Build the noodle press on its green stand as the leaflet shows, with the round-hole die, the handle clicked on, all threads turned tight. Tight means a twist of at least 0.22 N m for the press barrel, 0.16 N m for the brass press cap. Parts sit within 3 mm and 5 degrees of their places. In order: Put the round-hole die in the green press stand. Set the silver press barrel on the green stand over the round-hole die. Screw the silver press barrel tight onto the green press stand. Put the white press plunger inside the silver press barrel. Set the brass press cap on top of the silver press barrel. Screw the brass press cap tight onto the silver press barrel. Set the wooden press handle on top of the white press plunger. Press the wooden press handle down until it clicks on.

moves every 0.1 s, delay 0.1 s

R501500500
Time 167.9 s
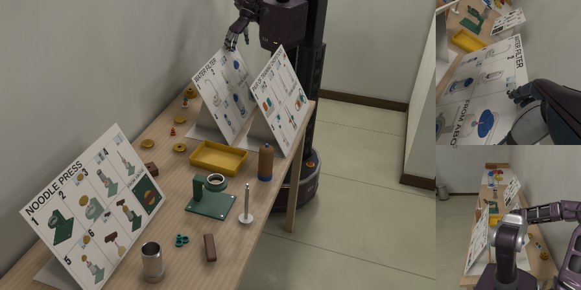C535 R524677690500600500429500429081t513490603i518589604m503590605r489590602l476588586e502610758

R501497500
R501490500e500491500
R501481500e500482500
R501474499e500475500
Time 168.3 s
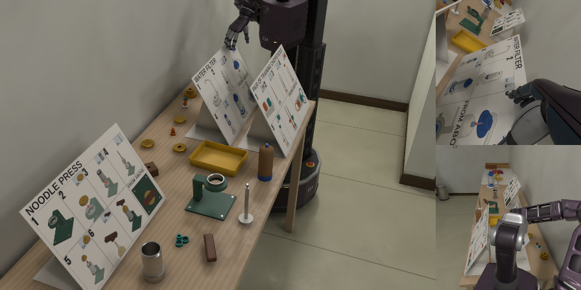C535 R524673690500600500429500429081t513490603i518589604m503590605r489590602l476588586e502607758

R501471499e500474501
R501472500e500475501
R501475500e500476500
R501481500e500477498
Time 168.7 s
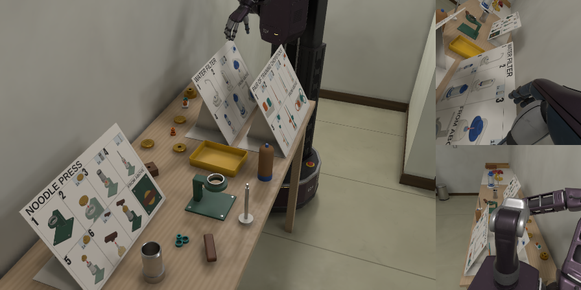C535 R524664690500600500429500429081t513490603i518589604m503590605r489590602l476588586e502599759

R501489499e500483497
hold
R501500500
hold
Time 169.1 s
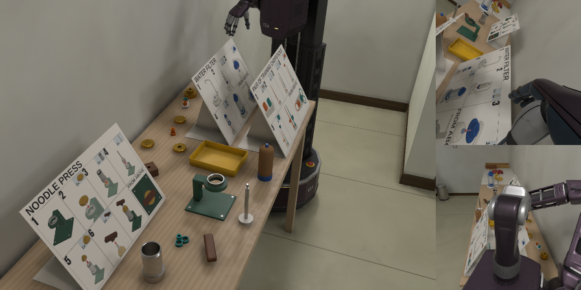C535 R524660690500600500429500429081t513490603i518589604m503590605r489590602l476588586e502593758

hold
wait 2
Rr500496501
Ri501500500m501500500r500476499l501487505
Ri502500500r501449481l504461502
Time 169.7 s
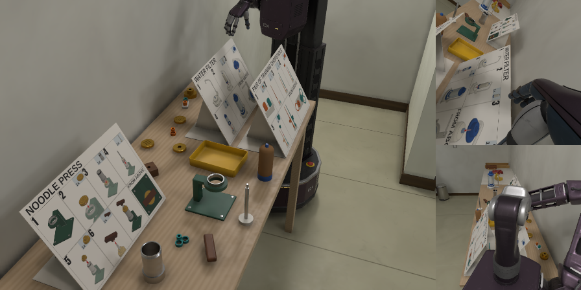C535 R524660690500600500429500429081t513490603i518589604m503590605r489587603l476587586e502593758

Rm502500500r502451459l506447481
Rr504472456l505461461
Rl503484465
Rr500500490l501499483
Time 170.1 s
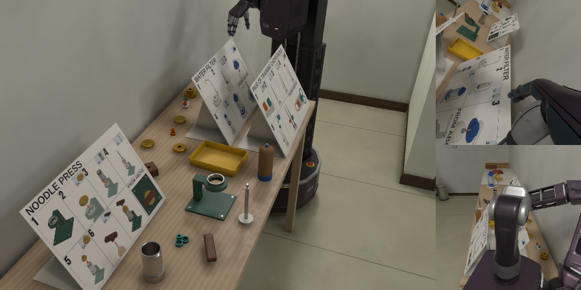C535 R524660690500600500429500429081t513490603i520589604m505590605r492534566l482533570e502593758

hold
Rl501500498 B500500502
B499501509
B498503521
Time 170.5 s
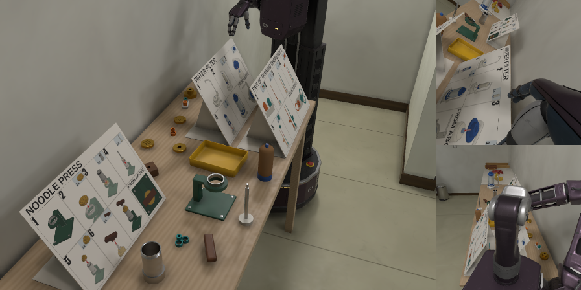C535 R524660690500600500429500429081t513489603i520589604m505590605r492534556l482532552e502593758

Rl500500499 B496505535
B495507547
B493509557
B493510565
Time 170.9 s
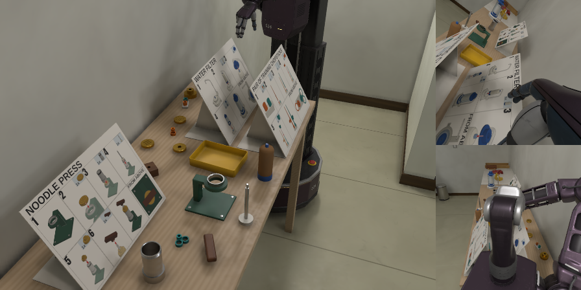C535 R536660683500600500438500422081t513489603i520589604m505590605r492534556l482532551e507593746

B492510573
Rl500501499 B491510577
B491511578
B491511579
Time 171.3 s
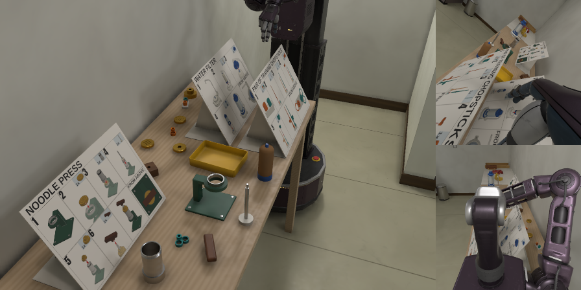C535 R560660674500600500455500410081t513489603i520589604m505590605r492534556l482533550e519593730

B491511578
B491510572
B493510565
B494508556
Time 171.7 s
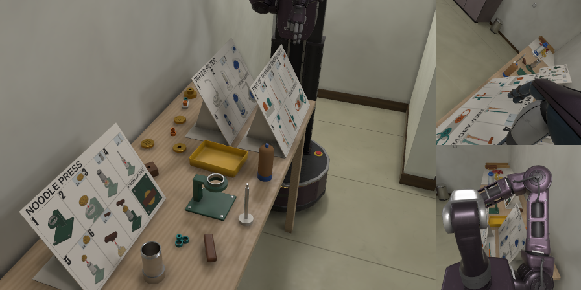C535 R584660670500600500474500403081t513489603i520589604m505590605r492534556l482533550e531593719

B495507547
B496505535
B498503522
B499501509
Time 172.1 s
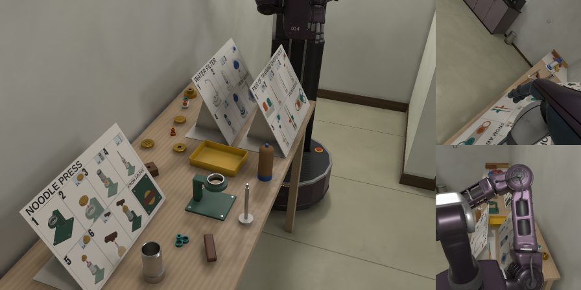C535 R601660671500600500488500401081t513489603i520589604m505590605r492534556l482533550e542593711

hold
hold
hold
hold
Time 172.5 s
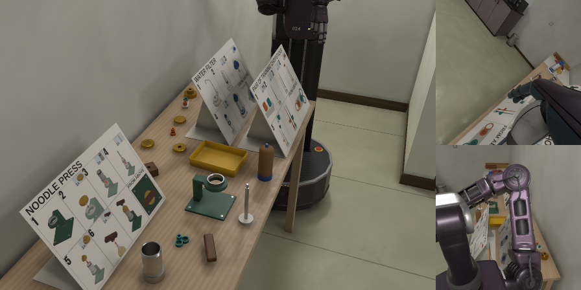C535 R603660671500600500489500401081t513489603i520589604m505590605r492534556l482533550e543593710

hold
R501500500501501499500
R502501501503502497500
R504503501506504493500
R506504501509506488500
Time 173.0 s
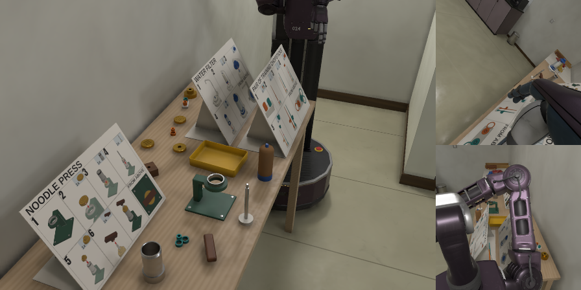C535 R603660671503600502488502401081t513489603i520589604m505590605r492534556l482533550e543593710

R508504500512508483500
R509503500516511479500e482515491
R510501498519514475500e479518490
R511498495522517471500e476523489
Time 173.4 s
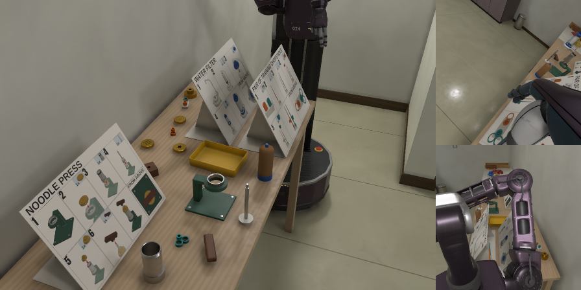C535 R607662672531593520478527406081t513489603i520589604m505590605r492534556l482533550e536600706

R512495491526521466500e472529487
R509491485529525462500e469534488
R505485476531528459500e466538490
R496480465533533456500e464543493
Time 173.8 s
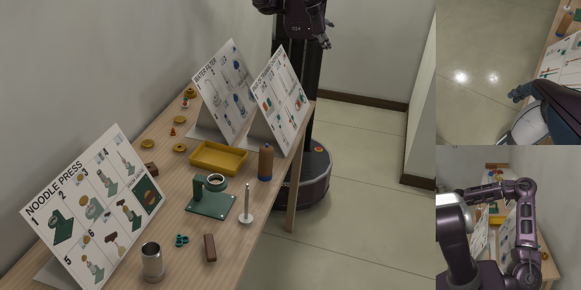C535 R612658668571563531475564428081t513489603i520589604m505590605r492534556l482533550e528608703

R484478452535537453500e463547497
R467480439537542451500e462551502
R445487427539546450500e462552508
R418499418539551449500e462553515
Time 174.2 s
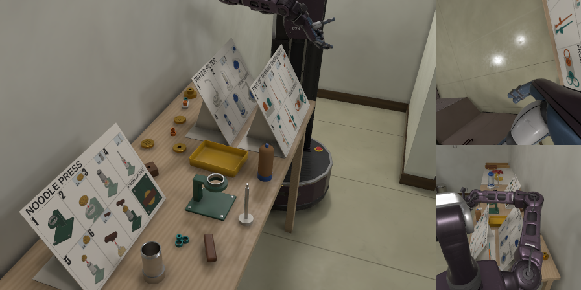C535 R602647644599489491509598480081t513489603i520589604m505590605r492534556l482533550e510630702

R385516412537557450500e463547523
R350536415529562459500e467536528
R313553429522569471500e470523534
R303556458519572479500e474517533
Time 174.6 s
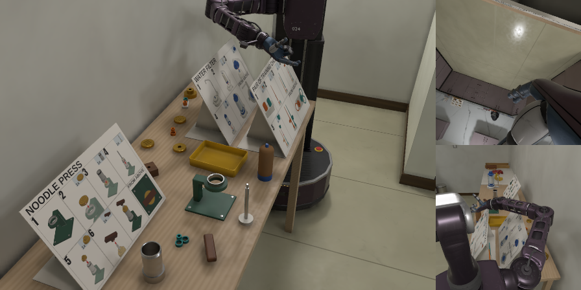C535 R546658609545462419554583491081t513489603i520589604m505590605r492534556l482533550e498645712

R329544486516570476500
R371534507510562471500m502504499
R401518515500556467500m503503499e489513518
R416507528493553466500m501501500e490511517
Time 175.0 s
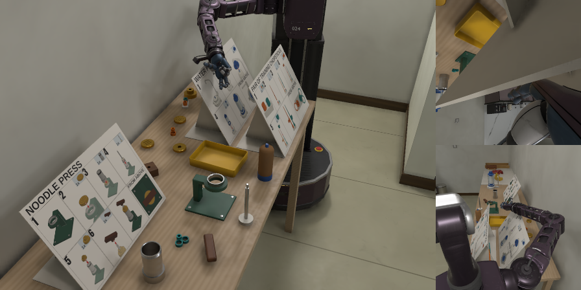C535 R487672608456478413561564453081t513489603i520589604m505590605r492534556l482533550e491650721

R422498541484553466500e491509518
R426496552477552468500e490509519
R435484553471549474500e493505514
R469447525475535492500e503492494
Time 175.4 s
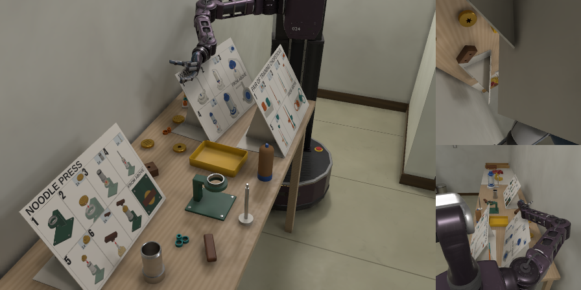C535 R460672624410491458538530412081t512490603i520589604m506590605r492534556l482533550e489652727

R511404488486519513500e516472469
R545375464497507525500e527453457
R555386466503503516500e531445463
R545428479503501496500e529449474
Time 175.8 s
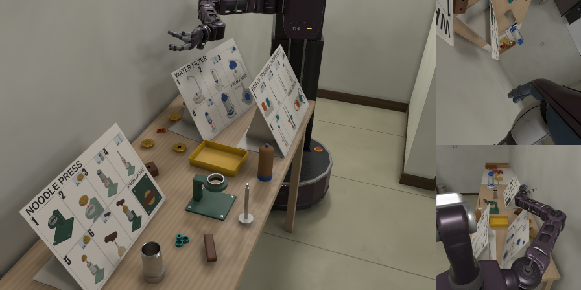C535 R465633620405473484511518402081t513490603i520589604m506590606r492534556l482533550e496638716

R531465489502500480500e525456484
R516491498501501471500e518466494
R497512509500506465500e508480502
R479533520499511459500e497493508
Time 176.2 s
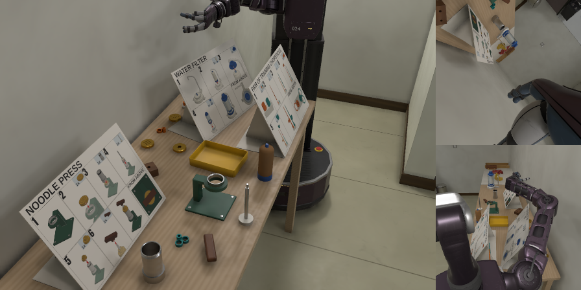C535 R472626618401500485515516402081t513490603i520589604m506590606r492534556l482533550e502626712

R470545528498514456500e490501512
R472548530496515455500e488503514
R480542529495515458500e488505514
R488535526494515461500e489505513
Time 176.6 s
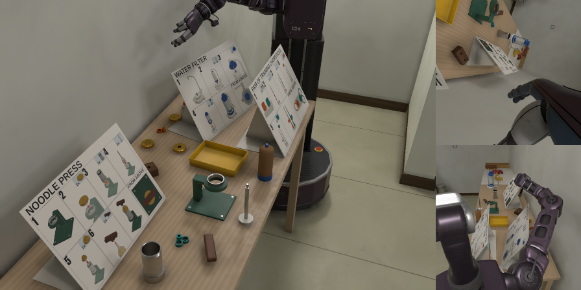C535 R462644628416554501503507400081t513490603i520589604m506590606r492534556l482533550e500625716

R493530523494514463500e490506512
R497526520494513465500e492504511
R499520517494512468500e493505510
R501515515494512471500e493505509
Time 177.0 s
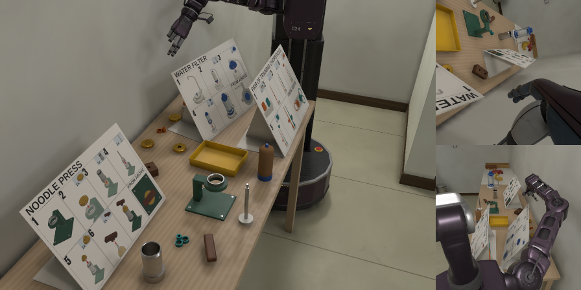C535 R460658637455589507485501401081t513490603i520589604m506590606r492534556l482533550e496627722

R502511512494511475500e494505508
R503507510494509478500e494504506
R503505508495508481500e496504507
R502503507496506484500e497502505
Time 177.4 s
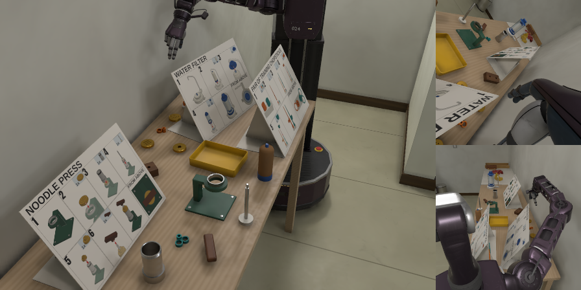C535 R461661641482598504473499404081t513490603i520589604m506590606r492534556l482533550e494628724

R502502505497505488500
R502500504497504491500
R502500503498503494500
hold
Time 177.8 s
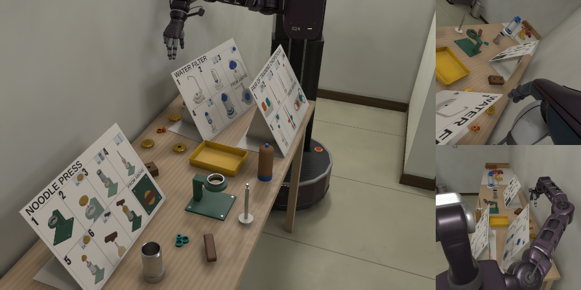C535 R462662642498600501467500406081t513490603i520589604m506590606r492534556l482533550e493629726

hold
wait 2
R502499501
R503499502
hold
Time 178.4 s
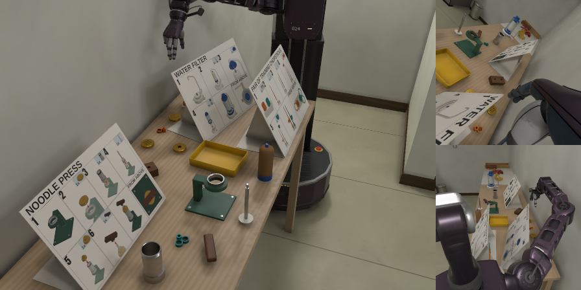C535 R463662642500600500467500406081t513490603i520589604m506590606r492534556l482533550e493629726

hold
hold
R495511501
R490524501499500499500
R491536501
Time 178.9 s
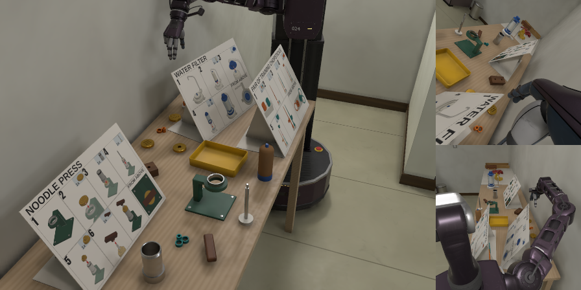C535 R462663642500600500467500406081t513490603i520589604m506590606r492534556l482533550e492630727

R496538501
R503532500
R508521499
R513510497
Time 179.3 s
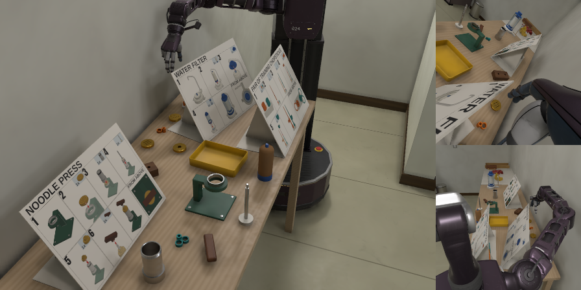C535 R460678642501600500467500406081t513490603i520589604m506590606r492534556l482533550e490637728

R516503497
R517500496
R518499496
R518499495
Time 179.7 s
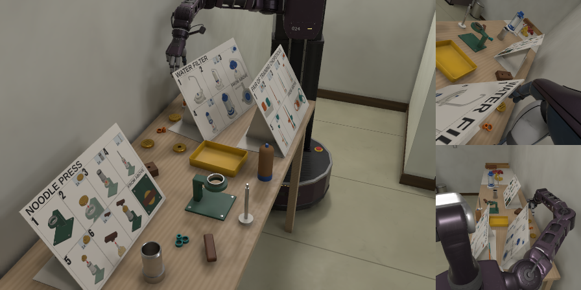C535 R465680641501600499466500406081t513490603i519589604m506590606r492534556l482533550e490636728

R518499495
R518499495i501500500e500504498
R517499496
R517499496
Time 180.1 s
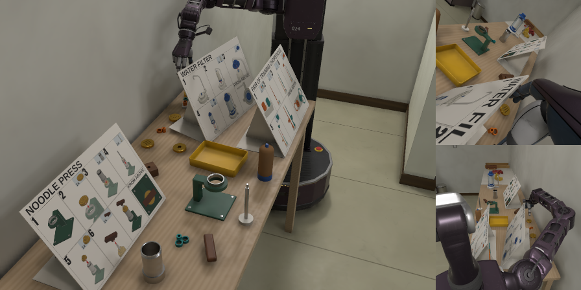C535 R471680639501600499466500406081t513490603i519589604m506590606r492534556l482533550e490636727

R517499496
R518499496
R517499496
R517499496
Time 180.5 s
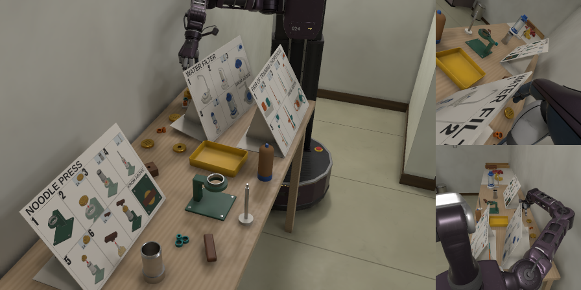C535 R477680637501600499467500406081t513490603i520589604m506590606r492534556l482533550e491637727

R516499496
R511499497
R506499499
Ri500501499
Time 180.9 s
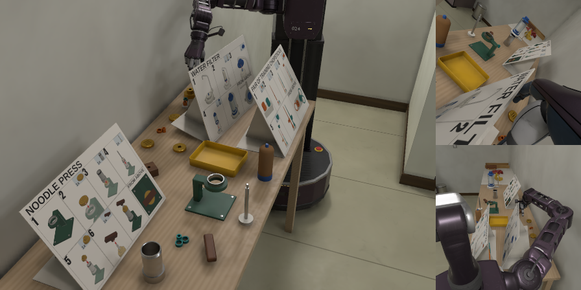C535 R482680635501600499467500406081t513490603i520589604m506590606r492534556l482533550e491636725

hold
Ri500500499
R498499502t500510501i500490502m500489500
R492499504t500511503i500489503m500494501r500500499
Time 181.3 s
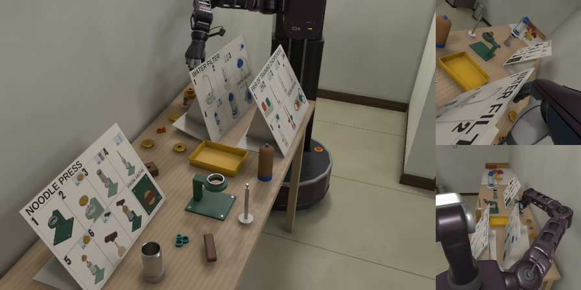C535 R482680635501600499467500406081t513490603i520589604m506590606r492534556l482533550e491636725

R486500507t501529503i499480502m499485500r500500497l500500498
R483500508t502544496i499475499m499479497
R483500508t503544492i499477498m499478497r500500497
R484500507t499481498i501513499m500507500r500500502l500500501
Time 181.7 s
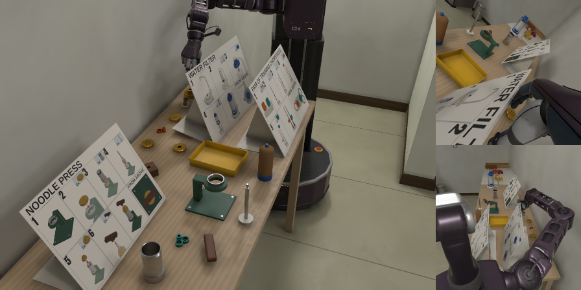C535 R477680637501600499467500406025t514527606i519562606m505568605r492534553l482533548e490637727

R484500507i501524500r500500502
R484499507i501527498
R484499508i501515497r500500501l500500501
R484500508i501505499
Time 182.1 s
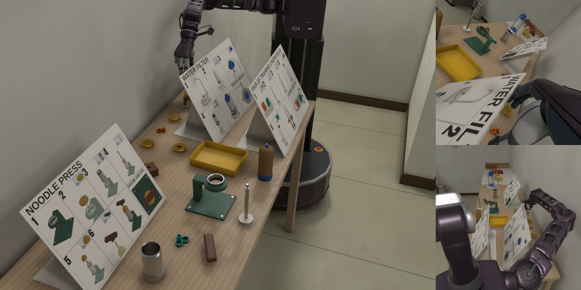C535 R471680640501600499467500406063t512504606i520582605m505578606r492534555l482533549e489638728

R481502511i500495501
R475504514500499501500i500492502
R473511517500498500500
R474521517500497500500e496508506
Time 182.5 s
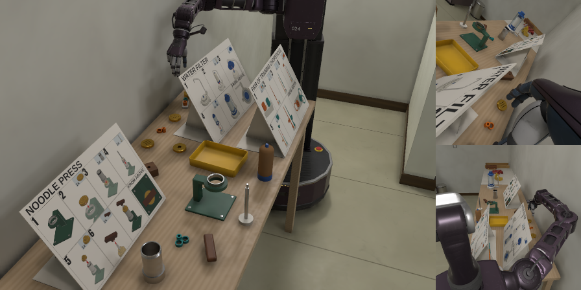C535 R463681643501600499467500406069t512499605i520582605m505579605r492534555l482533550e488640730

R482529513i500498500
R491531507
R498526502
R501514500
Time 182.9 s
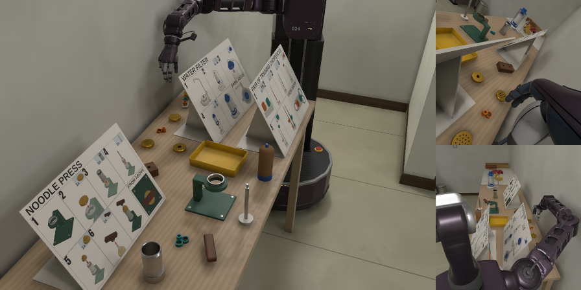C535 R455691648501600499470500405067t512499605i520579606m505579605r492534555l482533550e487644732

hold
R502499501
hold
R501501501
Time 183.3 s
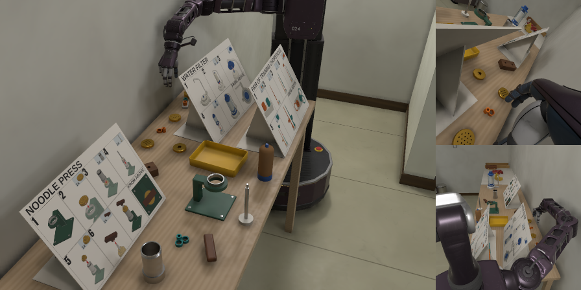C535 R455695648501600500470500405067t512499605i520579605m505579605r492534555l482533550e487645732

R501513500
R502529500
R502548500
R501559500
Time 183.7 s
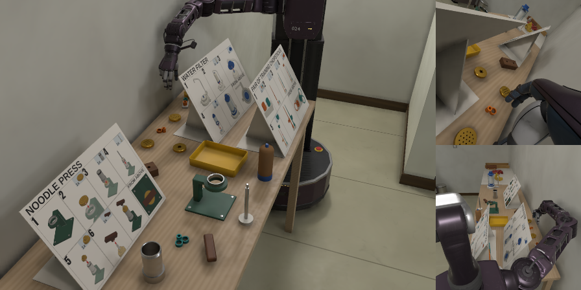C535 R455702648501600500469500405067t512499605i520579605m505579605r492534555l482533550e487649731

R501562501
R502560501
R502552501
R502543501
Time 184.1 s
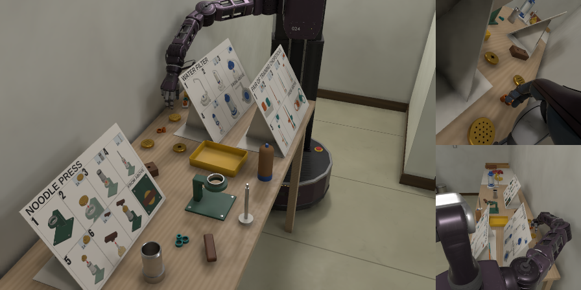C535 R455725648501600500470500405067t512499605i520579605m505579605r492534555l482533550e489659726

R501532501500500501500
R501522501
R501511501
hold
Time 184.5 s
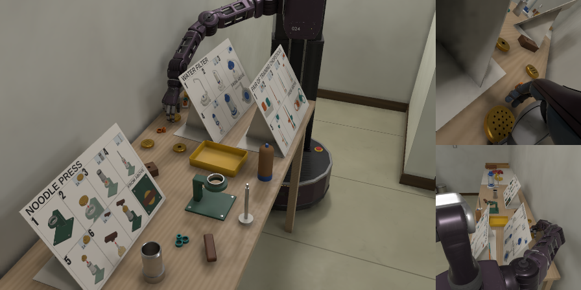C535 R455737648501600500470500405067t512499605i520579605m505579605r492534555l482533550e491665723

hold
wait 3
R502498500
hold
hold
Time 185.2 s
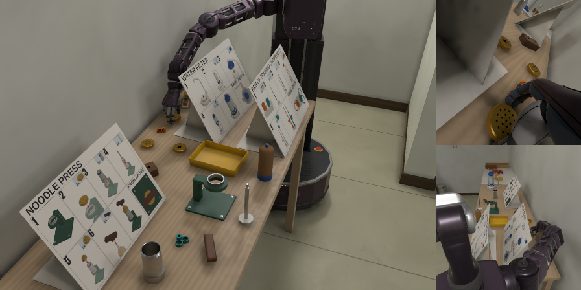C535 R455738648500600500469500405067t512499605i520579605m505579605r492534555l482533550e492666723

hold
R501499501t500503500i500496500m500495500
hold
Ri500496500m500495500
Rt500502500i500496500m501495500
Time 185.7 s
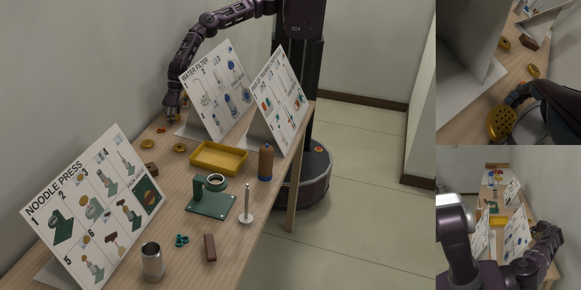C535 R455738648500600500470500405062t512502605i520576605m505576605r492534555l482533550e492666723

Rt500502500i500495500m501495500
Ri500495500m500495500
Rt500502500i500495500m500495500
Ri500495500m500495500
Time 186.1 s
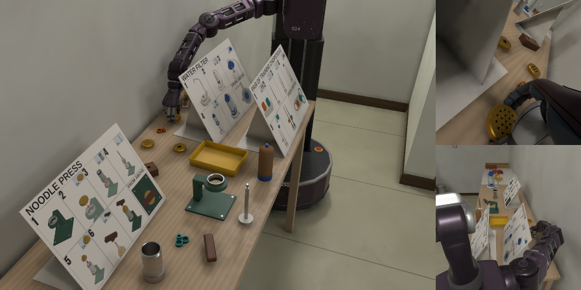C535 R455738648500600500470500405053t512504605i520570605m505570606r492534555l482533550e492666723

Rt500502500i500495500m500499500
Rt500502500i500495500m500501500
Rt500498500i500499500m500499500
Rt501507500i499496500m500494499r500500499l500500499
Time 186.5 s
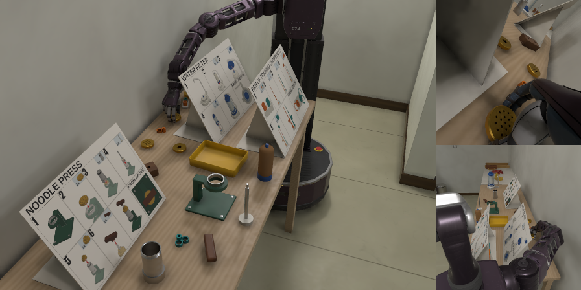C535 R455738648500600500470500405049t512505605i520566606m505568606r492534555l482533550e492666723

Rt501517499i499492499m500490498r500500497l500500498
Rt501523498i499489498m500489497l501500498
R503499500l501501498e501497498
R508499498t501523497i499488498m499488497r500500498l501501498
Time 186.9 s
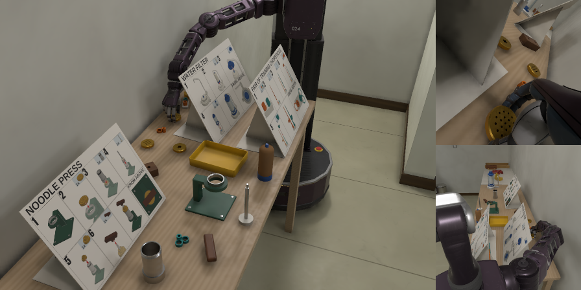C535 R455738648500600500469500405046t512506605i520564605m506565605r492534553l482533548e492666723

R514498495r500500498
R518498494r500500498l500500498
R519498493t503523497r500500498l500500498
R519499493
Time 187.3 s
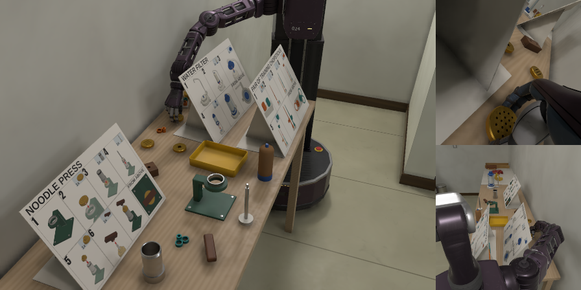C535 R460738646500600500470500405045t512506605i520564606m505565605r492534551l482534546e492663722

R519498493r500500498l500500498
R518498494
R519498493
R519498493t502523497r499501499l500501499e501500497
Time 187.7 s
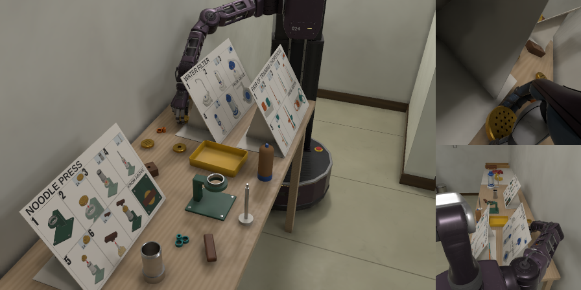C535 R466738643500600500470500405045t512506605i520564606m505564605r492533549l482534544e492660720

R518499494
R512499497
hold
Rr500501499
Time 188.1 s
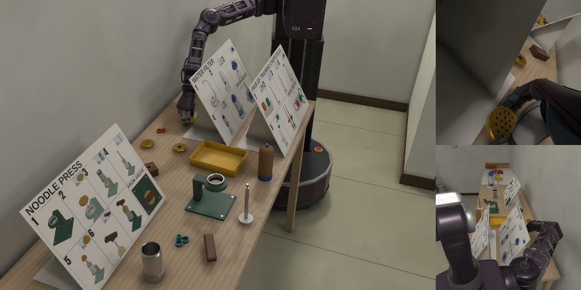C535 R471738641500600500470500405045t512506605i520564606m505564605r491534548l482535543e493660719

hold
hold
R494489504
R486479506
R481470508
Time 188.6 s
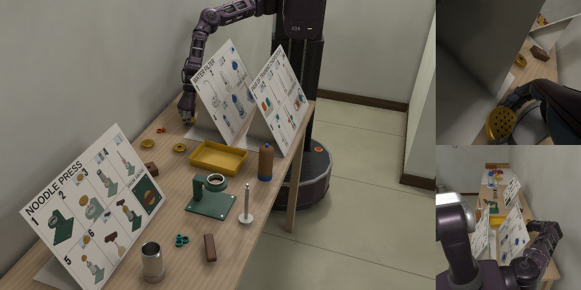C535 R470736641500600500470500405045t513506605i520564606m505564605r491535547l482535543e492659721

R480465509
R483458507
R487451503
R493443499t500523497r500501500
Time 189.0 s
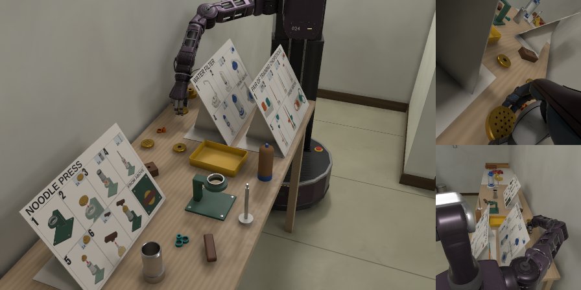C535 R463725644500600500470500405045t513506605i520564606m505564605r491535547l482535543e489656725

R497437497
R499435496e500476502
R500438496
R500449496
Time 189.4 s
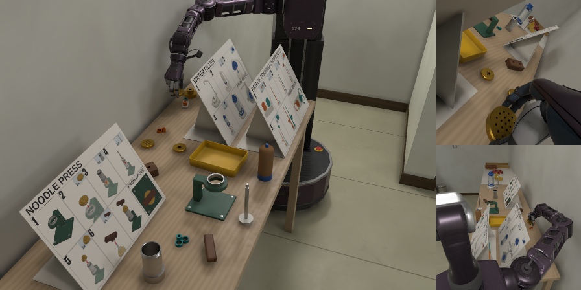C535 R460699642500600500470500405045t512506605i520564606m505564605r492536547l482535543e488646728

R501462498
R500479499
R501490500
hold
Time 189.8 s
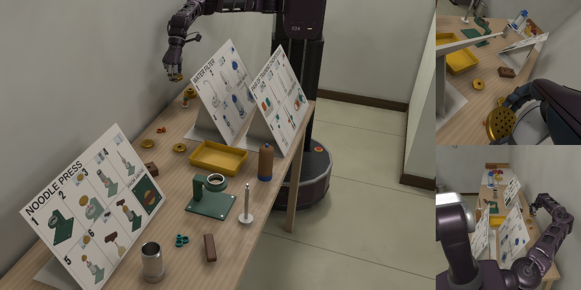C535 R460687641500600500470500405045t511506605i520564606m505564605r492536547l482535543e489643727

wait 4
R502499501
hold
hold
R501499501
Rt503523497i498488497
hold
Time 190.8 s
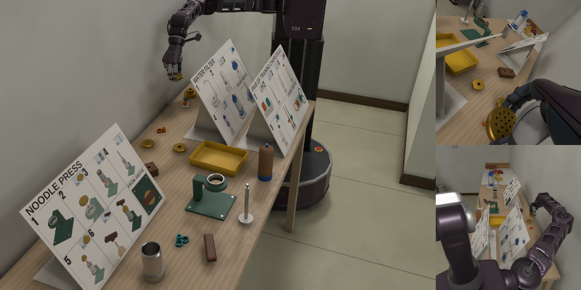C535 R460687641500600500469500405045t511506605i520564606m505564605r492536547l482535543e489643727

R502496501
R502491501e500492500
R502483501e500484500
R501476501e500476500
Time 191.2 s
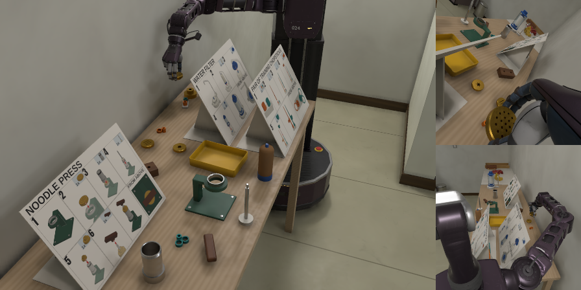C535 R460684641500600500470500405045t513506605i519563605m505564605r492536547l482535543e489640727

R502471502t500524497m501489497e500473499
R501465501e501471499
R502468501e501473499
R502473501e500477500
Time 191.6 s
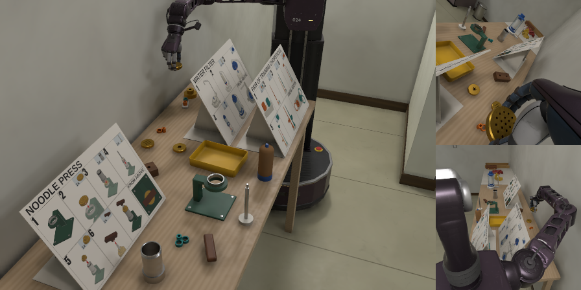C535 R460673641500600500470500405045t511506605i520563605m506564605r492536547l482535543e489629727

R502476502e499478500
R501475502e500476500
R501478501e500479499
R502476501e500478499
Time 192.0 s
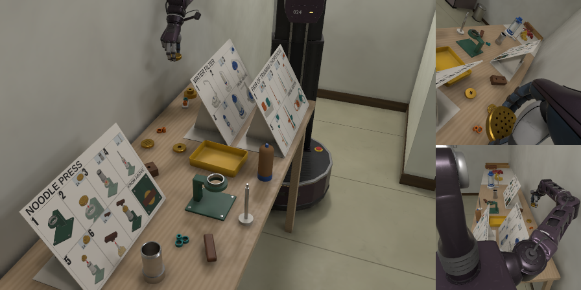C535 R460664641500600500470500405045t511506605i520563605m506564605r492536547l482535543e489621727

R502477501e500478499
R501480501e500480500
R501487501e500486499
hold
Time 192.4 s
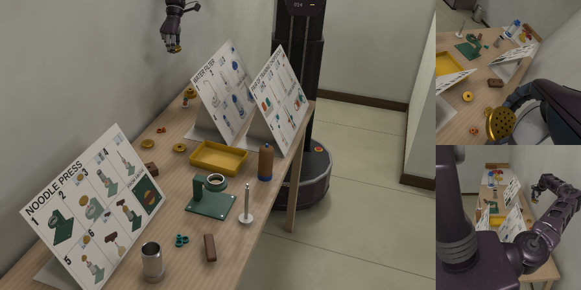C535 R460658641500600500470500405045t511506605i520563605m506564605r492536547l482535543e489615727

Rt503524497i499489498m499489497
R502498501
hold
hold
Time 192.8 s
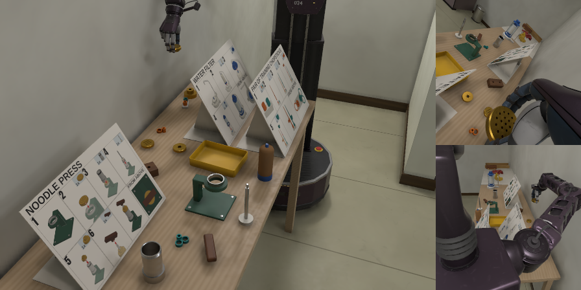C535 R460657641500600500470500405045t512506605i520563605m505564605r492536547l482535543e489613727

B500501499
B500506495
B501515487
B502525478
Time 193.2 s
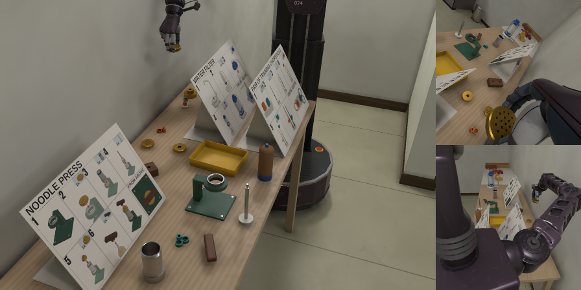C535 R459658643500600500469500405045t512506605i520563605m505564605r492536547l482535543e490613727

B503535469
B503543463
B504551456
B505557450
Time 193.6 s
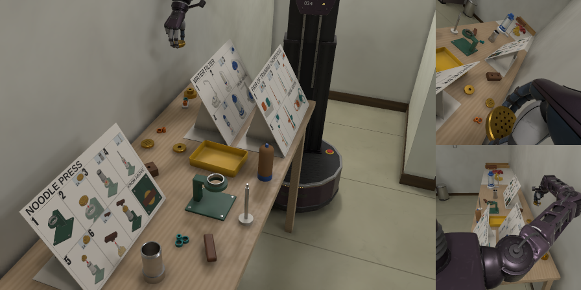C535 R465657655500600500458500409045t512506605i520563605m505564605r492536547l482535543e504613737

B506562445
Rt501523497 B506566442
B506569439
B507572437
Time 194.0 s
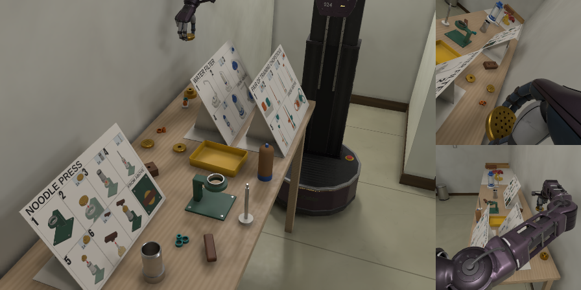C535 R473657671500600500446500416045t512506605i520563605m505564605r492536547l482535543e520613744

B507572437
B507571438
B507568440
B507564443
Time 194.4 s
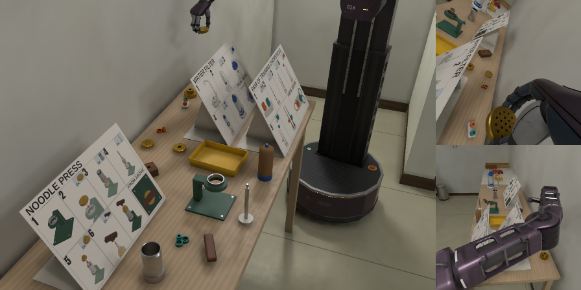C535 R486657689500600500431500427045t512506605i520563605m505564605r492536547l482535543e546613752

B506559448
B504553453
B503545461
B503537468
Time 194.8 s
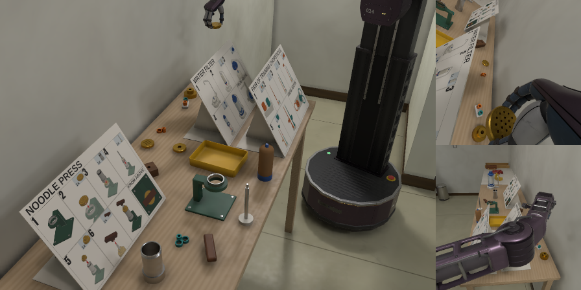C535 R501657702500600500421500439045t512506605i520563605m505564605r492536547l482535543e573613756

B502529474
B501519483
B500510492
B501504497
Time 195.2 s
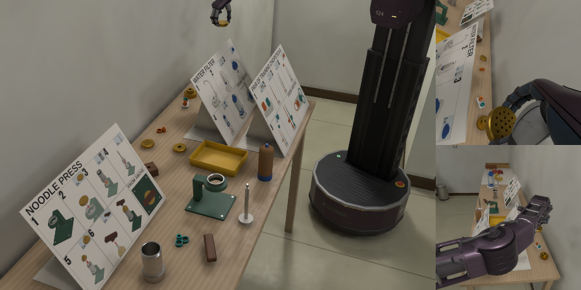C535 R506657706500600500417500444045t512506605i520563605m505564605r492536547l482535543e581613755

B502503498
B505506496
B507510494
B510514491
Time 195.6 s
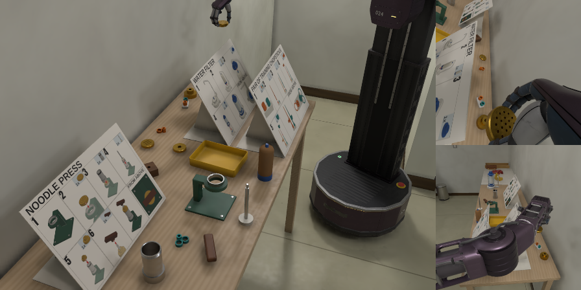C535 R505657706500600499417500445045t512506605i520563605m505564605r492536547l482535543e582613754

B512517489
Rt500523497 B515520486
B517523484
B519525483
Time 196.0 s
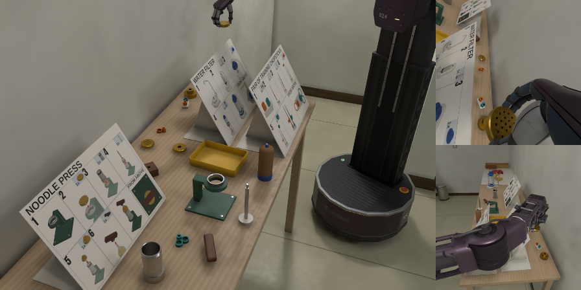C535 R507657704500600500415500447045t512506605i520563605m505564605r492536547l482535543e584613750

B521528481
B524532479
B526535477
B528537475
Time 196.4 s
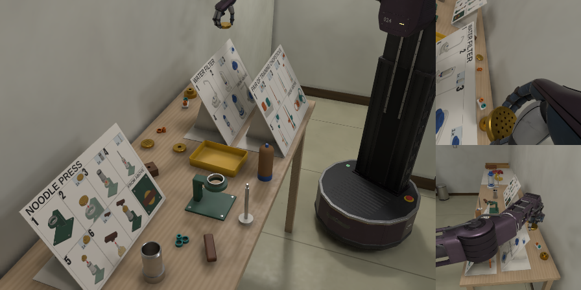C535 R508657699500600499412500453045t511506605i520563605m505564605r492536547l482535543e589613739

B529539473
B532541471
B533543470
B535546469
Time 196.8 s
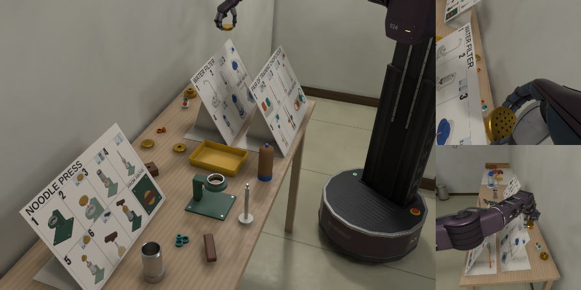C535 R510657693500600499408500461045t511506605i520563605m505564605r492536547l482535543e594613726

Rt503523497 B536548468
B539550466
B541553464
B541554463
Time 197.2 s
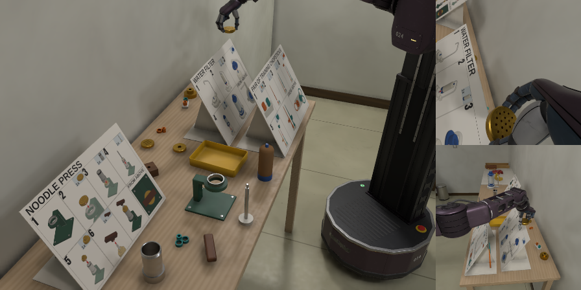C535 R512657685500600500405500470045t512506605i520563605m505564605r492536547l482535543e598613710

B542556462
B544557461
B545557461
B547559459
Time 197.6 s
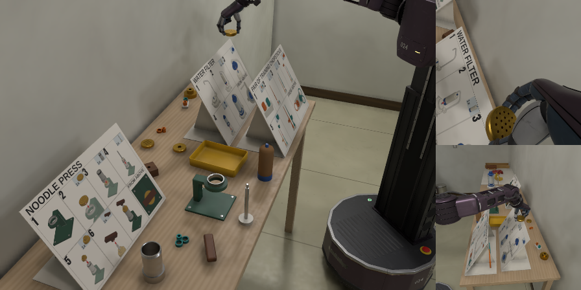C535 R512657678500600500402500479045t512506605i520563605m505564605r492536547l482535543e601613697

B547560459
B547562458
B547561458
B549562457
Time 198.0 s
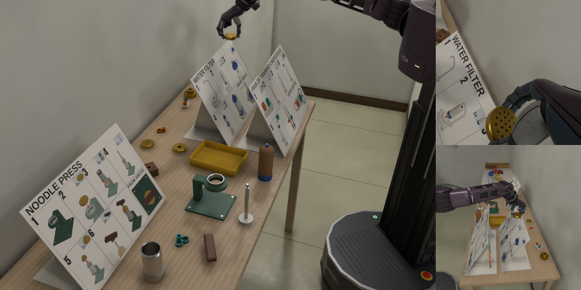C535 R512657668500600500400500491045t512506605i520563605m505564605r492536547l482535543e602613677

B548562458
B548563457
B549563456
B548561458
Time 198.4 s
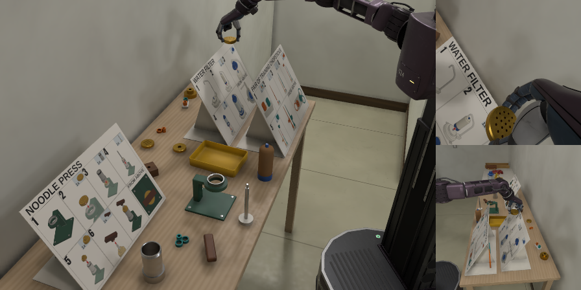C535 R511657659500600500400500504045t512506605i520563605m505564605r492536547l482535543e601613656

B549562458
B548562458
B547561458
B546560459
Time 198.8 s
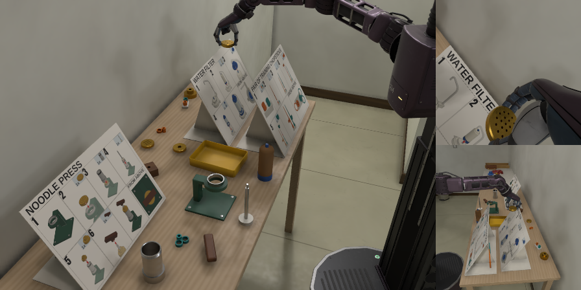C535 R507657648500600500402500518045t512506605i520563605m505564605r492536547l482535543e596613631

Rt500523497 B546559459
B545558460
B544557461
B543556462
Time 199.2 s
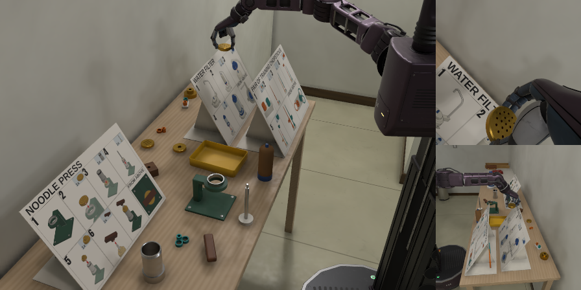C535 R504657641500600500404500529045t511506605i520563605m505564605r492536547l482535543e590613612

B542554463
B541552464
B538550466
Rt502523497 B536548468
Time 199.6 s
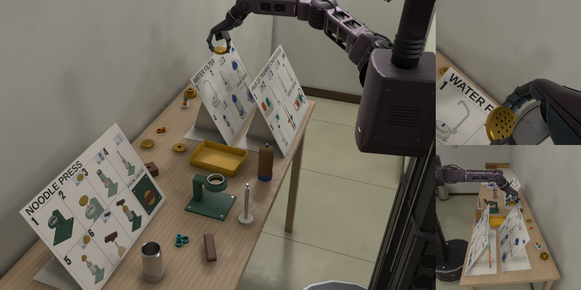C535 R500657633500600500408500539045t511506605i520563605m505564605r492536547l482535543e582613597

B535546469
B534544470
B532542471
B530540473
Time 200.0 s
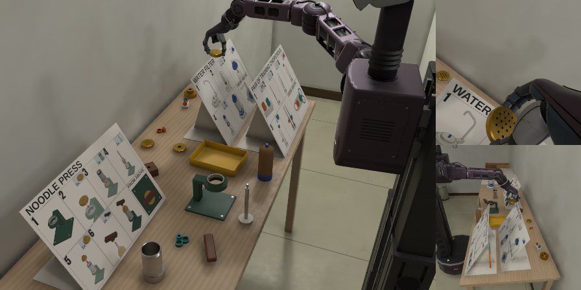C535 R496657628500600500412500547045t511506605i520563605m505564605r492536547l482535543e575613584

B527536475
B525534477
B523531479
B521528481
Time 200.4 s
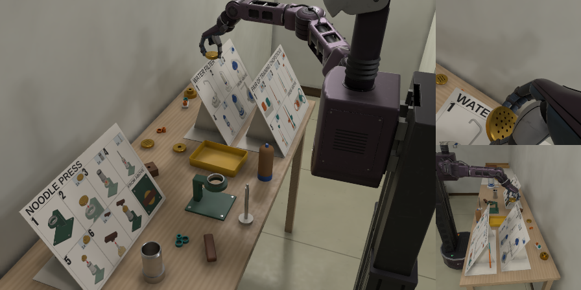C535 R493657624500600500415500552045t511506605i520563605m505564605r492536547l482535543e570613576

Rt503523497 B519525483
B517522485
B514519487
B512516489
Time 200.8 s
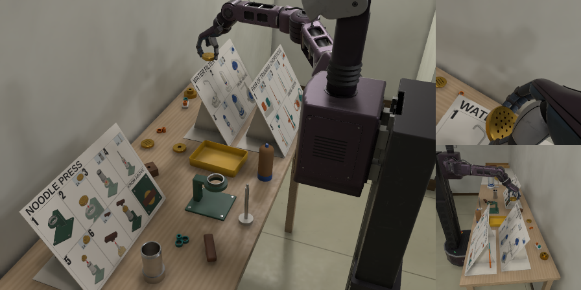C535 R490657622500600500417500556045t512506605i520563605m505564605r492536547l482535543e565613570

B509513492
B507510494
B505507496
hold
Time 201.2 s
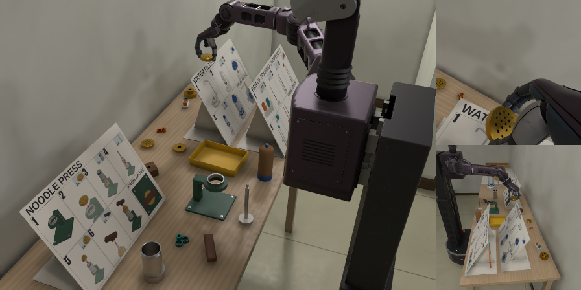C535 R489657620500600500419500558045t512506605i520563605m505564605r492536547l482535543e561613566

hold
hold
hold
hold
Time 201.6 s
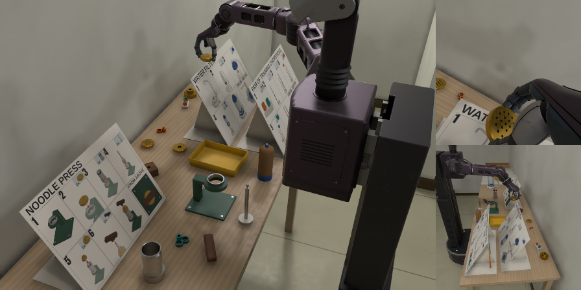C535 R489657621500600500419500558045t512506605i520563605m505564605r492536547l482535543e561613566

hold
hold
hold
R501503486500497500500
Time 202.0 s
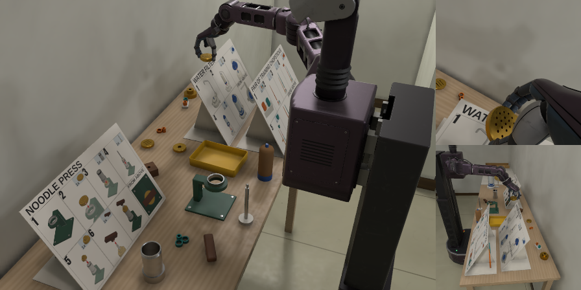C535 R489657620500600500419500558045t512506605i520563605m505564605r492536547l482535543e561613566

R502508471500494500500
R503513454500491500500
R503516443500488500500
R503519436500486500500
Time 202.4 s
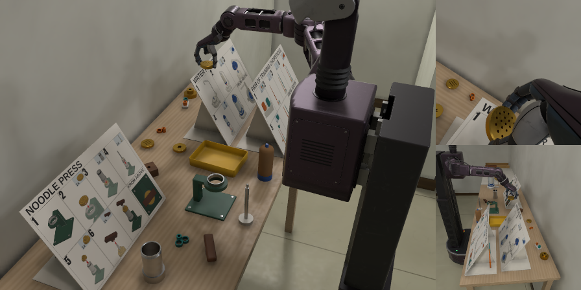C535 R489662606500600500413500549045t512506605i520563605m505564605r492536547l482535543e571615567

R503520433500486499500
R503521433499486499500t500523497
R503521432499486500500e513506499
R503522432499485500500e509504499
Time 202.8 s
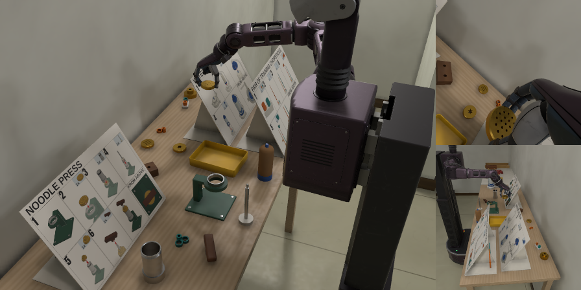C535 R490670581500600501405500533045t512506605i520563605m505564605r492536547l482535543e578618566

R503521432499485500500
R503521433499485500500
R503521434499486500500
R502522433500486500500
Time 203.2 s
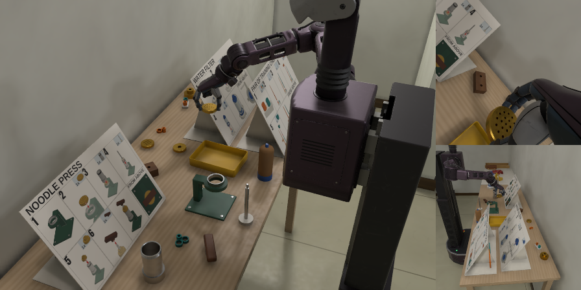C535 R491678559500600500401500516045t511506605i520563605m505564605r492536547l482535543e579619566

R502522433500486500500
R502521433500485500500e474501502
R503521434499485500500
R503521436500486500500t503523497
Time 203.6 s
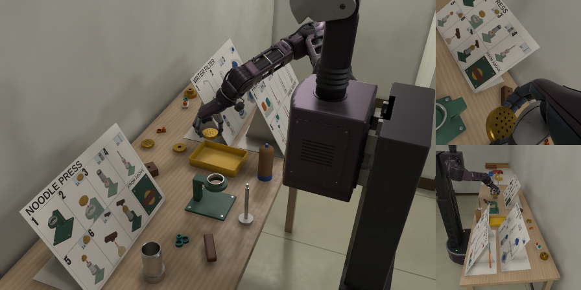C535 R492686534500600500400500497045t511506605i520563605m505564605r492536547l482535543e572621567

R503522440500487499500
R501523457500489500500
R501524475499491500500
R501516490499495500500
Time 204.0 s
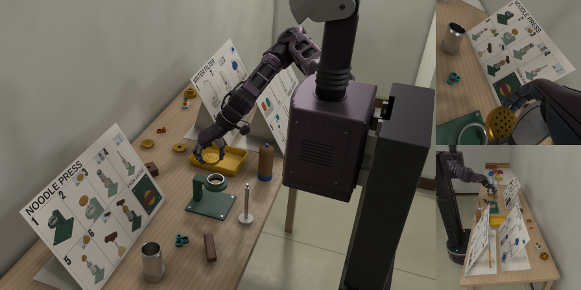C535 R492695514500600500402500481045t512506605i520563605m505564605r492536547l482535543e558625566

R501507497
hold
hold
hold
hold
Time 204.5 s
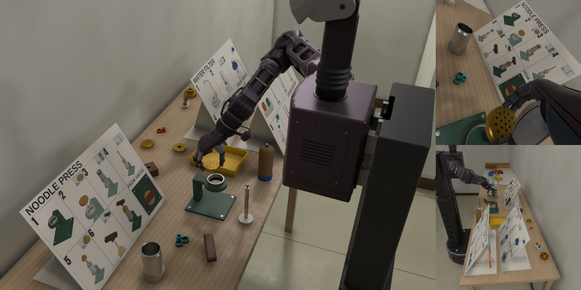C535 R492698513500600500402500478045t512506605i520563605m505564605r492536547l482535543e556628566

hold
R500499500
hold
Rt500523496
hold
R500499499
hold
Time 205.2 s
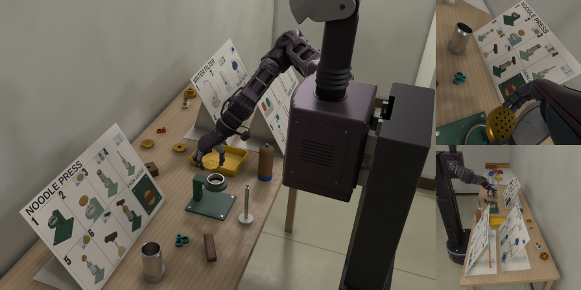C535 R492698514500600500402500478045t511506604i520563605m505564605r492536547l482535543e556628566

R503505500
R509515501
R512524502501500500500t503523497
R509527501e503515499
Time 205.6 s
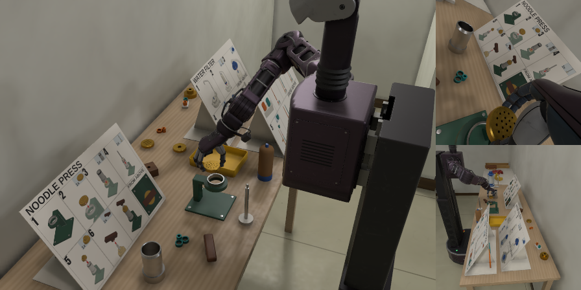C535 R493701514500600500402500478045t511506604i520563605m505564605r492536547l482535543e557629566

R504524500e496512497
R500518499
R499510498
R500504498
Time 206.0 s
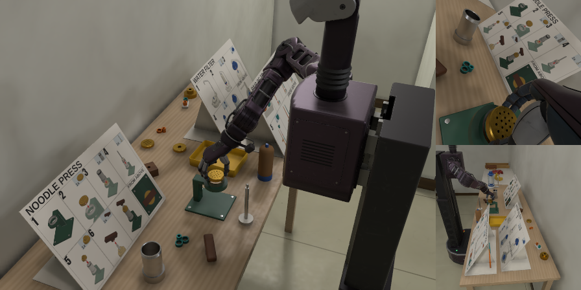C535 R495711515500600500402500478045t512506604i520563605m505564605r492536547l482535543e556635565

hold
hold
hold
R500501499t501518499i500492499m500491498
Rt500506500i500497500m500497499
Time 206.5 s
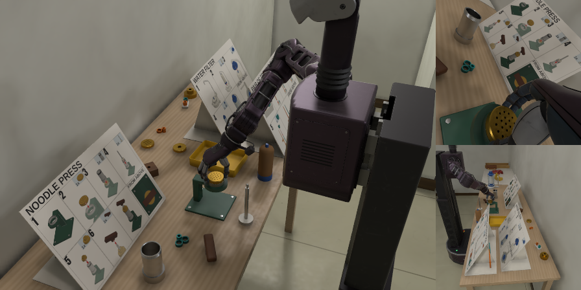C535 R496711514500600500402500478045t512506604i520563605m505564605r492536547l482535543e556635565

Rt500499500i500501500m500501500
Rt500497500i499503500m500503500
Rt500496500i500505500m500505500
Rt501489500i500516500m500516500r500500501l500499503
Rt501494500i500514500m500514500r500498505
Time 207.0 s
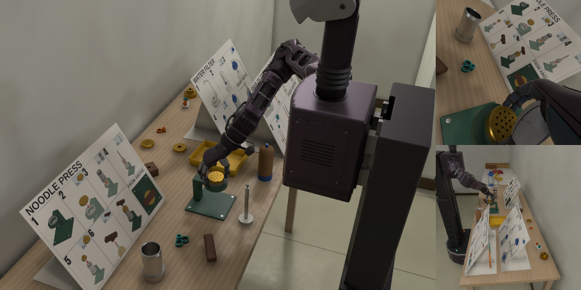C535 R496711514500600500402500478054t512501604i520568606m505569605r492536547l482535543e556635565

Rt501499500i500509500m500509500r500499504l500498505
Rt500503500m500502500l500500503
R500499499r500499503l500500502
Rt500501500m500499500l501500501
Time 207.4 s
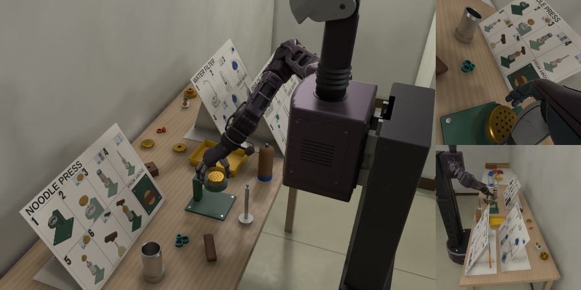C535 R496711514500600500402500478070t513498605i520580606m505580605r492535551l481534548e556635565

R500499499r500499503l500500501
R500498499l500500501
Rl500500501
R499497499
R498489497500499500500r500500501
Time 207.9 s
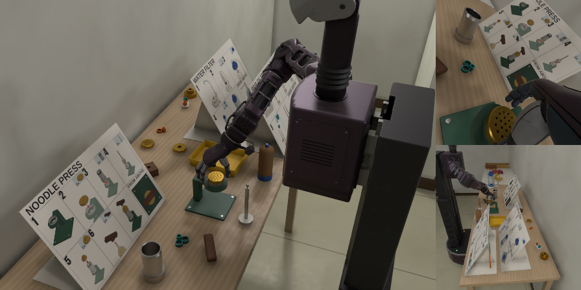C535 R496711514500600500402500478069t513499605i520580606m505580605r492533555l482533549e556635565

R496480492500498500500
R487479477500494500500
R477483461500489500500
R469487449500486500500e441493483
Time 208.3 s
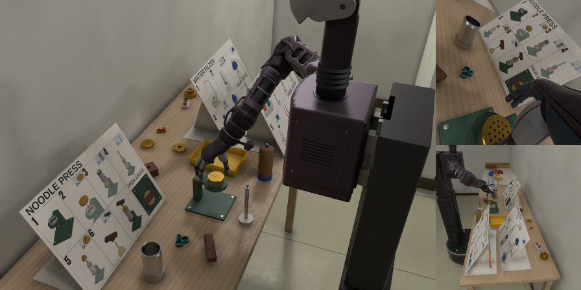C535 R493704509500600500404500473068t513499605i520580606m505580605r492533556l482533549e549632564

R465487444500485500500
R466487443500485500500
R467486443500484500500
R467486443500484500500e446486462
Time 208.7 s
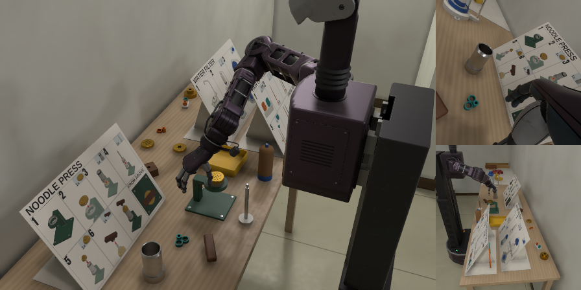C535 R479700489500600500411501455068t513499605i520580606m505580605r492533556l482533549e525628554

R467487443500485500500e449483457
R466487442500485501500e453482454
R467487443500485501500
R468487445499485500500
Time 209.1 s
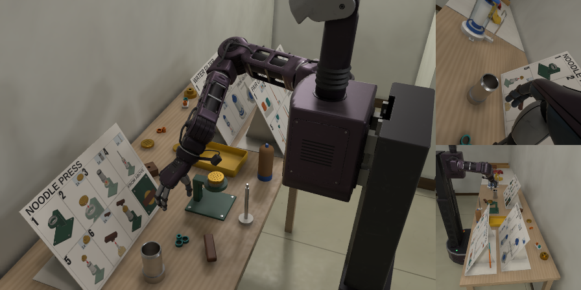C535 R466695467500600501422501437068t513499605i520580606m505580605r492533556l482533549e506622536

R470487448499486500500
R475489457499488501500
R482493468500492501500e487499471
R491496483500495501500e494504486
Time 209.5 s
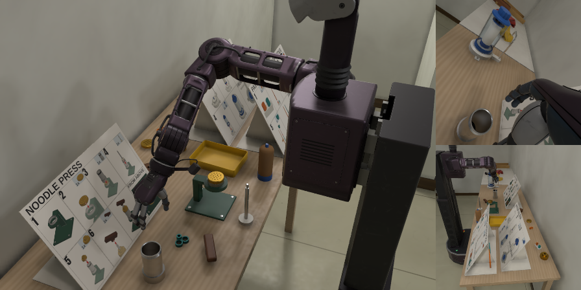C535 R456691451501600500433501426068t513499605i520580606m505580605r492533556l482533549e498617522

R497498493e498506496
hold
hold
hold
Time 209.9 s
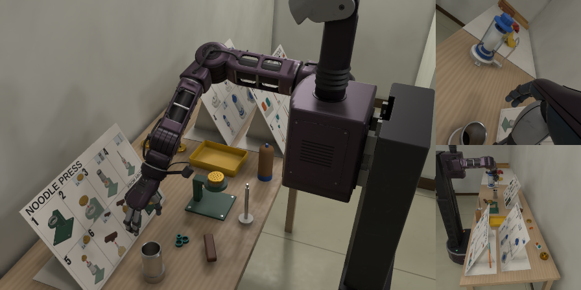C535 R454690446500600500437500423068t513499605i520580606m505580605r492533556l482533549e496618519

hold
hold
R502501500
hold
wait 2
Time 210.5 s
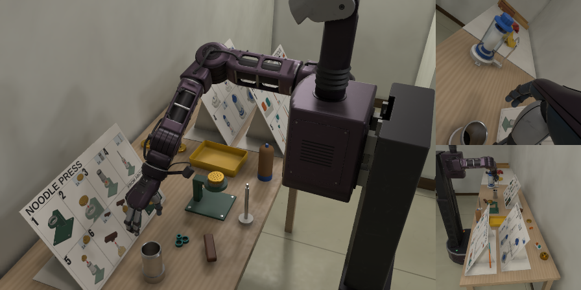C535 R454690447500600500437500423068t513499605i520580606m505580605r492533556l482533549e496619519

R501514499
R501529499500500499500
R501545499
R501552499
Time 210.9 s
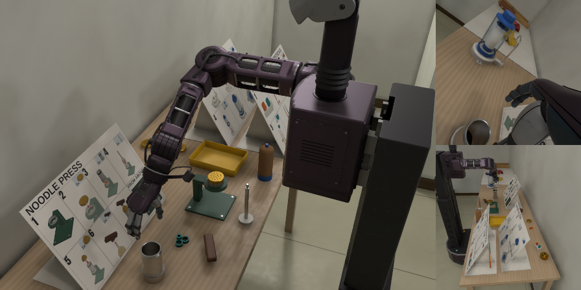C535 R454695447500600500436500423068t513499605i520580606m505580605r492533556l482533549e496622518

R502551499e503545495
R502543499e505541496
R501531500e505530497
R501522500e503519496
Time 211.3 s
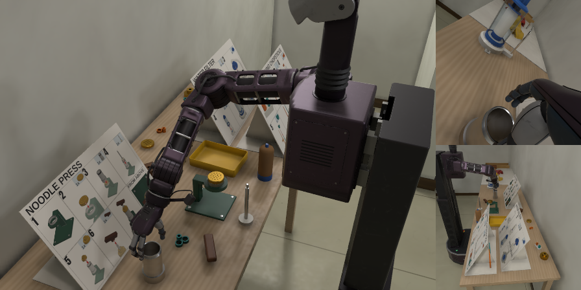C535 R454713446501600500437501423068t513499605i520580606m505580605r492533556l482533549e497638516

R500512499e502509498
Re501504499
hold
hold
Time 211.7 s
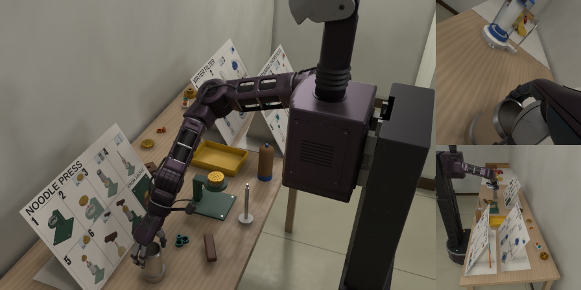C535 R454720446501600500437501423068t513499605i520580606m505580605r492533556l482533549e498643515

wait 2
Rt500504500i500497500m500495500l501499501
hold
Rt500504500i500497500m500495500
Rt500504500i500497500m500495500
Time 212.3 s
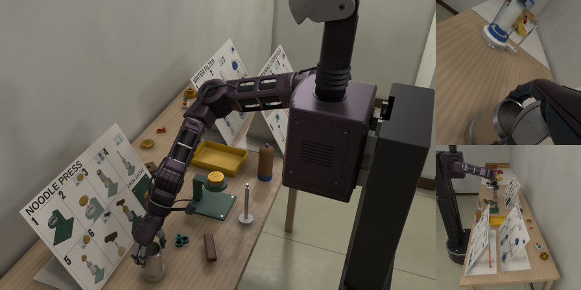C535 R454720446501600500436501423062t513502605i520577606m505575605r492533556l482533550e498643515

Rt500504500i500497500m500495500
Rt500504500i500497500m500495500
Rt500504500i500497500m500495500
Rt500504500i500497500m500500499
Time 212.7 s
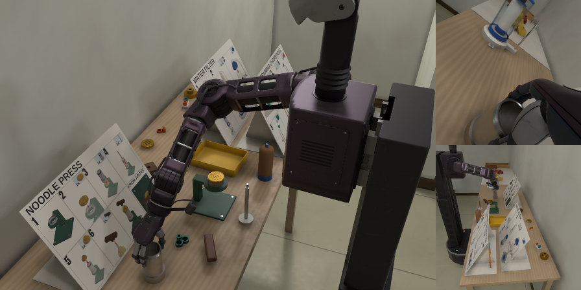C535 R454720446501600500436500423053t513506605i520574606m505571606r492533556l482532550e498643515

R501500500t500504500i500497500m500501500
Rt500499500i500497500
Ri500496500
hold
Rt500504500i500500499m500498500
Rt500515499i499495500m500493499r500501498l500500498
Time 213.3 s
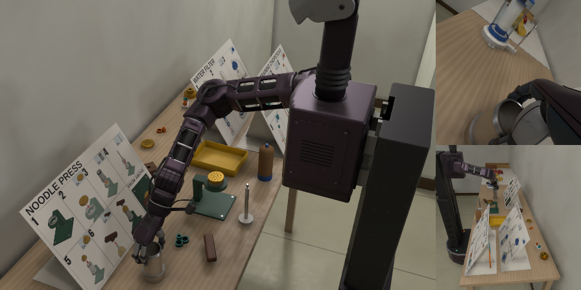C535 R454720447501600500436501423049t513509605i520570605m505571606r492533556l482532550e498643515

Rt501525496i499490499m500488498r500500497
Rt502526495i499487499m500487497l501500498
R500497499t502527493i499485497m500485496r500500498l501500498
R500486499500498500500m500484496r500500498
R500471499500495500500i499485498r500500498l500500498
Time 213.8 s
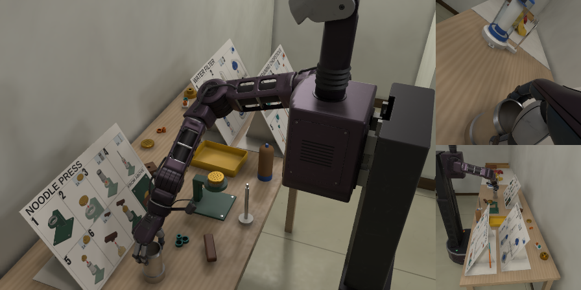C535 R454719447501600500437501423045t513511605i520568605m505570605r492533553l483533547e498643515

R500456499500486500500t501528493i499486498r500500498l500500498e495466506
R500447499500476500500e498468509
R501440499500467500500r500500498l500500498e501478510
R502433500499461500500e501487507
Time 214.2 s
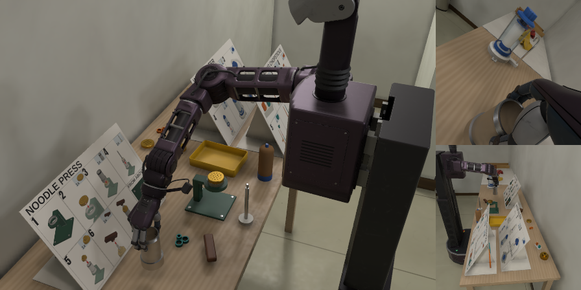C535 R454703447501600501454501411045t513511604i521568605m505569605r492533551l483533545e497633518

R505435504498458499500e501492504
R508440509498456499500t502528493r500501498l500501499e499492499
R512451517499456500500e497488496
R516461524499457500500e497486497
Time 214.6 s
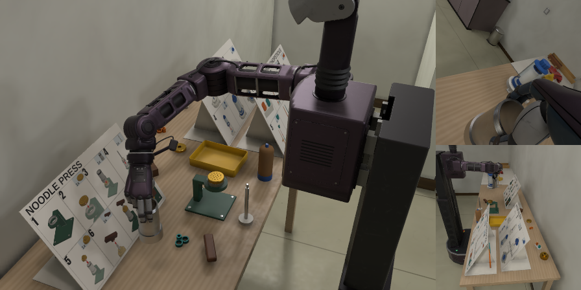C535 R456678450500600500514500401045t513511604i521568605m505569605r492534548l482533544e497627520

R521474531500457500500
R525485539500457499500
R528493545500456499500r499501499l500501499
R530499549500457499500e506436499
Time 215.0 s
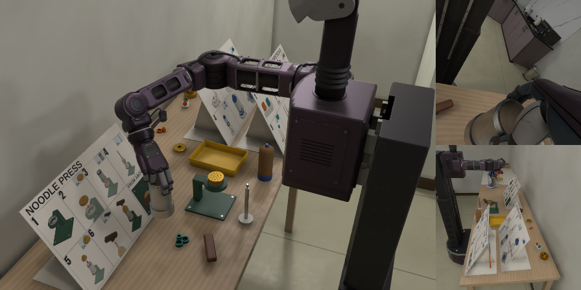C535 R465672464500600500565500424045t513511604i521568605m505569605r492534548l482534543e498620522

R532503551500457500500e509428491
R533504552500458500500e510439486
R533504554500458500500e511452488
R533504554501458499500e512466496
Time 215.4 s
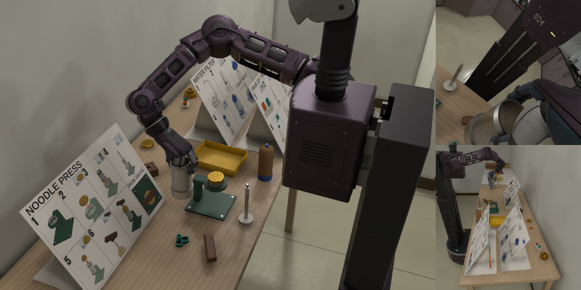C535 R476673481500600499593500463045t513511604i521568605m505569605r491535547l482535543e500601520

R533505554501457499500e514477507
R533505554501457499500e516484517
R533505553501457500500t503528493r500501500e519490526
R532506551501458500500
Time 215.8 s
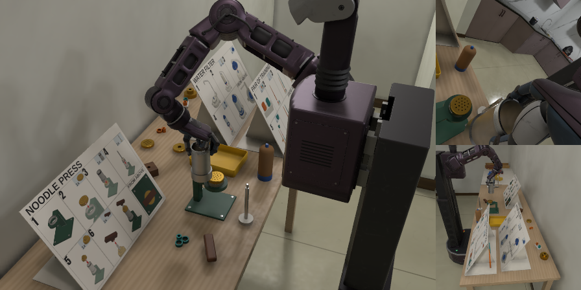C535 R488676501500600499598500518045t513511604i521568605m505569605r491535547l482535543e506590521

R526510540501463500500
R516515525501470499500
R507515510501480500500
R502509502501490500500
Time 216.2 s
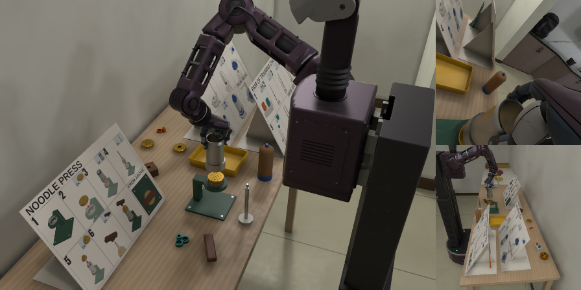C535 R496680515500600499581500559045t514511604i521568605m505569605r491536547l482535543e512589530

R501502499
hold
hold
hold
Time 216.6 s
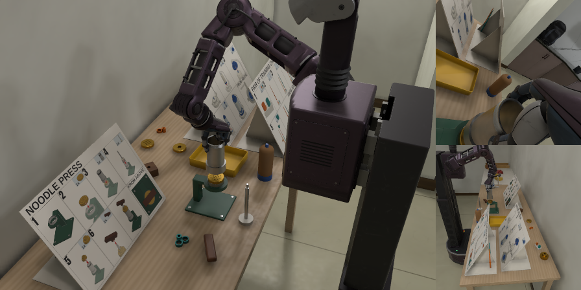C535 R496682515500600500577500563045t514511604i521568605m505569605r491536547l482535543e511590530

hold
hold
R500498498
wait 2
R499508498e495505496
R499517497e491511495
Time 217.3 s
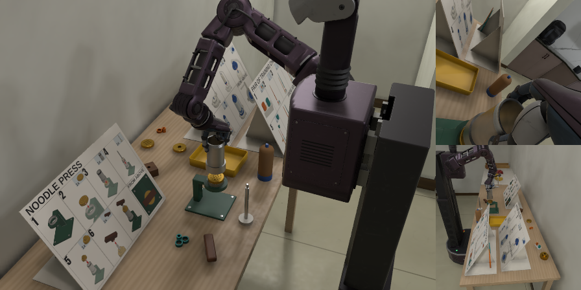C535 R496682515500600500578500563045t514511604i521568605m505569605r491536547l482535543e510591530

R499519497e491516499
R499514498e494515502
R500510499e497514505
R501509499e499513507
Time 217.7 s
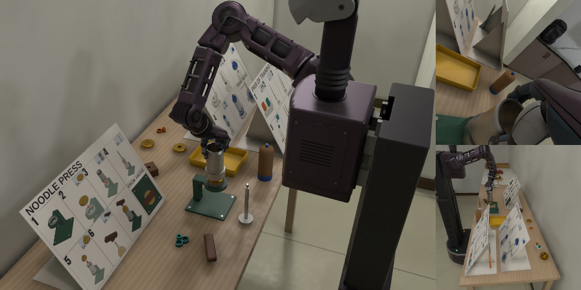C535 R495688515500600500578500563045t514511604i521568605m505569605r491536547l482535543e508595530

R501509499e498511504
R501508498
R501505498
R501501498
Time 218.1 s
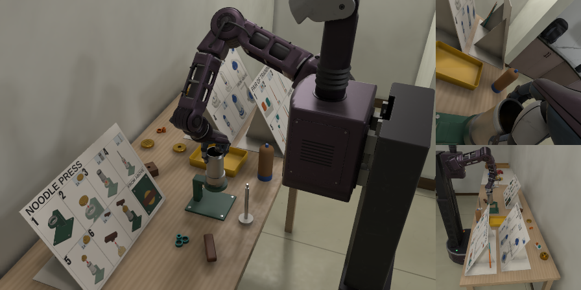C535 R496692515500600500578500563045t514511604i521568605m505569605r491536547l482535543e507600531

hold
hold
R499498498500514500500t501526494i498485498
R499498498500530500500
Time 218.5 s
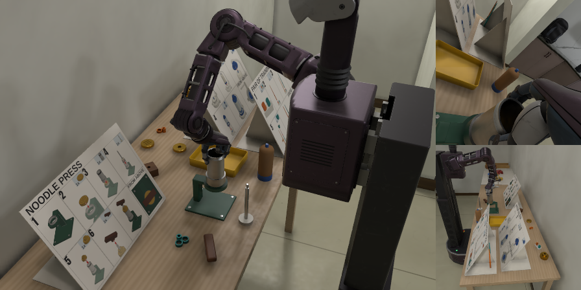C535 R496693515500600500578500562045t514512604i521569605m506570605r491536547l482535543e507601532

R500498498500545500500e509510517
R500498498501553500500
R500498498501558500500
R500498497500560500500
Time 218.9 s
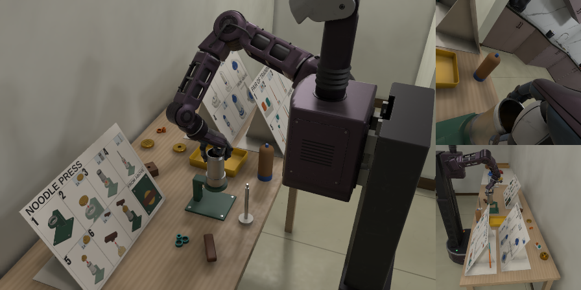C535 R496693516500600500598500519045t514512604i521569605m506570605r491536547l482535543e510604537

R499498497500560500500e532519537
R499498497500559500500e541524541
R500498497500559500500e549531542
R500499498500559500500e554530538
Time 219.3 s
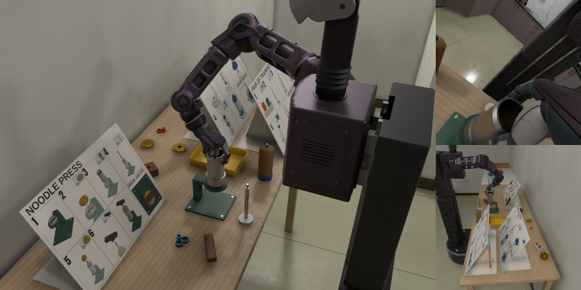C535 R496693516500600500583500444045t515512604i521569605m506570605r491536547l482535543e521611550

R500499498500560500500t498527494e558527533
R500498498500561500500
R500499498500561500500
R499499498500558500500e545502513
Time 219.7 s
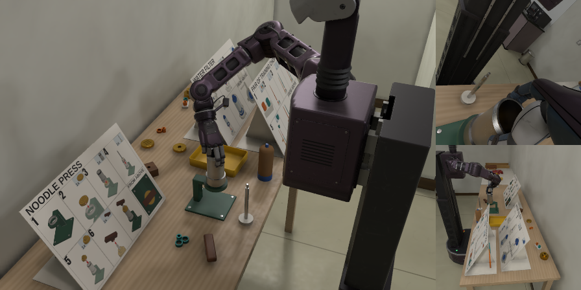C535 R497693516500600501520501402045t515511605i521568605m506569605r491536547l482535543e542620562

R499499498500553500500e542506510
R499499498500547500500
R499499498500543500500e525503504
R499499498500541500500e522510503
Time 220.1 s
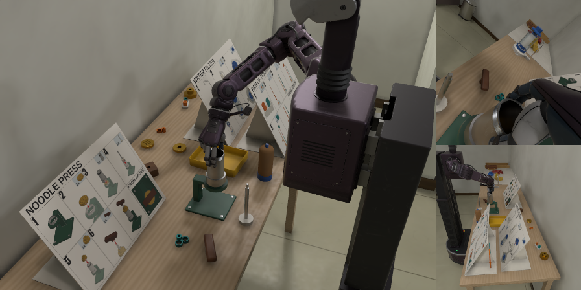C535 R497693515501600501446501416045t513510605i521568605m506569605r491536547l482535543e559621566

R499500498500541500500
R499500499501542500500t502529493i498487498m499486497
R499500499501547500500
R499500499501550501500
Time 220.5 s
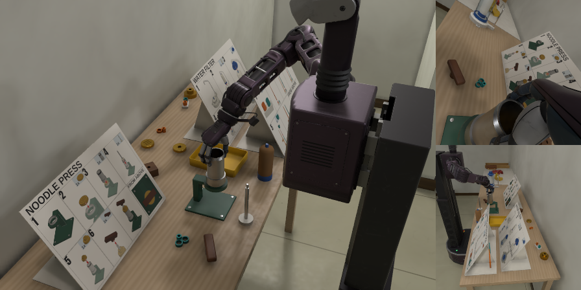C535 R497693515501600500414501450045t512510605i520567605m505569605r491536547l482535543e564625567

R499499500500549501500
R499499500500542501500
R499499500500525501500
hold
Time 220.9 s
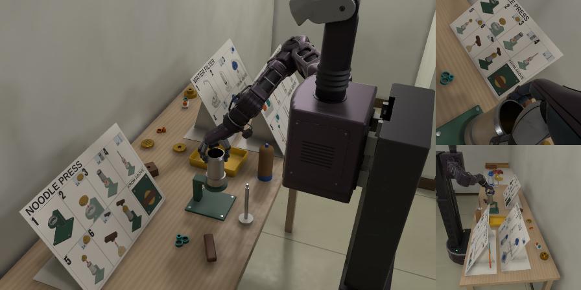C535 R496693515500600499400500508045t513511605i520568605m505569605r491536547l482535543e560633566

R500499499501502500500
hold
hold
Rt502527494m500486497
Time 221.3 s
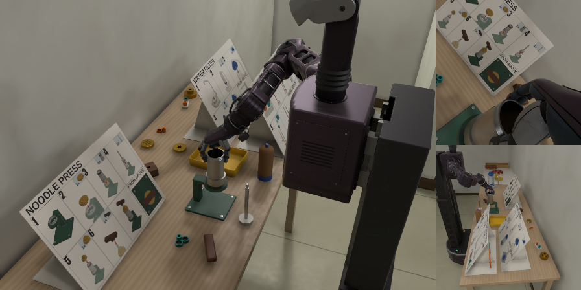C535 R496693515500600500402500518045t513511605i520568605m505569605r491536547l482535543e557634566

R500500500t501513499i499494500m500493499
Rt500499500i500501500m500501500
R500500499500499500500t500498500i500502500m500502500
Rt500496500i500504500m500504500
R500500499500498499500t500492500i500508500m500508500r500500501l500500501
R500500499500496499500i500506500m500506500r500499503l500499503
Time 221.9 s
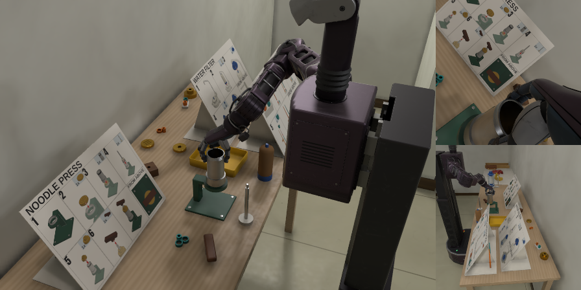C535 R496693515500600500401500517053t513507605i520571606m505573606r491536547l482535543e558634566

R499499499500485500500t500497500i500503500m500502500r500497504l501498505
R499499499499472500500r500499505e519487503
R500500499499458500500l500500502
R501500499499450500500t500501500r500501503l500500501e510474502
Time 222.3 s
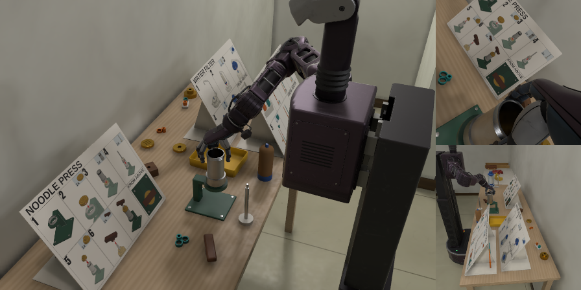C535 R496693515501600500400501498062t513502605i520576606m505577606r492533551l482533547e561632566

R500499499499450500500r500500502l500500501
R499498499499456501500r500500502
R498498499500460501500l500500501
R499499500500459501500l500500501e488499499
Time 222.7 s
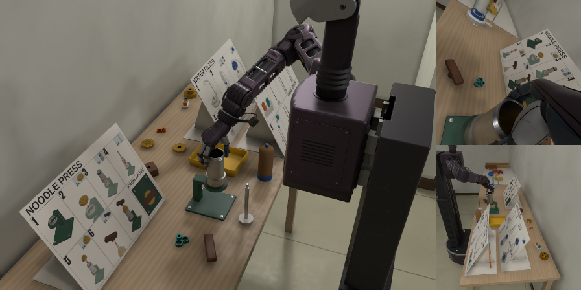C535 R497693515501600500420501441061t513502605i520576606m505576606r492534554l482533548e562623567

R500499499500456500500l501500501
R501499498499452500500
R500499497499447500500
R500499497499442500500l500500501
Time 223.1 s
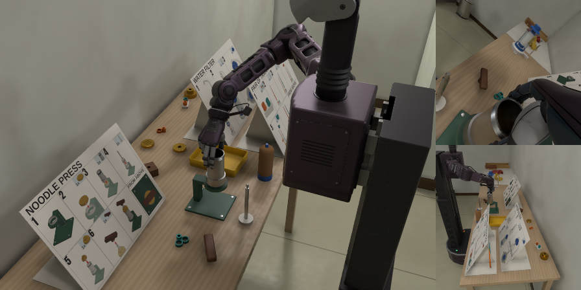C535 R496693515500600501471501404061t513503605i520576606m505576606r492534555l482533549e553624565

R500499498499439500500
R500499499499440500500e452496483
R500500499499440500500
R500499499500440500500
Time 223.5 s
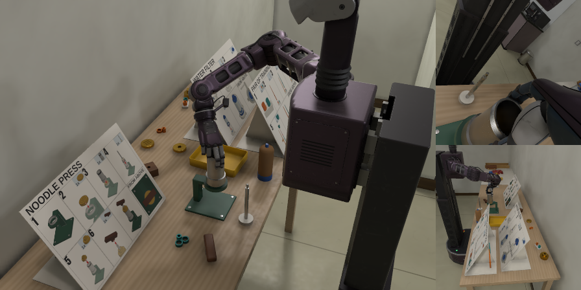C535 R496693515500600500539500408061t513503605i520576606m505576606r492534555l482533550e540626562

R500499499500440500500
R500499500501440501500e445447456
R500499500501439501500e453452456
R500499500501440500500e465466460
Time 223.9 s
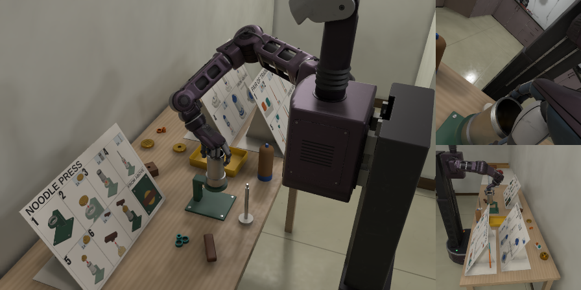C535 R496693515500600499596500472061t513503605i520576606m505576606r492534555l482533550e516611546

R501500499500440500500e474477465
R501499500500442500500e479475466
R500499499500449500500
R500499498500460500500e492489484
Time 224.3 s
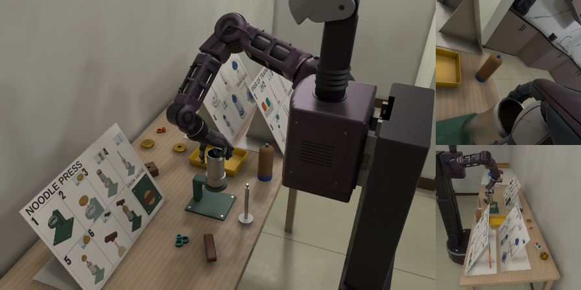C535 R496693515500600500592500540061t513503605i520576606m505576606r492534555l482533550e509604536

R500500498500477500500
R501500499500491500500
R500499499
R500499499
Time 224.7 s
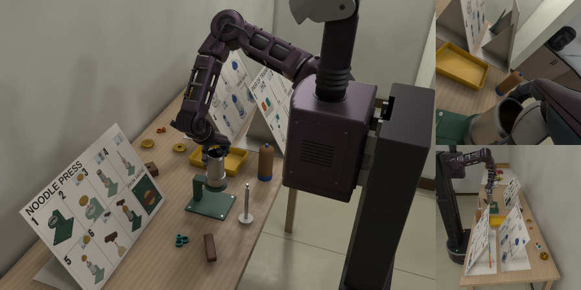C535 R496693515500600500571500571061t513503605i520576606m505576606r492534555l482533550e507601532

Rt500501500i500499500m500498500
Rt500504500i500496500m500495500
hold
Rt500504500i500497500m500495500
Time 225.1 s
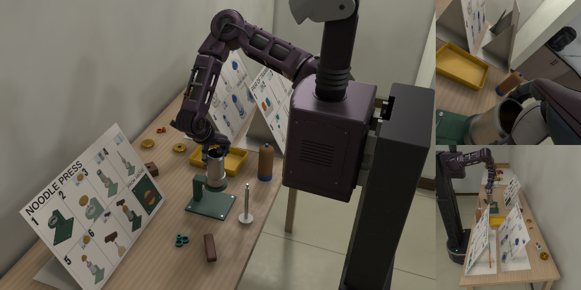C535 R496693515500600500571500571058t513504605i520575606m505574606r492534555l482533550e507601532

R501500498500501500500t500504500i500496500m500495500
Ri500496500m500500499
R500500498500502500500t500504500i500496500
Ri500501500
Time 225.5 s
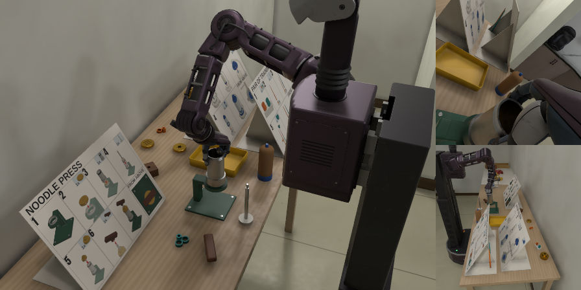C535 R496693515500600500572500570050t513508605i520570606m505571606r492534555l482533550e507601532

R500499498500502500500t500501500i499499500m500499500
R500499499500511500500t501515498i499491499m500491499r500500499l500500499
R501500499500524500500t502529493i498483498m500483497r500500497l501500498e503504506
R501500499501539500500t503537488i498479496m500480495
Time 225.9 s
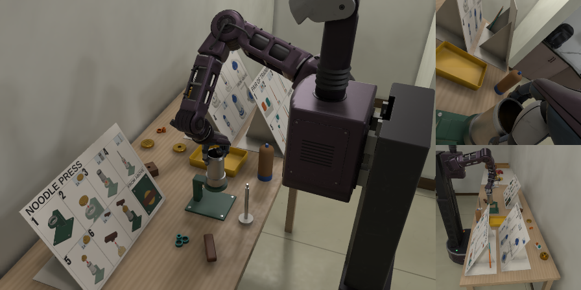C535 R496693515500600500575500566048t513511605i520571606m505572605r492534555l482533550e507602533

R501500498501550500500l501500498e509509516
R501500498500557500500t503538487i498478496m499479494r500500498l501500498
R501500498500559500500r500500498e519508525
R501500497500559500500r500500498l500500498
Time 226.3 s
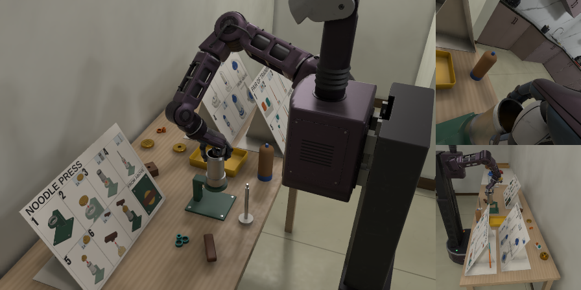C535 R496693516500600500600500501045t513512605i521569605m505570605r492534552l483533547e513606541

R501500496500559500500e533517535
R500500496500560500500r500500498l500500498e545529543
R500500497500560500500e553536543
R500500497500560500500e557531537
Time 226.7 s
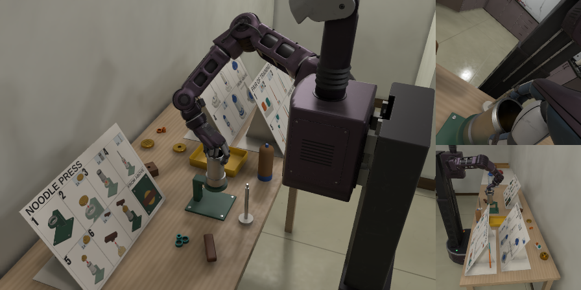C535 R496693516500600500572500430045t515512605i521569605m505569605r492534550l482533545e528614555

R500500497501560500500r500501498l500501499
R500500496501560500500e553510522
R499500497501560500500e550508517
R499501497500554501500t500539486i497480496m500482495r500501499l500501499
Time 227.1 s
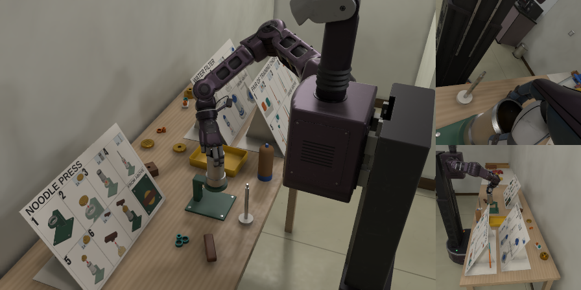C535 R497693515501600501510501401045t515511605i521568605m505569605r492535548l482534544e543619563

R499501498500549501500e535500508
R499501498501544501500e527499505
R498501498501541501500e524507504
R498501497500540500500
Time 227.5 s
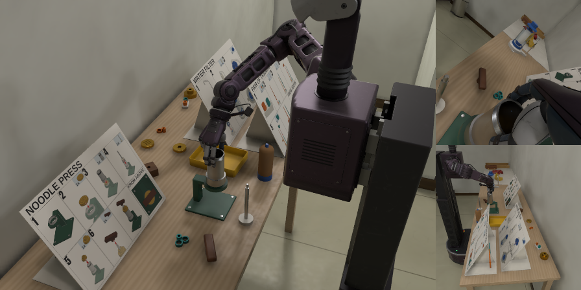C535 R497693515501600500446501416045t513511605i520568605m505569605r492535547l482534543e557619566

R498501498500539500500
R498501498501543500500
R498501499502548500500e504528499
R498501499502550501500
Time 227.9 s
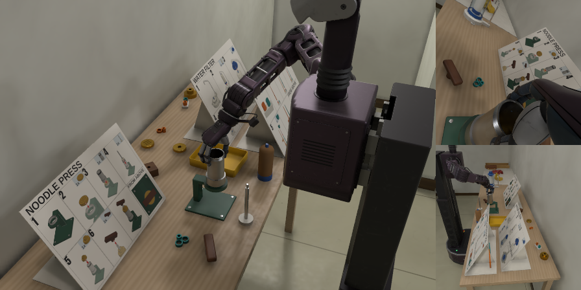C535 R497693515502600499411501455045t511511604i520567605m505569605r492535547l482535543e563625567

R498501500501547501500
R498500500501535501500t506540486i498481496m500481495r499501500l500501500
R498500500501519501500
R498500500501507500500
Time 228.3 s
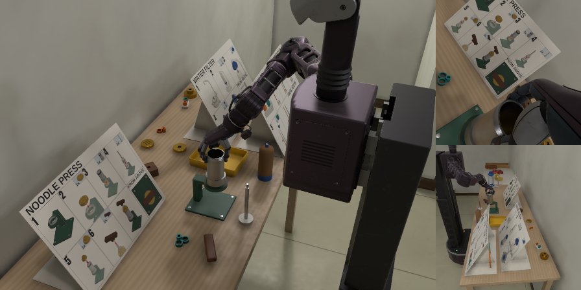C535 R496693514500600499401500512045t511511604i520567605m505569605r492536547l482535543e559634566

hold
hold
Rt504531492i499486498m499486497
R499500500501499500500t501511499i500495500m500495500
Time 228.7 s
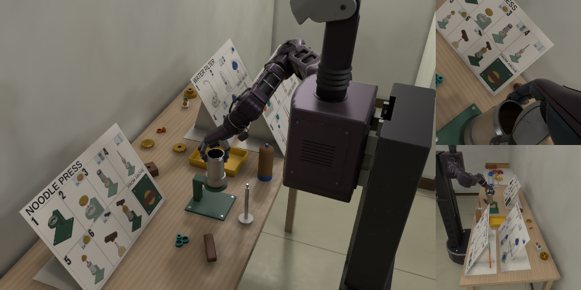C535 R496693515500600499402500518045t512511604i520567605m505569605r491536547l482535543e558635565

Rt500499500i500501500m500501500
R499501499501498500500t500497500i499503500m500503500
R499501499500498500500t500496500i499505500m500505500
R500500499500495500500t500490499i499510500m500510500r500498502l501498502
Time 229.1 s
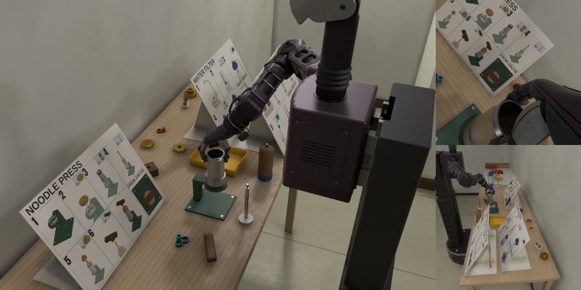C535 R496693515500600500401500517050t512507605i520569605m505570605r491536547l482535543e558635565

R500500499500485500500t500492499i500505500m500506500r500499502l500499502
R500500499500472500500t500497500m500501500r500498505l500499503e516485503
R501500499500458499500t501502500r500500504l500499502
R501500499500449499500r500500503l501498503
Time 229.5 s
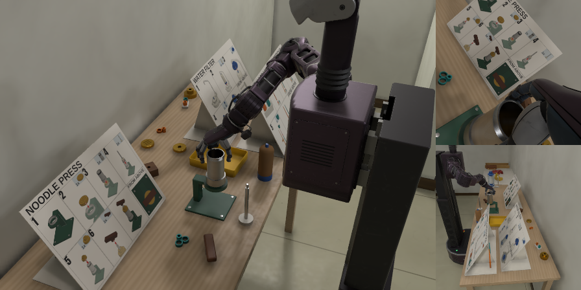C535 R496694515500600500400500499065t512499604i520576606m505578605r491535550l481534545e561632566

R500499499499450500500t500502500r500500502l501499503e500474502
R499498499499455501500t500501500r500500502l501499502
R498498500499459501500
R499500499500458500500r500500501l500500501e487502499
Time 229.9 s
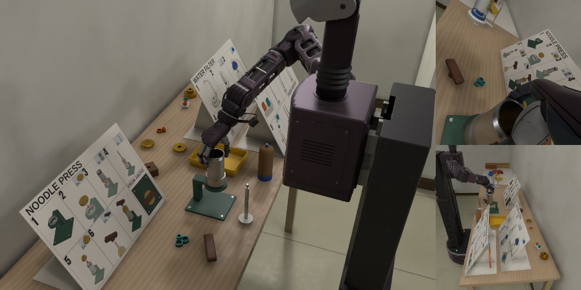C535 R497694515501600500420501440061t513502604i520576605m505576605r491534554l482532549e562623567

R500499498499456500500r500500501
R501499497499452500500
R500498498498446500500
R500499498499442500500
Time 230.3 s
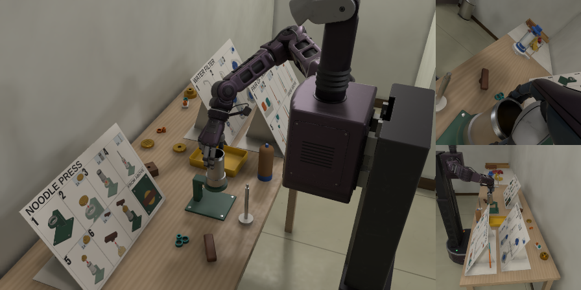C535 R496693515500600501473501404061t513503604i520576605m505576605r491534555l482532549e552625565

R500499498499440500500e455507486
R500500498499439500500e450493482
R500500498499439500500
R500500499500440500500
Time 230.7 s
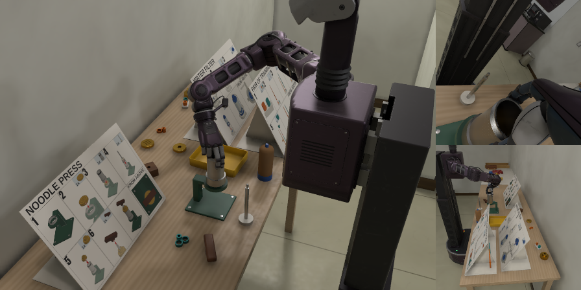C535 R496693515500600500541500409061t513503604i520576605m505576605r491534555l482532550e539626561

R500499499500440501500
R500499500501441501500e448449458
R500499500501441500500e455453457
R500498500500440500500e465466460
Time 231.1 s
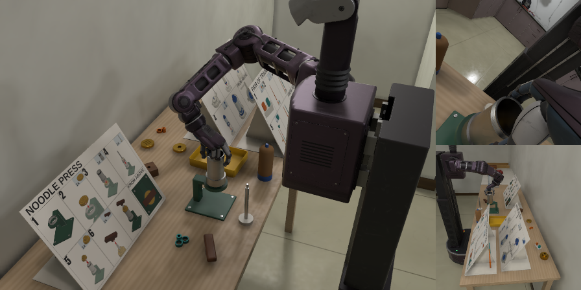C535 R496694515500600499593500465061t513503604i520576605m505576605r491534555l482532550e520617550

R501500499500440500500e474475464
R501499500500443500500e480475467
R501499499500450500500
R500499498500461500500
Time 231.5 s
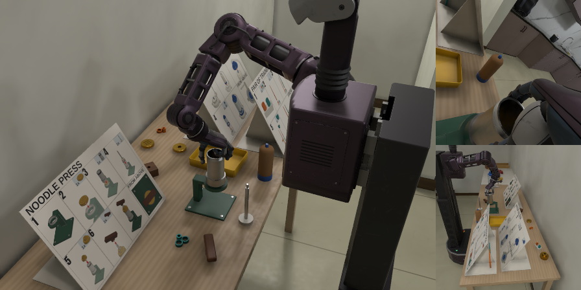C535 R496694515500600500591500541061t513503604i520576605m505576605r491534555l482532550e509604536

R500500498500479500500e497494493
R500500499500492500500
hold
hold
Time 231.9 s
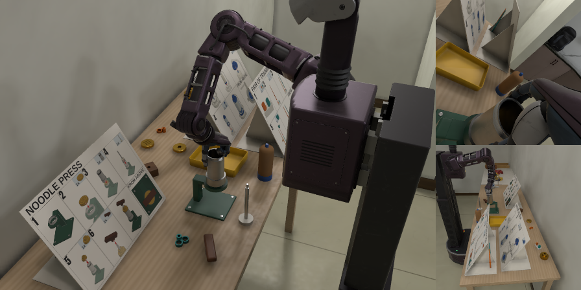C535 R496694515500600500571500571061t513503604i520576605m505576605r491534555l482532550e507601532

Rt500507500i500496500m500495500
hold
Ri500496500m500495500
R500499498500501500500t500505500i500496500m500495500
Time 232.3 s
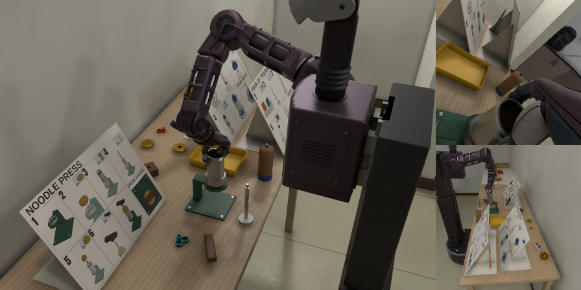C535 R496694515500600500571500570051t513508604i520572605m505572605r491534555l482532550e507601532

Rt500505500i500496500m500501500
R500499498500502500500t500501500i500500499m500499500
Rt501515499i499493500m500492499r500500499
R500500499500504500500t502529494i499485499m500484497r500500498l501501498
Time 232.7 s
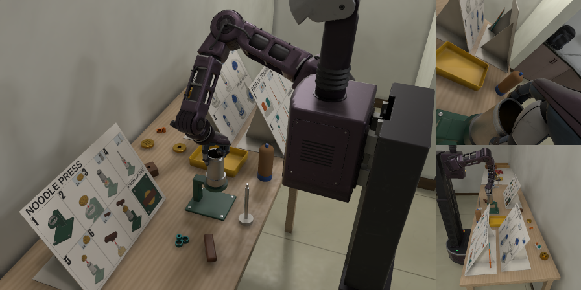C535 R496693515500600500572500569049t513510604i520571605m505572605r491534555l482532550e507601532

R501500499500515500500t504538488i498480497m500479494
R501500499500528500500r500500498
R501500499501543500500t504538487i498479496m499478494r500500498l500500498e507508513
R501500499501553500500r500500498
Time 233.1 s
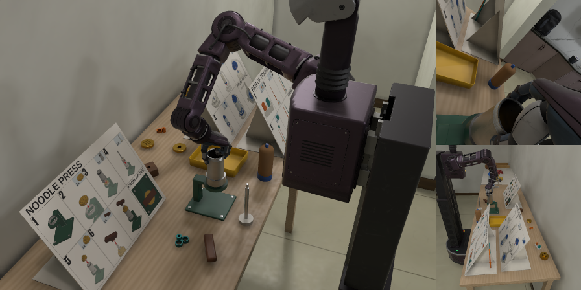C535 R496693515500600500590500543045t513512605i521570605m505570605r491534552l482533547e509604535

R501500498501558500500r500500498l500500498e515510522
R501500498500559500500e520508525
R501500497500560500500i497479496r500500498l501501498e527512531
R501500497500559500500e536522538
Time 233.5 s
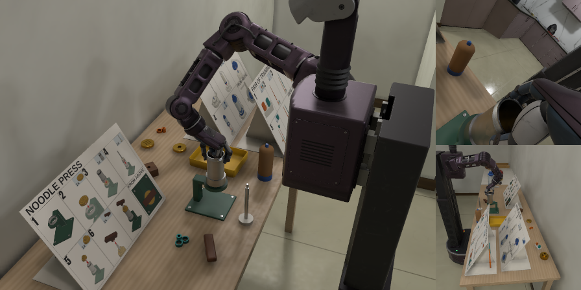C535 R496694516500600500594500467045t514512605i521569605m505570605r492534550l482533545e516607545

R501500497500560500500e547531543
R501500497500560500500m500480494r500501498l500501499e555533541
R500500497500559500500e556530534
R500500497500560500500
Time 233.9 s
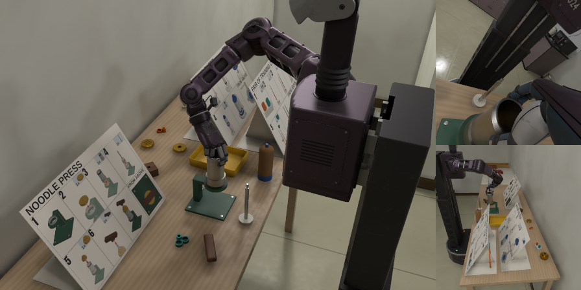C535 R496694516500600500551500414045t515512605i521569605m504569605r492535549l482535544e530615556

R500501497500560500500
R500501496501558501500t501539486r500501499l500500499e548505515
R499501497501553501500e542504511
R499501497500547501500
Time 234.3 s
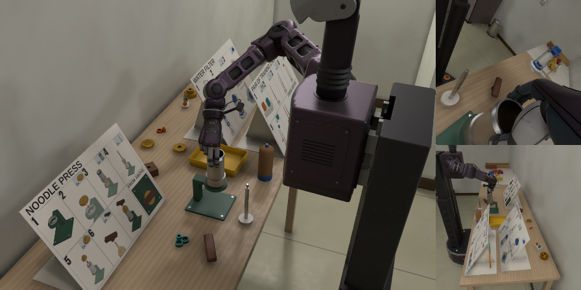C535 R497694515501600501468501405045t514511605i521568605m505568605r492536547l482535543e553620565

R499501498500542500500i497482497m501482495e523498504
R499501497500540500500e523510504
R499501497500539500500
R499501498501540501500
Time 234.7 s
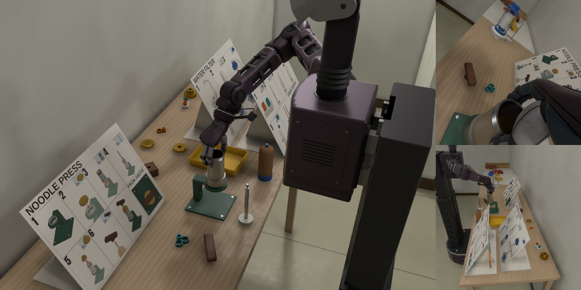C535 R497694515501600500428501431045t512510605i520568605m505569605r492536547l482535542e560621566

R498501498502544500500
R498501498502549500500
R497501499501549501500
R498501499501545502500
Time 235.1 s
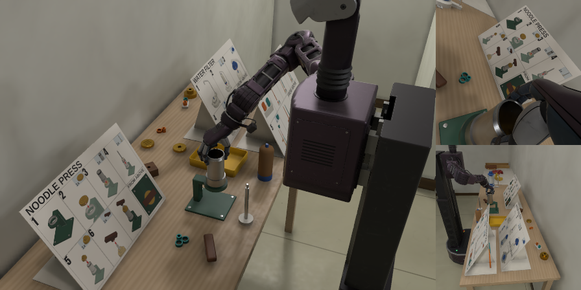C535 R497694515502600499402502483045t511511604i520568605m506569605r492536547l482535542e563628567

R498500499502531502500
R498500499502515501500t506540486
hold
hold
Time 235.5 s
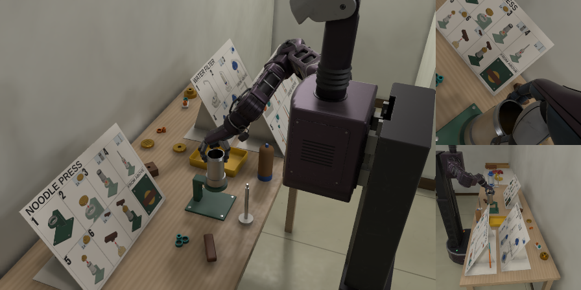C535 R496694515500600499402500518045t511511604i520568605m506569605r492536547l482535542e557634565

hold
Rt503526495i499489499m500488498
R498501499500499500500t500504500i500498500m500498500
Rt500498500i500502500m500502500
R499501499500498500500t500497500i500504500m500504500
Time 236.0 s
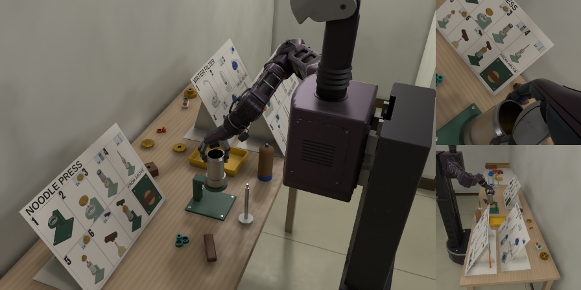C535 R496694515500600499402500518049t511508605i521569605m505570605r492536547l482535542e557634565

R499500499501497500500t500491499i500508500m500508500r500499501l500500501
R499500499501495500500t501491499i500508500m500509500r500500503l500499501
R500500499500485500500t501495500i499503500m500503500r500499504l500499503
R501500499500472500500t501500500m500499500r500499502l501498504
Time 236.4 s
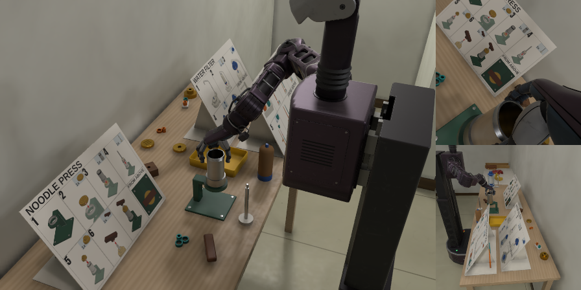C535 R496694515500600500401500513064t512500604i521577605m505578605r492536549l482534543e558634566

R501500499500458499500t501503501m500497500r500498503l501499505
R501500499499449499500r500499503e511476503
R500499499499450500500t500502500r500499503
R498498499499455501500l500500502
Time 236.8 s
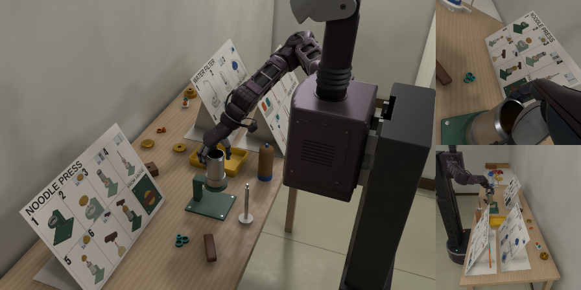C535 R497694515502600500413502452060t513503605i520576605m505576605r492534553l482533549e563626567

R498498500499459501500r500500502
R499499500500458501500e485498499
R500499499499456500500
R501500497499451500500
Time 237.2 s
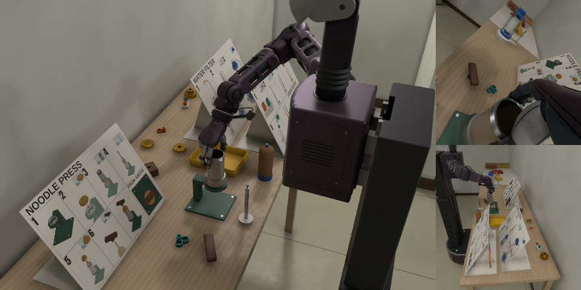C535 R496694515501600501450501413060t513503604i520576605m505576605r492534555l482533550e558624566

R500499497499446500500
R500499497499442500500
R500499498499439500500
R500499499499439500500e451497482
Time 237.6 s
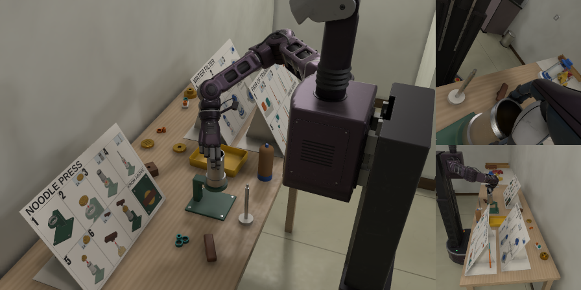C535 R496694515500600500512500401060t513503604i520576605m505576605r492534555l482533550e548626564

R500500499499440500500
R500499499500440500500
R500500499500440500500
R500499500501440501500e446448457
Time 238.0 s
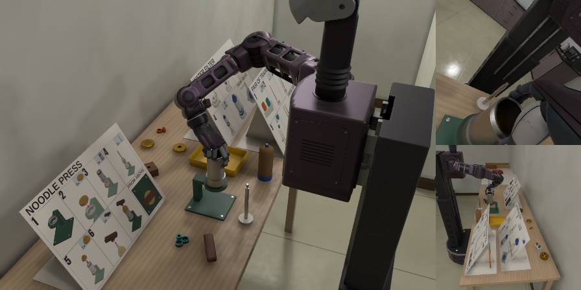C535 R496694515500600499585499447060t513503604i520576605m505576605r492534555l482533550e525622554

R500499500501441501500e455454457
R500498500500440500500e467467462
R501499499500440500500e474475464
R501499500500443500500e480475467
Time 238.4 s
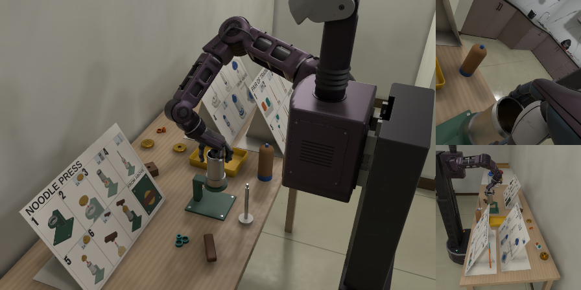C535 R496694515500600500599500513060t513503604i520576605m505576605r492534555l482533550e513610542

R501500499500449500500
R500499498500461500500e492489484
R500499498500479500500
R500500498500492500500
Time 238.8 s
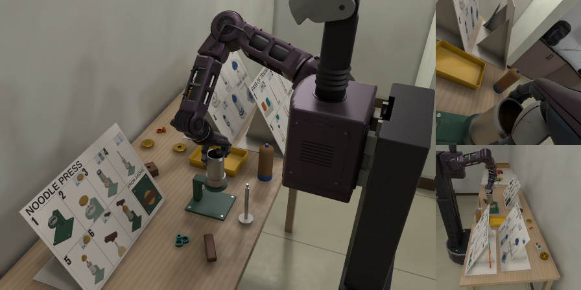C535 R496694515500600500572500570060t513503604i520576605m505576605r492534555l482533550e507602532

hold
R500500499
Rt500504500i500497500m500496500
Rt500506500i500496500m500495500
Ri500496500m500495500
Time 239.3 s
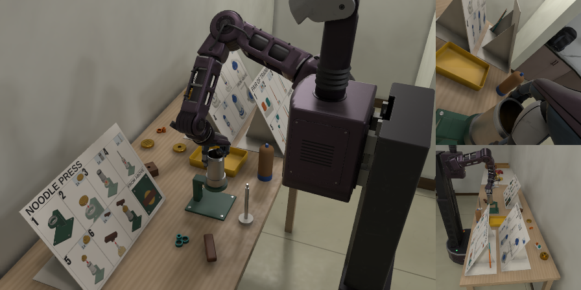C535 R496694515500600500571500571056t513505604i520574605m505574605r492534555l482533550e507602532

R501499499500501500500t500505500i500496500m500495500
Rt500505500i500495500m500501500
R500500498500501500500t500500501m500501500
R500500498500501500500t500504500i500499500m500497500
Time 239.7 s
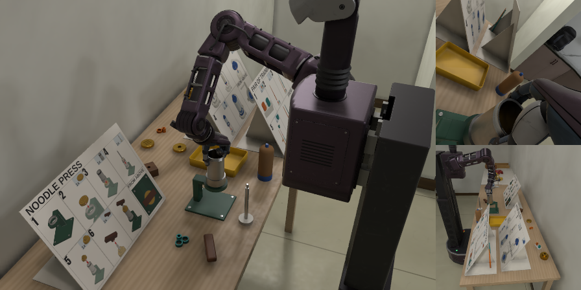C535 R496694515500600500571500570049t513509604i520570605m505572605r492534555l482533550e507602532

R500500498500502500500t501519497i499491499m500489498r500500499l500500498
R500499498500503500500t503533491i499484498m499483496r500500497
R500499498501512500500t504538487i499480496m499480494l501500498
R501499498501525500500l501500498
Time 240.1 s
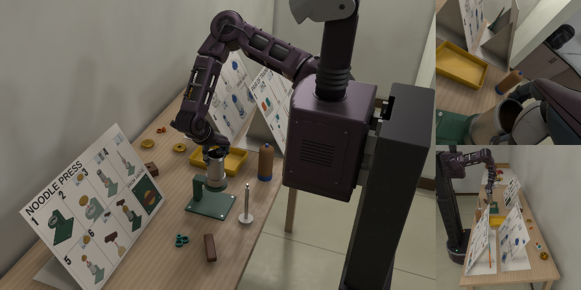C535 R496694515500600500574500568045t513512604i520569605m505571605r492534553l482533549e507602533

R501499499500540500500t503537487i498478496m500478494r500500498e507508513
R501499499500551500500t503537487r500500498l500500498
R501500498500557500500r500500498l500500498e514510521
R501500497501559500500
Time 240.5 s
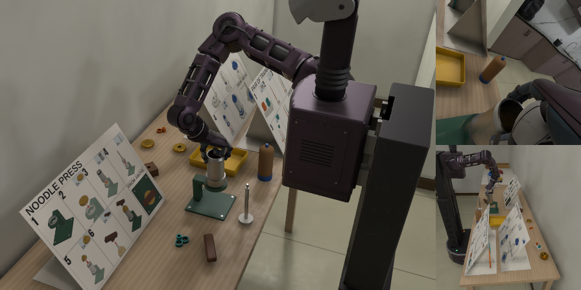C535 R496694515500600500596500529045t513513605i521569605m506571605r492534551l483533547e510605537

R501500497501561500500r500500498l500500498
R501500497500560500500e535519537
R500500497500560500500e547528543
R500500497500559500500t502538486r500501499l500501499e552532541
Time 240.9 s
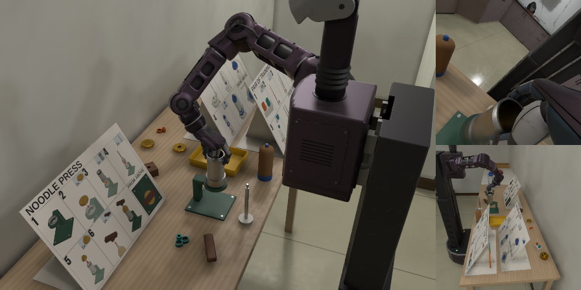C535 R496694516500600500588500452045t514512605i521569605m506570605r492533549l482533544e519609548

R500500497500560500500e557529536
R500500497501560500500
R500500497501560501500t501539486i497480496m499480494r499501499l500501499
R499500497501559501500e551505517
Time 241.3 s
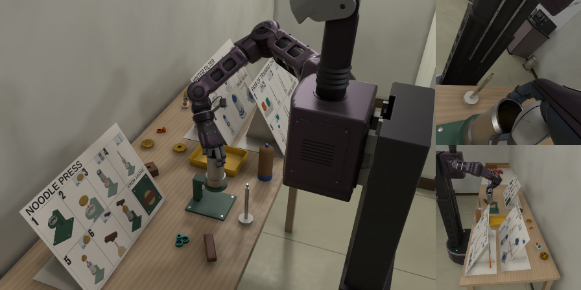C535 R497694516501600500518500402045t515511605i521568605m506569605r492534548l482534544e543619563

R499500497500555501500e544507512
R499501497500548500500
R499501498500543500500m499481495r500501499e524499504
R499501497501540500500e523508504
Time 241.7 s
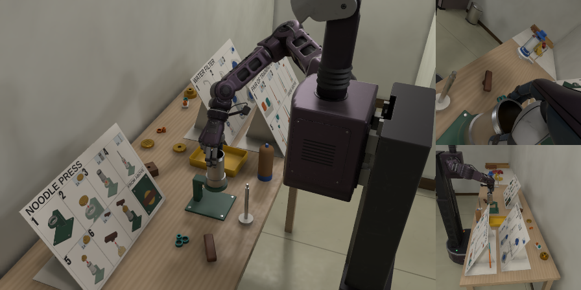C535 R497694515501600500457501410045t514511605i520568605m506569605r491535547l482535543e555620566

R499501497501540500500
R498501498501541500500
R498501498501544500500e513526500
R498501499501549500500
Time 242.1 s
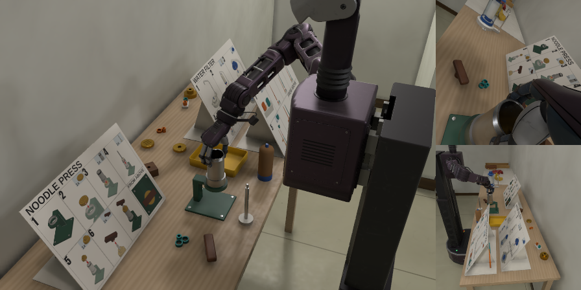C535 R497694515501600500417501444045t512511604i520567605m506569605r491536547l482535543e562624567

R498501499501550501500
R498500499502547501500
R498500499501534501500
R498500500501518500500e487506498
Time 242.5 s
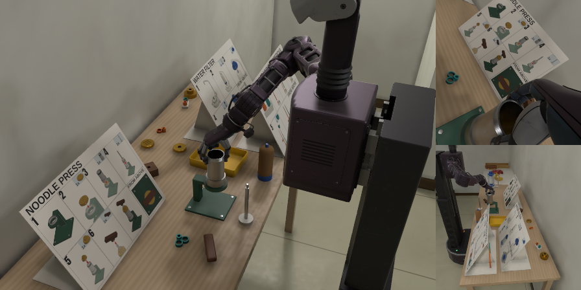C535 R496694515500600499400500509045t511511604i520567605m505569605r491536547l482535543e559635566

hold
hold
hold
Rt504529493i498487498m500486497
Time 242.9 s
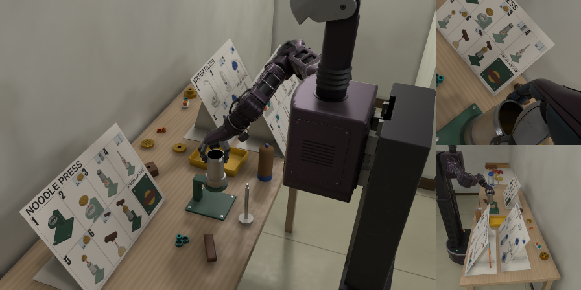C535 R496694515500600499402500518045t511511604i520567605m505569605r491536547l482535543e558635565

Rt501509500i500496500m500496500
R499500500501499500500t500499500i500501500m500501500
R499500499501498500500t499497500i500503500m500504500
Rt499495499i500506500m500506500
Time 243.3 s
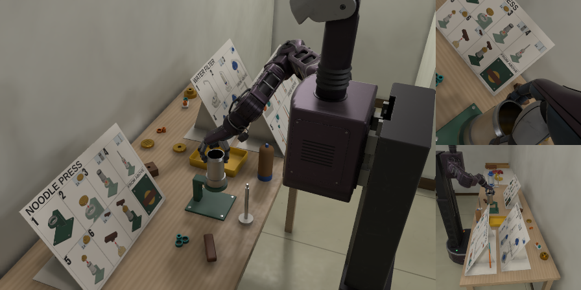C535 R496694515500600500401500517050t512507605i520569605m506571605r491536547l482535543e558635565

R500500499500496500500t500490499i500511500m500510500r500498502l501498502
R500500499500485500500t501493499i500506500m500504500r500498505l500499504
R500500499500472500500t501498500i500501500m499500500r500499504
R501501499500458499500t501502501m500497500r500500503l500500502
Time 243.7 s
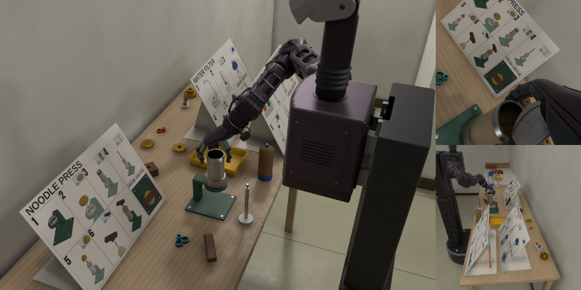C535 R496694515500600500400500505065t512500604i520577605m506578605r492534550l482533545e559634566

R501501499499449499500t500503501l500500503e510474503
R500499499499450500500r500500502
R498498499499455501500
R499499500499459501500r500500502
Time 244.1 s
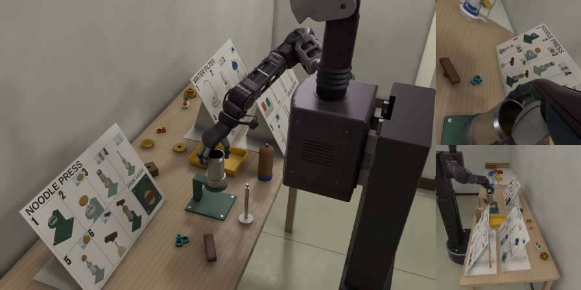C535 R497694515501600500416501446060t512503605i520575605m506575605r492534553l481533549e563626567

R499499500500458500500r500500502l501500501e486499499
R500499499499455500500
R501499497499451500500
R500498497498446500500r500500501l500499501
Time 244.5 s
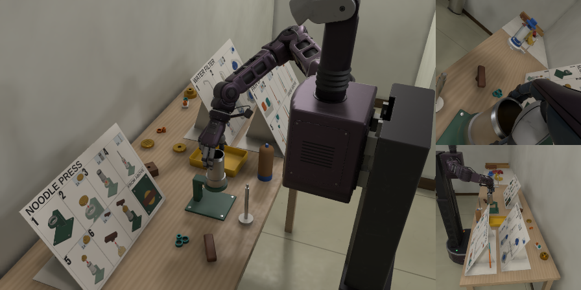C535 R496694515500600501465501406060t512503605i520575605m506575605r492534555l482533550e556625566

R500499498499441500500
R500499498499440500500e455507486
R500500498499439500500e451495482
R500500498500439500500
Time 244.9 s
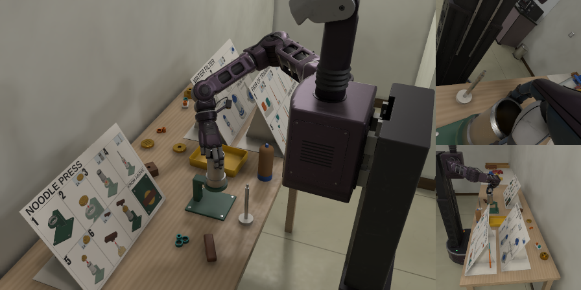C535 R496694515500600499540499409060t512503605i520575605m506575605r492534555l482532550e539627561

R500500499500440501500
R500499499500440501500
R500499500500440500500e446447457
R500499500501441500500e454451456
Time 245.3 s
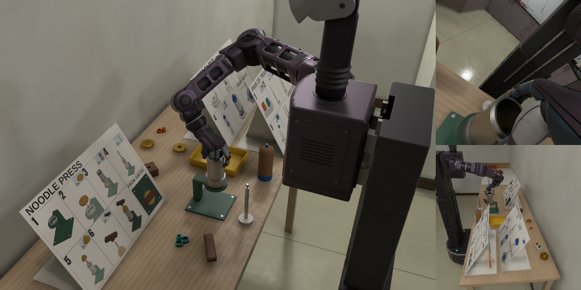C535 R496694515500600499594500465060t512503605i520575605m506575605r492534555l482532550e520617550

R500499500501441500500e466467461
R501499499500440500500e475476466
R501499500500443500500e480476468
R500499499500449500500
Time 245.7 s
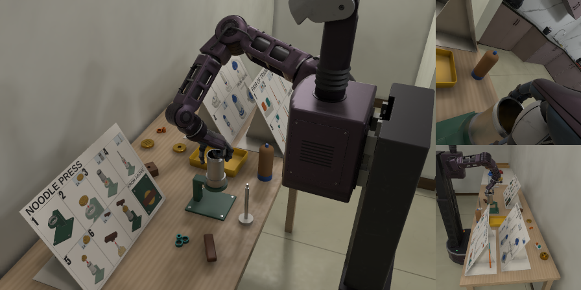C535 R496694515500600500594500533060t512503605i520575605m506575605r492534555l482532550e511608539

R500499498500461500500e493488485
R500499498500479500500
R500500499500492500500
hold
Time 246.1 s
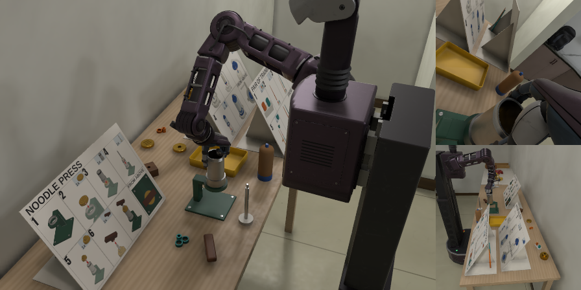C535 R496694515500600500571500570060t512503605i520575605m506575605r492534555l482532550e507602532

hold
Rt500502500i500497500m500496500
Rt500504500i500495500m500495500
R501499498500501500500i500495500m500495500
Rt500503500i500495500m499500500
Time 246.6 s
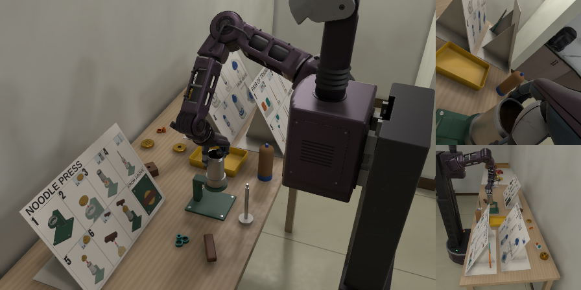C535 R496694515500600500571500571054t512505605i520572605m506572605r492534555l482532550e507602532

R500499498500502500500t500503500i499500500m500501500
Rt500503500i500501500m500501500
R500500499500502500500t500504500
R501500499500504500500
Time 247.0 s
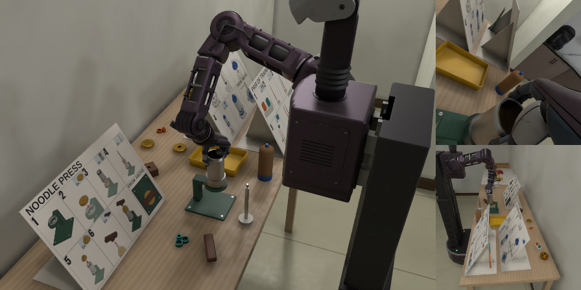C535 R496694515500600500572500569052t512508605i520572605m505573605r492534555l482532550e507602532

R501500499500515500500t500504500
R501500499501528500500t500505500i499497500m500497500e503505507
R500500499501543500500t502520496i499489499m500489498r500500498l501501498
R500500499501554500500t504533491i498482498m499483496l501500498e512509519
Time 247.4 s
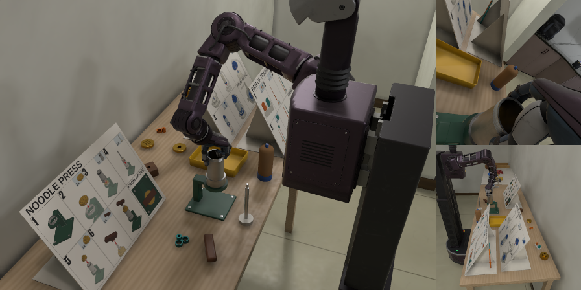C535 R496694515500600500587500549049t512511605i520571605m506572606r492534555l482532550e508604535

R501500499500560500500t504537488i498480497m499481495r500500497l501500498
R501499499500561500500t504538486i498478496m499479494l500500498
R501499498500561500500r500500498
R501500497500561500500r500500498l501500498e539519538
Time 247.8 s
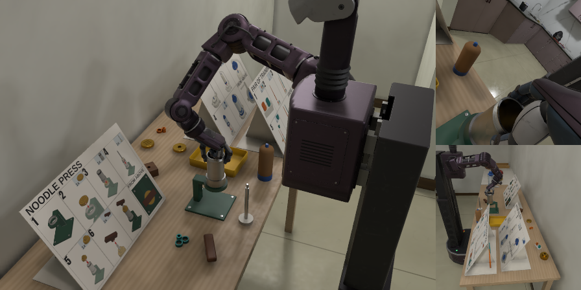C535 R496694516500600500596500474045t512513605i521570605m504571605r492534552l482533548e517609546

R501500497500561500500i497478496m500480495r500500498e548527541
R501500497500560500500r500500498l500500498e555534540
R501500497501560500500e559527534
R501500497501560500500r500500498l500500498
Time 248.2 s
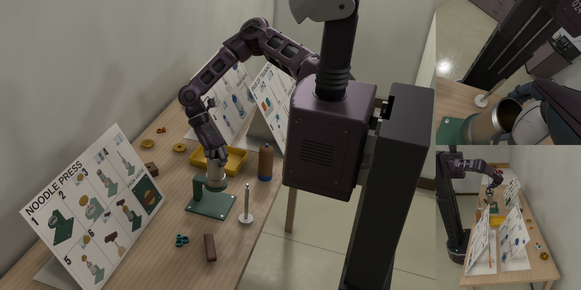C535 R496694516501600500548499412045t513512605i521569605m504569605r492534550l482533545e536619560

R500500496501556500500
R500500496500550500500e541502513
R500500496500540501500e531503508
R500500496500533501500t502540486i498481497m501483496r500501499l500501499
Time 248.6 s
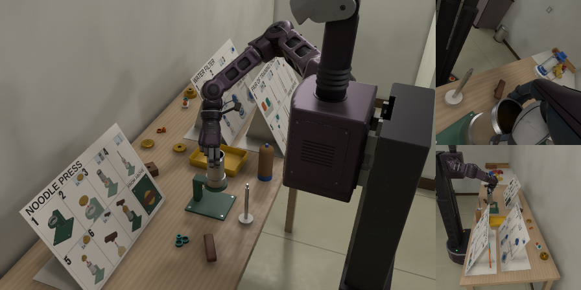C535 R496694515501600500485500401045t513511605i520568605m504569605r492534549l482533544e549620564

R499500497501528501500e523507505
R499500497501527500500
R499500497501527500500e518510503
R499500497501526500500t505540486r499501499l500501500
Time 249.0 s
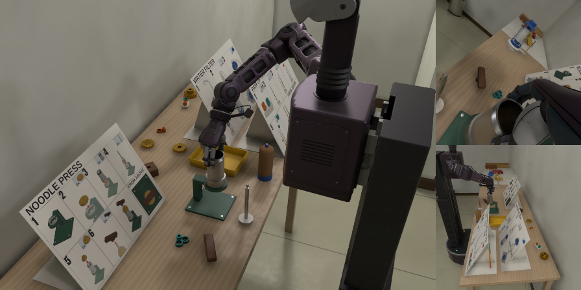C535 R497694515501600500443500418045t510511604i521568605m506569605r492534548l482534543e559622566

R499500497501526501500
R498501497501526501500
R498500498501526501500t510540486m499482495r500501500
R497500499501525500500
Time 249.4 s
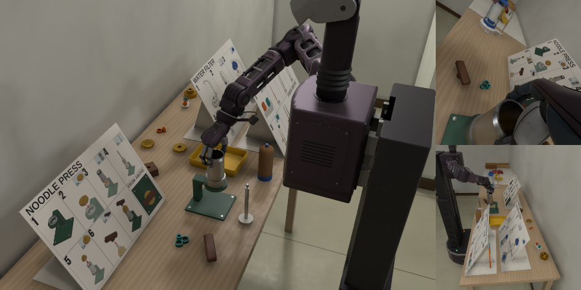C535 R497694515501600499418500442044t505511604i522567605m507569605r491535547l482535543e564626567

R497500499501522500500t514540487m498481495
R497500499502519500500t516540486
R497500500502517501500
R497500500502516500500t519540486i495483496
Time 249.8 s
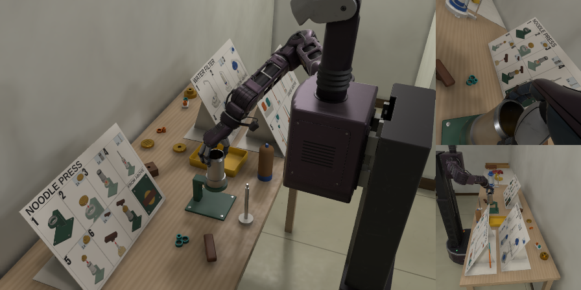C535 R497694515501600499406500466043t503512603i523566605m507569605r491536547l482535543e565629567

R497500500502516500500t521540486
R497500499502516500500
R498500498501511500500t522541485i495482496
hold
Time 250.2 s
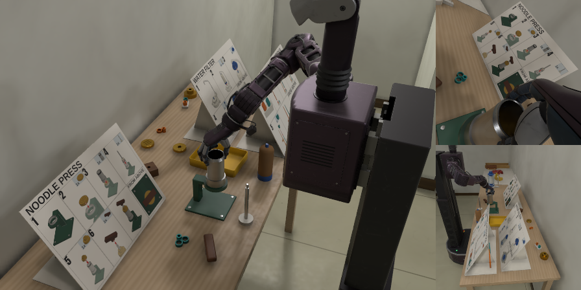C535 R497694515500600499402500483043t503512603i522567605m506569605r491536547l482535543e564631567

R498499498t524541485i495481496
hold
hold
Rt513522497i497490499m499490498
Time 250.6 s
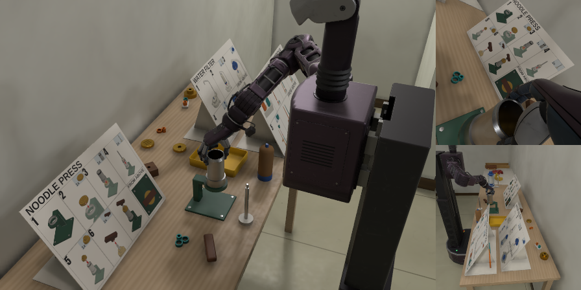C535 R496694515500600499401500486044t503512604i522567605m506569605r491536547l482535543e563631566

Rt499500500i500499500m500500501
Rt499498500i500502500m500502500
R499500498t500497500i500504500m500504500
Rt504489500i500511500m500511500r500500501l500500501
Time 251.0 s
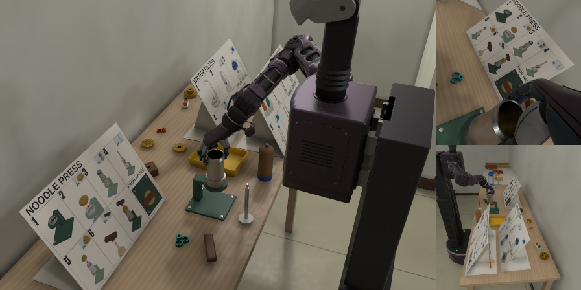C535 R496694515500600499401500487047t501509603i522568605m506570606r491536547l482535543e563631566

Rt509485500i499513500m499512500r500499504l500499503
Rt509490500i499508500m499506500r500499503l500499502
Rt506498501i499502500r500499505l501499504
Rt503502501i499499500r500499504l500500503
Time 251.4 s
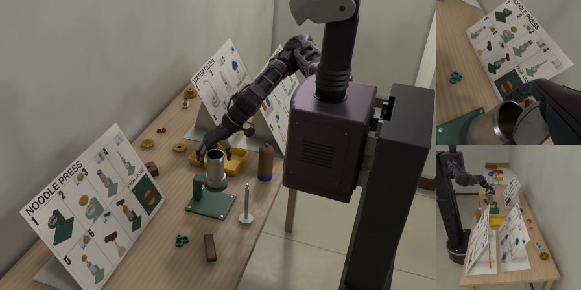C535 R496694515500600500401500487072t509496604i521580605m506581606r492535550l482534545e563632566

R500499499r500499504
Rt501502500r500500502l500500501
R500498499r500500501l500500501
Rr500500501
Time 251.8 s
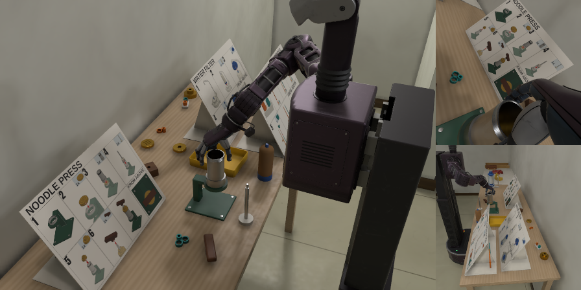C535 R496694515500600500401500487069t512498605i520579605m506580606r492534555l482534548e563632566

R500498499
R500492499
R500480499l501499501
R500469499500495500500
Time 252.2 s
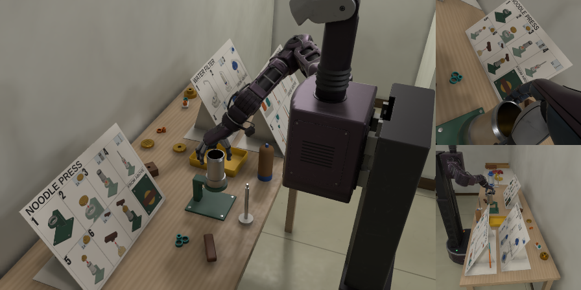C535 R496693515500600500401500487068t512499604i520579605m506580606r492534556l481534549e563631566

R500461498500486500500
R504464495500475500500
R511473489500465500500
R522491482499459500500
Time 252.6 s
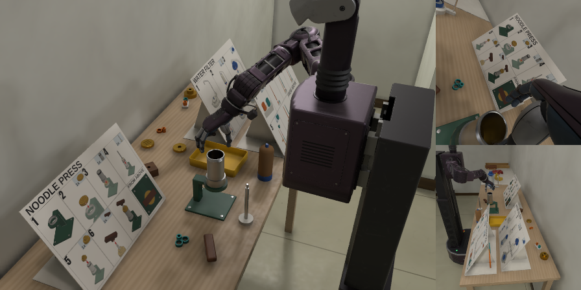C535 R497679514500600500406500466068t512499604i520579605m506580606r492534556l482533550e568623567

R531509474499456500500e507498500
R537523469499456500500
R540529467500457500500
R536528471500462500500
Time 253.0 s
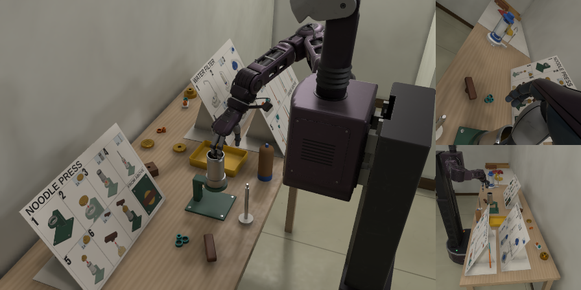C535 R507681506500600500433500426068t512499604i520579605m506580606r492534556l482533550e570623567

R529522477500470500500
R519514484500481499500
R509506492500491499500
hold
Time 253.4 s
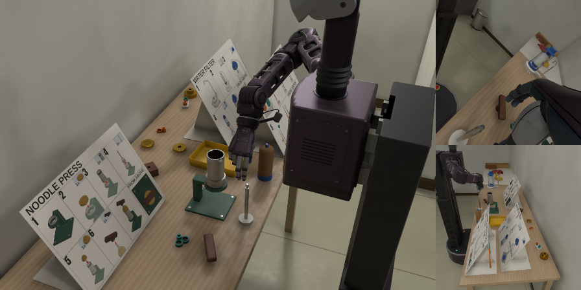C535 R518690497500600500469500405068t512499604i520579605m506580606r492534556l482533550e565627567

R500500499
R500500499500500500500
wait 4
R499500499
hold
R499501499
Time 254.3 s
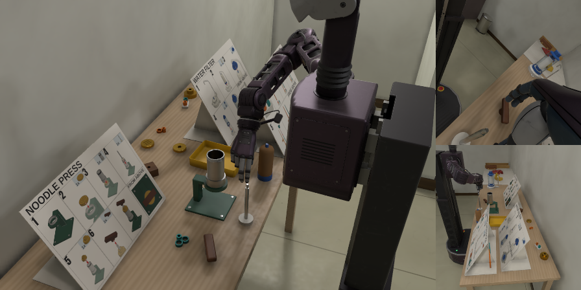C535 R519691497500600500471500404068t512499604i520579605m506580606r492534556l482533550e565627567

hold
hold
hold
R501510500t500506500i500495500m500495500
R502523501t500512500i500489500m500489500e498507500
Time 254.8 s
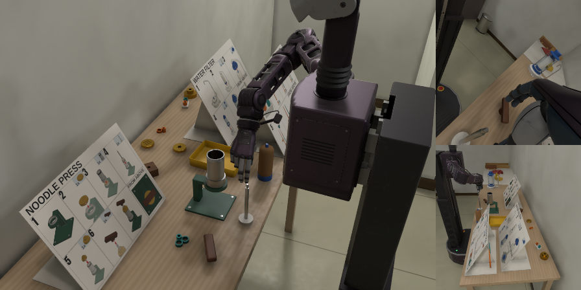C535 R519691497500600500471500404068t512499604i520579605m506580606r492534556l482533550e565627567

R502536501t500512500i500489500m500489500e493514498
R500542500t500511500i500489500m500488500e491517499
R500539499t500511500i500489500m500488500e489517497
R500531499t500503500i500498500m500498499r500500499
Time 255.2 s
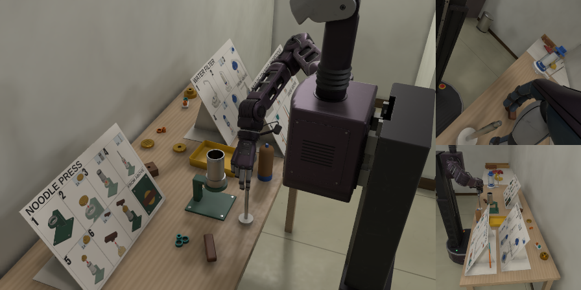C535 R519702497501600500471500404044t512512605i520567606m506568606r492534556l482533550e562632566

R500523499501500501500t500501500i500496500m500495500r500500499
R500518499t501500500i500499500m500499500r500500499
R500510499t501504499i500496499m500496499
R500504499500500500500t500504500i500498500m500498500r500500501
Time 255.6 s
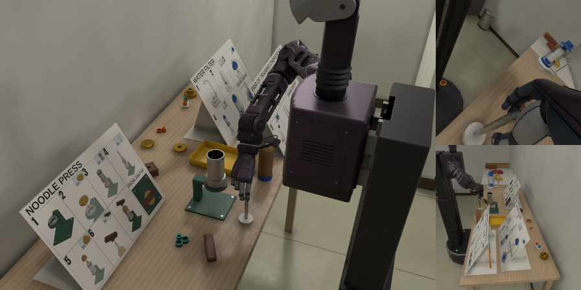C535 R519713497500600500471500404033t512516605i520561606m505561606r492534555l482533550e559636565

Rt500503500i500497500m500497500r500500501
Ri500499500m500499500
hold
Rt499504500i499498500m499498500
Rt500510498i499495499m499495498
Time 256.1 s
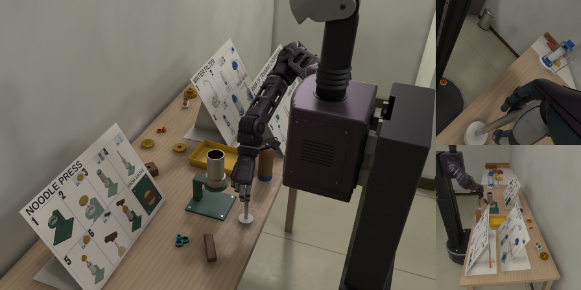C535 R519714497500600500471500404026t513520604i520558605m505558605r492534556l482533550e559637565

Rt501510498
Rt502509498i499495499m499495498
Rt501507499i499495499m499495498
Rt501507499i499495499
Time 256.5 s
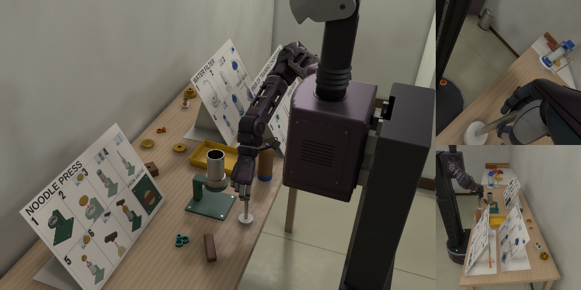C535 R519714497500600500471500404011t513529603i519553604m504553603r492534556l482533550e559637565

Rt501507499i500495499m500496498
Rt501508498m500496498
Rt500509497m500496498
Rm500496498
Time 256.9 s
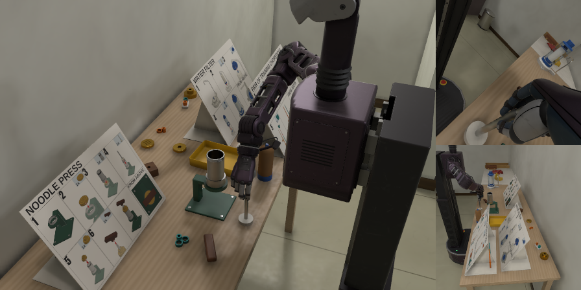C535 R519714497500600500471500404005t514533603i519551604m504549601r492534556l482533550e559637565

Ri499496498m500496498
hold
hold
R500486499500499500500
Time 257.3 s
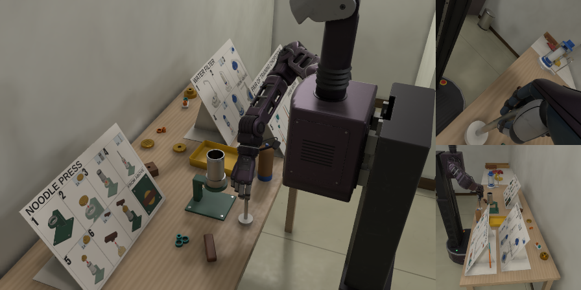C535 R519714497500600500471500404004t514533603i519551604m503548601r492534556l482533550e559637565

R500471499500498500500
R499452499500495500500
R499440498500492500500
R499432499500490500500
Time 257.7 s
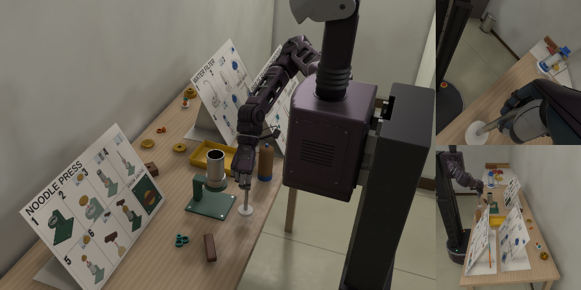C535 R519698497500600500477500403004t514533603i519552604m503548601r492534556l482533550e562630567

R497429501500489500500
R492429504500491499500e506468501
R487430508500493499500e502468499
R480433513
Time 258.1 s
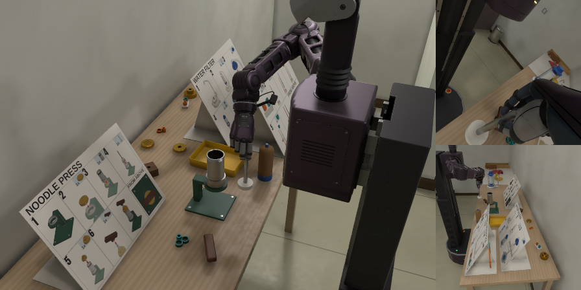C535 R518675499500600500487500401004t514533603i519552604m503548601r492534556l482533550e565621567

R473437519
R466441524499502500500
R463450527500505500500
R463473527500506500500e487489497
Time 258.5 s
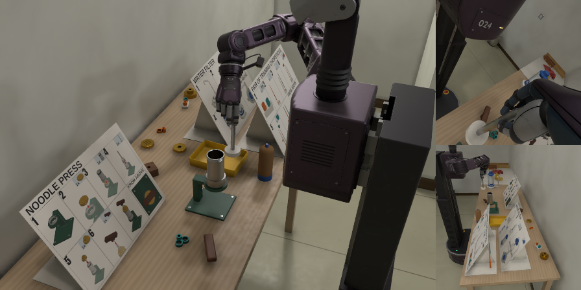C535 R506649508500600500487500401004t514533603i519552604m503548601r492534556l482533550e562610566

R466497525500505500500e486497498
R478518516e491505500
R490526507
R498520500
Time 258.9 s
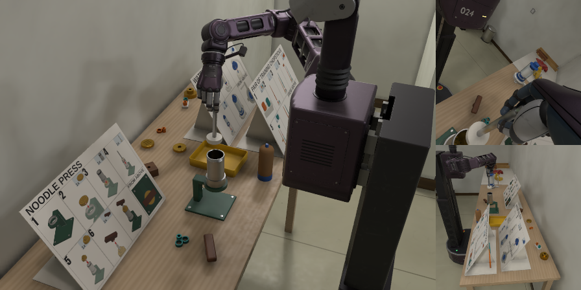C535 R496651515500600499483499401004t514533603i519552604m503548601r492534556l482533550e558609565

R501509498
hold
hold
hold
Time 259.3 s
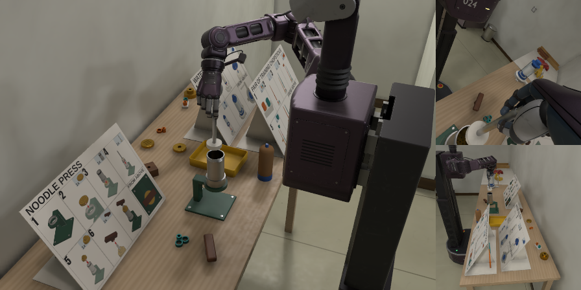C535 R496655515500600500483500401004t514534603i519552604m503548601r492534556l482533550e558611565

R502510500
R503519501501500500500
R503522501
R502517500
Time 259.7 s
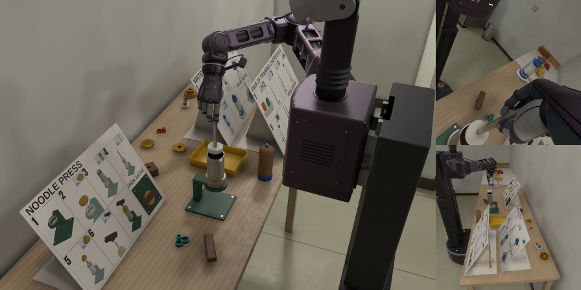C535 R497660516500600500483500401004t514534603i519552604m503548601r492534556l482533550e558614566

R501514499
R500514498
R500520499
R500528499e497509500
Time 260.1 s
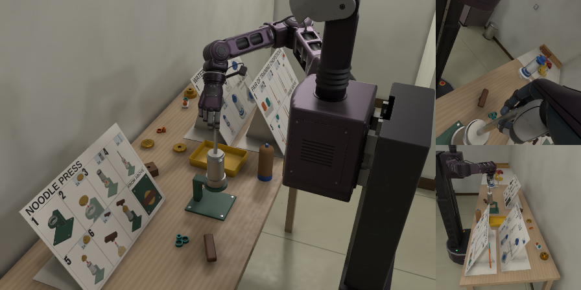C535 R497665516500600500483500401004t514534603i519552604m503548601r492534556l482533550e558616566

R501533499e497510500
R501534499e497511500
R501528499e498509500
R500520499
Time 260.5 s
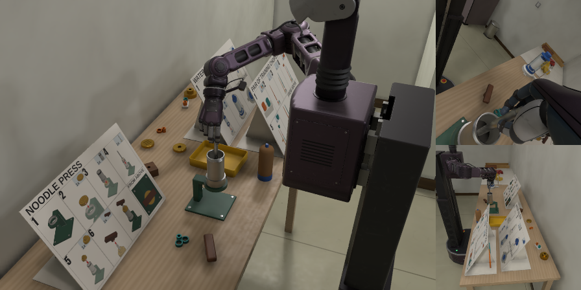C535 R497678516500600500483500401004t514534603i519552604m503548601r492534556l482533550e557619566

R500513498
R500510498
R500506499
R500502499
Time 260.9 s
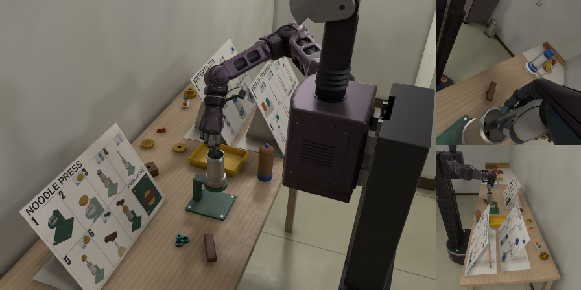C535 R497683516500600500483500401003t514534603i519552604m503548601r492534556l482533550e556622566

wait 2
R501501499t500504498i500498499m500499499
Rt500501500i500500501m500500501
Rt500498500i500502500m500502500
Rt500496500i500504500m500504500
Rt500485501i500512500m500513502
Rt499481502i500515501m500520504
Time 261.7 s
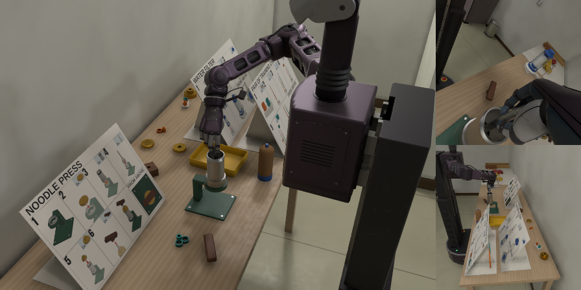C535 R497684516500600500483500401008t514532603i519554604m503550601r492534556l482533550e556622566

Rt499485501i501509501m502515503
Rm502505502
Rt500497500
Rt500498500m501499501
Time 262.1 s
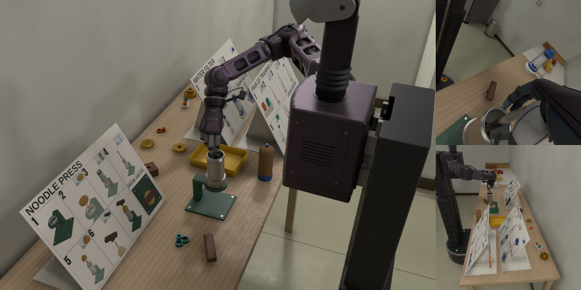C535 R497684516500600500483500401040t513514604i520566605m505567605r492534556l482533550e556622566

hold
R500499499
hold
R500498499
R500498499
R500498499
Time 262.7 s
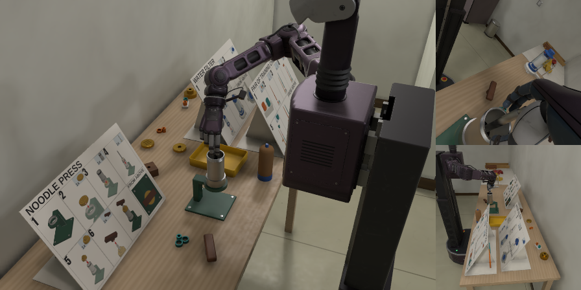C535 R497684516500600500483500401041t513513604i520566605m505567605r492534556l482533550e556622566

R500492498
R500481498
R500469499
R500461499
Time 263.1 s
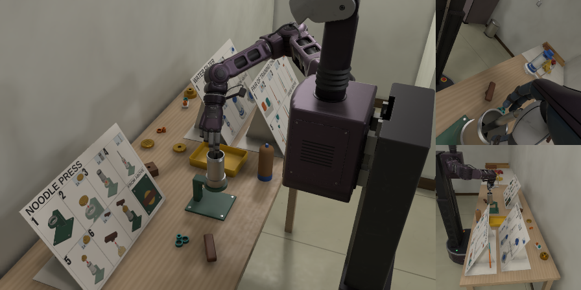C535 R497680516500600500483500401041t513513604i520566605m505567605r492534556l482533550e556621566

R500459500500508500500
R500462502500520500500
R499471510500532500500e528490501
R497483520500538500500e532495501
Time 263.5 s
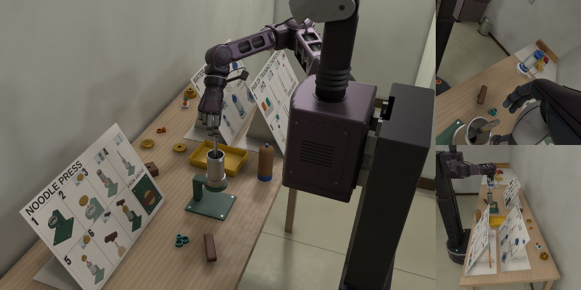C535 R497666517500600501472501404041t513512604i520566605m505567605r492534556l482533550e561616566

R495493528500541500500e532498500
R494498532500542500500
R494499532500542500500
R494500533500543500500
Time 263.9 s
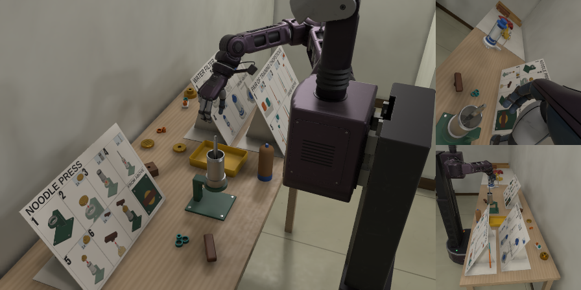C535 R496661527500600500428500430041t513512604i520566605m505567605r492534556l482533550e573615566

R494500533500543500500
R494499533500542500500
R494500533501542500500
R494502533501543500500
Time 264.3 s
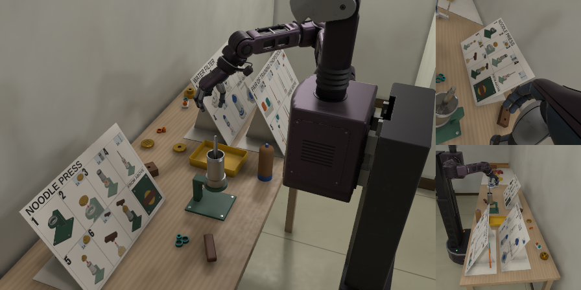C535 R493661541500600500401500485041t513512604i520566605m505567605r492534556l482533550e580617566

R494507534501543500500
R493512535501543500500e488497501
R493518537501543499500e484497502
R493524538501543500500e480497502
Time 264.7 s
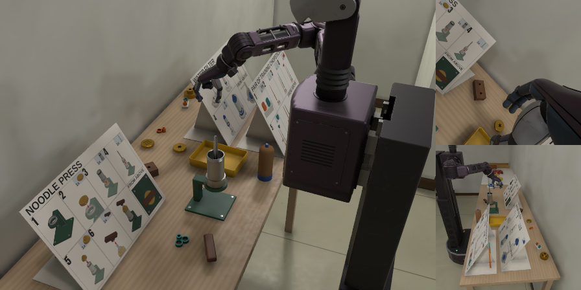C535 R492664553500600500406500534041t513512604i520566605m505567605r492534556l482533550e578617566

R493528539500543500500
R493529540501543500500
R494532538501542499500
R494535535501542499500
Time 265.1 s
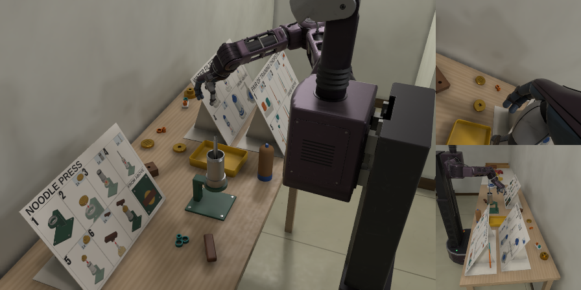C535 R489673568499600500439500579041t513512604i520566605m505567605r492534556l482533550e569617567

R495544528500542499500e457509496
R497555517501540499500e450513492
R499557507501533499500e455516491
R500548501501525500500
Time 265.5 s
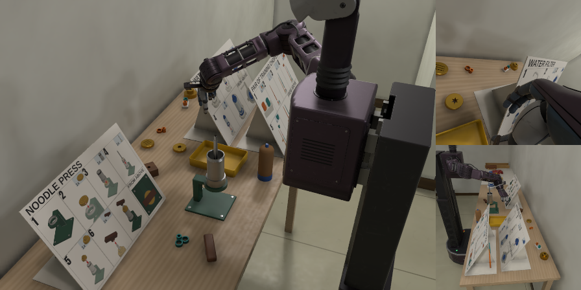C535 R487689580500600500488500599041t513512604i520566605m505567605r492534556l482533550e553620565

R501531499501516500500
R502515498501508500500
R501504498
hold
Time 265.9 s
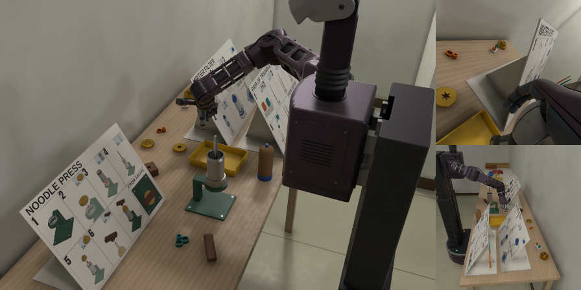C535 R487703581500600501513499599041t513512604i520566605m505567605r492534556l482533550e543626563

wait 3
R501499499
hold
R501498499
hold
hold
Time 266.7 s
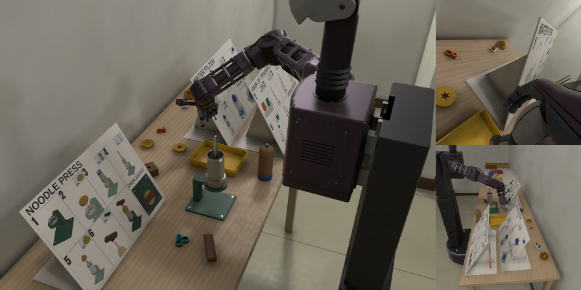C535 R487703581500600501513499599041t513512604i520566605m505567605r492534556l482533550e543626563

hold
hold
B507498501
B520496502
B534493504
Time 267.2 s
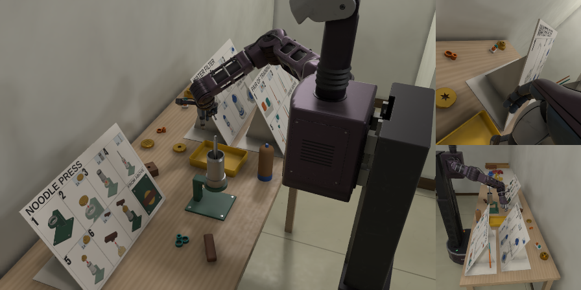C535 R486702581500600501513499599041t513512604i520566605m505567605r492534556l482533550e543626563

B546491505
B554489507
B558488507
B558488507
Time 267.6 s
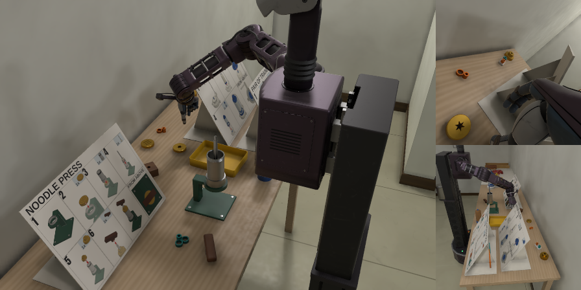C535 R467703592500600501511499599041t513512604i520566605m505567605r492534556l482533550e526626573

B556488507
B547490506
B537492504
B524495503
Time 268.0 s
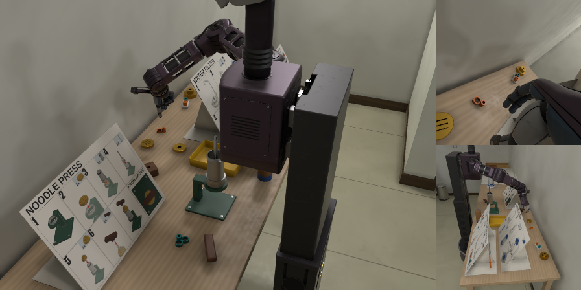C535 R444704605501600500509500600041t513512604i520566605m505567605r492534556l482533550e502626589

hold
hold
hold
hold
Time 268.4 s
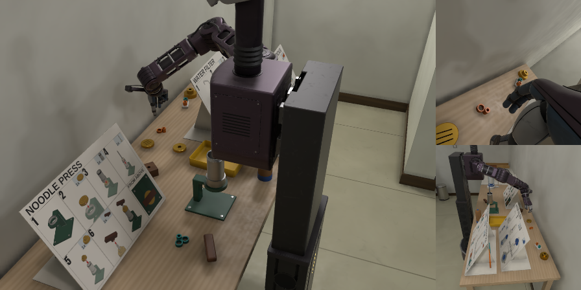C535 R442703605500600501509499600041t513512604i520566605m505567605r492534556l482533550e500626590

hold
hold
R500500499
hold
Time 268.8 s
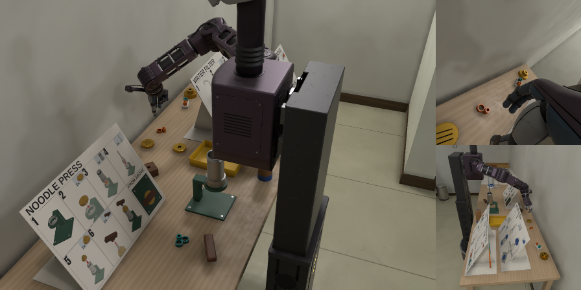C535 R442703605500600501509499600041t513512604i520566605m505567605r492534556l482533550e499626590

hold
R501509508500501500500t500502500i500499500m500499500
R502520519499503500500t500507500i500497500m500497499r500500498l500500499
R504534531499504500500t500501500i500499500m500499500r500500499l500501500
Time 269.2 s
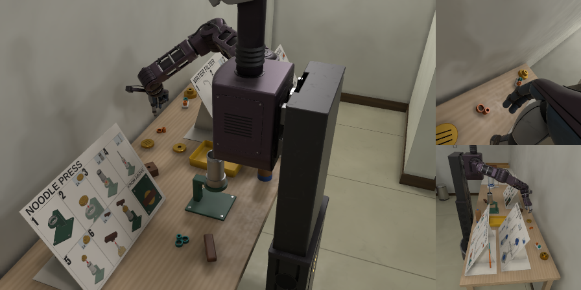C535 R442706608500600500510500599038t513514604i520565605m505565605r492534555l482533550e499628590

R505542537500505501500t500505500i500497500m500497500r500500499l500500499
R505547538501505501500t500501500i500497500m500497500r500500501l500500501
R504548533501505500500t500503500i500498500m500498500l500499500
R502544521t500499500
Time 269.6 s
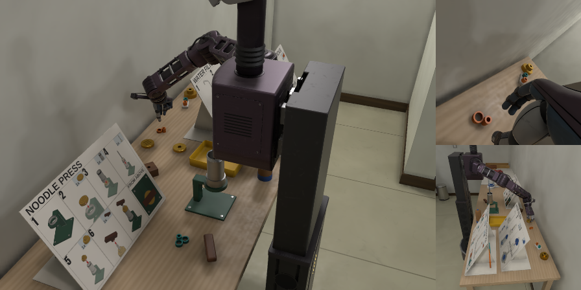C535 R444721621500600500516500599032t513517604i520562605m505563605r492534555l482533550e496636587

R501539510t500504500i500498500m500498500r500500499l500500499e483531481
R500529502t500499500i500499500m500499500r500501500l501500500
R500520499r500500501
R501511498500500501500t500498500r500500501l500500501
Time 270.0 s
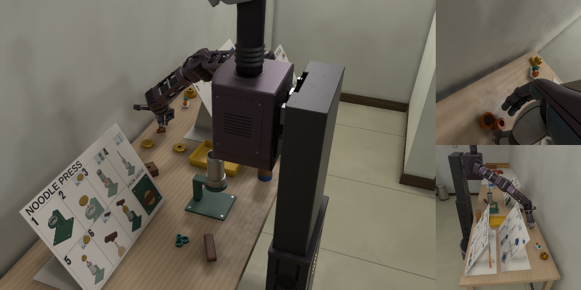C535 R444736625501600500518500598031t513518604i520561605m505561605r492534555l482532550e489650580

hold
hold
hold
Rt500505500i500495500m500495500
hold
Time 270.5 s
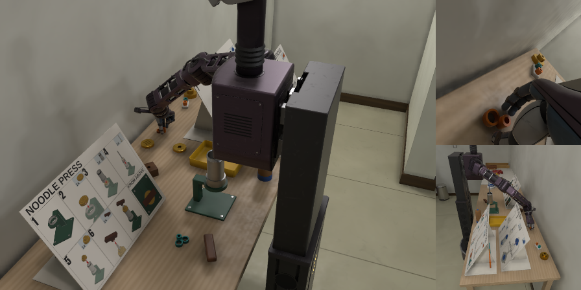C535 R444737625500600500518500598031t513517604i520561605m505561605r492534556l482533550e489651579

Ri500495500m500495500
Rt500504500i500495500m500495500
Rt500504500i500495500m500495500
Rt500504500i500495500m500495500
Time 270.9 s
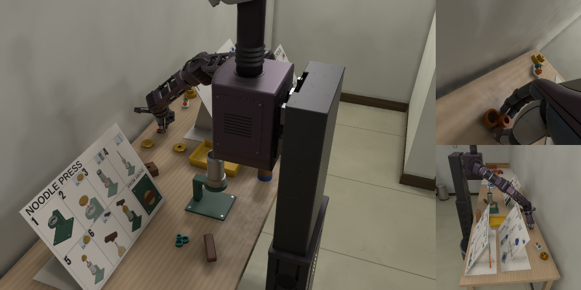C535 R444737625500600500518500598020t513522604i520555605m505555605r492534556l482533550e489651579

Rt500504500i500495500m500495500
Rt500504500i500495500m500495500
Rt499500500i500495500m500497500
Rt500502499i500499499m500499499
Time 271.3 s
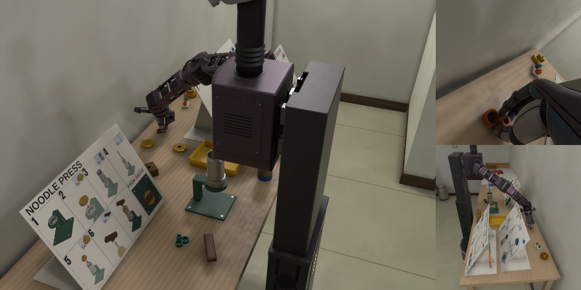C535 R444737625500600500518500598011t513526605i520549606m505550606r492534556l482533550e489651579

Rt500507498i499498499m500497498r500500499l500500499
Rt501513496i499497498m500496497r500500497l501500498
R500498499t501514496i499495498m500495498
R501494498501498500500t501512496l501501498
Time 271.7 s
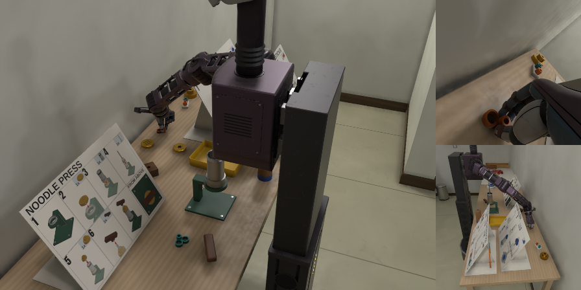C535 R444737625500600500518500598009t513527604i520548605m505549605r492534555l482533549e489651579

R502489496501495500500t501511497i499494498m499494498r500500498l501500498
R504491492500488500500r500500498
R506495486500482500500r500500498l500500498
R507499483500477500500
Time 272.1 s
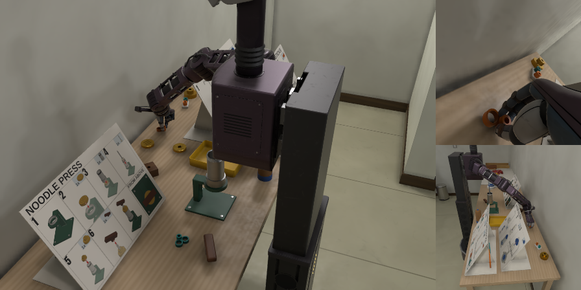C535 R445735624500600500508500600008t513528604i520548605m505549605r492534552l483533547e494646584

R507499482500475500500r500500498l500500498
R507499483499475500500
R507499483499475500500r500500498l500500498
R507499483500476500500
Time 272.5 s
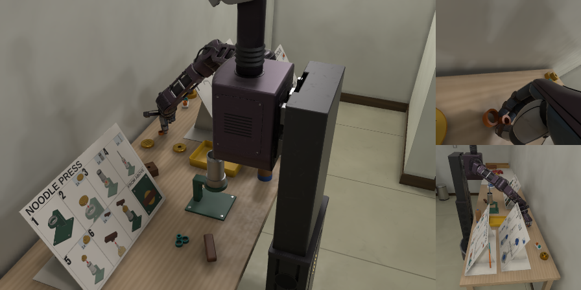C535 R448735617500600500476500597008t513527604i520548605m505549605r492534550l482533545e502642589

R507499483500476500500
R506500483500477500500r500501499l500501499
R506501486499479500500
R504505490499486500500
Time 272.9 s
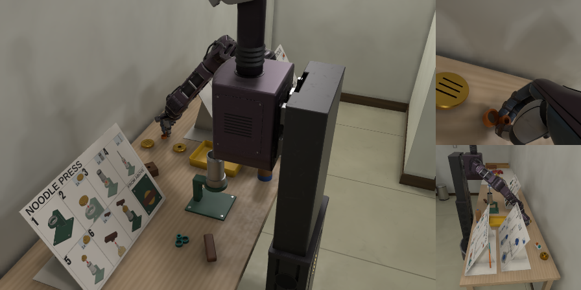C535 R450734612500600501450500587008t513527604i520548605m505549605r492534549l482533544e508641591

R503509495500493500500
R501508497500497500500r499501499l500501500
hold
hold
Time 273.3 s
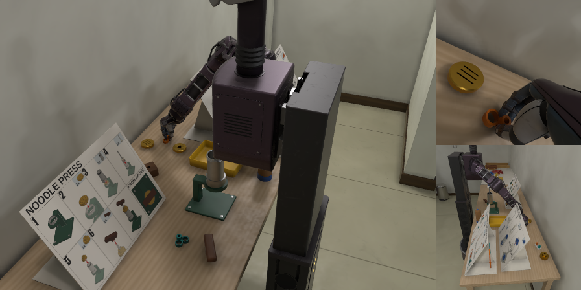C535 R451737609500600500439500579008t513527604i520548605m505549605r492535548l482534543e510642591

R500499499
hold
hold
hold
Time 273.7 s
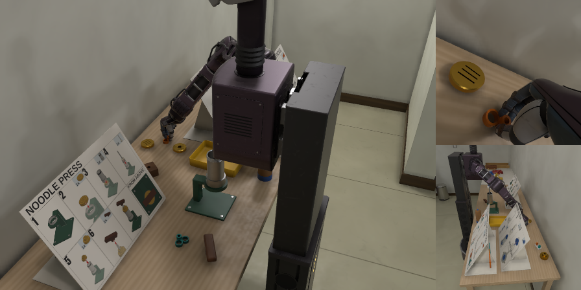C535 R451737609500600500439500579008t513527604i520548605m505549605r491535547l482535543e510642591

R499499500
hold
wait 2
Rt501509498i499496499m500496498r500501500
Rt500503499i500499499m500499499
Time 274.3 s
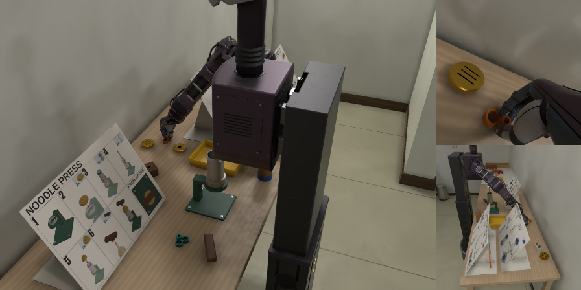C535 R450737610500600500439500579008t513527604i520548605m505549605r491535547l482535543e509642591

Rt500499500i500501500m500501500r500499500
Rt500497500i500503500m500503500r500499500
Rt500495500i500505500m500505500
Rt500484500i500518500m500517500r500500502l500500501
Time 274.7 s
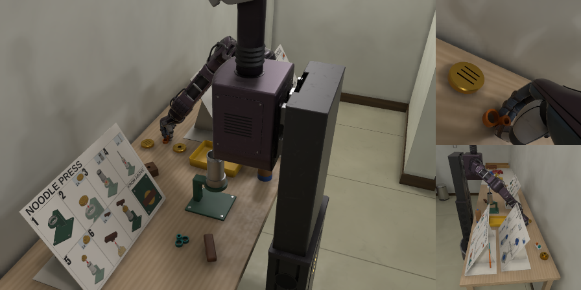C535 R450737610500600500439500579012t513525605i520550605m505551605r491535548l482535543e509642591

Rt500482500i500521500m500520500r500499505l500498504
Rl500499503
hold
Rr500500502l501499503
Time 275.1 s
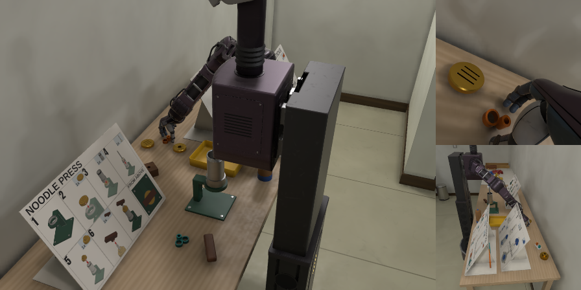C535 R450737610500600500439500579051t513508605i520571605m505571605r492534552l482534546e510642591

hold
Rm501500500r500500502
Rr500500502l500500501
Rl500500501
R500498499
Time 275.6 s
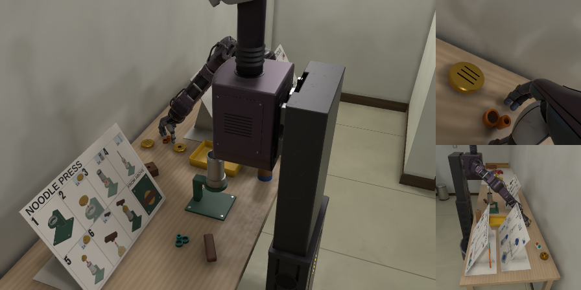C535 R450737610500600500439500579053t513506604i520572605m506572605r492534555l482532549e510642591

hold
R500496499
R501489498500501500500
R501483498500503500500e510494504
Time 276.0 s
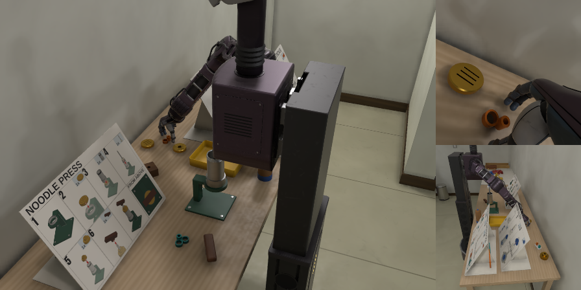C535 R450736610500600500439500579053t513506604i520572605m506572605r492534555l482532550e510642591

R500485498501512500500
R499491498501522500500
R498497497500532500500
R498499497500538500500
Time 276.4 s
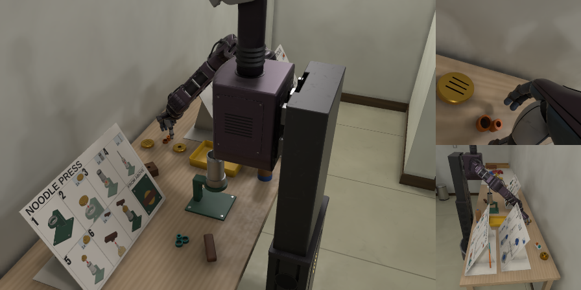C535 R450732609500600500455500589053t513506604i520572605m506572605r492534555l482532550e511641591

R498500497500542500500
R499499497501542500500e471507488
R499499497501542500500
R498499497501541500500e467504484
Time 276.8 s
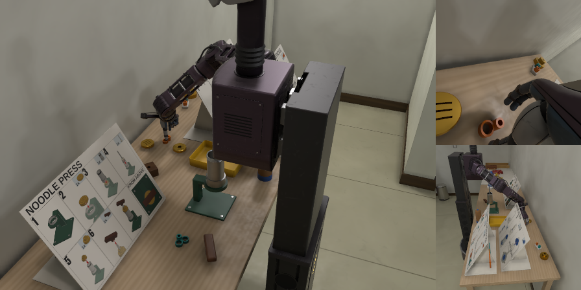C535 R450732609500600500508500600053t513506604i520572605m506572605r492534555l482532550e502645588

R499500496500540500500e466502483
R498500497500536500500e466499482
R498503498500527500500
R499509499500517500500
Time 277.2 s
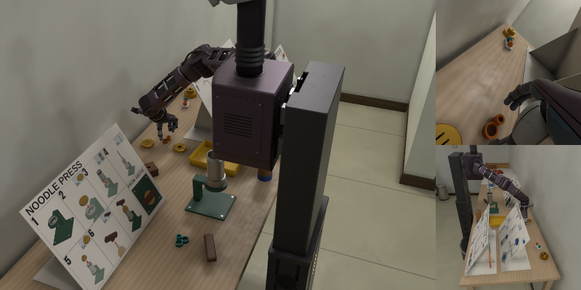C535 R449732608500600500558500581053t513506604i520572605m506572605r492534555l482532550e487646580

R501515499500508500500
R501517499
R501512498
R500505498
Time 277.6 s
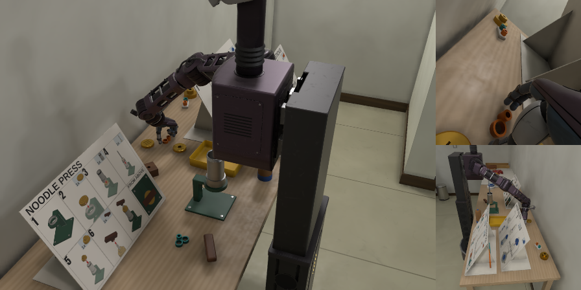C535 R449738608500600500564500577053t513506604i520572605m506572605r492534555l482532550e485650577

hold
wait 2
Rt500505500i500495500m500495500
hold
Rt500505500i500495500m500495500
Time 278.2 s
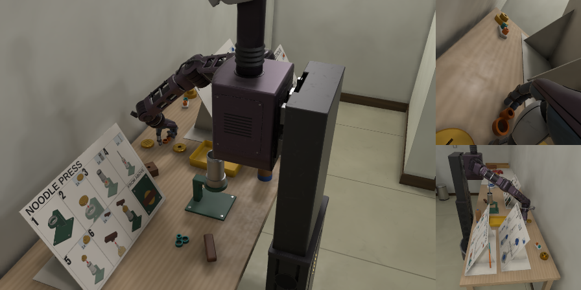C535 R449738608500600500564500577051t513507605i520571605m506571605r492534555l482532550e485652576

Rt500504500i500495500m500495500
Rt500504500i500495500m500495500
Rt500504500i500495500m500495500
Rt500504500i500495500m500495500
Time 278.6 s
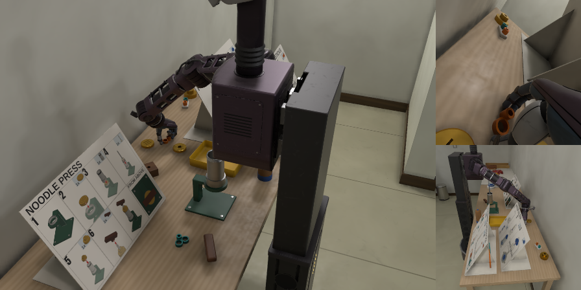C535 R449738608500600500564500577039t513513605i520564605m506564605r492534555l482532550e485652576

Rt500504500i500495500m500495500
Rt500499500i500495500m500499500
Rt500502500i499500500m500499500
Rt500508499i499499500m500497499r500500499
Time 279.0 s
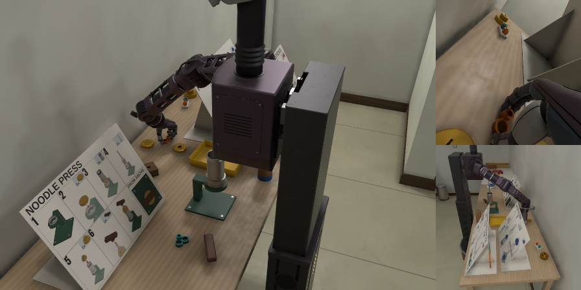C535 R449738608500600500564500577033t513514605i520559605m506560606r492534555l482532550e485652576

Rt501511498i499498499m500496498r500500497l501500498
R501497500500499499500t500508499m500496499
R501492502500496499500t500508499i500496499
R502490505500490500500r500500498l500500498
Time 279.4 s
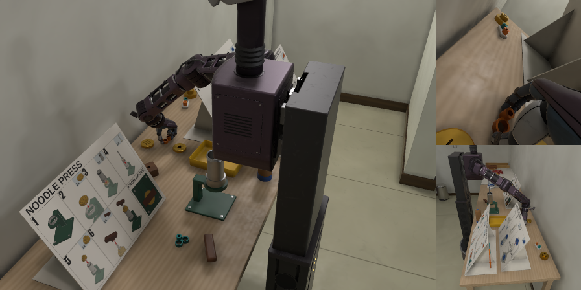C535 R449738608500600500563500577032t513516604i520560605m506561605r492534553l483532548e485651577

R503493508500484500500r500500498
R503498511500479500500r500500498l500500498
R503499512500477500500e512490511
R504499513500476500500r500500498l501501498
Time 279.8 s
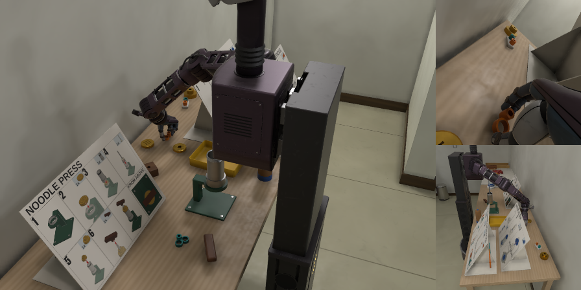C535 R450736612501600500545500589031t512516605i520560605m506560605r492534551l482532546e490647581

R504499512500477500500
R504499512500477500500e521498512
R503499512500478500500
R503502510500481500500t501507499r500501499l500501499
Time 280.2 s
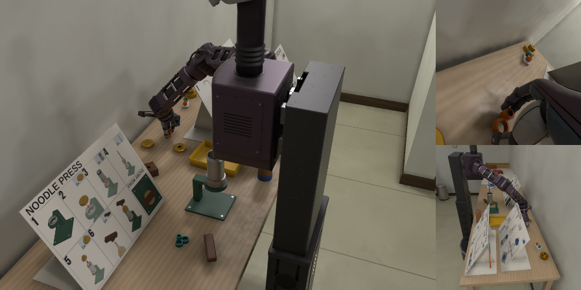C535 R451736616501600500519500598031t512516605i520559605m506560605r492534549l483533544e494645584

R502506506500488501500
R501508502500494501500
hold
Rr500501499l499501500
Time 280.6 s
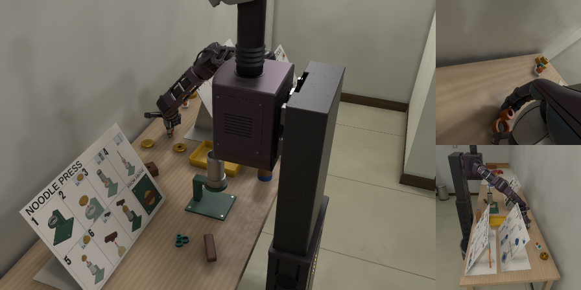C535 R451738619500600500501500600031t513516605i520559605m506560605r492535548l482534543e498646586

hold
hold
hold
Rt501506499i499497500
Rt500502500i500499500m500499500
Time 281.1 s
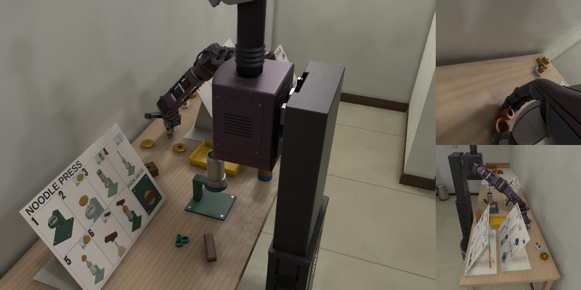C535 R451738619500600500501500600031t513516605i520559605m506560605r492536548l481535543e498646586

Rt500499500i500501500m500501500
Rt500497500i500503500m500503500
Rt500495500i500505500m500505500
Rt500484500i500517500m500518500r500500501l501498502
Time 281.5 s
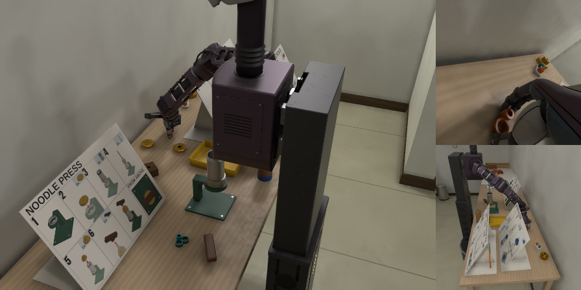C535 R451738619500600500501500600036t513514605i520562605m506562606r492536548l481535543e498646586

Rt500482500i500520500m500521500r500499505l500499502
Rm500519499r500500504l501499504
Rm499513498r500499502
Rt500499500m500503500r500498503l500500503
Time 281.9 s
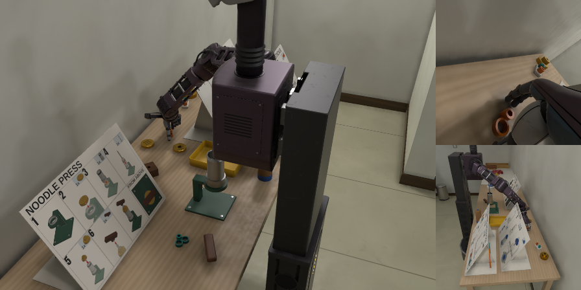C535 R451738619500600500501500600074t513496605i520582606m506584605r492535551l482534547e498646586

Rm500498500r500498503
hold
R500498499r500501502l501499502
Rm500499500
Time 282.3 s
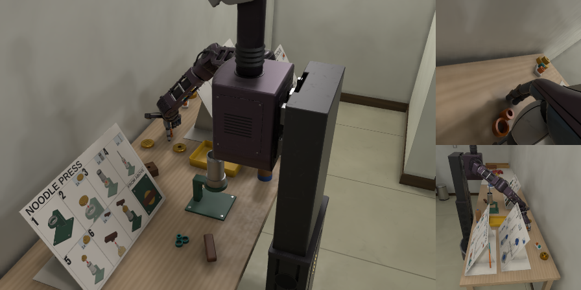C535 R451738619500600500501500600075t513496605i520582605m505584605r492533554l482534549e498646586

R501496499
R501489499
R501480499
R500473498
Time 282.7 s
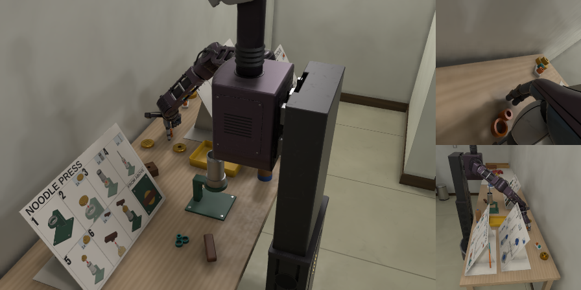C535 R452736619500600500501500600075t513496605i520582605m505583605r492534556l482533550e500644587

R499468497
R498459495e511474509
R498449494
R497441492500499499500
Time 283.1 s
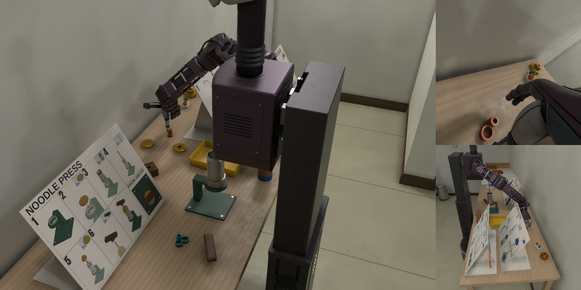C535 R451723618500600500501500600075t513496605i520582605m505583605r492534556l482533550e505634591

R497440491500498499500
R497439491500495500500
R497440492500492500500
R498439493500489500500
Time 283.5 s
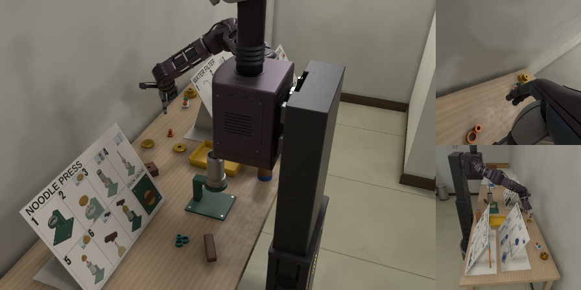C535 R450703616500600500498500600075t513496605i520582605m505583605r492534556l482533550e511627593

R497439492499486500500
R497439492499482500500e525478502
R497442491499478499500e524481501
R497450490500472500500e525486500
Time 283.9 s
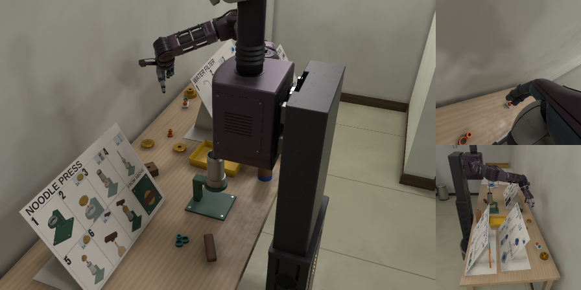C535 R449679614500600500480500598075t513496605i520582605m505583605r492534556l482533550e520619595

R497462489500468500500
R497472490500465500500
R497477490500465500500
R497480490500465500500
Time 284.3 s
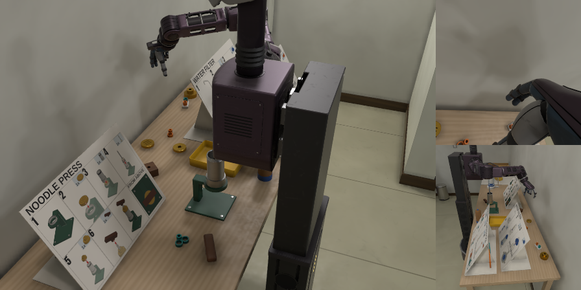C535 R448662610500600500439500579075t513496605i520582605m505583605r492534556l482533550e531615594

R498481490500466500500
R498484492500471500500
R498488494500478500500
R499493496500488500500
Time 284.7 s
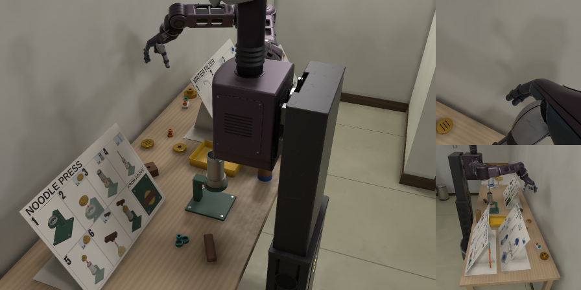C535 R447656607500600500414500551075t513496605i520582605m505583605r492534556l482533550e535616594

hold
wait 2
R500500499500500500500
hold
B499498501
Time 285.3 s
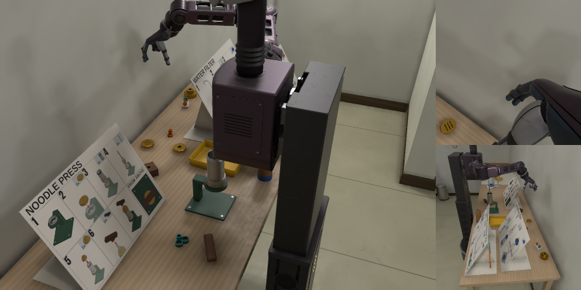C535 R447655606500600500409500541075t513496605i520582605m505583605r492534556l482533550e535616594

B497495502
B494490503
B491486503
B489481505
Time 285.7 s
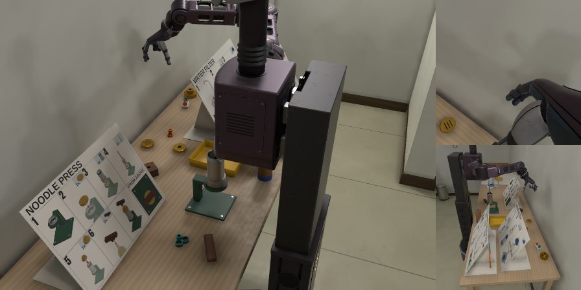C535 R448655607500600500409500541075t513496605i520582605m505583605r492534556l482533550e536616596

B487478506
B485473507
B483470508
B480466509
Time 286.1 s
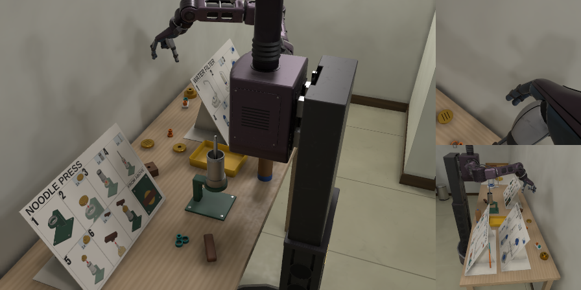C535 R455655613500600500408500539075t513496605i520582605m505583605r492534556l482533550e543616602

B478463510
B476459511
B475456512
B473453513
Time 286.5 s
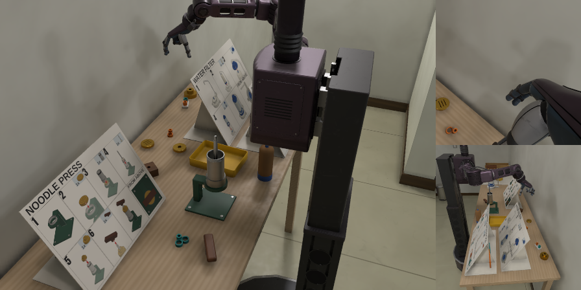C535 R465655622500600500407500536075t513496605i520582605m505583605r492534556l482533550e553616613

B472450514
B470448515
B468445515
B467443515
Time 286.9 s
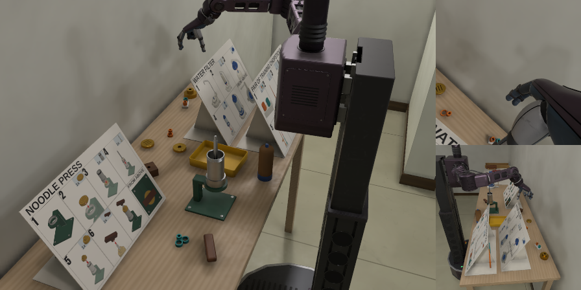C535 R480655637500600500405500532075t513496605i520582605m505583605r492534556l482533550e569616634

B466440516
B466439517
B465438517
B464437517
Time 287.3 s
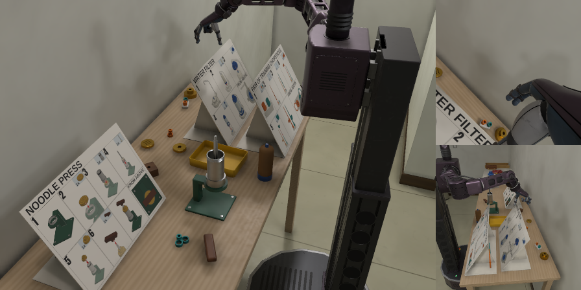C535 R493655651500600500404500528075t513496605i520582605m505583605r492534556l482533550e581616649

B463435518
B463434518
B462434518
B463435517
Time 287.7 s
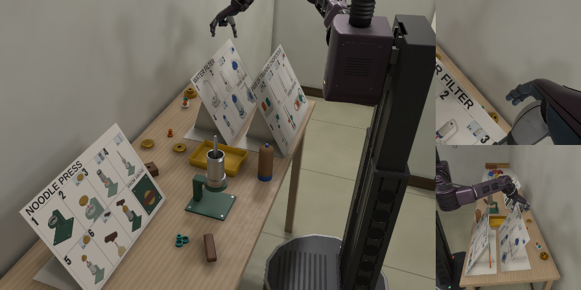C535 R511655671500600500403500522075t513496605i520582605m505583605r492534556l482533550e600616676

B462434518
B464435518
B464436518
B464437517
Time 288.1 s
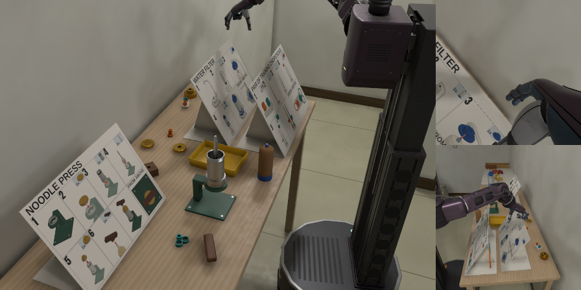C535 R523655687500600500402500518075t513496605i520582605m505583605r492534556l482533550e610616694

B464438517
B466440516
B467441516
B468444515
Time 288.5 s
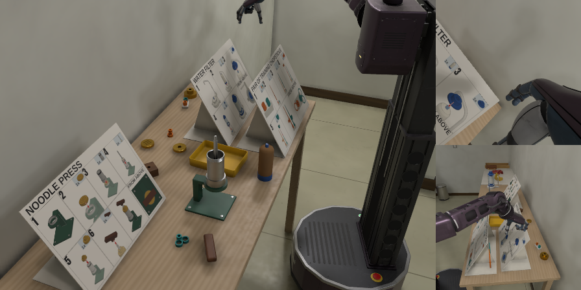C535 R536655705500600500401500513075t513496605i520582605m505583605r492534556l482533550e623616717

B469446515
B470448514
B471450514
B473454513
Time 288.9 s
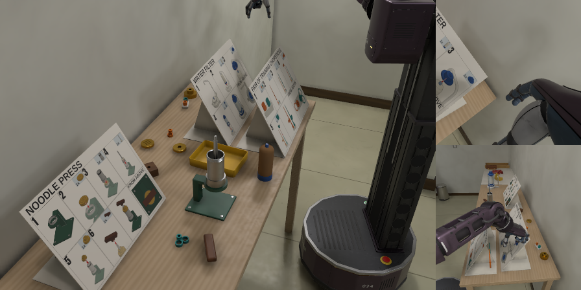C535 R546655721500600500400500509075t513496605i520582605m505583605r492534556l482533550e633616737

B475457512
B477460511
B479463510
B481467509
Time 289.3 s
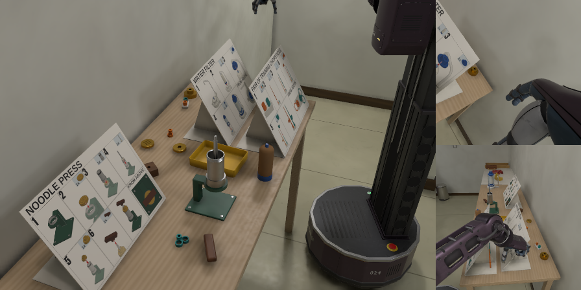C535 R554655734500600500400500505075t513496605i520582605m505583605r492534556l482533550e640616754

B483471507
B485475507
B488479506
B490483505
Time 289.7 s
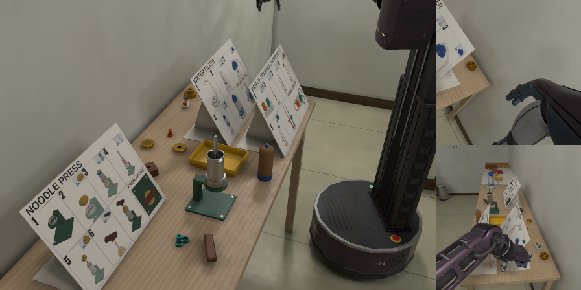C535 R560655744500600500400500503075t513496605i520582605m505583605r492534556l482533550e645616767

B492487503
B495491502
B498495501
B499497502
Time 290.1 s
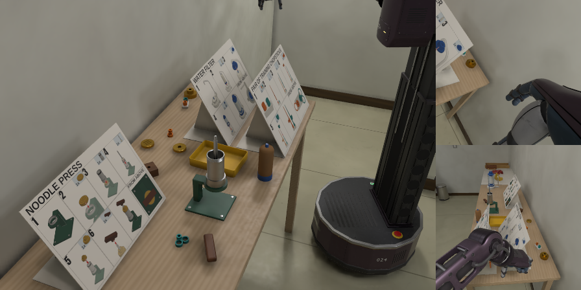C535 R561655748500600500400500502075t513496605i520582605m505583605r492534556l482533550e647616771

B499494507
B499488514
B499481522
B499475529
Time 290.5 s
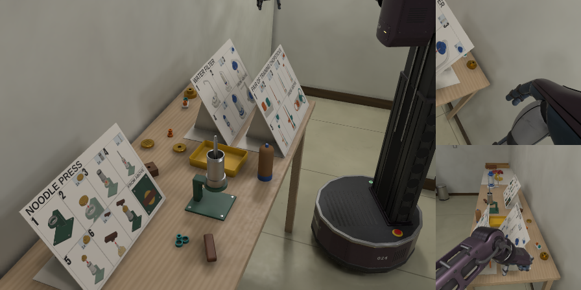C535 R558654747500600501400500499075t513496605i520582605m505583605r492534556l482533550e643616774

B500469537
B500463543
B500458549
B499454554
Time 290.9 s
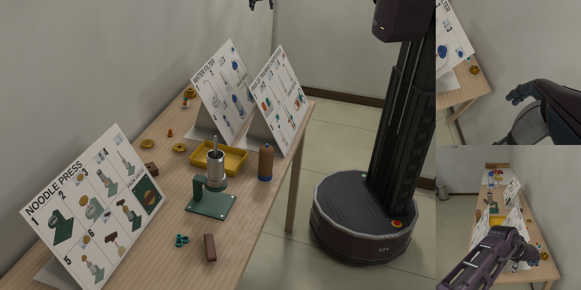C535 R549655746500600500401500488075t513496605i520582605m505583605r492534556l482533550e633616780

B500450559
B500446564
B500442568
B500440570
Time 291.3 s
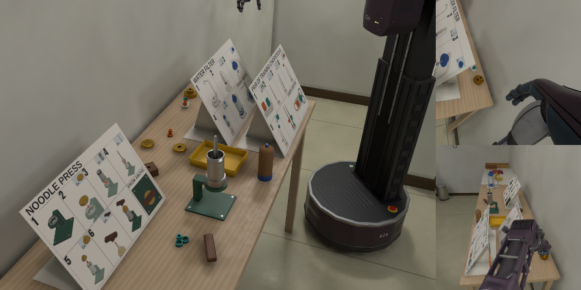C535 R533655741500600500405500469075t513496605i520582605m505583605r492534556l482533550e606616792

B501439571
B501438572
B501437574
B501438573
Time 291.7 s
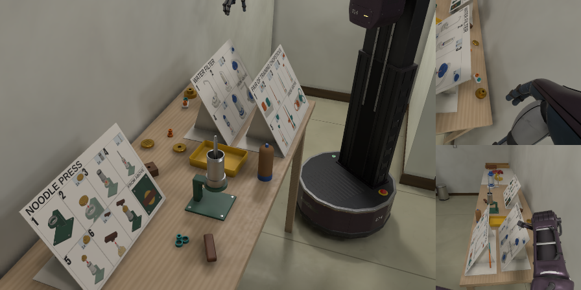C535 R519655734500600500412500452075t513496605i520582605m505583605r492534556l482533550e585616797

B501440571
B500441569
B500443567
B500447563
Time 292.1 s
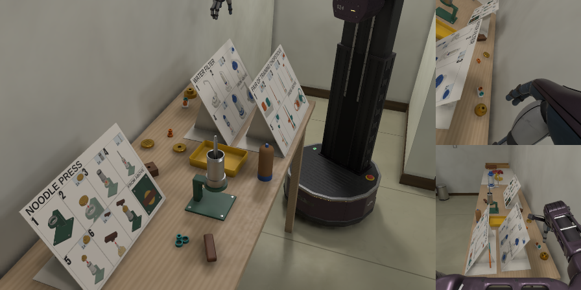C535 R504655721500600500426500433075t513496605i520582605m505583605r492534556l482533550e550616797

B500450559
B500455552
B500460547
B499465541
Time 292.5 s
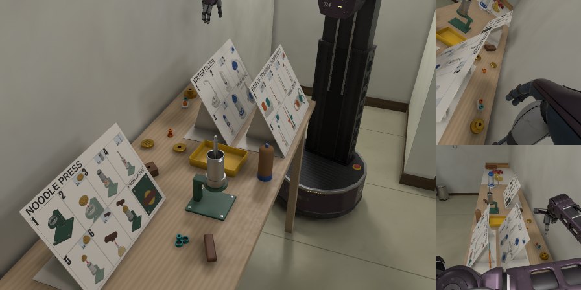C535 R496655712500600500436500423075t513496605i520582605m505583605r492534556l482533550e533616794

B499471535
B499477528
B500483520
B499489512
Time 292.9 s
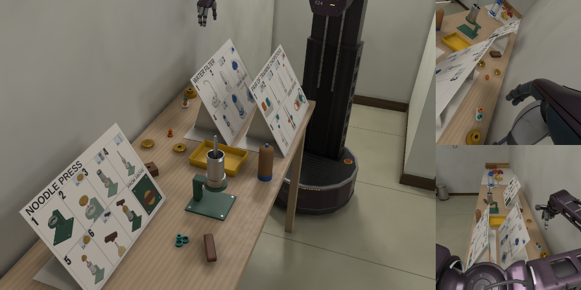C535 R491655704500600500444500417075t513496605i520582605m505583605r492534556l482533550e518616789

hold
hold
hold
hold
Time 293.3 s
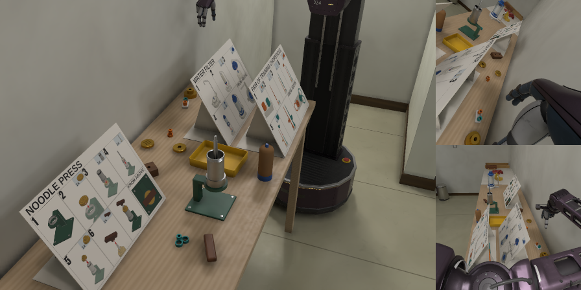C535 R491654703500600500445500416075t513496605i520582605m505583605r492534556l482533550e517616789

hold
hold
hold
hold
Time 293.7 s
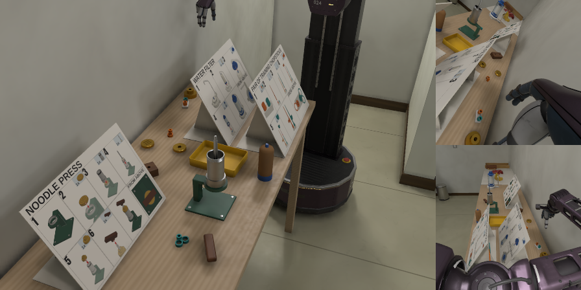C535 R491655703500600500445500417075t513496605i520582605m505583605r492534556l482533550e517616789

R498512497
R492527495
R487542493500499500500
R485549492
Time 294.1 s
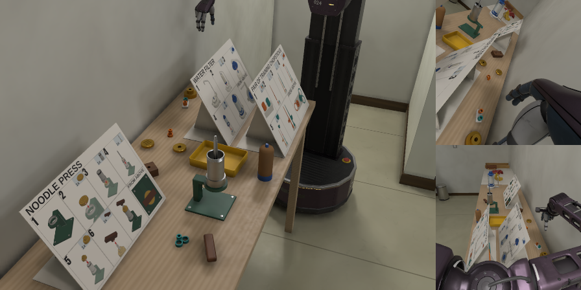C535 R488663702500600500445500416075t513496605i520582605m505583605r492534556l482533550e516618787

R484553491
R483554492500499500500
R484551494e497510479
R484548496e496510479
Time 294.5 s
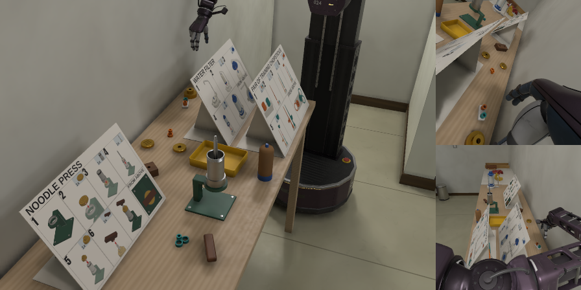C535 R482681699500600501447501416075t513496605i520582605m505583605r492534556l482533550e515621782

R484547497
R484546498
R487540499
R489532499499500501500
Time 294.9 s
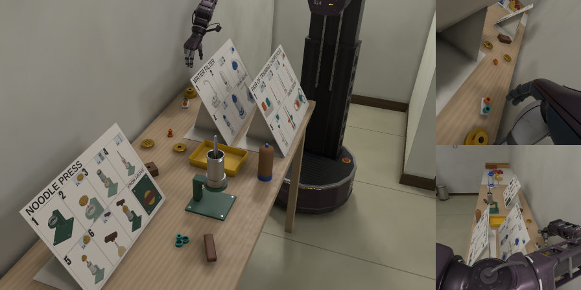C535 R476700698501600501447501415075t513496605i520582605m505583605r492534556l482533550e514626773

R494519500
hold
hold
hold
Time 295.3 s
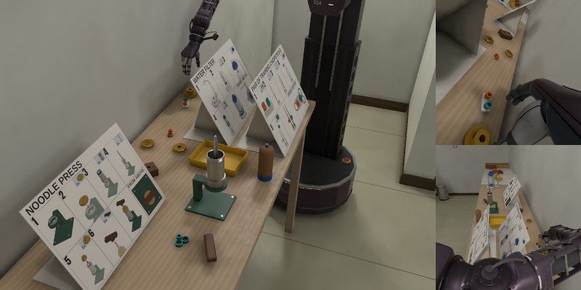C535 R473706698500600500447500415075t513496605i520582605m505583605r492534556l482533550e514630769

hold
hold
R502499500
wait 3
R497513503
R493528505
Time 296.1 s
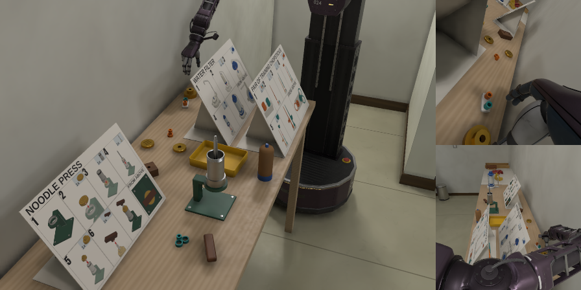C535 R473706698500600500447500415075t513496605i520582605m505583605r492534556l482533550e514630769

R491545505
R492553503
R496553502
R499545501
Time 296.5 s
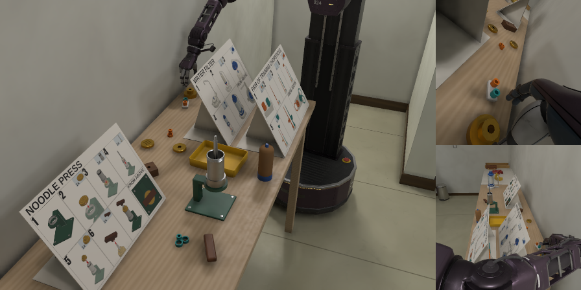C535 R470724699501600500447500415075t513496605i520582605m505583605r492534556l482533550e516640763

R502534501
R502524501
R502512500
hold
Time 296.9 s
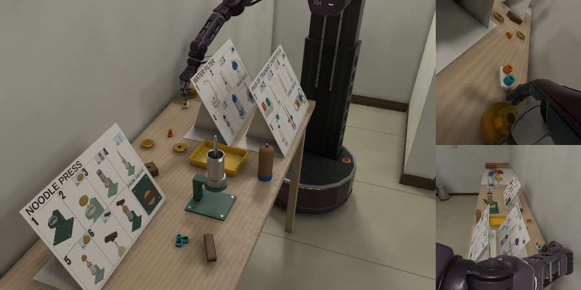C535 R470736700500600500447500415075t513496605i520582605m505583605r492534556l482533550e521654758

R501500500
hold
hold
hold
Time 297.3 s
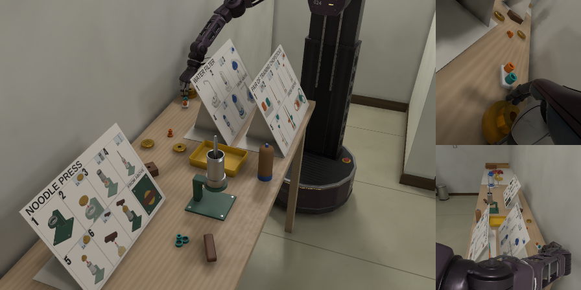C535 R469737700500600500447500415075t513496605i520582605m505583605r492534556l482533550e522656757

Rt500504500i500495500m500494500
hold
Rm500495501
Rt500503500i500496500m500495501
Rt500503500i500496500m500495500
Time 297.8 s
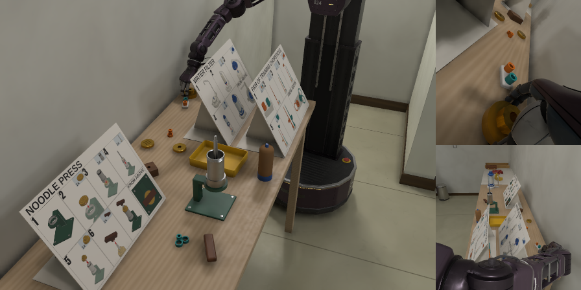C535 R469737700500600500447500415064t513500605i520577605m505577606r492534556l482533550e522656757

Ri500496500m500495500
Rt500503500i500496500m500495500
Ri500495500m500501500
Rt500503500i500495500
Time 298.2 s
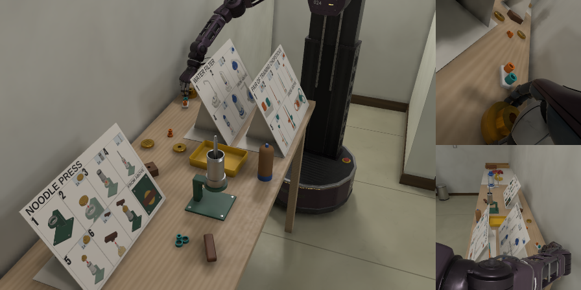C535 R469737700500600500447500415057t513503605i520572605m505573606r492534556l482533550e522656757

Rt500499500i499500500m500499500
Rt500510500i499496500m500493499r500500499l500500499
Rt501521499i499491500m500487498r500500497l500500498
Rt502528497i499487499m500486497
Rl501500498
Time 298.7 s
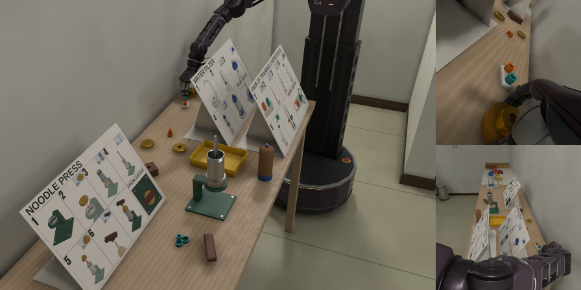C535 R469737700500600500447500415054t513505605i520571606m505571605r492534554l482533549e522656757

R502492500t501527496i499486498m500486497r500500498l501500498
R502481500r500500498
R503468499r499500498l500500498e485465513
R507458500m499486497r499500498l500500498
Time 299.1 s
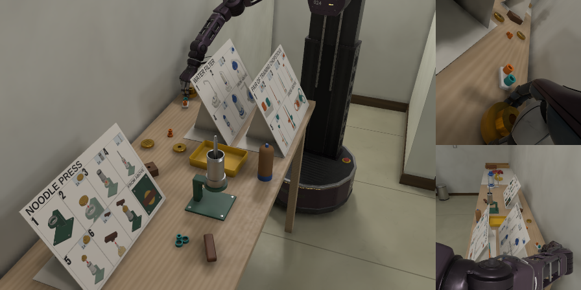C535 R470735699500600500447500415052t513505605i520570605m506571605r492534552l483533547e520653758

R513450500
R517442500r500501498l500500498e488452526
R518435500
R518431500
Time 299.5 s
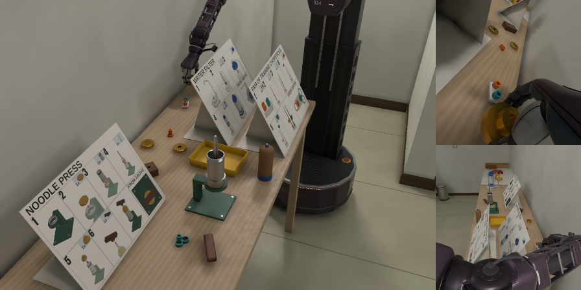C535 R473714699500600500447500415052t513505605i520569605m505571605r492534549l482533545e514631768

R516430500
R515429499r500501499l500501499
R516429499501499499500
R518429498501497499500e503480517
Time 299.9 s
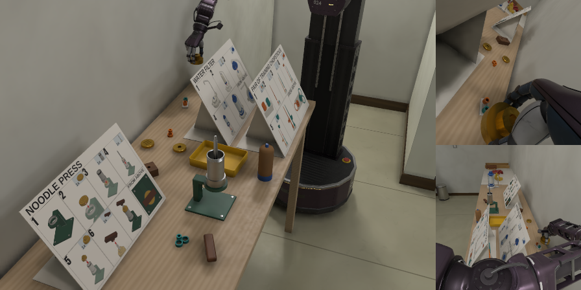C535 R479688699500600499446499416052t513505605i520569605m505571605r492535548l482534543e514622780

R523430497501493500500e503482514
R529433495500488500500r500501499l500501500e503484511
R537441493500480500500e502488506
R545454491500471499500e501491501
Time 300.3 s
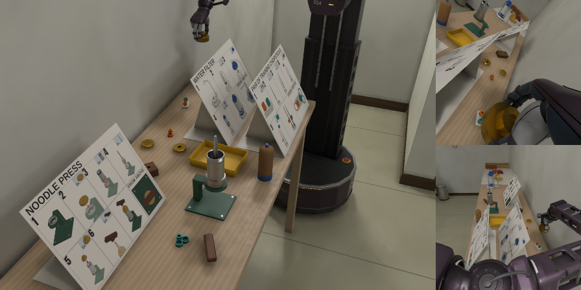C535 R488663698500600500456500410052t513505605i520569605m505571605r492536547l482534543e515616784

R550470490500464499500e500494497
R551484489500460499500e499496492
R550493488500459500500e498497487
R549498488500458500500e498497483
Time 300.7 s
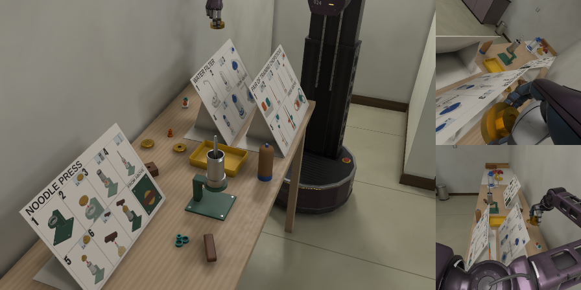C535 R503654695500600500493500400052t513505605i520569605m505571605r492536547l482535543e515614783

R550498488500458499500e498496479
R550498489500458499500
R550498489500459499500
R549499488499459499500
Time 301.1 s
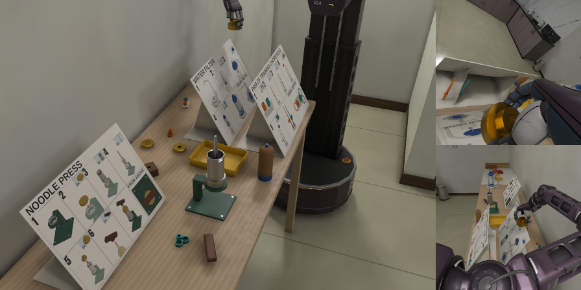C535 R521653691499600501545501411052t513505605i520569605m505571605r492536547l482535543e515613776

R543499490499464499500e501495468
R534498492500471499500
R523498495500481499500
R512499498
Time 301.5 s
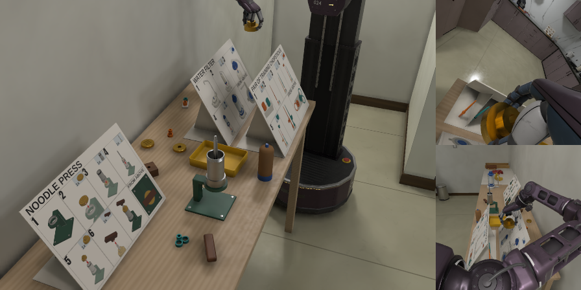C535 R537653687500600500581500441052t513505605i520569605m505571605r492536547l482535543e515611764

R504499500
hold
hold
B500501499
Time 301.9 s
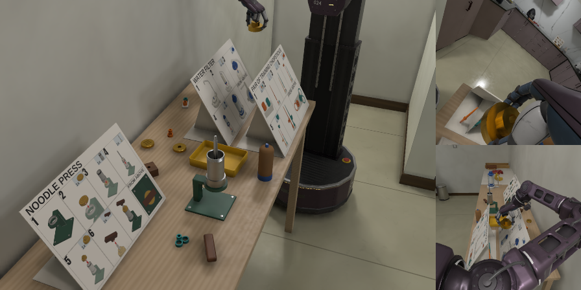C535 R540653686500600500585500448052t513505605i520569605m505571605r492536547l482535543e515611762

B500506494
B500516485
B500527473
B500539462
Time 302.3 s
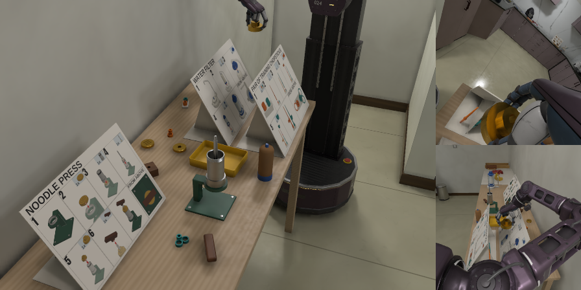C535 R540654687501600500584499446052t513505605i520569605m505571605r492536547l482535543e517611762

B501548452
B502557444
B502562438
B502566435
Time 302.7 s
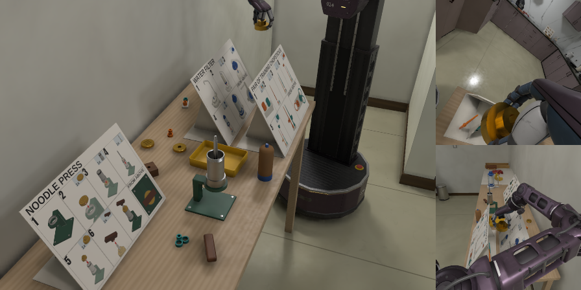C535 R549653690500600500575500434052t513505605i520569605m505571605r492536547l482535543e540611768

B503569432
B503569431
B503566434
B502561439
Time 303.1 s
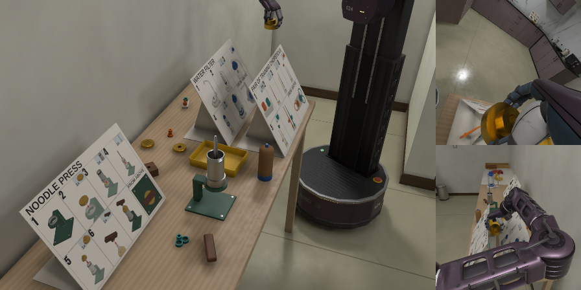C535 R560653691500600500560500420052t513505605i520569605m505571605r492536547l482535543e566611771

B502556445
B501547453
B501538462
B500528472
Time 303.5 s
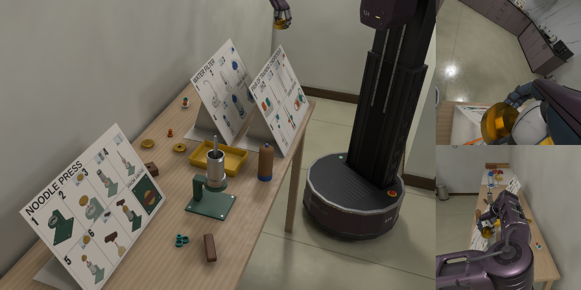C535 R567653691500600500549500413052t513505605i520569605m505571605r492536547l482535543e582612769

B500517484
hold
B502503499
B504506498
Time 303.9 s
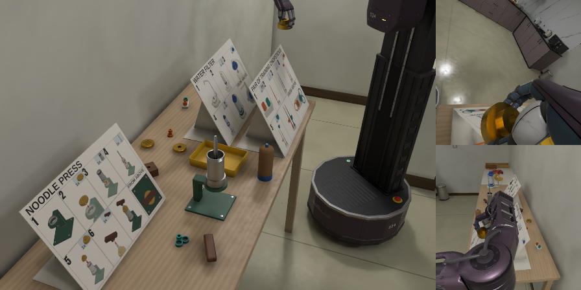C535 R570653690500600500544500410052t513505605i520569605m505571605r492536547l482535543e589612768

B506511495
B508516494
B511520492
B513524491
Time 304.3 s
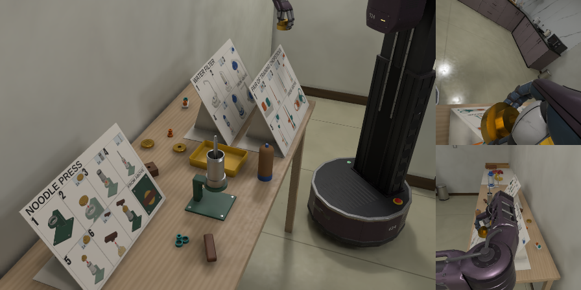C535 R569653688501600500543500410052t513505605i520569605m505571605r492536547l482535543e589611764

B515528489
B517532488
B520535486
B522539485
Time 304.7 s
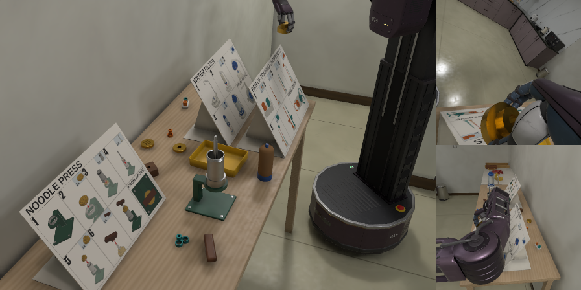C535 R568653677501600500540500408052t513505605i520569605m505571605r492536547l482535543e591611751

B523542484
B525546483
B527548482
B529551480
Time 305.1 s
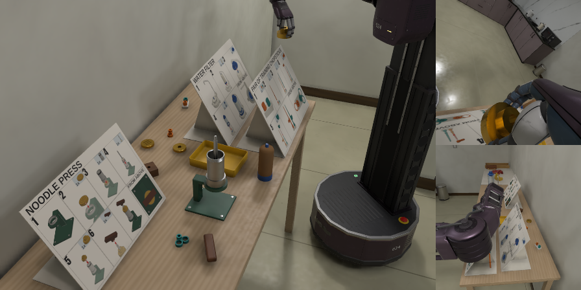C535 R566653662500600500535500406052t513505605i520569605m505571605r492536547l482535543e592611734

B530553479
B532556478
B533558478
B535561476
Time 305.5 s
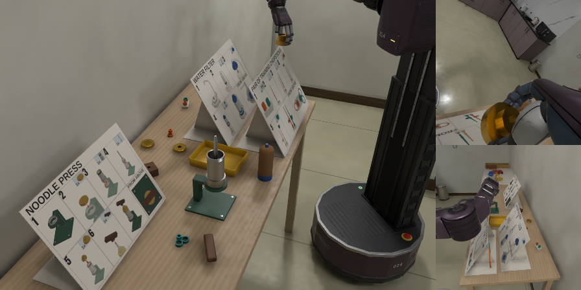C535 R562653646500600500530500405052t513505605i520569605m505571605r492536547l482535543e593611720

B535562476
B537565475
R501499499t500527496m501487498 B537566475
B538567474
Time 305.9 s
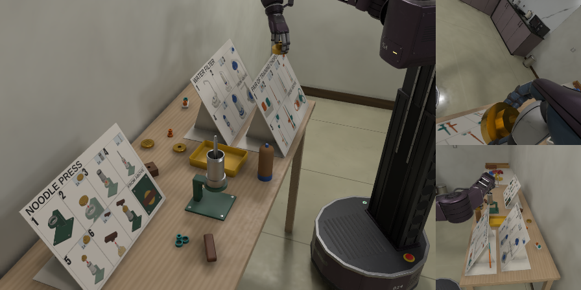C535 R556653626500600500523500403052t513505605i520569605m505571605r492536547l482535543e592611696

B538567474
B539568473
B539568473
B539568474
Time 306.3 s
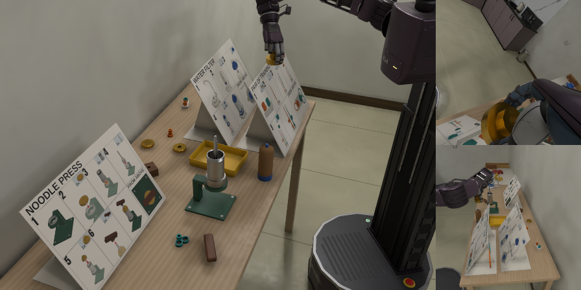C535 R547653601500600500515500401052t511505605i520569605m506571606r492536547l482535543e589611666

Rt503527496m499486497 B539568474
B538567474
B537566474
B537566474
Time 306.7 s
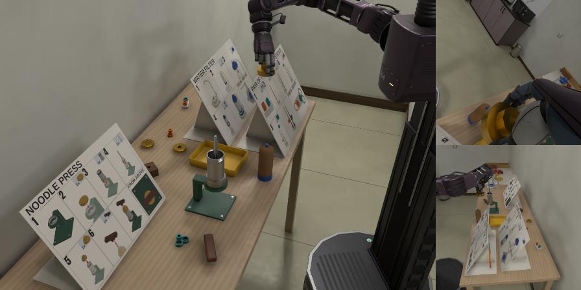C535 R539653582501600500508500400052t512505605i520569605m506571606r492536547l482535543e585611647

B537565475
B536564476
B534560477
B534559477
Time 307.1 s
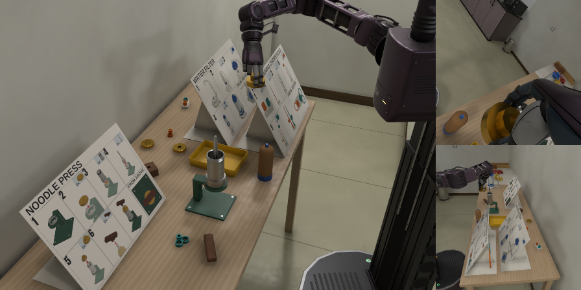C535 R528653562501600500501500400052t512505605i520569605m505571606r492536547l482535543e579611624

B532557478
Rt503527496 B530554479
B529552480
B528549481
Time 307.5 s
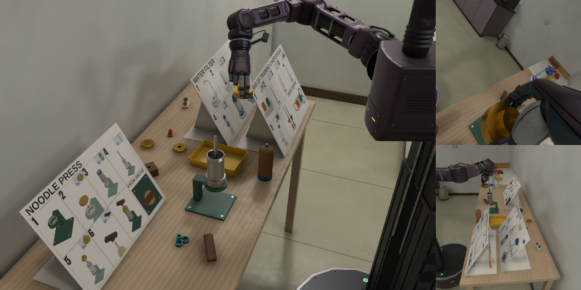C535 R516653544501600500494500400052t513505605i520569605m505571606r492536547l482535543e571611599

B526547482
B524542484
B522539485
B520536486
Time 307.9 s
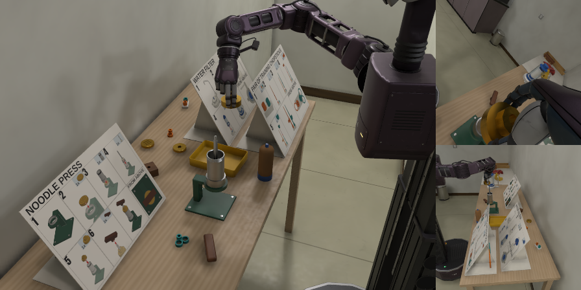C535 R507653531501600500489500401052t513505605i520569605m505571606r492536547l482535543e564611584

B517532487
B515528489
B513524491
B512520493
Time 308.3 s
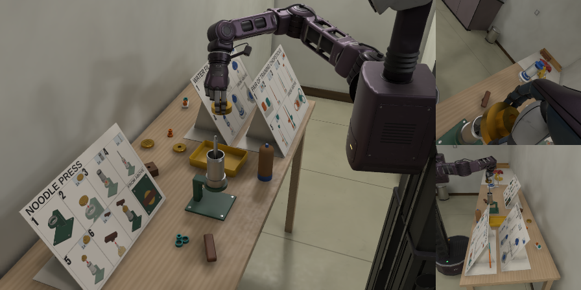C535 R500653523500600500485500401052t513505605i520569605m505571606r492536547l482535543e560611575

B509516494
B507513495
B504508497
hold
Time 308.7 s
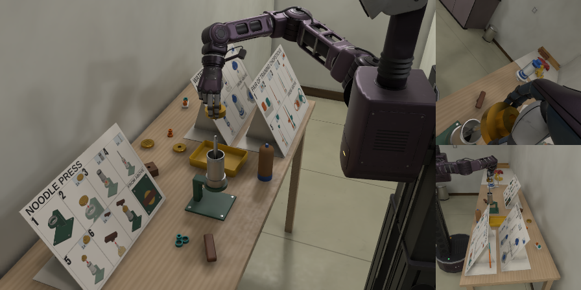C535 R497654520501600500483500401052t513505605i520569605m505571606r492536547l482535543e558611571

hold
hold
hold
hold
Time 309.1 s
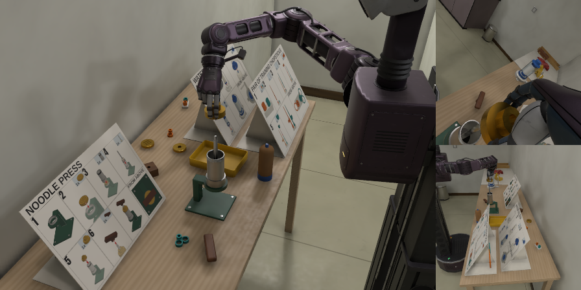C535 R497653519500600500483500401052t513505605i520569605m505571606r492536547l482535543e557611570

R501492490500493500500
R501488485500484500500
R501504486500474501500
R501526492500469500500e476508486
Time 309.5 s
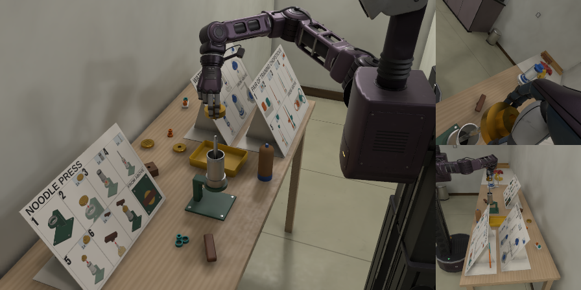C535 R497651516500600500496500400052t513505605i520569605m505571606r492536547l482535543e552611567

R501535497500471500500e479507487
R501529499500478500500e484503489
R501516499500487501500e490501493
R502506498
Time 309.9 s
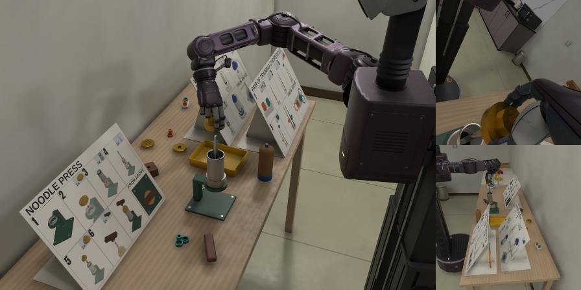C535 R497662515500600500528500404052t513505605i520569605m505571606r492536547l482535543e547613564

hold
hold
hold
hold
R501507499501500500500
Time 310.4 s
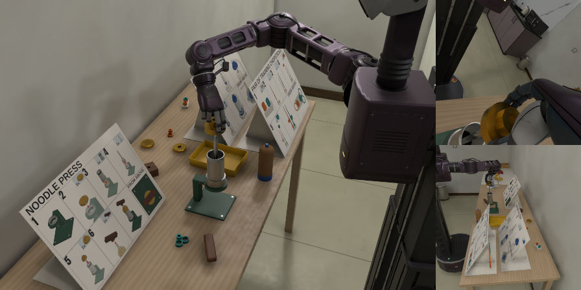C535 R497664515500600500533500406052t513505605i520569605m505571606r492536547l482535543e546613563

R501515499
R501518499
R501515499
R501512499
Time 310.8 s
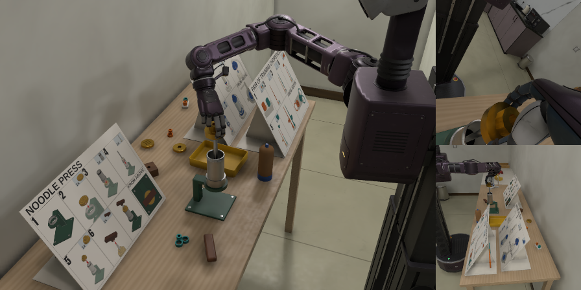C535 R497669515500600500533500406052t513505605i520569605m505571606r492536547l482535543e545616563

R501511499
R501511499
R501513499
R501519499e498507499
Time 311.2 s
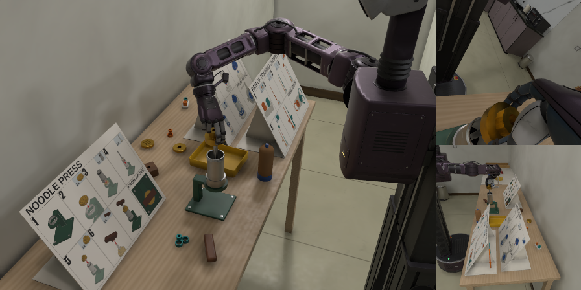C535 R497674515500600500533500406052t513505605i520569605m505571606r492536547l482535543e545619563

R501526499e497508498
R501525499t500527496e496511498
R501521499e497510498
R501515499
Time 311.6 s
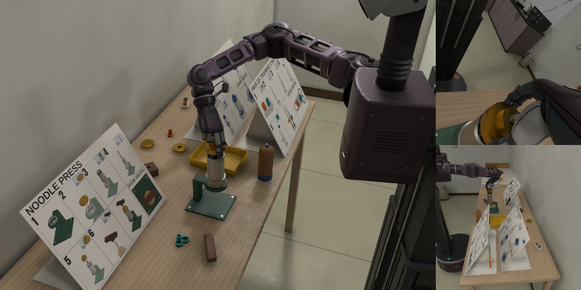C535 R497682515500600500533500406052t513505605i520569605m505571606r492536547l482535543e544621563

R502512499
R501505498
hold
R500501499
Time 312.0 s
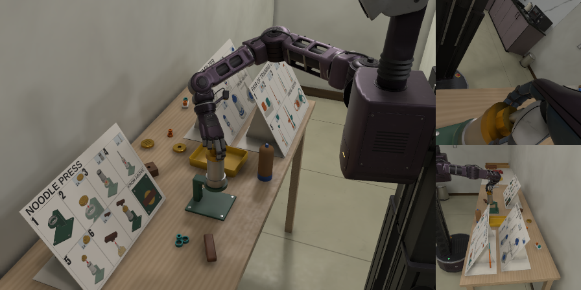C535 R497687515500600500533500406052t512506605i520570605m505571606r492536547l482535543e543624562

hold
hold
R500501499500515499500
R499501499500532499500
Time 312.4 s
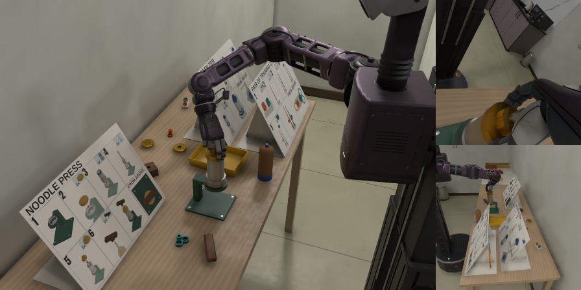C535 R497687515500600501528501404052t512506605i520570605m506571606r492536547l482535543e544623563

R499501500500548500500e530493521
R499501500500555501500
R499501500499552501500t502526496e524483514
R499502500499545501500
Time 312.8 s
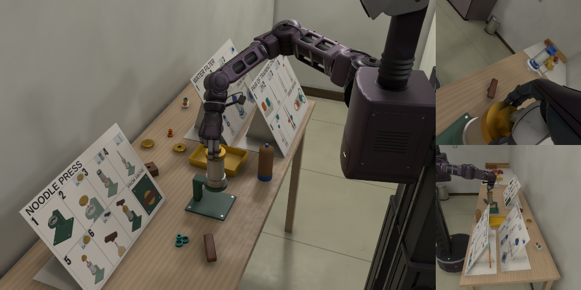C535 R497687515500600502465502406052t512506605i521570605m506571606r492536547l482535543e554619570

R498502501499539500500
R499502500499537500500e508490503
R500502500499535500500e510507506
R500502500500535500500e512522509
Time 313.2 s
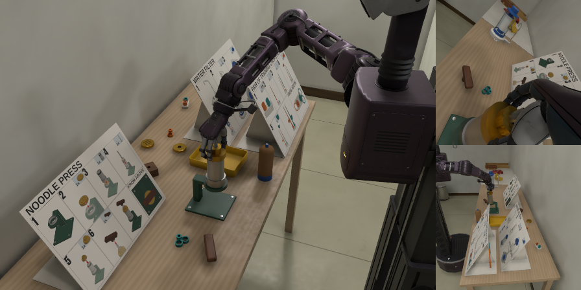C535 R496687515501600501429501430052t514506605i521570605m506571606r492536547l482535543e556614570

R500502501500538500500e507528506
R499502501501547501500
R499502502501556502500
R499502502501562502500e472514484
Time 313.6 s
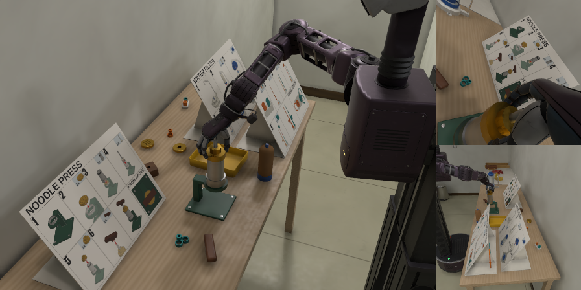C535 R496687515502600501401502485052t513506605i521570605m506571606r492536547l482535543e557624571

R500502502500562502500
R500502500500560501500e450472463
R500502501501558501500
R500501503503559501500
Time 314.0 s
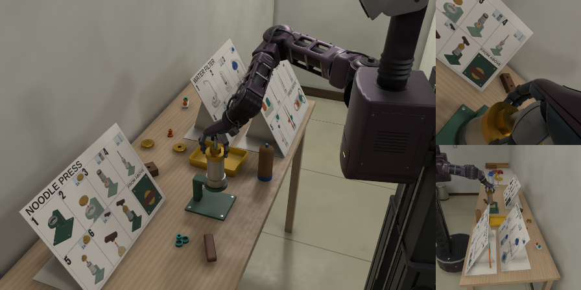C535 R496687515501600498414502551052t512506605i520570605m506571605r492536547l482535543e545623564

R501500504503562501500e458447429
R501500503502563501500e470469439
R502500503502562501500e478483449
R502500502502556500500e484492461
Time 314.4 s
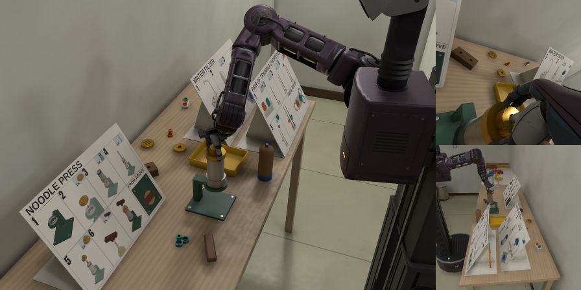C535 R496687516500600499476501597052t512505604i520569605m506570605r492536547l482535543e528601540

R502500501502547500500e489497472
R502500500501531500500
hold
Rt503528496m499488497
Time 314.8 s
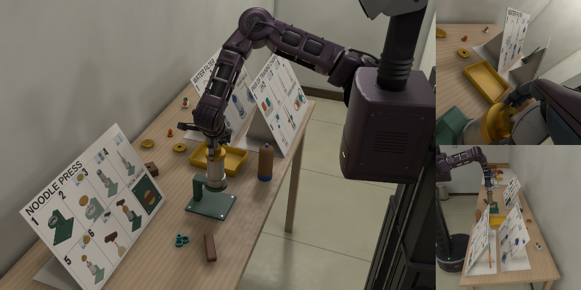C535 R496687516500600499530501595052t512505604i520569605m505570605r492536547l482535543e524599529

hold
hold
R501501500t501516500i499493500m500493499e499497494
Rt500501500i500499500m500499500e499495491
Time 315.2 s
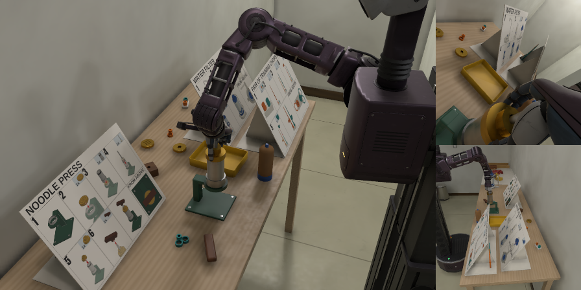C535 R496687516500600499530501595052t513504604i520569605m505570605r492536547l482535543e524599529

Rt500498500i500502500m500502500
R501500500501499500500t500497500i500504500m500504500e499495492
R501500499501498500500t500494500i500510500m500509500r500500501l500500501
R501499499501495500500r500498503
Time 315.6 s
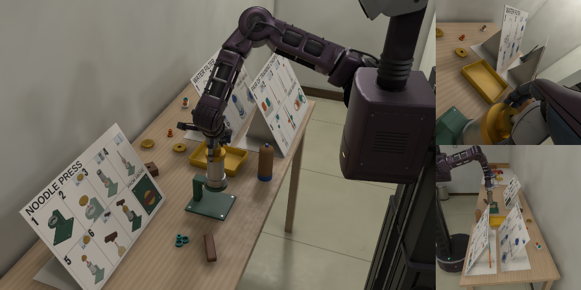C535 R496688516500600500530500595060t513500604i520572606m505573606r492536547l482535543e524597526

R501498497500486500500t500498500r500499503l500498504
R500497497500473500500t500502500r500499505l500499503
R500498497500459500500t500503500l501498503
R500499498500449500500l501499503
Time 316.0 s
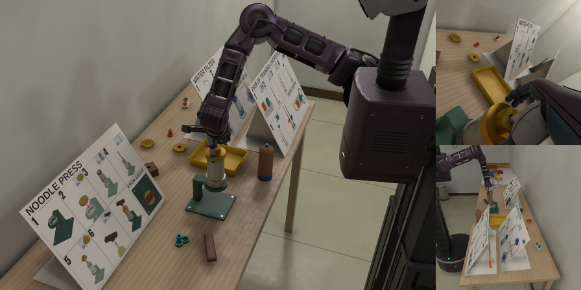C535 R496687516500600500506500600069t513498604i520579605m505579606r492535552l481533547e524595526

R501499498500444500500r500500502e514493526
R502500499500443499500e518504543
R502500498499442499500l500500501e526519561
R501501499499442500500r500499501e535530571
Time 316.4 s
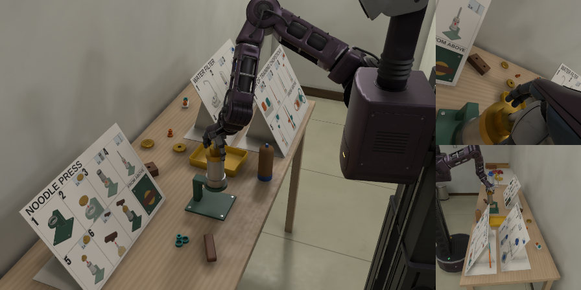C535 R496687515501600501438500578067t513499604i520579605m505579606r492535554l482532549e529593535

R501500499499443500500e544537572
R501500499499442500500e550540565
R501499499499442500500e551537553
R500500500499443501500e545529539
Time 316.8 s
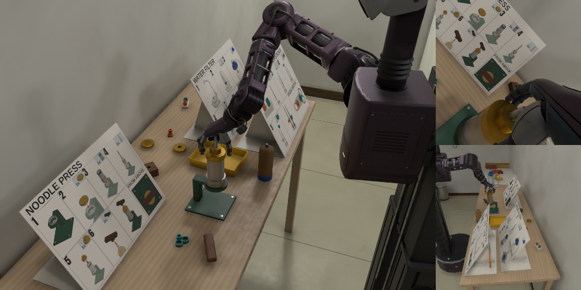C535 R497687515502600501400502504067t513499604i520579605m505579606r492534555l482532550e549608564

R500500500499448501500e530513522
R500500499499454500500
R500499499499460500500e496473491
R498498500499467500500e492476489
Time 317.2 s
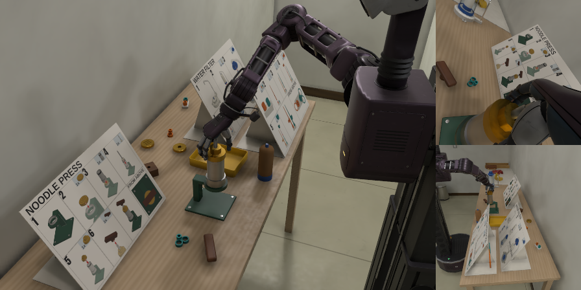C535 R498688515502600501417502444067t513499604i520579605m505579606r492534555l482532550e555607568

R497498501499474501500e498497498
R499499499500477501500
R501500499500476500500e508533512
R502500499500472500500
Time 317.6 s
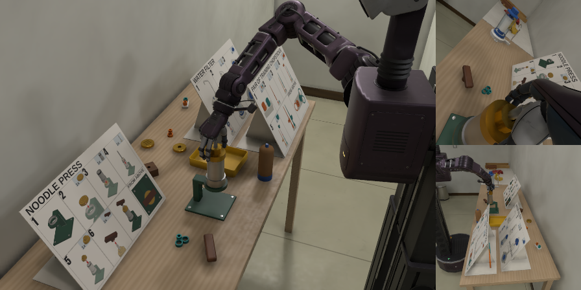C535 R497687516500600501437501422067t513499604i520579605m505579606r492534555l482532550e554607568

R501500499499461499500
R501499498499450500500
R500499497499443500500
R500499498499443500500e468513478
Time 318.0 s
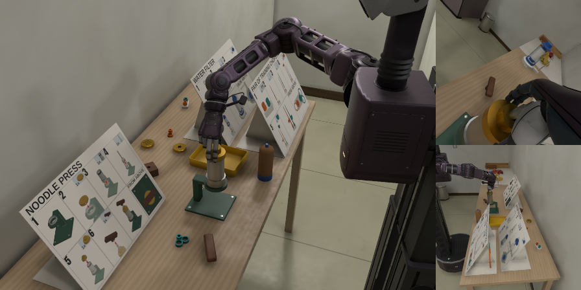C535 R497687516500600501494501400067t513499604i520579605m505579606r492534555l482532550e550621567

R501499499499449500500
R501499499500461500500e475501478
R501500499500477500500
hold
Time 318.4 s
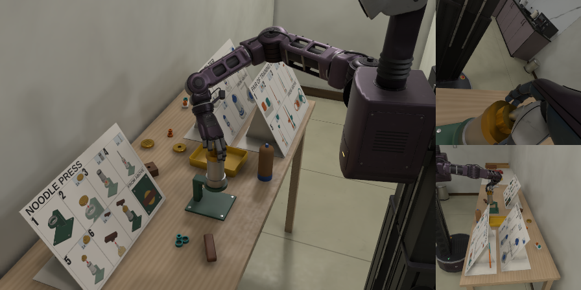C535 R496687516500600500544500410067t513499604i520579605m505579606r492534555l482532550e542623561

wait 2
R501499499
R501499499t500503500i500498500m500498500
Rt500506500i500496500m500496500
Rt500506500i500496500m500496500
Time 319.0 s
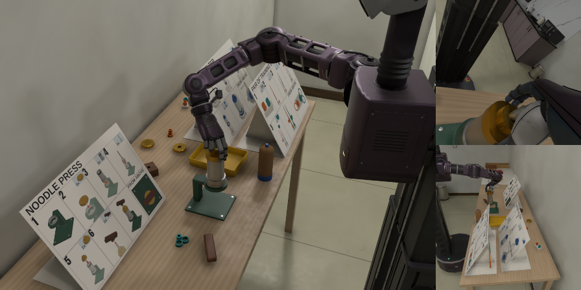C535 R497687516501600500548500412067t513500604i520579605m505579606r492534555l482532550e540623559

Rt500506500i500496500m500495500
Rt500506500i500496500m500495500
R501500499500501500500t500505500i500496500m501500500
Rt500509500i499496500m500496499
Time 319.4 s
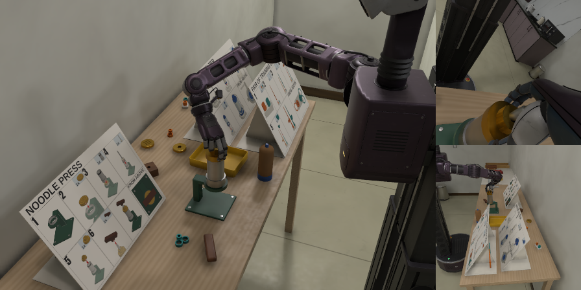C535 R497687516501600500548500412056t513506604i520574605m505575606r492534555l482532550e540623559

R501499499500502500500t501524497i499489500m500488498r500500498l500501499
R501499499501502500500t503537491i498482499m500481496l501500498
R501500499501511500500t504539489i498480498m500480496r500500497l501500498
R501500498500522500500t505539488i498479497m500479495l501500498
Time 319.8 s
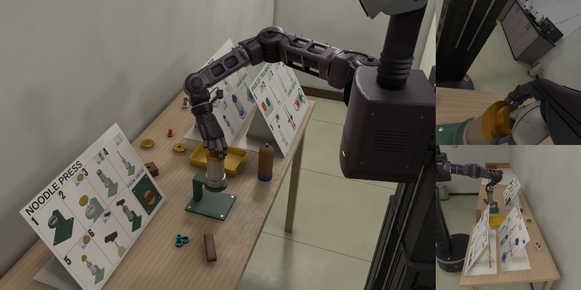C535 R497687516501600501545500411052t512509604i520573606m505574605r492534553l482533548e540623560

R501500499500537501500r500500498l500500498
R501501499501548501500r500500498l500500498
R501501499501555501500t504539488r500500498l500500498e532484521
R501501499501556500500
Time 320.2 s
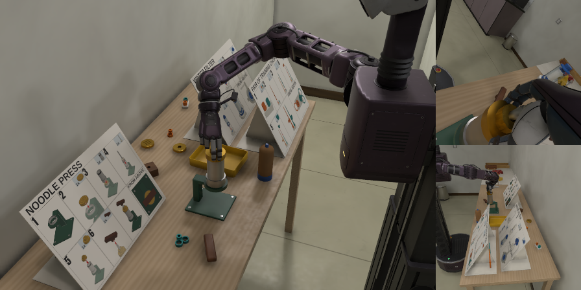C535 R497687516500600501487501401051t513509605i521573605m505573605r492533551l482533546e551620568

R500501499500550500500r500500498l500501498
R500501499500541501500e507472500
R500501499500533501500e501473496
R500501499501529500500r499501499l500501499e501486498
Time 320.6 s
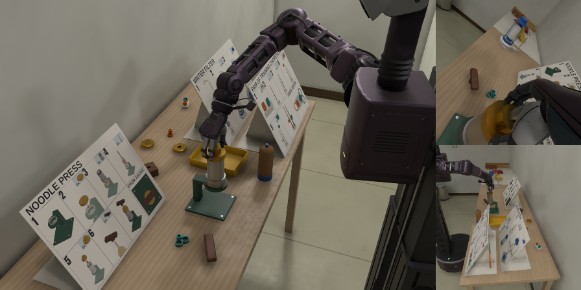C535 R497687515500600501435500424051t513509605i521573605m505573605r492533549l482534544e556610569

R501502498500531499500e509512507
R500502499501537499500e511533511
R500502500501543500500
R499502500502550501500r500501499l500501500
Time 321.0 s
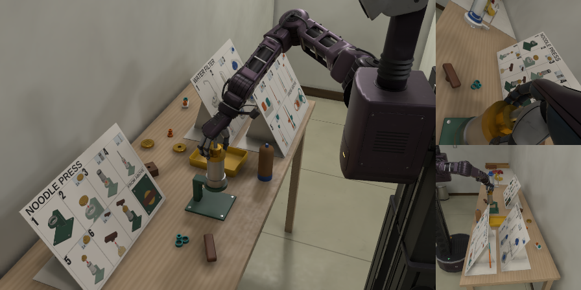C535 R497687515501600500412501453051t512509605i521573605m504573605r491534548l482534543e558614571

R499502500501555501500
R499501500501559500500e468509482
R499502500501559500500e456493470
R499502499501558499500e446463453
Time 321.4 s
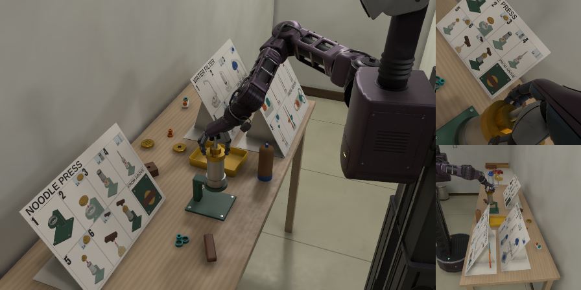C535 R497687515500600499405501531051t513509605i521572605m505573605r491535547l482535543e548621566

R499501500502559500500e445444439
R499501502502559500500e453444432
R499501502503560500500e463459433
R500501503502560499500e473468437
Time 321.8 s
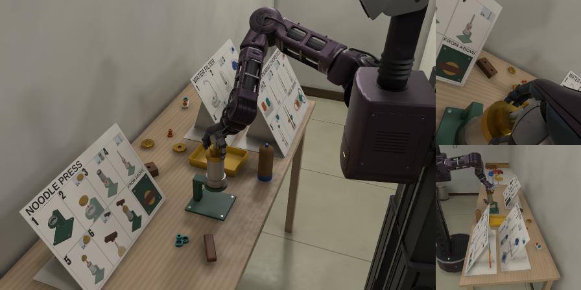C535 R497687515500600499452500588051t513509605i521572605m504572605r491535547l482535543e530602543

R500500502501559499500e480476442
R500500502501553500500e487488459
R500500501501545500500
R500500501501528500500
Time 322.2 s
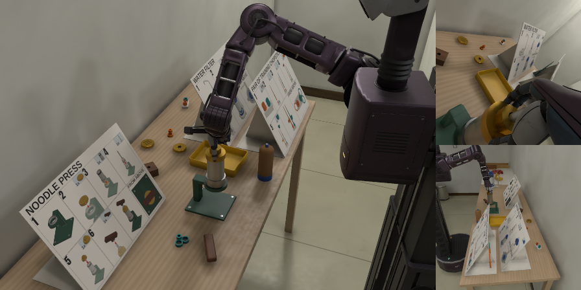C535 R496687515500600500520500598051t512508605i521571605m504572605r491535547l482535543e524597527

R501500501500513499500
R501500501
hold
hold
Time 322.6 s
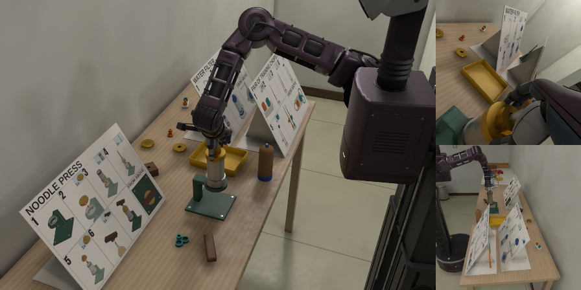C535 R496687515500600500531500595051t511508604i521571605m504572605r491535547l482535543e523598526

Rt503524496i498490499m500490498r500501500
Rt500502500i500499500m500499500r500500499
R501500501500499500500t500498500i500502500m500502500r500499500
Rt500497500i500504500m500504500r500499500
R501500499500498500500t501491499i500510500m500509500r500500501l500500501
R501500499500496499500t501491499i500508500m501509500r500501504l500499503
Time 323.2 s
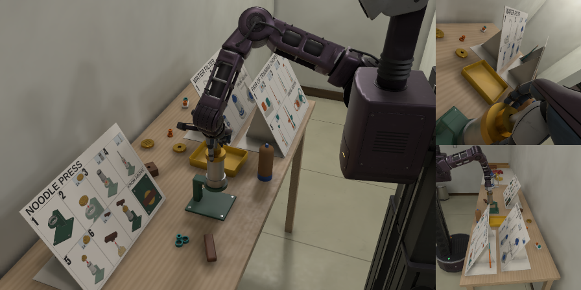C535 R496687516500600500530500595058t511503604i520573605m504574605r492535547l482535543e524598527

R501500498500486499500t502494500i500503500m501503500r500499504l501498505
R501499498500473500500t501500501r500499503l500499503
R501499499500459500500t500503501r500498503e507486504
R501499499500449500500t500504500l500500501
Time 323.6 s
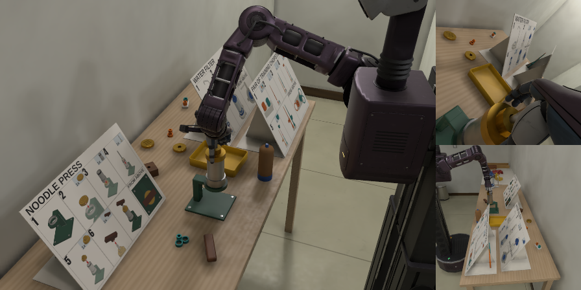C535 R496688516501600500513500599072t513495604i520579605m505580605r492534551l482534547e524596527

R501499499500444500500r500500502e513491520
R502500498500443500500r500500502l500500501e517499535
R501500499499443500500l500500501e523508549
R501500498499442500500r500500501e529514555
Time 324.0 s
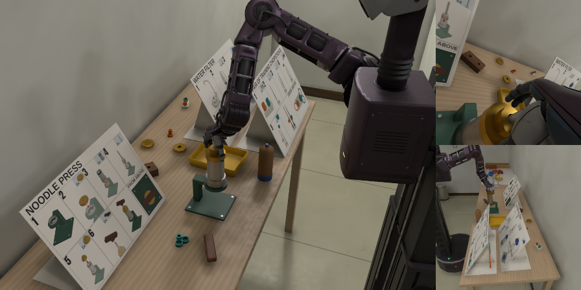C535 R496687516501600501446500584067t513499604i520579605m505580605r492533554l482534548e529593534

R501500498499442500500r500501501l501499502e536518559
R501500499500442500500e540520554
R500499499500442500500
R500499499499444500500
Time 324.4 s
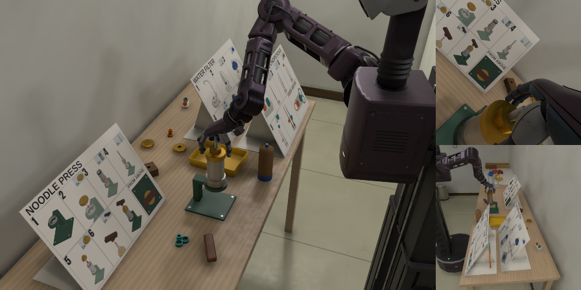C535 R497688515501600501401501513067t513499604i520579605m505580605r492534556l482533550e545600559

R500499499499453500500
R500500500499464500500
R499500500499470500500
R500500499500472500500
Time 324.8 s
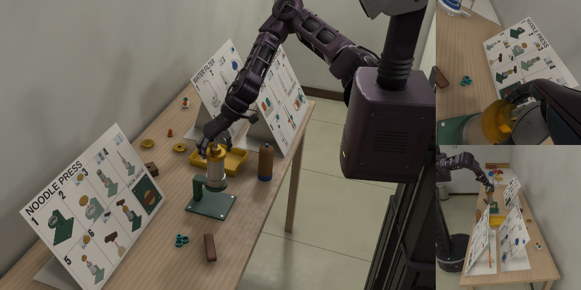C535 R497688515501600501408501461067t513499604i520579605m505580605r492534556l482533550e552602565

R500499499500474500500
R500499499500475501500e503510505
R499499499500476501500
R500500499499476500500e510533514
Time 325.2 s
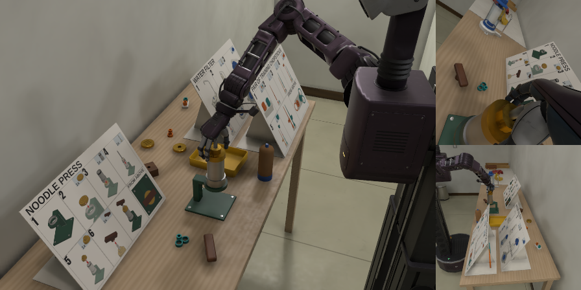C535 R497687516501600501427501432067t513499604i520579605m505580605r492534556l482533550e553604566

R501500499500475499500
R502500499500465499500e501538506
R501499498500452500500
R501499498499444500500
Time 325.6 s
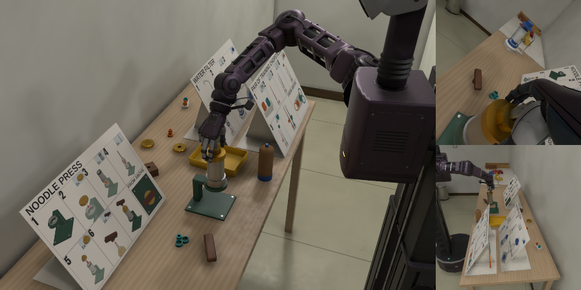C535 R497688516501600501462502408067t513499604i520579605m505580605r492534556l482533550e554619569

R500498498498442500500e469513479
R500499498499447500500e466505475
R501499499499456500500
R501499499500472500500
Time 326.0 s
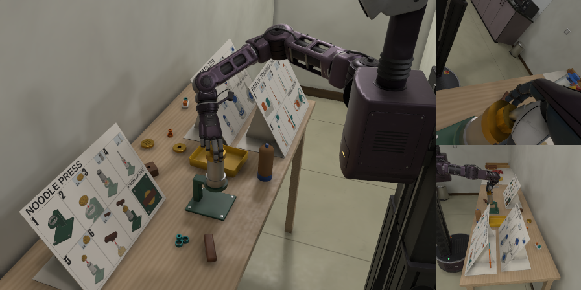C535 R496687516501600500532500405067t513499604i520579605m505580605r492534556l482533550e542623561

hold
R501500500501497500500
hold
R501500499
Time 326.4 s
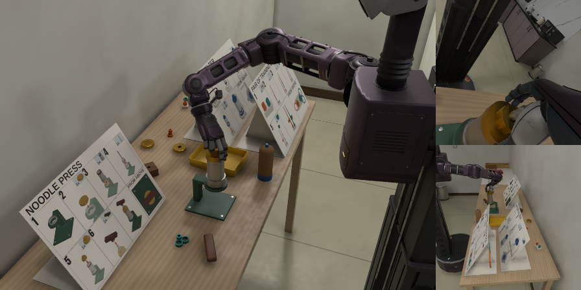C535 R497687516501600500548500412067t513499604i520579605m505580605r492534556l482533550e540624559

hold
Rt500507500i500495500m500495500
hold
Rt500507500i500495500m500495500
Rt500506500i500495500m500495500
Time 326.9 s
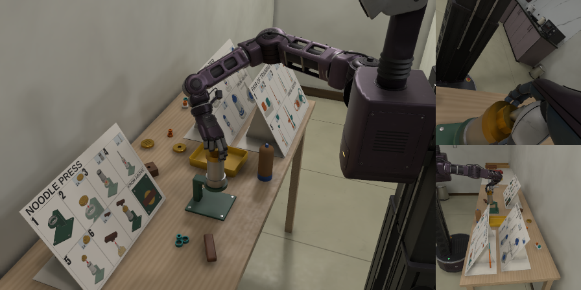C535 R497687516501600500548500412059t513504604i520575605m505576605r492534556l482533550e540624559

R501500499500501500500t500506500i500495500m501500500
Rt500507500i499497500m500497500
R501500499500502500500t501522498i499490500m500490499r500500498l500500498
Rt503535492i498483499m499482497
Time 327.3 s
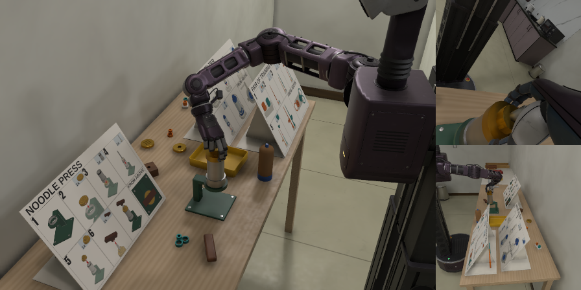C535 R497687516501600500547500412054t513507604i520573605m505575605r492534556l482533550e540624559

R500499498500503501500t504539489i498480498m499480496r500500497l501500498e501497502
R500500498500513501500t504540488i498479497m499479495l501500498
R500501498501525500500r500500498
R501501499501540500500m500480495r500500498l500500498
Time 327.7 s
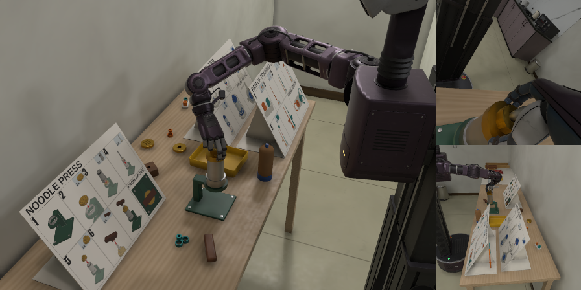C535 R497687516500600500532500405051t514509605i520572605m504573605r492534552l483533547e543623562

R500501499501550500500t502540487r500500498l500500498
R500501499501556501500
R500502499501556501500r500500498l500500498e524474513
R499502499500549501500
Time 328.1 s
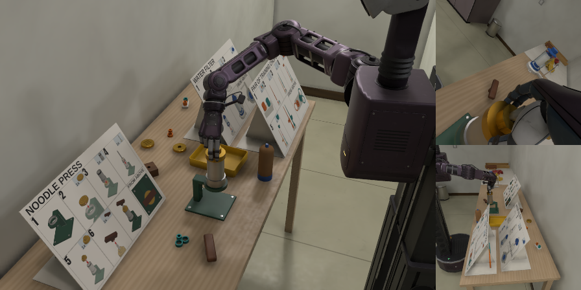C535 R497687516500600501466501406051t514509605i521572605m505573605r492534550l482533545e554619569

R499501500500540500500
R499501500500533500500t501539487r500501498l500501499e501476496
R499502499501529499500e502491500
R500502499501532499500e509516508
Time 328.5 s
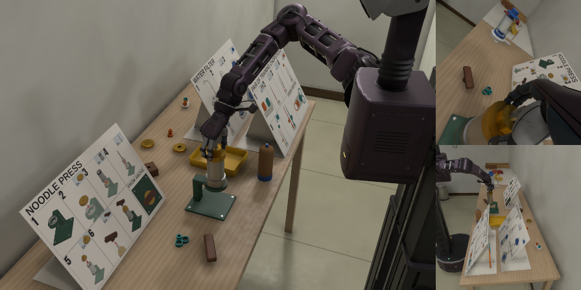C535 R497687515500600500427500431050t513509605i521572605m505573605r492534548l482534544e556609569

R499502500501538500500e511534511
R499502501501544501500
R498502501502551500500r499501499l500501499
R498502501501556500500
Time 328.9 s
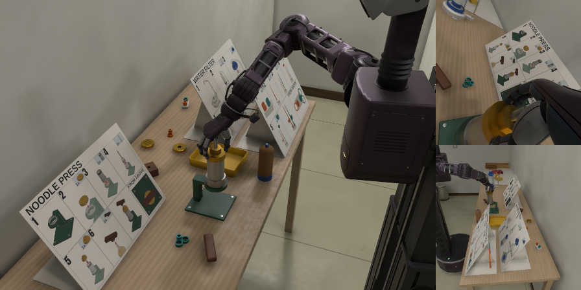C535 R497687515500600500405500470050t512510604i521572605m505573605r492535548l482534543e559618572

R498502501501559500500e465507479
R498502501501560500500e453486467
R499502501501559499500e444457449
R499501502502559499500e445442435
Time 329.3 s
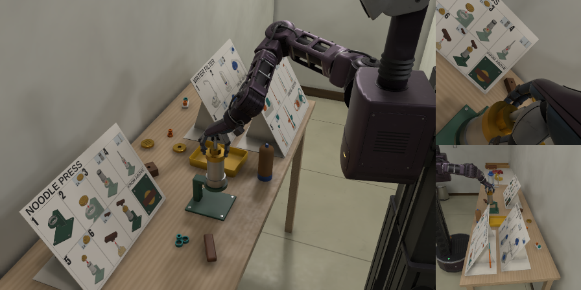C535 R497687514500600498414501551050t512509604i521572605m505573605r491535547l482535543e541616560

R500501503503560499500e454447430
R500501503502560499500e466461434
R501501503502559500500e475471439
R501500504501557500500e482479446
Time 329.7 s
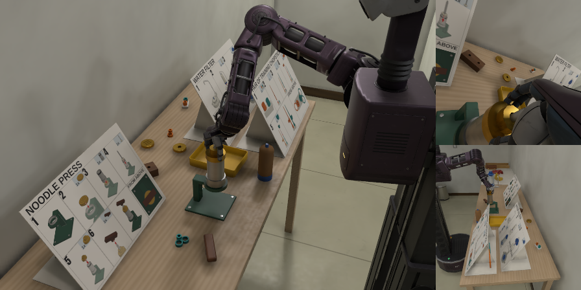C535 R496688515500600500465500594050t512509604i521571605m505572605r491535547l482535543e529602541

R501500503501551500500e488492464
R502500502500542500500t504541487m500482496r500501500
R503500501500526500500
hold
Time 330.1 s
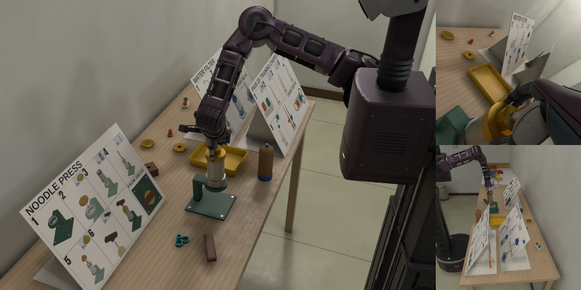C535 R496688515500600500526500596050t512508604i521570605m505572605r491536547l482535543e524597527

R502500501
hold
Rt504539489i498482498m500483497
Rt502520497i499492499m500492499
Rt500499500i500501500m500501500
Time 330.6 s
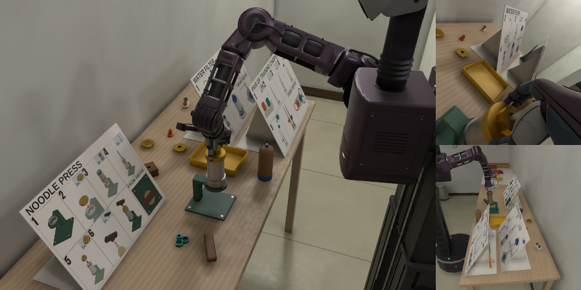C535 R496688515500600500531500595051t512508604i521570605m505572605r491536547l482535543e523598527

Rt500498500i500502500m500502500
R502500500500499500500t500497500i500504500m500504500
R502500500500498500500t500489499i500511500m500511500r500499502l500499502
R501500499501497500500t501491499i499507500m500508500r500498503
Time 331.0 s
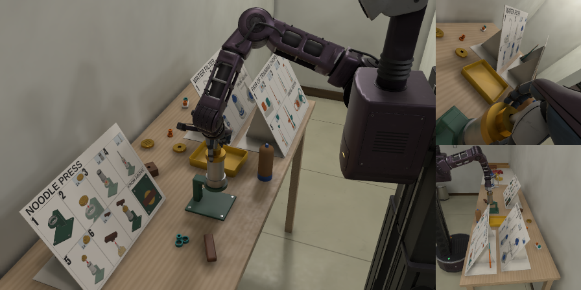C535 R496688516500600500530500595059t512503604i521574605m505575605r491536547l482535543e524598527

R501499499501490500500t501495500i499503500m500502500r500498505l501498505
R500499498500479500500t500501500r500499503l500500503
R501499498500465500500t500503501l500500502e506487503
R501499499500453500500t500503501r500500502l500500501
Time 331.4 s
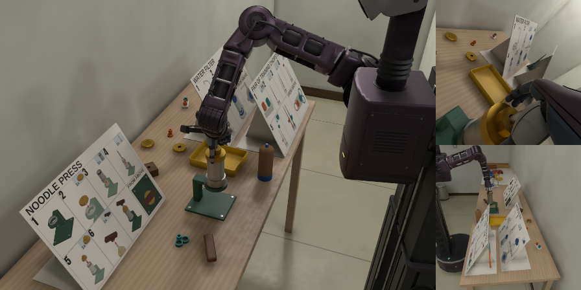C535 R496688516500600500505500600070t513497604i520579605m505579605r491534552l481534547e525596527

R501499499500445499500l500500501
R501500499500442499500l500500501e516495531
R501500499500443499500t500501500r500500502l501500501e520505545
R501500498499443500500l501500501e527512555
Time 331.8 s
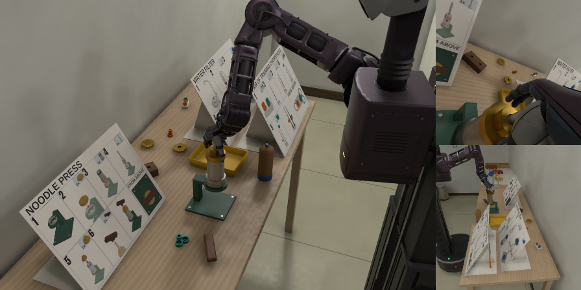C535 R496688516501600501437500577068t513499605i520579605m505579605r491534554l482533548e530593537

R501500498499442500500r500500502e534516560
R501500498499442500500l500500501e539519557
R501499499499443500500e542519551
R500499499499442500500
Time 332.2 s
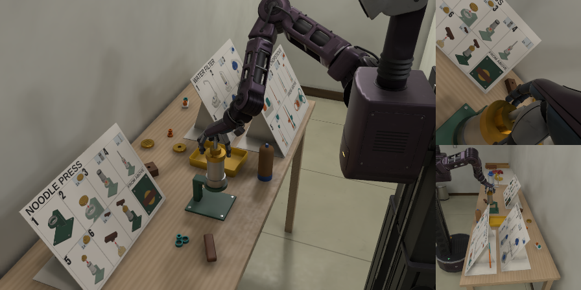C535 R497688515501600501401501512067t513500605i520579605m505579605r491534556l482533549e544599557

R500499500499448500500
R500499500499459501500
R500500500499468500500
R500500499500471500500
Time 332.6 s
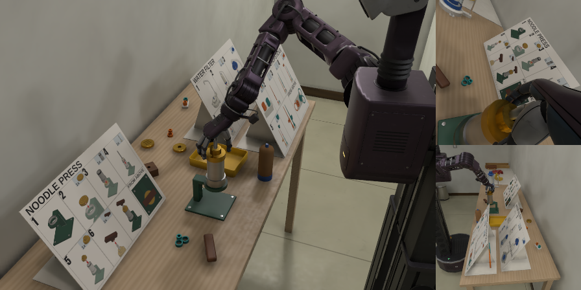C535 R497688515501600501408501460067t513500605i520579605m505579605r491534556l482533550e552602565

R499500499500473500500
R499499499500475500500
R499499499500477501500e504515507
R500499498500477501500
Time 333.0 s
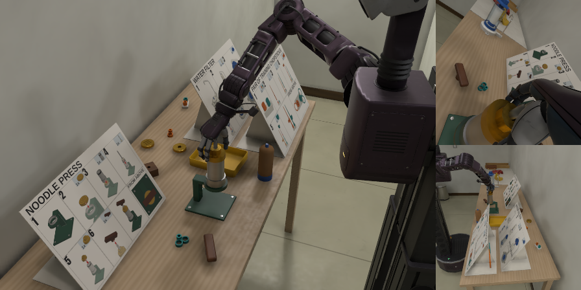C535 R496688515501600501430501429067t513500605i520579605m505579605r491534556l482533550e553605566

R502500499499477500500
R502500500500471499500
R501500499500460499500
R501499498499449500500
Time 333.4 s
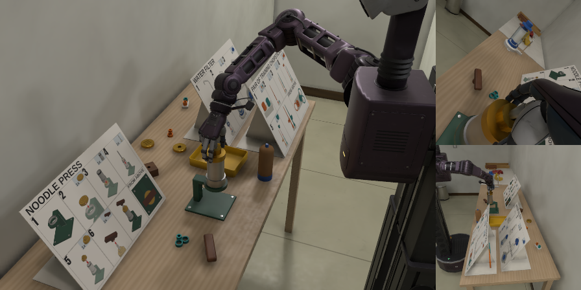C535 R497688516501600502461502408067t513500605i520579605m505579605r491534556l482533550e554616569

R500499498498443500500
R500499498499445500500e469512478
R501499498500451500500
R501499498500462500500
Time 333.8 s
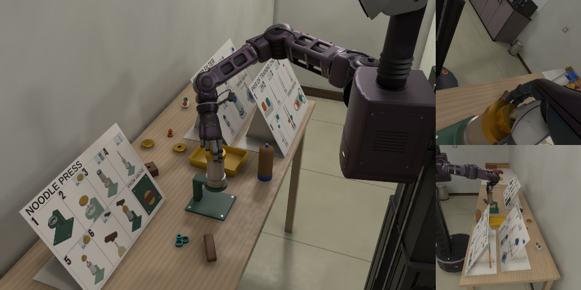C535 R496688516500600500530500405067t513500605i520579605m505579605r491534556l482533550e543622562

R501499499500478500500
hold
hold
hold
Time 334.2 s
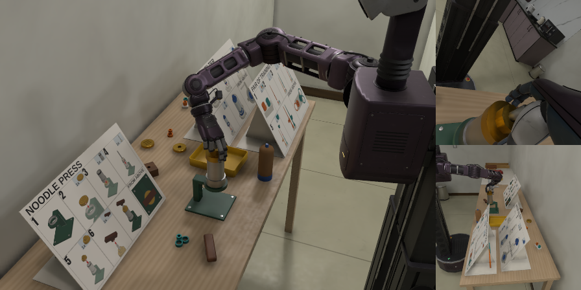C535 R497688516500600500548500412067t513500605i520579605m505579605r491534556l482533550e540623559

R501500499t500502500i500497500m500496500
Rt500504500i500496500m500495500
Ri500496500m500495500
Rt500504500i500496500m500495500
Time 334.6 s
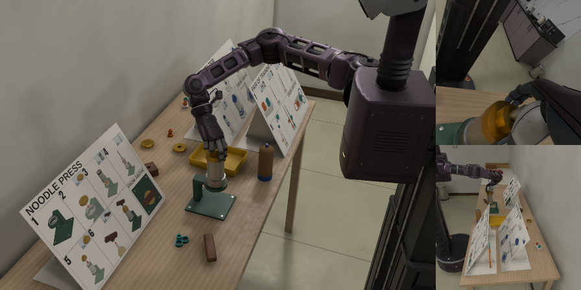C535 R497688516500600500547500412060t513503605i520575605m505575605r491534556l482533550e540623559

R501499499500501500500t500504500i500495500m501500500
hold
R501500499500502500500t500504500i500501500m500501500
R501500499500504500500t500506500i500497500m500495500
R501500499500514500500t501521498i499488500m499488499r500500498l500500499
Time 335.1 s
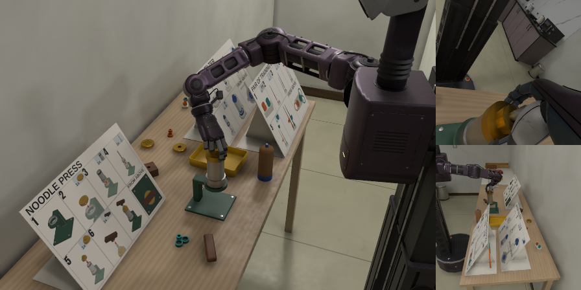C535 R497688516501600500546500411057t513506605i520574605m506576605r491534556l482533550e540623559

R501500499500526501500t503535492i498480498m499481496l501500498
R501500499501541501500t504538490i498479498m499481496r500500497
R500500499501551500500t504539489i498478497m500480496l501500498
R500501499501556500500i498477496m500479495r500500498l500500498e530480519
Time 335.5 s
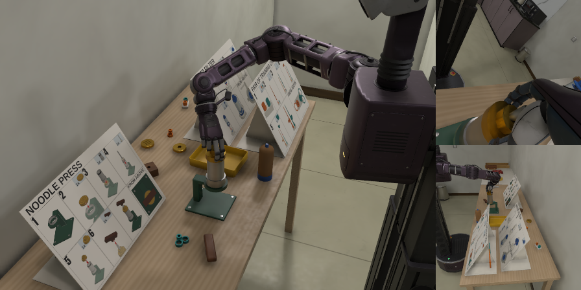C535 R497688516500600501509501400052t513508605i520572605m504573605r492534553l482533548e549622567

R500501500501556500500r500500498
R500501499500547501500r500500498l500500498e514468505
R500501500500536501500
R500501500500530500500m500480495r500500498l500501498e499475495
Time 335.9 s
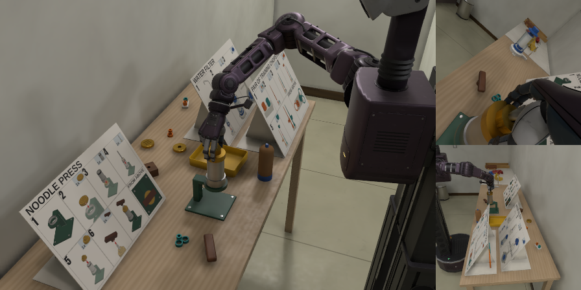C535 R497687515501600501450501413051t513508605i520572605m505572605r492534551l482533546e555615570

R501502500501528499500e502489499
R501502499501531499500e509515508
R501502499501537500500t502539488r500501498l500501499e512535512
R500502500501544501500e508541509
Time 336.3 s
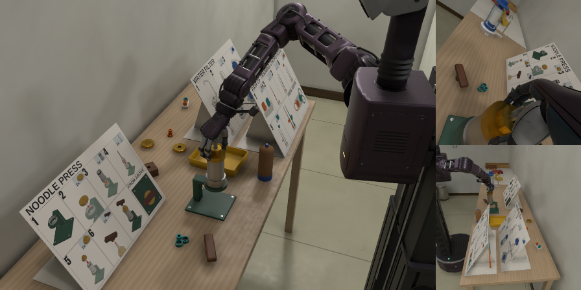C535 R497688515501600501422501438051t513508605i520572605m504572605r492534549l482534544e556610569

R500502501501551501500
R499502501501555500500e480519490
R499502501501559500500e465505479
R499502500501559500500e454489468
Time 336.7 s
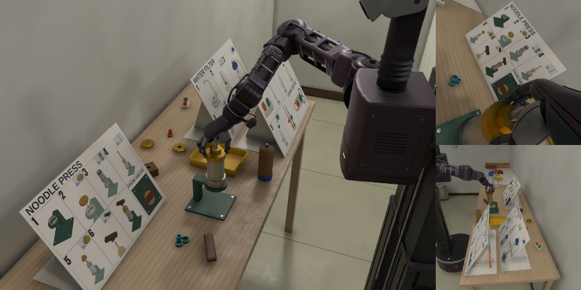C535 R497687515500600500400500504051t512508605i520572605m505572605r492534548l482535543e552622568

R500502499501559499500e445461451
R500501501502559499500e445444437
R500501502503559499500e453446432
R500501502503559499500e464461434
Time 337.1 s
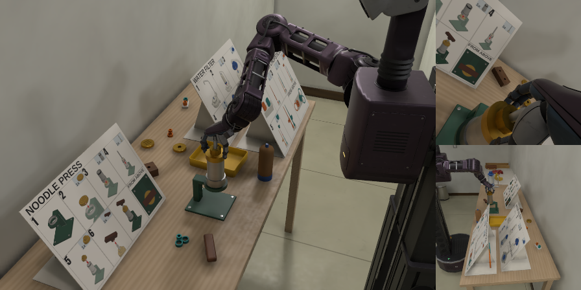C535 R496688515500600499431501573051t511508605i520571605m505572605r492534548l482535543e532605548

R501501502502559499500t505540489i498479497r500501499e474470438
R501500502501558500500e481477443
R501500501501552500500e487491461
R500500501501544500500
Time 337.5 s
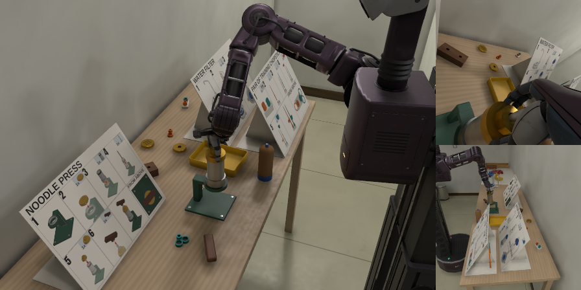C535 R496688515500600500490500600051t512507605i520570605m505571605r492535547l482535543e526597531

R501500501501527499500
hold
R501500500500503499500t507541488i498481497m501482495r500501500
hold
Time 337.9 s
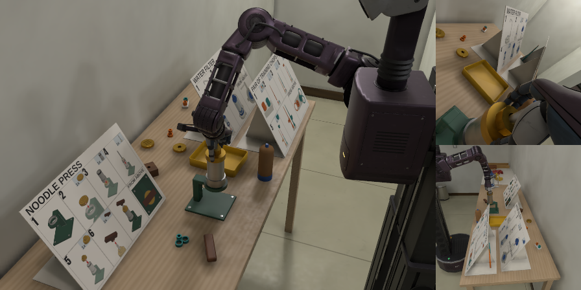C535 R496688515500600500530500595051t511507605i520570605m504571605r492535547l482535543e523598527

hold
Rt503522497i499490499m500491498
Rt499500500i499500500m499500500r500499500
R501500500501499499500t499498500i500502500m499502500
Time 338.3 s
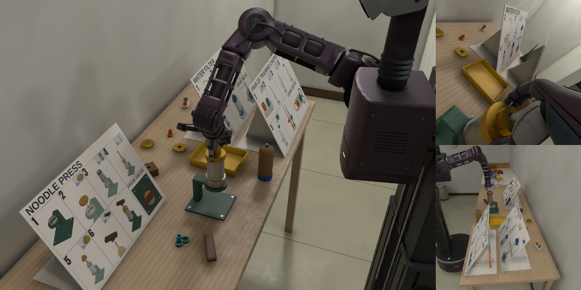C535 R496688515500600500531500595052t511506604i520570605m505571605r492536547l482535543e523598527

Rt500497500i500504500m500504500
R501500499500498500500t501491499i500511500m500511500r500500501l500500501
R501500499500496500500t502492499i500508500m501508500r500498503l500500503
R501500499500486500500t502496500i500504500m500503500r500499505l500498504
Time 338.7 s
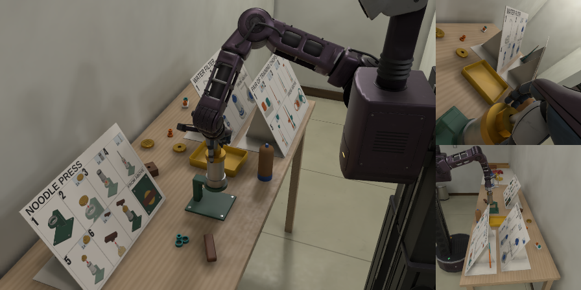C535 R496688516500600500528500596070t511497604i520579605m505580605r492535548l482535544e523598527

R501499498500473500500t501501501l500499502
R501499498500459500500t500503501r500500502l501498503e507486504
R501499498500449500500t500503500m500499500r500500502
R502500499500444499500l500500501e513489521
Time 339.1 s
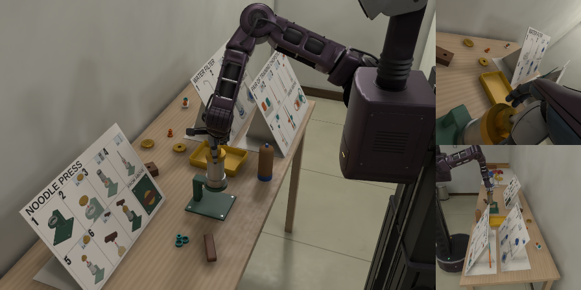C535 R496688516500600500490500599069t512498605i520580605m505580605r492534552l482533548e525596528

R502500498500443499500r500500502l500500502e517499536
R501500499499442500500e523507549
R500500498499442500500r500500502e529513555
R500499499499443500500e536517558
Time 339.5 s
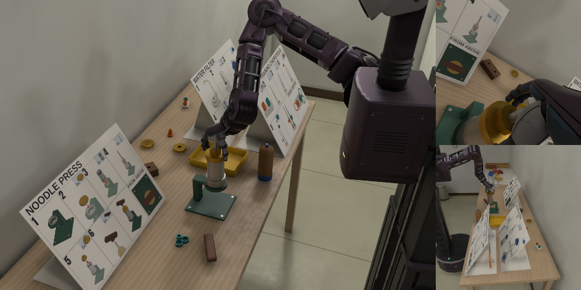C535 R496688515501600500418501557068t512499604i520580605m505579605r492534555l482533550e534595545

R501499499500443500500e541519555
R501499499499442500500
R501500499499443500500
R500499499499452500500
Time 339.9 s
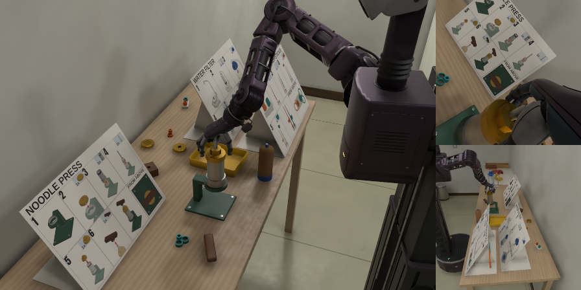C535 R497688515501600501400502495068t512499604i520580605m505579605r492534555l482533550e545600559

R499499500499463501500
R499499499499470500500
R500500499500472500500
R500500500500474500500
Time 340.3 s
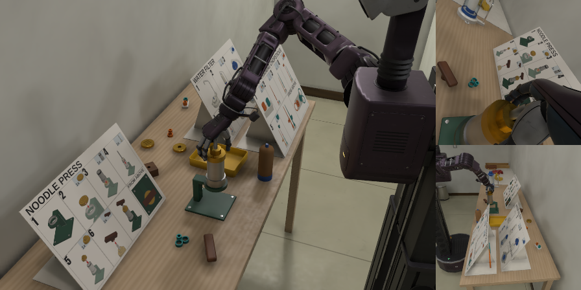C535 R497688515501600500414501448068t512499604i520580605m505579605r492534555l482533550e553603566

R499500500500475501500e502508504
R499500499500477500500
R501499498500477500500e508530512
R502499498500475500500
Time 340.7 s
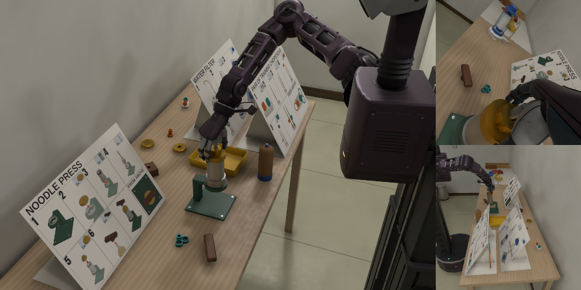C535 R496688516501600501435501424068t512499604i520580605m505579605r492534555l482533550e553606567

R502499499499467500500
R501499499499455500500
R501500498499446500500e478522488
R500500498499442500500
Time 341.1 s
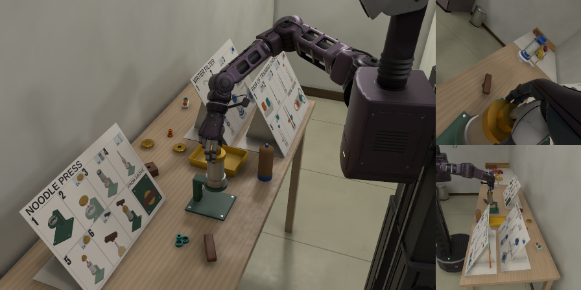C535 R497688516501600501476501403068t512499604i520580605m505579605r492534555l482533550e554618569

R500499498499447500500
R500499499500454500500
R501499499500469500500e480502483
hold
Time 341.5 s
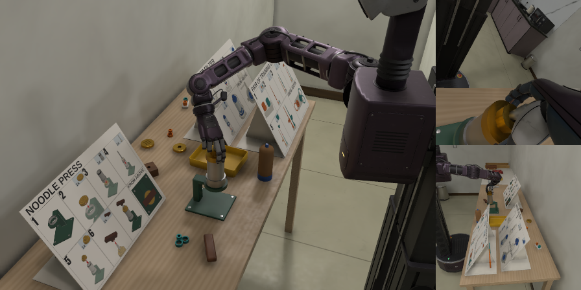C535 R496688516500600500541500409068t512499604i520580605m505579605r492534556l482533550e542623561

hold
hold
hold
hold
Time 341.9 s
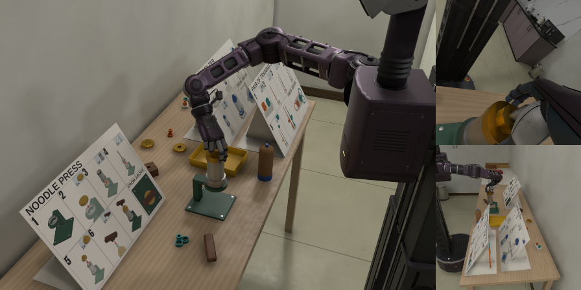C535 R497688516500600500547500412068t512499604i520580605m505579605r492534556l482533550e540623559

Rt500504500i500497500m500498500
Rt500507500i500495500m500495500
Ri500495500
Rt500506500i500495500m500495500
R501499499500501500500t500506500i500495500m501498500
Rt500502500i500499500m501500500
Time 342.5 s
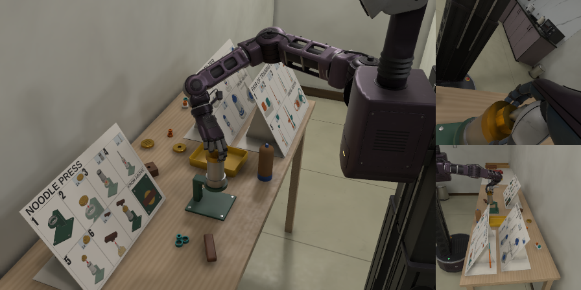C535 R497688516500600500547500412056t513506604i520574605m505575605r492534556l482533550e540623559

R501500499500502500500t501515499i499493500m500493499r500500499l500500499
R501500499500504500500t502529495i499486499m499485497r500500497l500500498
R501500499501515500500t504540490i498479498m499479496l501500498
R501500499501527500500t504539489m500481496l501500498
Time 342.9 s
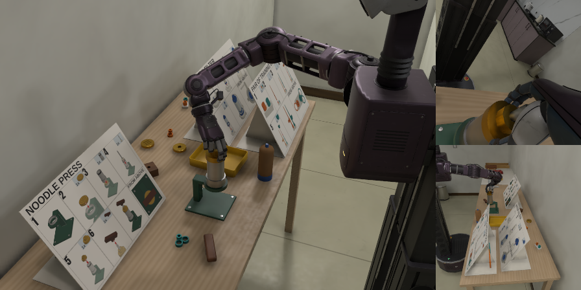C535 R497688516500600500545500411052t512508604i520573605m505574605r492534554l482533549e540623560

R501500499501543500500t504540488i498478497m500480496r500500498l501501498
R501501499501553501500i498479497r500500498e533488523
R500501499501556501500r500500498l500500498
R500502499501554501500e524475513
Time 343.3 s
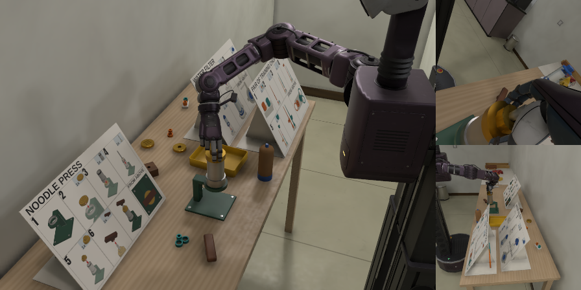C535 R497688516500600501488501401051t513509605i521572605m505573605r492534551l483534547e552619568

R499502499500546500500r500500498l500500498
R499501500500538500500
R499501500500532500500e501478497
R500502499501529500500r499501498l500501499e503496501
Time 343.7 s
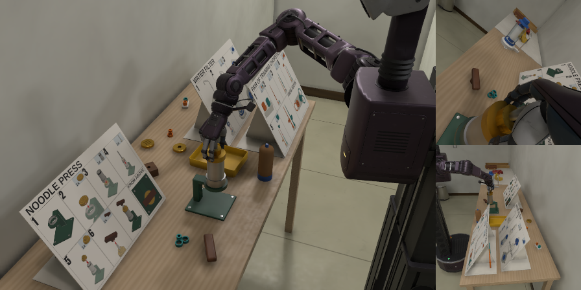C535 R497688515501600500440501420051t513509605i521572605m505573605r492534549l482533545e555612569

R501502498501532500500e510520509
R500502499501540500500e511537511
R499502500501549500500
R499502501501555500500r500501499l500501499
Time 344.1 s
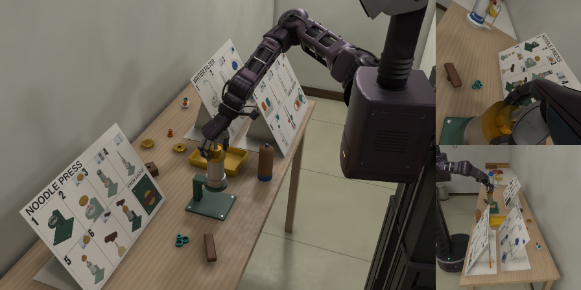C535 R497688515501600500409501459051t512509605i521572605m505573605r491535548l482534544e558619572

R499502501502558500500e473513485
R499502501502560500500
R499502500502559500500
R499502500501553500500e448456451
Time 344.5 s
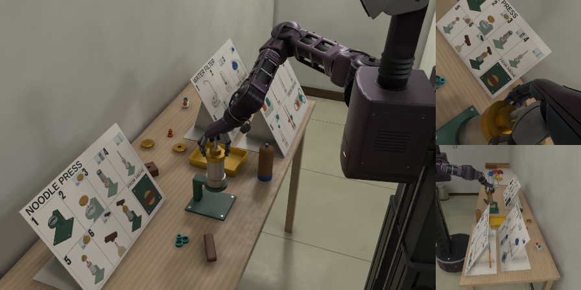C535 R497688515500600499405501532051t513509605i521572605m505573605r492535547l482535543e546622564

R499501502502544500500e455445447
R499501503502536500500e469458455
R500501502502531499500e478474463
R500501502501527499500e483481468
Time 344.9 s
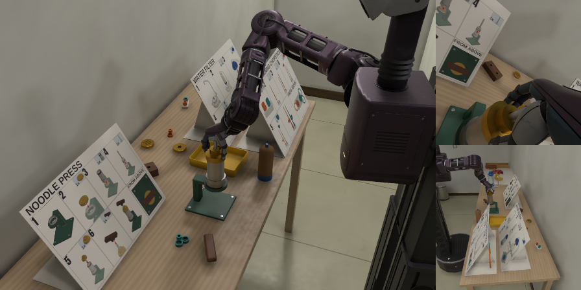C535 R496688515500600499436500577051t513509605i521571605m505572605r492535547l482535543e532605547

R500501502501524499500e486484470
R501500502501521500500e489486473
R501500502501518500500e492488478
R501500502501516499500t507541487r500501500e493490479
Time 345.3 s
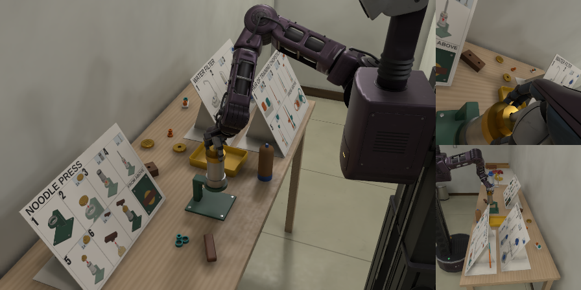C535 R496688515500600500459500591050t510508604i521571605m505572605r492535547l482535543e528600539

R502500502501516499500e494491480
R502500502501516500500t509541487e495492482
R502500502501515500500
hold
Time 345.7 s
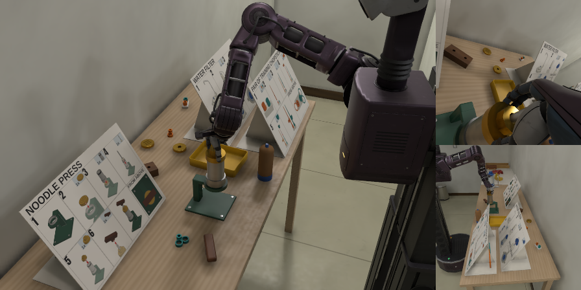C535 R496688515500600500480500598050t509508604i522570605m506572605r492536547l482535543e526596531

Rt511541487i496480497
hold
hold
hold
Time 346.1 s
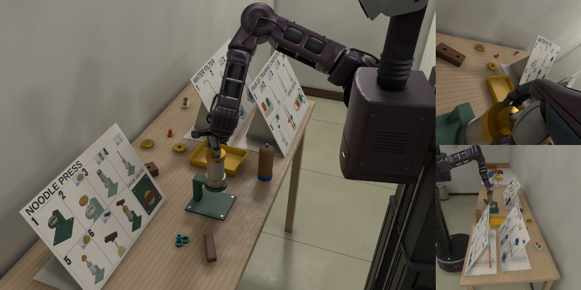C535 R496688515500600500485500599050t511508605i521570605m505572605r492536547l482535543e526596531

R501500502501503499500
R502500502501507499500
R502500502501512500500e497498491
R502500501501515500500e496496485
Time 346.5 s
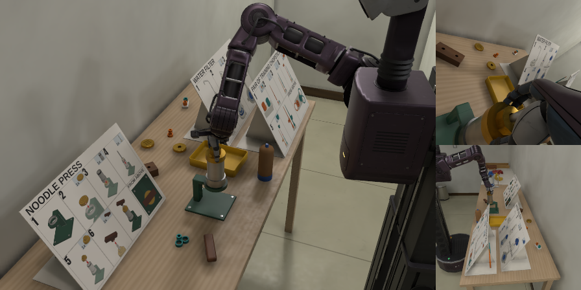C535 R496688515500600500489500599051t511508605i521570605m505572605r492536547l482535543e525597530

R502500501501515500500t511542487
R502500501500511499500
hold
hold
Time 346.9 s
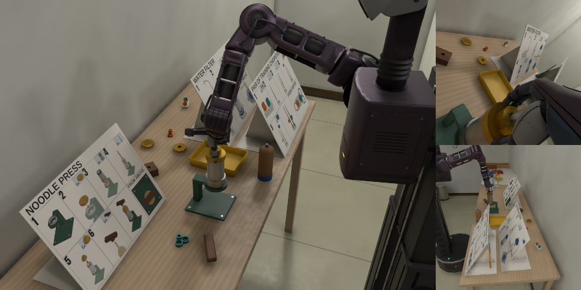C535 R496688515500600500503500600050t511508605i521570605m506572605r492536547l482535543e524596527

hold
R502500501501507500500
R502500501501512500500t512542487i496480497
R502501501501516500500
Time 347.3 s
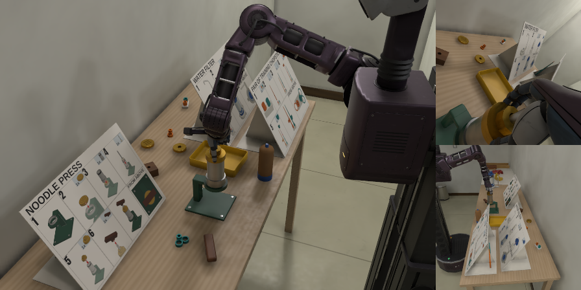C535 R496688515500600500510500600050t511508605i521570605m506572605r492536547l482535543e524596527

R503501501501516499500
hold
R504500500500506499500t516542486i495481497
hold
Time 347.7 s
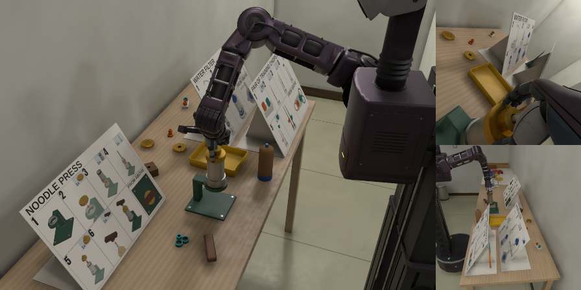C535 R495688515500600500521500598050t508508604i522569605m507573605r492536547l482535543e524598527

hold
Rt510523497i497490499m498489499
Rt499500500i501500500m500499500
Rt499498500i500502500m500502500
Rt500497500i500505500m500504500
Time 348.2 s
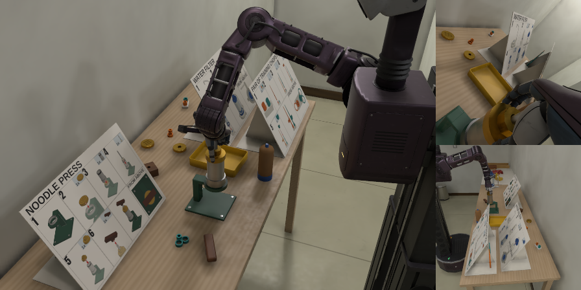C535 R496688515500600500522500598053t508506604i523570606m507573606r492536547l482535543e524598527

Rt501490499i499510500m500511500r500500501l500500501
Rt503486499i498513500m499513500r500500503l500498504
Rt503490500i498508500m499506500r500499503l500499503
Rt503498500m499500499r500498505l501498504
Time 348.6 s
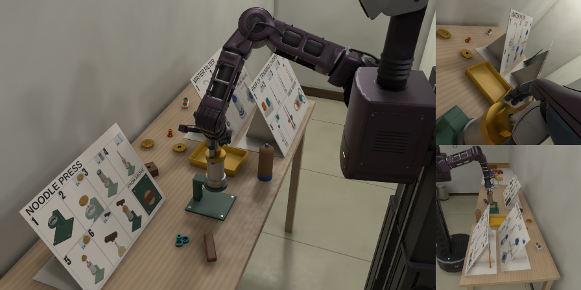C535 R496688516500600500524500597080t511492604i521584606m506585606r492536550l482534546e524598527

Rt502503501r500499503l500500502
R501499499t501503501m499499500r500500503l500500502
Rr500500502l500500501
R501498499l500500501
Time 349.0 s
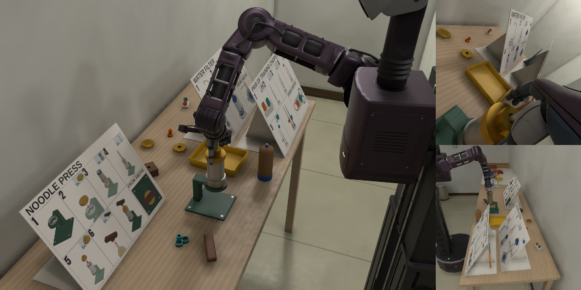C535 R496688516500600500524500597076t512495605i520583606m505583605r492535553l482534548e524598527

Rt500501500r500500501
R501497499r500500501l500500501
R501491499e502493498
R501480498r500499501l501499501e506482496
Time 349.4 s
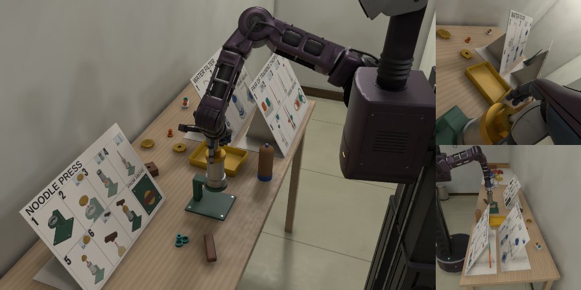C535 R496687516501600500524500597075t513496605i520583606m505583605r492534555l481533549e524597527

R501468498e510472493
R501460498e514468494
R501455498500497500500e518464494
R501452498500492500500e522462494
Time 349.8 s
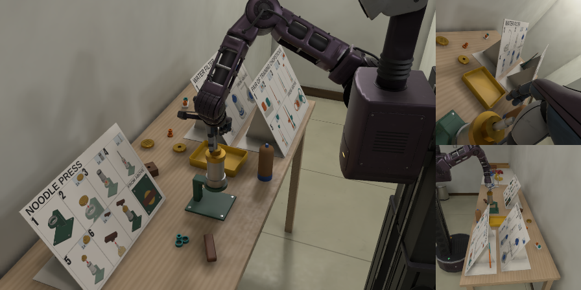C535 R496676516500600500524500597075t512496605i520583606m505583605r492534555l482533550e527589525

R500457491500482500500e522465493
R499467479500470500500
R497485463500461500500
R495505447500457500500
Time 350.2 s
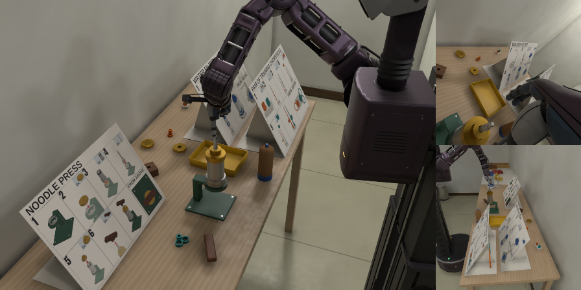C535 R496661511500600500496500600075t512496605i520583606m505583605r492534555l482533550e535576523

R495521436501457499500
R494528431500457499500
R495531434500457500500e477526476
R496534441499458500500e476533486
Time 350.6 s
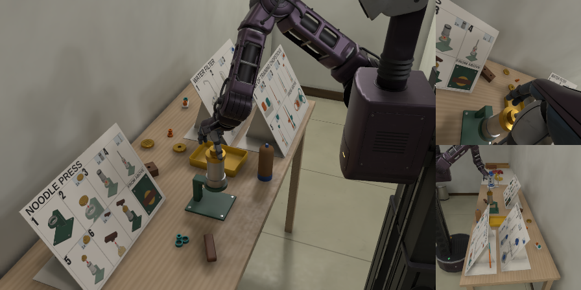C535 R493668488501600501442499582075t512496605i520583606m505583605r492534555l482533550e531577512

R497541450499457500500e475542495
R497546460499457500500e476551509
R498552470498457500500e477565523
R498556481498458500500e483571533
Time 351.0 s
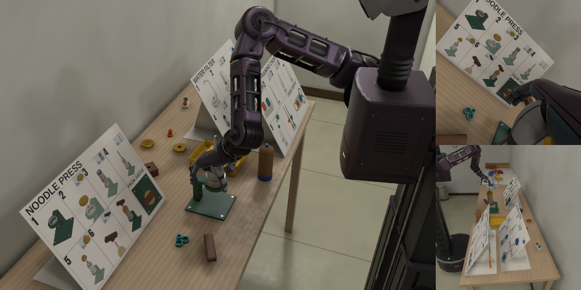C535 R492686468501600501405500531075t512496605i520583606m505583605r492534555l482533550e520598512

R499554490499463500500e491566535
R501546497499471500500e498554530
R501531500499481500500e501535521
R501516501e502519513
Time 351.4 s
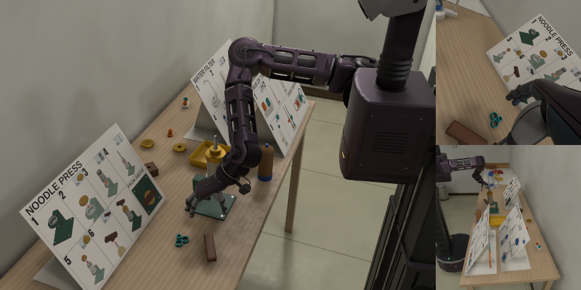C535 R492702465501600500400501493075t512496605i520583606m505583605r492534555l482533550e518616520

R501505500500497501500e501508505
hold
hold
R501514498t500505500i500495500m500495500
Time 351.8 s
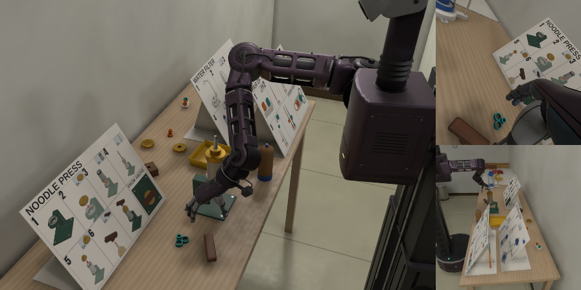C535 R492705466500600500401500488075t512496605i520583606m505583605r492534555l482533550e518621523

R502529497t500511500i500489500m500488500e503541507
R502545496t500511500m500488500e508563510
R502553498t500510500i500491500m500488500e512566507
R502551499t500503500i500497500m500495500e513554501
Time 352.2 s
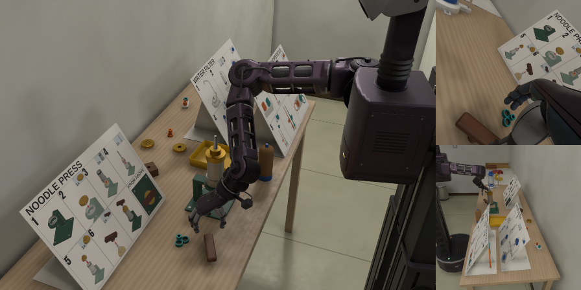C535 R492717465500600500401500488054t513506605i520573606m505572605r492534555l482533550e519633525

R502542498499500500500t500503500i500496500m500496500e513544500
R501531498t500502500i500496500e511532500
R501522500t500503500
R500512500t500501500i500499500m500498500
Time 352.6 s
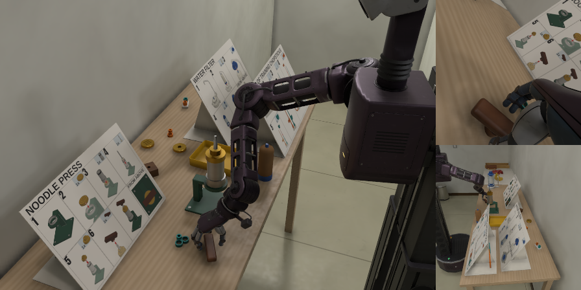C535 R492732465501600500401501488045t513510605i520567606m505567606r492534555l482533550e524651525

Rt500507499i499496499m500496499r500500499l500500499
Rt500501500i500500499m500500499r500500501l500501500
Rm500501500r500500501l500500501
Rt500498500i500502500l500500501
R501500499t500505500i500495501m500496501
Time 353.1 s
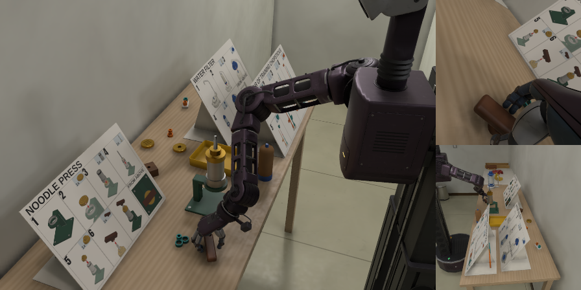C535 R492734465501600499401500488041t513513605i520566605m505566605r492534556l482533550e525654525

Rt500505500i500495500m500495500r500500499
Rt500505500i500495500m500495500
Rt500505500i500494500m500494500
Rt500505500m500495500
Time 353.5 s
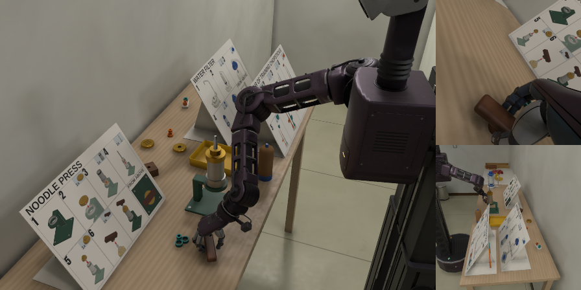C535 R492734465501600499401500488029t513518605i520560605m505560605r492534555l482533550e525654525

Rt500505500i500495500m500495500
Rt500501500i500498500m500499500
Rt500508498i499496499m500496498l500500499
Rt501515496i499493498m500494497r500500498l501500498
Rt502520494i499491497m500491496
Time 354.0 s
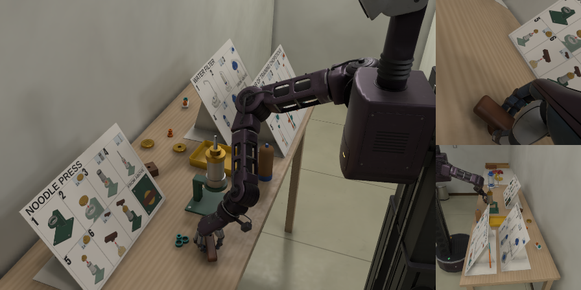C535 R492734465501600499401500488025t513519605i520557606m505557606r492534555l482533550e525654525

R500492499t502518494r500500497l501500498
R500479499501501500500t502519494i499490497m500491497l500500498
R500461499501503500500r500500498l500500498e493475507
R501445499500506500500r500500498l500500498e491466508
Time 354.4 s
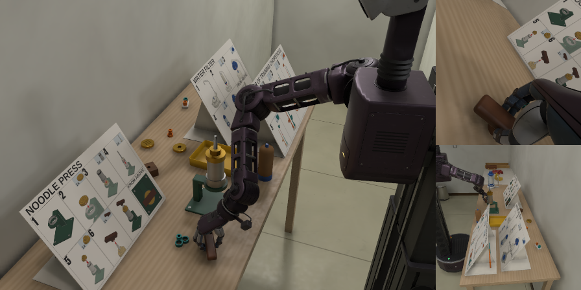C535 R492729465501600500401501489023t513521604i520557605m506557605r492533552l482533547e523649526

R500434499500508500500e491460508
R501429500500509500500r500500498l500501498e489445502
R501427504500510500500e489426496
R501427509501511500500e495411493
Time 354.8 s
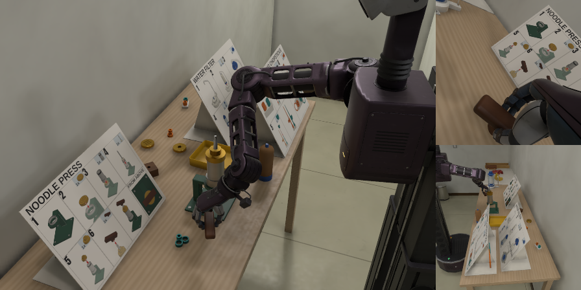C535 R492708465500600499400500498023t513521604i520557605m506557605r492533550l482533545e521637528

R502429518501512500500t502518495r500501498l500501498e506407494
R503432528501512500500e518416507
R504438539500513499500e528436525
R505446549500512499500e535454539
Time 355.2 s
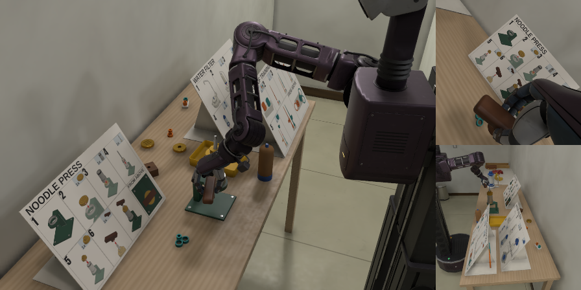C535 R492682471500600500401500512023t513521604i520557605m506557605r492534548l482534543e522604527

R505455556500512499500r499501499l500501500
R506462562500511500500
R506469565500510500500
R506474565500509500500e550495549
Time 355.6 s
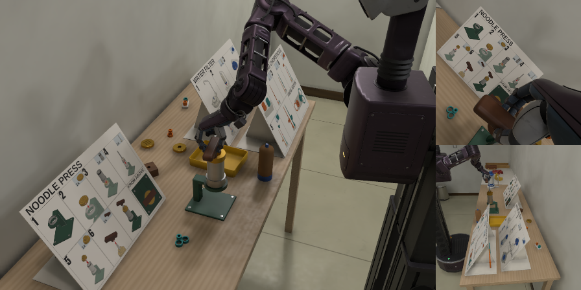C535 R495662495500600499404500529023t513521604i520557605m506557605r491535547l482535543e541590550

R506485555501509499500
R504500537501508499500
R502510518501505500500
R500509506
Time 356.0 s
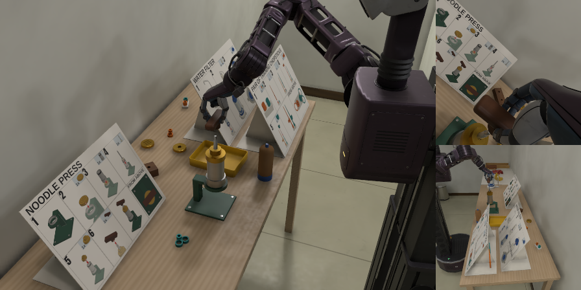C535 R497657513500600499408501538023t513521604i520557605m506557605r491535547l482536543e552590559

R500503501501501500500
hold
hold
R500509498500499500500
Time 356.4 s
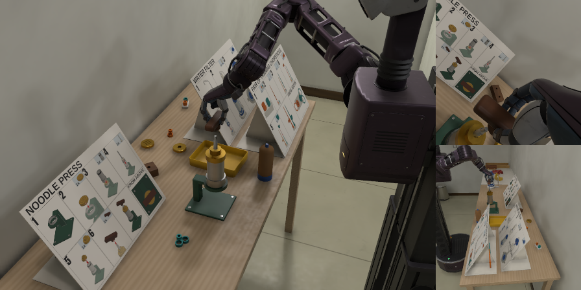C535 R497660515501600500409500540023t513521604i520557605m506557605r491535547l482536543e552592560

R500518497500498501500
R500521497
R500516498500499500500
R501513498
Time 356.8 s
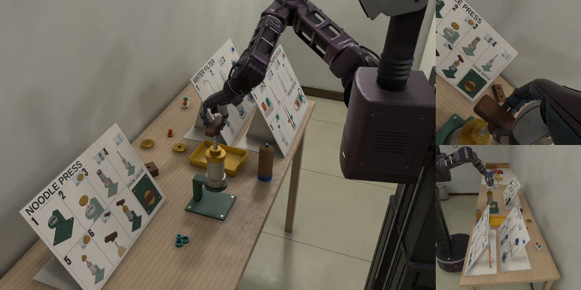C535 R496665515500600500408500539023t513521604i520557605m506557605r491535547l482536543e550595560

R501511498
R501507499
hold
hold
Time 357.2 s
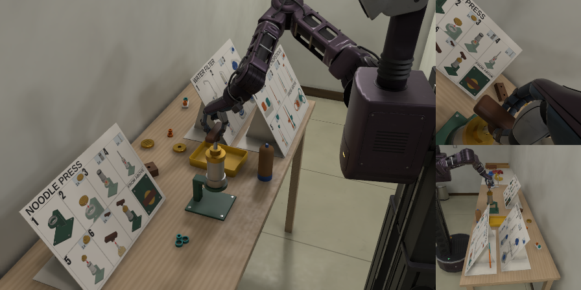C535 R496670515500600500408500539023t513521604i520556605m506557605r491535547l482536543e548598560

hold
Rt501510498i499495499m499495499
Rt499500500i500499500m500499500
Rt500498500i500502500m500502500
Rt500496500i500504500m500504500
Rt500492500i500509500m500509500r500500501l500500501
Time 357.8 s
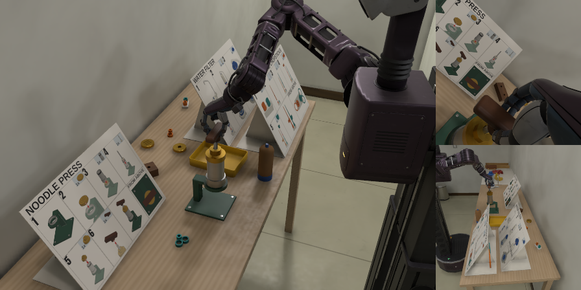C535 R496669515500600500408500539028t513518605i520559605m506559605r491535547l482536543e548598560

Rr500499505l501498504
Rt500496500r500499504l500499503
Rl501498504
Rr500500502l500499503
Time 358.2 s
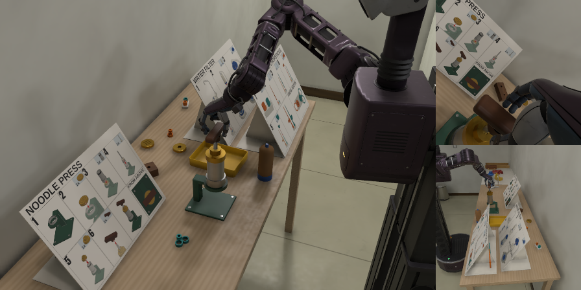C535 R496669515500600500408500539042t512512605i520566605m506566605r491534551l482534546e548598560

hold
Rr500500502
Rr500500502l500500501
R500499498
R500498498r500500502l501500501
hold
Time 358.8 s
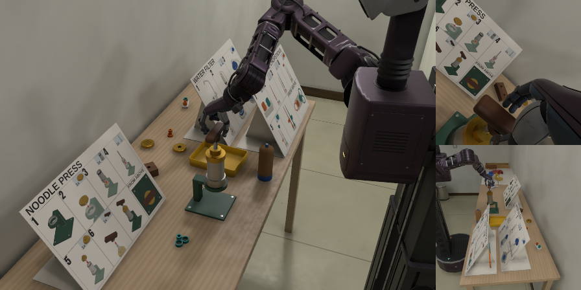C535 R496669515500600500408500539042t513512605i520566605m506567605r491534554l482533549e548598560

R501498499e502496500
R501492500e504493500
R501481500e509488502
R501472500e512486502
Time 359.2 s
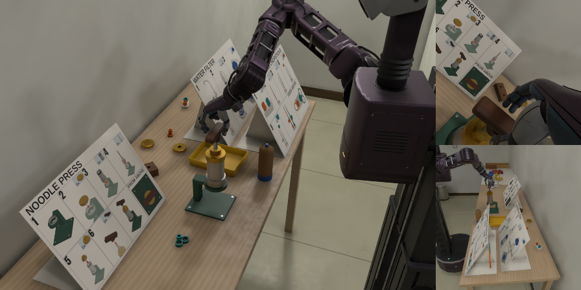C535 R496666515500600500408500538042t513512605i520566605m506567605r491534555l482533550e549595560

R501468500e514485502
R501474500e512488502
R500486500e507494502
Re502498501
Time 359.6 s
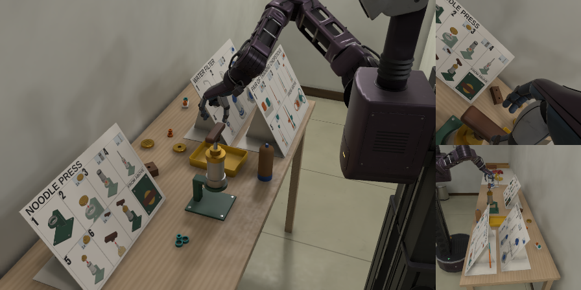C535 R497657515500600500408500539042t513512605i520566605m506567605r491534555l482533550e553591560

hold
hold
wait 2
Rt504502500i500503500
Rt525515498i500516499m500509501r500499504l500500501
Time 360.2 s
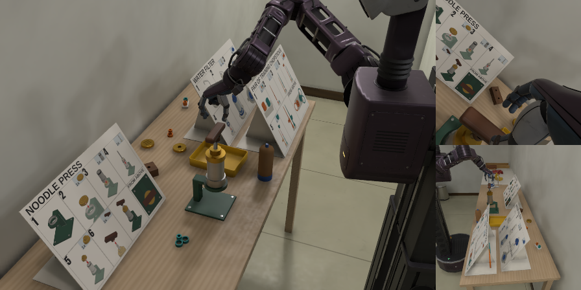C535 R496657516500600500408500539042t513512605i520566605m506567605r491534555l482533550e553590560

Rt542534488i501534492m499530500r499507529l499500513
Rt540550473i502545480m499548491r495543545l494517533
Rt516557463i501536479m498549481r494580526l486552531
Rt490547468m499532481r495575501l483565510
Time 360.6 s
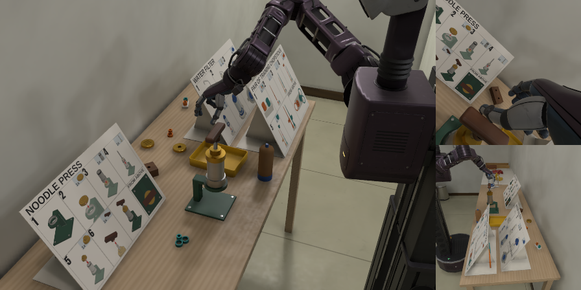C535 R496657516500600500408500539044t554541595i522599598m505596606r490541586l482534566e553590561

Rt489525482i500508492m499514488r498547481l489549492
Rt493506496i499500500m500503496r500514491l497520490
Rt500493505i495482515m499482512r500499501
Rt495482511i492454525m499442517r502460516l502483509
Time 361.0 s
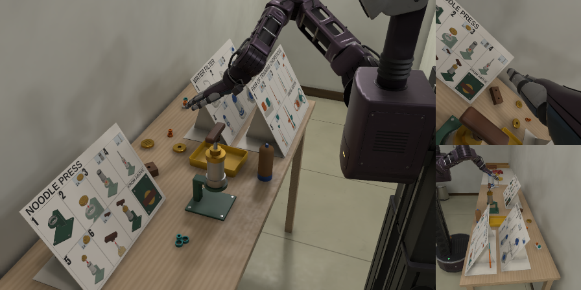C535 R496657516500600500408500539026t550585563i522619583m504627587r485618586l466598577e553590561

Rt485472510i493431519m501417490r505425498l508452507
Rt474465501i497443507m502432465r506427467l513438482
Rt476470495i500468499m504467463r504458459l512455467
Rt484480494m502494480l508483468
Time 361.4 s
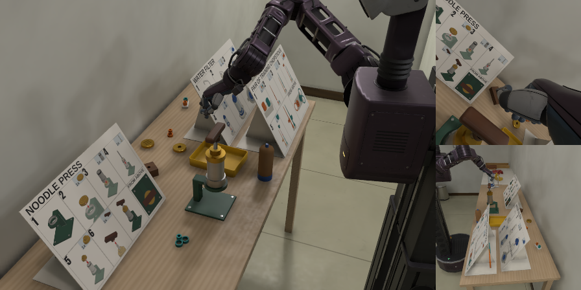C535 R496657516500600500408500539000t531553573i513550607m505539576r491537575l476539574e553590561

Rt492491497i500496499m500499492l503498485
Rt496496498i500498499m500500496r500499495
R501505499t497497499i501495499r500500495l500500498
R501515499t498498499
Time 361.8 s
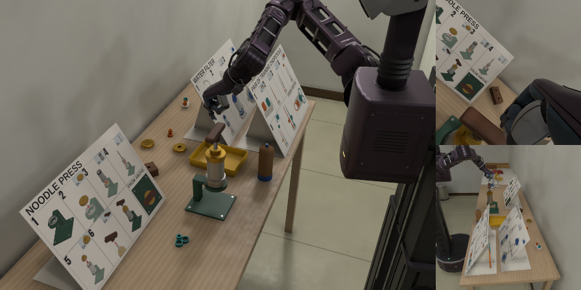C535 R496657516500600500408500539000t519539568i514544605m505537563r492534558l481532551e553591561

R501522498500499500500
R500523498
R500518499
R500514499
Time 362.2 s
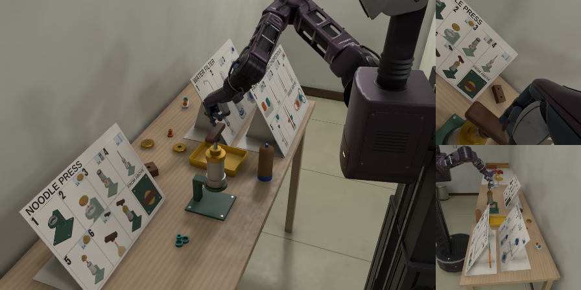C535 R496665515500600500407500538000t518537568i515541605m505537563r492534555l481533550e550595561

R501512499i500499500
R502516498
R502517499500500499500i499502501
hold
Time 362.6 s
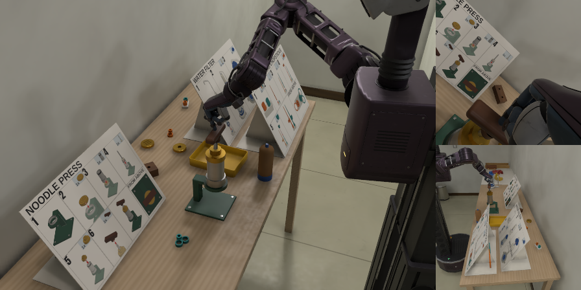C535 R496666516498600500407498538000t518537568i515537604m505537563r492534555l481533550e550597561

R502509498e499500499
R502495498i499504501e504492499
R501482498i499505502e508487499
R500471499i500502501e512484501
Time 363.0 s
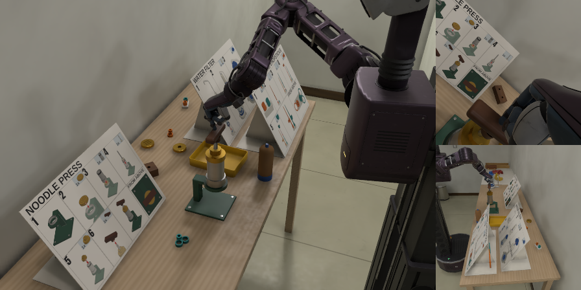C535 R496666515499600499407499538000t518537568i515539604m505537563r492534555l481533550e550595561

R502472499i500499500
R502483499
hold
hold
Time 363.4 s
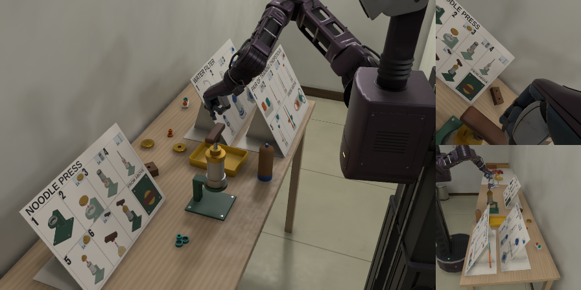C535 R497657515500600500407500538000t518537568i514540605m505537563r492534555l481533550e554591561

hold
hold
hold
R501488498
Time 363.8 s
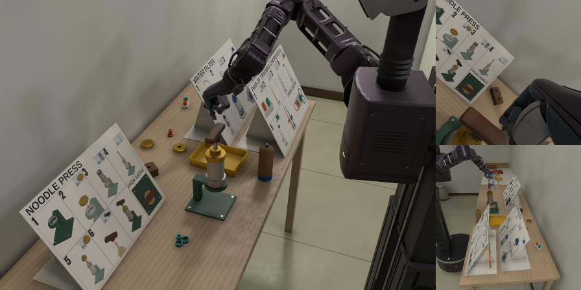C535 R496657516500600500407500538000t518537568i514540605m505537563r492534555l481533550e554591561

R501475498
R503460498
R507454498e519480499
R510457498e521477497
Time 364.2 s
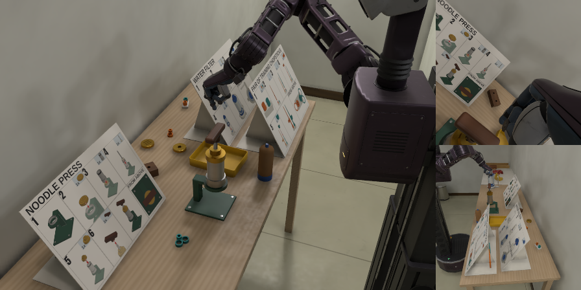C535 R497647515500600500407500538000t518537568i514540605m505537563r492534555l481533550e556588561

R511468497e519478495
R508483498e513486496
R503493498
hold
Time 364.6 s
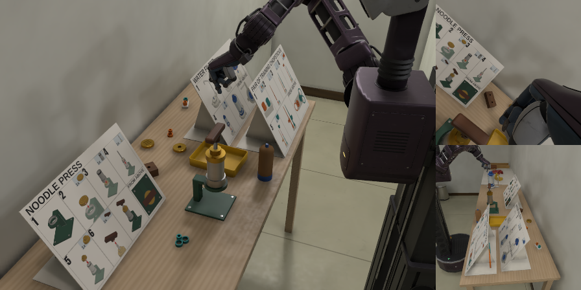C535 R500636515500600500407500538000t518537568i514540605m505537563r492534555l481533550e564579559

hold
hold
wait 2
R500501499
hold
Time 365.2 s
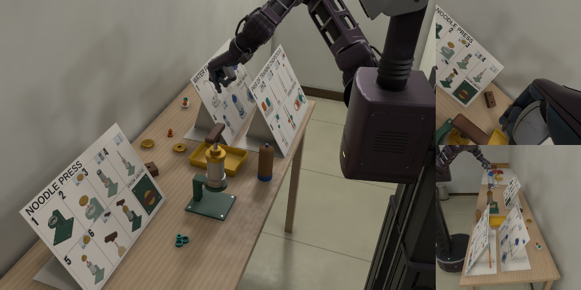C535 R500636515500600500407500538000t518537568i514540605m505537563r492534555l481533550e564579559

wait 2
Ri500501500
Rt500500507i499508502m500500503r500500501
Rt498493524i499524504m499504518r500499511l500498504
Rt496473535i501540502m498523536r499506532l500500522
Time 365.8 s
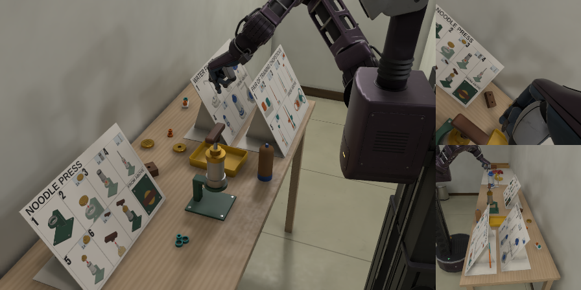C535 R500636515500600500407500538000t517537571i514542605m505537565r492534556l481533550e563579559

Rt496457528i502537499m498543536r497537545l498521539
Rt497461513i504529496m499544523r497552535l495547533
Rt499476501m500531507r499544514l495550514
Rt500490498m500516500r500526500l498536497
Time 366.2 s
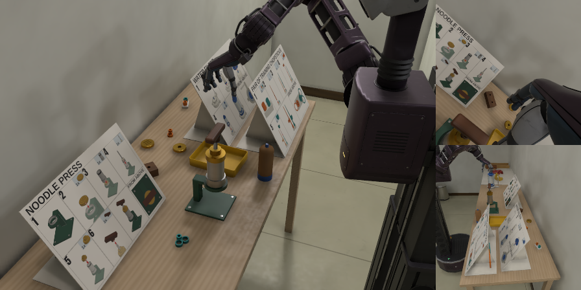C535 R500636515500600500407500538073t513495605i516583606m503579606r489573604l478563592e563579559

Rr501511498l500515495
hold
Rr500502499l500503498
hold
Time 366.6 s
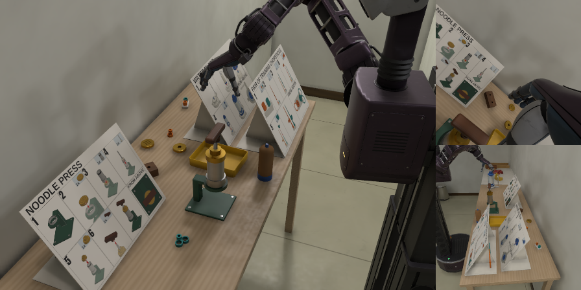C535 R500636515500600500407500538081t513489603i518588605m503590605r490590602l477586587e563579559

hold
Rl500500501
Rl500500501
hold
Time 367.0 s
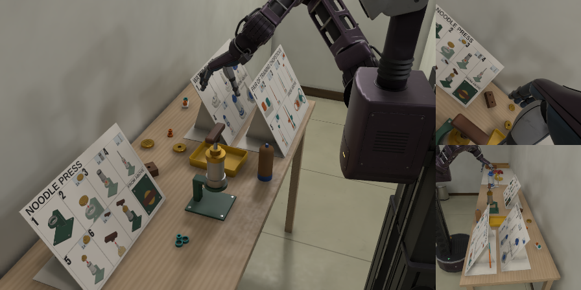C535 R500636515500600500407500538081t513489603i518588605m503590605r489590602l476588586e563579559

hold
hold
Rl500501500
hold
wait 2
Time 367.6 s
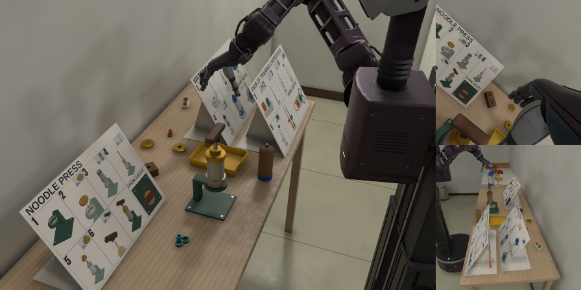C535 R500636515500600500407500538081t513489603i518588605m503590605r489590602l477587586e563579559

done
